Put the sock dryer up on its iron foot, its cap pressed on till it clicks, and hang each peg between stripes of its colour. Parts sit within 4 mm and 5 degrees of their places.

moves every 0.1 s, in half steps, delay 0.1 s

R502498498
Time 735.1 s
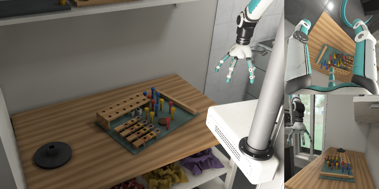C532 R613651545500600500404500473158t500410647i585472647m553573647r447573647l415472647e615522468

B502503506
B507512519
B513524537
B518533552
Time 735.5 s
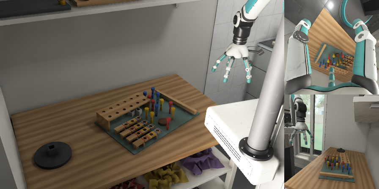C532 R607651546500600500405499469158t500410647i585472647m553573647r447573647l415472647e612522469

B521539561
B521540562
B518536557
B514527545
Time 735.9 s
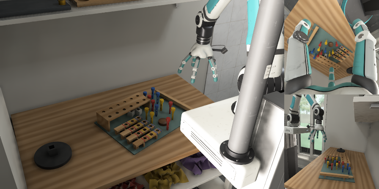C532 R569651545500600500411500455158t500410647i585472647m553573647r447573647l415472647e586522470

B509516528
hold
hold
hold
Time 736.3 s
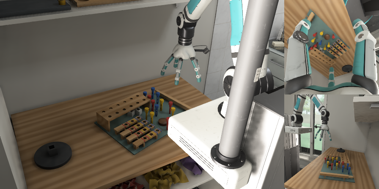C532 R550651542501600500415500447158t500410647i585472647m553573647r447573647l415472647e573522468

hold
hold
hold
hold
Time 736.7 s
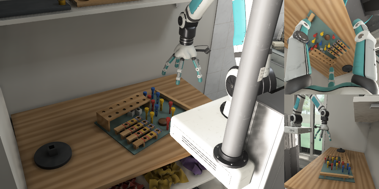C532 R550651542500600500415500447158t500410647i585472647m553573647r447573647l415472647e573522469

hold
hold
Ri503499499l497499499
Ri512496494l488496494
Ri519494489l481494489
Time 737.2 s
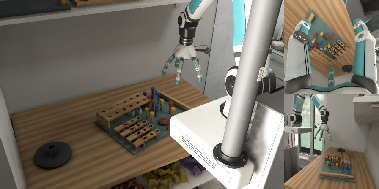C532 R550651542500600500415500447158t500410647i586472647m553573647r447573647l414472647e573522468

Ri516495491l484495491
Ri513496491l487496491
Ri511496491l489496491
Ri505498495l495498495
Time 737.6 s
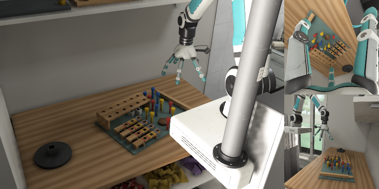C532 R550651542500600500415500447158t500410647i606465635m553573647r447573647l394465635e573522469

Ri508498493l492498493
R500498498t500501500i505499495m499499500r501499500l495499495
R487504493t500504500m497496500r503496500
R467512487500500502500t500508500i502499498m496494500r504494500l498499498
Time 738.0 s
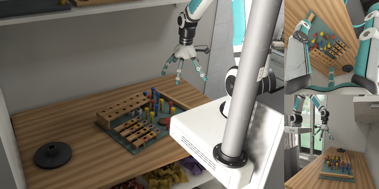C532 R550651542500600500415500447158t500411647i611464631m552572647r448572647l389464631e573522469

R442522477t500510500m495492500r505492500
R421528469500502504500t500510500m494492500r506492500
R408532466502502504500t500508500m494491500r506491500
R406534465502502504500t500507500m494492500r506492500
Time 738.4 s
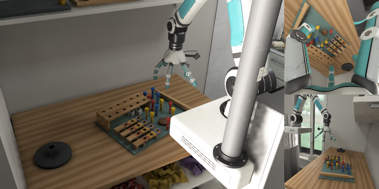C532 R538656538499600500415499448142t500421647i613463629m547564647r453564647l387463629e568523470

R404534465501500506500t500505500m494491500r506491500
R404534465501500506500t500506500m493491500r507491500
R406534467501502506500t500506500m493491500r507491500
R406534467501502506500t500507500m493491500r507491500
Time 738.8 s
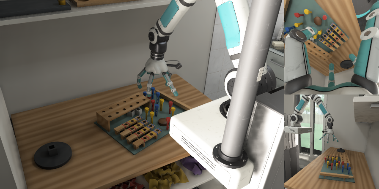C532 R514664530496600501414497448117t500430647i613463629m538552647r462552647l387463629e559527472

R406534467501502506500t500508500m494491500r507491500
R404532467t500508500m493491500r507491500
R406534465503500506500t500509500m493491500r507491500
R406534465503500506500t500508500m493490500r507490500
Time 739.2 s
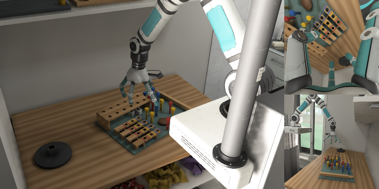C532 R493672523494600502414495449093t500440647i613463629m530542647r470542647l387463629e547532473

R406534467501502506500t500509500m494491500r506491500
R406534467501502506500t500509500m497495500r503495500
R406534467501502506500t500510500m497497500r502497500
R406532467501500506500t500511500
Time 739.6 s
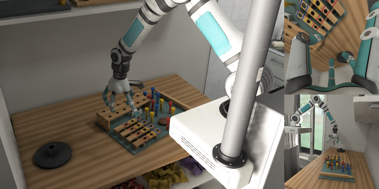C532 R472680515491600503413493450071t500451647i613463629m524533647r476533647l387463629e534540473

R406532467501500506500t500503499m498497499r502497499
R406534467501502506500t500508497i498501502m495493497r506493497l502501502
R406534467t500503500i499500500m500500499r501500500l501500500
R406532467503502506500t500504500m499498500r501499500
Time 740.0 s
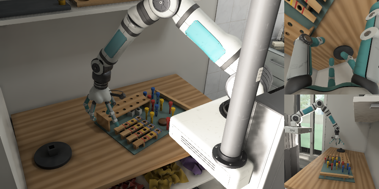C532 R452688508488599503413491451058t500460645i612464630m521529645r479529645l388464630e522550471

R406532465t500507499i497501502m497496499r502496499l503501502
R406534465501500506500t500500501i502500499m502502501r498502500l498500499
R406534467501500506500r498503501
R407532469501502506500t500496501
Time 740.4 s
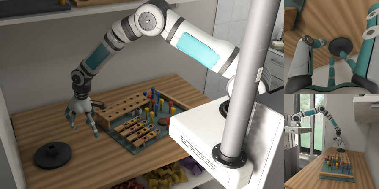C532 R433694502485599504413489452052t500465645i611464631m520527645r480527645l389464631e511563468

R406532467501502506500
R406534467
R415534468503500506500
R423536471
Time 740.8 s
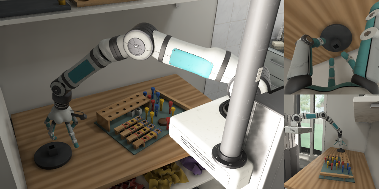C532 R410703494483598505413487453062t500461646i613464629m523531646r478531647l387464629e502582464

R444538479
R471542491500502504500
R492530497
R500512498
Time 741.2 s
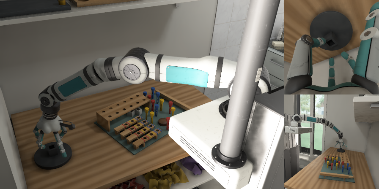C532 R400711490481598506413486453062t500461646i613464629m523531646r478531647l387464629e498602461

hold
R504498500
hold
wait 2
R506494499
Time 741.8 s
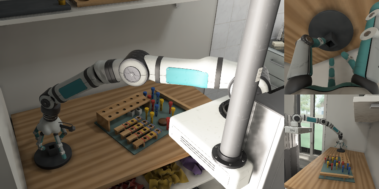C532 R399713490480598506413485453062t500461646i613464629m523531646r478531647l387464629e498604461

hold
R506494497
hold
hold
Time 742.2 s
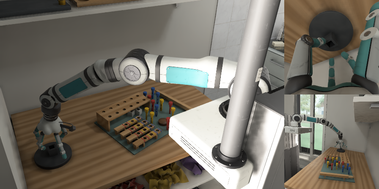C532 R400713490480598506413485453062t500461646i613464629m523531646r478531647l387464629e498602461

R504510500
R504524500500498500500
R504538500
R502540500
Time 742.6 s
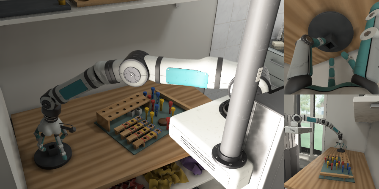C532 R400716490480598506413485453062t500461646i613464629m523531646r478531647l387464629e499605461

R504536500
R504526500
R504514500
hold
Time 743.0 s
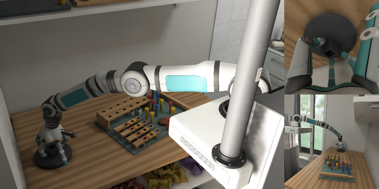C532 R400724490481598506413486452062t500461646i613464629m523531646r478531647l387464629e499615460

hold
Rt500501500m499499500r501498500
Rt500505500m497496500r503495500
Rt500508500m495493500r505492500
Rt500511500m493491500r506491500
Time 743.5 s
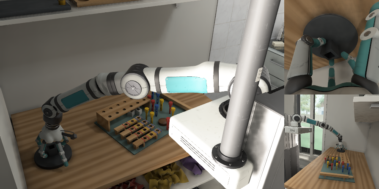C532 R400725490480598506413485452061t500461646i613464629m523531646r478531647l387464629e499616460

Rt500511500m493491500r507490500
Rt500511500m493490500r507490500
Rt500502499m499499499r502498499
Rt500511494i498500502m496494495r505492494l502500502
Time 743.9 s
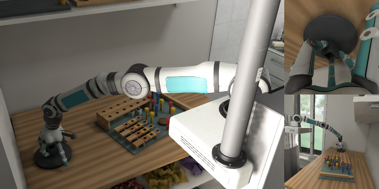C532 R400724490480598506413485452040t500471647i613464629m516522647r484522648l387464629e499616460

Rt500520489i495501504m492487491r509486490l505501504
Rt500524486i492502507m489484489r511482488l508502507
Rm491484491
Ri494502505m490483491l506502505
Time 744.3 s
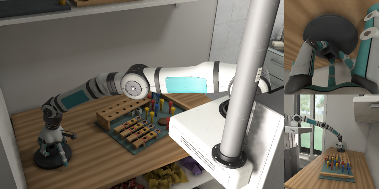C532 R400725490481598506413486452037t500472646i610464632m514521646r486521646l390464632e499617460

Rt500523488i494502505m491483491r510481490l506502505
hold
hold
hold
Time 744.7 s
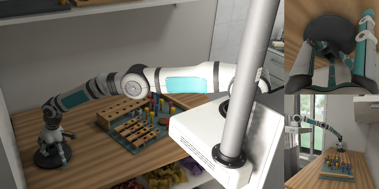C532 R400725490481598506413486452036t500473646i602467639m514521646r486521646l398467639e499617460

hold
R504492498
Ri499500500m492483491r509481489l501500500
hold
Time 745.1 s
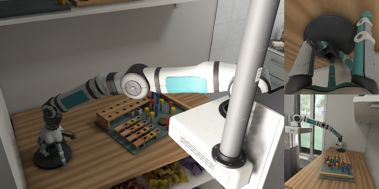C532 R400725490481598506413486452036t500473646i600467640m514521646r486521646l400468640e499616460

hold
R518492496
R534492495i504499497m492482491r508480489l496499497
R553492491
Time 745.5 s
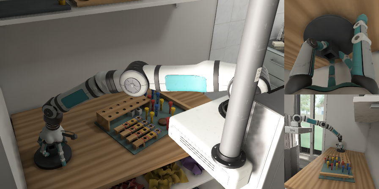C532 R401725490480598506413485452036t500474646i594469643m514522646r486522647l406469643e499614460

R573492487m493480490r509478488
R583492486
R583492488t500520489r510476487
R581494488
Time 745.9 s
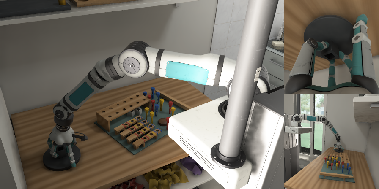C532 R413724488479598506414485452037t500474646i594469644m513523646r485523647l406469644e499596461

R581494488
R581494486
R583494486m494479490r509476487
R583494486
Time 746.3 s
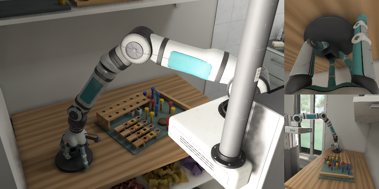C532 R426724486479598506414485452037t500474646i594469644m513522646r485523647l406469644e501584462

R583494488
R579494489
R573494489
R561494490
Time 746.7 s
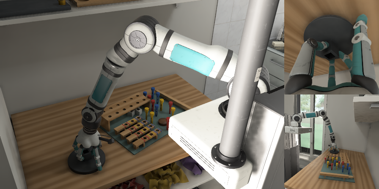C532 R442724483479598506414485452037t500474646i594469644m514522647r485523647l406469644e504575463

R547494492
hold
hold
Rm495480490r508476487
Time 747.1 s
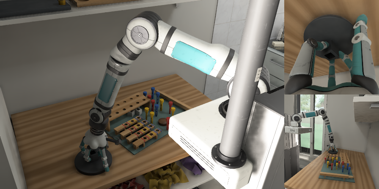C532 R448724482480598506413485452036t500474646i594469644m514522647r485522647l406469644e505572463

hold
R506494499
hold
R504498500
Rt500522488r506477487
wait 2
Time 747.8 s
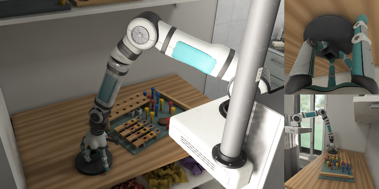C532 R449724482480598506413486452036t500473646i594469644m514521646r486521647l406469644e505572463

R502498500
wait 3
Rt500521489i504499497m494483491r507478488l496499497
Rt500510495i503499499m498491496r504490495l497499499
Rt500499500i501500500m500500501r500500501l499500500
Rm500501500r499500500
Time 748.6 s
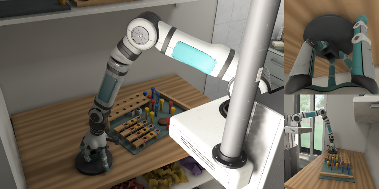C532 R448725482481598506413486452036t500472646i594469644m514521646r486521647l406469644e505572463

Ri498500501m501501500r499501500l502500501
Rt500500499
Rt500499500i501499499m502501500r498501500l499499499
Rt500495500i505499497m505505500r495505499l495499497
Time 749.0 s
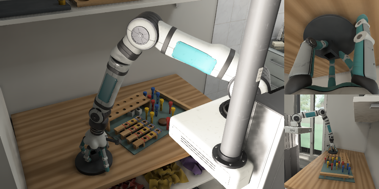C532 R448724482480598506413486452040t500471646i595469643m515523647r485523647l405469643e505572463

Rt500490500i512497492m508508500r492508499l488497492
Rt500489500i514496490m507508500r493508499l486496490
Rt500494500m504505500r496505500
Rt500499500i508497493l492497493
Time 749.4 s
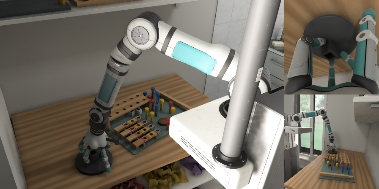C532 R448725482480598506413485452060t500460646i606466636m522530647r478531646l394466636e505572463

Ri504499496
R504486500i504499496l496499496
R506468499i504499496l497499497
R506460499i504499496l497499497
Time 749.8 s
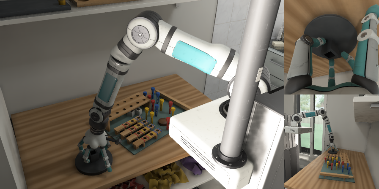C532 R449724482480598506413485452062t500461646i609465633m523531647r477532646l390464632e505572463

R506462499
R504472500
Rl497499497
hold
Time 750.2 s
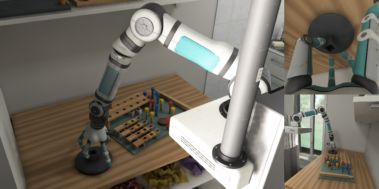C532 R449716482480598506413485452062t500461646i609465633m523531647r477532646l389464631e508565462

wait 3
R502498500
R502500500
hold
hold
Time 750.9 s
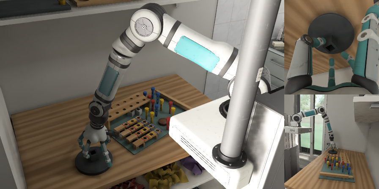C532 R449717482480598506413485452062t500461646i609465633m523531647r477532646l388464630e508566462

R502498500i502499498
Rt500497501i501499499m502503501r498503501l500500499
Rt500484504i494501504m510514504r490513504l507502505
Rt500467505i486504510m520528504r479528504l516505512
Rt500460501i480506511m525535500r475534500l521507513
Rt500468497i484505508m521529496r479529496l517506509
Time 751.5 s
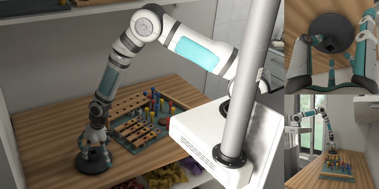C532 R449717482480598506413485452092t500445650i601467639m532543651r469543650l397467638e508566462

Rt500480495
Rt500490497m506508497r494508497
hold
hold
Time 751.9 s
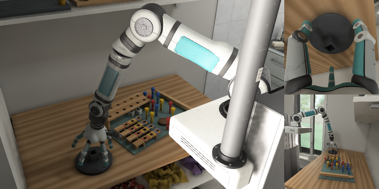C532 R449717482480598506413485452158t500412647i585472647m552572647r448571647l414472647e508566462

hold
R513496509500504500500t500505500i498501500m499498500r502498500l502500500
R526494518500506498500t500509500i495502500m496495500r504495500l505501500
R537492527498510498500t500511500i492503500m495493500r505493500l508502500
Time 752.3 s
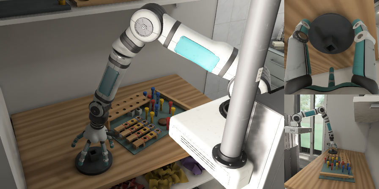C532 R450717483481598506413485453158t500411647i585472647m553572647r448572647l415473647e508565463

R541490530498512498500t500510500i491503500m494492500r506492500l510503500
R548488538498516498500t500508499i490503499m494492499r506492499l509503499
R554488541498516498500i491503499m494491499r506491499l509503499
R558488545498518498500t500504500i491503500m494491500r506491500l509503500
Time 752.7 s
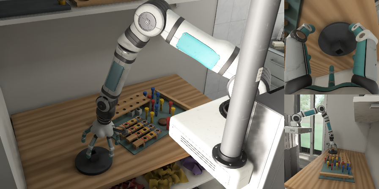C532 R458715490482598506409486461137t500424647i574476647m546563647r455562647l426476647e511562467

R561488547498518498500t500505500i491503500m494492500r506491500l510503500
R561488547498518496500t500506500i489504500m493491500r507491500l511504500
R559488547498518496500t500507500i489504500m493491500r507490500l510504500
R560488545498518496500t500508500i489504500m493490500r507490500l510504500
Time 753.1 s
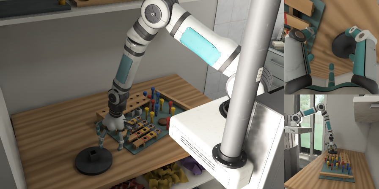C532 R470713500485599506404487474116t500430646i563480647m538553647r462552646l438480647e517559474

R560488545498518498500t500508500i490503500m493490500r507490500l510503500
R561486547498520498500t500508500i489503500m493490500r507490500l511503500
R559486547498520496500t500508500i489504500m493490500r507491500l511503500
R560488545498518496500t500509500i488504500m493490500r507491500l512504500
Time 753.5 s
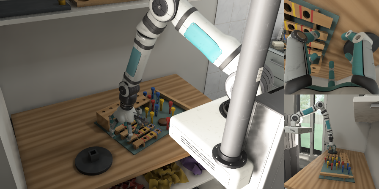C532 R481711508487599506402488486095t500439646i552483647m531543647r469542646l448483647e524555480

R559488547498518498500t500510500i488504500m493490500r507491500l512504500
R559488547498518498500t500511500i488504500m493490500r507491500l512504500
R561488547498518496500t500511500i489504500m493491500r507491500l511504500
R560488545498518496500t500511500i489504500m493490500r507490500l511504500
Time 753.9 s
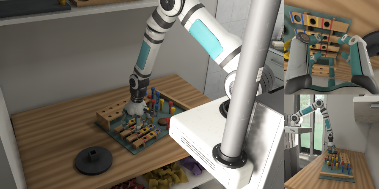C532 R495708520490599506401490502066t500451646i537488647m522530647r478530647l463488647e531553486

R561488547498518498500t500511500i489503500m497496500r504494500l511504500
R561488547498518498500t500511500i494502500m497496500r503496500l506502500
R561488547498518496500t500512500i495501499m497497500r502497500l505501499
R559488547498518496500i498501499m499499500r500499500
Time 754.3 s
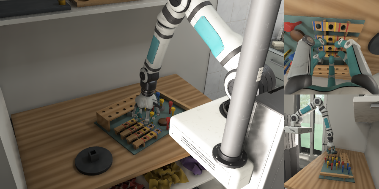C532 R507706530493600505402492515044t500465647i525492647m517522647r484522647l475492647e539552492

R558488545498520496500t500505498i490503496m494491496r506491496l511503496
R559488547498520498500t500501500i499500500m499499500r501499500l501500500
R561488547498518498500t500503500
R561488547498518496500t500505499i495502498m497496498r503496498l505502498
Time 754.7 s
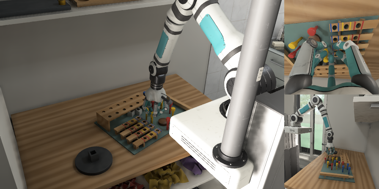C532 R519704540495600504405495529029t500474645i519494645m512517645r488516645l481494645e547551497

R561490547498518496500t500500501i502499501m501501501r499502501l498500501
R558492545498518496500t500499500i501500500m500500499r500501500l499500500
R558494545498518498500t500499501i505499501m502503501r497504501l496499501
R556498545498518498500i503499501r498502501l497499501
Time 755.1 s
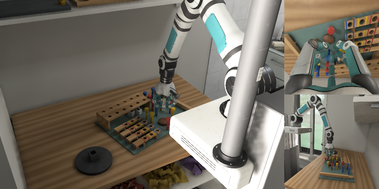C532 R532702550498600502409497542029t500475646i520493646m513517646r487517646l480494646e554552501

R554504543498516496500
R545512534498514496500m501501501
R534516525500510498500
R522522516502506500500
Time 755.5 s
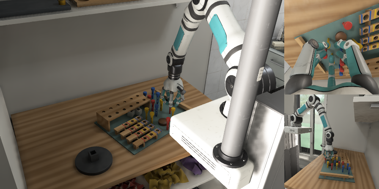C532 R543703559500600500415500553032t500476646i523493647m514519646r486520647l477493647e560555506

R511524505500504500500
R504516502
hold
hold
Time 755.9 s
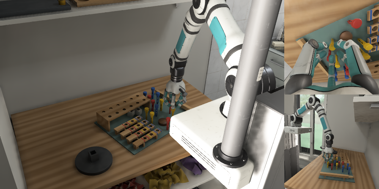C532 R546708561500600499417500556033t500476647i523493647m514519647r485520647l477493647e562559509

hold
hold
hold
R500498498
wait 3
R498510498
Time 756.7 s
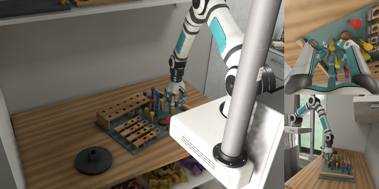C532 R546708561500600500417500556033t500476647i523493647m514519647r485520647l477493647e562559509

R496520498
R498524498
R500520498
R502512498
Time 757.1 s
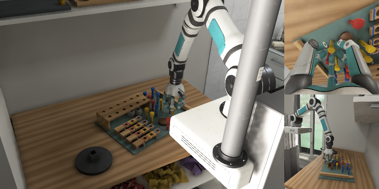C532 R545712561500600500417500556033t500476647i523493647m514519647r485520647l477493647e561562510

hold
hold
Rt500502500i498501500m499498500r501498500l502501500
Rt500505500i495502500m497496500r503496500l505502500
Rt500508500m497496500
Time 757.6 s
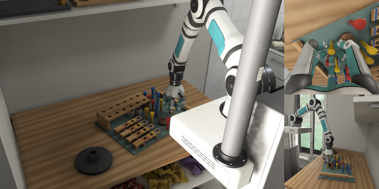C532 R545713561500600500417500556031t500477647i522493647m514519647r486519647l478493647e560563511

Rt500505500i495502500m497495500r504496500l505501500
Rt500505500i495501500m497495500r504496500l505501500
Rt500504500i495501500m497496500r503495500l505501500
Rt500503499i497501498m497497498r502497498l504501498
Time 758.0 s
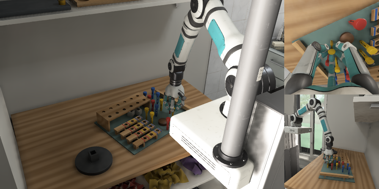C532 R545713561500600500417500556020t500483647i517495647m511514648r489515648l483494647e560563511

Rt500506496i493503495m494493494r505493494l508503494
Rt500508494i489504493m492490492r507490492l512504492
Rt500508495l511504493
hold
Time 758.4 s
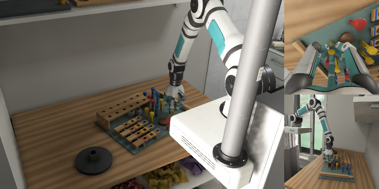C532 R545713561500600500417500556018t500484646i516495646m510513646r490514646l484494646e560563511

hold
R506494481
R512490459
R522484434
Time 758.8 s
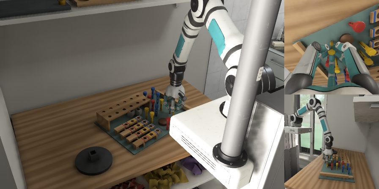C532 R546713559500600500417500556018t500484646i516495646m510513646r490514646l484494646e561562510

R526482415
R529482407
R526488413
R518506440
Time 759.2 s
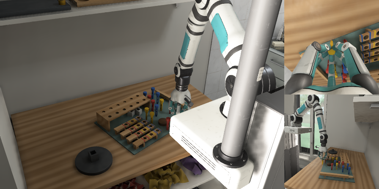C532 R551709541500600500417500556018t500484646i516495646m510513646r490514646l484494646e562553505

R509524471
R505522489
hold
hold
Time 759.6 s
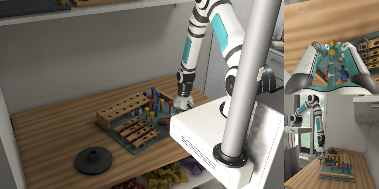C532 R553713535500600500417500556018t500484646i516495646m510513646r490514646l484494646e562553505

hold
R502504498500498502500
R504508498500498504500i490502494l510505494
R506510497
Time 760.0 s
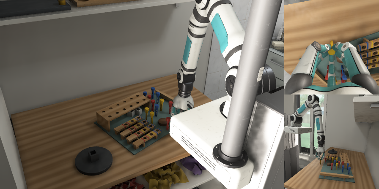C532 R553713535500600500417500555018t500484646i516495646m510513646r490514646l484494646e562554505

R504508500
R500504500
Ri491503495
hold
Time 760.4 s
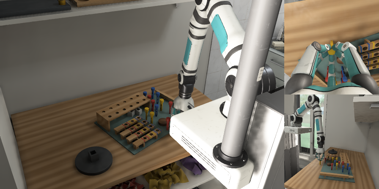C532 R553715535498600500416499555018t500484646i515495645m510513646r490514646l484495646e563555507

hold
Rt500504498i495501498m496495497r503495497l505502497
Rt500499500i499500500m500499500r500499500l501500500
Ri501500500m500501500r500501500l499500500
Rm500501500r500501500
Rt500500499i501500499m500501499r500501499l499500499
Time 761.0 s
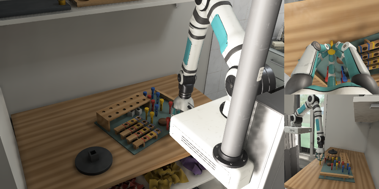C532 R553715535499600500416499555020t500482646i516494646m511514647r489515647l483494647e563555507

Rt500499499m501501499r499501499
Rt500498500i502499500l498500500
Ri501499500m501501500r499501500l499500500
R502490500
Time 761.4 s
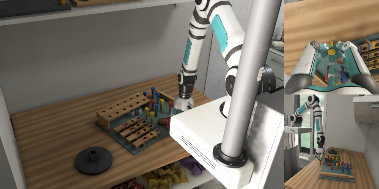C532 R553715535499600500416499555022t500482645i517494645m511515646r488516646l482494646e563555507

R502470500t500499501i501500501m501501501
R489454507500498502500t500496501i504499501m502503501r498502501l497499501
R466448519500492500500l496499501
R441458532500486500500
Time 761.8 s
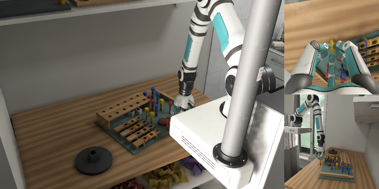C532 R553711535498600500416499555025t500480646i519494646m512516646r488517646l481494646e563551504

R422474543500484500500l498499500
R414488548500482500500t500499500i501500500
R414490550500482498500r500501500
R414490550500482500500
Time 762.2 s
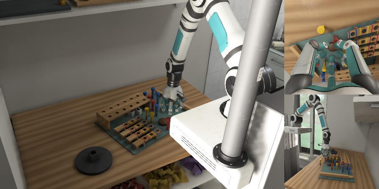C532 R539704543498600500411499546030t500477647i522493647m514519647r486519647l477493647e556551501

R414490550502480500500
R418494548502480500500
R422502545500482500500
R439514536500488502500
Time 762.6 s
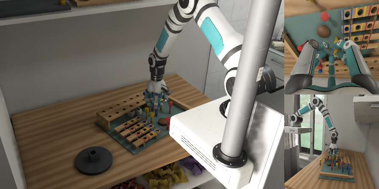C532 R518702555500600500405500531031t500476647i522493647m514519647r486519647l477493646e547558502

R470528519500494502500
R492526505
R502514500
hold
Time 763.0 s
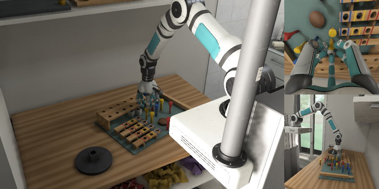C532 R509707560500600499403500525031t500476647i522493647m514519647r486519647l477493646e543566504

hold
hold
hold
hold
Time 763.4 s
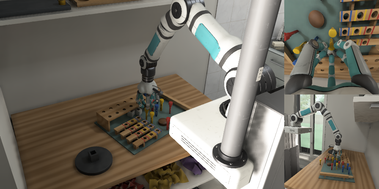C532 R509708560499600500403500526031t500476647i522493647m514519647r486519647l477493646e543566505

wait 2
R504508500
R504518500
R502522500502500498500
R500518500
R502510498
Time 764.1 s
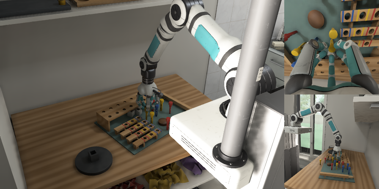C532 R510711560500600500403500526031t500476647i522493647m514519647r486519647l477493646e542569505

hold
hold
R502498500t500502500i498500500m498498500r501498500l501500500
Rt500505500i495501500m496495500r503496500l505501500
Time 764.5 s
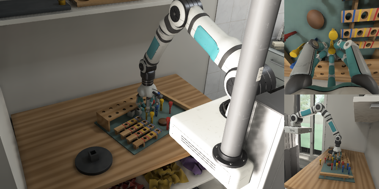C532 R510713560500600500403500526031t500476647i522493647m514519647r486519647l477493646e542570506

Rt500505500r503496500l508503500
Rt500506500i495502500m496495499r503495500l505502500
Rt500505500i495502500m497496499r503495500l505502500
Ri497501500m499498500r502497500l501500500
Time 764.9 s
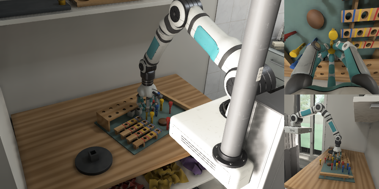C532 R510713560500600500403500526020t500482647i518494647m510514647r489515647l483494647e542570506

Rt500503498i496502497m496495497r503496497l506502497
Rt500506496i491503495m493490494r506492494l511503494
Rt500508494i489504492m491488491r507490492l513504492
Ri489503493m492489492l512504493
Ri490504494r506492494
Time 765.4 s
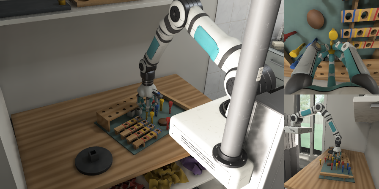C532 R510713560500600500403500526017t500483646i516495646m510513647r490513646l484495646e542570506

hold
Rm492490494
R502494500
R502478500
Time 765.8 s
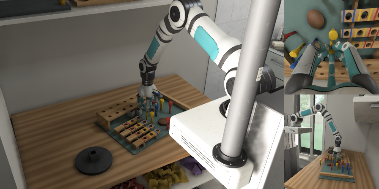C532 R510713560500600500403500526017t500483646i516495646m510513646r490513646l484495646e542570506

R506460499
R520452500500502500500
R538456500498506500500
R566472502498512500500
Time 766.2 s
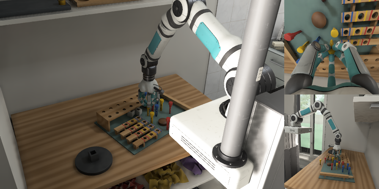C532 R512705561500600501404500527017t500483646i516495646m510513647r490513646l484495646e544564504

R591490504500516500500
R605498504500518500500
R609498504500520500500
R611498504500520500500
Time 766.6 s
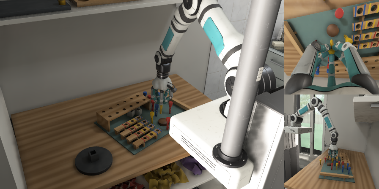C532 R528703561500600500407500536017t500483646i516495646m510513647r490513646l484495646e553558505

R610500498500520500500
R607502484500522500500
R599504463500524498500
R580506436500524498500t500507497i490503495m492489493
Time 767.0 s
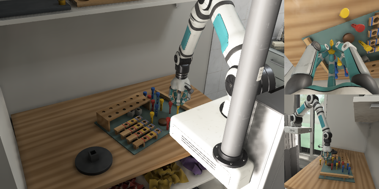C532 R554703560500600500415500552017t500483646i516495646m510513647r490513646l484495646e565555507

R562510416500522498500
R548516409500520498500
R538522414500518500500
R523532444
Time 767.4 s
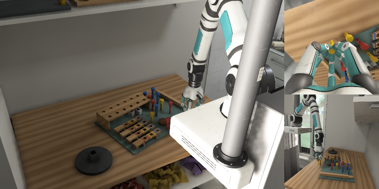C532 R567706543500600500424500565017t500483646i516494646m510513647r491513646l484495646e572550505

R512538473500504500500
R503526492
hold
hold
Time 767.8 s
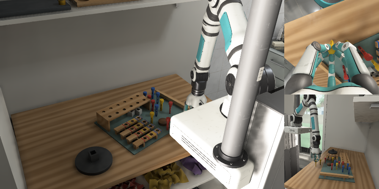C532 R569713537500600500427500568017t500483646i516494646m510513647r491513646l484495646e573553507

hold
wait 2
R500500498
Rm491489492r505492495l512503494
R500498498
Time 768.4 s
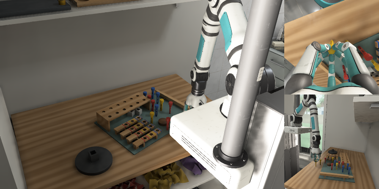C532 R569712537500600500426500568017t500483646i516494646m510513647r491513646l484495646e573553507

hold
hold
hold
R500504498500502496500
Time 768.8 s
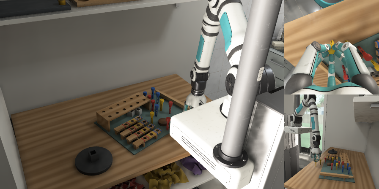C532 R569712537500600500426500568017t500483646i516494646m509513646r490513646l484494646e573552507

R498510498
R498512498498500496500
R500510498
R502506500500500500500
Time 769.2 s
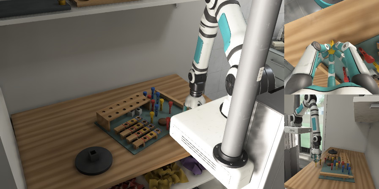C532 R568715537503600499427503568017t500483646i516494646m509513646r490513646l484494646e572554508

R502500500
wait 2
Rt500506497i493502496m494492494r504495497l509503495
Rt500502499i498501499m498497498r501498499l503501498
Rt500499500i501500500m500501500r500501500l499500500
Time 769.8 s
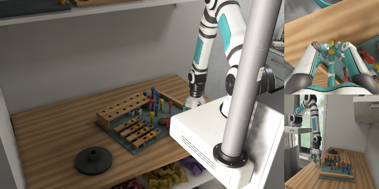C532 R568715537503600499427503568018t500482646i516494646m510513646r490514646l484494646e572555508

hold
Rt500499500i501500500m500501500r499501500l499500500
Rt500499500m501501500
Rt500498500i502499500m501501500r499501500l498499500
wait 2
Ri501500500m501502500r499501500
R500496498r499501500l499500500
R500478498r499501500
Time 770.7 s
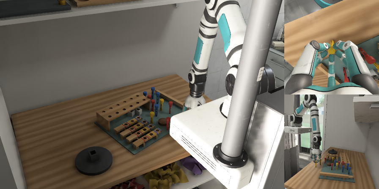C532 R568715537503600499427503568024t500479647i519493646m511516647r488516646l481493647e572555508

R496458502500498500500t500498500i502500500m502502500r499502500l498500500
R474448519500490500500t500497500i503499500m502503500r498503500l497499500
R447452535500480502500
R426468551500472502500
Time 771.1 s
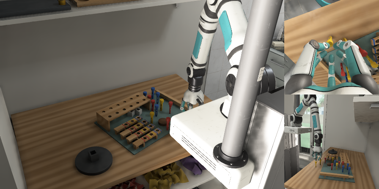C532 R565707540503600499424503565029t500477647i521493646m513518647r487518646l479493646e571550505

R417484558500468502500l499500500
R413492560500468502500
R413492560500468502500
R413492560500466502500
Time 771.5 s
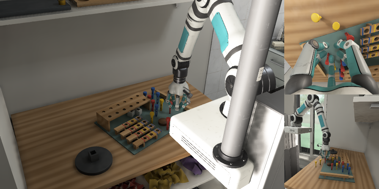C532 R549704551502600500412502548032t500476647i522493646m514520647r486519646l477493647e562552504

R413492560500466502500
R417498558500468504500
R426506551500472504500
R453520533500482502500
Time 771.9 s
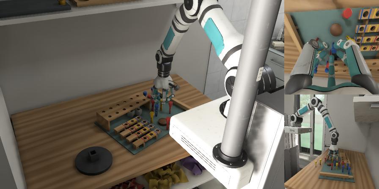C532 R530703564501600499403501525032t500476647i522493646m514520647r486519646l477493647e554559506

R481532514
R498524502502498502500
hold
hold
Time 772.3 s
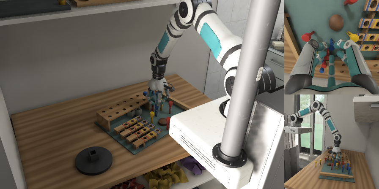C532 R523708568500600500401500517032t500476647i522493646m514520647r486519646l477493647e550567509

R502498498
R502500498
R502508498
R502516500
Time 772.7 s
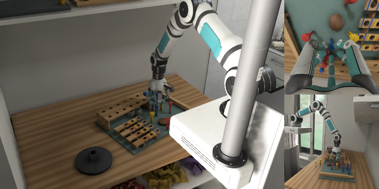C532 R523708568500600500401500517032t500476647i522493646m514520647r486519646l477493647e550567509

R502520500
R502518500
R502510498
hold
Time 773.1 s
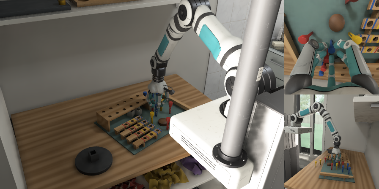C532 R523712569500600500401500517032t500476647i522493646m514520647r486519646l477493647e550570510

hold
Rt500502500m499498500r501500500l502500500
R502500500t500505500i496501500m497496500r503497500l505502500
Ri493503500m497496500r505494500
Rt500505500i491503500m497495500l505502500
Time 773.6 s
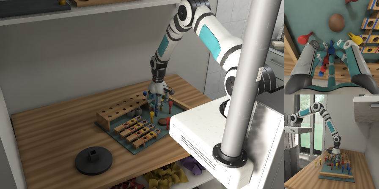C532 R523713568500600500401500517027t500479647i521493646m512518647r487518646l480493647e550570510

Rt500505500i496502500m497495500l505502500
Rt500503500i498501500m498497500l503501500
Rt500503498i496501497m497496497r503496497l505501497
Rt500505496i491503494m494492494r506491494l509502494
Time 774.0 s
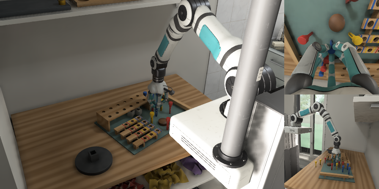C532 R523713569500600500401500517020t500483647i517495647m511514648r490515647l483495647e550570510

Rt500508495i488504493m493490493r507489493l512503493
Ri489503494m494491494r507491494l511504494
Rt500507496m494492494
hold
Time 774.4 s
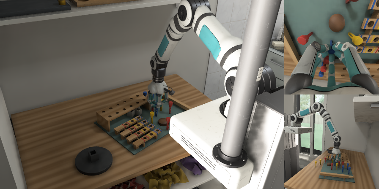C532 R523713568500600500401500517017t500483646i516495646m510513646r490514646l484495646e550570510

hold
R502476498
R502452500
R504434502500502500500
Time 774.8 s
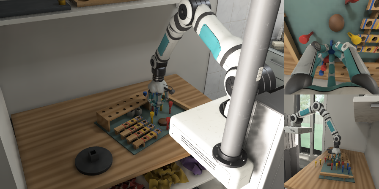C532 R523710568500600500401500517017t500483646i516495646m510513646r490514646l484495646e550569510

R511428505
R524426518500506500500
R539430532498510500500
R559446549498514500500
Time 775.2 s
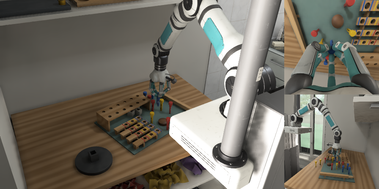C532 R526695571500600500402500520017t500483646i516495646m510513646r490514646l484495646e553559506

R572468562500516500500
R576506565500518498500
R570542558500518498500
R550572540500514500500
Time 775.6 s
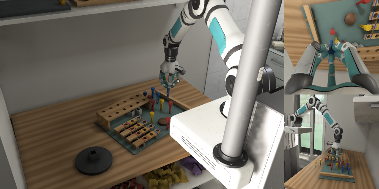C532 R541692584500600499405501532017t500483646i516495646m510513646r490514646l484495646e561560509

R530586523
R515576509502502500500
R504554500
R500526496
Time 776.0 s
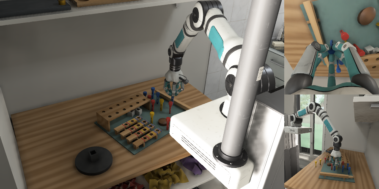C532 R547708589500600499407501536017t500483646i516495646m510513646r490514646l484495646e564575517

hold
hold
hold
R500504500502500500500
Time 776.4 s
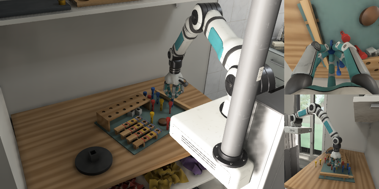C532 R547710589500600500407500536017t500483646i516495646m510513646r490514646l484495646e564577517

R498508500504500500500m495492495
R500510498
R500508498
R502504498
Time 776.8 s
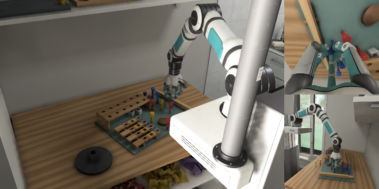C532 R546712589500600501407500536017t500483646i516495646m510513646r490514646l484495646e563578517

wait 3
Rt500505498i492502496m496495497r505493496l508503496
Rt500502499i497501499m499498499r502498499l503501499
Rt500499500i501500500m500501500r500501500l499500500
hold
Rt500499500m500501500r499501500
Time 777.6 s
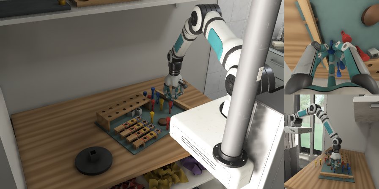C532 R546713589500600501407500536020t500482646i517495646m511514646r490515646l483494647e563578518

Ri501500500m501500500l499500500
Rt500499500i501499500m501501500
hold
R500496498
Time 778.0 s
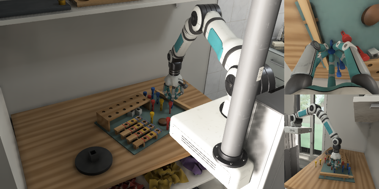C532 R546713589500600501407500536022t500481646i518494646m511515646r489516646l482494647e563578518

R500476498t500499500i501500500r499501500l499499500
R500456496500504500500t500498500i502500500m501501500r499502500l498499500
R497448486500516500500t500495500i506498500m503504500r496505500l495498500
R494458474498528502500t500491500i509497500m505507500r495507500l492497500
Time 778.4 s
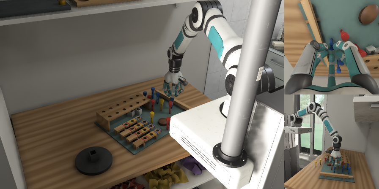C532 R546707588500600501408500539025t500479646i519494646m512516646r488517646l481494646e564575516

R489476471498534502500t500489500i511496500m507509500r493509500l489497500
R489492469498538500500t500488500i511496500m507510500r493510500l488496500
R489498469498540500500t500489500i512496500m507510500r493510500l488496500
R489498469498538502500m505508500
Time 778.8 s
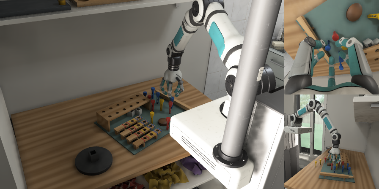C532 R544703583500600500419500558045t500468646i529490646m518524646r482525646l471491646e563568513

R489498467498538502500
R489498467498538500500r498502500
R489498469498538500500
R489498469498538502500
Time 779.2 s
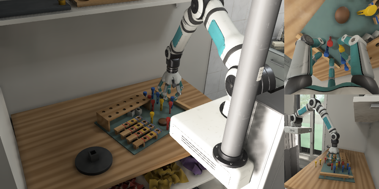C532 R541703576499600499439500579062t500461646i537488646m523532646r477532646l463488646e561564511

R491498467498538502500
R489500469498538500500
R489500471498538500500
R489504471498538502500
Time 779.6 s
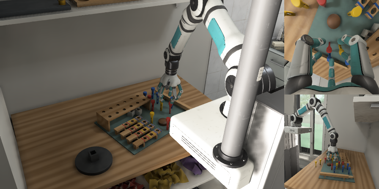C532 R538703569498600498467501594063t500461646i538488646m523532646r477532646l463488646e560561509

R491506471498538502500
R491510471498538500500
R491512473498540500500
R492514475498540502500
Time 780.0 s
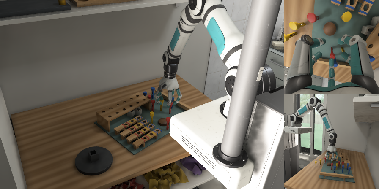C532 R536705563497600498495502600063t500461646i538488646m523532646r477532646l463488646e558560508

R494516476498538502500
R494518476498538502500
R492520477498538502500
R494522476498538500500
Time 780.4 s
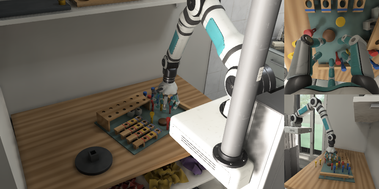C532 R534709558495600498524503597063t500461646i538488646m523532646r477532646l463488646e557560508

R494528476498538500500
R494534478498534502500
R495540486500524502500
R499540492500512500500
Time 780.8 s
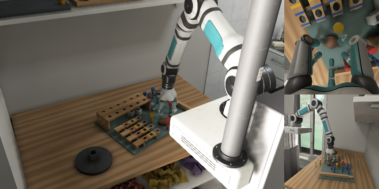C532 R532715554494600497547505588063t500461646i538488646m523532646r477532646l463488646e555563509

R500524496500504500500
R502508498
hold
hold
R502512500
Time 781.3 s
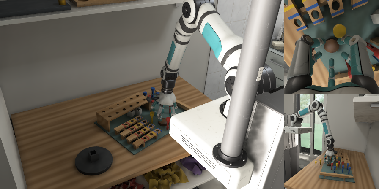C532 R532721553494600498552505586063t500461646i538488646m523532646r477532646l463488646e554568511

R502528500
R502534498
R502528500
R502516498
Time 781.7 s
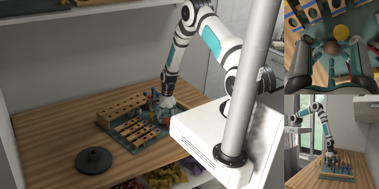C532 R532726554494600498552505586063t500461646i538488646m523532646r477532646l463488646e553572512

hold
hold
R502498500t500501500m500499500r500499500l501500500
Rt500504500i496501500m498496500r503496500l505502500
Rt500508500i493503500m496494500r505494500l508503500
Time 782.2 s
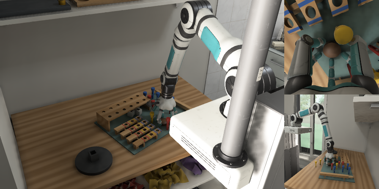C532 R532728553494600498551505586062t500461646i538488646m523532646r477532646l463488646e553574513

Rt500510500i490503500m494492500r506492500l510503500
Rt500501499i498501499m498498499r502498499l503501499
Rt500504498i493502498m495493497r505493497l508502497
Rt500509495i487504494m491487493r509488493l514505493
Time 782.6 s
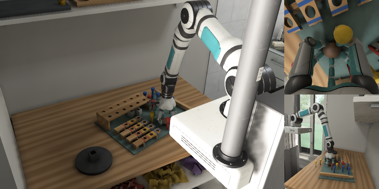C532 R532728554494600498551505586050t500468647i532490646m520527647r481527647l469490647e553574513

Rt500512495i485505493m489486492r510486493l516506492
Rt500511496i486505494m489487493r509488494l516506493
Rt500508498i489505496l516506493
hold
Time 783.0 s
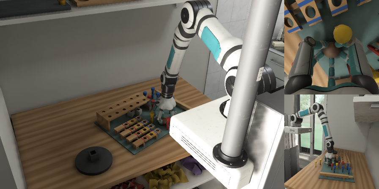C532 R532727554494600498551505586045t500471644i528490644m520525645r482525645l470490646e553574513

Rl516507493
Rm488488493r508488494
R502498498t500509496i486506493m486485491r510485492l519508490
R502482498t500516492i477509487m481478485r515478486l528511484
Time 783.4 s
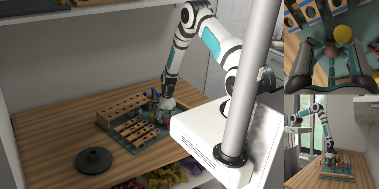C532 R532727554494600498551505586045t500471645i528490645m520525645r482525645l471490646e553574513

R504460498i476509486m480477484r516477485l529511483
R510444499500498500500t500511494i475511485r518479485l526511484
R524436500500494500500i477509486m486485489r514486489l526511484
R550438501500488500500t500504500i491503497m496494498r505494498l508503497
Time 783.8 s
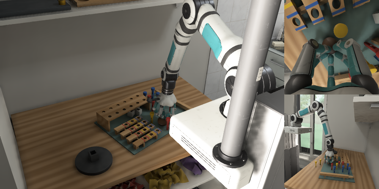C532 R533720554494600498551505586008t500486637i512496636m506509635r493508635l490496636e554567511

R571444505500484500500t500484510i518495512m511515512r489516512l482495512
R553468505500488500500t500486508i517495511m511515511r490515511l481495511
Rt500488506r491514508
Rt500496502m505506503r496506503l492498503
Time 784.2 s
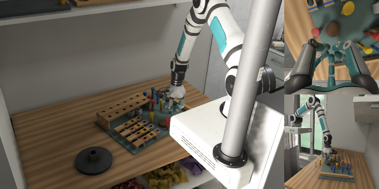C532 R544710555494600498543505590027t500476645i520493644m512517644r488517643l481493644e562558508

R500500500
hold
R502498498
R502488498
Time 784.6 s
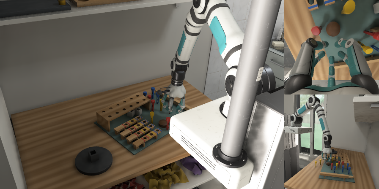C532 R544710555494600497543505590039t500472647i526491646m516522646r484522646l473491647e562558508

R500472498
R502464498
R502464500
R502476500
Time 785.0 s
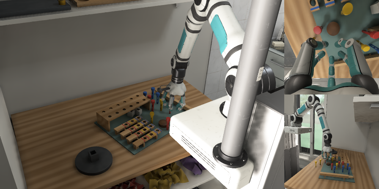C532 R544705555494600497543505590040t500472647i526491646m516522646r484522646l473491647e562555506

R500488500
hold
hold
hold
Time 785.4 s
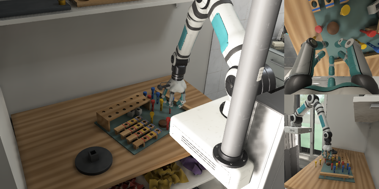C532 R544702555494600497543505590040t500472647i526491646m516522646r484522646l473491647e563553505

Rt500495502i508498503m503504502r497504502l493498502
Rt500478506i532490506m513518506r487518506l478493505
Rt500458505i557482500m526536505r474536505l439480498
Rt500449499i572476484m528539500r471539500l424475483
Rt500460495i558481478m524534495r476533495l438480479
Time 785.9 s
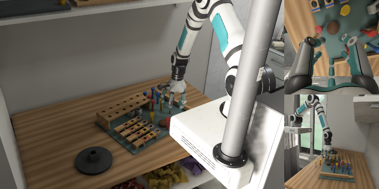C532 R544702555494600497543505590079t500451653i553483653m528538652r472538652l451484652e563553505

R502498498t500477494m515521494r485521494
Rt500490497r492511496
Ri506498495l495498495
Rl497499497
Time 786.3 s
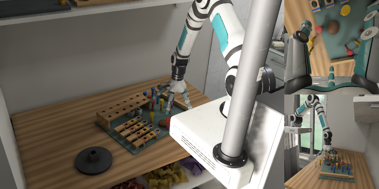C532 R544702555494600497543505590158t500411647i610464632m552571648r448571647l390464632e563553505

R500498500t500508500m499498500r501498500
R496498504500504500500t500512500m496495500r504495500
R495498507500506500500t500511500m495492500r506492500
R493498507502506502500t500509499m494492499r506492499
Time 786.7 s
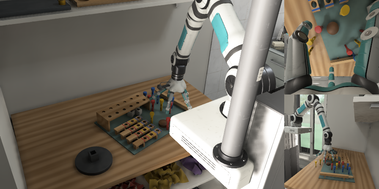C532 R543702555494600497544505590155t500417647i613463629m551570647r449570647l389464631e563553505

R493498509502506502500t500506499m494492499r506492499
R493498509502506500500t500505499m494492499r506492499
R491498509500508500500t500504500m494492500r506491500
R489498509500510502500t500505500m494491500r507491500
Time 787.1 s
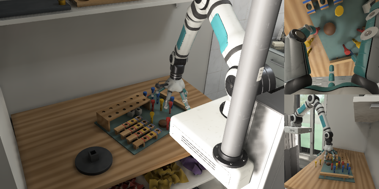C532 R542702557494600499548504588131t500426646i613463629m543560647r457560646l389464631e562554505

R487496511502510502500t500506500m493491500r507491500
R485496515502510500500t500508500m493490500r507490500
R485496515502512500500t500508500m493491500r507490500
R485498515502512502500t500508500m493490500r507490500
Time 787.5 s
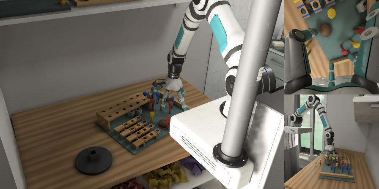C532 R538702560493600500554504584109t500433646i613463629m536549647r465549646l389464631e561555506

R485498513502512502500t500508500m493490500r507490500
R487498513502512502500t500508500m493490500r507490500
R485498513502510500500t500508500m493490500r507491500
R485496515502510500500t500509500m493490500r507491500
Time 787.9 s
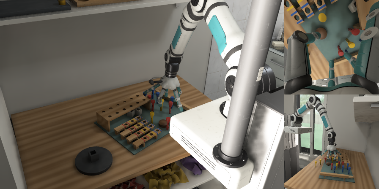C532 R535702563493600501562503579084t500443647i613463629m528538647r473537646l389464631e559556506

R485496513502512502500t500510500m493490500r507491500
R485496515502512502500t500511500m493490500r507491500
R485498515502512502500t500512500m493490500r507490500
R487498513500512502500t500512500m497496500r503496500
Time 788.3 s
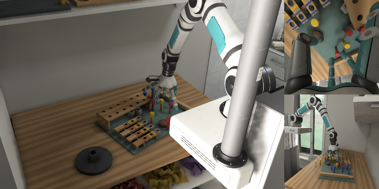C532 R531701567492600503568503573058t500455647i613463629m520527647r481527647l389464631e558558507

R487498513500512500500t500511500m497496500r503496500
R485496513502512500500t500511500m498497500r502497500
R485496515502510502500t500506500m499499500r500499500
R485496515502510502500t500505498i499500501m495494498r504494498l499500499
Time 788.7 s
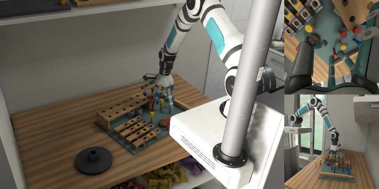C532 R528701570493600505574502567039t500469647i613463629m515521647r485521647l389464631e556560507

R485498513502512502500t500501500i500500499m499499500r501499500l498500498
R485498513502512500500t500503500
R487500513502512500500t500505498i499500500m498497498r502497498l499499498
R487500515502510502500t500500501i502500498m501501500r499501500l497499497
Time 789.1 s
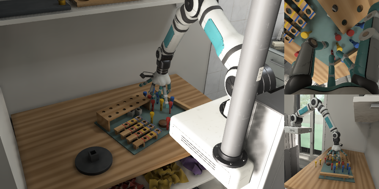C532 R525701573492600506580502561032t500473646i611464631m513518647r487519646l390465632e554561508

R487502513502510502500t500499500r499501500
R485502513502512502500t500503499i503499497m498498499r502498499l497499498
R485502513502512500500t500510495i499500500m495493496r505493496l501500501
R487502513502510500500i496501503r506492496l505502504
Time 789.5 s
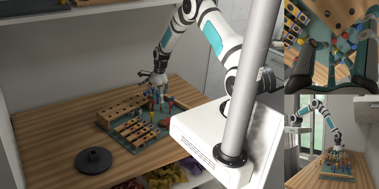C532 R522702576492599508584502555031t500475646i609465633m513518646r487519646l390464632e553564508

R491504511500508502500t500497502i507498494m503504502r497503502l498499498
R496508504500504502500
R500510502i510497491l495498495
R500512500i504499496
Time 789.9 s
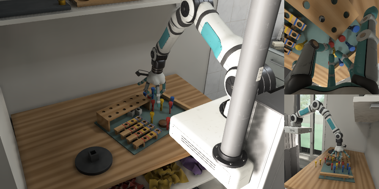C532 R519703579492599509587502549026t500478645i609465633m512517645r488516645l390464632e552567509

R500512500500502500500i502499498
R500512500i502499498
R500510502
Ri501500499
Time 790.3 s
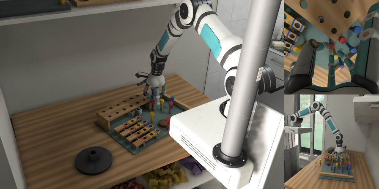C532 R519706580493599509588502548032t500476646i612464630m514520647r486519646l388463629e551569510

hold
hold
hold
R502510498502502500500
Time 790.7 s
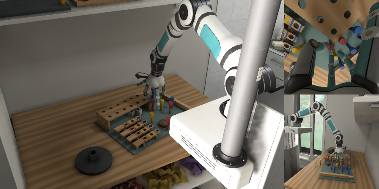C532 R518707580492599509588502548032t500476646i612464630m514520647r486519646l387463629e551570510

R502522498
R502526496
R502522498
R502512500
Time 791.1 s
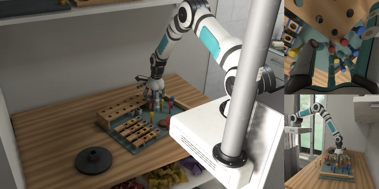C532 R518712580493599510588502547032t500476646i613464629m514520647r486519646l387463629e550572511

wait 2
R502498498t500501500m499498500r501499500
Rt500504500m497496500r503496500
Rt500508500
Rt500505501m497495500r503496500
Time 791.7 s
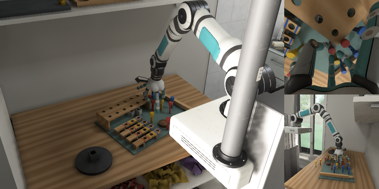C532 R518713580493599510588502547029t500477646i613464629m513518647r486518647l387463629e550574512

Rt500504500m497495500r503496500
Rt500504500m497495500r503496500
Rt500503499m498498499r501499499l500500501
Rt500506496i497501503m497497496r502497497l503501503
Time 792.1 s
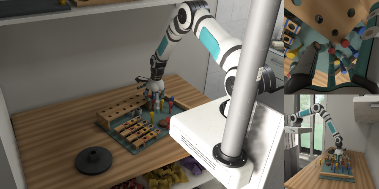C532 R518713580493599510588502547019t500482647i613464629m511514648r489514647l387463629e550574512

Rt500509495i494502505m495494495r504495496l506502505
Rl508503507
Ri494502505l507502505
Ri494502505l504501503
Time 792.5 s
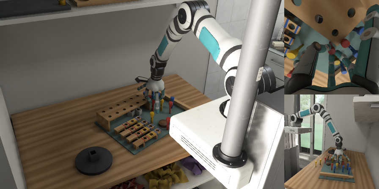C532 R518713580493599510588502547018t500484646i608465634m510514646r489514646l395466636e550574512

Ri494502505l502501501
Ri494502504
Ri495502504l499500499
R502494500
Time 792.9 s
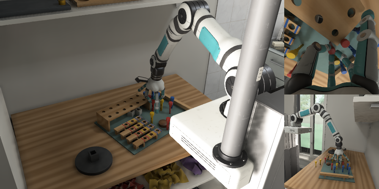C532 R518713580493599510588502547018t500484646i601467639m510514646r489514646l403468642e550574512

R502478498i496501503
R504458496i500499500
R510448483500496500500
R521450468500490500500
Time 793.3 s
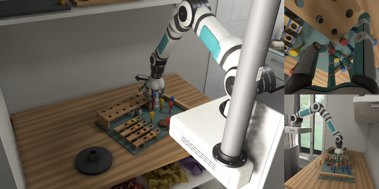C532 R519709579493599510588502547018t500484646i598468642m510514646r489514646l405469643e551570510

R537462442500482500500
R553474421500476500500
R569484417500470500500
R580490432500466500500
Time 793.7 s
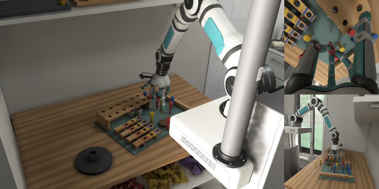C532 R526701568491599510582501558018t500484646i599467640m510514646r489514646l405469643e555557505

R594504473498466500500
R600516513498466500500
R598528539498468500500
R585532546500472498500
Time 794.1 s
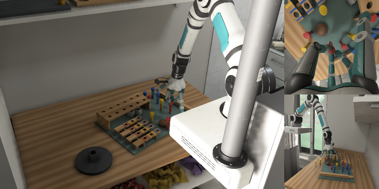C532 R542700560489599508567502574018t500484646i599467640m510514646r489514646l405469643e565552505

R555540531500484498500
R525540512500492500500
R506526501502498500500
hold
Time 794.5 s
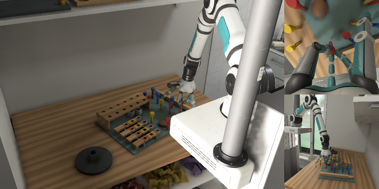C532 R556708568488599505554502584018t500484646i599467640m510514646r489514646l405469643e572561512

R500498498
hold
hold
R500504498498500498500
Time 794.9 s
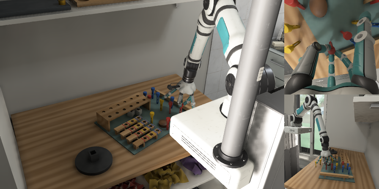C532 R557711568488599506554502584018t500484646i599467640m510514646r489514646l405469643e572561512

R500510498496500498500
R500512498
R502508498
R502504498
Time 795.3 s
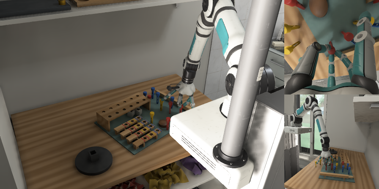C532 R557713568489599504554503584018t500484646i599467640m510514646r489514646l405469643e572563513

hold
hold
Rt500504498m498496498r502497498l498499499
Rt500501500m500499500r500499500l499500500
Rt500499500m500501500r500501500
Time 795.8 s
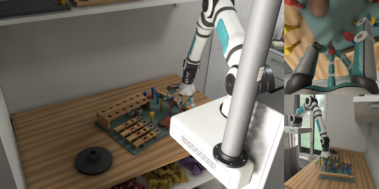C532 R557713568489599504554503584018t500484646i599467640m510514647r489514646l405469643e572564513

Rm500501500r499501500
Rt500499500m501501500r499501500
Rt500498500i501500499m501501500r499501500l498499499
Rt500497500i502499498m502502500r498502500l496498497
Rr499502500
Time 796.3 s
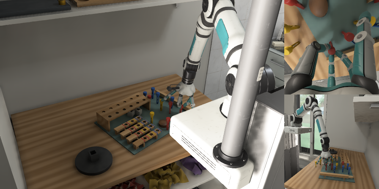C532 R557713568489599504554503584023t500481647i599467641m511516647r488516646l405469643e572564514

Rt500498500i505499497m501501500l491497494
Ri512497491l490497492
R500488500i511497492l490497492
R500468500i507498494l491497493
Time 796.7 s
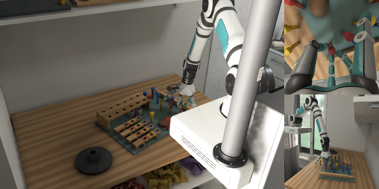C532 R557713568489599504554503584026t500479647i602467638m513517647r487517646l397466637e572564514

R499444510498502498500t500497500i508497493m502502500r498503500l492498494
R497426528496506496500i505498495
R493422551493510493500t500497500i505498495l498499498
R488428569493514489500i503499497
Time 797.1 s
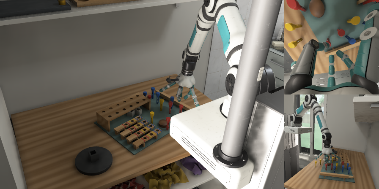C532 R556701573491600502557503582031t500476647i610464631m514519647r486519646l388464630e572558510

R487432580491516487500m500501500l498499498
R488434582491516487500
R487434580491516487500
R489436575493516487500l499500499
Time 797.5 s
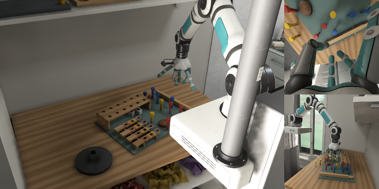C532 R554688588499600497565503576033t500476647i613463629m514520647r485520646l388463630e569561512

R492446563493514489500
R492460547495510492500
R497476528497506494500
R499488510
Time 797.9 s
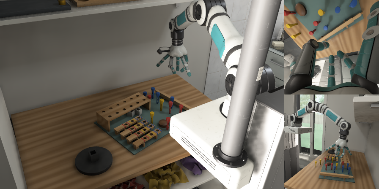C532 R552677601507599491572501569033t500476647i613463629m514520647r485520646l387463629e567572516

hold
hold
hold
R500502498
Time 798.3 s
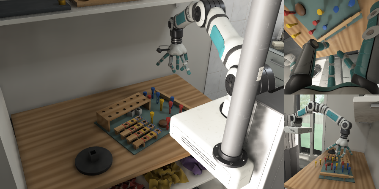C532 R552676603508599490573500568033t500476647i613463629m514520647r485520646l387463629e566574517

R500510498e500516502
R502520498e500528500
R502532498e500538500
R502542498e500544502
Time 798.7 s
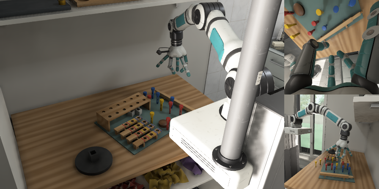C532 R552679603508599490573500568033t500476647i613463629m514520647r485520646l387463629e566576517

R500550498e498550504
R500544498e498548502
R500538498e500544500
R502536498e500544500
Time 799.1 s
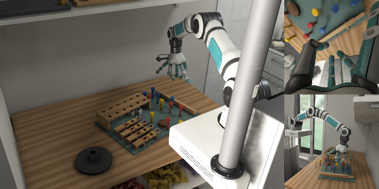C532 R551690603508599490573501568033t500476647i613463629m514520647r485520646l387463629e566586517

R502538498e500546500
R502542498e500548502
R502540498e500546502
R500540498e500546502
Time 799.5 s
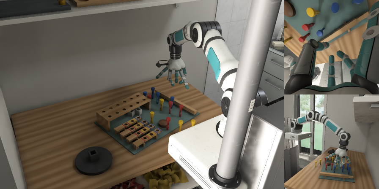C532 R552699603508599490573501568033t500476647i613463629m514520647r485520646l387463629e566595517

R500538498e500544502
R500536498e500542500
R502534498e500542500
R502540498e500546500
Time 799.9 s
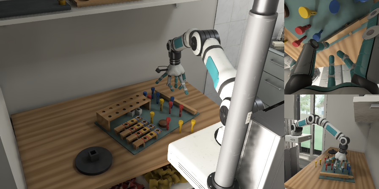C532 R551706603508599490573501568033t500476647i613463629m514520647r485520646l387463629e566603517

R502542498e500548502
R500540498e500546502
R500536498e500542500
R500528498e500538500
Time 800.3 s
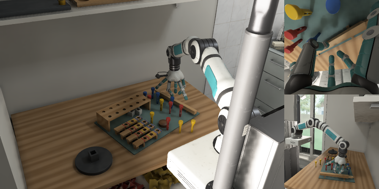C532 R551716603508599490573501568033t500476647i613463629m514520647r485520646l387463629e566612517

R502516498e500528498
hold
hold
hold
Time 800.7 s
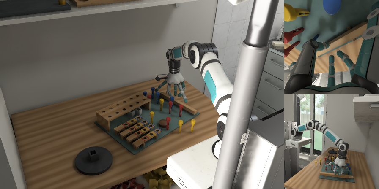C532 R552719603508599491573500568033t500476647i613463629m514520647r485520646l387463629e566617517

hold
hold
R500514498
R500528498
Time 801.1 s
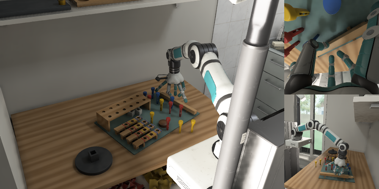C532 R552720603508599491573500568033t500476647i613463629m514520647r485520646l387463629e566617517

R500534498
R500528498
R500518496
hold
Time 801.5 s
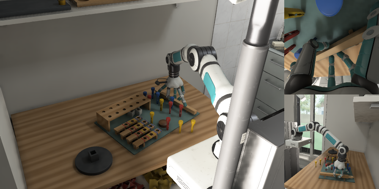C532 R551727603508599490573501568033t500476647i613463629m514520647r485520646l387463629e566621518

R502498498
Rt500502500m499498500r501499500
Rt500505500m497495500r503496500
Rt500508500m495493500r505493500
Rt500505500m497495500r506491500
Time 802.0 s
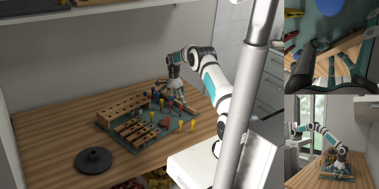C532 R551727603508599490573501568032t500476647i613463629m514519647r486520646l387463629e566621518

Rt500503500m499499499r503496500
Rt500505497i499501501m497496497r502498498l501500501
Rt500512494i495502504m494491495r504494495l504501504
Rt500517490i494502505m492487492r507489492l506502505
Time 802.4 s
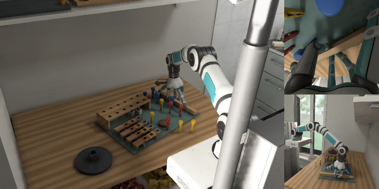C532 R551727603508599490573501568022t500480647i613463629m511516647r489515648l387463629e566621518

Rt500518490i494502505m492486492r508487492l506502506
Ri494502505r507487492l506502505
Ri494502505m493486492l506502505
Ri494502504l506502505
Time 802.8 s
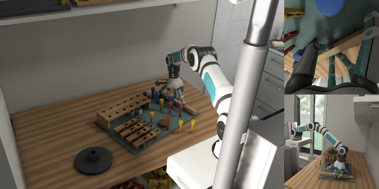C532 R551727603508599490573501568019t500482646i606466635m509515646r491515646l394465635e566621518

Ri494502504r506487492l506502504
Ri494502504
Ri493502504r505487493
Rt500518490i493502504m494486493l504501502
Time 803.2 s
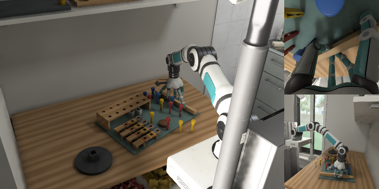C532 R551727603508599490573501568019t500482646i600468639m509515646r491515646l400467640e566621518

Ri493502504l505502503
Ri494502503l505502503
Rm495485492l505502503
hold
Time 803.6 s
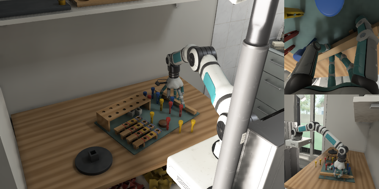C532 R551727603508599490573501568019t500482647i592470644m509514647r490514646l405469642e566621518

hold
R500474498
R500448498
R502418498r504487493
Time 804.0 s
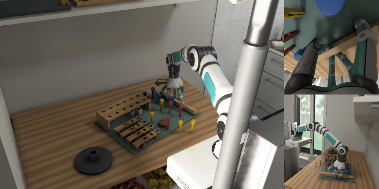C532 R551727603508599490573501568019t500482647i589471645m510514647r491514646l408470644e566620518

R502402496
R502388498
R497388494
R488398483503502506500
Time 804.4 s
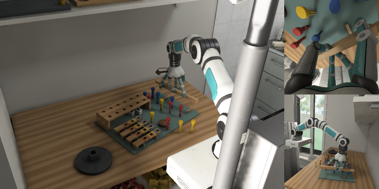C532 R551709603508599491573500568019t500482647i589471645m510514647r490514646l408470644e567610514

R475414466505502512500m496485492r503486493
R459444444510504517500
R443472427514506523500
R436486418518508524500
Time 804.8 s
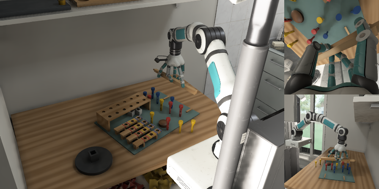C532 R546688596500600495574503567019t500482647i589471645m510514646r490514646l408470644e568594504

R434486414520510524500
R433486412522512524500
R433486412522512524500
R432486414522510524500t500518489m497485492
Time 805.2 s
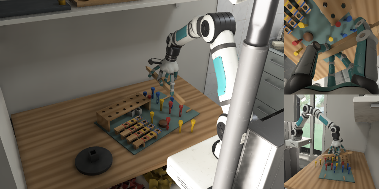C532 R533686581485598509577506563019t500482647i589471645m510514646r490514646l408470644e568576486

R432486414524510522500
R432488414524510520500
R432488412524510520500
R434488414526508518500
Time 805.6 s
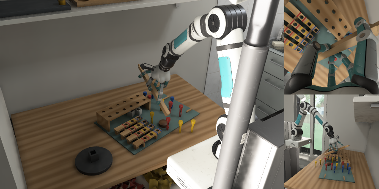C532 R516683561469590530581509557019t500482647i589471645m510514646r490514646l408470645e569566467

R434486414526508518500t500519489m498485493r502486493
R432486414524506518500
R432486414526504516500
R432486414525502514500
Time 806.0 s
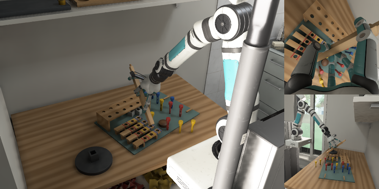C532 R500681543461578548584509554019t500482647i589471645m510514646r490514646l408470644e570561453

R430484414525502514500
R428484414525500514500
R430486414525498514500
R432488416525500512500
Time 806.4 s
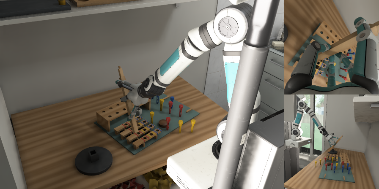C532 R485678525455563563584506554019t500482647i589471645m510514646r490514646l408470645e567561447

R432488416525500512500
R430488416527500512500
R430486416529502513500m499485493r501486493
R430488416529504513500
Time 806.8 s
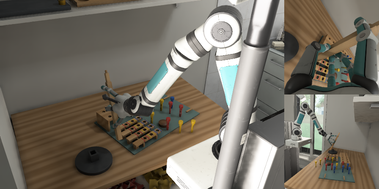C532 R472675509451549572584503555019t500482647i589471645m510514646r490514646l408470645e557563443

R432488418529504513500
R434492420530506515500
R439500425530510517500
R457516448521508512500
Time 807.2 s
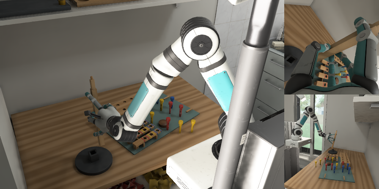C532 R455672489450524583586500552019t500481647i589471645m510514646r490513646l408470645e539570436

R482532476511504507500
R497526494
Rt500520488m500485493r501487494
R502498500500498500500
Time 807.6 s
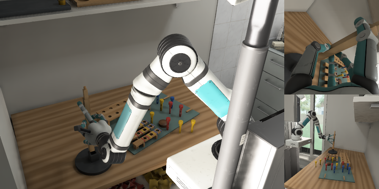C532 R449677482453512587588500548019t500481647i589471645m510514646r490513646l408470645e526579431

hold
R504498502
R506502501
R508504499502498500500
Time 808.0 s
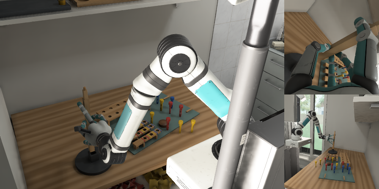C532 R449677482452512587587500549019t500481647i589471645m510514646r490514646l408470645e526579431

R508506499504498500500
R508508499
R506510499
R504510500
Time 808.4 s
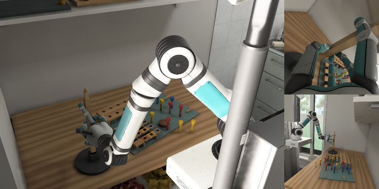C532 R450679482451511587587499549019t500481647i589471645m510514646r490514646l408470645e525580431

R502510500m501485494r500487494
R502508502500500502500
R502508500
R504510500
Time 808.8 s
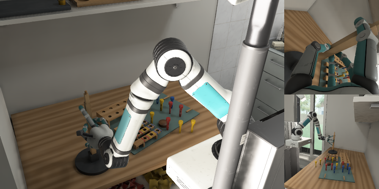C532 R450682482451511587587499549019t500482647i589471645m510514647r490514646l408470645e523582431

R504510500
R502510500
R502508500
R502508500
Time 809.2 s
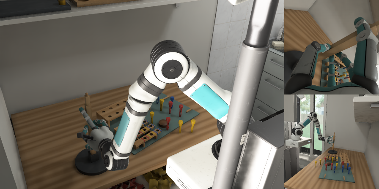C532 R450684482451511587587499549019t500482647i589471645m510514647r490514646l408470645e521584431

R502510500
R502510500
R502508500
R504508500
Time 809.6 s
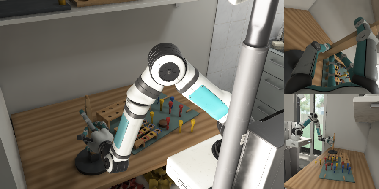C532 R450687482451511587587499549019t500482647i589471645m510514647r490514646l408470645e519586431

R504510500
R502510500
R502510500
R504510502
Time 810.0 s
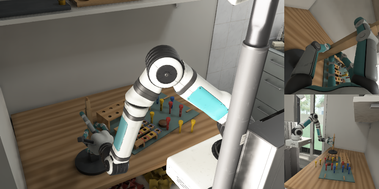C532 R450689482451510587587499549019t500482647i589471645m510514647r490514646l408470645e518587430

R504510502m502485494r499487495
hold
R502500500
hold
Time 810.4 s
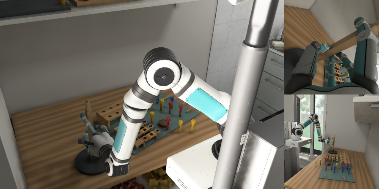C532 R450691482451510587587499549019t500482647i589471645m511514647r490514646l408470645e516589431

hold
Rt500512494m499493497r501494497
Rt500501500m500499500r500499500
Rt500499500m501500500r499500500
Rm501500500r499500500
Rt500500499m501500499r498500499
Rt500500499m501501499r498501499
R502498500t500496500m503504500r496504500
Rt500495499i511496494m505506500r496505500l490497494
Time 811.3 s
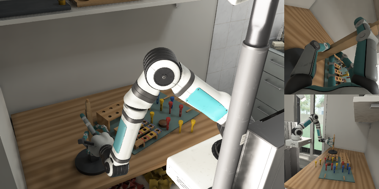C532 R450691482451511587587499549024t500479647i589471645m511516646r489516646l408470645e516589431

Ri513496492m503504500r497504501l487496492
Rt500499500i517495490l487496492
R506496495i515495490l489496492
R511492485i511497492l493497494
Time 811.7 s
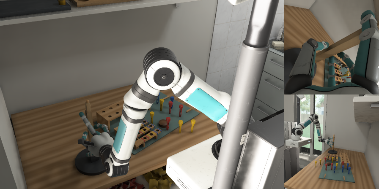C532 R450691482451511587587499549034t500474647i604466636m515520646r485520646l396466637e516589430

R517486472t500501500i505498495
R523480462i503499497l496499497
R525478462
R521482468i504499496l496499496
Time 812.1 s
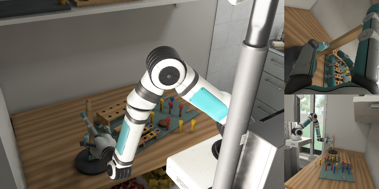C532 R453688476451511586587499550033t500476647i610464632m515520646r485520647l391464633e519587427

R514488479l497499497
hold
hold
hold
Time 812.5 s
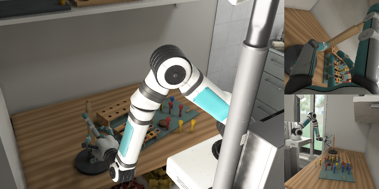C532 R456686472451510587587499549033t500476647i611464631m515520646r485520647l388464630e522584424

hold
hold
hold
R504500502
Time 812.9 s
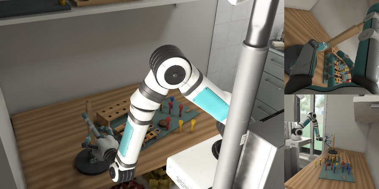C532 R456687472451510587587499549033t500476647i611464631m515520646r485520647l388464630e522584424

hold
hold
hold
hold
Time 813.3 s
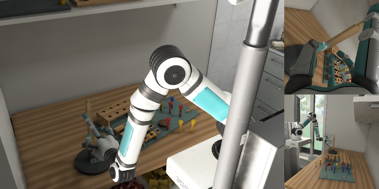C532 R456687472451510587587499549033t500476647i611464631m515520646r485520647l388464630e521584424

hold
hold
hold
hold
hold
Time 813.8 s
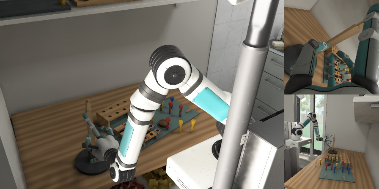C532 R456687472451510587587499549033t500476647i611464631m515520646r485520647l388464630e521584424

Rt500499500
R502498500t500491503i499500500m505507503r495507503l503501503
Rt500472506i491503507m518524506r482525506l512504509
Rt500452504i482506512m529540504r471540504l521507515
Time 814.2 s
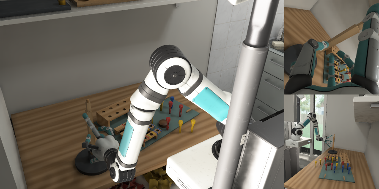C532 R456687472451510587587499549042t500471648i609465633m517523648r483523648l389464631e521584424

Rt500447498i480506512m531543498r469544498l523507514
Rt500463495i486504507m524533494r477533494l517505509
Rt500479494i494502501r487518494
Rt500491497
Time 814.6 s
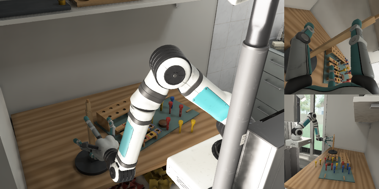C532 R456687472451510587587499549153t500415649i584473649m550568649r451569649l412471646e521584424

Rt500495498
Rt500498499
R502486500t500501500
R502466500
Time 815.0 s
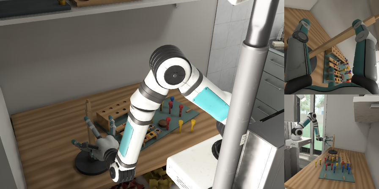C532 R456687472451510587587499549158t500409646i585473647m553573647r447573647l414472646e521584424

R502436500
R502402500
R504376504
R509360509
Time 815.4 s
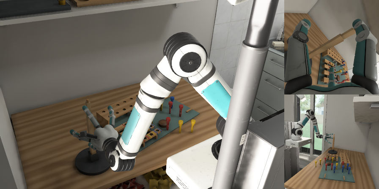C532 R456671472451511586587499549158t500410647i585472646m553573647r447573647l414472646e531576426

R518356522498500502500
R530364541495500507500
R542384560491500511500
R549412572489498511500
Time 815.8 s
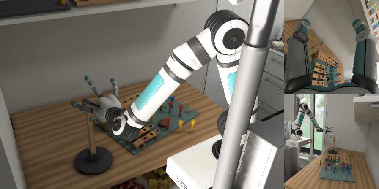C532 R460642479450512586587503550158t500410647i586472646m553573647r447573647l414472646e558562432

R554440579489498511500
R558460583489500513500
R560472587489500513500
R561482589487498513500
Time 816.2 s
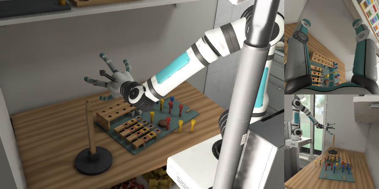C532 R471630496448515584585515550158t500410647i586472646m553573647r447573647l414472646e582558435

R563486591487498513500
R563488591487500513500
R563490591487500513500
R561496593485500513500
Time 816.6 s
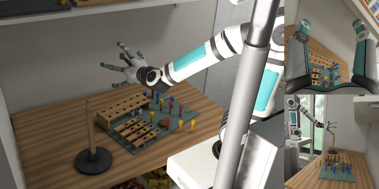C532 R482627513446517582583526549158t500410647i586472646m553573647r447573647l414472646e595559431

R559506591485500513500
R554518587485498515500
R550532584485498515500
R546548580485500515500
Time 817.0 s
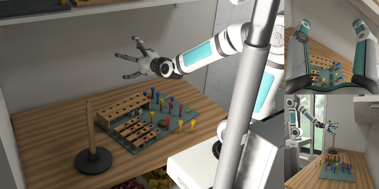C532 R496630534442521579578542546158t500410647i586472646m553573647r447573647l414472646e593559426

R539564575485500515500
R528578566485498515500
R522588558485498513500
R514596547487498513500
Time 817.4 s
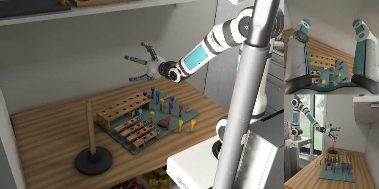C532 R502642548440523576573553542158t500410647i586472646m553573647r447573647l414472646e581558438

R510598539489498513500
R507602533489500511500
R505602532489500511500
R505602530489498511500
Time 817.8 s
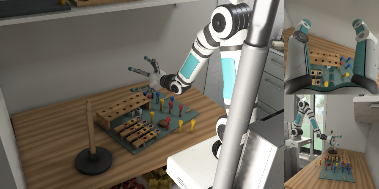C532 R504666558436524573567565537158t500410647i586472646m553573647r447573647l414472646e570563461

R505600532489498511500
R499598532489500511500
R495588533491500509500
R488566527
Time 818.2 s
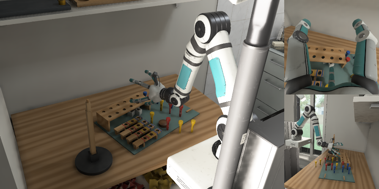C532 R503688565434525571561573532158t500410647i586472646m553573647r447573647l414472646e562576484

R486540521
R491518509
hold
hold
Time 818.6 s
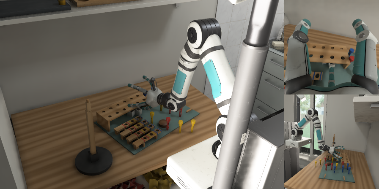C532 R501696569433525570560574531158t500410647i586472646m553573647r447573647l414472646e557585493

hold
R502498500
hold
R498502504
R491506511
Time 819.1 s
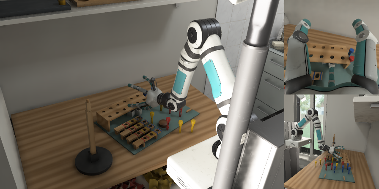C532 R501696569433525570560574531158t500410647i586472646m553573647r447573647l414472646e557585493

R484512518
R482514522500500502500
R482512522
R484508522
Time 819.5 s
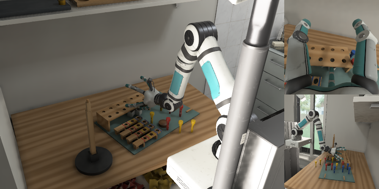C532 R498699572433525570560574531158t500410647i586472646m553573647r447573647l414472646e555588495

R486508517
R487508515
R491508511
R496510504
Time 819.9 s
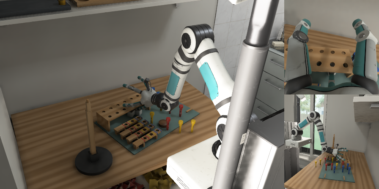C532 R494701576433524570560574531158t500410647i586472646m553573647r447573647l414472646e553592497

R502508500
hold
R502498500
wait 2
R506498497
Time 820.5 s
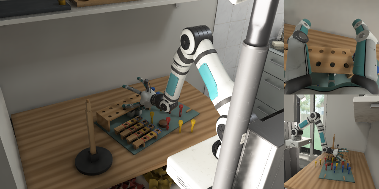C532 R493703577433524570560574531158t500410647i586472646m553573647r447573647l414472646e552593498

R510498495
R519498492
R529498487
R537498485
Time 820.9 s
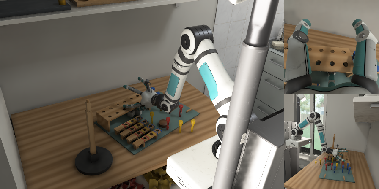C532 R495703576433524570560574531158t500410647i586472646m553573647r447572647l414472646e553593498

R539498484
R539498482
R539498482
R536498481r499502499
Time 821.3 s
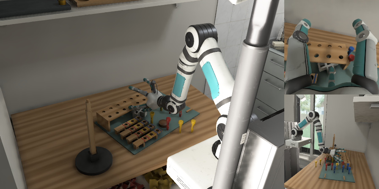C532 R502703574433524570560574531158t500410647i586472646m553573647r448572647l414472646e557591499

R538500480
R538500480
R539498482
R539498484r498503499
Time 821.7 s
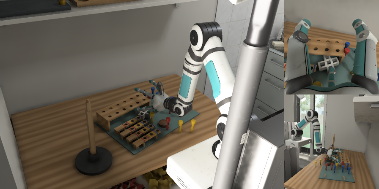C532 R510703569433524570560574531158t500410647i586472646m553573647r448572647l414472646e562590499

R539498488
R539500490
R539500492
R531500493
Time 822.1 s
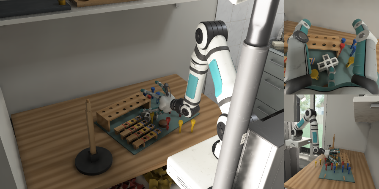C532 R518703567433524570560574531158t500410647i586472646m553573647r448572647l414472646e567589500

R522498494r498503498
R512498497
Rr497504498
hold
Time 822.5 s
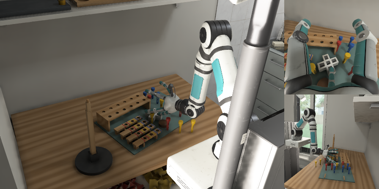C532 R523703566433524570560574531158t500410647i586472646m553573647r448572647l414472646e570588500

hold
R502494500
R502488500
R502478498
R502472498500500498500t500502500i497501500m499499500r502497500l502501500
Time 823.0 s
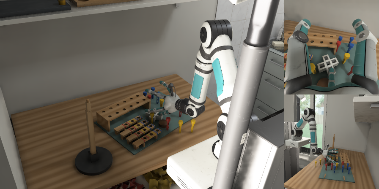C532 R523702566433525570560574531158t500410647i586472646m553573647r446574646l414472646e570587499

R502474498505498487500t500505500i494502500m497496500r505493501l505502500
R500478498514496475500t500508500i492503500m495493500r507491501l508503500
R500478500521494462500t500510500i491503500m494492500r507491500l510503500
R502476500524492454500t500509500i490503500m494492500r506491500l510503500
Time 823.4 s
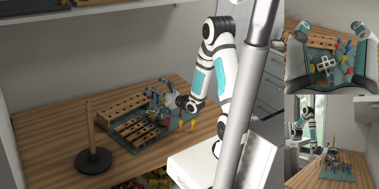C532 R523697566435527571566567535154t500415647i580474647m550569647r450569647l419474647e571582494

R502474498525490449500t500508500i490503500m494491500r506491500l510503500
R502474498523488448500t500506500i489503500m494491500r506491500l510504500
R502476498521488448500t500506500i489503500m494491500r507491500l511504500
R502478500521486448500t500506500i489504500m493492500r507491500l511504500
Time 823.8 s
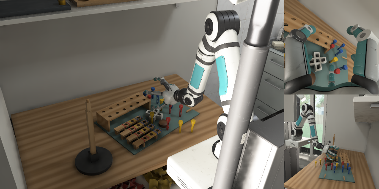C532 R524692566441537572581532550129t500426647i568478647m543558647r458558647l432478647e570574484

R500482498521484448500t500507500i489504500m493492500r507491500l511503500
R502484500519482448500t500508500i489504500m493491500r507490500l511503500
R502486498517480448500t500508500i488504500m494491500r507490500l511504500
R502486500515480448500t500509500i490503500m493491500r506491500l510503500
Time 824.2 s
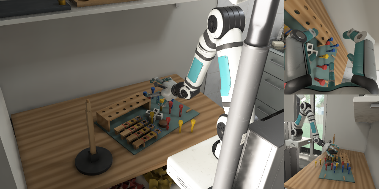C532 R524689566449547572579491561106t500434647i555482647m535548647r466547647l445482647e570569476

R502488500513478449500t500509500i495501500m497496500r503496500l505502500
R502490500511476449500t500509500i497501500m497496500r502497500l504501500
R504492500509474449500t500509500m498497500
R504496500507474449500t500505500
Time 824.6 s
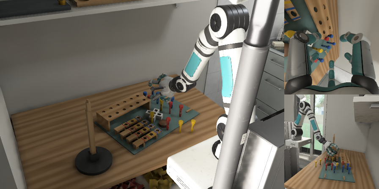C532 R524687566458558570558458570087t500445647i546485647m530541647r471540647l453485647e571566469

R504498500505472449500t500501500r501499500
R502500502503470449500t500504499i494502499m496494499r504494499l507502499
R502504502500466452500t500503500i499500500m500500499r501500500l501500500
R502506500498464454500i501500500
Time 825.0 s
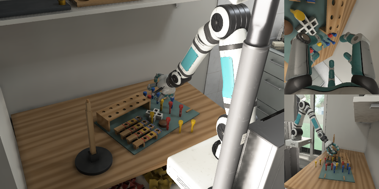C532 R525687566466568566527440575081t500450647i545485647m528539647r472539647l454485647e570565466

R504510500496462454500m502502500
R504512500494462458500r499501500
R504512502493466465500l499500500
R502512500491470473500
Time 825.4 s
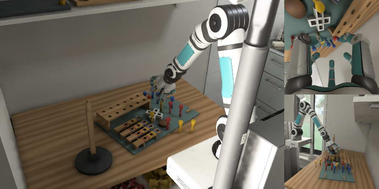C532 R525690566476580555480441578078t500453647i545486646m528538646r473538647l456485647e569566468

R500512500490470477500
R502516500487464473500
R502522500485458471500
R500528500481454474500
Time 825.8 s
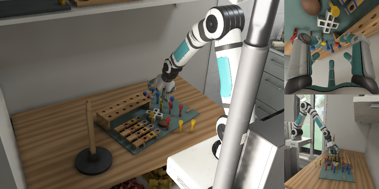C532 R525693566481587545455451575078t500453647i545486646m528538646r472538647l455485647e567568471

R500530500480450476500
R502532500480448480500
R502538500478450484500
R500554500481460488500
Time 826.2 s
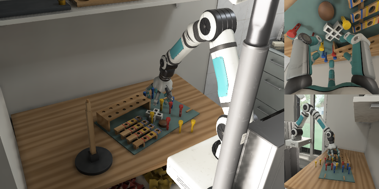C532 R525700565486595527423472558078t500453647i545486646m528538646r472538647l455485647e564573480

R496572502487470493500
R496570500494484497500
R496554498
R498528498500500500500
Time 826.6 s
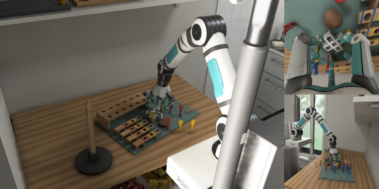C532 R524713565488599511409485538078t500453647i545486646m528538646r472538647l455485647e560582491

hold
hold
hold
R502508498
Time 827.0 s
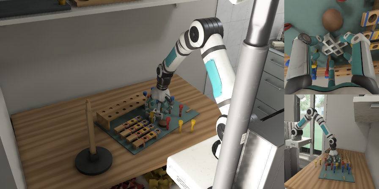C532 R524718565488599511408485537078t500453647i545486646m528538646r472538647l455485647e559584492

R502520498
R500528498
R500530500
R500528500
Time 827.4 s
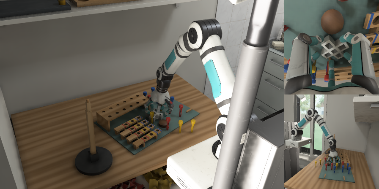C532 R524722565488599510408485537078t500453647i545486646m528538646r472538647l455485647e558586494

R500522498
R500510498
hold
hold
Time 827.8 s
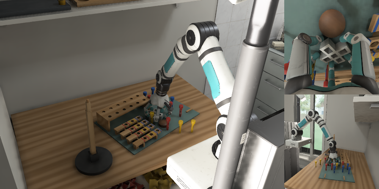C532 R523727565488599511408485537078t500453647i545486646m528538646r472538647l455485647e557589496

Rt500502500i499500500m499499500r501498500l502501500
Rt500506500i495501500m497496500r503496500l505502500
Rt500509500i492502500m495493500r505493500l508503500
Rt500511500i490503500m494491500r506491500l510503500
Rt500506500i489504500m493491500r507491500l510503500
Rt500504498i498501499m498498499r502497499l502501499
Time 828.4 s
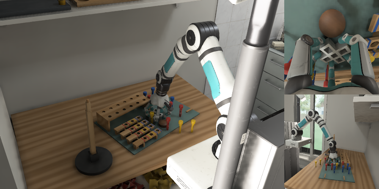C532 R523727565488599511408485537067t500459647i539487646m525534647r475534647l462488647e557589496

Rt500507497i497501498m496494497r504493497l504501498
Rt500511495i495502496m494491495r506490495l507502496
Rt500511496i494502497
Rm495491497l504502498
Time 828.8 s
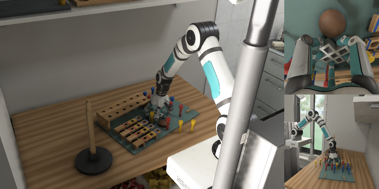C532 R523727565489599511408485537065t500459647i533489645m523533646r477533647l468489645e557589496

Rt500510497i499501500r505491497l500501500
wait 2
R502494500
R502484500e500488500
R502470498e500472502
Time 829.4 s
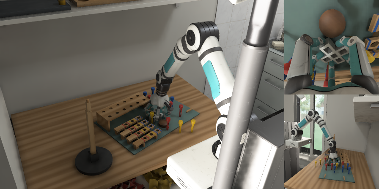C532 R523727565488599511408485537064t500459647i531489644m523532646r477532646l471489644e557589496

R502458498e500460502
R502448498i500501500m496490497l499502500e500454498
R502444500e502452496
R502450500e500456498
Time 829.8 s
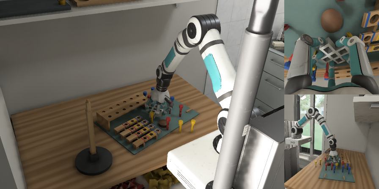C532 R523720565488599511408485537064t500459647i531489644m523532646r477532646l471490644e557581496

R502456500e500460502
R502456500e500460500
R502458500e500462500
R502460498m496490497r504490496e500462502
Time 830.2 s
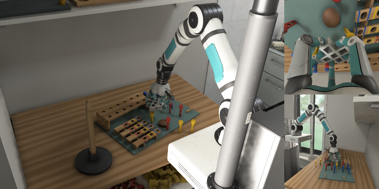C532 R523709565488599511408485537064t500459647i531489644m524532646r477532646l470490644e558571496

R502460498e498460502
R500456498e498458502
R502456498e498458502
R502460500e498460504
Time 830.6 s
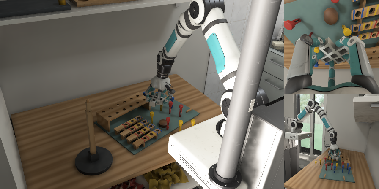C532 R523700565488599511408485537064t500459647i531489644m524532646r477532646l471490644e558562496

R502472500e499470506
R502486500
Ri501502500r503490497l498501501
hold
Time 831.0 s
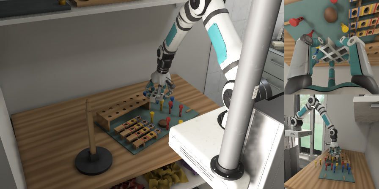C532 R523695565488599511408485537064t500459647i531489644m524532646r477532646l471490644e557556497

hold
hold
R491486485500494500500
R475474468500490500500
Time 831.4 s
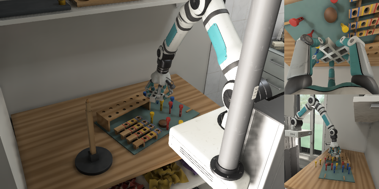C532 R523695565488599511408485537064t500459647i531489644m524532646r477532646l470490644e557556496

R459462450500486500500
R448454437500480500500
R441448431500478502500
R439446429500478502500
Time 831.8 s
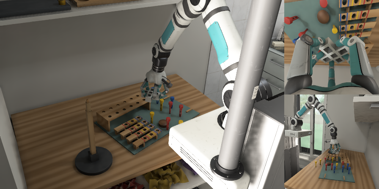C532 R515688556488599510405485527064t500459647i531489644m524532646r477532646l470489644e555550489

R439444427500478500500m497490497l499501500
R439444427500476500500
R439446429498476500500
R439446429498478500500
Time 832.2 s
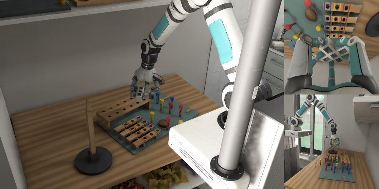C532 R502677540486599508402485511064t500459647i531489644m524532646r477532646l470489644e553542477

R439446429498478502500
R439446427500478502500
R441446429500478500500
R441446429498476500500
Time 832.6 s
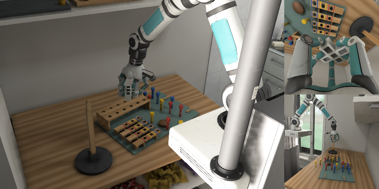C532 R488665525485599505401485494064t500459647i531489644m524532646r477532646l470489644e552538466

R439446429498476502500
R439446429500478502500
R439446429500478500500
R439444429498478500500
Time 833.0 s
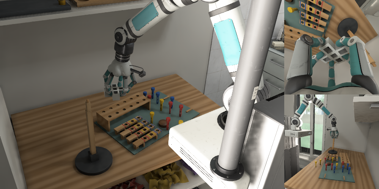C532 R474655509484599503404485478064t500459647i531489644m524532646r477532646l470489644e552535458

R439446429498478500500
R441446429500476502500
R443450429500478502500
R448460435498480500500t500511497i500501501m498489497r502490498l499501501
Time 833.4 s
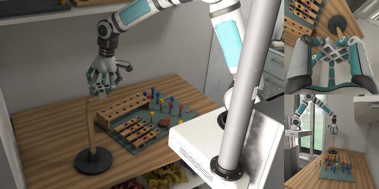C532 R461643494484599500409486462064t500459647i531489644m524532646r477532646l470489644e551534452

R464492457498486500500
R484520479
R497522494500498502500
hold
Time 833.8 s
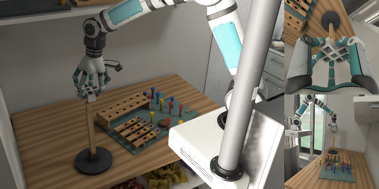C532 R452641484485599498413486453064t500459647i531489645m524531646r477532646l470489645e547535450

hold
hold
R504498500
hold
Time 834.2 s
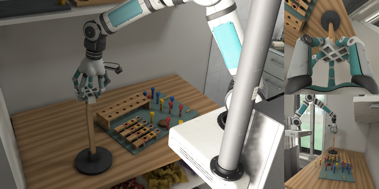C532 R452642484484599498413485452064t500459647i531489645m524531646r477532646l470489645e547535450

hold
R506498499
hold
R504496500
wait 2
R502500500
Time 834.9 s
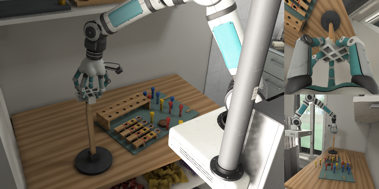C532 R452642484484599498413485452064t500459647i531489645m524531646r477532646l470489645e547535450

R500504500500500498500
R500508500
R500508500500500498500
R500508500500500498500
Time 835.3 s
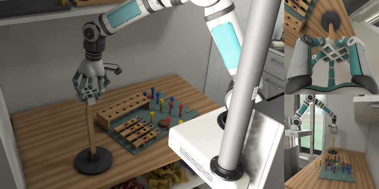C532 R452644485485599498413486452064t500459647i531489645m524531646r477532646l470489645e546536451

R498508500500500498500
R498508500
R500508500
R504508500
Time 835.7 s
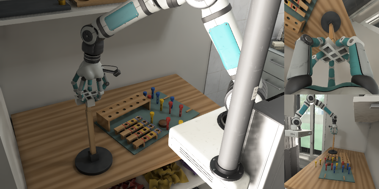C532 R451646485486599498413487452064t500459647i531489645m524531646r477532646l470489645e544537451

R504508500
R504508500
R504508500
R504508500
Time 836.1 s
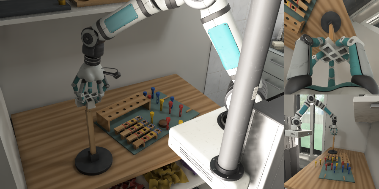C532 R451648485486599498413487452064t500459647i531489645m524531646r477532646l470489645e543538452

R502508500
R502510498
R504510498
R504510500
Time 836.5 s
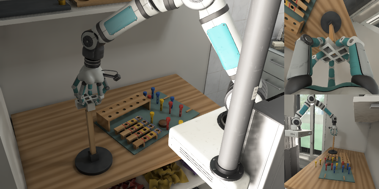C532 R451651485486599498413487452064t500459647i531489645m524531646r477532646l470489645e542538452

R504508500t500512496m497490497r501490497l499500500
R504508500
R504508500
R504508500
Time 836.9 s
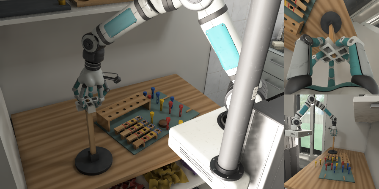C532 R451654485486599498413487452064t500459647i531489645m524531646r476531646l470489645e541539453

R504508498
R502508498
R502510500
R502510500
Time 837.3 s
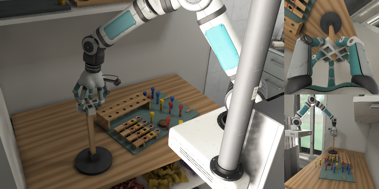C532 R451656485486599498413487452064t500459647i531489645m524531646r476531646l470488645e540539453

R504508500
R504504500
hold
hold
Rt500510497i500501500m498492498r502492498l499502500
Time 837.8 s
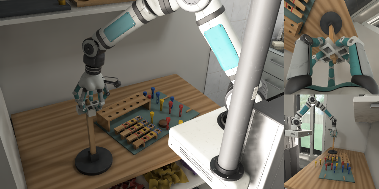C532 R451658485486599498413487452065t500458647i531489645m524532646r476532646l470489645e539540453

Rt500504499m499496499r501497499l500501500
Rt500499500i501500500m501500500r499500500l499500500
Rm501500500
Rt500499500m501500500r499500500
Rt500499500i502500500m501501500r499501500l498499500
Rt500498500i504499500m502502500r498502500l497499500
Rt500494500i510497501m504505500r496505500l490497501
Rt500495500i512497502m504506501r496505501l488497502
Rt500498500m503504501r498504501
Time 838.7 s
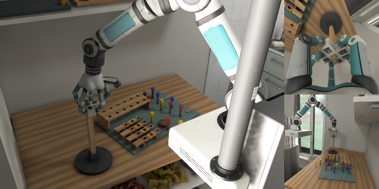C532 R451658485486599498413487452072t500455647i535487645m526535646r474535646l466487645e539540453

Ri506499501m501501501l494499501
R502486498l497500500
R502472498
R504454500i501500500
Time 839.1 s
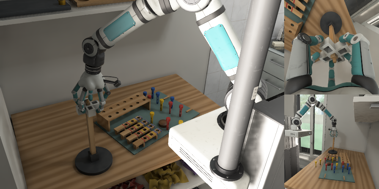C532 R451657485486599498413487452079t500453647i544485646m528538647r472539647l456485646e539540453

R504442500
R504446500
R502460500
R502476500
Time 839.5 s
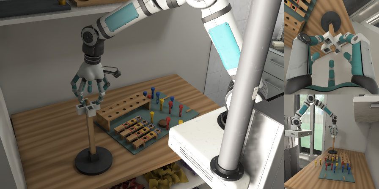C532 R451647485486599498413487452079t500453647i545485646m528538647r472539647l456485646e543537452

hold
hold
Rm500501500l499500500
Rt500496501i508498502m502504501r498503501l492498502
Rt500483503i522493502m510514503r490513503l478493502
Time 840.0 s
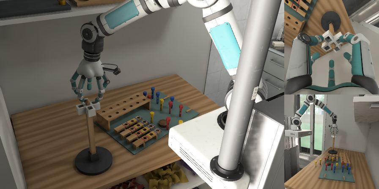C532 R451644485486599498413487452079t500452647i545485646m528538647r472539647l455485646e544537451

Rt500469502i545486497m518525502r482525502l455486497
Rt500464499i556482485m520528499r480528499l444482485
Ri546485481l454485481
Rt500487497i522493488m509513497r491513497l478493488
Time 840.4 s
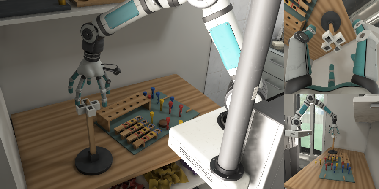C532 R451644485486599498413487452144t500418649i594470642m546564649r454564649l406469642e544537451

Rt500495498i510497492l489497492
Ri506498495l494498495
hold
hold
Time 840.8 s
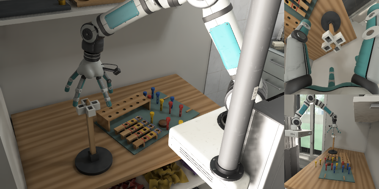C532 R451644485486599498413487452158t500410646i611464631m553573647r447573647l388464630e544537451

R514498505500504498500t500507500m498497500r502497500
R525498512500512498500t500510501m496494500r504494500
R536498519498518500500t500512500m495492499r505492499
R544498522498520500500t500510500m494492499r506492499
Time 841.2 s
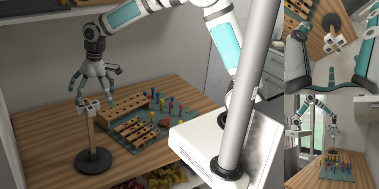C532 R454645486487599499410488457152t500418647i613463629m550569647r450568647l387463629e545536451

R548502524498522498500t500507500m494492500r506492500
R551504525498524496500t500505500m494492500r506492500
R553508525500526496500t500504500m494491500r506491500
R553510525500528498500t500505500m493491500r507491500
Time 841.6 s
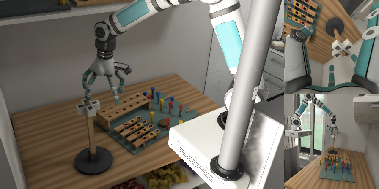C532 R464646492488599499404488473129t500427647i613463629m542559647r457558647l387463629e550534452

R553512525498528498500t500506500m493490500r507490500
R551514525498526498500t500507500m493490500r507490500
R549518526498526498500t500508500m493490500r507490500
R548520524498526498500t500508500m493490500r507491500
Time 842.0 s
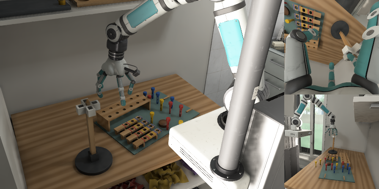C532 R473648497489599500401489491109t500433647i613463629m535549647r465549647l387463629e555533452

R548522524500526496500t500508500m493490500r507491500
R546524522500526496500t500508500m493490500r507490500
R544528522498526498500t500508500m493490500r507490500
R544532522498526498500t500509500m493490500r507490500
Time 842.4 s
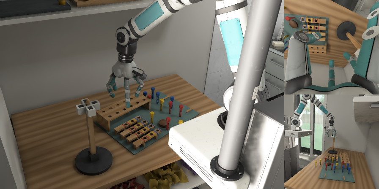C532 R484654503491600501401491513081t500445647i613463629m526536647r474536647l387463629e557532454

R544534522498526498500t500510500m493490500r507490500
R544536522500528498500t500511500m493490500r507490500
R542538520500528498500t500512500m497496500r503496500
R542540520498526498500t500512500m497496500r503496500
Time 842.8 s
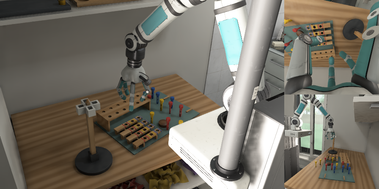C532 R491661507493600501405493531058t500455647i613463629m519526647r481526647l387463629e557533457

R542542520498526498500t500511500m498497500r502497500
R542544520498526498500t500511500
R542550518498526498500t500503499i499500501m497496499r503496499l501500501
R540556520500526498500t500501500i499500500m499499500r501499500l500500499
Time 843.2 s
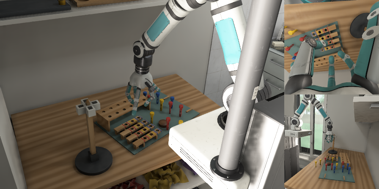C532 R501672512494600500414495551040t500471647i613463629m516522647r484522647l387463629e555535462

R538562519500524498500t500501500i499500500
R534564517500522498500t500503500i501500500l499500499
R532566515500518498500l497499497
R529568511498516498500
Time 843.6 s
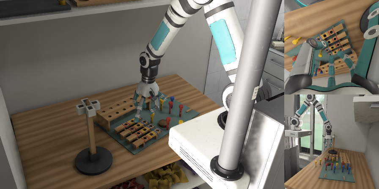C532 R508686516496600500424497565037t500472647i613463629m515521647r485521647l390464632e551540470

R525570510498514500500
R519572508500510500500
R513572505502508500500
R508570503
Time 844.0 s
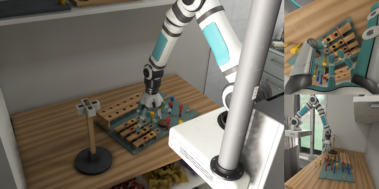C532 R512701518497600499430498572036t500473647i613464629m515521647r485521647l389464631e546548480

R508564501500502500500
R506556499500502500500
R504544500
R502534500
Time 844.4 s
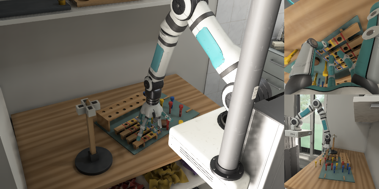C532 R513715519497600499432498573036t500473647i613464629m515521647r485521647l389464631e541557488

R502518500
hold
hold
hold
hold
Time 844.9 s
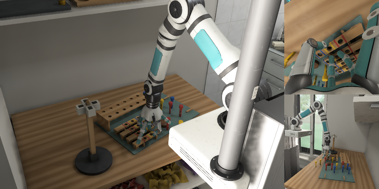C532 R513719519497600500432498573036t500473647i613464629m515521647r485521647l389464631e539561490

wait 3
R500508498
R500518496500500502500
R500524496
R502522498
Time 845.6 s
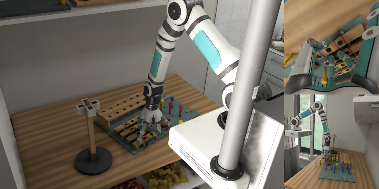C532 R513721518496600500432498573036t500473647i613464629m515521647r485521647l389464631e538563491

R502512500
hold
hold
Rt500502500m499498500r501498500l498500498
Rt500505500m497496500r503496500
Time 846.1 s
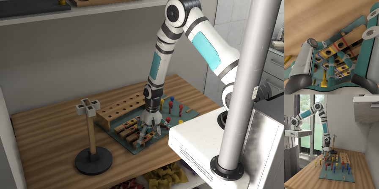C532 R513724518496600500432498573036t500473647i613464629m515521647r485521647l389464631e537565492

Rm497495500
Rt500505500m496495500r503495500l498499498
Rt500500499m499499500r504495500
Rt500505498i499500501m497496498r502497498l498499498
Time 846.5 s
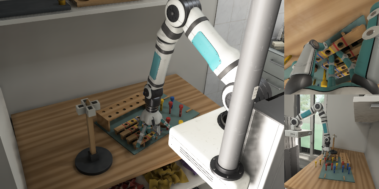C532 R513724518496600500432498573029t500477647i613464629m513518648r487518647l390465632e537565492

Rt500509495i494502505m496493495r504495495l501500501
Rt500513494m495491494r504493494l505501504
Ri494502505l507502506
Ri494502505m496492496r503493497l507502506
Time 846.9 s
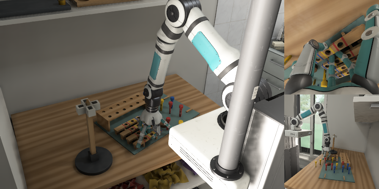C532 R513724518496600500432498573026t500477646i608465633m511517646r489517645l392465634e537565492

Ri494502505l506502505
Ri494502504
Ri494502504r503492497l503501502
R502496500i493502504m497491496
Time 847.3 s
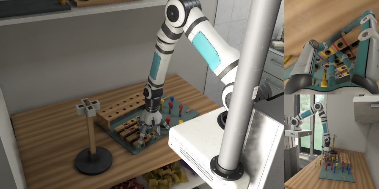C532 R513724518496600500432498573026t500478646i601467638m511517646r489517646l398467639e537565492

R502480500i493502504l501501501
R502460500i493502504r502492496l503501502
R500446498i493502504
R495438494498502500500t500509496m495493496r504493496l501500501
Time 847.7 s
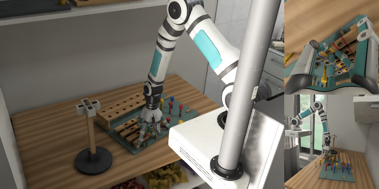C532 R513720519496600500432497573023t500480645i595469642m511516646r489516646l400468640e538562490

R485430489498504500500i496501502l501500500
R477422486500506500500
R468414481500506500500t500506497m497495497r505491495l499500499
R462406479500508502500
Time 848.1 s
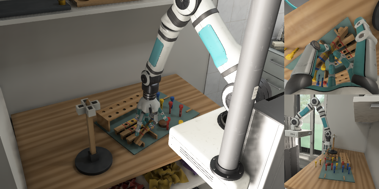C532 R509705517496600500434498575017t500483644i589471645m507511643r489517646l404469643e542552482

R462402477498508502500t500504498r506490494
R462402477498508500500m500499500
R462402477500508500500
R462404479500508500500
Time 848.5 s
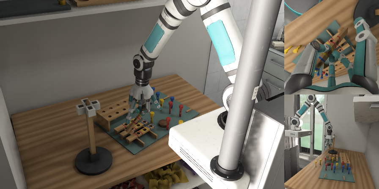C532 R500683511495600500439497579015t500483644i589471645m506508642r489517646l405469643e548541469

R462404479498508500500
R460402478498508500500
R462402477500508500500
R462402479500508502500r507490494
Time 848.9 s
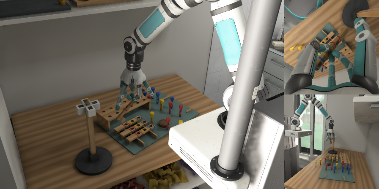C532 R491662507496600500444497583015t500483644i589471645m506508642r489516646l405469643e554534459

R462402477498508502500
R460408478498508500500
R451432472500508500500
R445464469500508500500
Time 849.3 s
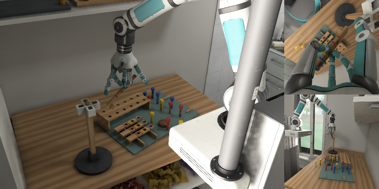C532 R483644503495600500449497586015t500483644i589471645m506508642r490517646l405469643e559531452

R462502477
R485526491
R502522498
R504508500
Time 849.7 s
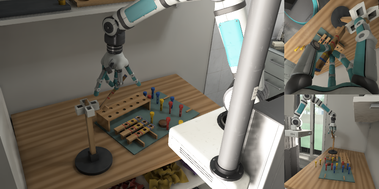C532 R474643498496600500452497588015t500483644i589471645m506508642r490517646l405469643e555532452

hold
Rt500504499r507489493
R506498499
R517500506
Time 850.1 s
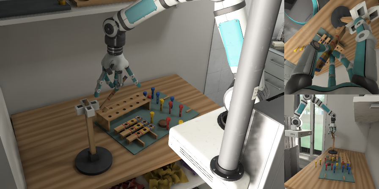C532 R474644498495600500452497587015t500483645i589471645m506508642r490517646l405469643e555532452

R527504512
R536512515500498502500t500506497m499499500r505488494
R536520517500494502500
R535532513500490500500
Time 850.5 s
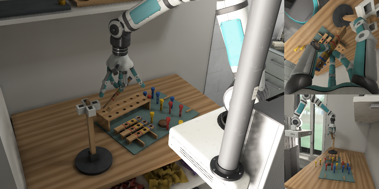C532 R480646501495600500451497587015t500482646i589471645m506508642r491516646l405469643e557532452

R531544511500488500500
R531560509500484500500
R535572509502480498500
R537578511502478500500
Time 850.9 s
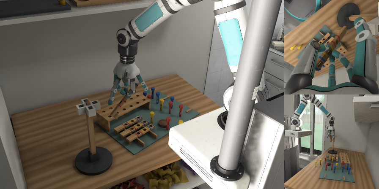C532 R485655503495600500443497582014t500482645i589471645m505507642r491516646l405469643e556533455

R537580511500478500500
R537582511500478500500
R537580511502478500500
R535574509502480500500
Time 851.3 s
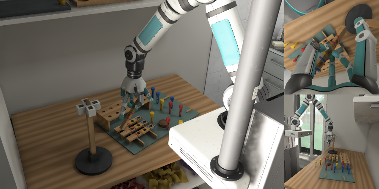C532 R493675506495600499429497570014t500482645i589471645m505507642r491516646l405469643e550537462

R533568511500484500500
R533562511500488500500
R531552511500492500500
R525538510
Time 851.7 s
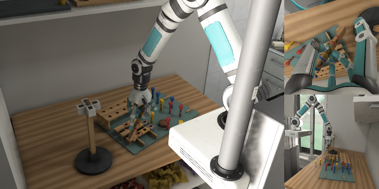C532 R499689508496600499422498563014t500482645i589471645m505507642r491516646l405469643e545542470

R519528508t500507497r505487493
R513514505
hold
hold
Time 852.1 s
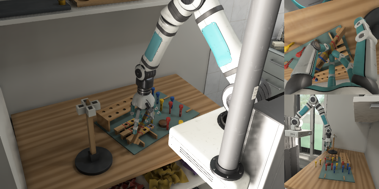C532 R503695510496600498421498561014t500482646i589471645m505507642r490516647l405469643e544545474

Rr508488492
hold
hold
R498506502
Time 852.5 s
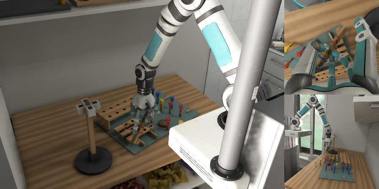C532 R503695510496600499421498561014t500483646i589471645m505507642r490516647l405469643e544545474

R490516505500504500500
R487526509500508500500
R485532511500508502500
R487532511502508502500
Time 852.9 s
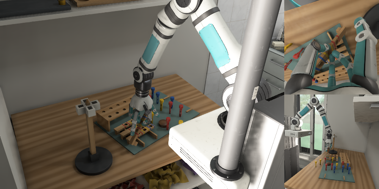C532 R500700511496600499423498564014t500483645i589471645m505507642r490516647l405469643e541548476

R493530507
R500524504500502500500
R510522503
R519518506
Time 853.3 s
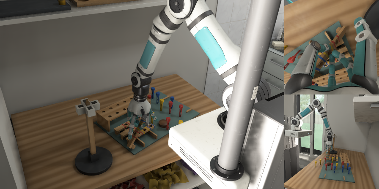C532 R499706513496600499425497567014t500483645i589471645m505507642r490516647l405469643e537553479

R525516508t500505498r507486492
R527516510
R527518508
R525520506
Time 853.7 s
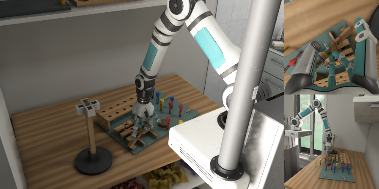C532 R503710515496600499425497567014t500482646i589471645m505507642r491516647l405469643e537556483

R525522506
R523522506
R520524504
R518524504r505487492
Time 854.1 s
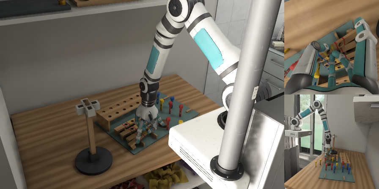C532 R508715516496600499425497567014t500482646i589471645m505507642r491516647l405469643e538559486

R518524502
R516522501
R514518501
R510510501
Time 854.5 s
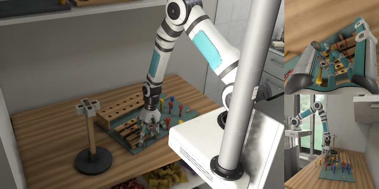C532 R511721517496600499425497567014t500482646i589471645m505507642r491515646l405469643e537562490

R506504501
hold
hold
hold
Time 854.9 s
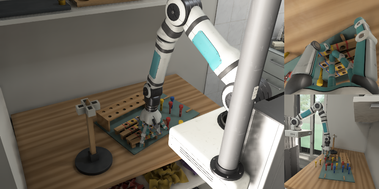C532 R512722517496600499425497566014t500481646i589471645m505507642r491515646l405469643e537563491

hold
Rm500501501
hold
hold
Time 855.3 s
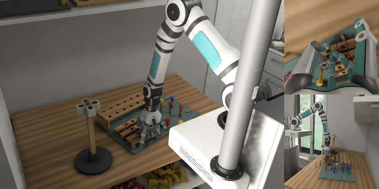C532 R512722517496600499425497567014t500481646i589471645m505507642r491515646l405469643e537563491

hold
hold
Rm501502501r504488493
hold
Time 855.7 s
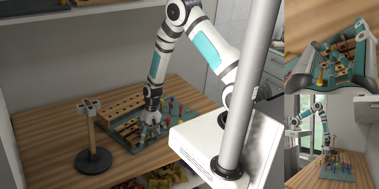C532 R512722517496600499425497567014t500481647i589471645m505507642r491515646l405469643e537563491

Rt500504498m500501501r503493496l497499498
Rt500501499m500500501r500499499l499500500
Rt500499500m501500500r500501500
Rm501501500r499501500
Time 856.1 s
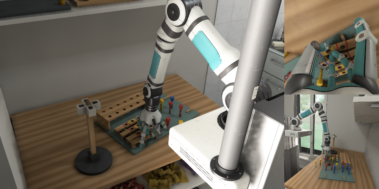C532 R512722517496600499425497567015t500481647i589471645m505507642r490516646l405469643e537563491

Rt500499500
Rt500498500i504499498m503504501r498501500l497499498
Rt500494500i513496493m507510503r496504500l490497493
Rt500492500i516495490m509513503r494506500l488496491
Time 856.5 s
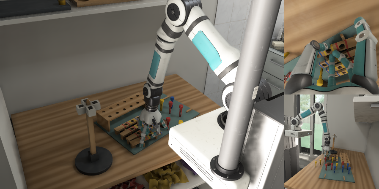C532 R512722517496600499425497567019t500479647i591470644m507509642r489517646l403469642e537563491

Rt500494500i515495489m508511503l489496491
Ri511496491m505507502l492497493
Ri509497493l493497494
Ri505499496m501502501l493498494
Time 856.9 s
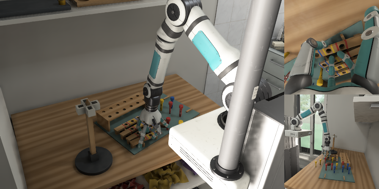C532 R512722517496600499425497567037t500472647i606465634m515520646r484522646l393466635e537563491

Ri503499497m501502501l496499496
hold
Rm502502501
Rl497499497
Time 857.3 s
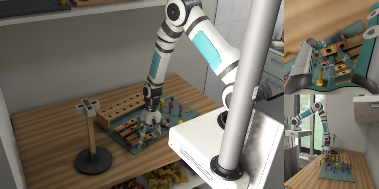C532 R512722517496600499425497567039t500472647i612464630m516521646r484523646l389464631e537563491

Rm502503501
hold
hold
R504492500500506502500t500501500m500501501l498499498
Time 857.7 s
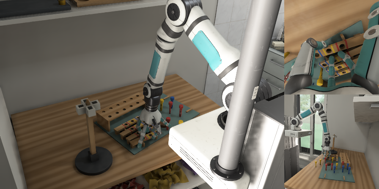C532 R512722517496600499425497567040t500472647i612463629m517523646r484523646l389464631e537563491

R506486501498514504500t500504499i499500501m498498499r502497499l500500499
R508488501499524506500t500508497i497501503m496494497r504494497l502501502
R510496503497530508500t500510496i495502505m494492496r506492497l506502505
R508498503497528508500t500498501i501500499m500500501r499501501l496499496
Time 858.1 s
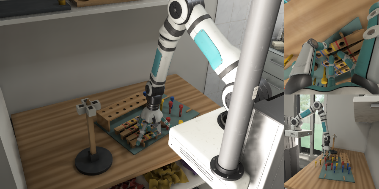C532 R513720517492600499435496576031t500477645i611464630m514520645r486519645l391465633e539562491

R508498501499522506500l496498496
R504498500500512504500l495498495
R502498500500504502500
hold
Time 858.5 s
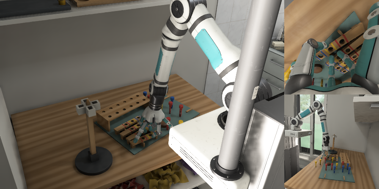C532 R513720518488599499446494584035t500474646i612464629m515521646r485521646l388464630e541561492

hold
hold
R504510500
R504518500
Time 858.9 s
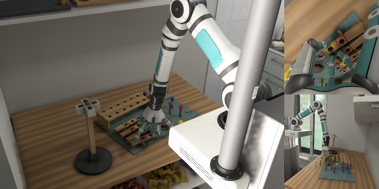C532 R513720518488599499446494584036t500474646i613463629m515521647r484521646l387463629e541561492

R502522498
R502518498
R502510500
hold
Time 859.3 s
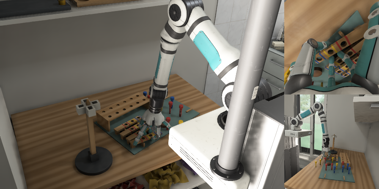C532 R513725518488599499446494584036t500474646i613463629m515521647r484521646l387463629e539565494

hold
Rt500502500m499498500r501499500
Rt500505500m497496500r503496500
hold
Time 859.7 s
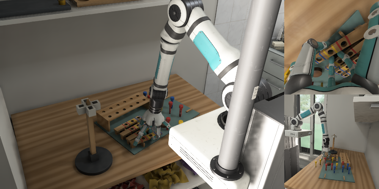C532 R513725518488599499446494584035t500475647i613463629m515520647r485521647l387463629e539565494

Rt500505500m497496500r503496500
Rt500499500m500500499r503496500
Rt500504498i500500501m498496498r502498499l500500501
R504500498t500508496i498501502m496493496r503495497l503501503
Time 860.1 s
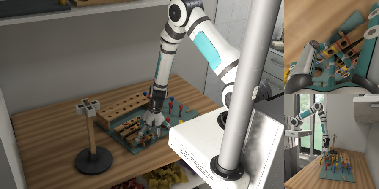C532 R513725518488599499446494584030t500477647i613463629m513519648r487518647l387463629e539565494

Rt500513494i495502505m494491495r504493495l506502505
Ri494502505l506502505
R502498500i494502505m495491496r504492496l506502505
Ri494502505m496491496l506502505
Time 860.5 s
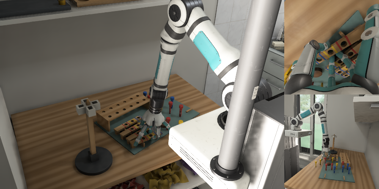C532 R513725518488599499446494584027t500478647i608465633m511518646r488517646l393465634e539565494

Ri494502505l506502505
Ri494502504m497491496l506502504
R502496500i494502504l506502504
R502480500i493502504r503492496l506502504
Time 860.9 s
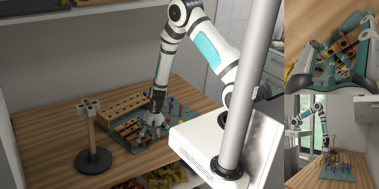C532 R513725518488599499446494584026t500478647i602467638m512518646r488517646l398467638e539565494

R502460498i493502504l507502504
R500446496i493502504l506502504
R495440494i493502504m497491496
R485432493
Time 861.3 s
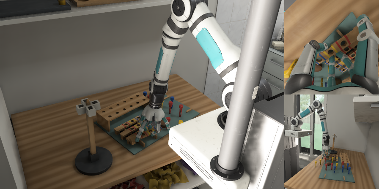C532 R513718518488599499446494584026t500478647i594469642m512518646r488517646l406469643e542560491

R477426486498502500500
R470416483r502492496l499500499
R466408481498502500500
R464402479
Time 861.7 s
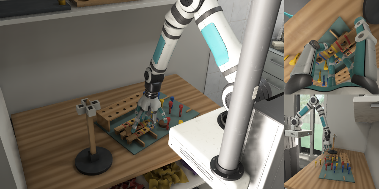C532 R507700515488599499447494584026t500478647i590471645m512517646r488517646l408470644e545549481

R462402479498502500500m498491496l502500501
R462402481
R462402481
R462404479498500500500
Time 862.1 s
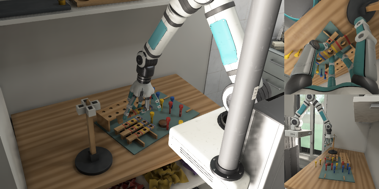C532 R498679511488599499448495585026t500478647i590471645m512517646r488517646l409470644e551539468

R462404479496502500500
R462402479t500512494r501492497
R462402479498502500500
R462404479
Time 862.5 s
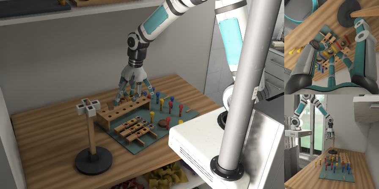C532 R490658506488599497448496586026t500478647i590471645m512517646r488517646l409470645e557533457

R460408480498502500500
R451432474
R447462471
R464502479498500500500
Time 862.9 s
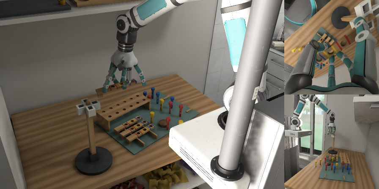C532 R480642501489599497450497586027t500478647i590471645m512517646r488517646l409470645e561530452

R487526493
R502524500
hold
hold
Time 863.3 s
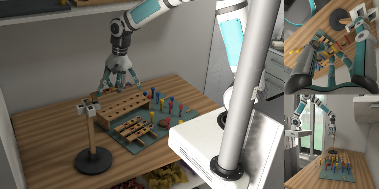C532 R476646499489599496450498586027t500478647i590471645m512517646r488517646l409470645e557532453

Rm499491497r500491497
hold
R502504500
R502508500498500502500
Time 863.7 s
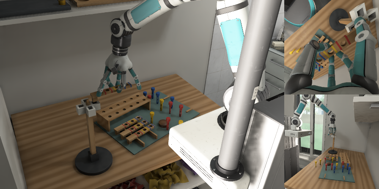C532 R476646499489599496450498586027t500478647i590471645m512517647r488517646l409470645e557532453

R504510498498500504500
R504510498
R504508500
R504506500
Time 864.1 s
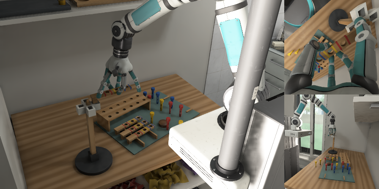C532 R476648499487599496450497586027t500478647i590471645m512517647r488517646l409470645e556532453

R504504500
R504504498
R504504498
R504502500
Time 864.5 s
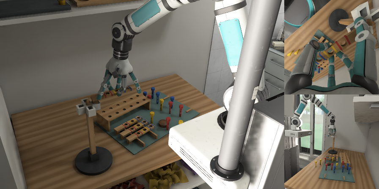C532 R476649499487599495450497586027t500478647i590471645m512517647r487517646l409470645e556532454

hold
hold
hold
R502506500498500502500
R502516500498500504500
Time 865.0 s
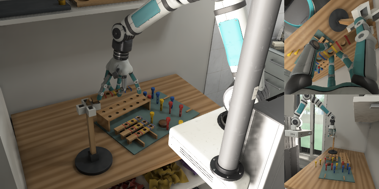C532 R476650499487599495450497586027t500478647i590471645m512517647r487517646l409470645e556532454

R504518500
R504514500
R502508498
hold
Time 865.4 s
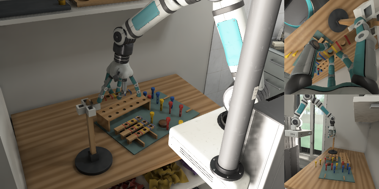C532 R476654499485599495450497586027t500478647i590471645m512517647r487517646l409470645e554533455

hold
hold
R504498500t500507497m500495498r500496498
Rt500501500m500499500r500499500
Rt500499500m500501500r500501500
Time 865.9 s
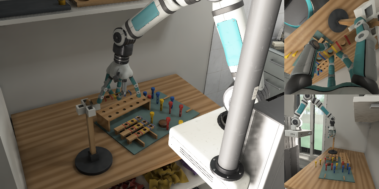C532 R476654499485599495450497586027t500478647i590471645m512518647r487517646l409470645e554533455

Rm501501500r499501500
Rt500500499
Rt500499500m502501500r498501500
Rt500497500m503503500r497502500
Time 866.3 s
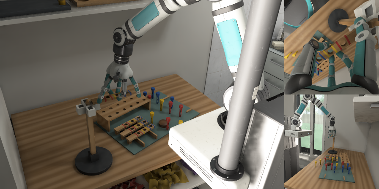C532 R476654499485599495450497586030t500476647i590471645m513519647r487518646l409470645e554533455

Rm502502500r498502500
Ri504499498m502502500l496499498
Ri513496492m501501500l488496493
R504486500i517494489r500501500l487496492
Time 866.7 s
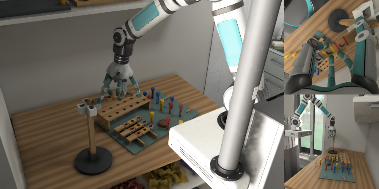C532 R476654499485599495450497586036t500473647i591470644m515521647r485520646l408470644e554533455

R504466500i517495488l489497493
R522452504500498500500i511496491l493498494
R553452509500496500500i507498494l494498495
R584468514500494498500l495499496
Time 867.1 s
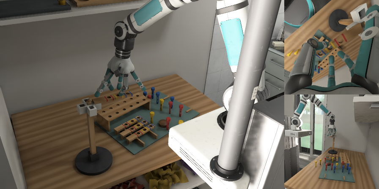C532 R479647500485599495449497586037t500473647i609465632m516522647r485521646l395466636e557532453

R602488519502492496500i503499498
R605508522501492494500
R601524527501492494500l496499496
R585546532501492494500l496499496
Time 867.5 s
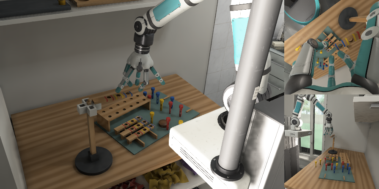C532 R497645503488599495445498583037t500473647i613463629m516522647r485521646l391465633e568528449

R560570537501490494500
R532588537501492494500l498499498
R505598536502494496500
R491600535502494496500
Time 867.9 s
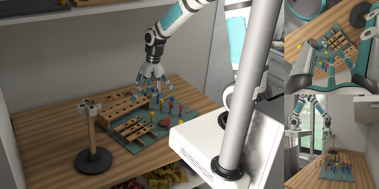C532 R510662512492600494439500579037t500473647i613463629m516522647r485521646l391465632e565530456

R485600534502494496500l496499496
R485600532502494498500
R485600532502494498500
R485600532502494498500l496498496
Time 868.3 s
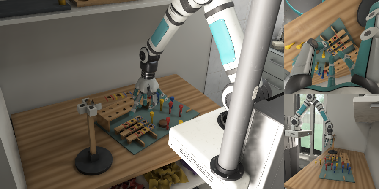C532 R506684519495600494435501576037t500473647i613463629m516522647r485521646l390465632e552540472

R487600529502494498500
R490600523502496498500
R494598517502498500500l498499498
R495586509502498500500
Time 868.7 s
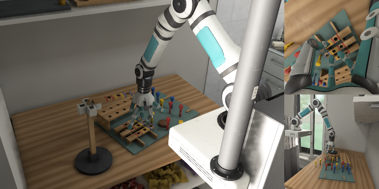C532 R503706525498600495433503574037t500473647i613463629m516522647r485521646l388463630e541555486

R500564502
R502538500
R502514500500500502500
hold
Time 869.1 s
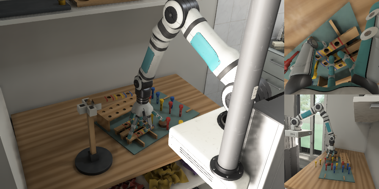C532 R503719526498600495432502573037t500473647i613463629m516522647r485521646l387463629e536566492

hold
R504508500
R504520500
R504524500
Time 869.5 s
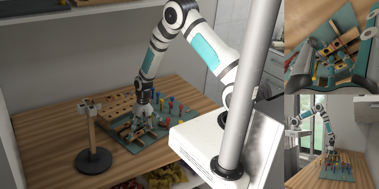C532 R503720526498600495432502573037t500473647i613463629m516522647r485521646l387463629e535567492

R502520500
R502510500
hold
hold
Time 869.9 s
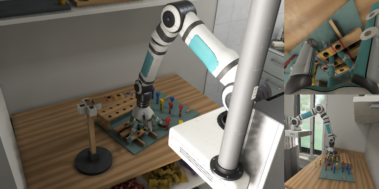C532 R503724526498600495432502573037t500473647i613463629m516522647r485521646l387463629e534570494

Rt500505500m498497500r502498501
Rt500506500m497495500r502497501
Rt500506499r503496500
Rt500506499m497495499r504495499
Rt500503499m499498499r501498499
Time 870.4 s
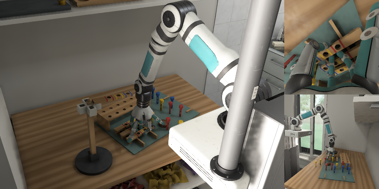C532 R503724526498600495432502573030t500477647i613463629m514519647r486519647l387463629e534570494

Rt500507497i499500501m497495497r503496498l501501501
Rt500511495i496501504m495492496r504493496l505502504
Rt500513494i493502506m494491495r506491495l507502506
Rt500512494i493502506m494491495r505491495l506502505
Rt500512494i494502505m494490495l506502505
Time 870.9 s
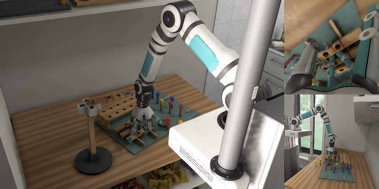C532 R503724526498600495432502573027t500479647i608465633m513519647r488518647l392465633e534570494

Ri494502505r505490495l506502505
Ri494502505m495490495l506502504
Rl506502504
R504486500l506502504
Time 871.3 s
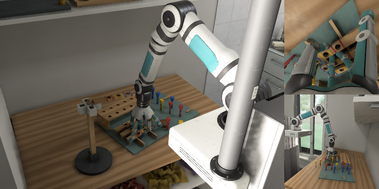C532 R503724526498600495432502573027t500479647i602466638m512518647r488518646l398467638e534570494

R504466500r504490496l507502504
R502444500500498500500
R498428500500496500500
R494422503500488500500m496490495l504501502
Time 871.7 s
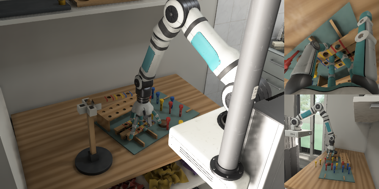C532 R503718526498600495432502573027t500479647i600467640m512518647r488518647l406469643e536565492

R489422507500476500500
R481422512500464500500
R471418515502452500500r504490495l503501501
R467418517502442500500
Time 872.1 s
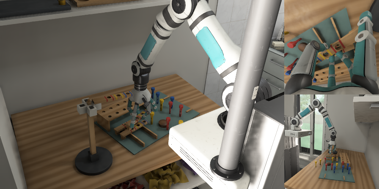C532 R500701527498600495421502561027t500479647i600467640m512518647r488518647l409470644e540556485

R468418519500440500500
R468420519500440500500
R467420517500440500500m497490496
R465420517502440500500
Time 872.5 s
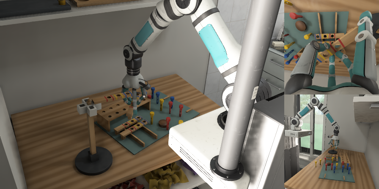C532 R493684531501600496402501522026t500479647i600467640m511518646r489518646l411471645e542550480

R467420517502442500500m499490497r502490496
R467420517500442500500
R467422513500440500500
R465424507500440502500m500490496r501489496
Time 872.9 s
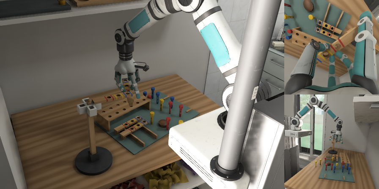C532 R484665536503600497404502472026t500479647i600467640m511518647r489518646l411471645e543547476

R462426502502440502500
R459430494502440500500
R457436486502440500500
R454442478500440500500
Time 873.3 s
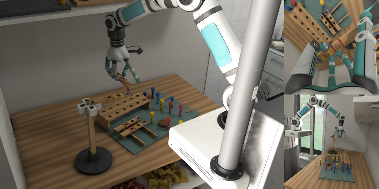C532 R475650535503600499426502433026t500478647i600467640m511517647r489517647l411471645e542546473

R451444466500440500500
R447450453500442500500t500513493m501490496r500490496
R442458439502442502500
R439468427502444502500
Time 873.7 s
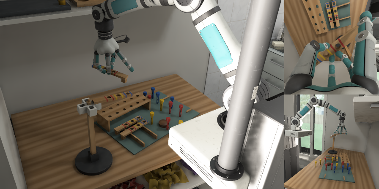C532 R463639527503600501461502408026t500478647i600467640m511517646r488517647l411471645e540545469

R438478415500446500500
R439488407500452500500m501490496r499490496
R443496403500458500500
R445500403500462502500
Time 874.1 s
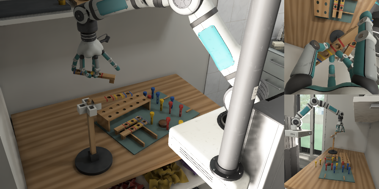C532 R451636512502600503495503400026t500478647i600467640m512517646r488517646l411471645e536545462

R445500403500462502500m502491497r498490496
R445500403500462500500
R445502403500462500500
R445506405500464502500
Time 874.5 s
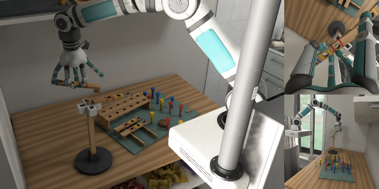C532 R437636488501600504527504404026t500478647i600467640m512516646r487516646l411471645e530546454

R449508408500466502500
R463520429500472500500
R480534462498484500500
R495532488
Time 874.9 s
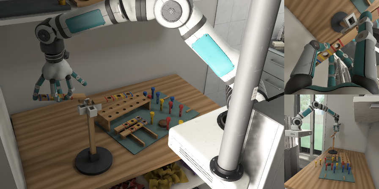C532 R427640471500600505548504413026t500478647i600467640m512516646r487517646l411471645e524550448

R502514498
hold
hold
hold
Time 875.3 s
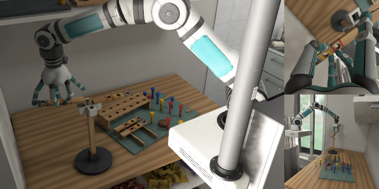C532 R426643470500600504549503413026t500478647i600467640m513516646r486517646l411471645e522551448

R504500500500500498500
R502504502499498486500
R502508500498496474500
R502510500496496474500
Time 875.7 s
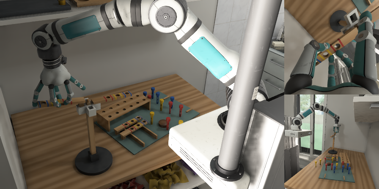C532 R426644470504600504550501413026t500478647i600467640m513516646r486517646l411471645e520554448

R504510500497498484500
R508508499499498494500t500514493m501492497r501490496
R508506497
R504504498
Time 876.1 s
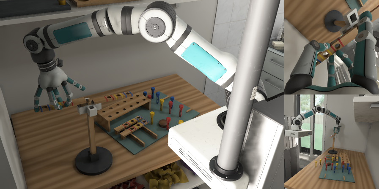C532 R427647471517598502551493414026t500478647i600467640m513516646r486517646l411471645e514561449

R502504500
R500504500
R500502498
hold
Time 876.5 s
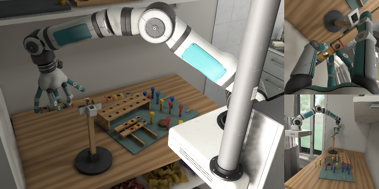C532 R426648470517598502551493414026t500478647i600467640m513516646r486517646l411471645e514562449

hold
hold
Rm500493497r502490496
hold
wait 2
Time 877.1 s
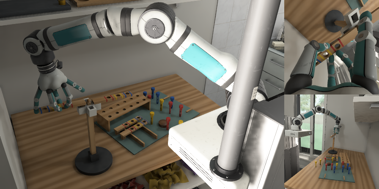C532 R426648470517599502551493414026t500479647i600467640m513516646r487517647l411471645e513562449

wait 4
R506496499
hold
hold
hold
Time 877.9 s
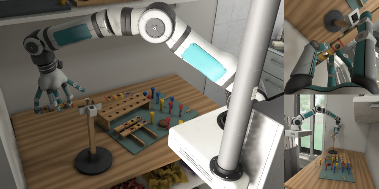C532 R427648470517598502551493414026t500479647i600467640m513516646r487517647l411471645e514562449

Rt500511494m499495498r502492496
Rt500504498m500498499r501497499
Rt500499500m501500500r499500500
Rm501500500r499500500
Rt500499500m501501500r499500500
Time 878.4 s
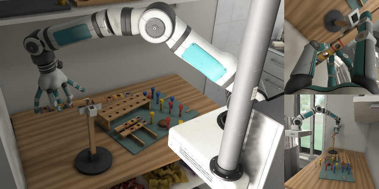C532 R427648470517599502551493414028t500478647i600467640m513517646r487518647l411471645e514562449

Rt500499500r499500500
Rt500498500m502503500r498502500
R504498498t500496499i502499498m502503500r498503499l496499498
Ri507498495m502503500l486496492
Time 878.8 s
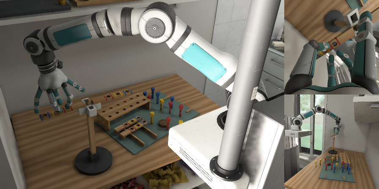C532 R427648470517599502551493414030t500477647i600467640m514517646r486519647l411471645e514562449

Rt500498500i510497492l484495491
Ri509497493m500502500r500501500l485495490
Ri507498494l488496491
Rl492497493
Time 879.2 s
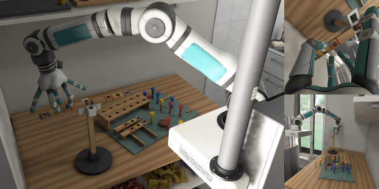C532 R427648470517599502551493414037t500473646i606465635m516520646r484521646l398467638e514562449

Ri503499497l494498495
hold
hold
R504498500503504506500i502499498
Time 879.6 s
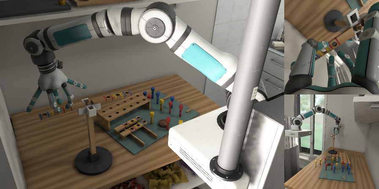C532 R427648470517599502551493414037t500473647i611464631m515521646r484522646l388463629e514562449

R504498498503506514500
R506496495504506518500
R508496495506506518500i501500499
R506498497505506516500
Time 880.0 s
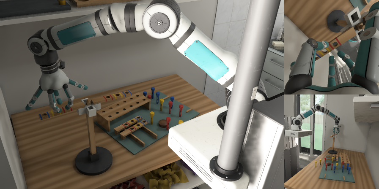C532 R426648470511599503549498413037t500473647i612463630m515521646r484522646l387463629e517557448

R504500498503506516500
hold
R504496500i502499498
hold
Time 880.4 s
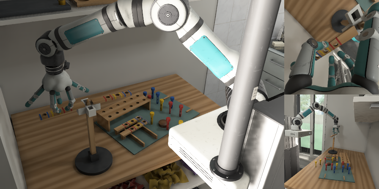C532 R427648470499600506545506411037t500473647i611464631m515521646r484522646l387463629e522552447

Rt500504500m499498500r502498500
Rt500505500i501500499m497495500r504495500
Rt500505500m496495500r504495500
Rt500505500m497496500
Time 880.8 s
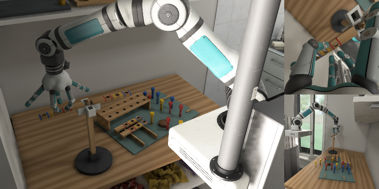C532 R427648470500600506545506411033t500476647i613463629m514520646r485520647l387463629e522552447

Rt500505500m497496500r503496500
Rt500502499m500499499r501499499
Rt500505497i500500499m497496498r503496498l501501501
Rt500502500i502499498m499498500r501498500l500500499
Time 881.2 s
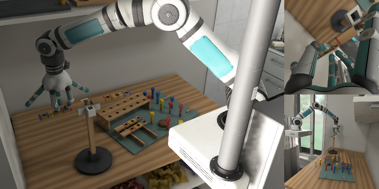C532 R427648470500600506545506411023t500481647i611464631m511516646r489516647l387463629e522552447

Rt500503499i502500498m499498499r501498499l501500500
Rt500505498i500500499m498497498r503496498l504501504
Rt500499501i502499498m500500501r500500501l499500499
Rt500500501m500500501r500500501l499500500
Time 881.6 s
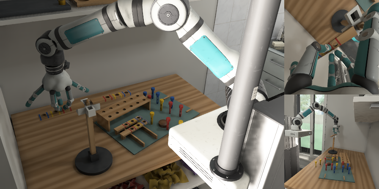C532 R427648470500600506545506411015t500485645i610464632m509513645r491513645l389464630e522552447

Rt500503499i502499498m498498499r501498499l501500501
Rt500498501i503499497m500501501r499501501l497499497
Rr499501501l497499497
hold
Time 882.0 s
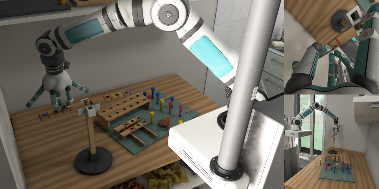C532 R427648470500600506545506411012t500487645i610464632m509512645r491512645l390464632e522552447

Ri503499497l497499497
hold
hold
hold
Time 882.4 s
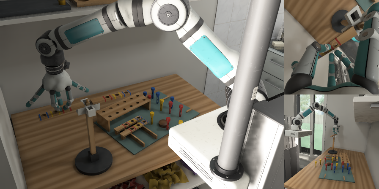C532 R427648470500600506545506411018t500483647i611464631m510514647r490513647l389464631e522552447

hold
hold
hold
hold
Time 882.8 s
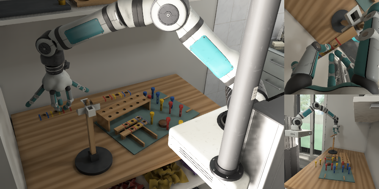C532 R427648470500600506545506411018t500483647i611464631m510514647r490513647l388464630e522552447

hold
hold
hold
hold
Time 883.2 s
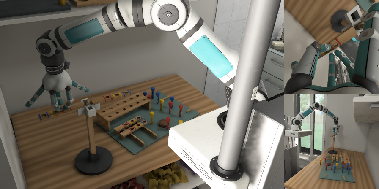C532 R427648470500600506545506411018t500483647i611464631m510514647r490513647l388464630e522552447

hold
hold
hold
hold
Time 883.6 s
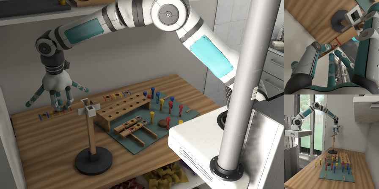C532 R427648470500600506545506411018t500483647i611464631m510514647r490513647l388464630e522552447

hold
hold
hold
hold
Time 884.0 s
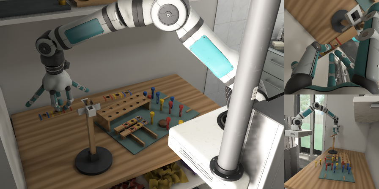C532 R427648470500600506545506411018t500483647i611464631m510514647r490513647l388464630e522552447

hold
hold
R504498498500500502500
R506496499500500504500
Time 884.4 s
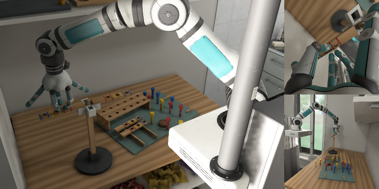C532 R427648470500600506545506411018t500483647i611464631m510514647r490513647l388464630e522552447

R506494499499500506500
hold
R504498500
R502502498
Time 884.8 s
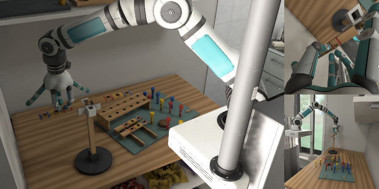C532 R427648470497600506545506411018t500483647i611464631m510514647r490513647l388464630e524550447

R502502498
hold
hold
hold
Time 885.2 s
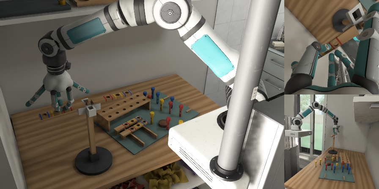C532 R427649469497600506545506411018t500483647i611464631m510514647r490513647l388464630e523551447

R504498500
hold
hold
hold
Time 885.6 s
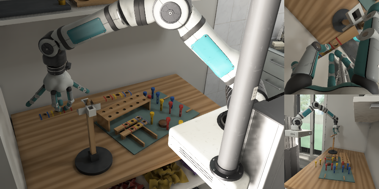C532 R427649469497600506545506411018t500483647i611464631m510514647r490513647l388464630e523550447

Rm501500500r500501500
Rt500496500m503503500r498504500
Rt500493500m505506500r496506500
Rt500491500m505507500r495507500
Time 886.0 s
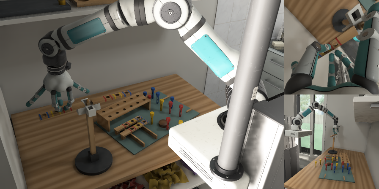C532 R427649469497600506545506411019t500482647i611464631m510514647r490514647l388464630e523550447

Rt500494500
hold
R504496500m501502500
R504482500
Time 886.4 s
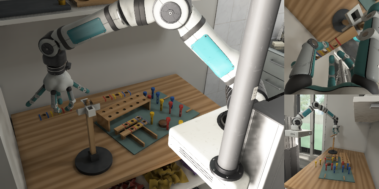C532 R427649469497600506545506411035t500474647i611464631m515520647r485520646l388464630e523550447

R504460502t500501500m499500500r500499500l499500499
R510450525500508500500t500502499i502500498m499499499
R520454558500522500500t500505498i500500499m497496498r502496498l501500500
R526468586498532502500t500501500i502500498m499498500r501499500l498499498
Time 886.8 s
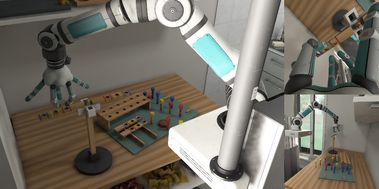C532 R427642471497600506543507410035t500475646i611464631m515521646r485521647l389464631e525549448

R527486600498536502500t500502500i502499498m500499500r501498500l498499498
R533502599498538500500t500505498i501500499m498497498r503496498l499500499
R539510593500538500500t500499501i504499496m501501501r500501501l497499497
R546516584500538500500t500498501m501501501r499501501
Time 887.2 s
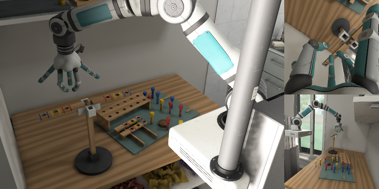C532 R433639491498600505519505402029t500478646i609464633m513519645r486518646l389464631e527549455

R555524575500538500500i504499496
R564536564498538500500
R569546556500538502500
R575554549500538502500
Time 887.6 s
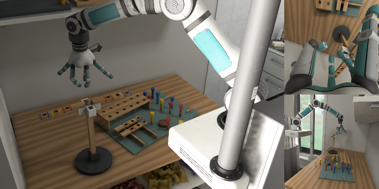C532 R443645508499600504490504401032t500476646i609465633m514519646r486519647l388464630e531548462

R579556545498538500500
R581558545498538500500
R581558545500538500500
R582558543500538500500
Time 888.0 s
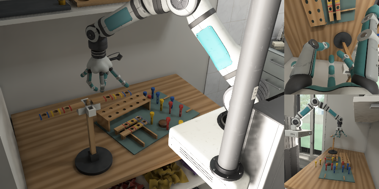C532 R459657519499600504462503407032t500476646i609465633m514519646r486519647l388464630e536547467

R580558543498538500500
R581560545498538500500
R581560545500538500500
R580558543500538500500
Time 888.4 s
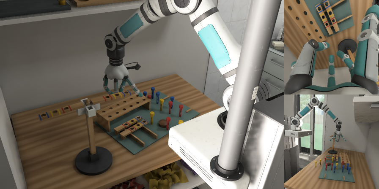C532 R476670528500600502438502422032t500476646i609465633m514519646r486519647l388464630e539548473

R580558543500538500500
R581558545500538502500
R581560545498538502500
R583558545498538500500
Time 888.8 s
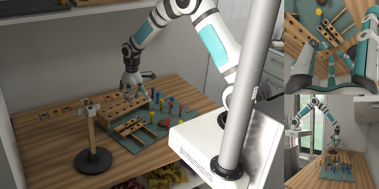C532 R493683538500600502418501443032t500476646i609465633m514519646r486519647l388464630e543551481

R580558543500538500500
R576560541500536500500
R570562538500534500500
R551558527500524500500
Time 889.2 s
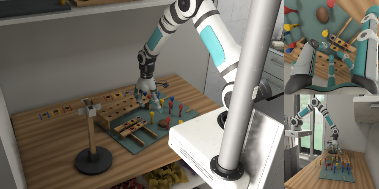C532 R507695546500600501407500464032t500476646i609465633m514519646r486519647l388464630e547557491

R527550512500512500500
R508532503
R502512500
hold
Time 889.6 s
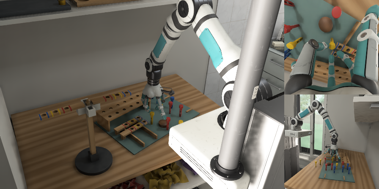C532 R516708551500600500402500479032t500476646i609465633m514519646r486519647l388464630e547563498

hold
hold
hold
hold
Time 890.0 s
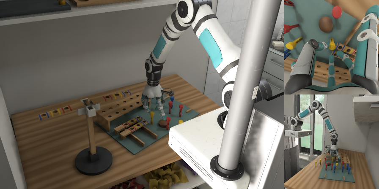C532 R516708551500600500402500479032t500476646i609465633m514519646r486519647l388464630e547564498

R500498500
hold
hold
hold
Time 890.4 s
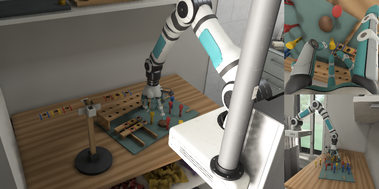C532 R516708551500600500402500478032t500476646i609465633m514519646r486519647l388464630e547564498

R504510496500502500500
R505520493
R506524495
R504520498
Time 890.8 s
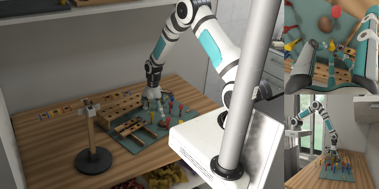C532 R516710551500600500402500479032t500476646i609465633m514519646r486519647l388464630e547565499

R502512500
hold
hold
Rt500502500i504498496m499499500r502499500l499500499
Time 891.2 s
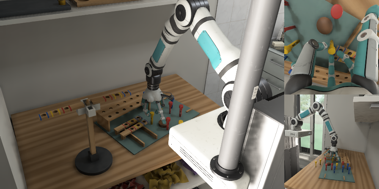C532 R516713551500600500402500479032t500476646i609465633m514519646r486519647l388464630e546567500

Rt500505500m497496500r503496500
Rm495494500
Rt500505500m497496500r503495500
Rt500505500m497496500r503495500
Rt500505500m497496500r503496500
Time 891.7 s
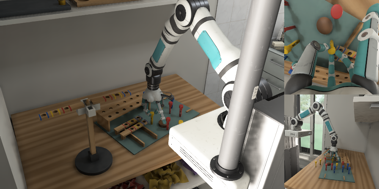C532 R516713551500600500402500479022t500481647i610464632m511515647r489515647l389464631e546567500

Rt500502499m499498499r502498499
Rt500505496i501500499m497496497r503496496l500500499
Rt500508494i497501503m496494495r505493494l504501503
Rt500508495i494502505r505494495l506502505
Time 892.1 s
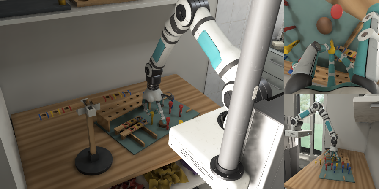C532 R516713551500600500402500479018t500483646i609464632m510514647r490514647l391465633e546567500

Rt500508496i494502505m495494496l505502504
Ri494502504r505494497l503501502
Ri495502504l502500501
R502494500m496494497
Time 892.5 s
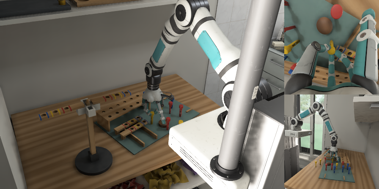C532 R516713551500600500402500479018t500483646i602467638m510514646r490514646l401468640e546567500

R504482502500502500500i495502503l498499499
R505470510500504500500i498500501
R511476531500514500500
R517492553500526500500i498501501l499500499
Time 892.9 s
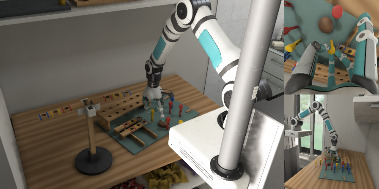C532 R517710552500600500402500481018t500483646i598468641m510513646r490513647l402468641e547565499

R520506566498534500500
R519508571500534500500i496502502l501501501
R517506557500528500500i496501502l503501502
R514504539502520500500
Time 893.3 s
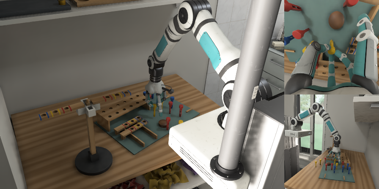C532 R520710565500600499400500503018t500483646i596469642m510513646r490513647l401468640e550571504

R508500519502510500500i496501502l501500500
Rm495494496
Rl501500500
Ri498501501l503501502
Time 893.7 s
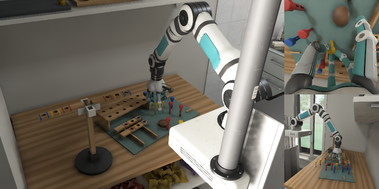C532 R521711570500600500401500512018t500483646i591470645m510513646r490513647l403468641e551574507

R502500498l505502503
R500506500
R500510500500500502500
R500512498
R502510498
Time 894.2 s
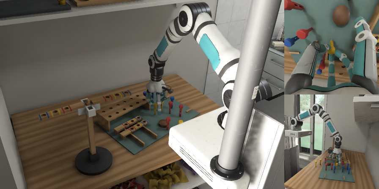C532 R521712570500600500401500512018t500483646i590471645m510513646r490513647l408470644e550575507

hold
hold
Rt500506497m497496497r503495497
Rt500502499m499498499r501498499
Rt500499500m500501500r500501500
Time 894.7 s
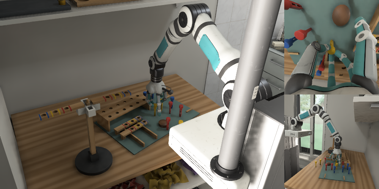C532 R521714570500600500401500512018t500482646i590471645m510514646r490514647l408470644e550576507

Rr500501500
Rt500499500m501501500r500501500
Rt500499500m501501500r499501500
Rt500498500m501502500r499502500
hold
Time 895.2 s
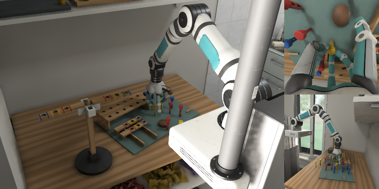C532 R521714570500600500401500512022t500481646i590471645m511515646r489515647l408470644e550576507

R502494500i504499498m501501500r499502500l496499498
R502474498i513496492m501501500r499501500l488496493
R499456494500504500500t500498500i516495490m502502500r498502500l488496492
R485456473500514504500t500495500i515495490m503505500r497504500l490497493
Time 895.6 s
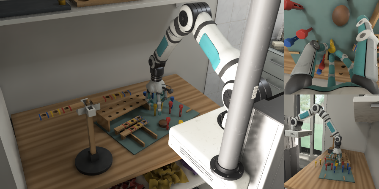C532 R521712570500600500401500512025t500479646i594470643m512516646r488517647l404469642e551574507

R471470450503526506500t500494501i511496492m503505501r497504500l492497493
R464490437505534508500i508497493l491497493
R462506433505538510500t500498500
R462512433503538510500r499501500
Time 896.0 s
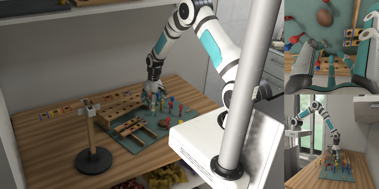C532 R514706560495600503405495532036t500474647i611464631m515521647r485521647l391464632e549566501

R460512433503538510500i504499496m501500500l498499498
R459514431505538510500i504499496
R461514431505538510500
R462518433503536510500
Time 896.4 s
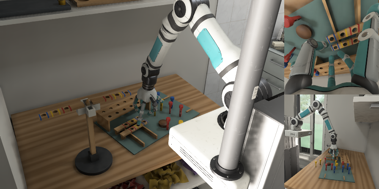C532 R505709545490599509419487557037t500473646i610464632m516521647r484521647l388463630e544562495

R464524441503534510500
R474534462503524506500
R487538485
R496526498500502502500
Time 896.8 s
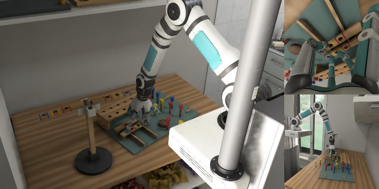C532 R498716535488598513433482572037t500473646i610464632m516521647r484521647l388463629e537563490

hold
hold
hold
R500514502
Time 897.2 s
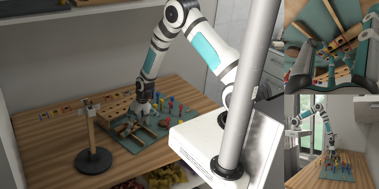C532 R498718536487598513433482572037t500473646i610464632m516521647r484521647l388463629e536565492

R496530504
R496534504496500500500
R498528502492500499500
R504514500484500498500
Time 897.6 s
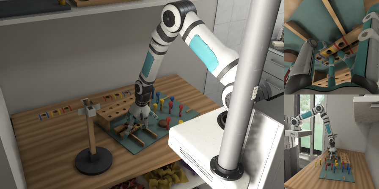C532 R497723536487598512433482572037t500473646i610464632m516521647r484521647l388463629e534570494

R506502499478498496500
R506494499476498496500
R506494497478500496500
hold
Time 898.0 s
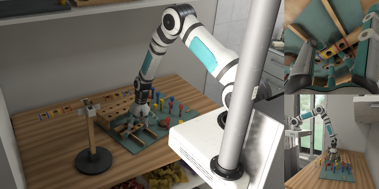C532 R497725536490599498432495573037t500473646i610464632m516521647r484521647l388463629e535574497

R504498498496500500500
hold
Rt500503500i503499497m497497500r502497500
Rt500505500m496496500r503496500
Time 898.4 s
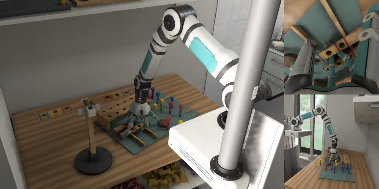C532 R498725535491599492432500574037t500473646i610464632m516521647r484521647l388463629e536575498

Rm496495500r503496500
Rm496495499r503496500
Rt500499500m500499499r503496500
Rt500505498i502499498m498496497r502497498l501501501
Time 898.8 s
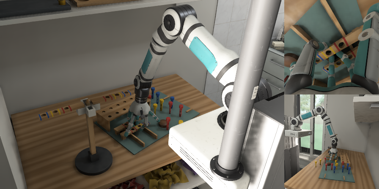C532 R498725535491599492432500574029t500477647i610464631m513519648r487518647l388463629e536575498

Rt500510495i499500501m496493496r504495496l506502505
Rt500513493i495501504m495491495r504493495
Rt500512494i493502506l506502505
Ri493502506l506502505
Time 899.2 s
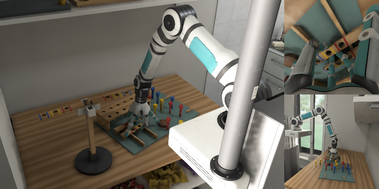C532 R498725535491599492432500574026t500478646i608465634m512518646r489517646l392465633e536575498

Ri494502505m496491496l506502505
Rr503492496l506502504
Ri497501502l506502504
R502486500l506502504
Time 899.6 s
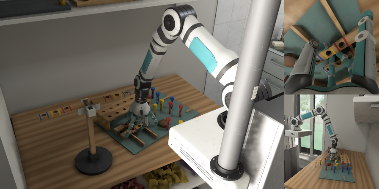C532 R498725535491599492432500574026t500478646i602467639m511518646r489517646l398467638e536575498

R502466500r502492496l507502504
R502438500m497491496l507502504
R502412500
R504396500l504502502
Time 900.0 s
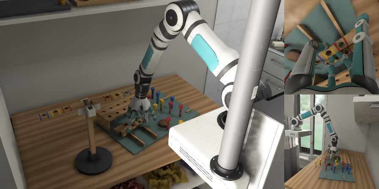C532 R498716535491599492432499574026t500478646i597468642m511517646r489516646l407470643e537570496

R504392498500504500500
R504392496498510500500
R503392492498514500500
R505390489500518500500
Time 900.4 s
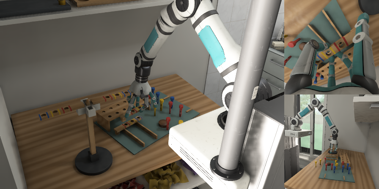C532 R498696535490599493435499576026t500478646i597468642m512517646r489516646l409471645e544555487

R507390485500522500500
R506390483498528500500
R508392481498532500500
R506394475498536500500
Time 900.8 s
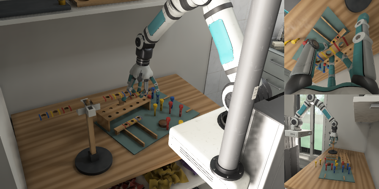C532 R499672532489599494448499586026t500478646i597468642m512517646r489516646l410471645e552542476

R503394470498538500500m498490496r501492497l501500501
R496400458498542500500
R487408445498548500500
R477426428498552500500
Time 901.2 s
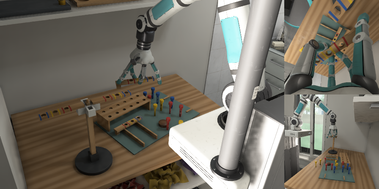C532 R499650526488599497475500597026t500478646i597468642m512517646r488516646l410471645e561533462

R468444415498554500500
R459464407498554500500
R453482406498552500500
R451496404498550502500
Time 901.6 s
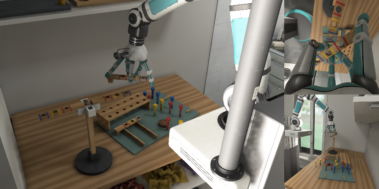C532 R491638509487599502514500599026t500478646i597468642m512517646r488516646l410471646e568528449

R451502404498550502500
R451504402498548502500r501491496l499500499
R451504404498548502500
R451504404498548500500
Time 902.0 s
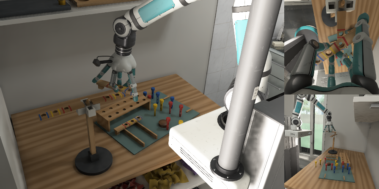C532 R479638485488599506552501586026t500478646i597468642m512517646r488516646l410471645e568528443

R451504404498548500500r500492497l501500500
R451506406498546502500
R456508412498544502500
R465514431498534502500
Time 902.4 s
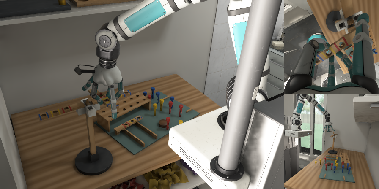C532 R468640465491599509578501563026t500477646i597468642m512517646r488516646l411471645e562529440

R482528461498520502500
R495528486m499491497
R502514498
R504502500500500500500
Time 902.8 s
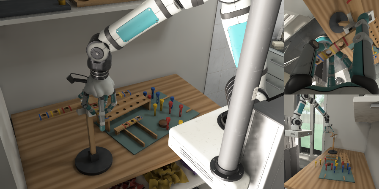C532 R464645458492599510585502552026t500477646i597468642m512517647r488516646l411471645e556530439

hold
hold
R502500500
R502504498504500502500
R502508498506500503500
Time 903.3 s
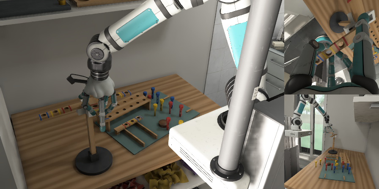C532 R464645457492599510585502552026t500477646i597468642m512517647r488516646l411471645e556530439

R502510498m499490496
R502510500
R502508500
R502506502
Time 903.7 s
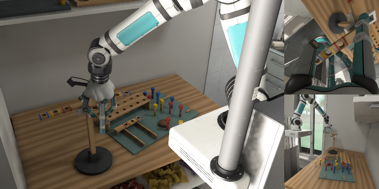C532 R464648457490599513585501552026t500477646i597468642m512517647r488516646l411471645e555531439

R504504502
R504504500
R504504500
hold
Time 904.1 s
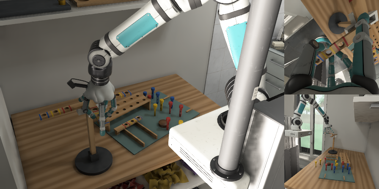C532 R464649457490599513585502552026t500477646i597468642m512517647r488516646l411471645e554531439

hold
hold
R502498500502500502500
R504502500504500504500
R504506500504500504500
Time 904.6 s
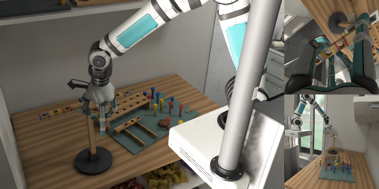C532 R464650457490599513585502552026t500477646i597468642m512517647r488516646l411471645e554531439

R504508500
R502508500
R502510502
R502510502
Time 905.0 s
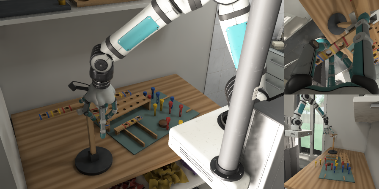C532 R464652457489598515585502552026t500477646i597468642m512517647r488516646l411471645e554531438

R504510500
R504506500t500512494m500490496r499492498
hold
R502498500
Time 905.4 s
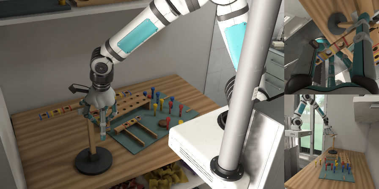C532 R464654457489598515585502552026t500477646i597468642m512517647r488516646l411471645e553531439

hold
Rm498492496r501493497
Rt500506497i501500499m500495498r500496498
Rt500499500i501500500m501500500r499500500
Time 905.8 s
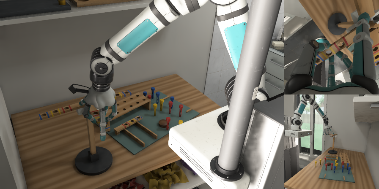C532 R464654457489598515585502552026t500477646i597468642m512517647r488516646l411471645e553531439

hold
Rm501501500r499501500
Rt500500499r499501500
Rt500499500m502502500r498502500l498499499
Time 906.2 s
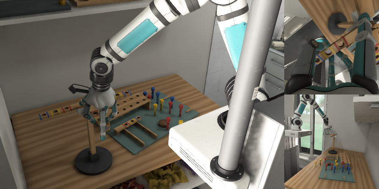C532 R464654457489598515585502552030t500475647i598468641m513518647r487517646l411471645e553531439

Rt500497500m503503500r497503500
Rr498502500
Rt500499500i505498496r498503500l492498496
Ri510497493r499502500l485495491
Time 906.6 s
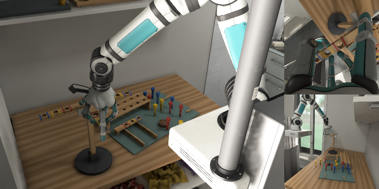C532 R464654457489598515585502552036t500473647i598468641m515521647r485520646l410471644e553531439

R502486500t500501500i510497492l484495490
R504464502i510497492r500501500l486495490
R514446517502492500500i507498494l491497492
R528440542504480498500l494498495
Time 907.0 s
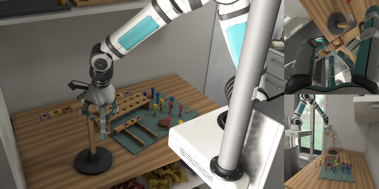C532 R464649458488598515585502553037t500473647i609464632m516521647r484521646l392465634e555531438

R540452567506468495500
R550474586509458493500l498499498
R555488593511454493500i501499499
R557492595511454491500
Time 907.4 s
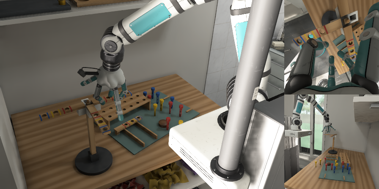C532 R471641471488598517572497570037t500474647i612464630m516521647r484521646l387463629e564528440

R557490595509454491500
R555490595509454493500i501500499
R555492595511454493500l497500498
R557494595511452493500
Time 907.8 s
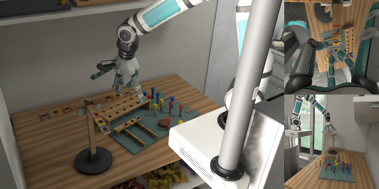C532 R484639494486597519540488591037t500474647i612463630m516521647r484521646l391464633e570527441

R555500595511452493500l496499496
R553508595513450491500
R545524594513450491500i502499498
R539542591511450493500
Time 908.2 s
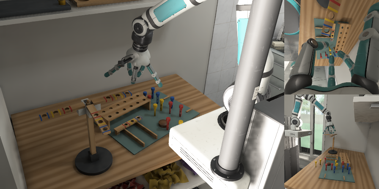C532 R494640512484596521509480598037t500474647i611464631m516521647r484521646l388464630e572527444

R530560584511452493500
R519576573511456493500i501500499
R507588558509462493500
R498596544508466495500
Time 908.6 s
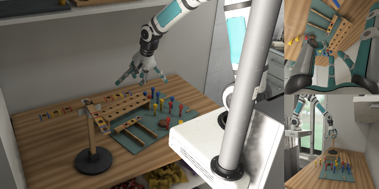C532 R500655531481596523471473592037t500474647i612463629m516521647r484521646l387463629e565530455

R489602531508472495500
R484604522508476497500
R481604516506478497500i502499498
R479604516504480498500
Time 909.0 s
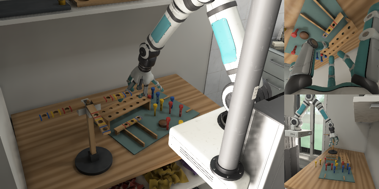C532 R497677538480595523452470582037t500474647i611464631m516521647r484521646l387463629e554539471

R479606514504482498500
R479606514506480497500i501500499
R481602514506482499500
R483600514504486500500
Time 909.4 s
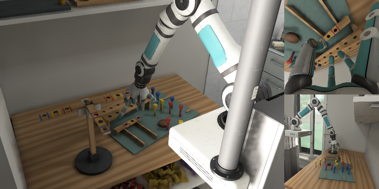C532 R493697542479595523441469575037t500474647i613463629m516521647r484521646l387463629e543553484

R487584511502490500500
R493562507
R496534504
R500512500
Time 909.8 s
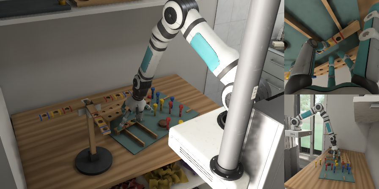C532 R489717544478595523436469570037t500474647i611464631m516521647r484521646l387463629e535567492

hold
hold
R502500500
R504512502
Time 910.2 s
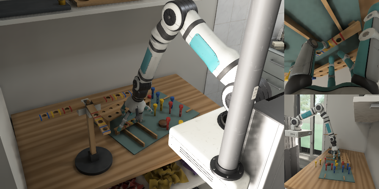C532 R489717544478595523436468570037t500474647i611464631m516521647r484521646l387463629e535568493

R504526502
R502536502502500500500
R498538504500500500500
R502526500492500497500
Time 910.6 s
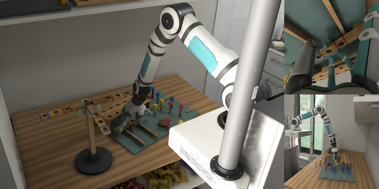C532 R489722545478595523436468570037t500474647i611464631m516521647r484521646l387463629e533572495

R508510495485500491500
R511498491481500490500
R513494491479500488500i502499498
R513492491479498488500
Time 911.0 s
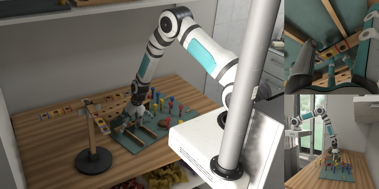C532 R490726543484598512434480573037t500474647i611464631m516521647r484521646l387463629e532576496

R513494491479498488500
R511494491481498490500
R509496493483500492500
R506496495489500495500
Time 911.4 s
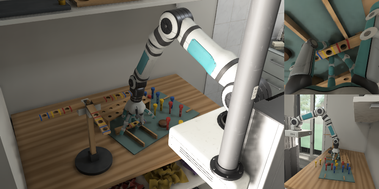C532 R492725541492600498432496573037t500474647i613463629m516522647r484521646l387463629e533578498

hold
hold
Rt500502500m498498500r501499500
Rt500505500m496495500r503496500
Rt500505500
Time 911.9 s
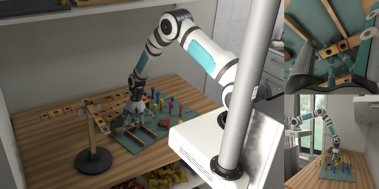C532 R493725541494600495432500574037t500474647i613463629m516522647r484521646l387463629e533579499

Rt500500499m500499499r503496500
Rt500499499r503496500
Rr503496500
Rt500503499m498496499r501499499l501500501
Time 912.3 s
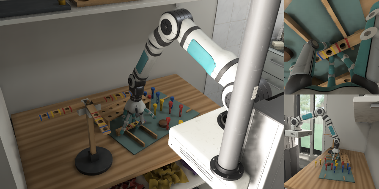C532 R493725541494600495432500574031t500475647i613463629m514520647r487517647l387463629e533579499

Rt500508497i498501502m495493497r502497497l504501504
Rt500512495i494502505m493491496r504495496l506502505
Rt500511495i493502506m494491496r504493496l506502505
Ri494502505m496492496l506502505
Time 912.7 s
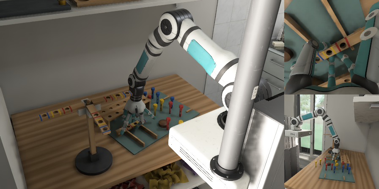C532 R493725541494600495432500574027t500477646i611464631m512518646r489516646l390464631e533579499

Ri494502505l506502505
Ri494502505m497492496l506502505
Ri494502504l506502504
Ri494502504r502493496l506502504
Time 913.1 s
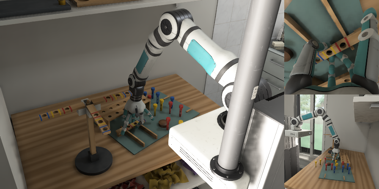C532 R493725541494600495432500574026t500477646i604466637m511518646r490516645l397466637e533579499

Ri497501502l506502504
R502488500i495502503m498492496l506502504e498492500
R502470500e498476500
R502456500e500460500
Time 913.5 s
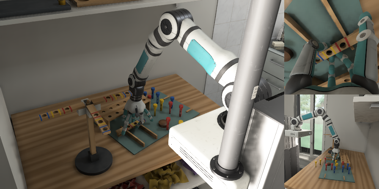C532 R493724541494600495432500574026t500477646i598468641m511517646r489516645l404469642e533578499

R504450498i497501502r501493497e500454500
R502448500e500454500
R502456500e498462502
R502472500e496476502
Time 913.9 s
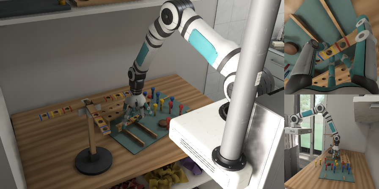C532 R493714541494600495432500574026t500477646i594470643m511517646r489515645l406470644e533568498

hold
Ri501500499m498491496r500493498
hold
hold
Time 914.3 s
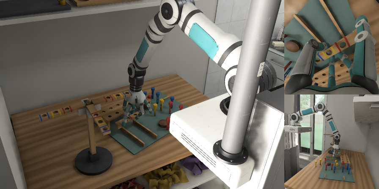C532 R493711541494600495432500574026t500477646i593470644m511517646r489515645l406470644e533565499

Rt500511495i498500501
R498492498500496500500
R488478497500490500500
R471458495500484500500
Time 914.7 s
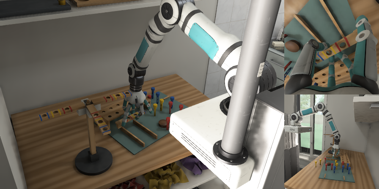C532 R492711541494600495432500573026t500477646i593470644m511517646r489515645l406470644e533565498

R453438490500474500500
R443426489500468500500
R437418490500464500500
R437416488500464500500
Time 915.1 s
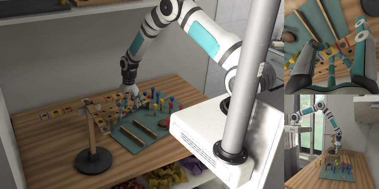C532 R485702539495600494422500562026t500477646i592470644m511517646r489515645l406470644e531560493

R435416488500464500500
R437418488500462500500
R435416490500462500500m499491497r499493498
R435416488500464500500
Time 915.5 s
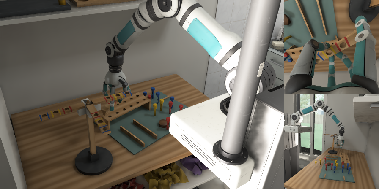C532 R470684537497600493408500539026t500477646i592470644m511517646r489515645l406470644e528555487

R435416488500464500500
R437416488500464500500
R437416488500464500500
R437418490500464500500
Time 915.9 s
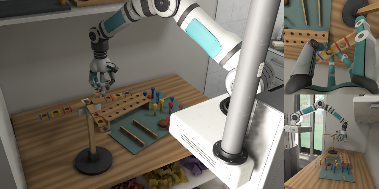C532 R454664534500600493400501509026t500477646i592470644m511517646r488515646l406470644e525554482

R437418488500462500500
R440420483500462500500
R447428473500464500500
R458442458500464500500t499512494m500491496
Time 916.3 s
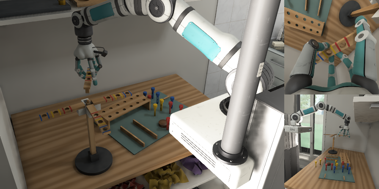C532 R442649532502600494401501485026t500477646i592470644m511517646r488515646l406470644e520557479

R474462436502464500500
R488480419502464500500
R502498409500466500500
R507514423500474500500
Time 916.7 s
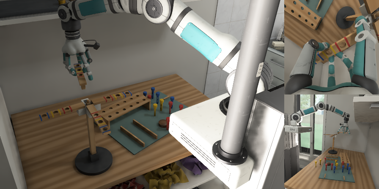C532 R433639522504600495409502459026t500477646i592470644m511517646r488515646l406470644e518554472

R506528457500486500500
R503530486498494500500
R504518498
hold
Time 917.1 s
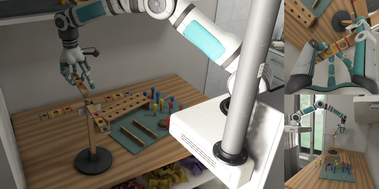C532 R434643508505600496417502445026t500477646i592470644m512517646r488515646l406470644e518550468

hold
hold
hold
hold
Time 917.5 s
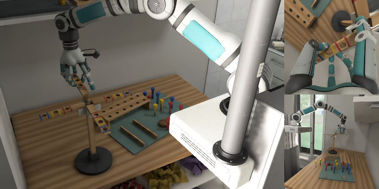C532 R434645508505600495417501444026t500477646i592470644m512517646r488515646l406470644e518550468

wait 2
R504500500
R504504500502500500500
R504508498502500498500
R504508498
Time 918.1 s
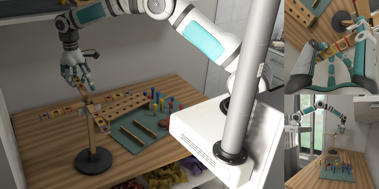C532 R434646509505600496417502444026t500477646i592470644m512517646r488515646l406470644e518551468

R504508500
R504508500
R504506500
R502502500
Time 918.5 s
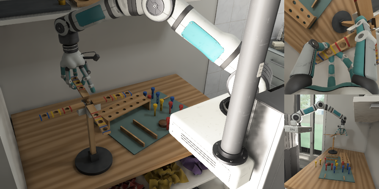C532 R434648508506600496417503444026t500477646i592470644m511517646r488515646l406470644e517552468

R502502500
R502504502
hold
hold
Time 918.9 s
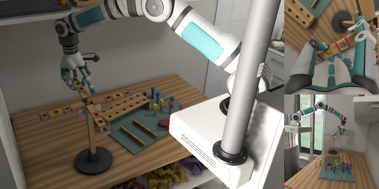C532 R434649509506600496417503444026t500477646i592470644m511517646r488515646l406470644e517553468

hold
hold
R502500500500500498500
R500502500498500498500
R502506500498500498500
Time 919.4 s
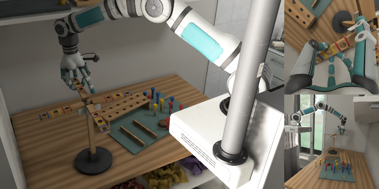C532 R433649509506600496417503444026t500477646i592470644m511517646r488515646l406470644e516553468

R504506500
R504508500
R504508500
R504508500
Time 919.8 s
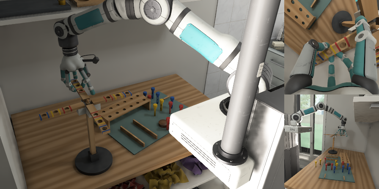C532 R433652509507600495417503444026t500477646i592470644m512517646r488515646l406470644e515555469

R504508500
R504508500
hold
hold
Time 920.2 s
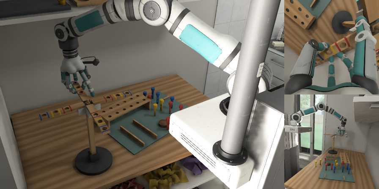C532 R433654509507600495417503444026t500477646i592470644m512517646r488515646l406470644e515556469

R502498498t499512494m501491497r500494498
Rt499512494
Rt499508497m500495498r500496499
Rt500502499m500499499r500499499
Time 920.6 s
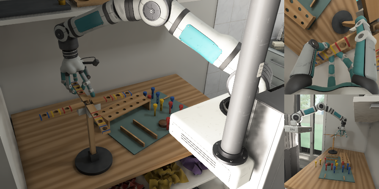C532 R433654509507600495417503444026t500477646i592470644m512517646r489515646l406470644e515556469

Rt500499500m500501500r499500500
Rr499500500
Rt500499500m501501500r499501500
Rr498501500
Rt500498499m502502500r498502500
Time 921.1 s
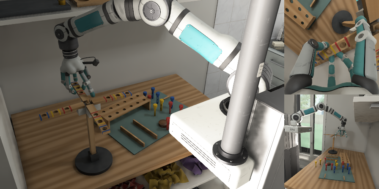C532 R433654509507600495417503444029t500475647i592470644m512518646r488516646l406470644e515556469

hold
Rt500499500i501500499l499500499
Ri511497493m502501500r498503500l490497493
R504494500i516495490l489496492
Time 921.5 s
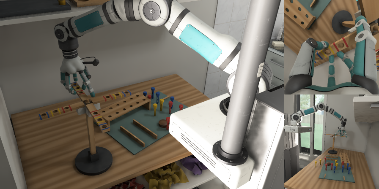C532 R433654509507600495417503444033t500473646i592470644m513520646r487518646l406470644e515556469

R504480500t500501500i517495488l487496491
R504464500i512496491m501501501r499502501l489496491
R504448500i507498494l491497493
R504442500
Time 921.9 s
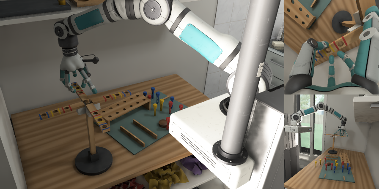C532 R433650509507600495417503444036t500474646i608465633m515521646r485521646l393465634e516554469

R504450500i502499498
R504466500l499500499
hold
hold
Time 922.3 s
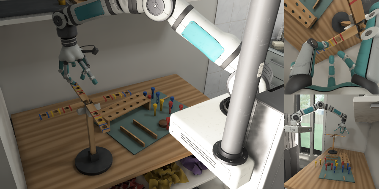C532 R433641509507600495417503444037t500474646i612464630m516522647r484522647l387463629e517551468

R504498498
hold
hold
Rt500495502i498501501m503504501r497504501l502501502
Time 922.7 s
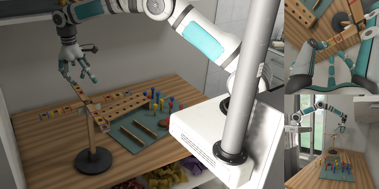C532 R433640509507600495417503444037t500474646i612463630m516522647r484522647l387463629e518551468

Rt500477506i491503507m513518505r487518505l509503508
Rt500454505i482506513m526536505r474536505l519506514
Rt500447500i478507515m532543500r470541500l524507515
Rt500459495i481506511m526536495r474536495l520506511
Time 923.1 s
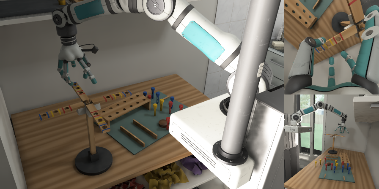C532 R433640509507600495417503444077t500452652i605466636m527537652r473537652l395466636e518551468

hold
Rt500491496
hold
Rm501501499
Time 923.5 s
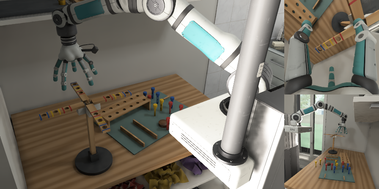C532 R433640509507600495417503444158t500411647i586472646m552572648r448572647l414472646e518551468

hold
hold
hold
hold
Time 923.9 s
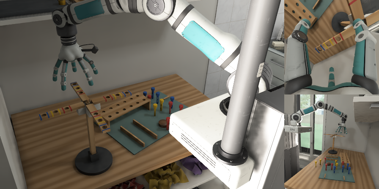C532 R433640509507600495417503444158t500410646i586472646m553573647r447573647l414472647e518551468

R514498517500504500500t500505500i496501500m498497500r502497499l504501500
R525498536500510500500t500508500i493502500m496494500r504495499l507502500
R544502560502518502500t500510500i491503500m494492500r506492500l509503500
R557506573502524502500t500511500i490503500m494492500r506492500l510503500
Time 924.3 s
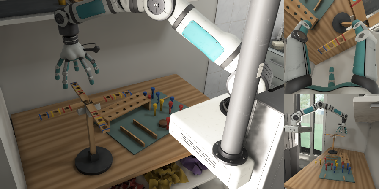C532 R435640513507600495415504447156t500414646i582473647m551570647r450569647l418473647e518551470

R570512578502528500500t500508500i490504500m494492500r506491500l510504500
R573520574502530502500t500507500i490504500m494492500r506491500l510504500
R580530565502530502500t500505500i489504500m494491500r506491500l510504500
R584538556502530500500t500505500i489503500m494491500r507491500l511503500
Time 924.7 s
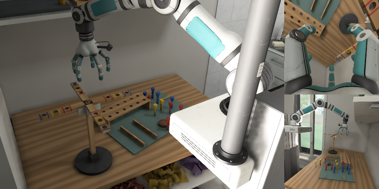C532 R446643527506600495407504462134t500425647i571477647m544561647r456561647l429477647e525548476

R587544546502530500500t500506500i489503500m493491500r507491500l511503500
R588552536504530500500t500507500i489503500m493491500r507491500l511503500
R589558526504528500500t500508500i489504500m493491500r507491500l511504500
R586562518502526502500t500509500i489504500m493491500r507490500l511504500
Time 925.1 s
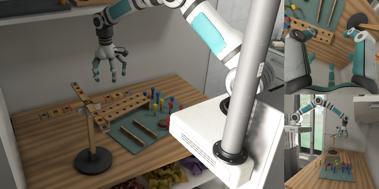C532 R464652539504600495401503484112t500432647i559481647m537550647r464550647l441481647e532545481

R585564512502526502500t500509500i489504500m493491500r507490500l511504500
R585566512502528500500t500509500i489504500m493490500r507490500l511504500
R585564512502526500500t500509500i490503500m493491500r506491500l510503500
R587566512502526500500t500510500i495502500m497495500r503496500l505502500
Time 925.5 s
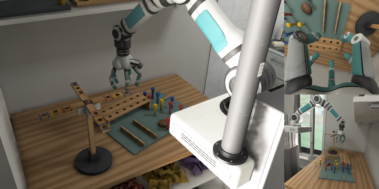C532 R484668543502600496400503507084t500444647i545486647m528539647r473538647l455486647e538543485

R587566510502526500500t500510500i496501500m497496500r502497500l504501500
R587566510502526502500t500511500
R585564510502526502500t500502500i494502499m496495499r504495499l506502499
R585564512502528500500t500501500i499500500m500499500r501499500l501500500
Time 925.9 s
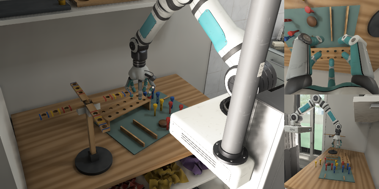C532 R502682546501600497404502526067t500456647i538488647m524533647r476533647l462488647e543545491

R585564512502528500500t500502500
R585566510504526500500t500504500
R581570510504524500500
R573576509502522500500
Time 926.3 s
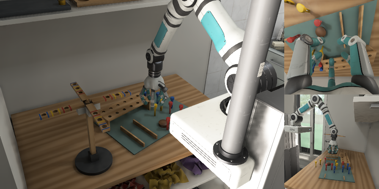C532 R520697548500600499411501545063t500459647i537488647m523531647r477531647l463488647e548550499

R555584507502518500500
R537586505502512500500
R518572502
R508552499
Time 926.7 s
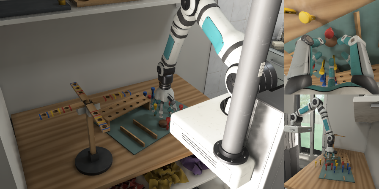C532 R531712550500600499417501556062t500461647i537488647m523531647r477531647l463488647e551561508

R502524498
R502506498
hold
hold
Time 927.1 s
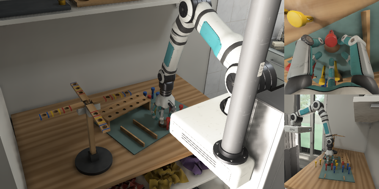C532 R532722550500600500418501557062t500461647i537488647m523531647r477531647l463488647e550567510

R500512498500500502500
R498526498
R500532498
R502526498
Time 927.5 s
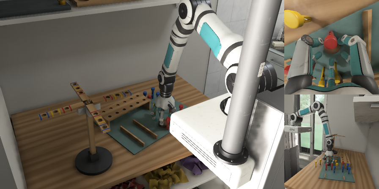C532 R532725550500600500418500557062t500461647i537488647m523531647r477531647l463488647e550569511

R502516498
hold
hold
R502498498t500502500i498501500m498498500r501498500l502501500
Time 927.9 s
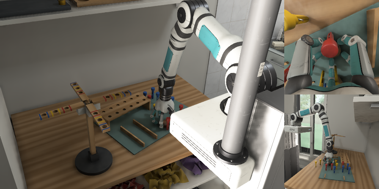C532 R532729550500600500418500557062t500461647i537488647m523531647r477531647l463488647e549573512

Rt500505500i495502500m496495500r503496500l506502500
Rt500508500i492503500m494493500r505493500l509503500
Rt500505500i495502500m496495500r503496500l505502500
Rt500505500i495502500m496495500r503496500l506502500
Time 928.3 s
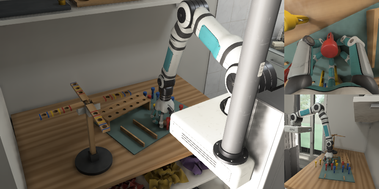C532 R532729550500600500418500557056t500464647i534489647m521529647r479529647l466489647e549573512

Rt500503499i495501498m497495498r503496498l506502498
Rt500508496i488503495m492489494r507490495l513504494
Rt500513495i482506492m488484491r511485492l519506491
Rt500514495i481506492m488484491r511485492l519507491
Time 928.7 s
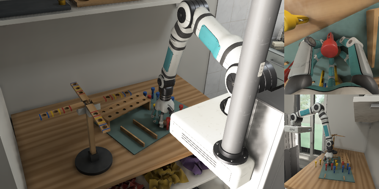C532 R532728550500600500418500557050t500467647i531490647m519526648r481527647l469490648e549573512

Rt500513495i482506492
hold
hold
hold
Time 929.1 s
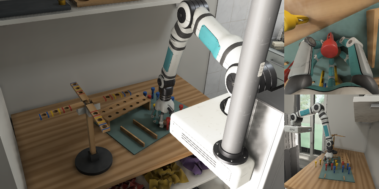C532 R532729550500600500418500557048t500468646i530490646m519526647r481526646l470490647e549573512

hold
hold
R502476500t500515493i479507490m487481489r513482490l522508489
R502450500t500522489i471509483m481474482r518475483l530511482
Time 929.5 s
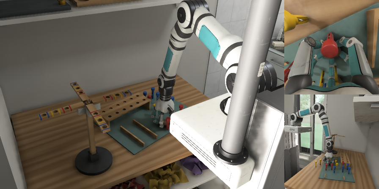C532 R532729550500600500418500557048t500468646i530490646m519526647r481526646l470490647e549573512

R500424500i469510482r519474482l531511481
R500410496t500522489m481473482l531511482
R493404493500498500500
R487404485500494500500
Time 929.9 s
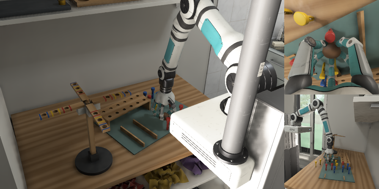C532 R532714550500600500418500557046t500469646i529491646m519525646r482525646l470490646e551561507

R476406478500490500500
R465408469498488500500
R454410462498484500500
R446412457500482500500m480474482l531512482
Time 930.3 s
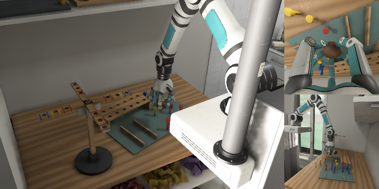C532 R527694546499600500414499552046t500469646i529491646m519525646r482525646l470490646e552545497

R443416453500480500500
R443416451498480500500
R443416451498480500500
R443416451500480500500
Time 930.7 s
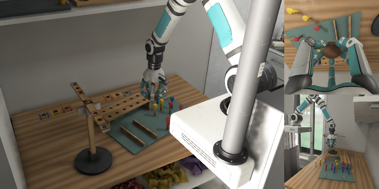C532 R514676536500600500408500539046t500469646i529491646m519525646r482525646l470490646e551534483

R443416453500478502500
R443416453498478502500
R443418453498480500500
R439420451500480500500
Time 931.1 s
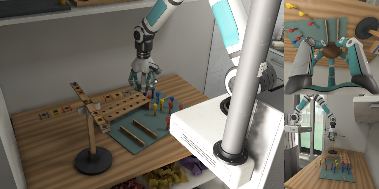C532 R503661527499600501403499526046t500469646i529491646m519525646r482525646l470490646e552526470

R435428446500478500500
R430436442498478500500i471509484m479475482r518473482l530513482
R426448439498478500500
R422460435500478502500
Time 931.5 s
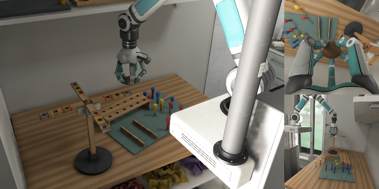C532 R487643514500600500400500508046t500469646i529491646m518525646r482525646l470490646e552522461

R419474431500478502500
R417482431498478500500
R415490432498480500500
R417496431500480502500
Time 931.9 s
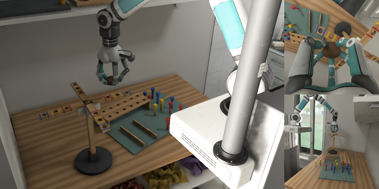C532 R469637500500600500400500492046t500469646i529491646m518525646r481525646l470490646e546523456

R419502431500480502500
R428510436498482502500
R452524458498488502500
R480534482
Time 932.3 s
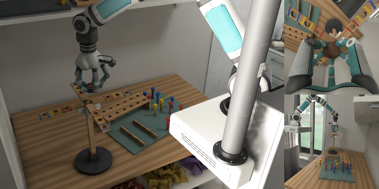C532 R453637487500600500402500479046t500469646i529491646m518525646r481525646l470490646e536528453

R498524496500498500500
R504508500
R504498500500500502500
Rl530514482
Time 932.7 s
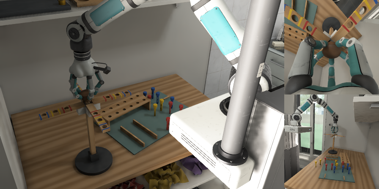C532 R448643483500600500403500475046t500469646i529491646m518525646r481525646l470490646e533530453

hold
hold
R504502500
R504506500502500502500
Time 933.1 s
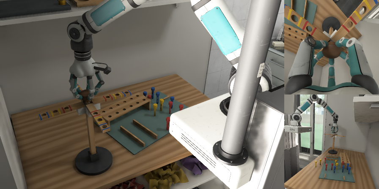C532 R448643483499600500403499475046t500469646i529491646m518525646r481525646l470490646e533530453

R504510500
R504510500502500502500
R504510500502500502500
R504508500
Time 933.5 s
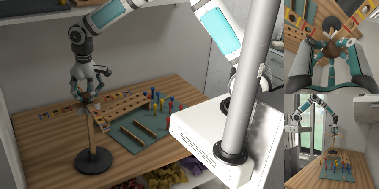C532 R448646483498600501403498475046t500469646i529491646m518525646r481525646l470490646e533530453

R504508500
R504510500
R504510500m479475482r519473482l529515483
R504510500
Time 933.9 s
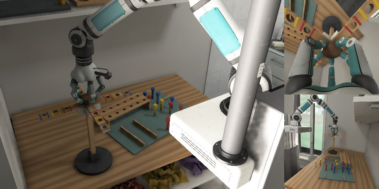C532 R448648483498600502403498475046t500469646i529491646m518525646r481525646l470490646e532531453

R502508500
R502508500
R504510500
R506514499
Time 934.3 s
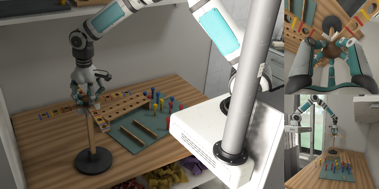C532 R448650483497600502403498475046t500470645i529491645m518525646r482525646l470490646e531532454

R504518500
R504522498
R504526498i471509484m481474483r519474483l531510483
hold
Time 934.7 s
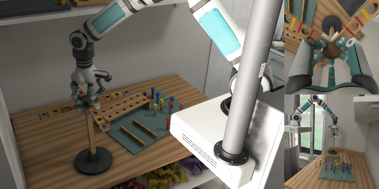C532 R448650483497600502403498475045t500470645i529491645m518525645r482525646l470490646e530532454

R502498500500500500500
hold
R502500502
hold
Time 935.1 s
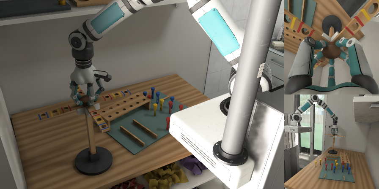C532 R448650483497600502403498475045t500470645i529491645m518525646r482525646l471490646e531532454

hold
hold
R506500497500500500500
R506498497
R504496500
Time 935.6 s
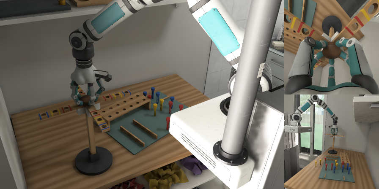C532 R448650483498600502403498475045t500470645i529491645m518525646r482525646l471490646e531532454

R504492500
hold
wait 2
R502498500t500516493i476507488m484479488r515479488l525509488
R502500500t500513495i481506491m487483491r512483491l520508491
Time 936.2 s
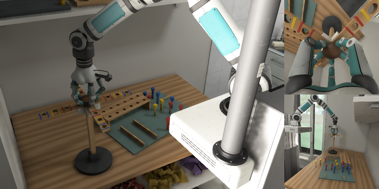C532 R449650483498600502403498475045t500470645i529491645m518525646r482525646l471490646e531531454

R502500500t500510496i484505493m489485493r510486493l517507493
Rt500509496i486504494m491487494r509488493l515506494
Rt500508497i488504495m492489495r508489495l513505495
Rt500507497i489503495m492490495r507490495l512505495
Ri490503496m493491496r507491496l511505496
Rt500506498r506492496
Rt500505498i493503497m495493497r504494497l508503497
Rt500502499i497501499m498498499r502498499l503501499
Rt500499500i501500500m500500501r500499500l500500501
Rm500501500r499500500l499500500
Rt500499500
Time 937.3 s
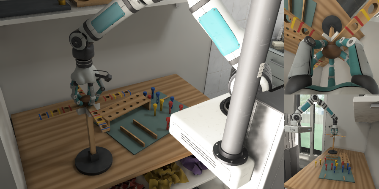C532 R448650483497600502403498475049t500467646i531490646m520526647r481526647l469489647e531532454

Rt500499500i501500500m500501499r500501500l499500499
Rt500497500i503499500m502502500r499503500l497499500
Rt500495500i506498500m504505500r497505500l494499500
Ri507497500m503505500
Rt500497501i504498501l497500500
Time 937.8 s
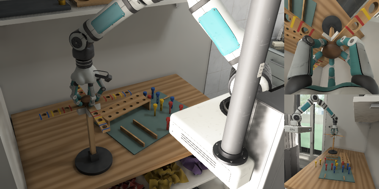C532 R448650483498600502403498475057t500463646i535489646m522529646r479530647l465488646e531532454

R504494500
R504476500t500499500
R510456501500502500500t500502500i499500500m499499500r501498500l501501500
R538450515500508500500t500505500i496502500m497496500r503495500l505502500
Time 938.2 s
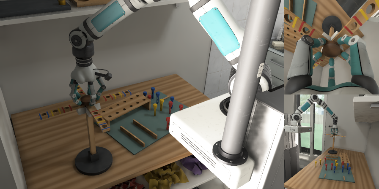C532 R448647484498600502403498475062t500461647i538488647m523532646r477532647l463488646e532531453

R569458528500514500500t500509500i492503500m495493500r505492500l508503500
R592474540498518500500t500510500i490503500m494491500r507491500l510503500
R602490543498522500500i489503500m493491500r504495500l511503500
R605498544500524498500t500505500i495502500m497496500r504495500l505501500
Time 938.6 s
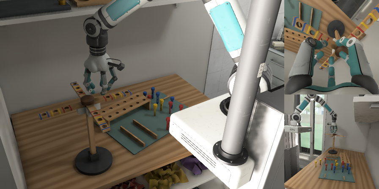C532 R463640490497600501401498486044t500471647i530490647m518525646r483524647l471491647e542524453

R605502544500522498500t500504500i495502500m497496500r503496500l505502500
R602508543500522498500t500503499i497501498m498498499r503496498l503501498
R602516543500524498500t500506498i491503497m495493497r505493496l508503497
R602524543500524498500t500501500i498500500m499499500r500499500l501500500
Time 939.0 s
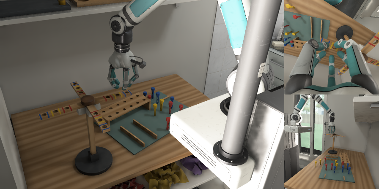C532 R485642500498600501400498503033t500476646i524492646m515520646r486519646l477492646e554519454

R600532543500524500500t500502499i497501499m499498499r502497499l502501499
R596542539500522500500t500498501i503499502m502502502r498503502l497499502
R592548538500522498500m501501501
R588556536500524498500
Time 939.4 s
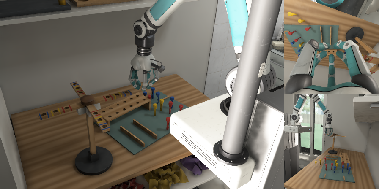C532 R506650509498600501402498520029t500477646i521493646m514518646r487518646l478493646e560518456

R586564536500524498500i501500500
R584568536502522498500
R584568534502522500500
R584566534500522500500
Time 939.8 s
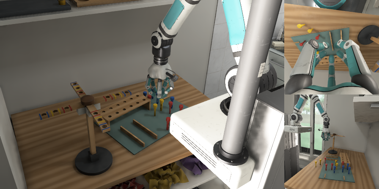C532 R523664517499600501407499537031t500476646i523493646m514519646r486519647l477493647e561520465

R583568532500522500500
R582568535500522498500
R582568535500522498500
R582566535502522500500
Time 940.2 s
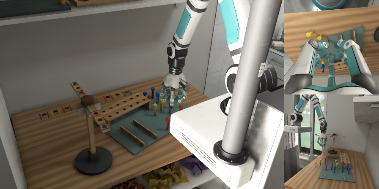C532 R540679524500600499414500552031t500476646i523493646m514519646r486519647l477493647e562526478

R581568533502522500500
R581568533500522498500
R581568533500522498500
R577568531500522498500
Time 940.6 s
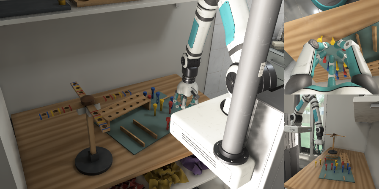C532 R557694532500600499424500565031t500476646i523493646m514519646r486519647l477493647e567536493

R567570528502518500500
R542562516502512500500
R519548506
R504526500
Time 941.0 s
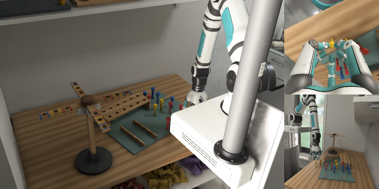C532 R569708537500600499432500573031t500476646i523493646m514519646r486519647l477493647e574547505

hold
hold
hold
hold
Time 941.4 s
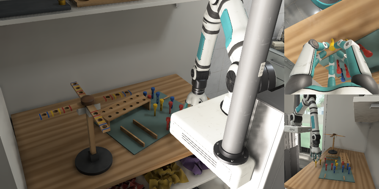C532 R569710537500600500432500573031t500476646i523493646m514519646r486519647l477493647e574550507

hold
hold
R500498498
hold
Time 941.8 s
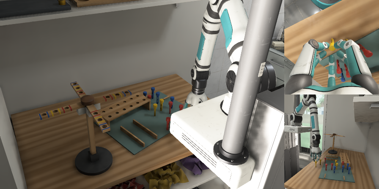C532 R569710537500600500432500573031t500476646i523493646m514519646r486519647l477493647e573550507

hold
hold
R500510498
R498520500
R498522500
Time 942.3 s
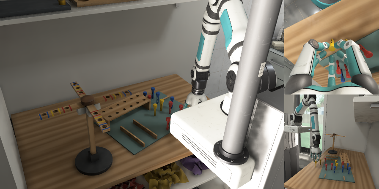C532 R569712537500600500432500573031t500476646i523493646m514519646r486519647l477493647e573551508

R500518500
R500512498
hold
hold
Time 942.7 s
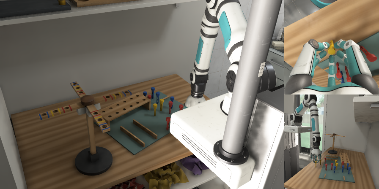C532 R569715537500600500432500573031t500476646i523493646m514519646r486519647l477493647e573554510

Rt500501500i499500500m499499500r501499500l502501500
R502498498t500505500i495501500m497496500r503496500l505502500
Rt500508500i492502500m495494500
Rt500504500i496501500m497496500r503496500l505502500
Rt500505500i495502500m497496500r503496500l506502500
Rt500499500i496502500m500499500r503496500
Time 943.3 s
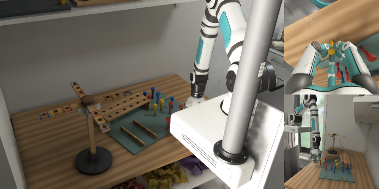C532 R569715537500600500432500573021t500482647i517494647m511515647r488516647l481494647e573554510

Rt500502499i497501498m498497498r502497498l503501498
Rt500505497i493502495m495493495r504494495l507502495
Rt500509495i489504493m492490493r507491493l511504492
Rl512504493
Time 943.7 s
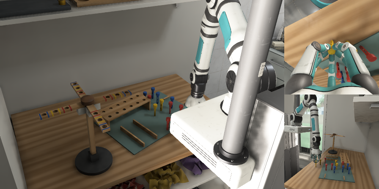C532 R569715537500600500432500573019t500483646i516494646m510514646r490514647l483495647e573554510

Rl511504494
hold
hold
R502476498
R500452498
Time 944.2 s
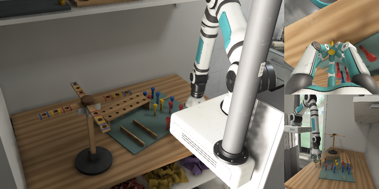C532 R569715537500600500432500573018t500484646i516495646m510514646r490514646l484495646e573554510

R498434498
R493428495500498500500
R481426492498494500500
R469428487498492500500
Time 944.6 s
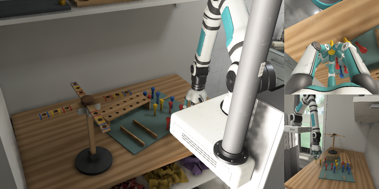C532 R568703537500600500431500573018t500484646i516495646m510514646r490514646l484495646e573544503

R450430479500486500500
R435428472500482500500
R427426469500480502500
R425426467498478502500
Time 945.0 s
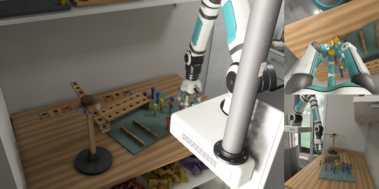C532 R558688533500600500425500566018t500484646i516495646m510514646r490514646l484495646e569533490

R423428467498478502500
R423428467498478502500
R425426467500478502500
R425426469500478500500
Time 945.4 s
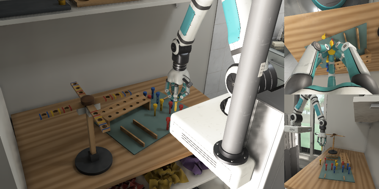C532 R541672526500600499415500553018t500484646i516495646m510514646r490514646l484495646e565524476

R425426469498478500500
R423428469498478502500
R425428467498478502500
R425426469500478502500
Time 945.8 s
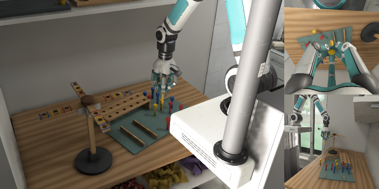C532 R524657519500600499408500538017t500484646i516495646m510514646r490514646l484495646e564519463

R425426469500478502500
R425426469498478502500
R425426469498478502500
R425428469498478502500
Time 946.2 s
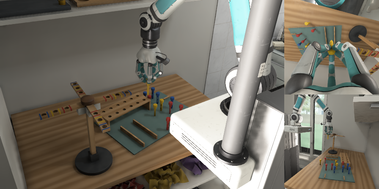C532 R507641512499600499403499523017t500484646i516495646m510514646r490514646l484495646e564516455

R421434467498478502500
R416444464500478502500
R414470462500480502500
R418496463498482500500
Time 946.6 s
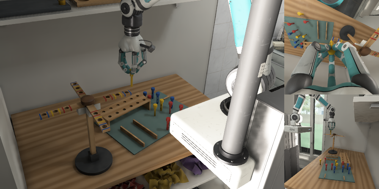C532 R492628506499600499400499508017t500484646i516495646m510514646r490514646l484495646e562516451

R446522477498486500500
R477534490t500505498i493501497m495493496r504494497l507502497
R498524498i492502496m494492495r504493496l508502496
R504508498i493502497m495493496r504494497l507502497
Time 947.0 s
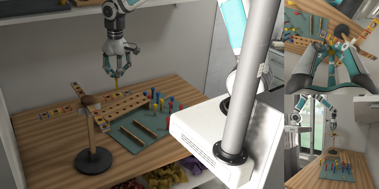C532 R477629500499600498400499497018t500484646i516495646m510514646r490514646l484495646e554519453

R504500498500500502500l507503496
Rm495494496
hold
R506500499502500500500
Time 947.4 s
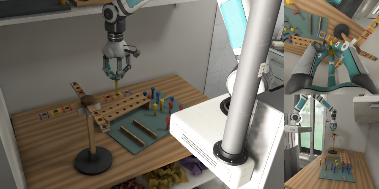C532 R476632499498600498400498496018t500483646i516495646m510514646r490514646l484495646e553519454

R508504497502500498500
R508506497
R504508498
R504516500
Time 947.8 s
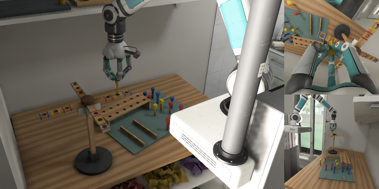C532 R477633499500600499400499497018t500483646i516495646m510514646r490514646l483495646e553519454

R504524500
R502530500
R502532498
R502538498
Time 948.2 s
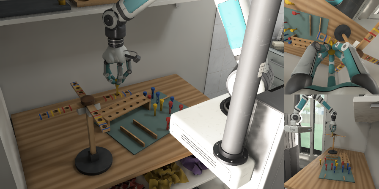C532 R477638499500600499400500496018t500483646i516495646m510514646r490514646l483495646e551520455

R502540498
R502536498
R502530500
R504522500
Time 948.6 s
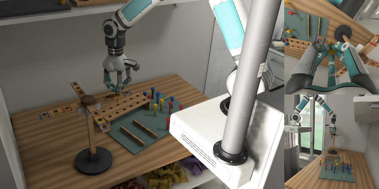C532 R476646499500600499400500496018t500483646i516495646m510514646r490514646l483495646e547523457

R504516500
hold
hold
hold
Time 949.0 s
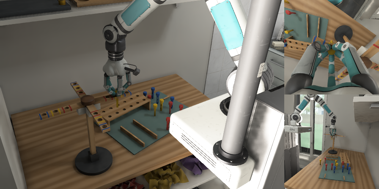C532 R477650499500600499400500496018t500483646i516495646m510514646r490514646l483495646e545524458

hold
hold
R506498499
hold
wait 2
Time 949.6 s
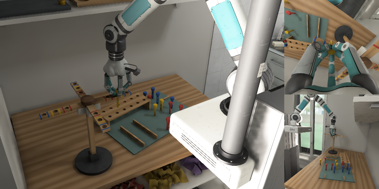C532 R477650499500600499400500496018t500483646i516495646m510514646r490514646l483495646e546524458

Rt500503498i496501498m498497498r502497498l504501498
Rt500499500i499500500m500499500r500499500l501500500
Ri501500500m500501500r500501500l499500500
Rt500499500m500501500r500501500
Rt500499500i501500500m501501500r499501500l499500500
Rt500499500i501499500r499501500l499500500
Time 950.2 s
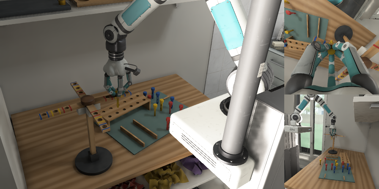C532 R477650499500600499400500496021t500482646i517494647m511515647r489515647l482494647e546524458

Rt500498500i502499500m501501500r499502500l498499500
Rr499501500
Ri502500500m501501500
Rt500499500m501501500
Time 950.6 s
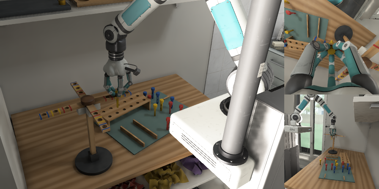C532 R477650499500600499400500496024t500480646i518494647m512516647r488517647l481494647e546524458

R504486500
R504468500i501500500
R519454506500502500500t500497500i503499500m502503500r498503500l497499500
R546452520500508500500
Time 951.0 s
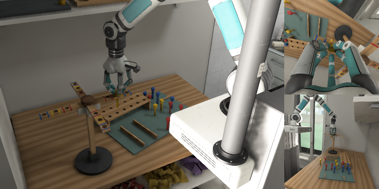C532 R477646499499600499400499497026t500479646i520494647m512517647r488517647l480493647e547523457

R573466533500514500500
R590490542500518500500
R592518542500520498500
R586542540500520498500
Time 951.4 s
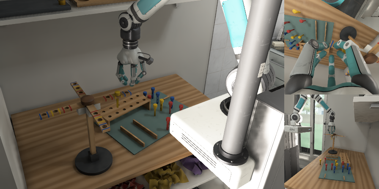C532 R493642507499600499400499507032t500476646i522493647m514519647r486519647l477493647e557519456

R578558537502518498500
R573568533502518500500
R571572532500518500500
R573574531500520500500
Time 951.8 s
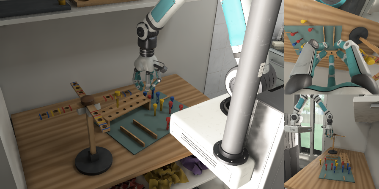C532 R509655514500600499402500521032t500476646i522493647m514519647r486520647l477493647e558520461

R571574532502520498500
R571572530502518498500
R569572530502518500500
R571572532502518500500
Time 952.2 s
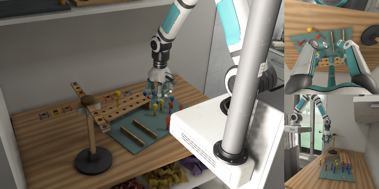C532 R521669521500600499406501533032t500476646i522493647m514519647r486520647l477493647e557524472

R571572532502518500500
R569572532500518500500
R569574530500520500500
R571574532502520500500
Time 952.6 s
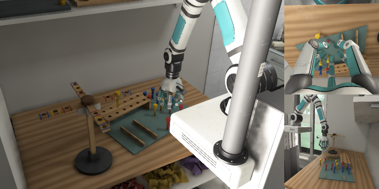C532 R538687528500600499412501547032t500476646i522493647m514519647r486520647l477493647e558532485

R567574530502518500500
R561574526502516498500
R546568518502512498500
R525554508
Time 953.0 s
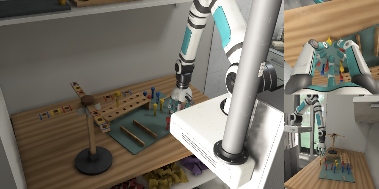C532 R550701534500600499418501557032t500476646i522493647m514519647r486520647l477493647e562544499

R508534503
R502514500
hold
hold
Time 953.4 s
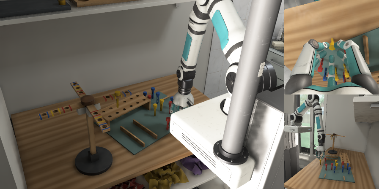C532 R553710536501600500419501559032t500476646i522493647m514519647r486520647l477493647e562550505

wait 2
R500498498
hold
R500500498
hold
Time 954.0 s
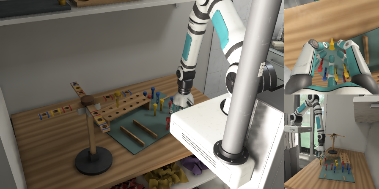C532 R553710535501600500419501559032t500476646i522493647m514519647r486520647l477493647e562550505

hold
hold
R502508498
R500520498500502502500
R500524498
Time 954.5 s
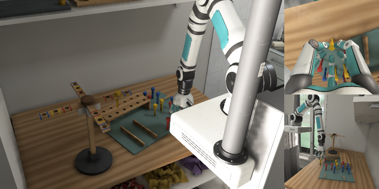C532 R553711535501600500419501559032t500476646i522493647m514519647r486520647l477493647e562551505

R502520500
R502512498
hold
hold
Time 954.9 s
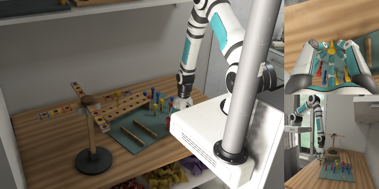C532 R552715535500600500420500560032t500476646i522493647m514519647r486520647l477493647e561555508

Rt500501500i498501500m499499500r501498500l502501500
R502498500t500505500i495502500m497496500r503496500l505502500
Rt500508500m495493500r503496500
Rt500505500i495501500m497496500r503496500l506502500
Rt500505500i495501500m497496500r503495500l506502500
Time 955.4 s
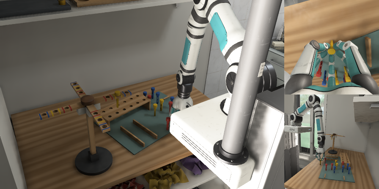C532 R552715535500600500420500560025t500480647i519494647m512517647r488517647l480494647e561555508

Rt500500501i495501500m499499500r504495500
Rt500503498i496501497m497496497r503496497l504501497
Rt500506496i492503494m494492494r505493494l508503494
Rt500509494i489504492m491489492r507490492l512504492
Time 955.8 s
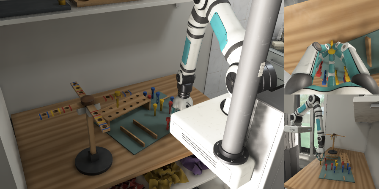C532 R552715535500600500420500560020t500483647i516494648m511514647r489515648l483495648e561555507

Rt500507496i491504495m493492495r506492494l510503494
Rt500505498i494503497m495494496r505494496l508502496
hold
Rm495493496
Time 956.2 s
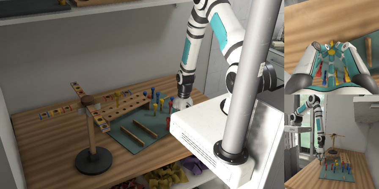C532 R552715535500600500420500560018t500484646i516495646m510514646r490514646l484495646e561555508

R502494498
R502476498
R500454500
R498436498498498500500
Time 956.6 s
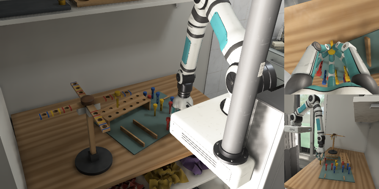C532 R552713535500600500420500560018t500484646i516495646m511513646r490514646l484495646e562553507

R493428493
R482428484500494500500
R472432475500490500500
R454434462500486500500
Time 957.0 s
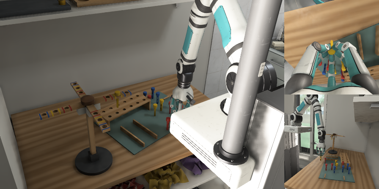C532 R550699534500600500419500558018t500484646i516495646m511513646r490514646l484495646e563542498

R439434451500482500500t500506497i492503496m493493496r505493496l509503496
R431434446500480500500i493503496m494493496r504493496l508502496
R431436444498480500500t500507496i492503495m493492495r505492495l510503495
R430436442498480500500t500508496i491503495m493491494r506491495l511503494
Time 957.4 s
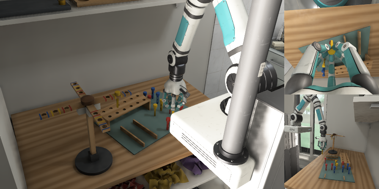C532 R538685525500600500412500548018t500484646i516495646m510514646r490514646l484495647e559531484

R430436442498478502500i490504495m492490494r507491494
R430436442500478502500
R431436444500478500500
R431436444498480500500
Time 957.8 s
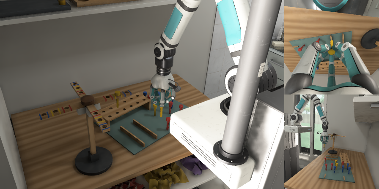C532 R523671512500600500406500533018t500484646i515495646m510513646r489514646l484495646e557523469

R429434444498480500500
R431434444498478502500
R431436444498478502500
R431436444498478500500
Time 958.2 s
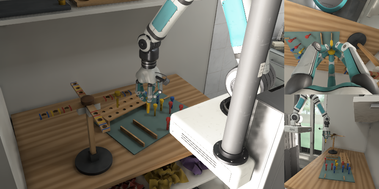C532 R507658500501600500402501518018t500484646i515495646m510513646r489514646l484495646e558518457

R431436444498478500500
R431434444500480502500
R431434444500480502500
R429436444498478500500
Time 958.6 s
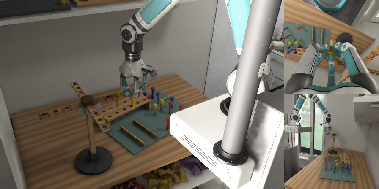C532 R492644488501600500400501502018t500484646i515495646m510513646r489514646l484495646e560516449

R425440447498478500500
R417448453498478500500
R412454458498478500500
R404462465500478500500
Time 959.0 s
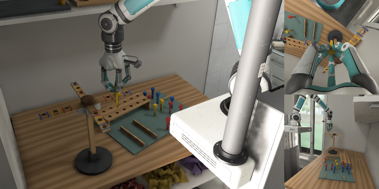C532 R475632477501600500401501486018t500484646i515495646m510513646r489514646l484495646e556517445

R401470471500476502500
R398480479498476502500
R394486486498478502500i492503496m493491494r506492495l510503494
R393494490500480500500t500506497i493502496m494492495r505493496l509503495
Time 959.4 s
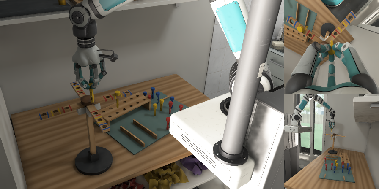C532 R453625470501600500405501469018t500484646i515495646m510513646r489514646l484495646e543522446

R393498492500480500500t500507496i492503495m493491494r506492495l510503494
R395502494500480502500t500508496i491503495m492490493r507491494l511504494
R405508495500480502500
R442524497500488502500
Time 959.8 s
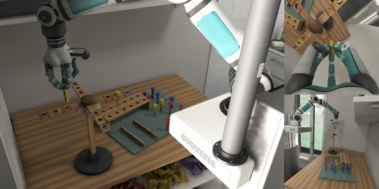C532 R429625468502600500411502455018t500484646i515495646m510513646r489514646l484495646e525535448

R476534498500494502500
R496522498
Rt500506497i495502497m494493495r504494496l508502496
hold
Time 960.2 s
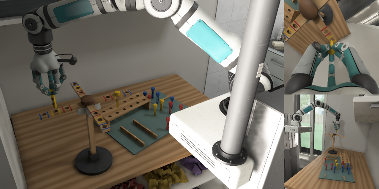C532 R420631468502600500414502449017t500484646i515495646m510513646r490514646l484495646e517543448

hold
hold
hold
R506496499
hold
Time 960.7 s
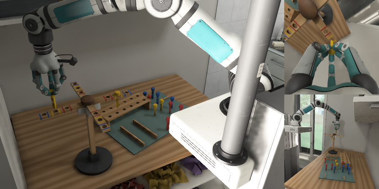C532 R420631468502600500414501449018t500484646i516495646m510514646r489514646l484495646e517543448

hold
hold
R502510498
R502522496502502498500
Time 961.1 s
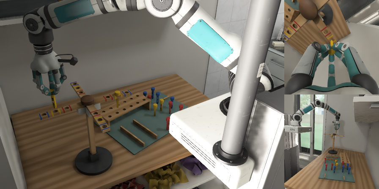C532 R421631468501600500414501449018t500484646i516495646m510514646r489514646l484495646e517543448

R502526498
R502522498
R504526500
R506530499
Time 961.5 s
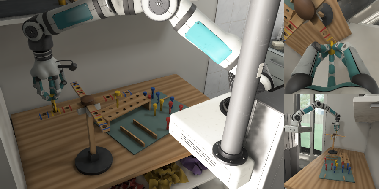C532 R420637467503600501413503450018t500484646i516495646m510514646r489514646l484495646e516545448

R504538502
R504540500
R504538500
R504530500
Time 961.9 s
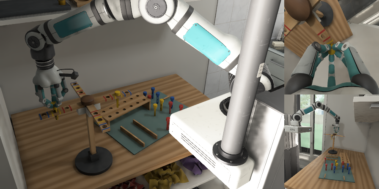C532 R420645468503600501413503450018t500484646i516495646m510514646r489514646l484495646e514547449

R504522500
R504514500
R504506500
hold
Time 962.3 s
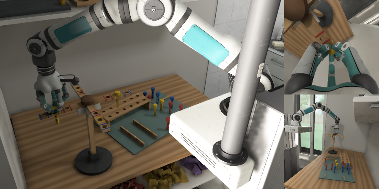C532 R420650468503600501413503450018t500484646i516495646m510514646r489514646l484495646e513549449

hold
Rt500505497i496502498m496494496r504496497l506502497
Rt500502499i499501499m498498499r501499499l502501499
Rt500499500i501500500m500501500r499500500l499500500
Rr499500500
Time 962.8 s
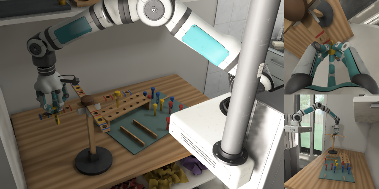C532 R421650468503600501413503450019t500484646i516495646m511514646r489515646l483495646e512549449

Rt500499500m500501500r499500500
Rt500499500i501499500m501501500r500501500l499499500
Rt500498500i502499500m501501500r499502500l498499500
hold
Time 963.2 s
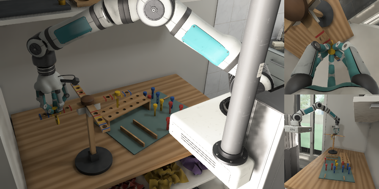C532 R420650468503600501413503450022t500482646i517494646m511516647r488516646l482494647e512549449

Rt500498500m501501500
Ri501500500r501500500
R504494500t500499500i501500500m501501500r501500500
R504476500t500499500r500499500
R508456503t500498500i502499500m501502500r499501500l498499500
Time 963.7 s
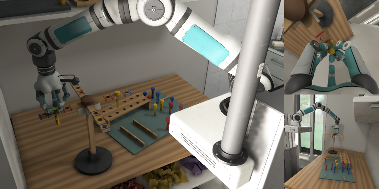C532 R421649468503600501413503450025t500480646i519494646m512517647r488517646l480494647e513549449

R528450525500506500500t500497500i503499500m502503500r498502500l497499500
R553456549500512500500
R569472568500516500500
R575490575500518500500
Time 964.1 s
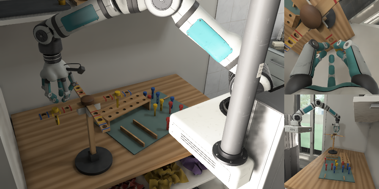C532 R426641473503600501411503454030t500477646i521493646m514519647r487518646l478493647e518543451

R580498579500520500500
R580498579500520500500
R580498577500518500500
R580500577502518500500
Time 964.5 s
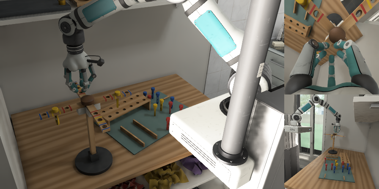C532 R444640492502600500405502468032t500476646i522493646m514520647r486519646l477493647e528535457

R581504575502520500500
R583508573500520500500
R585516570500520500500
R587522566500520500500
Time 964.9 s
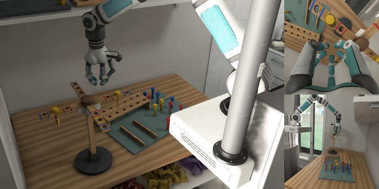C532 R458641506502600500402502480032t500476646i522493646m514520647r486519646l477493647e536531462

R586530560502520500500
R587536554502522500500
R587546548500522500500
R588552544500520500500
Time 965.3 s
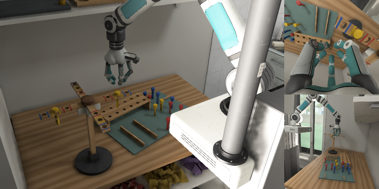C532 R479649521501600500400501498032t500476646i522493646m514520647r486519646l477493647e543529467

R586558538502520500500
R585562532502520500500
R583566524500520500500
R582570520500520500500
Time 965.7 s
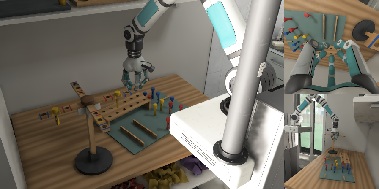C532 R496662529501600500401501513032t500476646i522493646m514520647r486519646l477493647e546530474

R580572519502518500500
R580574519502518500500
R580574517500518500500
R580574517500520502500
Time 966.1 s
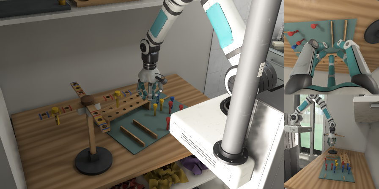C532 R513679534501600500404501527032t500476646i522493646m514520647r486519646l477493647e549534482

R580572517502520502500
R580572517502518500500
R574574515500516500500
R566574514500516500500
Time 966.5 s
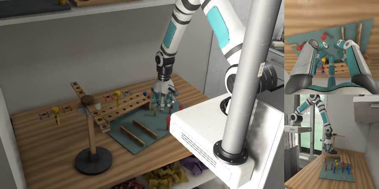C532 R530695537500600500408500540032t500476646i522493646m514520647r486519646l477493647e552541493

R543564508
R518548502502504500500
R504526500
hold
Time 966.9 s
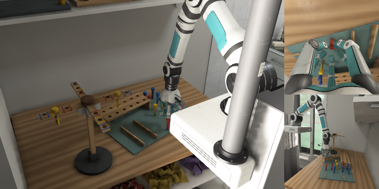C532 R537707539500600499411500545032t500476646i522493646m514520647r486519646l477493647e554551502

hold
hold
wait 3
R500500498
hold
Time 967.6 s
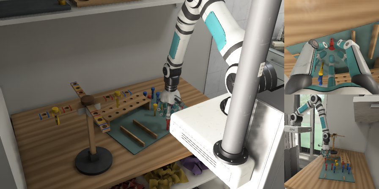C532 R537708539500600500411500545032t500476646i522493646m514520647r486519646l477493647e553551502

hold
R502498500
hold
R502508500
R502518498
R502522498
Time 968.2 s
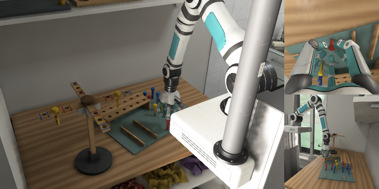C532 R537709539500600500411500545032t500476646i522493646m514520647r486519646l477493647e553552503

R502520498
R504512500
hold
hold
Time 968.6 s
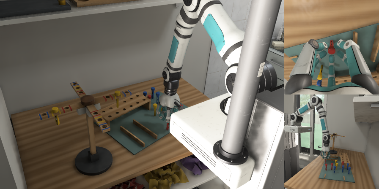C532 R537713539500600500411500545032t500476646i522493646m514520647r486519646l477493647e552555505

Rt500501500i499500500m499499500r501499500l502501500
Rt500505500i496501500m497496500r503496500l505502500
Rt500508500i493502500m495493500
Rt500504500i496501500m497496500r503496500l505502500
Rt500504500i496502500m497495500r503496500l505502500
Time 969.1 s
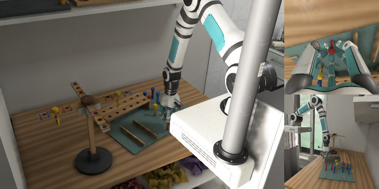C532 R537713539500600500411500545025t500481646i519493646m512517647r488517647l480494647e552555505

Rt500499500i496502500m499499500r503496500l505501500
Rt500503499i497501499m497496498r502497498l503501498
Rt500506497i492502496m494492495r504494495l507502495
Rt500509495i488504492m492489492r507491492l511504492
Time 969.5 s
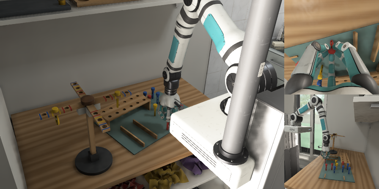C532 R537713539500600500411500545019t500482647i517494647m511514647r490514647l484495647e552555505

Ri489504493r507491494
Rl510503494
Rr506492495
Rm493490494
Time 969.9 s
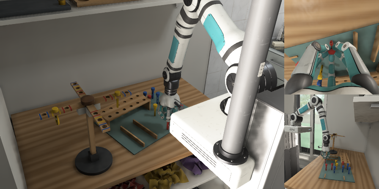C532 R537713539500600500411500545017t500484646i516495646m510514646r490514646l484495646e552555505

hold
hold
R500478498
R500456498
R497442494500498500500
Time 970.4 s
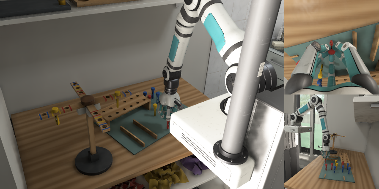C532 R537712539500600500411500545017t500484646i516495646m510514646r490514646l484495646e553554504

R491440489498496500500
R478434480500490500500
R469428469500486500500
R460420460500482500500
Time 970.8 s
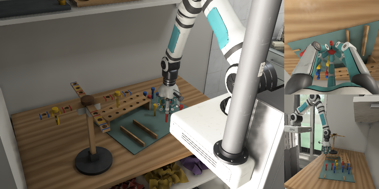C532 R533697536500600500409500541017t500484646i516495646m510514646r490514646l484495646e554544497

R454414456500480500500
R452410454500480500500
R454410454500480500500
R454410454498478500500
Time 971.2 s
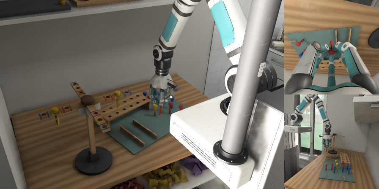C532 R523679527500600501404500527017t500484646i516495646m510514646r490514646l484495646e553532482

R454412454498478500500i489502494r507492495l510503495
R454412454500478500500
R454410454500478500500
R454410454498480502500
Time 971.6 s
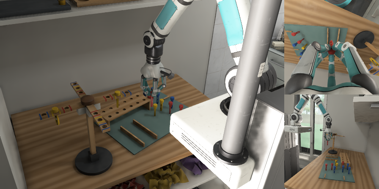C532 R513660517500600501401500511017t500484646i515494646m510514646r490514646l484495646e557522467

R454412456498480502500
R454414454500478500500
R451416450500478500500
R445424445500478500500
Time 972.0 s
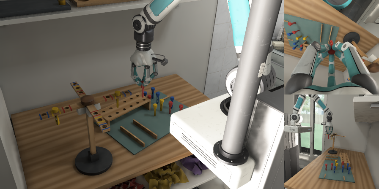C532 R503643508500600501400500497017t500484646i515494646m510514646r490514646l484495646e562517454

R438432441498476500500
R434446436498476500500
R429458430500478502500
R427472426500478502500
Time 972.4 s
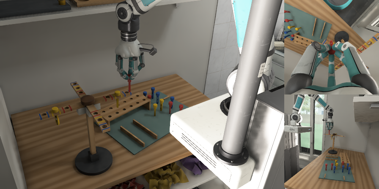C532 R488628493500600501402500478017t500484646i515494646m510514646r490514646l484495646e564515447

R425482425500478500500
R423492425498478500500
R423498425498478502500
R425504429500480502500
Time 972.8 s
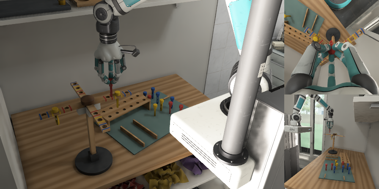C532 R471625477500600501407500463017t500484646i515494646m510514646r490514646l484495646e558516445

R434510434500482502500
R458524456498488502500
R482532480498494502500
R500524496
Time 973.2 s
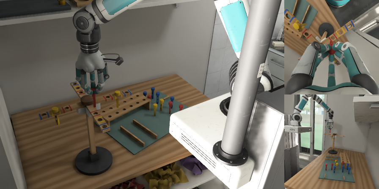C532 R459628466499600502412500453017t500484646i515494646m510514646r490514646l484495646e548520444

hold
hold
hold
hold
hold
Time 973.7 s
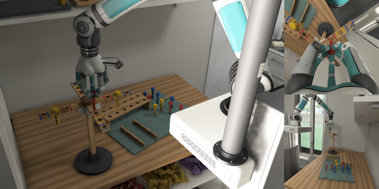C532 R458631465499600501412500452017t500484646i515494646m510514646r490514646l484495646e547520444

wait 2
R504498500i489503493m494489493r506492495l509503495
hold
R504498500
hold
R506500497500500498500
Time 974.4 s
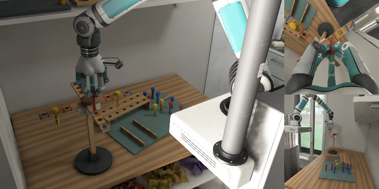C532 R458631465499600501412500452017t500484646i515494645m510513646r490513646l484495646e547520444

R508502495500498496500
R507506493500498496500
R506508495
R504512500
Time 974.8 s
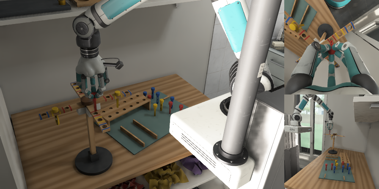C532 R459632465501600501413501452017t500484646i515494645m510513646r490513646l484495646e546521444

R504518500
R504526500
R502530500
R502536502
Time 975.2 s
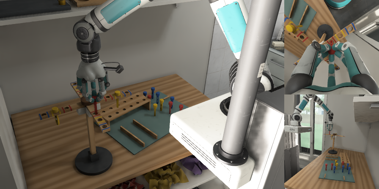C532 R459636465501600501413502452017t500484646i515494645m510513646r490513646l484495646e544522444

R504540500
R504538500
R504534500
R502526500
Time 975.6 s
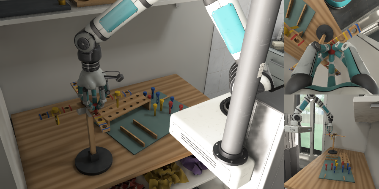C532 R459644465502600501413502452017t500484646i515494645m510513646r490513646l484495646e540524445

R504520500
R504510500
R504502500t500508496i489503494m493490494l509502496
hold
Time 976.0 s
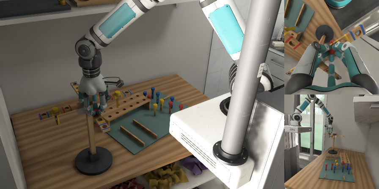C532 R459650465501600501413502452017t500484646i515494645m510513646r490513646l484495646e538525446

hold
R500498498
Rt500506497i492502496m495493495r505494496l507502496
Rt500502499i497501499m498497499r502498499l502501499
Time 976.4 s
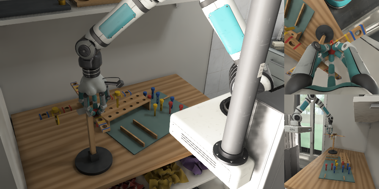C532 R459650465501600501413502452017t500484646i515494645m510513646r490513646l484495646e538525446

Rt500499500i501500500m500501500r500501500l499500500
hold
Rt500499500m500501500r499501500l499500500
Ri501500500m501500500l499500500
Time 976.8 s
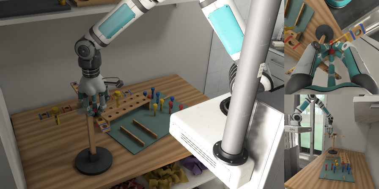C532 R459650465501600501413502452020t500482646i517494646m510514647r489514646l483494647e538525446

Rt500498500i501499500m501501500r499501500l498499500
Rm501501499
Rt500499500
Rt500499500i501500500m501501500
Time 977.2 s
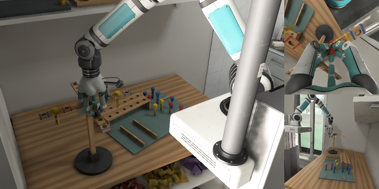C532 R459650465501600501413502452023t500480646i518493646m511515647r488515646l481494647e538525446

R502494500i502500500r500501500l499500500
R502476500
R509456505500502500500t500498500i503500500m501502500r499502500l498500500
R528450525500508500500t500497500i503499501m502503500r498503500l497499500
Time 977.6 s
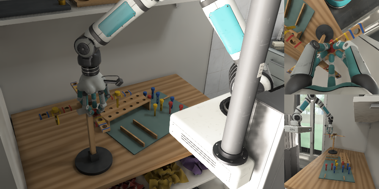C532 R459648465501600501413502452025t500479646i519493646m512516646r488516646l480493647e538525446

R553458549500514500500
R569474568500518500500
R575490575500522500500i501500500
R578498577500522500500
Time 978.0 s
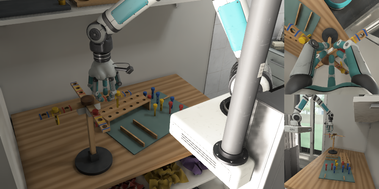C532 R470640476501600500408501461031t500477646i522492647m514519646r486519646l477493647e548520447

R578500577500522500500
R578504579502522500500
R578508579502522500500
R578516577502524500500
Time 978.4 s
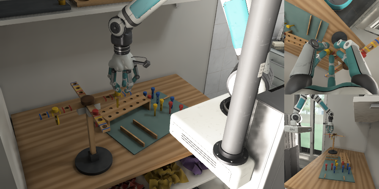C532 R486641493501600500403501477031t500477646i522493646m514519646r486519646l477493647e556518451

R577522575500524500500
R573530574500522500500
R573538572502522498500
R571546572502524500500
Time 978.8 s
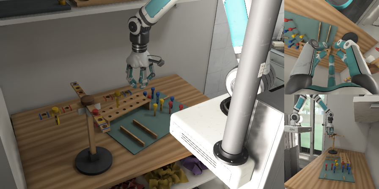C532 R501646510500600500400500494031t500477646i522493646m514519646r486519646l477493647e559518456

R569550570502524500500
R566556566500522500500
R564560564502522500500
R564562562502522500500
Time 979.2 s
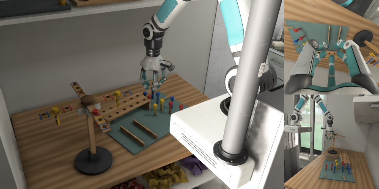C532 R515658525500600499401500511031t500477646i522493646m514519646r486519646l477493647e558522467

R564562562502522500500
R564562562502522500500
R564560562500522500500
R564560562500522500500
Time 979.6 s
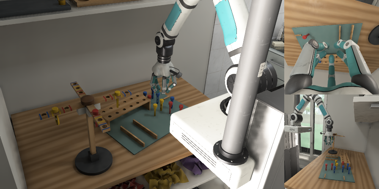C532 R528672538500600500404501528031t500477646i522493646m514519646r486519646l477493647e558529480

R564562564502522500500
R564562562502522500500
R564562562502522500500
R562562562502522500500
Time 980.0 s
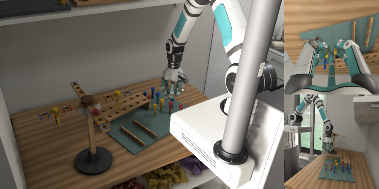C532 R542686552500600499410501543031t500477646i522493646m514519646r486519646l477493647e561539494

R562562560502522500500
R558564557502520500500
R551564551502518500500
R533558531500512500500
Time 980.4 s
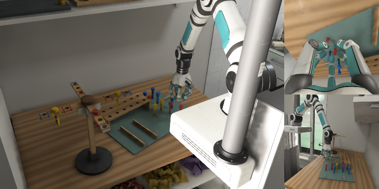C532 R554700565500600500417500557031t500477646i522493646m514519646r486519646l477493647e566552507

R515546513
R504526502
R500506498502500500500
hold
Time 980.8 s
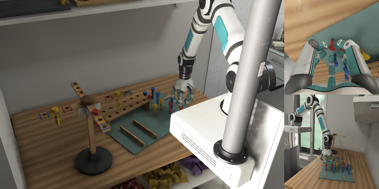C532 R557708569500600499420500560031t500477646i522493646m514519646r486519646l477493647e568561513

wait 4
R500498498
hold
hold
hold
R500510498
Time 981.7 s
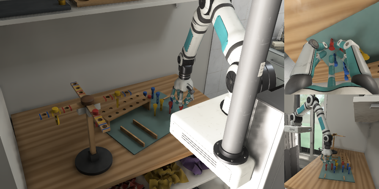C532 R557708568500600500420500560031t500477646i522493646m514519646r486519646l477493647e568561513

R500520498
R500524498
R500518498
R500510498
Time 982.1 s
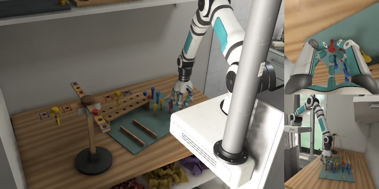C532 R557712568500600500420500560031t500477646i522493646m514519646r486519646l477493647e568563514

R500502500
hold
Rt500501500i499501500m499499500r501499500l502501500
Rt500504500i496502500m497496500r503496500l505502500
Rt500508500m495493500r505494500
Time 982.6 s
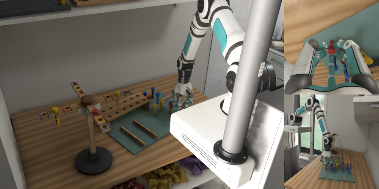C532 R556713568500600500420500560031t500477646i522493646m514519646r486519646l477493647e568565514

Rt500504500i495501500m497496500r503496500l505501500
Rt500504500i495501500m497496500r503496500l505501500
Rt500499500i495501500m500499500r500499500l505501500
Rt500501500i498501499m498498499r502498499l502501499
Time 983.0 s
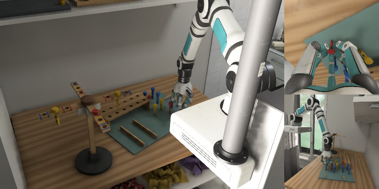C532 R556713568500600500420500560020t500482647i518494647m511515647r489515647l482494647e568565514

Rt500505497i494502496m495494496r504494496l506502496
Rt500508496i490503493m492490493r507490493l511504493
Ri491503494m493491494r506491494
Rt500505498i493502497m495493496r505493496l508503496
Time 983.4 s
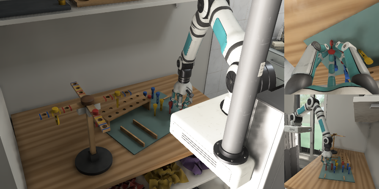C532 R556713568500600500420500560018t500483646i516495646m510514647r490514646l483494647e568565514

Ri494502497r505494496
hold
hold
R502478498
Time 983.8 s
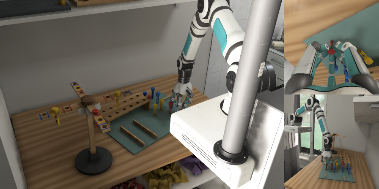C532 R556713568500600500420500560018t500483646i516495646m510513646r490514646l484495646e568565514

R500458496
R491444493500498500500
R479444486500496500500
R460446476500490500500
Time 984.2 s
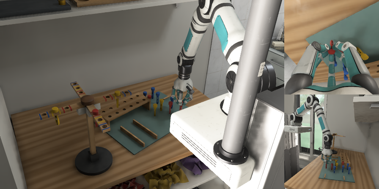C532 R556706568500600500419500559018t500483646i516495646m510513646r490514646l484495646e568559512

R441448465500486500500
R426446457500484500500
R419444453498482500500
R417444452498480500500
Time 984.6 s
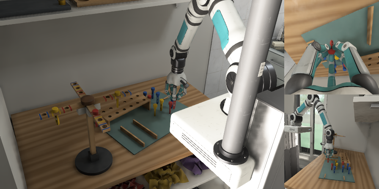C532 R544695561500600500414500552018t500483646i516495646m510513646r490514646l484495646e562549504

R417444452498480502500t500506497i493503496m495493495r505493496
R419444451498480502500i494502497m495493496
R419444453498480500500i492503496m494492495l509503495
R419444453498480500500i494502497m495493496r504494496l507503496
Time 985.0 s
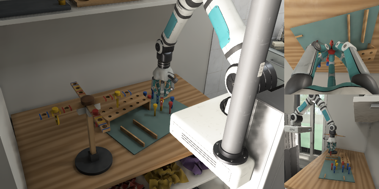C532 R528684552500600500409500540018t500483646i516495646m510513646r490514646l484495646e555541494

R419444453498482502500i493502497r505493496l508503496
R419444453500482502500
R419444453500480500500i494502497r504493496l507502496
R419442453498480500500
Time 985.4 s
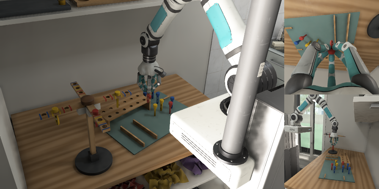C532 R508671541500600499403500525018t500483646i516495646m510513646r490514646l484495646e549535484

R419444453498480502500i493503496r505493496l508503496
R419444453498480502500
R419444453498482500500i494502497l507503496
R419442453498482500500
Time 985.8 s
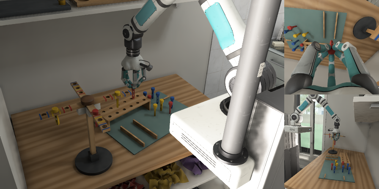C532 R490659531500600499401500510018t500483646i516495646m510513646r490514646l484495646e545532475

R419442455498480502500
R419444455500480502500
R421444453500480500500
R419444453498482500500
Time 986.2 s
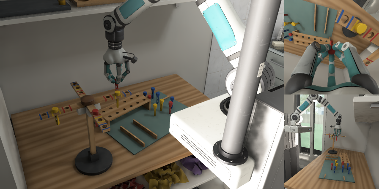C532 R474649522500600498400500498018t500483646i516495646m510513646r490514646l484495646e540531469

R419444453498482502500
R419444453498480502500
R421444453498480500500
R421448453500482500500
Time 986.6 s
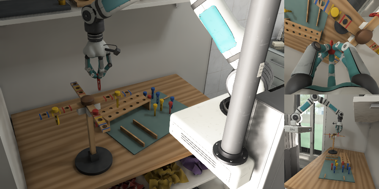C532 R454636511500600498402500482018t500483646i516495646m510513646r490514646l484495646e535533464

R428456457500482502500
R453490470498488502500
R479520486498494502500
R496522496t500507496i493502496m494492495l508503496
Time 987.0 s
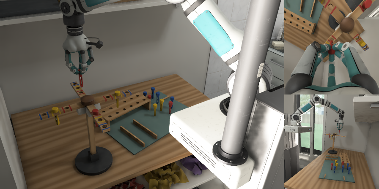C532 R439628502501600497405500470018t500483646i516495646m510513646r490514646l484495646e527537462

Rt500506497i494502497m495493496l507502497
hold
hold
hold
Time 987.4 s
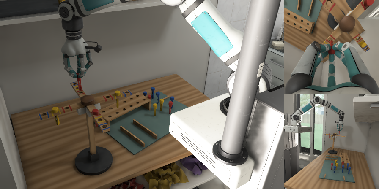C532 R438631502500600497405499469018t500483646i516495646m510513646r490514646l484494646e526538462

hold
hold
R506498499
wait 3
R502504502502500498500
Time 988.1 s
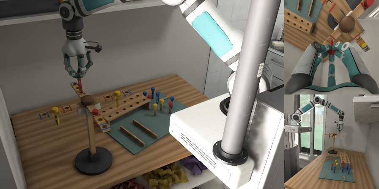C532 R438632502500600497405499469018t500483646i516495646m510513646r490514646l484494647e527538462

R502510504
R502518504502500498500
R504522502
R504528498
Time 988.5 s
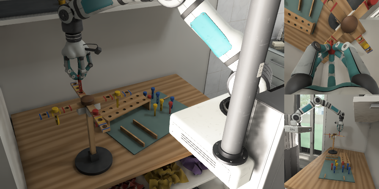C532 R438635503502600498405501469018t500483646i516495646m510513646r490514646l484494647e525540463

R504532498
R504538498
R504540498
R504538498
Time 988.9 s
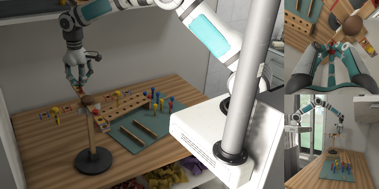C532 R438643502502600498405501469018t500483646i516495646m510513646r490514646l484494647e524542463

R504530500
R504522500
R504514500
R504506498
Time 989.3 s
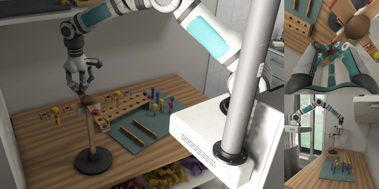C532 R438649502502600498405501469018t500483646i516495646m510513646r490514646l484494647e522544464

hold
hold
hold
Ri495501498m495492496l506503497
Rt500505497i496501498m496494496r504495497l505502497
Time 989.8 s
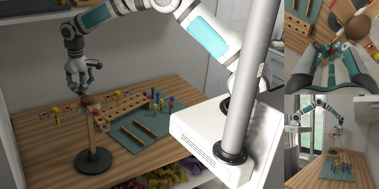C532 R438650502502600498405501469018t500483646i516495646m510513646r490514646l484494647e522544464

Rt500502499i499500499m499498499r501498499l502501499
Rt500499500i500500499m500501500r499500500l500499500
Ri501500500m500501500r499501500l499500500
Rt500499500m500501500l499500500
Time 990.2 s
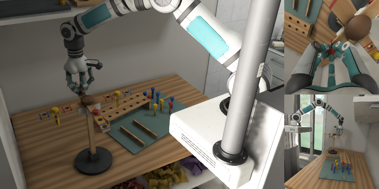C532 R438650502502600498405501469020t500482646i517494646m511514647r489514647l483494647e522544464

Rt500499500i501500500m501501500r500501500l499500500
Rt500498500i502499500m501502500r499502500l498499500
hold
Rm501502500
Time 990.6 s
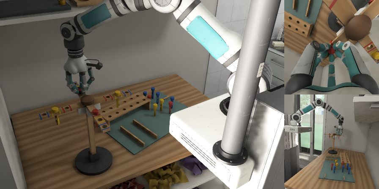C532 R438650502502600498405501469024t500480646i519494646m511516647r488516647l481494647e522544464

Rl499500500
R502494498t500499500i501500500
R504476500
R510458503t500498500i502500500m501501500r499501500l498500500
R534468521500508500500t500497500i503499500m502502500r498503500l497499500
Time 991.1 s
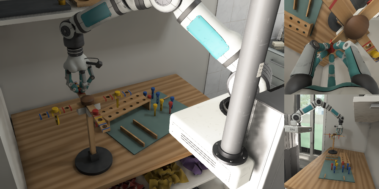C532 R438647502502600498405501469026t500479646i520493646m512517647r488517647l480493647e522544464

R562492540500518500500
R579520555500524500500
R584538558500526502500
R586546556502526500500
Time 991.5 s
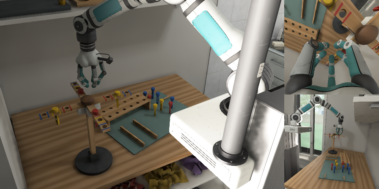C532 R451647511501600498402501482032t500476646i523493646m514519647r486519647l477493647e528539466

R586546556502526500500
R586546556502526500500
R586546556500526500500
R586546556500524500500
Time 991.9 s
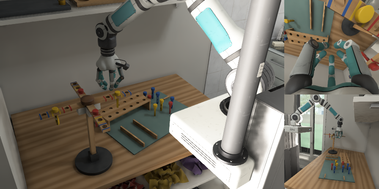C532 R469658524501600498400501502032t500476646i523493646m514519647r486520647l477493647e534537472

R586548556502524500500
R586548556502526500500
R586546556502526500500
R586546558500526500500
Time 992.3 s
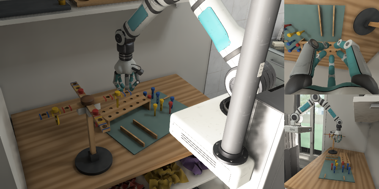C532 R486669536500600498402501521032t500476646i523493646m514519647r486520647l477493647e539539480

R584546558500526500500
R584548556502526500500
R584546556502524500500
R586546556502524500500
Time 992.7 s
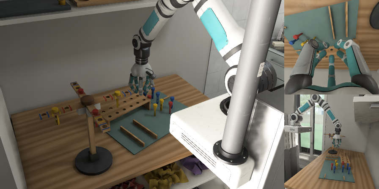C532 R502678547500600498407500537032t500476646i523493646m514519647r486520647l477493647e544543490

R586546556502526500500
R586546556502526500500
R586546556500526498500
R584548556502526500500
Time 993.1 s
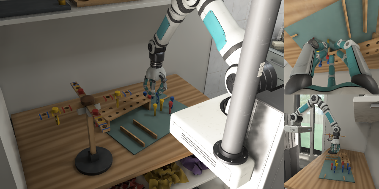C532 R522689561500600499417500556032t500476646i523493646m514519647r486520647l477493647e551549500

R582548557502526500500
R579550553502524500500
R573552547502520500500
R547550530502514500500
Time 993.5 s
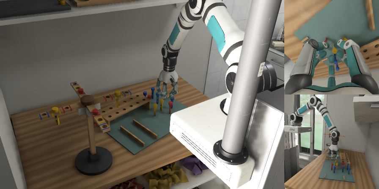C532 R539700573500600499428500570032t500476646i523493646m514519647r486520647l477493647e558559509

R519544512
R504526502
hold
hold
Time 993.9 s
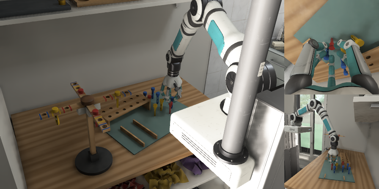C532 R543708577500600500432500573032t500476646i523493646m514519647r486520647l477493647e561567514

hold
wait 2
R500498498
R498498496
hold
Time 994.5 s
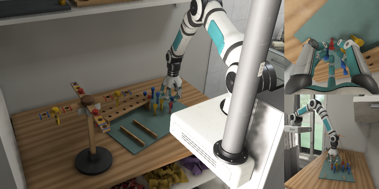C532 R543708576500600500432500573032t500476646i523493646m514519647r486520647l477493647e561567514

hold
hold
R504508498
R504518496498502500500
R504522496
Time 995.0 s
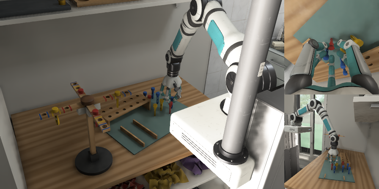C532 R542708576500600500431500573032t500476646i523493646m514519647r486520647l477493647e561567514

R502520498
hold
R502502498
Rt500501500i499500500m499498500r501498500l502501500
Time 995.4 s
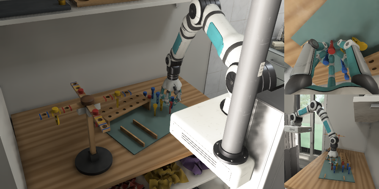C532 R543713576500600499432501573032t500476646i523493646m514519647r486520647l477493647e561570515

Rt500505500i496501500m497496500r503496500l505502500
Rt500508500i493503500m497496500r503496500l505502500
Rt500505500i496502500m497495500r503496500l506502500
Rt500505500i496502500m496495500r503496500l506502500
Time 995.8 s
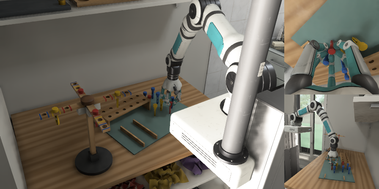C532 R543713576500600499432501573025t500480646i520493646m512516647r488517647l481494647e561570515

Rt500504500i495501500r503496500
Rt500502499i497501499m497497498r502497498l504501498
Rt500505497i493502496m494493494r505493495l509503494
Rt500508494i489503492m492489491r507490492l513504491
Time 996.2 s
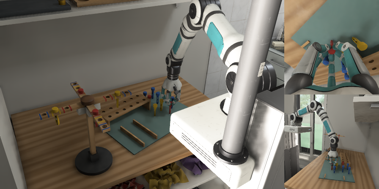C532 R543713576500600499432500573019t500483647i517495647m511514648r489515648l483495648e561570515

Rt500508495i489503493l512504492
Ri490503494m493490493r506491494l511504493
Rm493491494r506492495
Ri491503495
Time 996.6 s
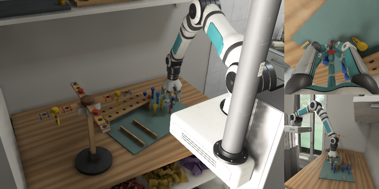C532 R543713576500600499432501573017t500484646i516495645m510513646r490514646l484495646e561570515

R500494498
R500476498
R500456498
R500438498
R497428492500498500500
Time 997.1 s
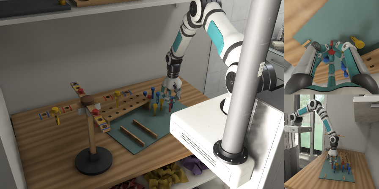C532 R543710576500600499432500573017t500484646i516495645m510513646r490514646l484495646e561567514

R486426483500496500500
R477430472500494500500
R464434457500490500500
R451434446500486500500
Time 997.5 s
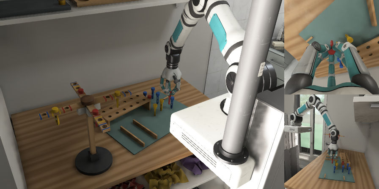C532 R540694573500600500430500572017t500484646i516495645m510513646r490514646l484495646e561555508

R444432437498484500500
R442432435498484500500
R442434435498484500500
R442434435500484500500
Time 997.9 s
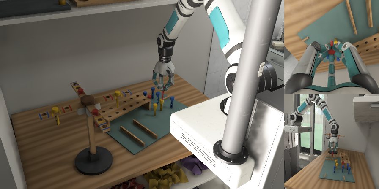C532 R528680560500600500423500563017t500484646i516495645m510513646r490514646l484495646e557542496

R442434435500484502500
R444434433498484502500
R444434435498484500500
R444434437498484500500
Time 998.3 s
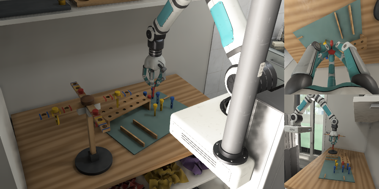C532 R515666546500600500416500554017t500484646i516495645m510513646r490514646l484495646e554532483

R444434435498484502500
R444434435498484502500
R444434435500484500500
R444434437500484500500
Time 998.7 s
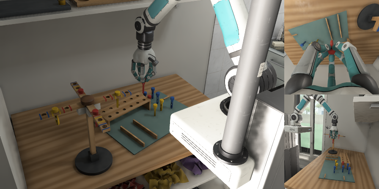C532 R504654534499600499411499545017t500484646i516495645m510513646r490514646l484495646e554525471

R444434435498484502500
R444434435498484502500
R444434437498484500500t500508496m494490494l511502494
R444434435498484500500
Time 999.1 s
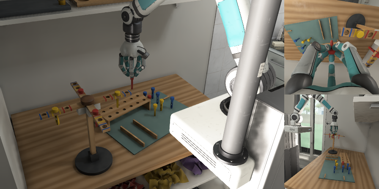C532 R490638518499600499405499532017t500484646i516495645m510513646r490514646l484495646e555521461

R439444431498482502500
R437458428498482502500t500507496i492503496m494492495r505492495l510503495
R437482428500484500500t500506497i493503497m494493496r504493496l508503496
R439504431500486500500t500505497i494502497m495494496r503494497l507503497
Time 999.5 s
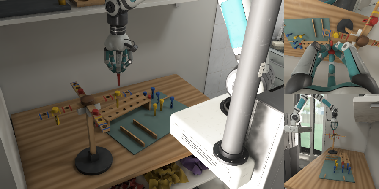C532 R478627506499600499402499521017t500484646i516495645m511513646r490514646l485494646e554519454

R461524453r504495497
R486532479498496502500
R500524496
hold
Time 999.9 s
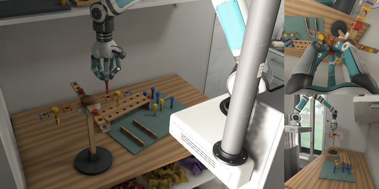C532 R467631493499600499401499513018t500483646i516495646m510513646r490514646l484495647e549521453

hold
hold
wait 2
R506498499
hold
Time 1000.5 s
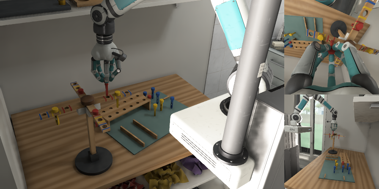C532 R467632493499600498401499513018t500483646i516495646m510513646r490514646l484495647e548521453

hold
hold
R504502502502500500500
R506508503
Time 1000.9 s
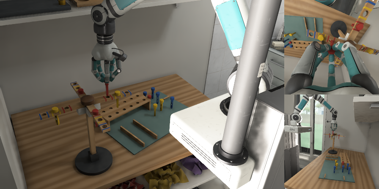C532 R467632494499600498401499513018t500483646i516495646m510513646r490514646l484495647e549521453

R506516503
R504522502r503494497l508502496
R502530500
R502534498
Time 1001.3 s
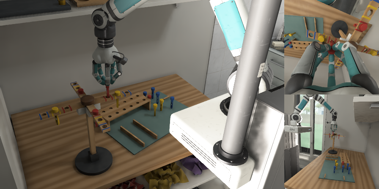C532 R468636494499600499401499513018t500483646i516495646m510513646r490514646l484495647e547522454

R504538498
R504540498
R502536500
R502530500
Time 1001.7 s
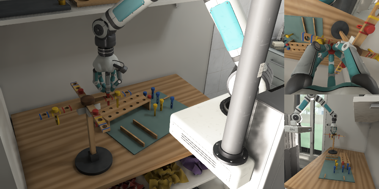C532 R468645494499600499401499513018t500483646i516495646m510513646r489513646l484494647e544524456

R502524500
R504514498
R504506498r505495497
hold
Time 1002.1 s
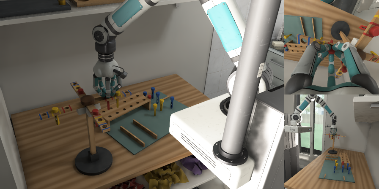C532 R467650494499600499401499513018t500483646i516495646m510513646r489513646l484494647e541526457

hold
hold
R502498500
Rt500504498i495501497m497495497r503496497l506502496
R502498500t500501499i498500499m499498499r501499499l502501499
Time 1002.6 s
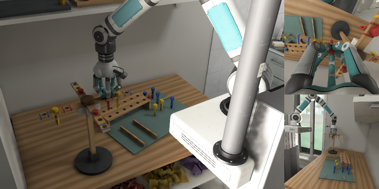C532 R467650494499600499401499513018t500483646i516495646m510513646r490514646l484494647e541526457

Rt500499500i501500500m500501500r500501500l499500500
hold
Rt500499500i501500500m500501500r499501500l499499500
Rt500499500i501500500m501501500
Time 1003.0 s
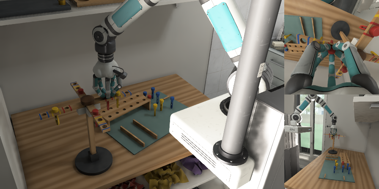C532 R467650494499600499401499513021t500482646i517494646m511515647r490515646l483494647e541526457

Rt500498500i502499500r499501500l498499500
Rt500499500l499500500
R504494500m501501500r499501500l498500500
R504474500t500499500m501501500
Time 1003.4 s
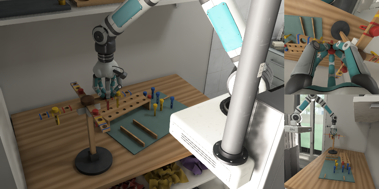C532 R467650494499600499401499513023t500480646i519494646m512515647r489516646l481493647e541526457

R507456505500502500500t500498501i502499501m501502500r498502500l497500500
R525450530500506500500t500496501i503499501m502503500r498503500l496499500
R546458558500512500500l497499500
R559480577500516500500m501502500
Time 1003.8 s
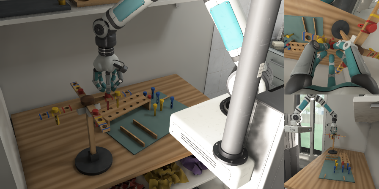C532 R469643497499600499401499515027t500479646i520493646m513517647r487518646l479493647e545524456

R564504584500518500500
R562530583500520498500i501500500m500501500
R560546579502520498500
R555560573502520500500
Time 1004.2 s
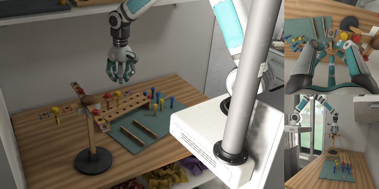C532 R481643514499600499404499528031t500476647i522493647m514519647r486519646l477493647e549524462

R554568567502520500500
R552572565502520500500
R552570565502518500500
R552570565500518500500
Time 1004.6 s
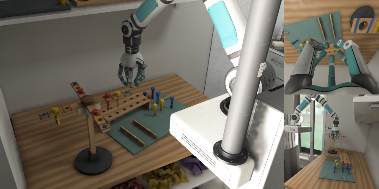C532 R492657529499600499409500542032t500476647i523493647m514519647r486519646l477493647e547529473

R552572565500518500500
R551572568502520500500
R550572566502520500500
R550570566502518500500
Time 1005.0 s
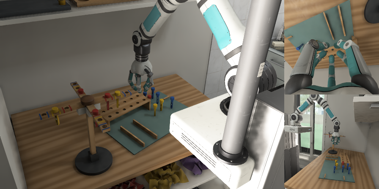C532 R503673544499600499416500554032t500476647i523493647m514519647r486519646l477493647e546538486

R552570565502518500500
R551570568502520500500
R550572566502520500500
R548574562502518500500
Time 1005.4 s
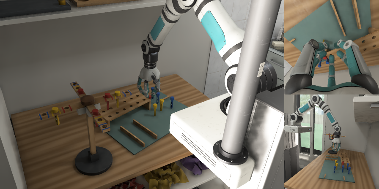C532 R513689558500600500424500565032t500476647i523493647m514519647r486519646l477493647e547551499

R543572554500514500500
R527562534500510500500
R513548513
R504526502
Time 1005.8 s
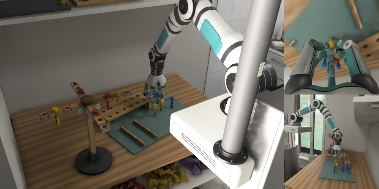C532 R521703569500600499431501573032t500476647i523493647m514519647r486519646l477493647e550565509

hold
hold
hold
R500498498
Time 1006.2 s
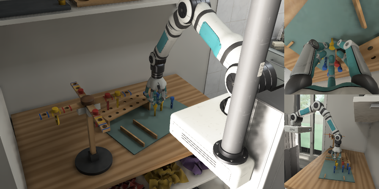C532 R522708570500600500432500573032t500476647i523493647m514519647r486519646l477493647e549568510

hold
R500498498
R500498498
R500498498
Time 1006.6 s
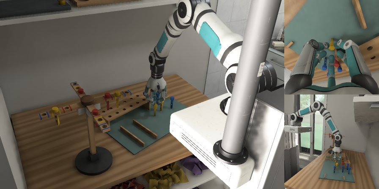C532 R521708570500600500432500573032t500476647i523493647m514519647r486519646l477493647e549568510

hold
hold
R502508498
R502520498
R502524498
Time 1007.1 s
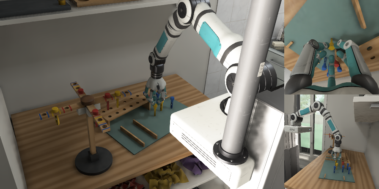C532 R521709570500600500432500573032t500476647i523493647m514519647r486519646l477493647e549568510

R502520498
R502510498
hold
hold
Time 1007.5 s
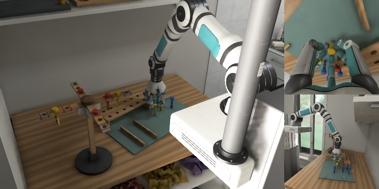C532 R521713570500600500432500573032t500476647i523493647m514519647r486519646l477493647e548571511

Rt500504500i496501500m498497500r502497500l504501500
Rt500506500i495502500m496494500r504495500l505502500
Ri495502500m497496500r504494500l505502500
Rt500506500i494502500m497496500l505502500
Rt500505500i495502500m497496500r503496500l505502500
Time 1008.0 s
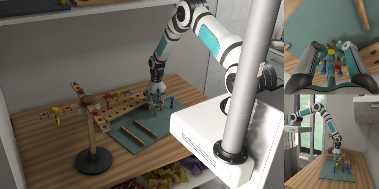C532 R521713570500600500432500573022t500481647i519494647m511516647r489516647l481494647e548571511

Rt500503498i496501498m497496498r502497498l504501498
Rt500506496i492502495m495493495r505492495l508502495
Rt500507495i491503493m494491493r506491493l510503493
Rm494492494
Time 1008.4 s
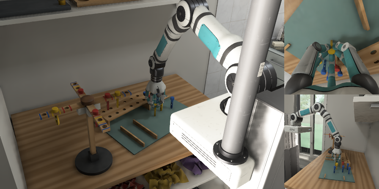C532 R521713570500600500432500573019t500483647i516495647m510514647r490514647l483495647e548571511

Rl509503495
hold
Ri492502496
hold
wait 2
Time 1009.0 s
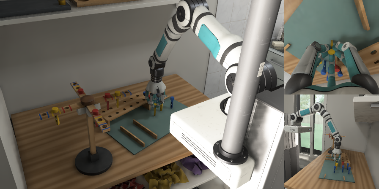C532 R521713570500600500432500573018t500483646i516495646m510514646r490514646l484495646e548571511

R504498500
hold
hold
hold
R502478500
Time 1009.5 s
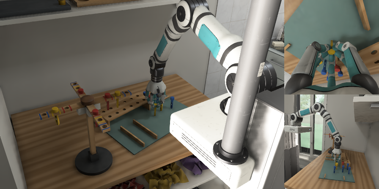C532 R521713570500600500432500573018t500483646i516495646m510514646r490514646l484495646e549571511

R502456498
R499442490500496500500
R496440476500494500500
R490436457500490500500
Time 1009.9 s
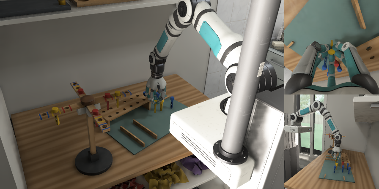C532 R521707570500600500432500573018t500483646i516495646m510514646r490514646l484495646e549565509

R486434437500484500500
R483430423500480500500t500507496r506492495l509504495
R482426415500480500500t500508495i490502495m494491494r507491494l510505494
R482424413500478500500
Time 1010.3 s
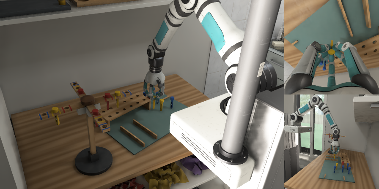C532 R518692557500600500424500565018t500483646i516495646m510514646r490514646l484495646e549550499

R480426415500478500500
R480426415500478498500t500508496
R482426415498478498500
R482426415498480500500
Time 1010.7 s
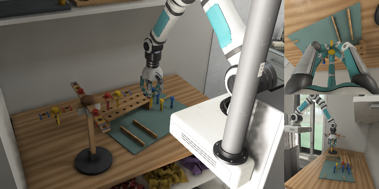C532 R514676539500600501415499552017t500483646i516495646m510513646r490514646l484495646e550535484

R482426415498480500500
R480424417500478500500
R480424417500478500500
R482426415498478500500i491503495l510504494
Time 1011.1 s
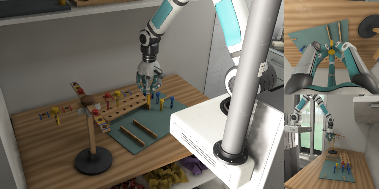C532 R509660521500600502407500538017t500483646i516495646m510513646r490514646l484495646e555523467

R482426415498478500500
R482426415498478500500
R482426415498478500500
R476428416500478500500
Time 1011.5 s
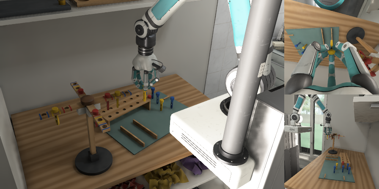C532 R505647505500600502403500524017t500483646i516495646m510513646r490514646l484495646e564516451

R468434415500478500500
R456442416498478500500
R444452417498478500500
R432464420498476500500
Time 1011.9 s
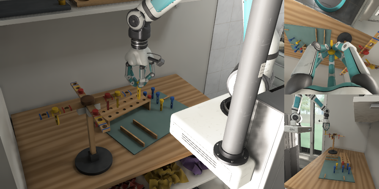C532 R498631484500600502400500506017t500483646i516495646m510513646r490514646l484495646e573513441

R422476423498476500500
R415488428498478500500
R411498432500478500500
R412504438500478500500i491503496m493492495l510503495
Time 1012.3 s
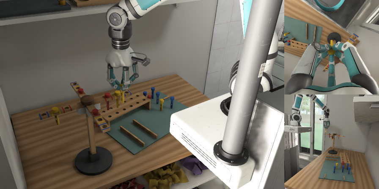C532 R482625467500600502401500489017t500483646i516495646m510513646r490514646l484495646e567514440

R420510443498482502500
R448524461498488502500
R478536482
R498526496
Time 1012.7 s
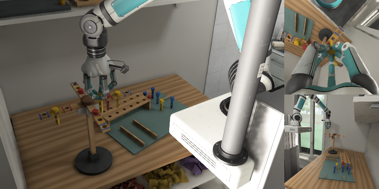C532 R465628456500600502403501476018t500483646i516495646m510514646r490514646l484495646e554517440

hold
hold
hold
R502502500498498502500
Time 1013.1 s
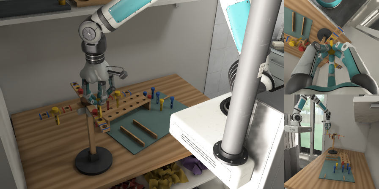C532 R465632455500600502403500475018t500483646i516495646m510514646r490514646l484495646e552518440

R502508500
R504516500498500500500
R504524500
R502530500
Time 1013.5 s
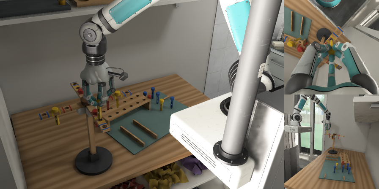C532 R464634455499600501403499475018t500483646i516495646m510514646r490514646l484495646e551518440

R502534500
R502538500
R504540500
R502536500
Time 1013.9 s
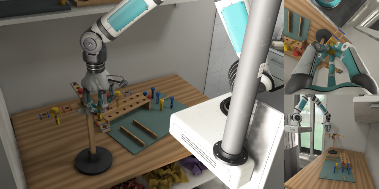C532 R464642455499600501403499475018t500483646i516495646m510514646r490514646l484495646e547520441

R502532500
R504524500
R504514500
R504506500
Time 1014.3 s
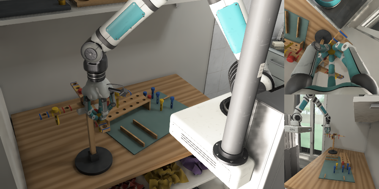C532 R464649455499600501403499475018t500483646i516495646m510514646r490514646l484495646e543522442

hold
hold
Rm494491494l510504495
Rt500506497i493502496m495493495r505493495l507503496
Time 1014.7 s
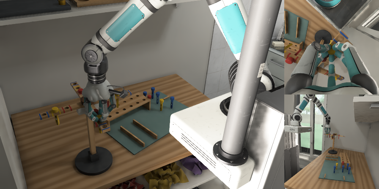C532 R464650455499600501403499475017t500483646i516495646m510514646r490514646l484495646e543522442

Rt500502499i498501499m498498499r502497499l503501499
Rt500499500i501500500m500501500r500501500l499500500
hold
Rt500499500i501500500m500501500r500501500
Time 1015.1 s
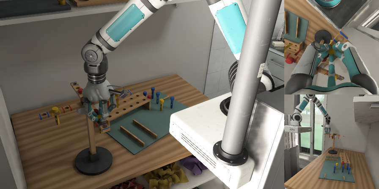C532 R464650455499600501403499475019t500483646i517495646m510514646r490515646l483495646e543522442

Ri501500500m501501500r499501500l499500500
Rt500499500i501499500
Rr499501499l499499499
R502494500t500499500i502499500l499499500
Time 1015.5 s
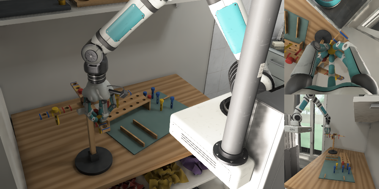C532 R464650455499600501403499475023t500481646i518494646m511516646r489516646l482494646e543522442

R504476502t500498500m501501500r499501500
R509456505t500498500i502499500m501502500r499501501l498499501
R534450521500506500500t500496500i504499500m503503500r498503501l496499500
R564458538500514500500i503499500
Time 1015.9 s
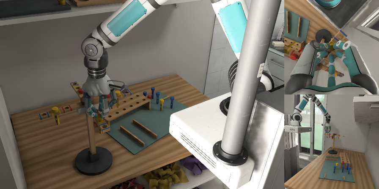C532 R465645456499600501403499475025t500479646i520494646m512517646r488517646l481493646e546521442

R585476552500518500500
R592492560502520500500
R592502564502520500500
R589508568500520500500
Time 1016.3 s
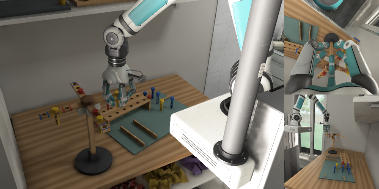C532 R483640468499600501401499489031t500476646i522493646m514519646r486519646l477493646e559516442

R579516575500522500500
R572526582502522498500
R560536587502522498500
R549542590502520500500
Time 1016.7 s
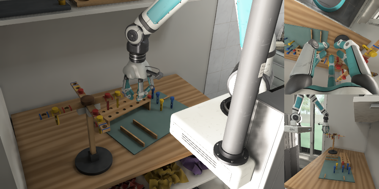C532 R497643482499600501400499503031t500476646i523493646m514519646r486519647l477493646e566514444

R539548593502520500500
R535552593502520500500
R531554594502520500500
R531554594502520500500
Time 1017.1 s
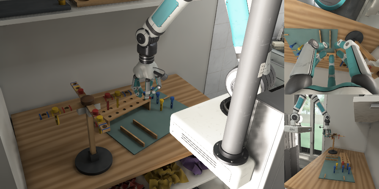C532 R507655504499600501402499520031t500476646i523493646m514519646r486519647l477493646e560517455

R529554594502520500500
R529554594502520500500
R531554594502520500500
R531554594502520500500
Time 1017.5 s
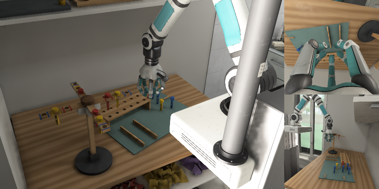C532 R513667524499600501406499534031t500476646i523493646m514519646r486519647l477493646e554524470

R531552594502520500500
R531552592502520500500
R531552592502520500500
R531554592502520502500
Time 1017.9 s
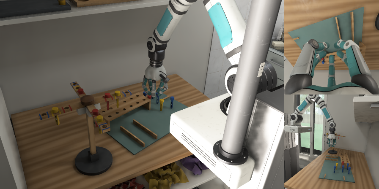C532 R519679544500600502412499548031t500476646i523493646m514519646r486519647l477493646e552535486

R533554591502520502500
R533552591502520500500
R531552592502520500500
R531552592502520500500
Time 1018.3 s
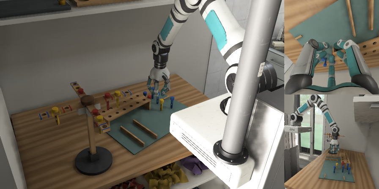C532 R525690564500600502420499560031t500476646i523493646m514519646r486519647l477493646e553549500

R528556586502520500500
R525558576502516500500
R517554549502510500500
R508544519
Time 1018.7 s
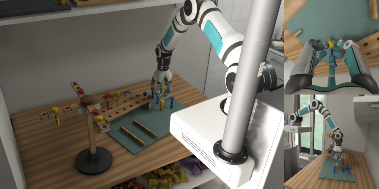C532 R530701580500600502428499569031t500476646i523493646m514519646r486519647l477493646e555566511

R502524502502502502500
R502506498
R502498498
hold
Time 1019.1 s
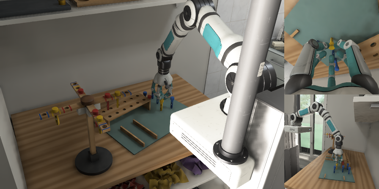C532 R531708583500600503430498571031t500476646i523493646m514519646r486519647l477493646e555572514

R500500500
R500508498
R502518496
R502524496
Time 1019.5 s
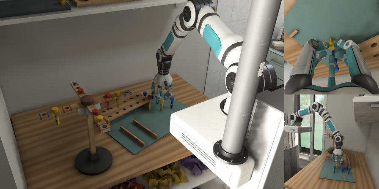C532 R531709583500600503430498571031t500476646i523493646m514519646r486519647l477493646e555573514

R502522498
R502512498
hold
hold
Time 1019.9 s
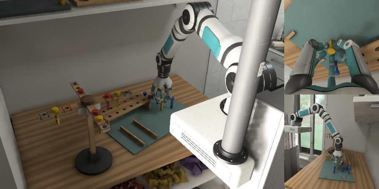C532 R531713583500600503430498571031t500476646i523493646m514519646r486519647l477493646e555576515

Rt500501500i499500500m499499500r501499500
Rt500504500i496501500m497497500r503496500l504501500
Rt500508500m495494500l507502500
Rt500504500i495502500m497497500r503496500l509503500
Rt500504500i495502500m497496500r503496500l504501500
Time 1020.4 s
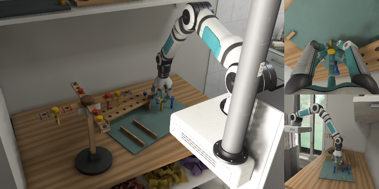C532 R531713582500600503430498571022t500482646i520494647m511516647r488516647l481494646e555576515

Rt500500501i495502500m500499500r503496500l504502500
Rt500501500i498500499m499498499r501498499l502501499
Rt500504497i495502496m496494496r503495496l507503496
Rt500506496i492503495m494493495r505493495l509503495
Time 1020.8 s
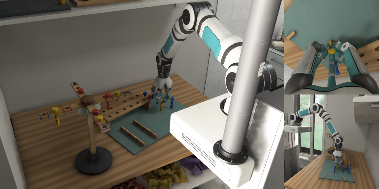C532 R531713582500600503430498571020t500482647i517494647m511515647r490515648l484494647e555576515

hold
hold
R502478500
R500458498
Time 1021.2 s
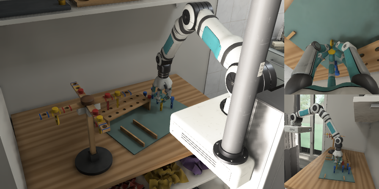C532 R531713582500600503430498571018t500483646i516495646m510514646r490514646l484495646e555576515

R493444493500498500500t500504498
R482442484500496498500
R463442473500494498500
R446446461500492500500
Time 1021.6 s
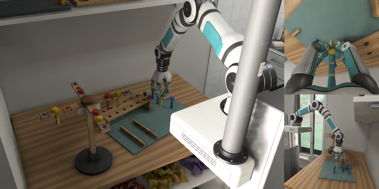C532 R529703581500600503429498570018t500483646i516495646m510514646r490514646l484495646e554568512

R435444450500492500500
R429440444498490500500
R427438445498490500500
R427440445498490500500
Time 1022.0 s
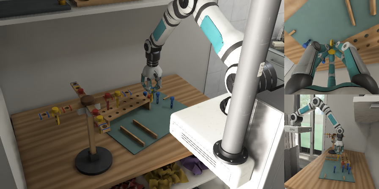C532 R516691571500600503424498565018t500483646i516495646m510514646r490514646l484495646e549557504

R427440445498490500500
R427440445498488500500
R427440447498488502500
R429440446498490502500
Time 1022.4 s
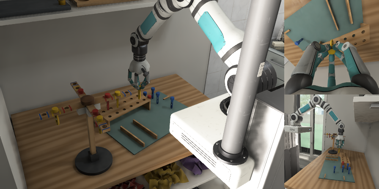C532 R497677558500600502419499558018t500483646i516495646m510514646r490514646l484495646e543549494

R429440444498490500500
R429440444498490500500
R429440446500490500500
R429440446500490500500
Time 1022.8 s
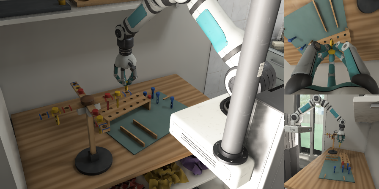C532 R481665546500600501415499552018t500483646i516495646m510514646r490514646l484495646e539543485

R429438446498490500500
R429438446498488502500
R429440446498488502500
R429440444498490500500i493502496
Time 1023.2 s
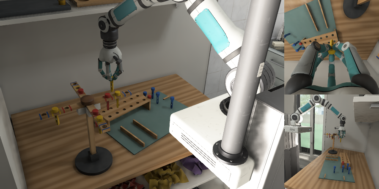C532 R465652535500600501411499545018t500483646i516495646m510514646r490514646l484495646e535540477

R429440444498490500500
R429440446498490500500
R429440446498490500500
R429440444498490500500
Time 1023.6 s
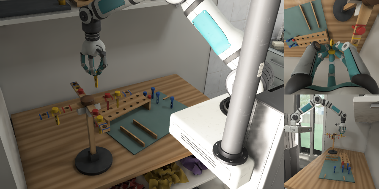C532 R451641525500600500408500539018t500483646i516495646m510514646r490514646l484495646e530540471

R429444444500490502500
R435452450500490502500
R457486466
R480518484498496500500
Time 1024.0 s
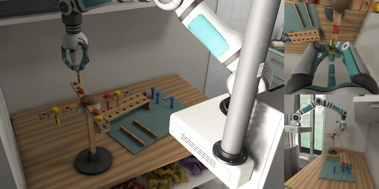C532 R436629513500600500405500532018t500483646i516495646m510514646r490514646l484495646e524543467

R498522496t500505498l509503495
R504508500
hold
hold
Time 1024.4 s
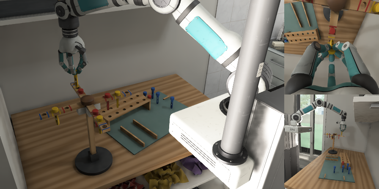C532 R433633511500600499405501530018t500483646i516495646m510514646r490514646l485495646e522545467

hold
hold
R502496504502500500500i494501497
R503496508
R505500506502502500500
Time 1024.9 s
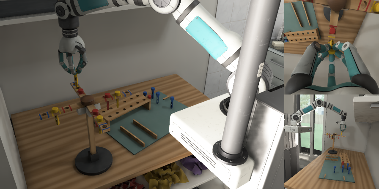C532 R433632511500600500405500530018t500483646i516495646m510514646r490514646l485495646e521546467

R504506502
R504514498
R504522498
R504530498
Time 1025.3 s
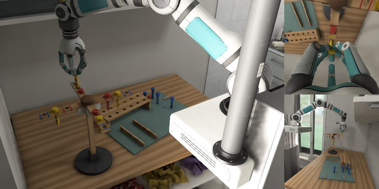C532 R433635512500600501405500531018t500483646i516494646m510514646r490514646l485495646e521546467

R504534498
R504536498
R504538498
R504538498
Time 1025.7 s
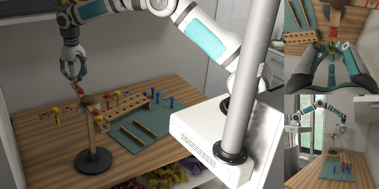C532 R433642512501600501405500531018t500483646i516494646m510514646r490514646l485495646e520548467

R504532500
R504522500
R504514500
hold
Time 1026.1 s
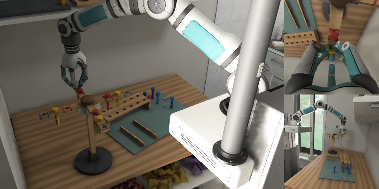C532 R433649512501600501405500531018t500483646i516494646m510514646r490514646l485495646e518550468

hold
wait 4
Ri494502497m495495497r504494496
hold
hold
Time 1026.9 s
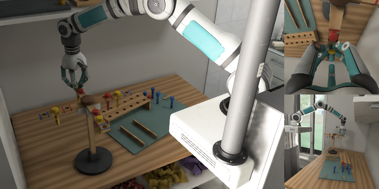C532 R433650512500600501405500531018t500483646i516495646m510514646r490514646l485495646e518551468

R506498497
Rt500504498i496501498m496496497r503495497l507502496
R506496497t500501499i498500499m499499499r501498499l502501499
Rt500499500i501500500m500501500r500501500l499500500
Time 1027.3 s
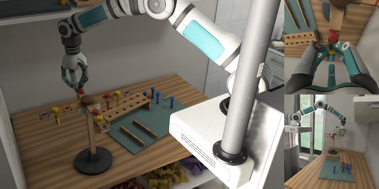C532 R433650512500600501405500531018t500483646i517495646m510514646r490514646l485495646e518550468

hold
Rt500499500i501500500m500501500r499501500l499500500
Rt500499500m501501500
Rt500498500i502499500m501501500r499501500l498499500
hold
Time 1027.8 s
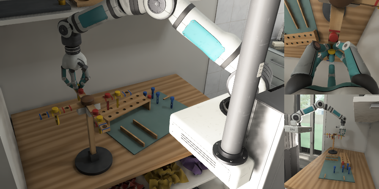C532 R433650512500600501405500531022t500482646i518494646m511516646r489516646l483494647e518550468

R504494500l498499500
R504476500t500499500r499501500
R509460505t500498500i501500500m501501500r499502500l498499500
R528468525500506500500t500496500i503499500m502503500r498503500l496499500
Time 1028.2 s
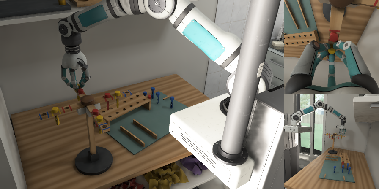C532 R433648512501600501405500531024t500480646i520494646m512517647r488516646l481493646e519550468

R555494547500512500500
R568522562500516500500
R572540566500516500500r499501500
R572550566500516500500
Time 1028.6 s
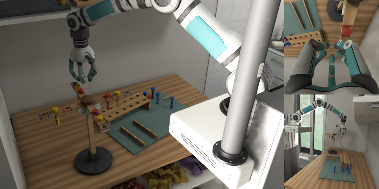C532 R442646520500600501407500538031t500476646i522493646m514519646r487519646l478493646e524546471

R572550566500516500500
R572550566500516500500
R572548566500516502500
R572548566500518502500
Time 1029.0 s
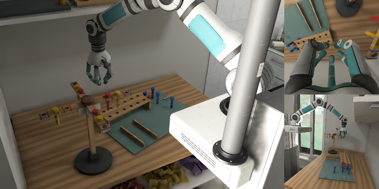C532 R455656533500600500412500547032t500476646i523493646m514519647r486520646l477492646e528547479

R572548566500518500500
R572550566500516500500
R573548568502516500500
R574548565502516500500
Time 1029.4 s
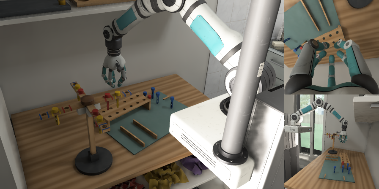C532 R470667547500600499419500558032t500476646i523493646m514519647r486520646l477492646e532551488

R572548566500516500500
R572550566500518500500
R572550566500518500500
R572548566502516502500
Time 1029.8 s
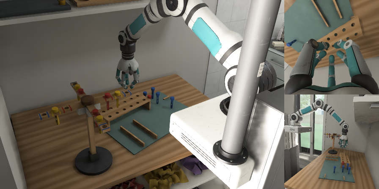C532 R485678562500600499426500568032t500476646i523493646m514519647r486520646l477492646e537558497

R570548566502516502500
R572550566500516500500
R572550566500516500500
R568552562502516500500
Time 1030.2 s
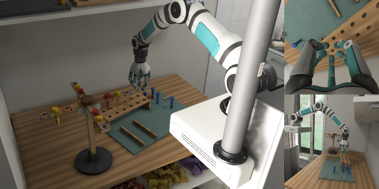C532 R502691578499600499437500577032t500476646i523493646m514519647r486520646l477492646e543568507

R559554555502514500500
R539552534500508500500
R517544514
R504524502502502500500
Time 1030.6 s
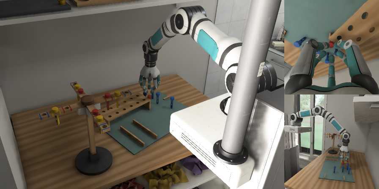C532 R514703590499600499444500583032t500476646i523493646m514519647r486520646l477492646e548581514

R502506498
hold
R502498498
hold
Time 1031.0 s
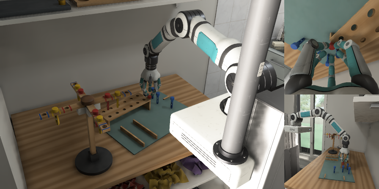C532 R514706590499600500445500584032t500476646i523493646m514519647r486520646l477492646e548583515

hold
R500498498
hold
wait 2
R500510498500500502500
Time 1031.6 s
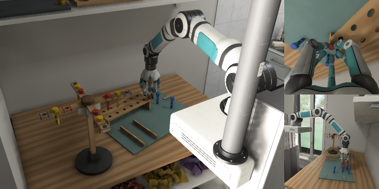C532 R514706590499600500445500584032t500476646i523493646m514519647r486520646l477492646e548583514

R500520496
R502524496
R502520498
hold
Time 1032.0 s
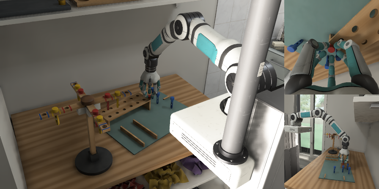C532 R513709590499600500445500584032t500476646i523493646m514519647r486520646l477492646e548586515

R502502498
hold
Rt500501500i499500500m499499500r500499500l501501500
Rt500504500i496501500m497496500r503496500l505502500
Rt500508500i493502500r505493500l508503500
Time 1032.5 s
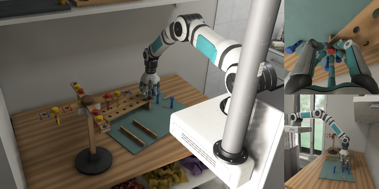C532 R513711590498600500445499584032t500476646i523493646m514519647r486520646l477492646e548587515

Rt500505500i496501500m497496500r503496500l505501500
Rt500504500i496502500m497496500r503496500l505501500
Rt500499500i496502500m497496500r500499500l501500500
Rt500502499i497501498m498497498r502496498l504502498
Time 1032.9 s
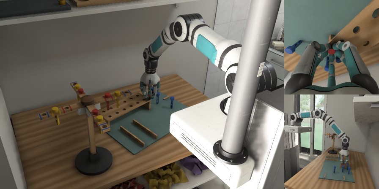C532 R513711590498600500445499584021t500482646i518494646m511516647r489515647l482494647e548587515

Rt500506497i493502496m496494495r505492495l509503495
Rm496494495r506492495
Rr505493496
Rr505494496
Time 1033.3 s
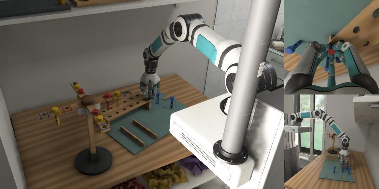C532 R513711590498600500445499584018t500483646i516495646m510514646r490514646l484494647e548587515

hold
hold
R502490498
R502480500
R502468500
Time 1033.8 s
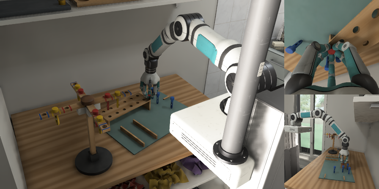C532 R513710590498600500445499584018t500483646i516495646m510514646r490514646l484494646e548587515

R502460498
R502450498
R502446498
R502446500
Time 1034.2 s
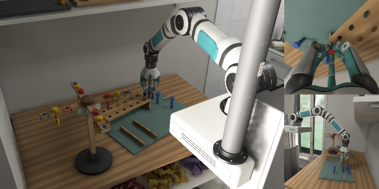C532 R513703590498600500445499584018t500483646i516495646m510514646r490514646l484494646e548580514

R502450500
R502450500
R502448496500498500500
R497444488500496500500
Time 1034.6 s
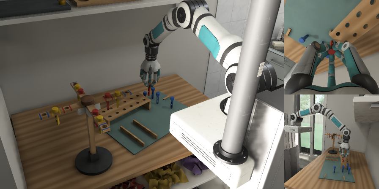C532 R513691590498600500445499583018t500483646i516495646m510514646r490514646l484494646e549573512

R486442479500492500500
R472444458500486500500i493501496m497495497l508504495
R460448441500480500500
R453446428500474500500
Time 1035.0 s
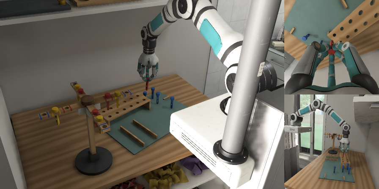C532 R510681585498600500440499580018t500483646i516495646m510514646r490514646l484495646e549563507

R449442422500472500500
R446440419500472498500
R446442419500472498500t500507497i491502496m494494496r504492496l510503495
R444442421500472500500t500505497i493502497m496495497r503493497l508502496
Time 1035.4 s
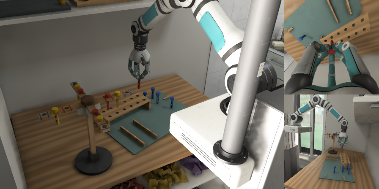C532 R498668567499600501424499565018t500483646i516494646m511514646r491514646l484495646e545550497

R446440421500470500500t500506497i492502496m495495497r504493496
R446440421500470500500t500505497i493501497m496495497
R446442421500472500500
R446442421500472500500t500506497i493501496
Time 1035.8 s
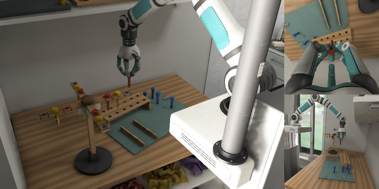C532 R485655550499600501411499546018t500483646i516494646m510514646r490514646l484495646e543539485

R448442420500472500500t500505497
R446440421500472500500
R446440421500472498500
R446442421500470498500
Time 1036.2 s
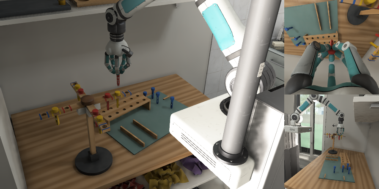C532 R475645535499600502405499530018t500483646i516494646m510514646r490514646l484495646e542532473

R448442420500470500500
R446446419500472500500
R444450417500472500500
R442460415500470500500
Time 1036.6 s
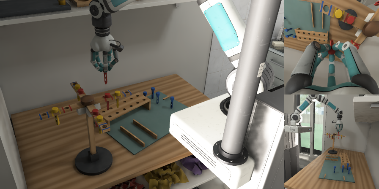C532 R463633518500600503400500508018t500483645i516494645m510514646r490514646l484495646e541528464

R442466413500470500500
R441476409500472500500
R439482409500472500500
R437490409500470500500
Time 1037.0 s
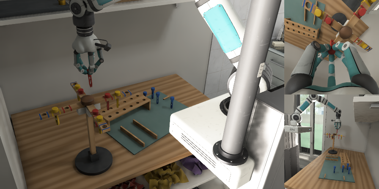C532 R450626499500600503401500487018t500483645i516494645m510514646r490514646l484495646e537528457

R439496409500470500500
R441504411500472500500
R446508419500476500500
R467524447498484500500
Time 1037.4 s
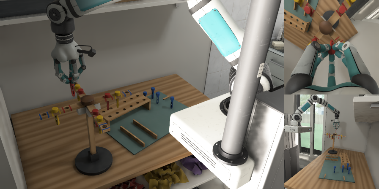C532 R434626477500600504407501463018t500483645i516494645m510514646r490514646l484495646e530532450

R488534475
R499524494500498502500
hold
hold
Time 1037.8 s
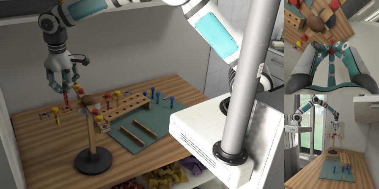C532 R431631472500600504409501459018t500483645i516494645m510514646r490514646l484495646e525535448

hold
R504498500
hold
R504498502
R506498501
Ri494501497l508503496
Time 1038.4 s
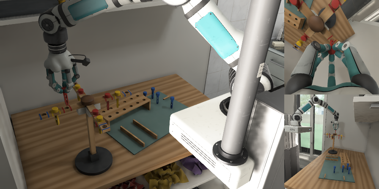C532 R431631472499600504409501458018t500483645i516494645m510514646r490514646l484495646e526535448

hold
hold
R498502500498500498500
R494506501
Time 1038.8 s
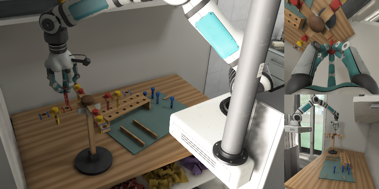C532 R431631473499600504409501458018t500483645i516494646m510514646r490514646l484495646e526535448

R494508501498502500500
R500508500
R504514500
R506522499
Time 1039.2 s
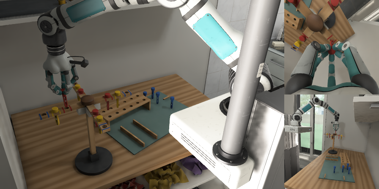C532 R429633473500600502409501459018t500483645i516494646m510514646r490514646l484495646e524536449

R504530500
R504532500
R504538500
R504540500
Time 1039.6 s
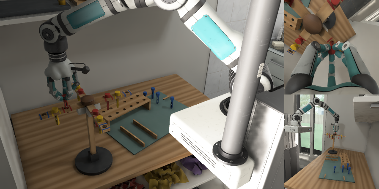C532 R430639473500600502409501459018t500483645i516494646m510514646r490514646l484495646e522538450

R504536500
R504530500
R506522497
R504514498
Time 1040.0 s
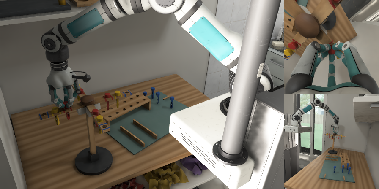C532 R430648473500600502409501459018t500483645i516494646m510514646r490514646l484495646e520541450

R504506500
hold
hold
hold
hold
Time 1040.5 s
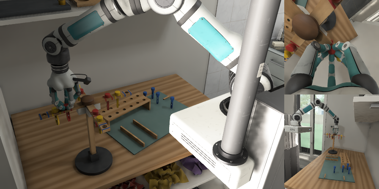C532 R430650473500600502409501459018t500483645i516494646m510514646r490514646l484495646e519541450

hold
R502496498
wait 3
Rt500503499i497500499m498497499r502496498l504502498
Rt500499500i499500500m500499500r500499500l501500500
Ri501500500m500501500r500501500l499500500
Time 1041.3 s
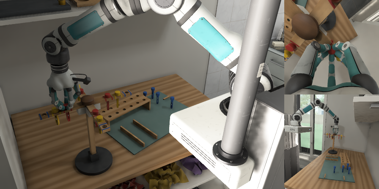C532 R430650473500600502409501459018t500483645i516494646m510514646r490514646l484495646e519541450

Rm500501500r499501500
Rt500499499i501500499m501501499l499500499
Rt500499500
R504484500t500499500
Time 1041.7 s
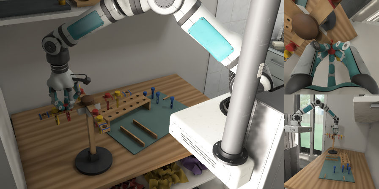C532 R430650473500600502409501459021t500481646i518494646m511515646r489515647l482494646e519541450

R504462500m500501500
R517450514500504500500t500498500i503499500m502503500r498503499l497499500
R544454540500512500500t500497501i503499501m502503501r497504500l496499501
R566466562500518500500t500497501i504499501m502503501l496499501
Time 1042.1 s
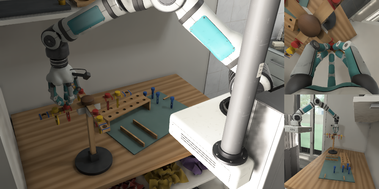C532 R430645473500600502409501459022t500480646i518494645m511516646r489515646l482494646e522539450

R577482573500522500500t500498501
R582496577500524500500t500498500
R584504579500524500500
R584512579500524500500t500499500l499500500
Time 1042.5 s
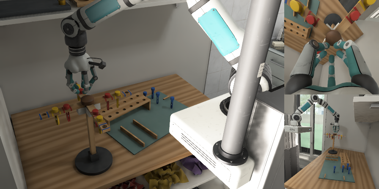C532 R446640489500600502403500475030t500477646i522493646m513519646r486519646l478493647e532531455

R582518577500524500500
R579524575500524500500
R577532575500526500500
R577540573500526500500
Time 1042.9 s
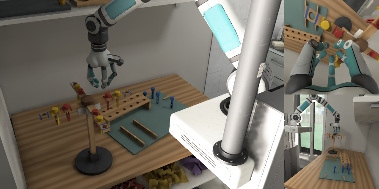C532 R462644506500600501400500492031t500476646i522493646m514519647r486519646l478493647e539528461

R577544571500524498500
R575546569500524498500
R573548570500524500500
R575548569502524500500
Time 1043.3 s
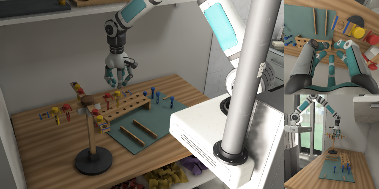C532 R476652519501600501400501509031t500476646i522493646m514519647r486519646l477493647e542530469

R577548569502524500500
R575548569500524500500
R573548570500524500500
R573548570502524502500
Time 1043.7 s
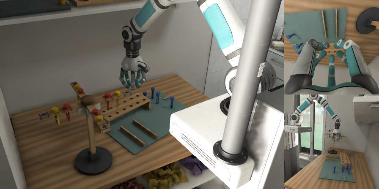C532 R494664536501600500404501529031t500476646i522493646m514519647r486519646l477493647e545534479

R575548569502524500500
R575548569500524500500
R573548570500524500500
R575548569500524500500
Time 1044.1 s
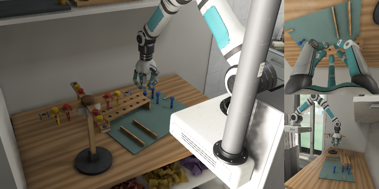C532 R507674550500600500410500543031t500476646i522493646m514519647r486519646l477493647e548541490

R575548569502524500500
R575548569502524500500
R573548570500524500500
R573548570500524500500
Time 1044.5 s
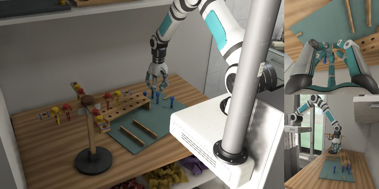C532 R524686567500600500421500561031t500476646i522493646m514519647r486519646l477493647e554550502

R573548570502524500500
R571550568502522500500
R568554562502520500500
R553554547500516500500
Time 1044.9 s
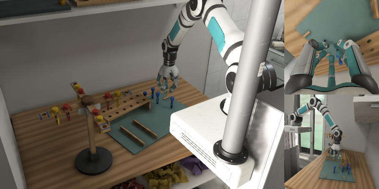C532 R539697582500600499432500574031t500476646i522493646m514519647r486519646l477493647e561563512

R528550525500510500500
R509534507
R502514500
R500500498
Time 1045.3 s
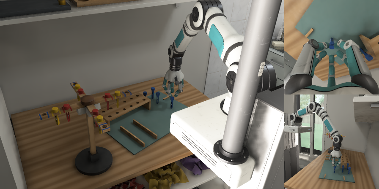C532 R547707589500600499439501579031t500476646i522493646m513519647r486519646l477493647e564575517

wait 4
R500498498
hold
R500500498
hold
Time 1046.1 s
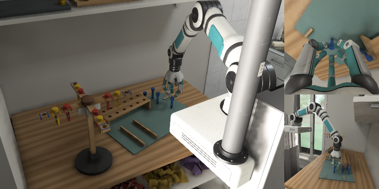C532 R546708589500600499438501579031t500476646i522493646m513519647r486519646l477493647e564575517

R500498498
R500498498
R501508494502502502500
R501518494
R502522496
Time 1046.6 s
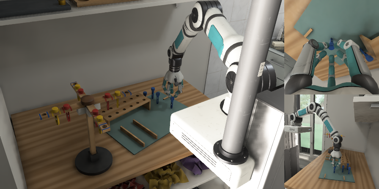C532 R546708589500600500438500579031t500476646i522493646m513519647r486519646l477493647e564575518

R500520498
R502514496
hold
hold
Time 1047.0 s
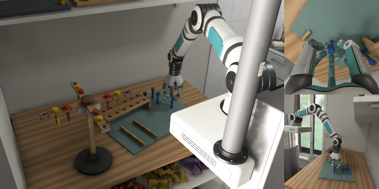C532 R546713589499600500439500579031t500476646i522493646m514519647r486519646l477493647e564578518

Rt500501500i499500500m499499500r501499500l502500500
R500498500t500505500i496501500m497496500r503496500l505501500
Rt500508500i493502500
Rt500505500i496501500m497496500r503496500l505502500
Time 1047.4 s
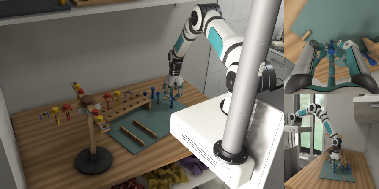C532 R546713589499600500439499579029t500477646i522493646m513518647r487518647l479493647e564578518

Rt500505500i496502500m497496500r503496500l505502500
Rt500501500i496502500m497496500r501498500l505502500
Rt500503498i496501498m497496497r502496497l504501497
Rt500506496i492502495m495493494r505492494l509503494
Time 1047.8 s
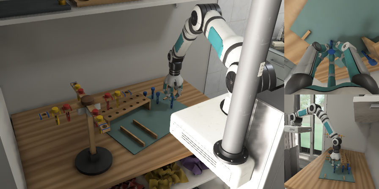C532 R546713589499600500439499579020t500483647i517495647m510514648r489515647l483494648e564578518

Rr505493495l508503494
Ri494502496m496494496
Ri494502497
Rr504494497
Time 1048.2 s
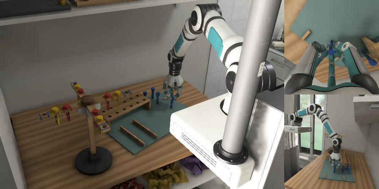C532 R546713589499600500439499579018t500483646i516495645m510514646r490514646l484495646e564578518

Rl507502496
R502494498
R502476498
R500456496
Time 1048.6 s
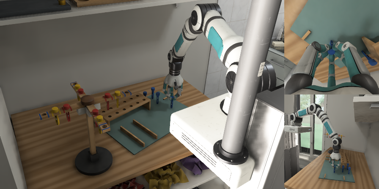C532 R546713589499600500439499579018t500483646i516495646m510514646r490514646l484494646e564578518

R495444488500498502500
R490442477500494500500
R480440458500490500500
R468440439500486500500
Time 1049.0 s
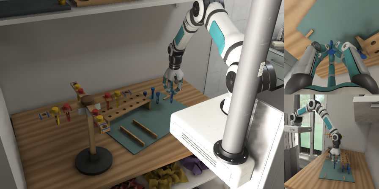C532 R544701585499600501437499577018t500483646i516495646m510514646r490514646l484494646e564568515

R461438425500482500500
R458436418500480500500t500506497i493502496m494493496r504493496l508502496
R458434416500480500500t500507497i491503496m493492495r505491495l510503495
R458434416500480500500t500508496i490503495m493491494r506490494l511503494
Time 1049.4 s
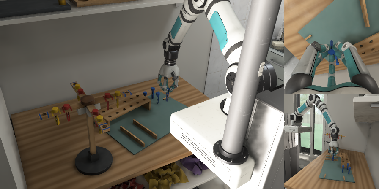C532 R536688569499600501427498568018t500484646i516495646m510514646r490514646l484494646e560552505

R456434416498480500500r506491494
R456434418498480500500i491503495
R456434418498480500500
R458436418500480500500
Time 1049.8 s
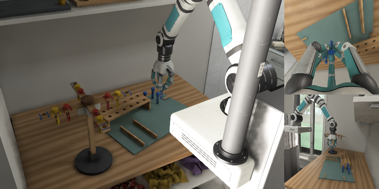C532 R526674552499600501418498557017t500484646i515495646m510513646r490514646l484494646e557537491

R458436416500480500500
R458434416498480500500
R458434418498480500500
R458434418498480500500
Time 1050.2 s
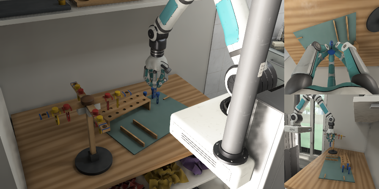C532 R518662536499600502411498546017t500484646i515495646m510513646r490514646l484494646e557526475

R458434418500480502500
R458434418500480502500
R458434418498480500500
R458436418498480500500
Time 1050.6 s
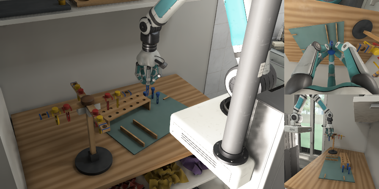C532 R509648518498600502405498532017t500484646i515495646m510513646r490514646l484494646e561518460

R458436418498480500500
R458438416498480500500
R458446412500480500500
R453454410500478500500
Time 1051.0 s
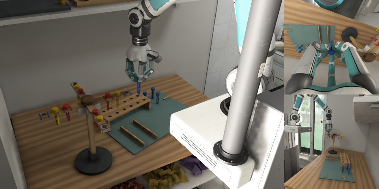C532 R498634498499600502401498515017t500484646i515495646m510513646r490514646l484494646e567514448

R451462406498478500500
R451468404498480502500
R451478402498480502500
R449486402500480500500
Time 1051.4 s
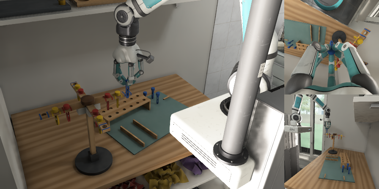C532 R487626477498600502400498500017t500484646i515495646m510513646r490514646l484494646e570513441

R447492403500480500500
R447498403498480500500i490502495m494492495r506492495
R451502404498480502500
R456510412498482502500
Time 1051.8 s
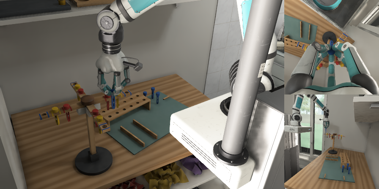C532 R477625459499600502401499487017t500484646i515495646m510513646r490514646l484494646e566514439

R470524441498488502500
R487536473498494500500
R499526494t500507496i492501496m495493496r505493496l509503496
R502508502t500506497i494501497m496495497r504495497l507503497
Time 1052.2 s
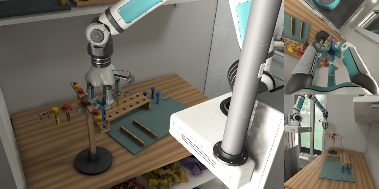C532 R470631445498600501403499477017t500484646i515495646m510513646r490514646l484494646e559515437

hold
hold
hold
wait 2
R504500502
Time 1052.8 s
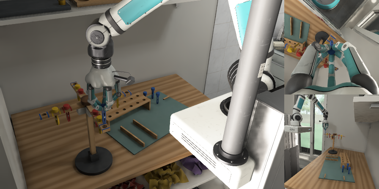C532 R470631445498600501403498477018t500484646i515495646m510514646r490514646l483495646e558516437

hold
R504498502
hold
hold
R500510502
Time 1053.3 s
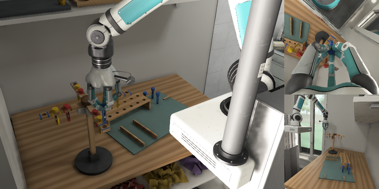C532 R470631446498600501403498477018t500484646i515495646m510514646r490514646l483495646e559515437

R500520502500500498500
R500524502
R500522500
R502526500
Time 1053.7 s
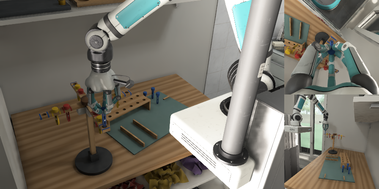C532 R470635446499600501403499477018t500484646i515495646m510514646r490514646l483495646e556516438

R504532500r503494497l508502496
R504538502
R502540502
R502536502
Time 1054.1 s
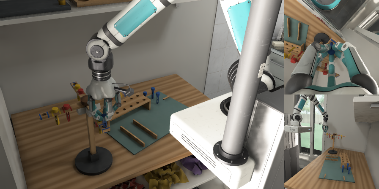C532 R470643446499600501403499477018t500484646i515495646m510514646r489514646l483494646e552518438

R502532500
R502524500
R502516500
hold
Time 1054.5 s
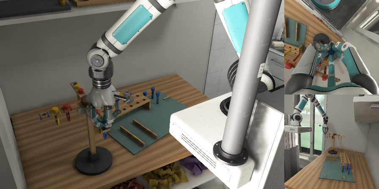C532 R470650446499600501403499477018t500484646i515495646m510514646r489514646l483494646e547520438

hold
R504498500
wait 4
R502498498t500505498i496501498m497496498r503495498l506502497
Rt500502499i499500499m499499499r501498499l502501499
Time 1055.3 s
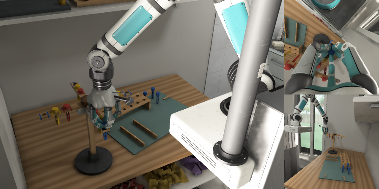C532 R470650446499600501403499477018t500484646i515495646m510514646r489514646l483494646e547520438

Rt500499500i501500500m500501500r500501500l499500500
hold
Rt500499500m500501500r499501500l499500500
Rt500499500i501499500m501501500l499500500
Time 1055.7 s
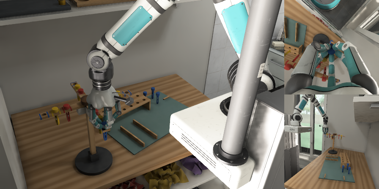C532 R470650446499600501403499477021t500482646i517494646m510515646r489516646l482494647e547520438

Rt500498500i502499500r499501500l498499500
hold
Rm501501500
Rt500499500i501500500
R504494502t500499500i501500500m501501500
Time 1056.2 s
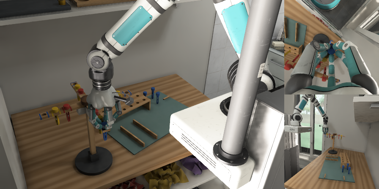C532 R470650446499600501403499477024t500480646i519494646m511516646r488517646l480493647e547520438

R504474502
R505456508500502500500t500498500i502499501m501502500r499502500l499500500
R515452537500508500500t500497500i504499501m502503500r498503500l497499500
R529460570500516500500
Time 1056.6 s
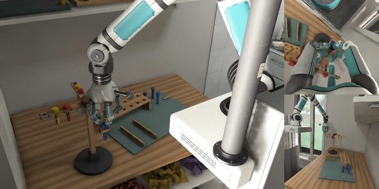C532 R470644447499600501402499478027t500479646i520493646m512517646r488517646l480493647e550519438

R539476593500522500500
R542490603500526500500i501500500l499500500
R542498607500526502500
R540500607502526502500
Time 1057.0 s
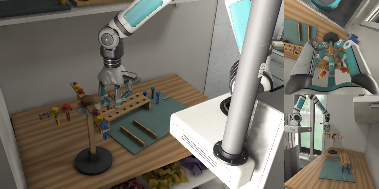C532 R478640467499600501400499495032t500476646i523493647m514520646r486519647l477492647e556516442

R542502607502526500500
R542506607500524500500
R542510605500524500500
R542516605502526500500
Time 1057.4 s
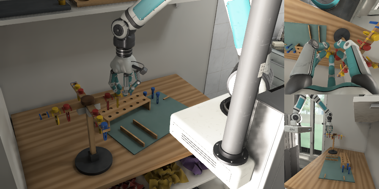C532 R486641490498600500401498513032t500476646i523493647m514520646r486519647l477493647e558517449

R542522603502526502500
R540528603502526502500
R540534601502526500500
R539540599502526500500
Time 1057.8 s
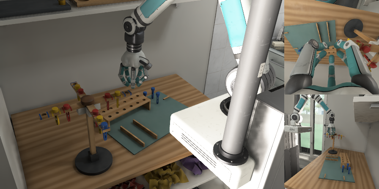C532 R493646510497600501405497530032t500476646i523493647m514520646r486519647l477493647e556520458

R539546595502526502500
R539550593502526502500
R539554591502526500500
R536556589502526500500
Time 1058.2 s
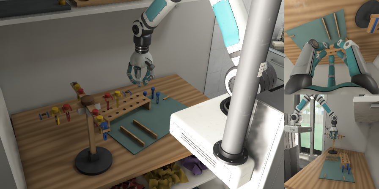C532 R501656531497600502412497548032t500476646i523493647m514520646r486519647l477493647e552526471

R536558589502526502500
R536556589502526502500
R536556589500524502500
R536558589500524502500
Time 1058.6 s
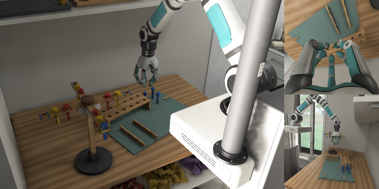C532 R508668550497600502423496564032t500476646i523493647m514520646r486519647l477493647e550536486

R536558589502526502500
R536558587502526500500
R536558587502526500500
R536558589502524502500
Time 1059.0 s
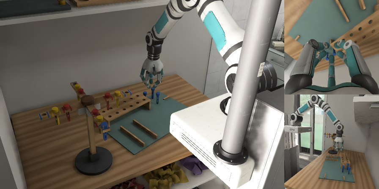C532 R516683572497600502438496579032t500476646i523493647m514520646r486519647l477493647e551550500

R536556589502524502500
R534558589502526502500
R532560583502524502500
R529560574502520502500
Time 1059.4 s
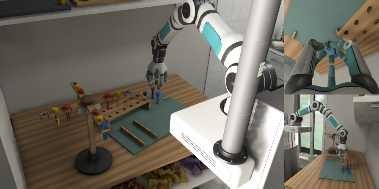C532 R523696592497600503454496589032t500476646i523493647m514520646r486519647l477493647e554569512

R520556546502514500500
R510548519
R502526504502502500500
hold
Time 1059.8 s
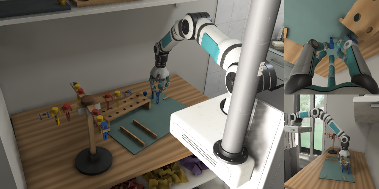C532 R527708600497600504462496592032t500476646i523493647m514520646r486519647l477493647e556586518

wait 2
R500498498
hold
R500498496
R500498496
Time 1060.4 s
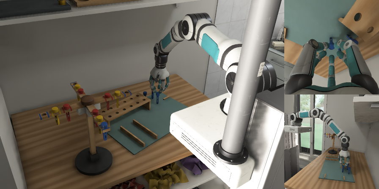C532 R526708601497600504462495592032t500476646i523493647m514520646r486519647l477493647e555587518

hold
hold
R502508498
R502520498498500502500
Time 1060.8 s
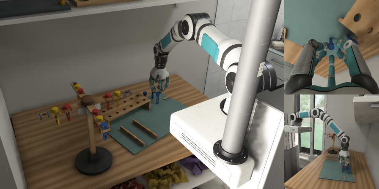C532 R526708600497600504462495592032t500476646i523493647m514520646r486519647l477493647e555587518

R500524498
R500520498
R502512498
hold
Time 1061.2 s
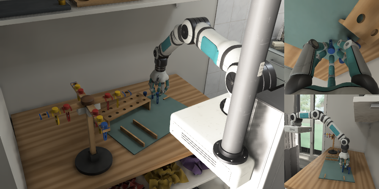C532 R526713600496600503462496592032t500476646i523493647m514520646r486519647l477493647e555591519

R502498498
Rt500501500i498501500m499499500r501499500l502501500
Rt500505500i495502500m497496500r503496500l505502500
Rt500506500m495493500r505493500
Ri494502500m497496500r503496500l505502500
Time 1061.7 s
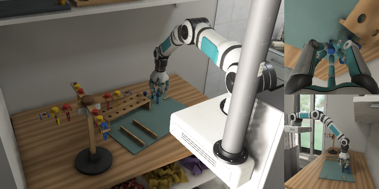C532 R526713600496600503462495592029t500478646i521493647m513519647r487519647l479493647e555592519

Rt500505500i494502500m497495500r503496500l506502500
Rt500501500i498500499m499498499r501498499l502500499
Rt500503498i494501497m496494497r504494497l506501497
Rt500506496i490503494m494491494r507490494l510503494
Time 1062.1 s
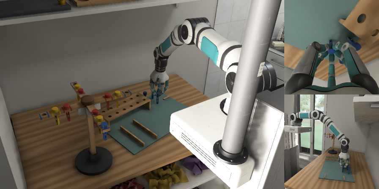C532 R526713600496600504462495592020t500482647i517495648m510515647r489515647l483495648e555592519

Rt500508495i488504493m493490493r508490493l512504493
Ri489504493r507491493
Rm493492494
Ri490504494r506491494
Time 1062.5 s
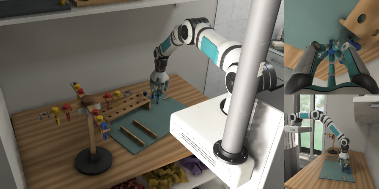C532 R526713600496600503462495592017t500483646i516495646m509513646r491513646l484495646e555592519

hold
hold
hold
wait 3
R504476498
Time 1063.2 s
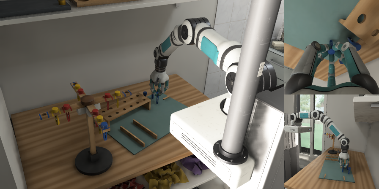C532 R526713600496600503462495592017t500483646i516495646m509513646r490513646l484495646e555592519

R502454498
R500436498
R495430492500498500500
R485428485500496500500
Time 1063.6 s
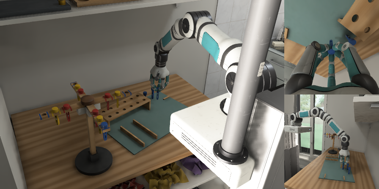C532 R526704600496600504462495592017t500483646i516495646m509513646r490513646l484495646e556585518

R472434475500494500500
R454440460498492500500
R439442449498488500500
R430446442498488500500
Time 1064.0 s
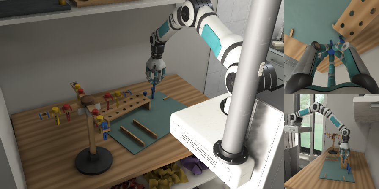C532 R518690594496600503457495590017t500483646i516495646m509513646r490513646l484495646e553572513

R430446440500488500500
R430446440500486500500
R430446440498486500500
R428446440498486500500
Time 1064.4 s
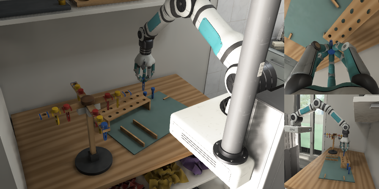C532 R503679581496600503448495585017t500483646i516495646m509513646r490513646l484495646e547561505

R428446440498486500500
R430446440498488500500
R430446440498488500500
R430446440498486502500
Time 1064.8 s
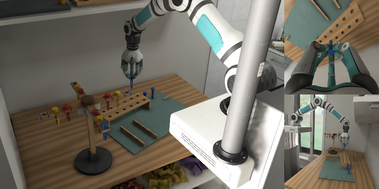C532 R487668568496600502440496580017t500483646i516495646m509513646r490513646l484495646e541553497

R430446440498486502500
R430446440498486500500
R430446440500486500500
R430448440500486500500i490503495m494491495l511505494
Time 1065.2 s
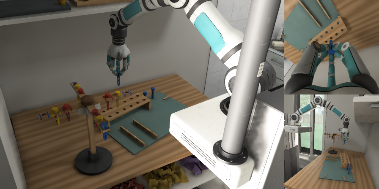C532 R471656555496600500432497574017t500483646i516495646m509513646r490513646l484495646e536548489

R430446442498488500500
R430446442498488500500
R430446440498486500500
R432446440498486502500
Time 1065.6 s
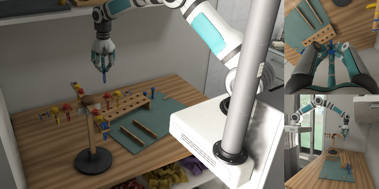C532 R456645543496600500426497567017t500483646i516495646m510513646r490513646l484495646e531546481

R432446440498486502500
R430446442500486500500
R430448442500488500500
R432452442498488500500
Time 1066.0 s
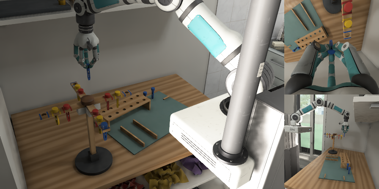C532 R442635532496600499420497560017t500483646i516495646m510513646r490513646l484495646e526547476

R439460445498488500500
R460492464
R482520482500496502500
R497522494t500508496l511503493
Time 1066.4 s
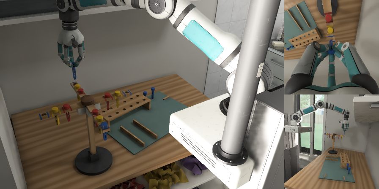C532 R429629521496600498415498553017t500483646i516495646m510513646r490513646l484495646e519551472

hold
hold
hold
hold
hold
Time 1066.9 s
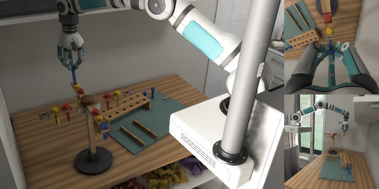C532 R428632520496600498415497553017t500483646i516495646m510513646r490513646l484495646e519552472

R506498501
hold
hold
hold
R500502502496500500500
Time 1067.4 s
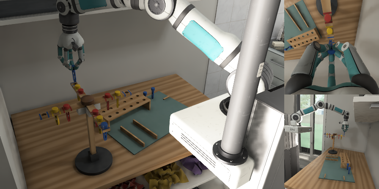C532 R428632521496600498415497553017t500483646i516495646m510513646r490513646l484495646e519552472

R499508506494500499500
R501518506
R502524502
R504530498
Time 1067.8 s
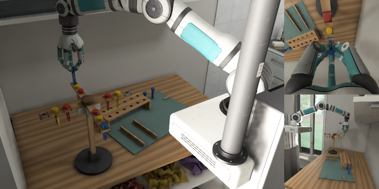C532 R428635522496600495415500553017t500483646i516495646m510513646r490513646l484495646e517556474

R504534498
R504536498
R504538498
R504536498
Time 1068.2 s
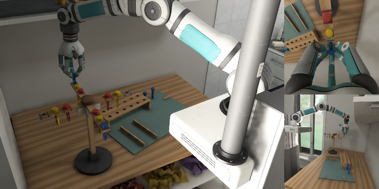C532 R428643521496600495415500553017t500483646i516495646m510513646r490513646l484495646e517557474

R504532498m493491494r505491495l510503495
R504522498
R504514498
R504506500
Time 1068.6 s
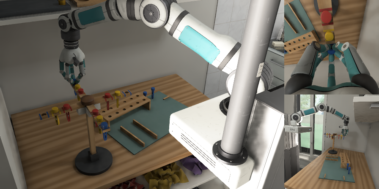C532 R428649521496600495415500553017t500483646i516495646m509513646r490513646l484495646e516559475

hold
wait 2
R502496498
Rt500506497i493503496m495493496r505493496l508503496
R502498500t500502499i498501499m498498499r502498499l503501499
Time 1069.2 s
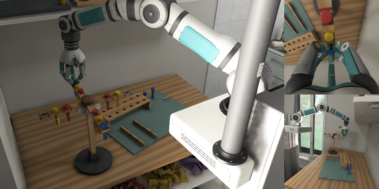C532 R428650521496600495415499553017t500483646i516495646m509513646r490513646l484495646e515560475

Rt500499500i501500500m500501500r500501500l499500500
hold
Rt500499500i501500500m501500500r499500500
Rt500499500m501501500r499500500l499500500
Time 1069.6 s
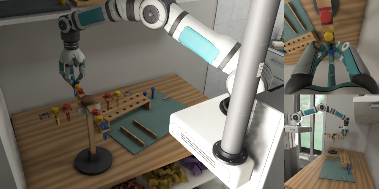C532 R427650521496600495415499553020t500481646i517495647m510515647r489515647l482494646e515560475

Rt500499500i501499500r499501500l499499500
Rm501501499r499501499
R504492498
R504474500t500499500i502500500m501502500r499501500l499500500
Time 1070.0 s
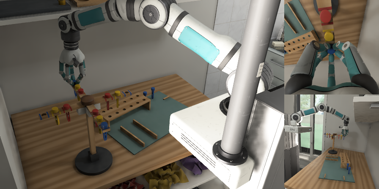C532 R427650521496600495415499553022t500480646i518494647m511515646r488515646l481494646e515560475

R508458503t500498500i503499500m502502501r499502501l498500500
R533468527502504502500t500496500i504499500m503504501r498504501l496499500
R557492553502508502500
R573520568502510500500
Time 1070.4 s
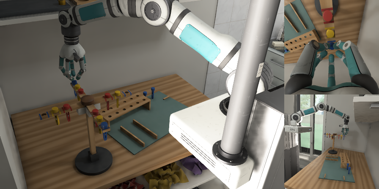C532 R430645523496600496416499554027t500478646i520493646m513517646r487517646l480493646e518556475

R575538571502510500500
R575546571504510502500
R575544571504510502500
R577544569504510502500
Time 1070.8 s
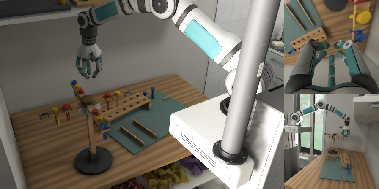C532 R443650537495600497419498559032t500476646i522493647m514519647r486519647l477492646e524554481

R577546571504510500500
R575546571504512500500
R575546571504510502500
R575544571504510502500
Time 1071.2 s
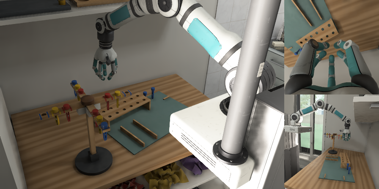C532 R460662554495600501425496566032t500476646i522493647m514520647r486519647l477492646e529555489

R577544571504510502500
R575546569504510500500
R575546569504510500500
R575544571504510502500
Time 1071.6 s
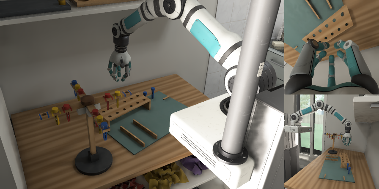C532 R476672570494600503430493571032t500476646i522493647m514520647r486519647l477492646e535560497

R575544571504510502500
R575546571504512502500
R575546571504512502500
R575546571504510502500
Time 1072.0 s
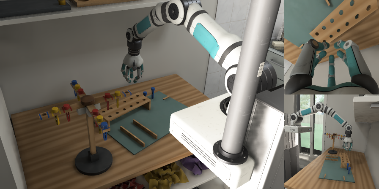C532 R491682586494600506436491576032t500476646i522493647m514520647r486519647l477492646e541568506

R575546569504510500500
R575546569504510500500
R573546570504510502500
R571548568504510502500
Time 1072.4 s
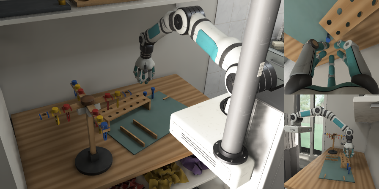C532 R505692599494599508441490580032t500476646i522493647m514520647r486519647l477492646e548581514

R564552560504510502500
R542550538
R519544514504502500500
R504526502
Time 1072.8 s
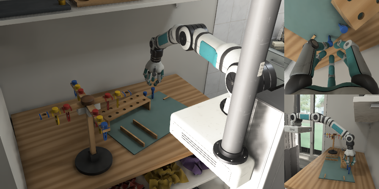C532 R519703613493599511447487584032t500476646i522493647m514520647r486519647l477492646e554600519

hold
hold
hold
hold
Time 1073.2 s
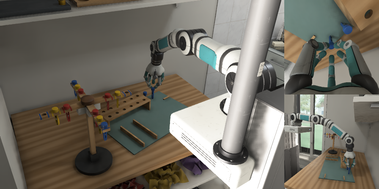C532 R520708614494599512447486584032t500476646i522493647m514520647r486519647l477492646e554603519

hold
hold
R500498496
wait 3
R502510496
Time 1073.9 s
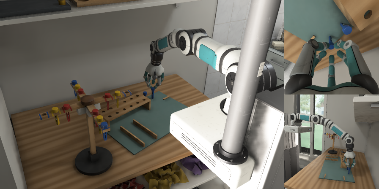C532 R519708614494599512447486584032t500476646i522493647m514520647r486519647l477492646e554603519

R502522496
R502526498
R502520500
R502512498
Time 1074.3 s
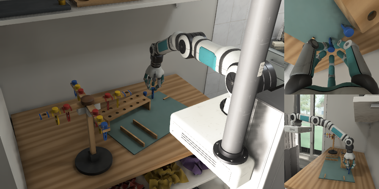C532 R519712614494599512447486584032t500476646i522493647m514520647r486519647l477492646e554608518

R502502496
hold
Rt500501501i498500500m499498500r501498500l501501500
R502498498t500504501i495501500m497496500r503496500l505502500
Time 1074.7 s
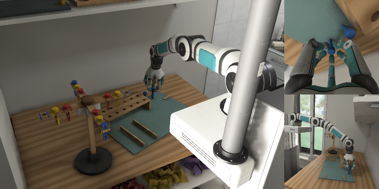C532 R519713614494599512447486584032t500476646i522493647m514520647r486519647l477492646e554609518

Rt500508500m497496500r503496500l508503500
Rt500506500i495502500m497496500r503495500l505501500
Rt500506500i495502500m497495500r503495500l505501500
Rt500502500i495502500m497495500r503496500l504501500
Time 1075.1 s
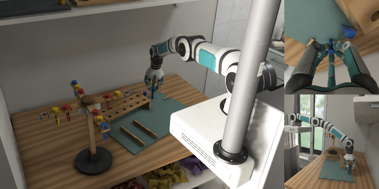C532 R519714614494599512447486584022t500482647i518494647m512516647r489516647l483495647e554610518

Rt500503498i496502497m497496497r503496497l505502497
Rt500507496i492503495m494493494r506492494l509503495
R502500498498500500500t500509494i489504492m493491492r507490492l511504492
R502498498l511504493
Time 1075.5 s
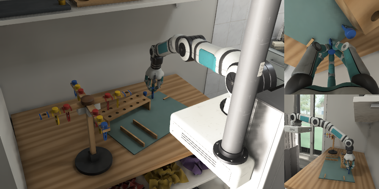C532 R519713614494599512447486584019t500483647i516494647m511514647r489514647l484495647e554610518

hold
Rt500508496i490503494r507491494
hold
R502494496
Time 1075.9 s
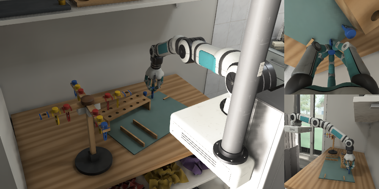C532 R519714614494599511447487584018t500484646i516495646m510514646r490514646l485495646e555612518

R502476496
R502454496
R499434494
R497426490
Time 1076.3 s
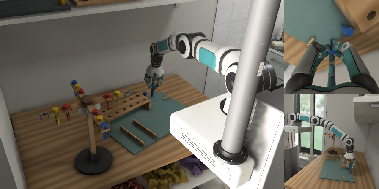C532 R519709614494599511447487584018t500484646i516494646m511514646r490514646l485495646e554605519

R488426481
R481430468500502500500
R467434451500504500500
R458434436500504500500
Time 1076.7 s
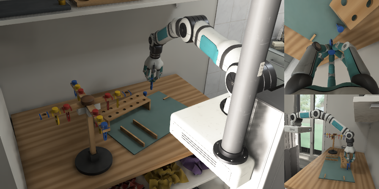C532 R517694610494599512448487584018t500484646i516494646m511514646r490514646l485495646e553587517

R451436426500504500500
R451434424500506500500
R449436424
R449436426498504500500
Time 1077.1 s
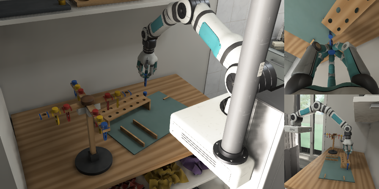C532 R508683598494599513450486585018t500484646i516494646m511514646r490514646l485495646e548566509

R449438424498506500500
R449436424500506500500i490503495m493492495r506490494l511503495
R449436424500504498500
R451436426498504500500
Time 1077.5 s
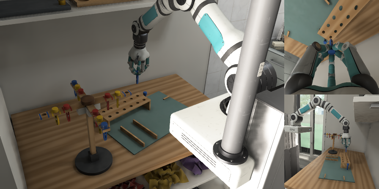C532 R497669582494599513454486587018t500484646i516494646m511514646r490514646l485495646e545551498

R451436426498506500500
R451436426
R449436426500504500500
R449438426500506500500
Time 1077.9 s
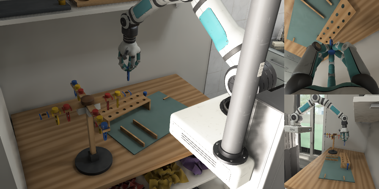C532 R484654564495599513457486589018t500484646i516494646m510514646r490514646l485495646e542541486

R449440424
R449442422498504500500
R449446422498506500500
R446452421500506500500
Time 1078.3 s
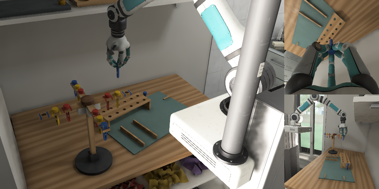C532 R472642548496599514460486591018t500484646i516494646m510514646r490514646l485495646e541534476

R444456417500504500500
R444460415500504500500
R442464415500506500500
R442470415498506500500i490502495m494492495r507491494l512503493
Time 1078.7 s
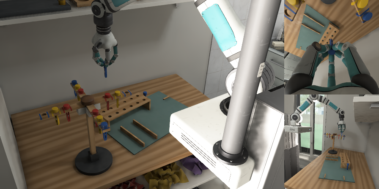C532 R460632530497599514463486592018t500484646i516494646m510514646r490514646l485495646e539531467

R442476413498504500500
R441480411500504500500
R439484411500506500500
R439488411
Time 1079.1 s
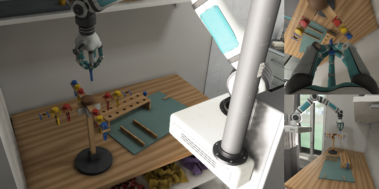C532 R447627512498599514467486593018t500484646i516494646m511514646r490514646l485495646e535531460

R439494411500504502500
R439496411500504502500
R439498411500506500500
R439498411
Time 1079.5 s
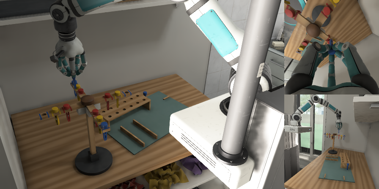C532 R433626492498599515470485594018t500484646i516494646m511514646r490514646l485495646e528534453

R439498409498504500500
R441498411498506502500
R444502413500506502500
R448510420
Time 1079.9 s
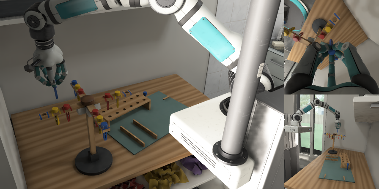C532 R421626476499599514474486595018t500484646i516494646m511514646r490514646l485495646e519541447

R467524449500502500500
R486534477
R500522496
R504506500
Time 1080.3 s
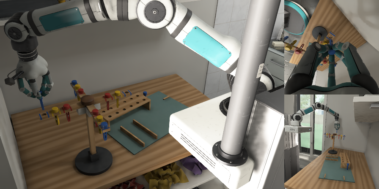C532 R411630462500599515476486596018t500484646i516494646m511514646r490514646l485495646e512549442

hold
Rt500509495i490503495r505490495
hold
hold
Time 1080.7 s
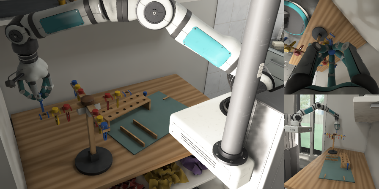C532 R411632462499599515476486596018t500484646i516494646m511514646r490514646l485495646e511549442

hold
R506498501
hold
hold
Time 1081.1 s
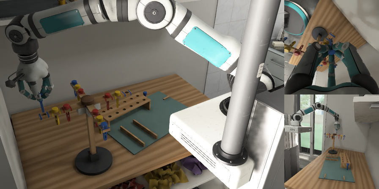C532 R411632462499599515476486596018t500484646i516494646m511514646r490514646l485495646e512549443

hold
R504504500496500500500
R502512502492500501500
R502518504
R504522502
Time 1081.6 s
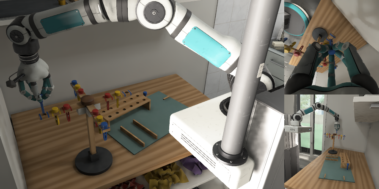C532 R411634462499599512476488596018t500484646i516494646m511514646r490514646l485495646e511550443

R506528499
R506534499
R504538500
R504540500m494493496r506491494l512502493
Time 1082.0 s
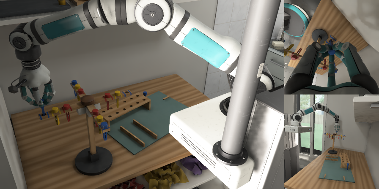C532 R411639462499599511476489596018t500484646i516494646m511514646r490514646l485495646e510551444

R504536500
R504530500
R504522500
R504512498
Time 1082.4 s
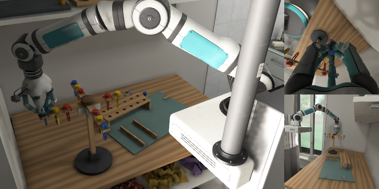C532 R411648462499599511476489597018t500484646i516494646m511514646r490514646l485495646e509554444

R504504498
hold
R504496500498500500500
hold
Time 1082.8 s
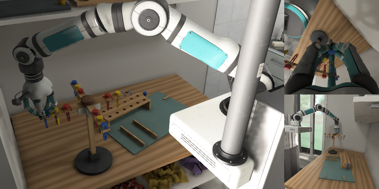C532 R411651462499599511476489596018t500484646i516494646m511514646r490514646l485495646e508554444

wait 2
Rt500507497i492502496m495494497r504493496l508502496
Rt500502499i497501499m498498499r502498499l503501499
Rt500499500i501500500m500501500r500501500l499500500
hold
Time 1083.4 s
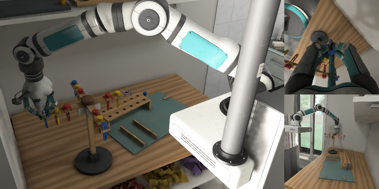C532 R411650462499599510476490597018t500484646i516494646m511514646r490514646l485495646e508554444

Rt500499499m501501499r500500499
Ri501500499r499500499l499499499
Rt500498500i502499500m501502500r499501500l498499500
Ri502499500r498502500l498499500
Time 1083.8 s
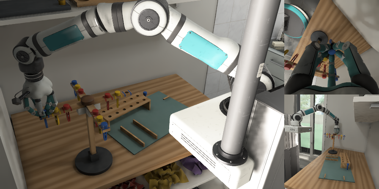C532 R411650462499599510476490597022t500482646i518494646m512516646r489515646l483494646e508554444

R504494500m501501500r499501500
R504476500t500498500l499500500
R507456505t500497500i502500500m501501500r499501500l498499500
R523450530500502500500r499502500l497499500
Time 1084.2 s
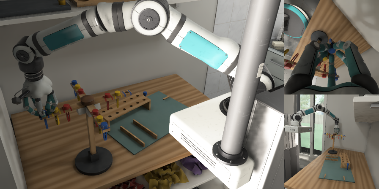C532 R411649462499599510476490597025t500480646i520493646m513517646r488517646l481494646e509554444

R543458556500506500500
R557472577498506502500l498500501
R564488586498506502500m500501500
R567498590498508502500t500499500
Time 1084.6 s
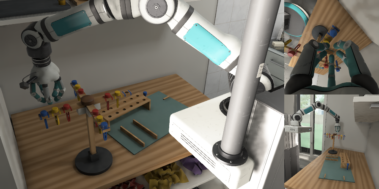C532 R419640473499600510479490597029t500478646i521493646m514518646r487518646l479493646e515546448

R567500588500508502500
R567500588500506502500
R567500588498506500500
R567506588498508500500
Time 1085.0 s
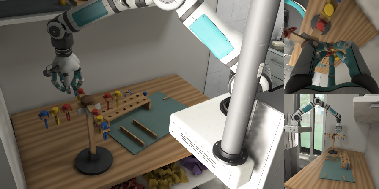C532 R430641490498600509484491598030t500477646i521493646m513518646r487518646l478493647e523539456

R565510588500508502500
R564516586500508502500
R564520586500506502500
R564528586498506500500
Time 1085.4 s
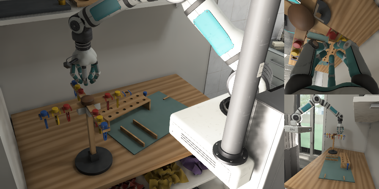C532 R445643511497600508490492599030t500477646i521493646m513519646r487518646l478493647e529537464

R562532585498508502500
R560538583500508502500
R560542581500508502500
R560546579500506500500
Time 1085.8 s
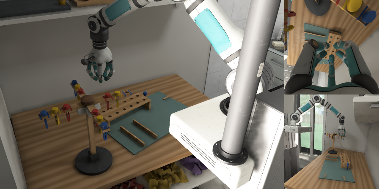C532 R456649528496600507495493600030t500477646i521493646m513519646r487518646l478493647e533538473

R558548579500506502500
R557552577498508502500
R557554575498508502500
R557554575500506502500
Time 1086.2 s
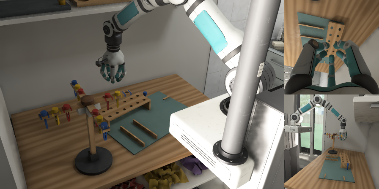C532 R470661547495600506500494600030t500477646i521493646m513519646r487518646l478493647e535544483

R555554575500506502500
R555554575500508502500
R557554577500508502500
R557554577500506502500
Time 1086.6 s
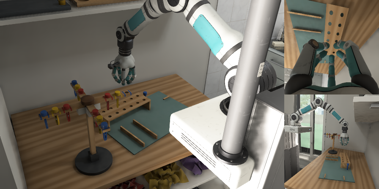C532 R481674564495600505506496600030t500477646i521493646m513519646r487518646l478493647e537553494

R557554575500506502500
R555554575500508502500
R555554575500508502500
R557554575498506502500
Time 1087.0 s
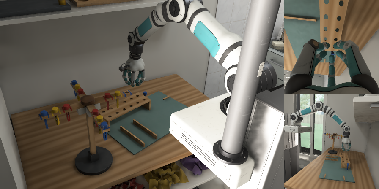C532 R493686580494600504511496599030t500477646i521493646m514519646r487518646l478493647e541566505

R557554575498506502500
R553556571500506502500
R546558562500506502500
R530554539
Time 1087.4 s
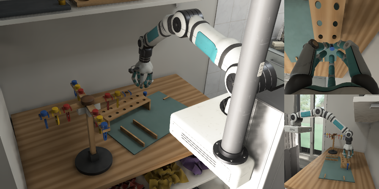C532 R503696595493600503515498599030t500477646i521493646m513519646r487518646l478493647e547585514

R514546517502502500500
R504524502
R502506498
hold
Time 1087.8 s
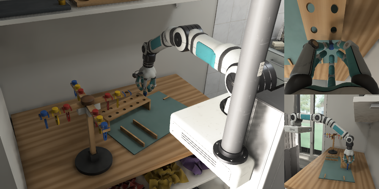C532 R508708602492600503518498598030t500477646i521493646m513519646r487518646l478493647e549598517

hold
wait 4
R500498496
hold
R502498498
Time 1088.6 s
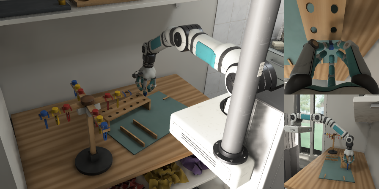C532 R508708602492600503518498598030t500477646i521493646m513519646r487518646l478493647e548598516

hold
R504504498
R502514498
R502522500
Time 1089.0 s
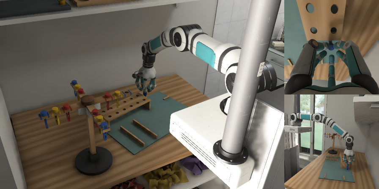C532 R508708602492600503518498598030t500477646i521493646m513519646r487518646l478493647e548598516

R502524500
R502518498
hold
hold
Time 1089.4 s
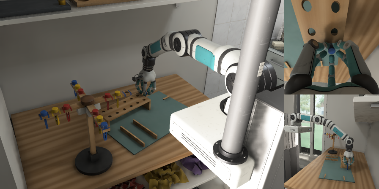C532 R508713602493600503518498598029t500477646i521493646m513519646r487518646l478493647e549604516

Rt500500501i499500501m499499501r500499501l502501500
Rt500503501i496501501m498497501r502497501l505502500
Rt500503501i496501500m497496500l506502500
Rt500504501i494502500m496495500r503495500l506502500
Rt500505500i494502499m496495499r504495499l505501499
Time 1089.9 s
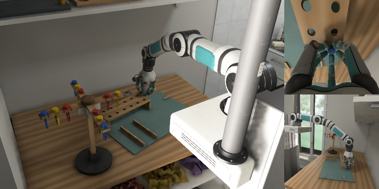C532 R508713602492600503518498598026t500479647i520494647m513517647r487517647l481494647e548604516

Ri497501499m498497499r502497499l502500499
Rt500503498i495502497m497495497r503496497l506502497
Rt500506496i490503494m494492494r506492494l511504494
Rt500508495i487504493m493490493r508490493l514505492
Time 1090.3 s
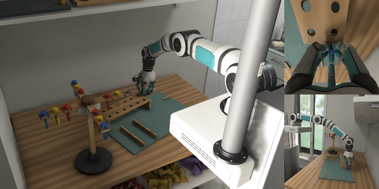C532 R508713602492600503518498598019t500483647i517495647m510514647r489514647l483495647e548604516

Ri488504493
Rr507491494
hold
Rl513504493
R502494498
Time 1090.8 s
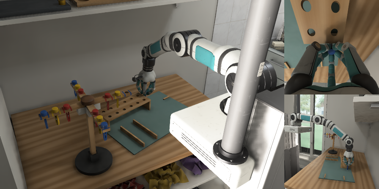C532 R508713602492600503518498598017t500483646i516495646m510514646r490513646l484495647e548604516

R502476498
R502454498
R502430498
R502414496
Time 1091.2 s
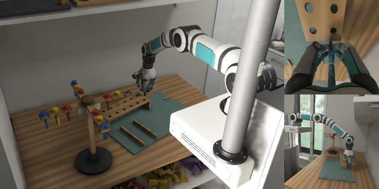C532 R508709602492600504518498598017t500483646i516495646m510514646r490513646l484495647e548599516

R501406486
R498408474
R494414458498500500500
R491422443
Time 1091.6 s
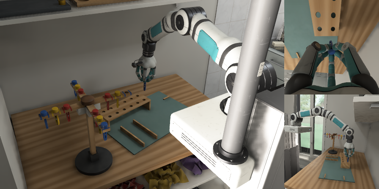C532 R507688599492600504518498598017t500483646i516495646m510514646r490513646l484495647e549580514

R485430427498502500500
R482436415
R484440411500502500500
R483440409500502500500
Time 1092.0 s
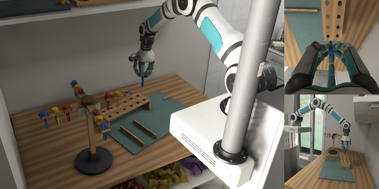C532 R503674583492600503519498598017t500483646i516495646m510514646r490513646l484495647e548559505

R483442409498502500500
R483442407498502500500
R481442409498502502500
R483442409498502502500
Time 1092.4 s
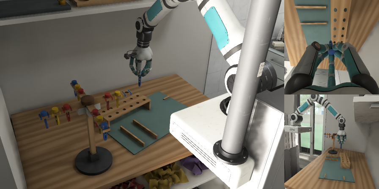C532 R500663565492600504520498598017t500483646i516495646m510514646r490513646l484495647e549542492

R483444409498502500500
R483442409498502500500
R484442411498502500500
R484442411498502500500
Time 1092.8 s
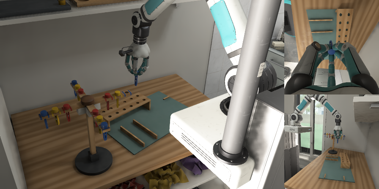C532 R495649544491600504522498598017t500483646i516495646m510514646r490513646l484495647e552529477

R483442409498502500500
R483442409498504500500
R483442409
R483444409498502500500
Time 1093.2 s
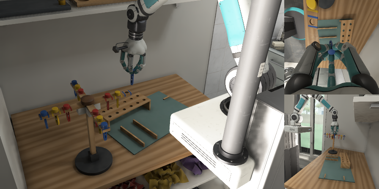C532 R491637524491600504524499597017t500483646i516495646m510514646r490513646l484495647e557521463

R484448411
R486458419498502500500
R491488445
R497520472
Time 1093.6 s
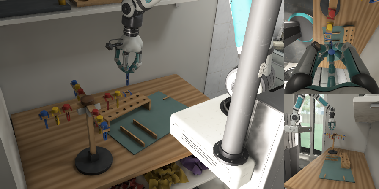C532 R488628508491600503525499597017t500483646i516495646m510514646r490513646l484495647e563516451

R501522492
R502508500498500502500
hold
hold
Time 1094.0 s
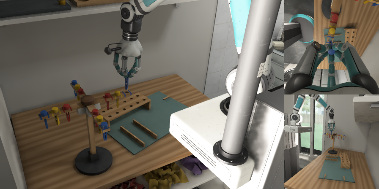C532 R487632504491600503525500597017t500483646i516495646m510514646r490513646l484495647e563516451

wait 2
Ri489503494m494491494r506491494l513505492
R504498502
hold
R504498500
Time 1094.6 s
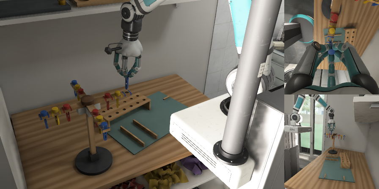C532 R487631505490600502525500597017t500483646i516495646m510514646r490513646l484495647e563516451

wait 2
R502506498498500498500
R500516498496500498500
R500524498
R504526500498500500500
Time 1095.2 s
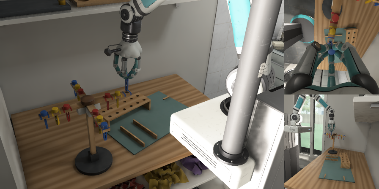C532 R487634504491600501525502597017t500483646i516495646m510514646r490513646l484495647e561516452

R504530500
R504534500
R502538498
R502538498
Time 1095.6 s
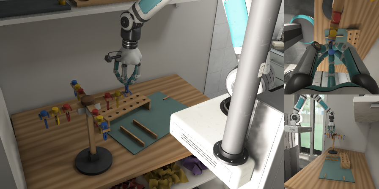C532 R487641504491600500525502597017t500483646i516495646m510514646r490513646l484495647e558518454

R502536498
R502532500
R504524500
R504514500
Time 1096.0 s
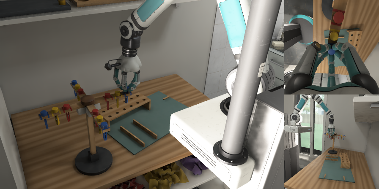C532 R486649504492600500525502597017t500483646i516495646m510514646r490513646l484495647e554520457

R504506500
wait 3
R502498500
Rt500506497i491503495m495493496r504494496l510503495
Rt500502499i497501499m498498499r502498499l503501499
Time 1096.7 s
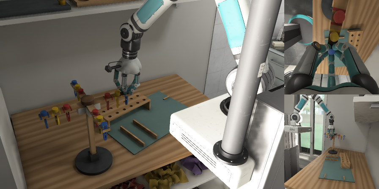C532 R486651504491600500525502597017t500483646i516495646m510514646r490513646l484495647e553521458

R502498498t500499500i501500500m500501500r500501500l499500500
hold
Rt500499500m501500500r500500499
Rt500499500i501500500m501500500r499500500l499500500
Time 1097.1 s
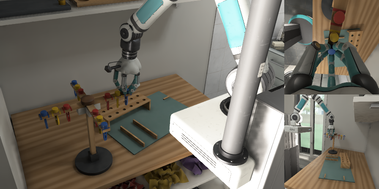C532 R486651504491600500525502597021t500482647i518494647m511515647r489515646l483495647e553521458

Rt500498500i502499500m502502500r498502500l498499500
Rm501502499l498499499
Rr499501500
Rt500499500i501500500m500501500r500501500l498499500
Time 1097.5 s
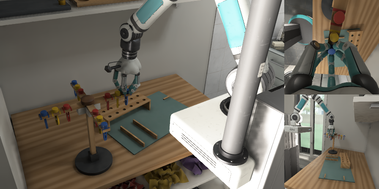C532 R486651504491600500525502597025t500480647i519494647m512517646r488516646l481494646e553521458

R504494502
R506478503500502500500r500501500
R511462513500504500500
R526462540500510500500
R543468568500518500500
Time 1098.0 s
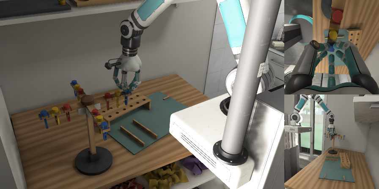C532 R487647505491600500527502596026t500479647i520494647m512517646r488517646l480493647e555520457

R550474584500522500500
R550476580500522500500
R540482563500518500500m501500500
R528488542500512500500
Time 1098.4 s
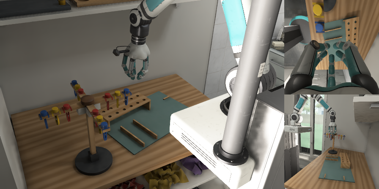C532 R496641522491600501540503591026t500479647i520494647m512517646r488517646l480493647e559519461

R514492521
R507496505
hold
hold
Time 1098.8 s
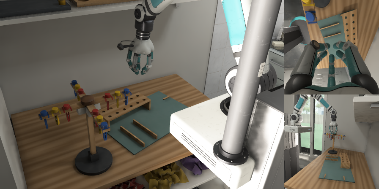C532 R499639527491600501545503589026t500479647i520494647m513517646r488517646l480493647e560520463

hold
hold
hold
hold
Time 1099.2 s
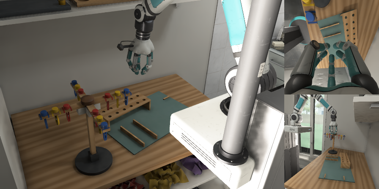C532 R499639527491600501545503589026t500479647i520494647m513517646r488517646l480493647e560520462

hold
hold
hold
hold
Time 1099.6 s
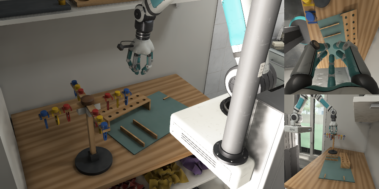C532 R499639527491600501545503589026t500479647i520494647m513517646r488517646l480493647e560520462

done
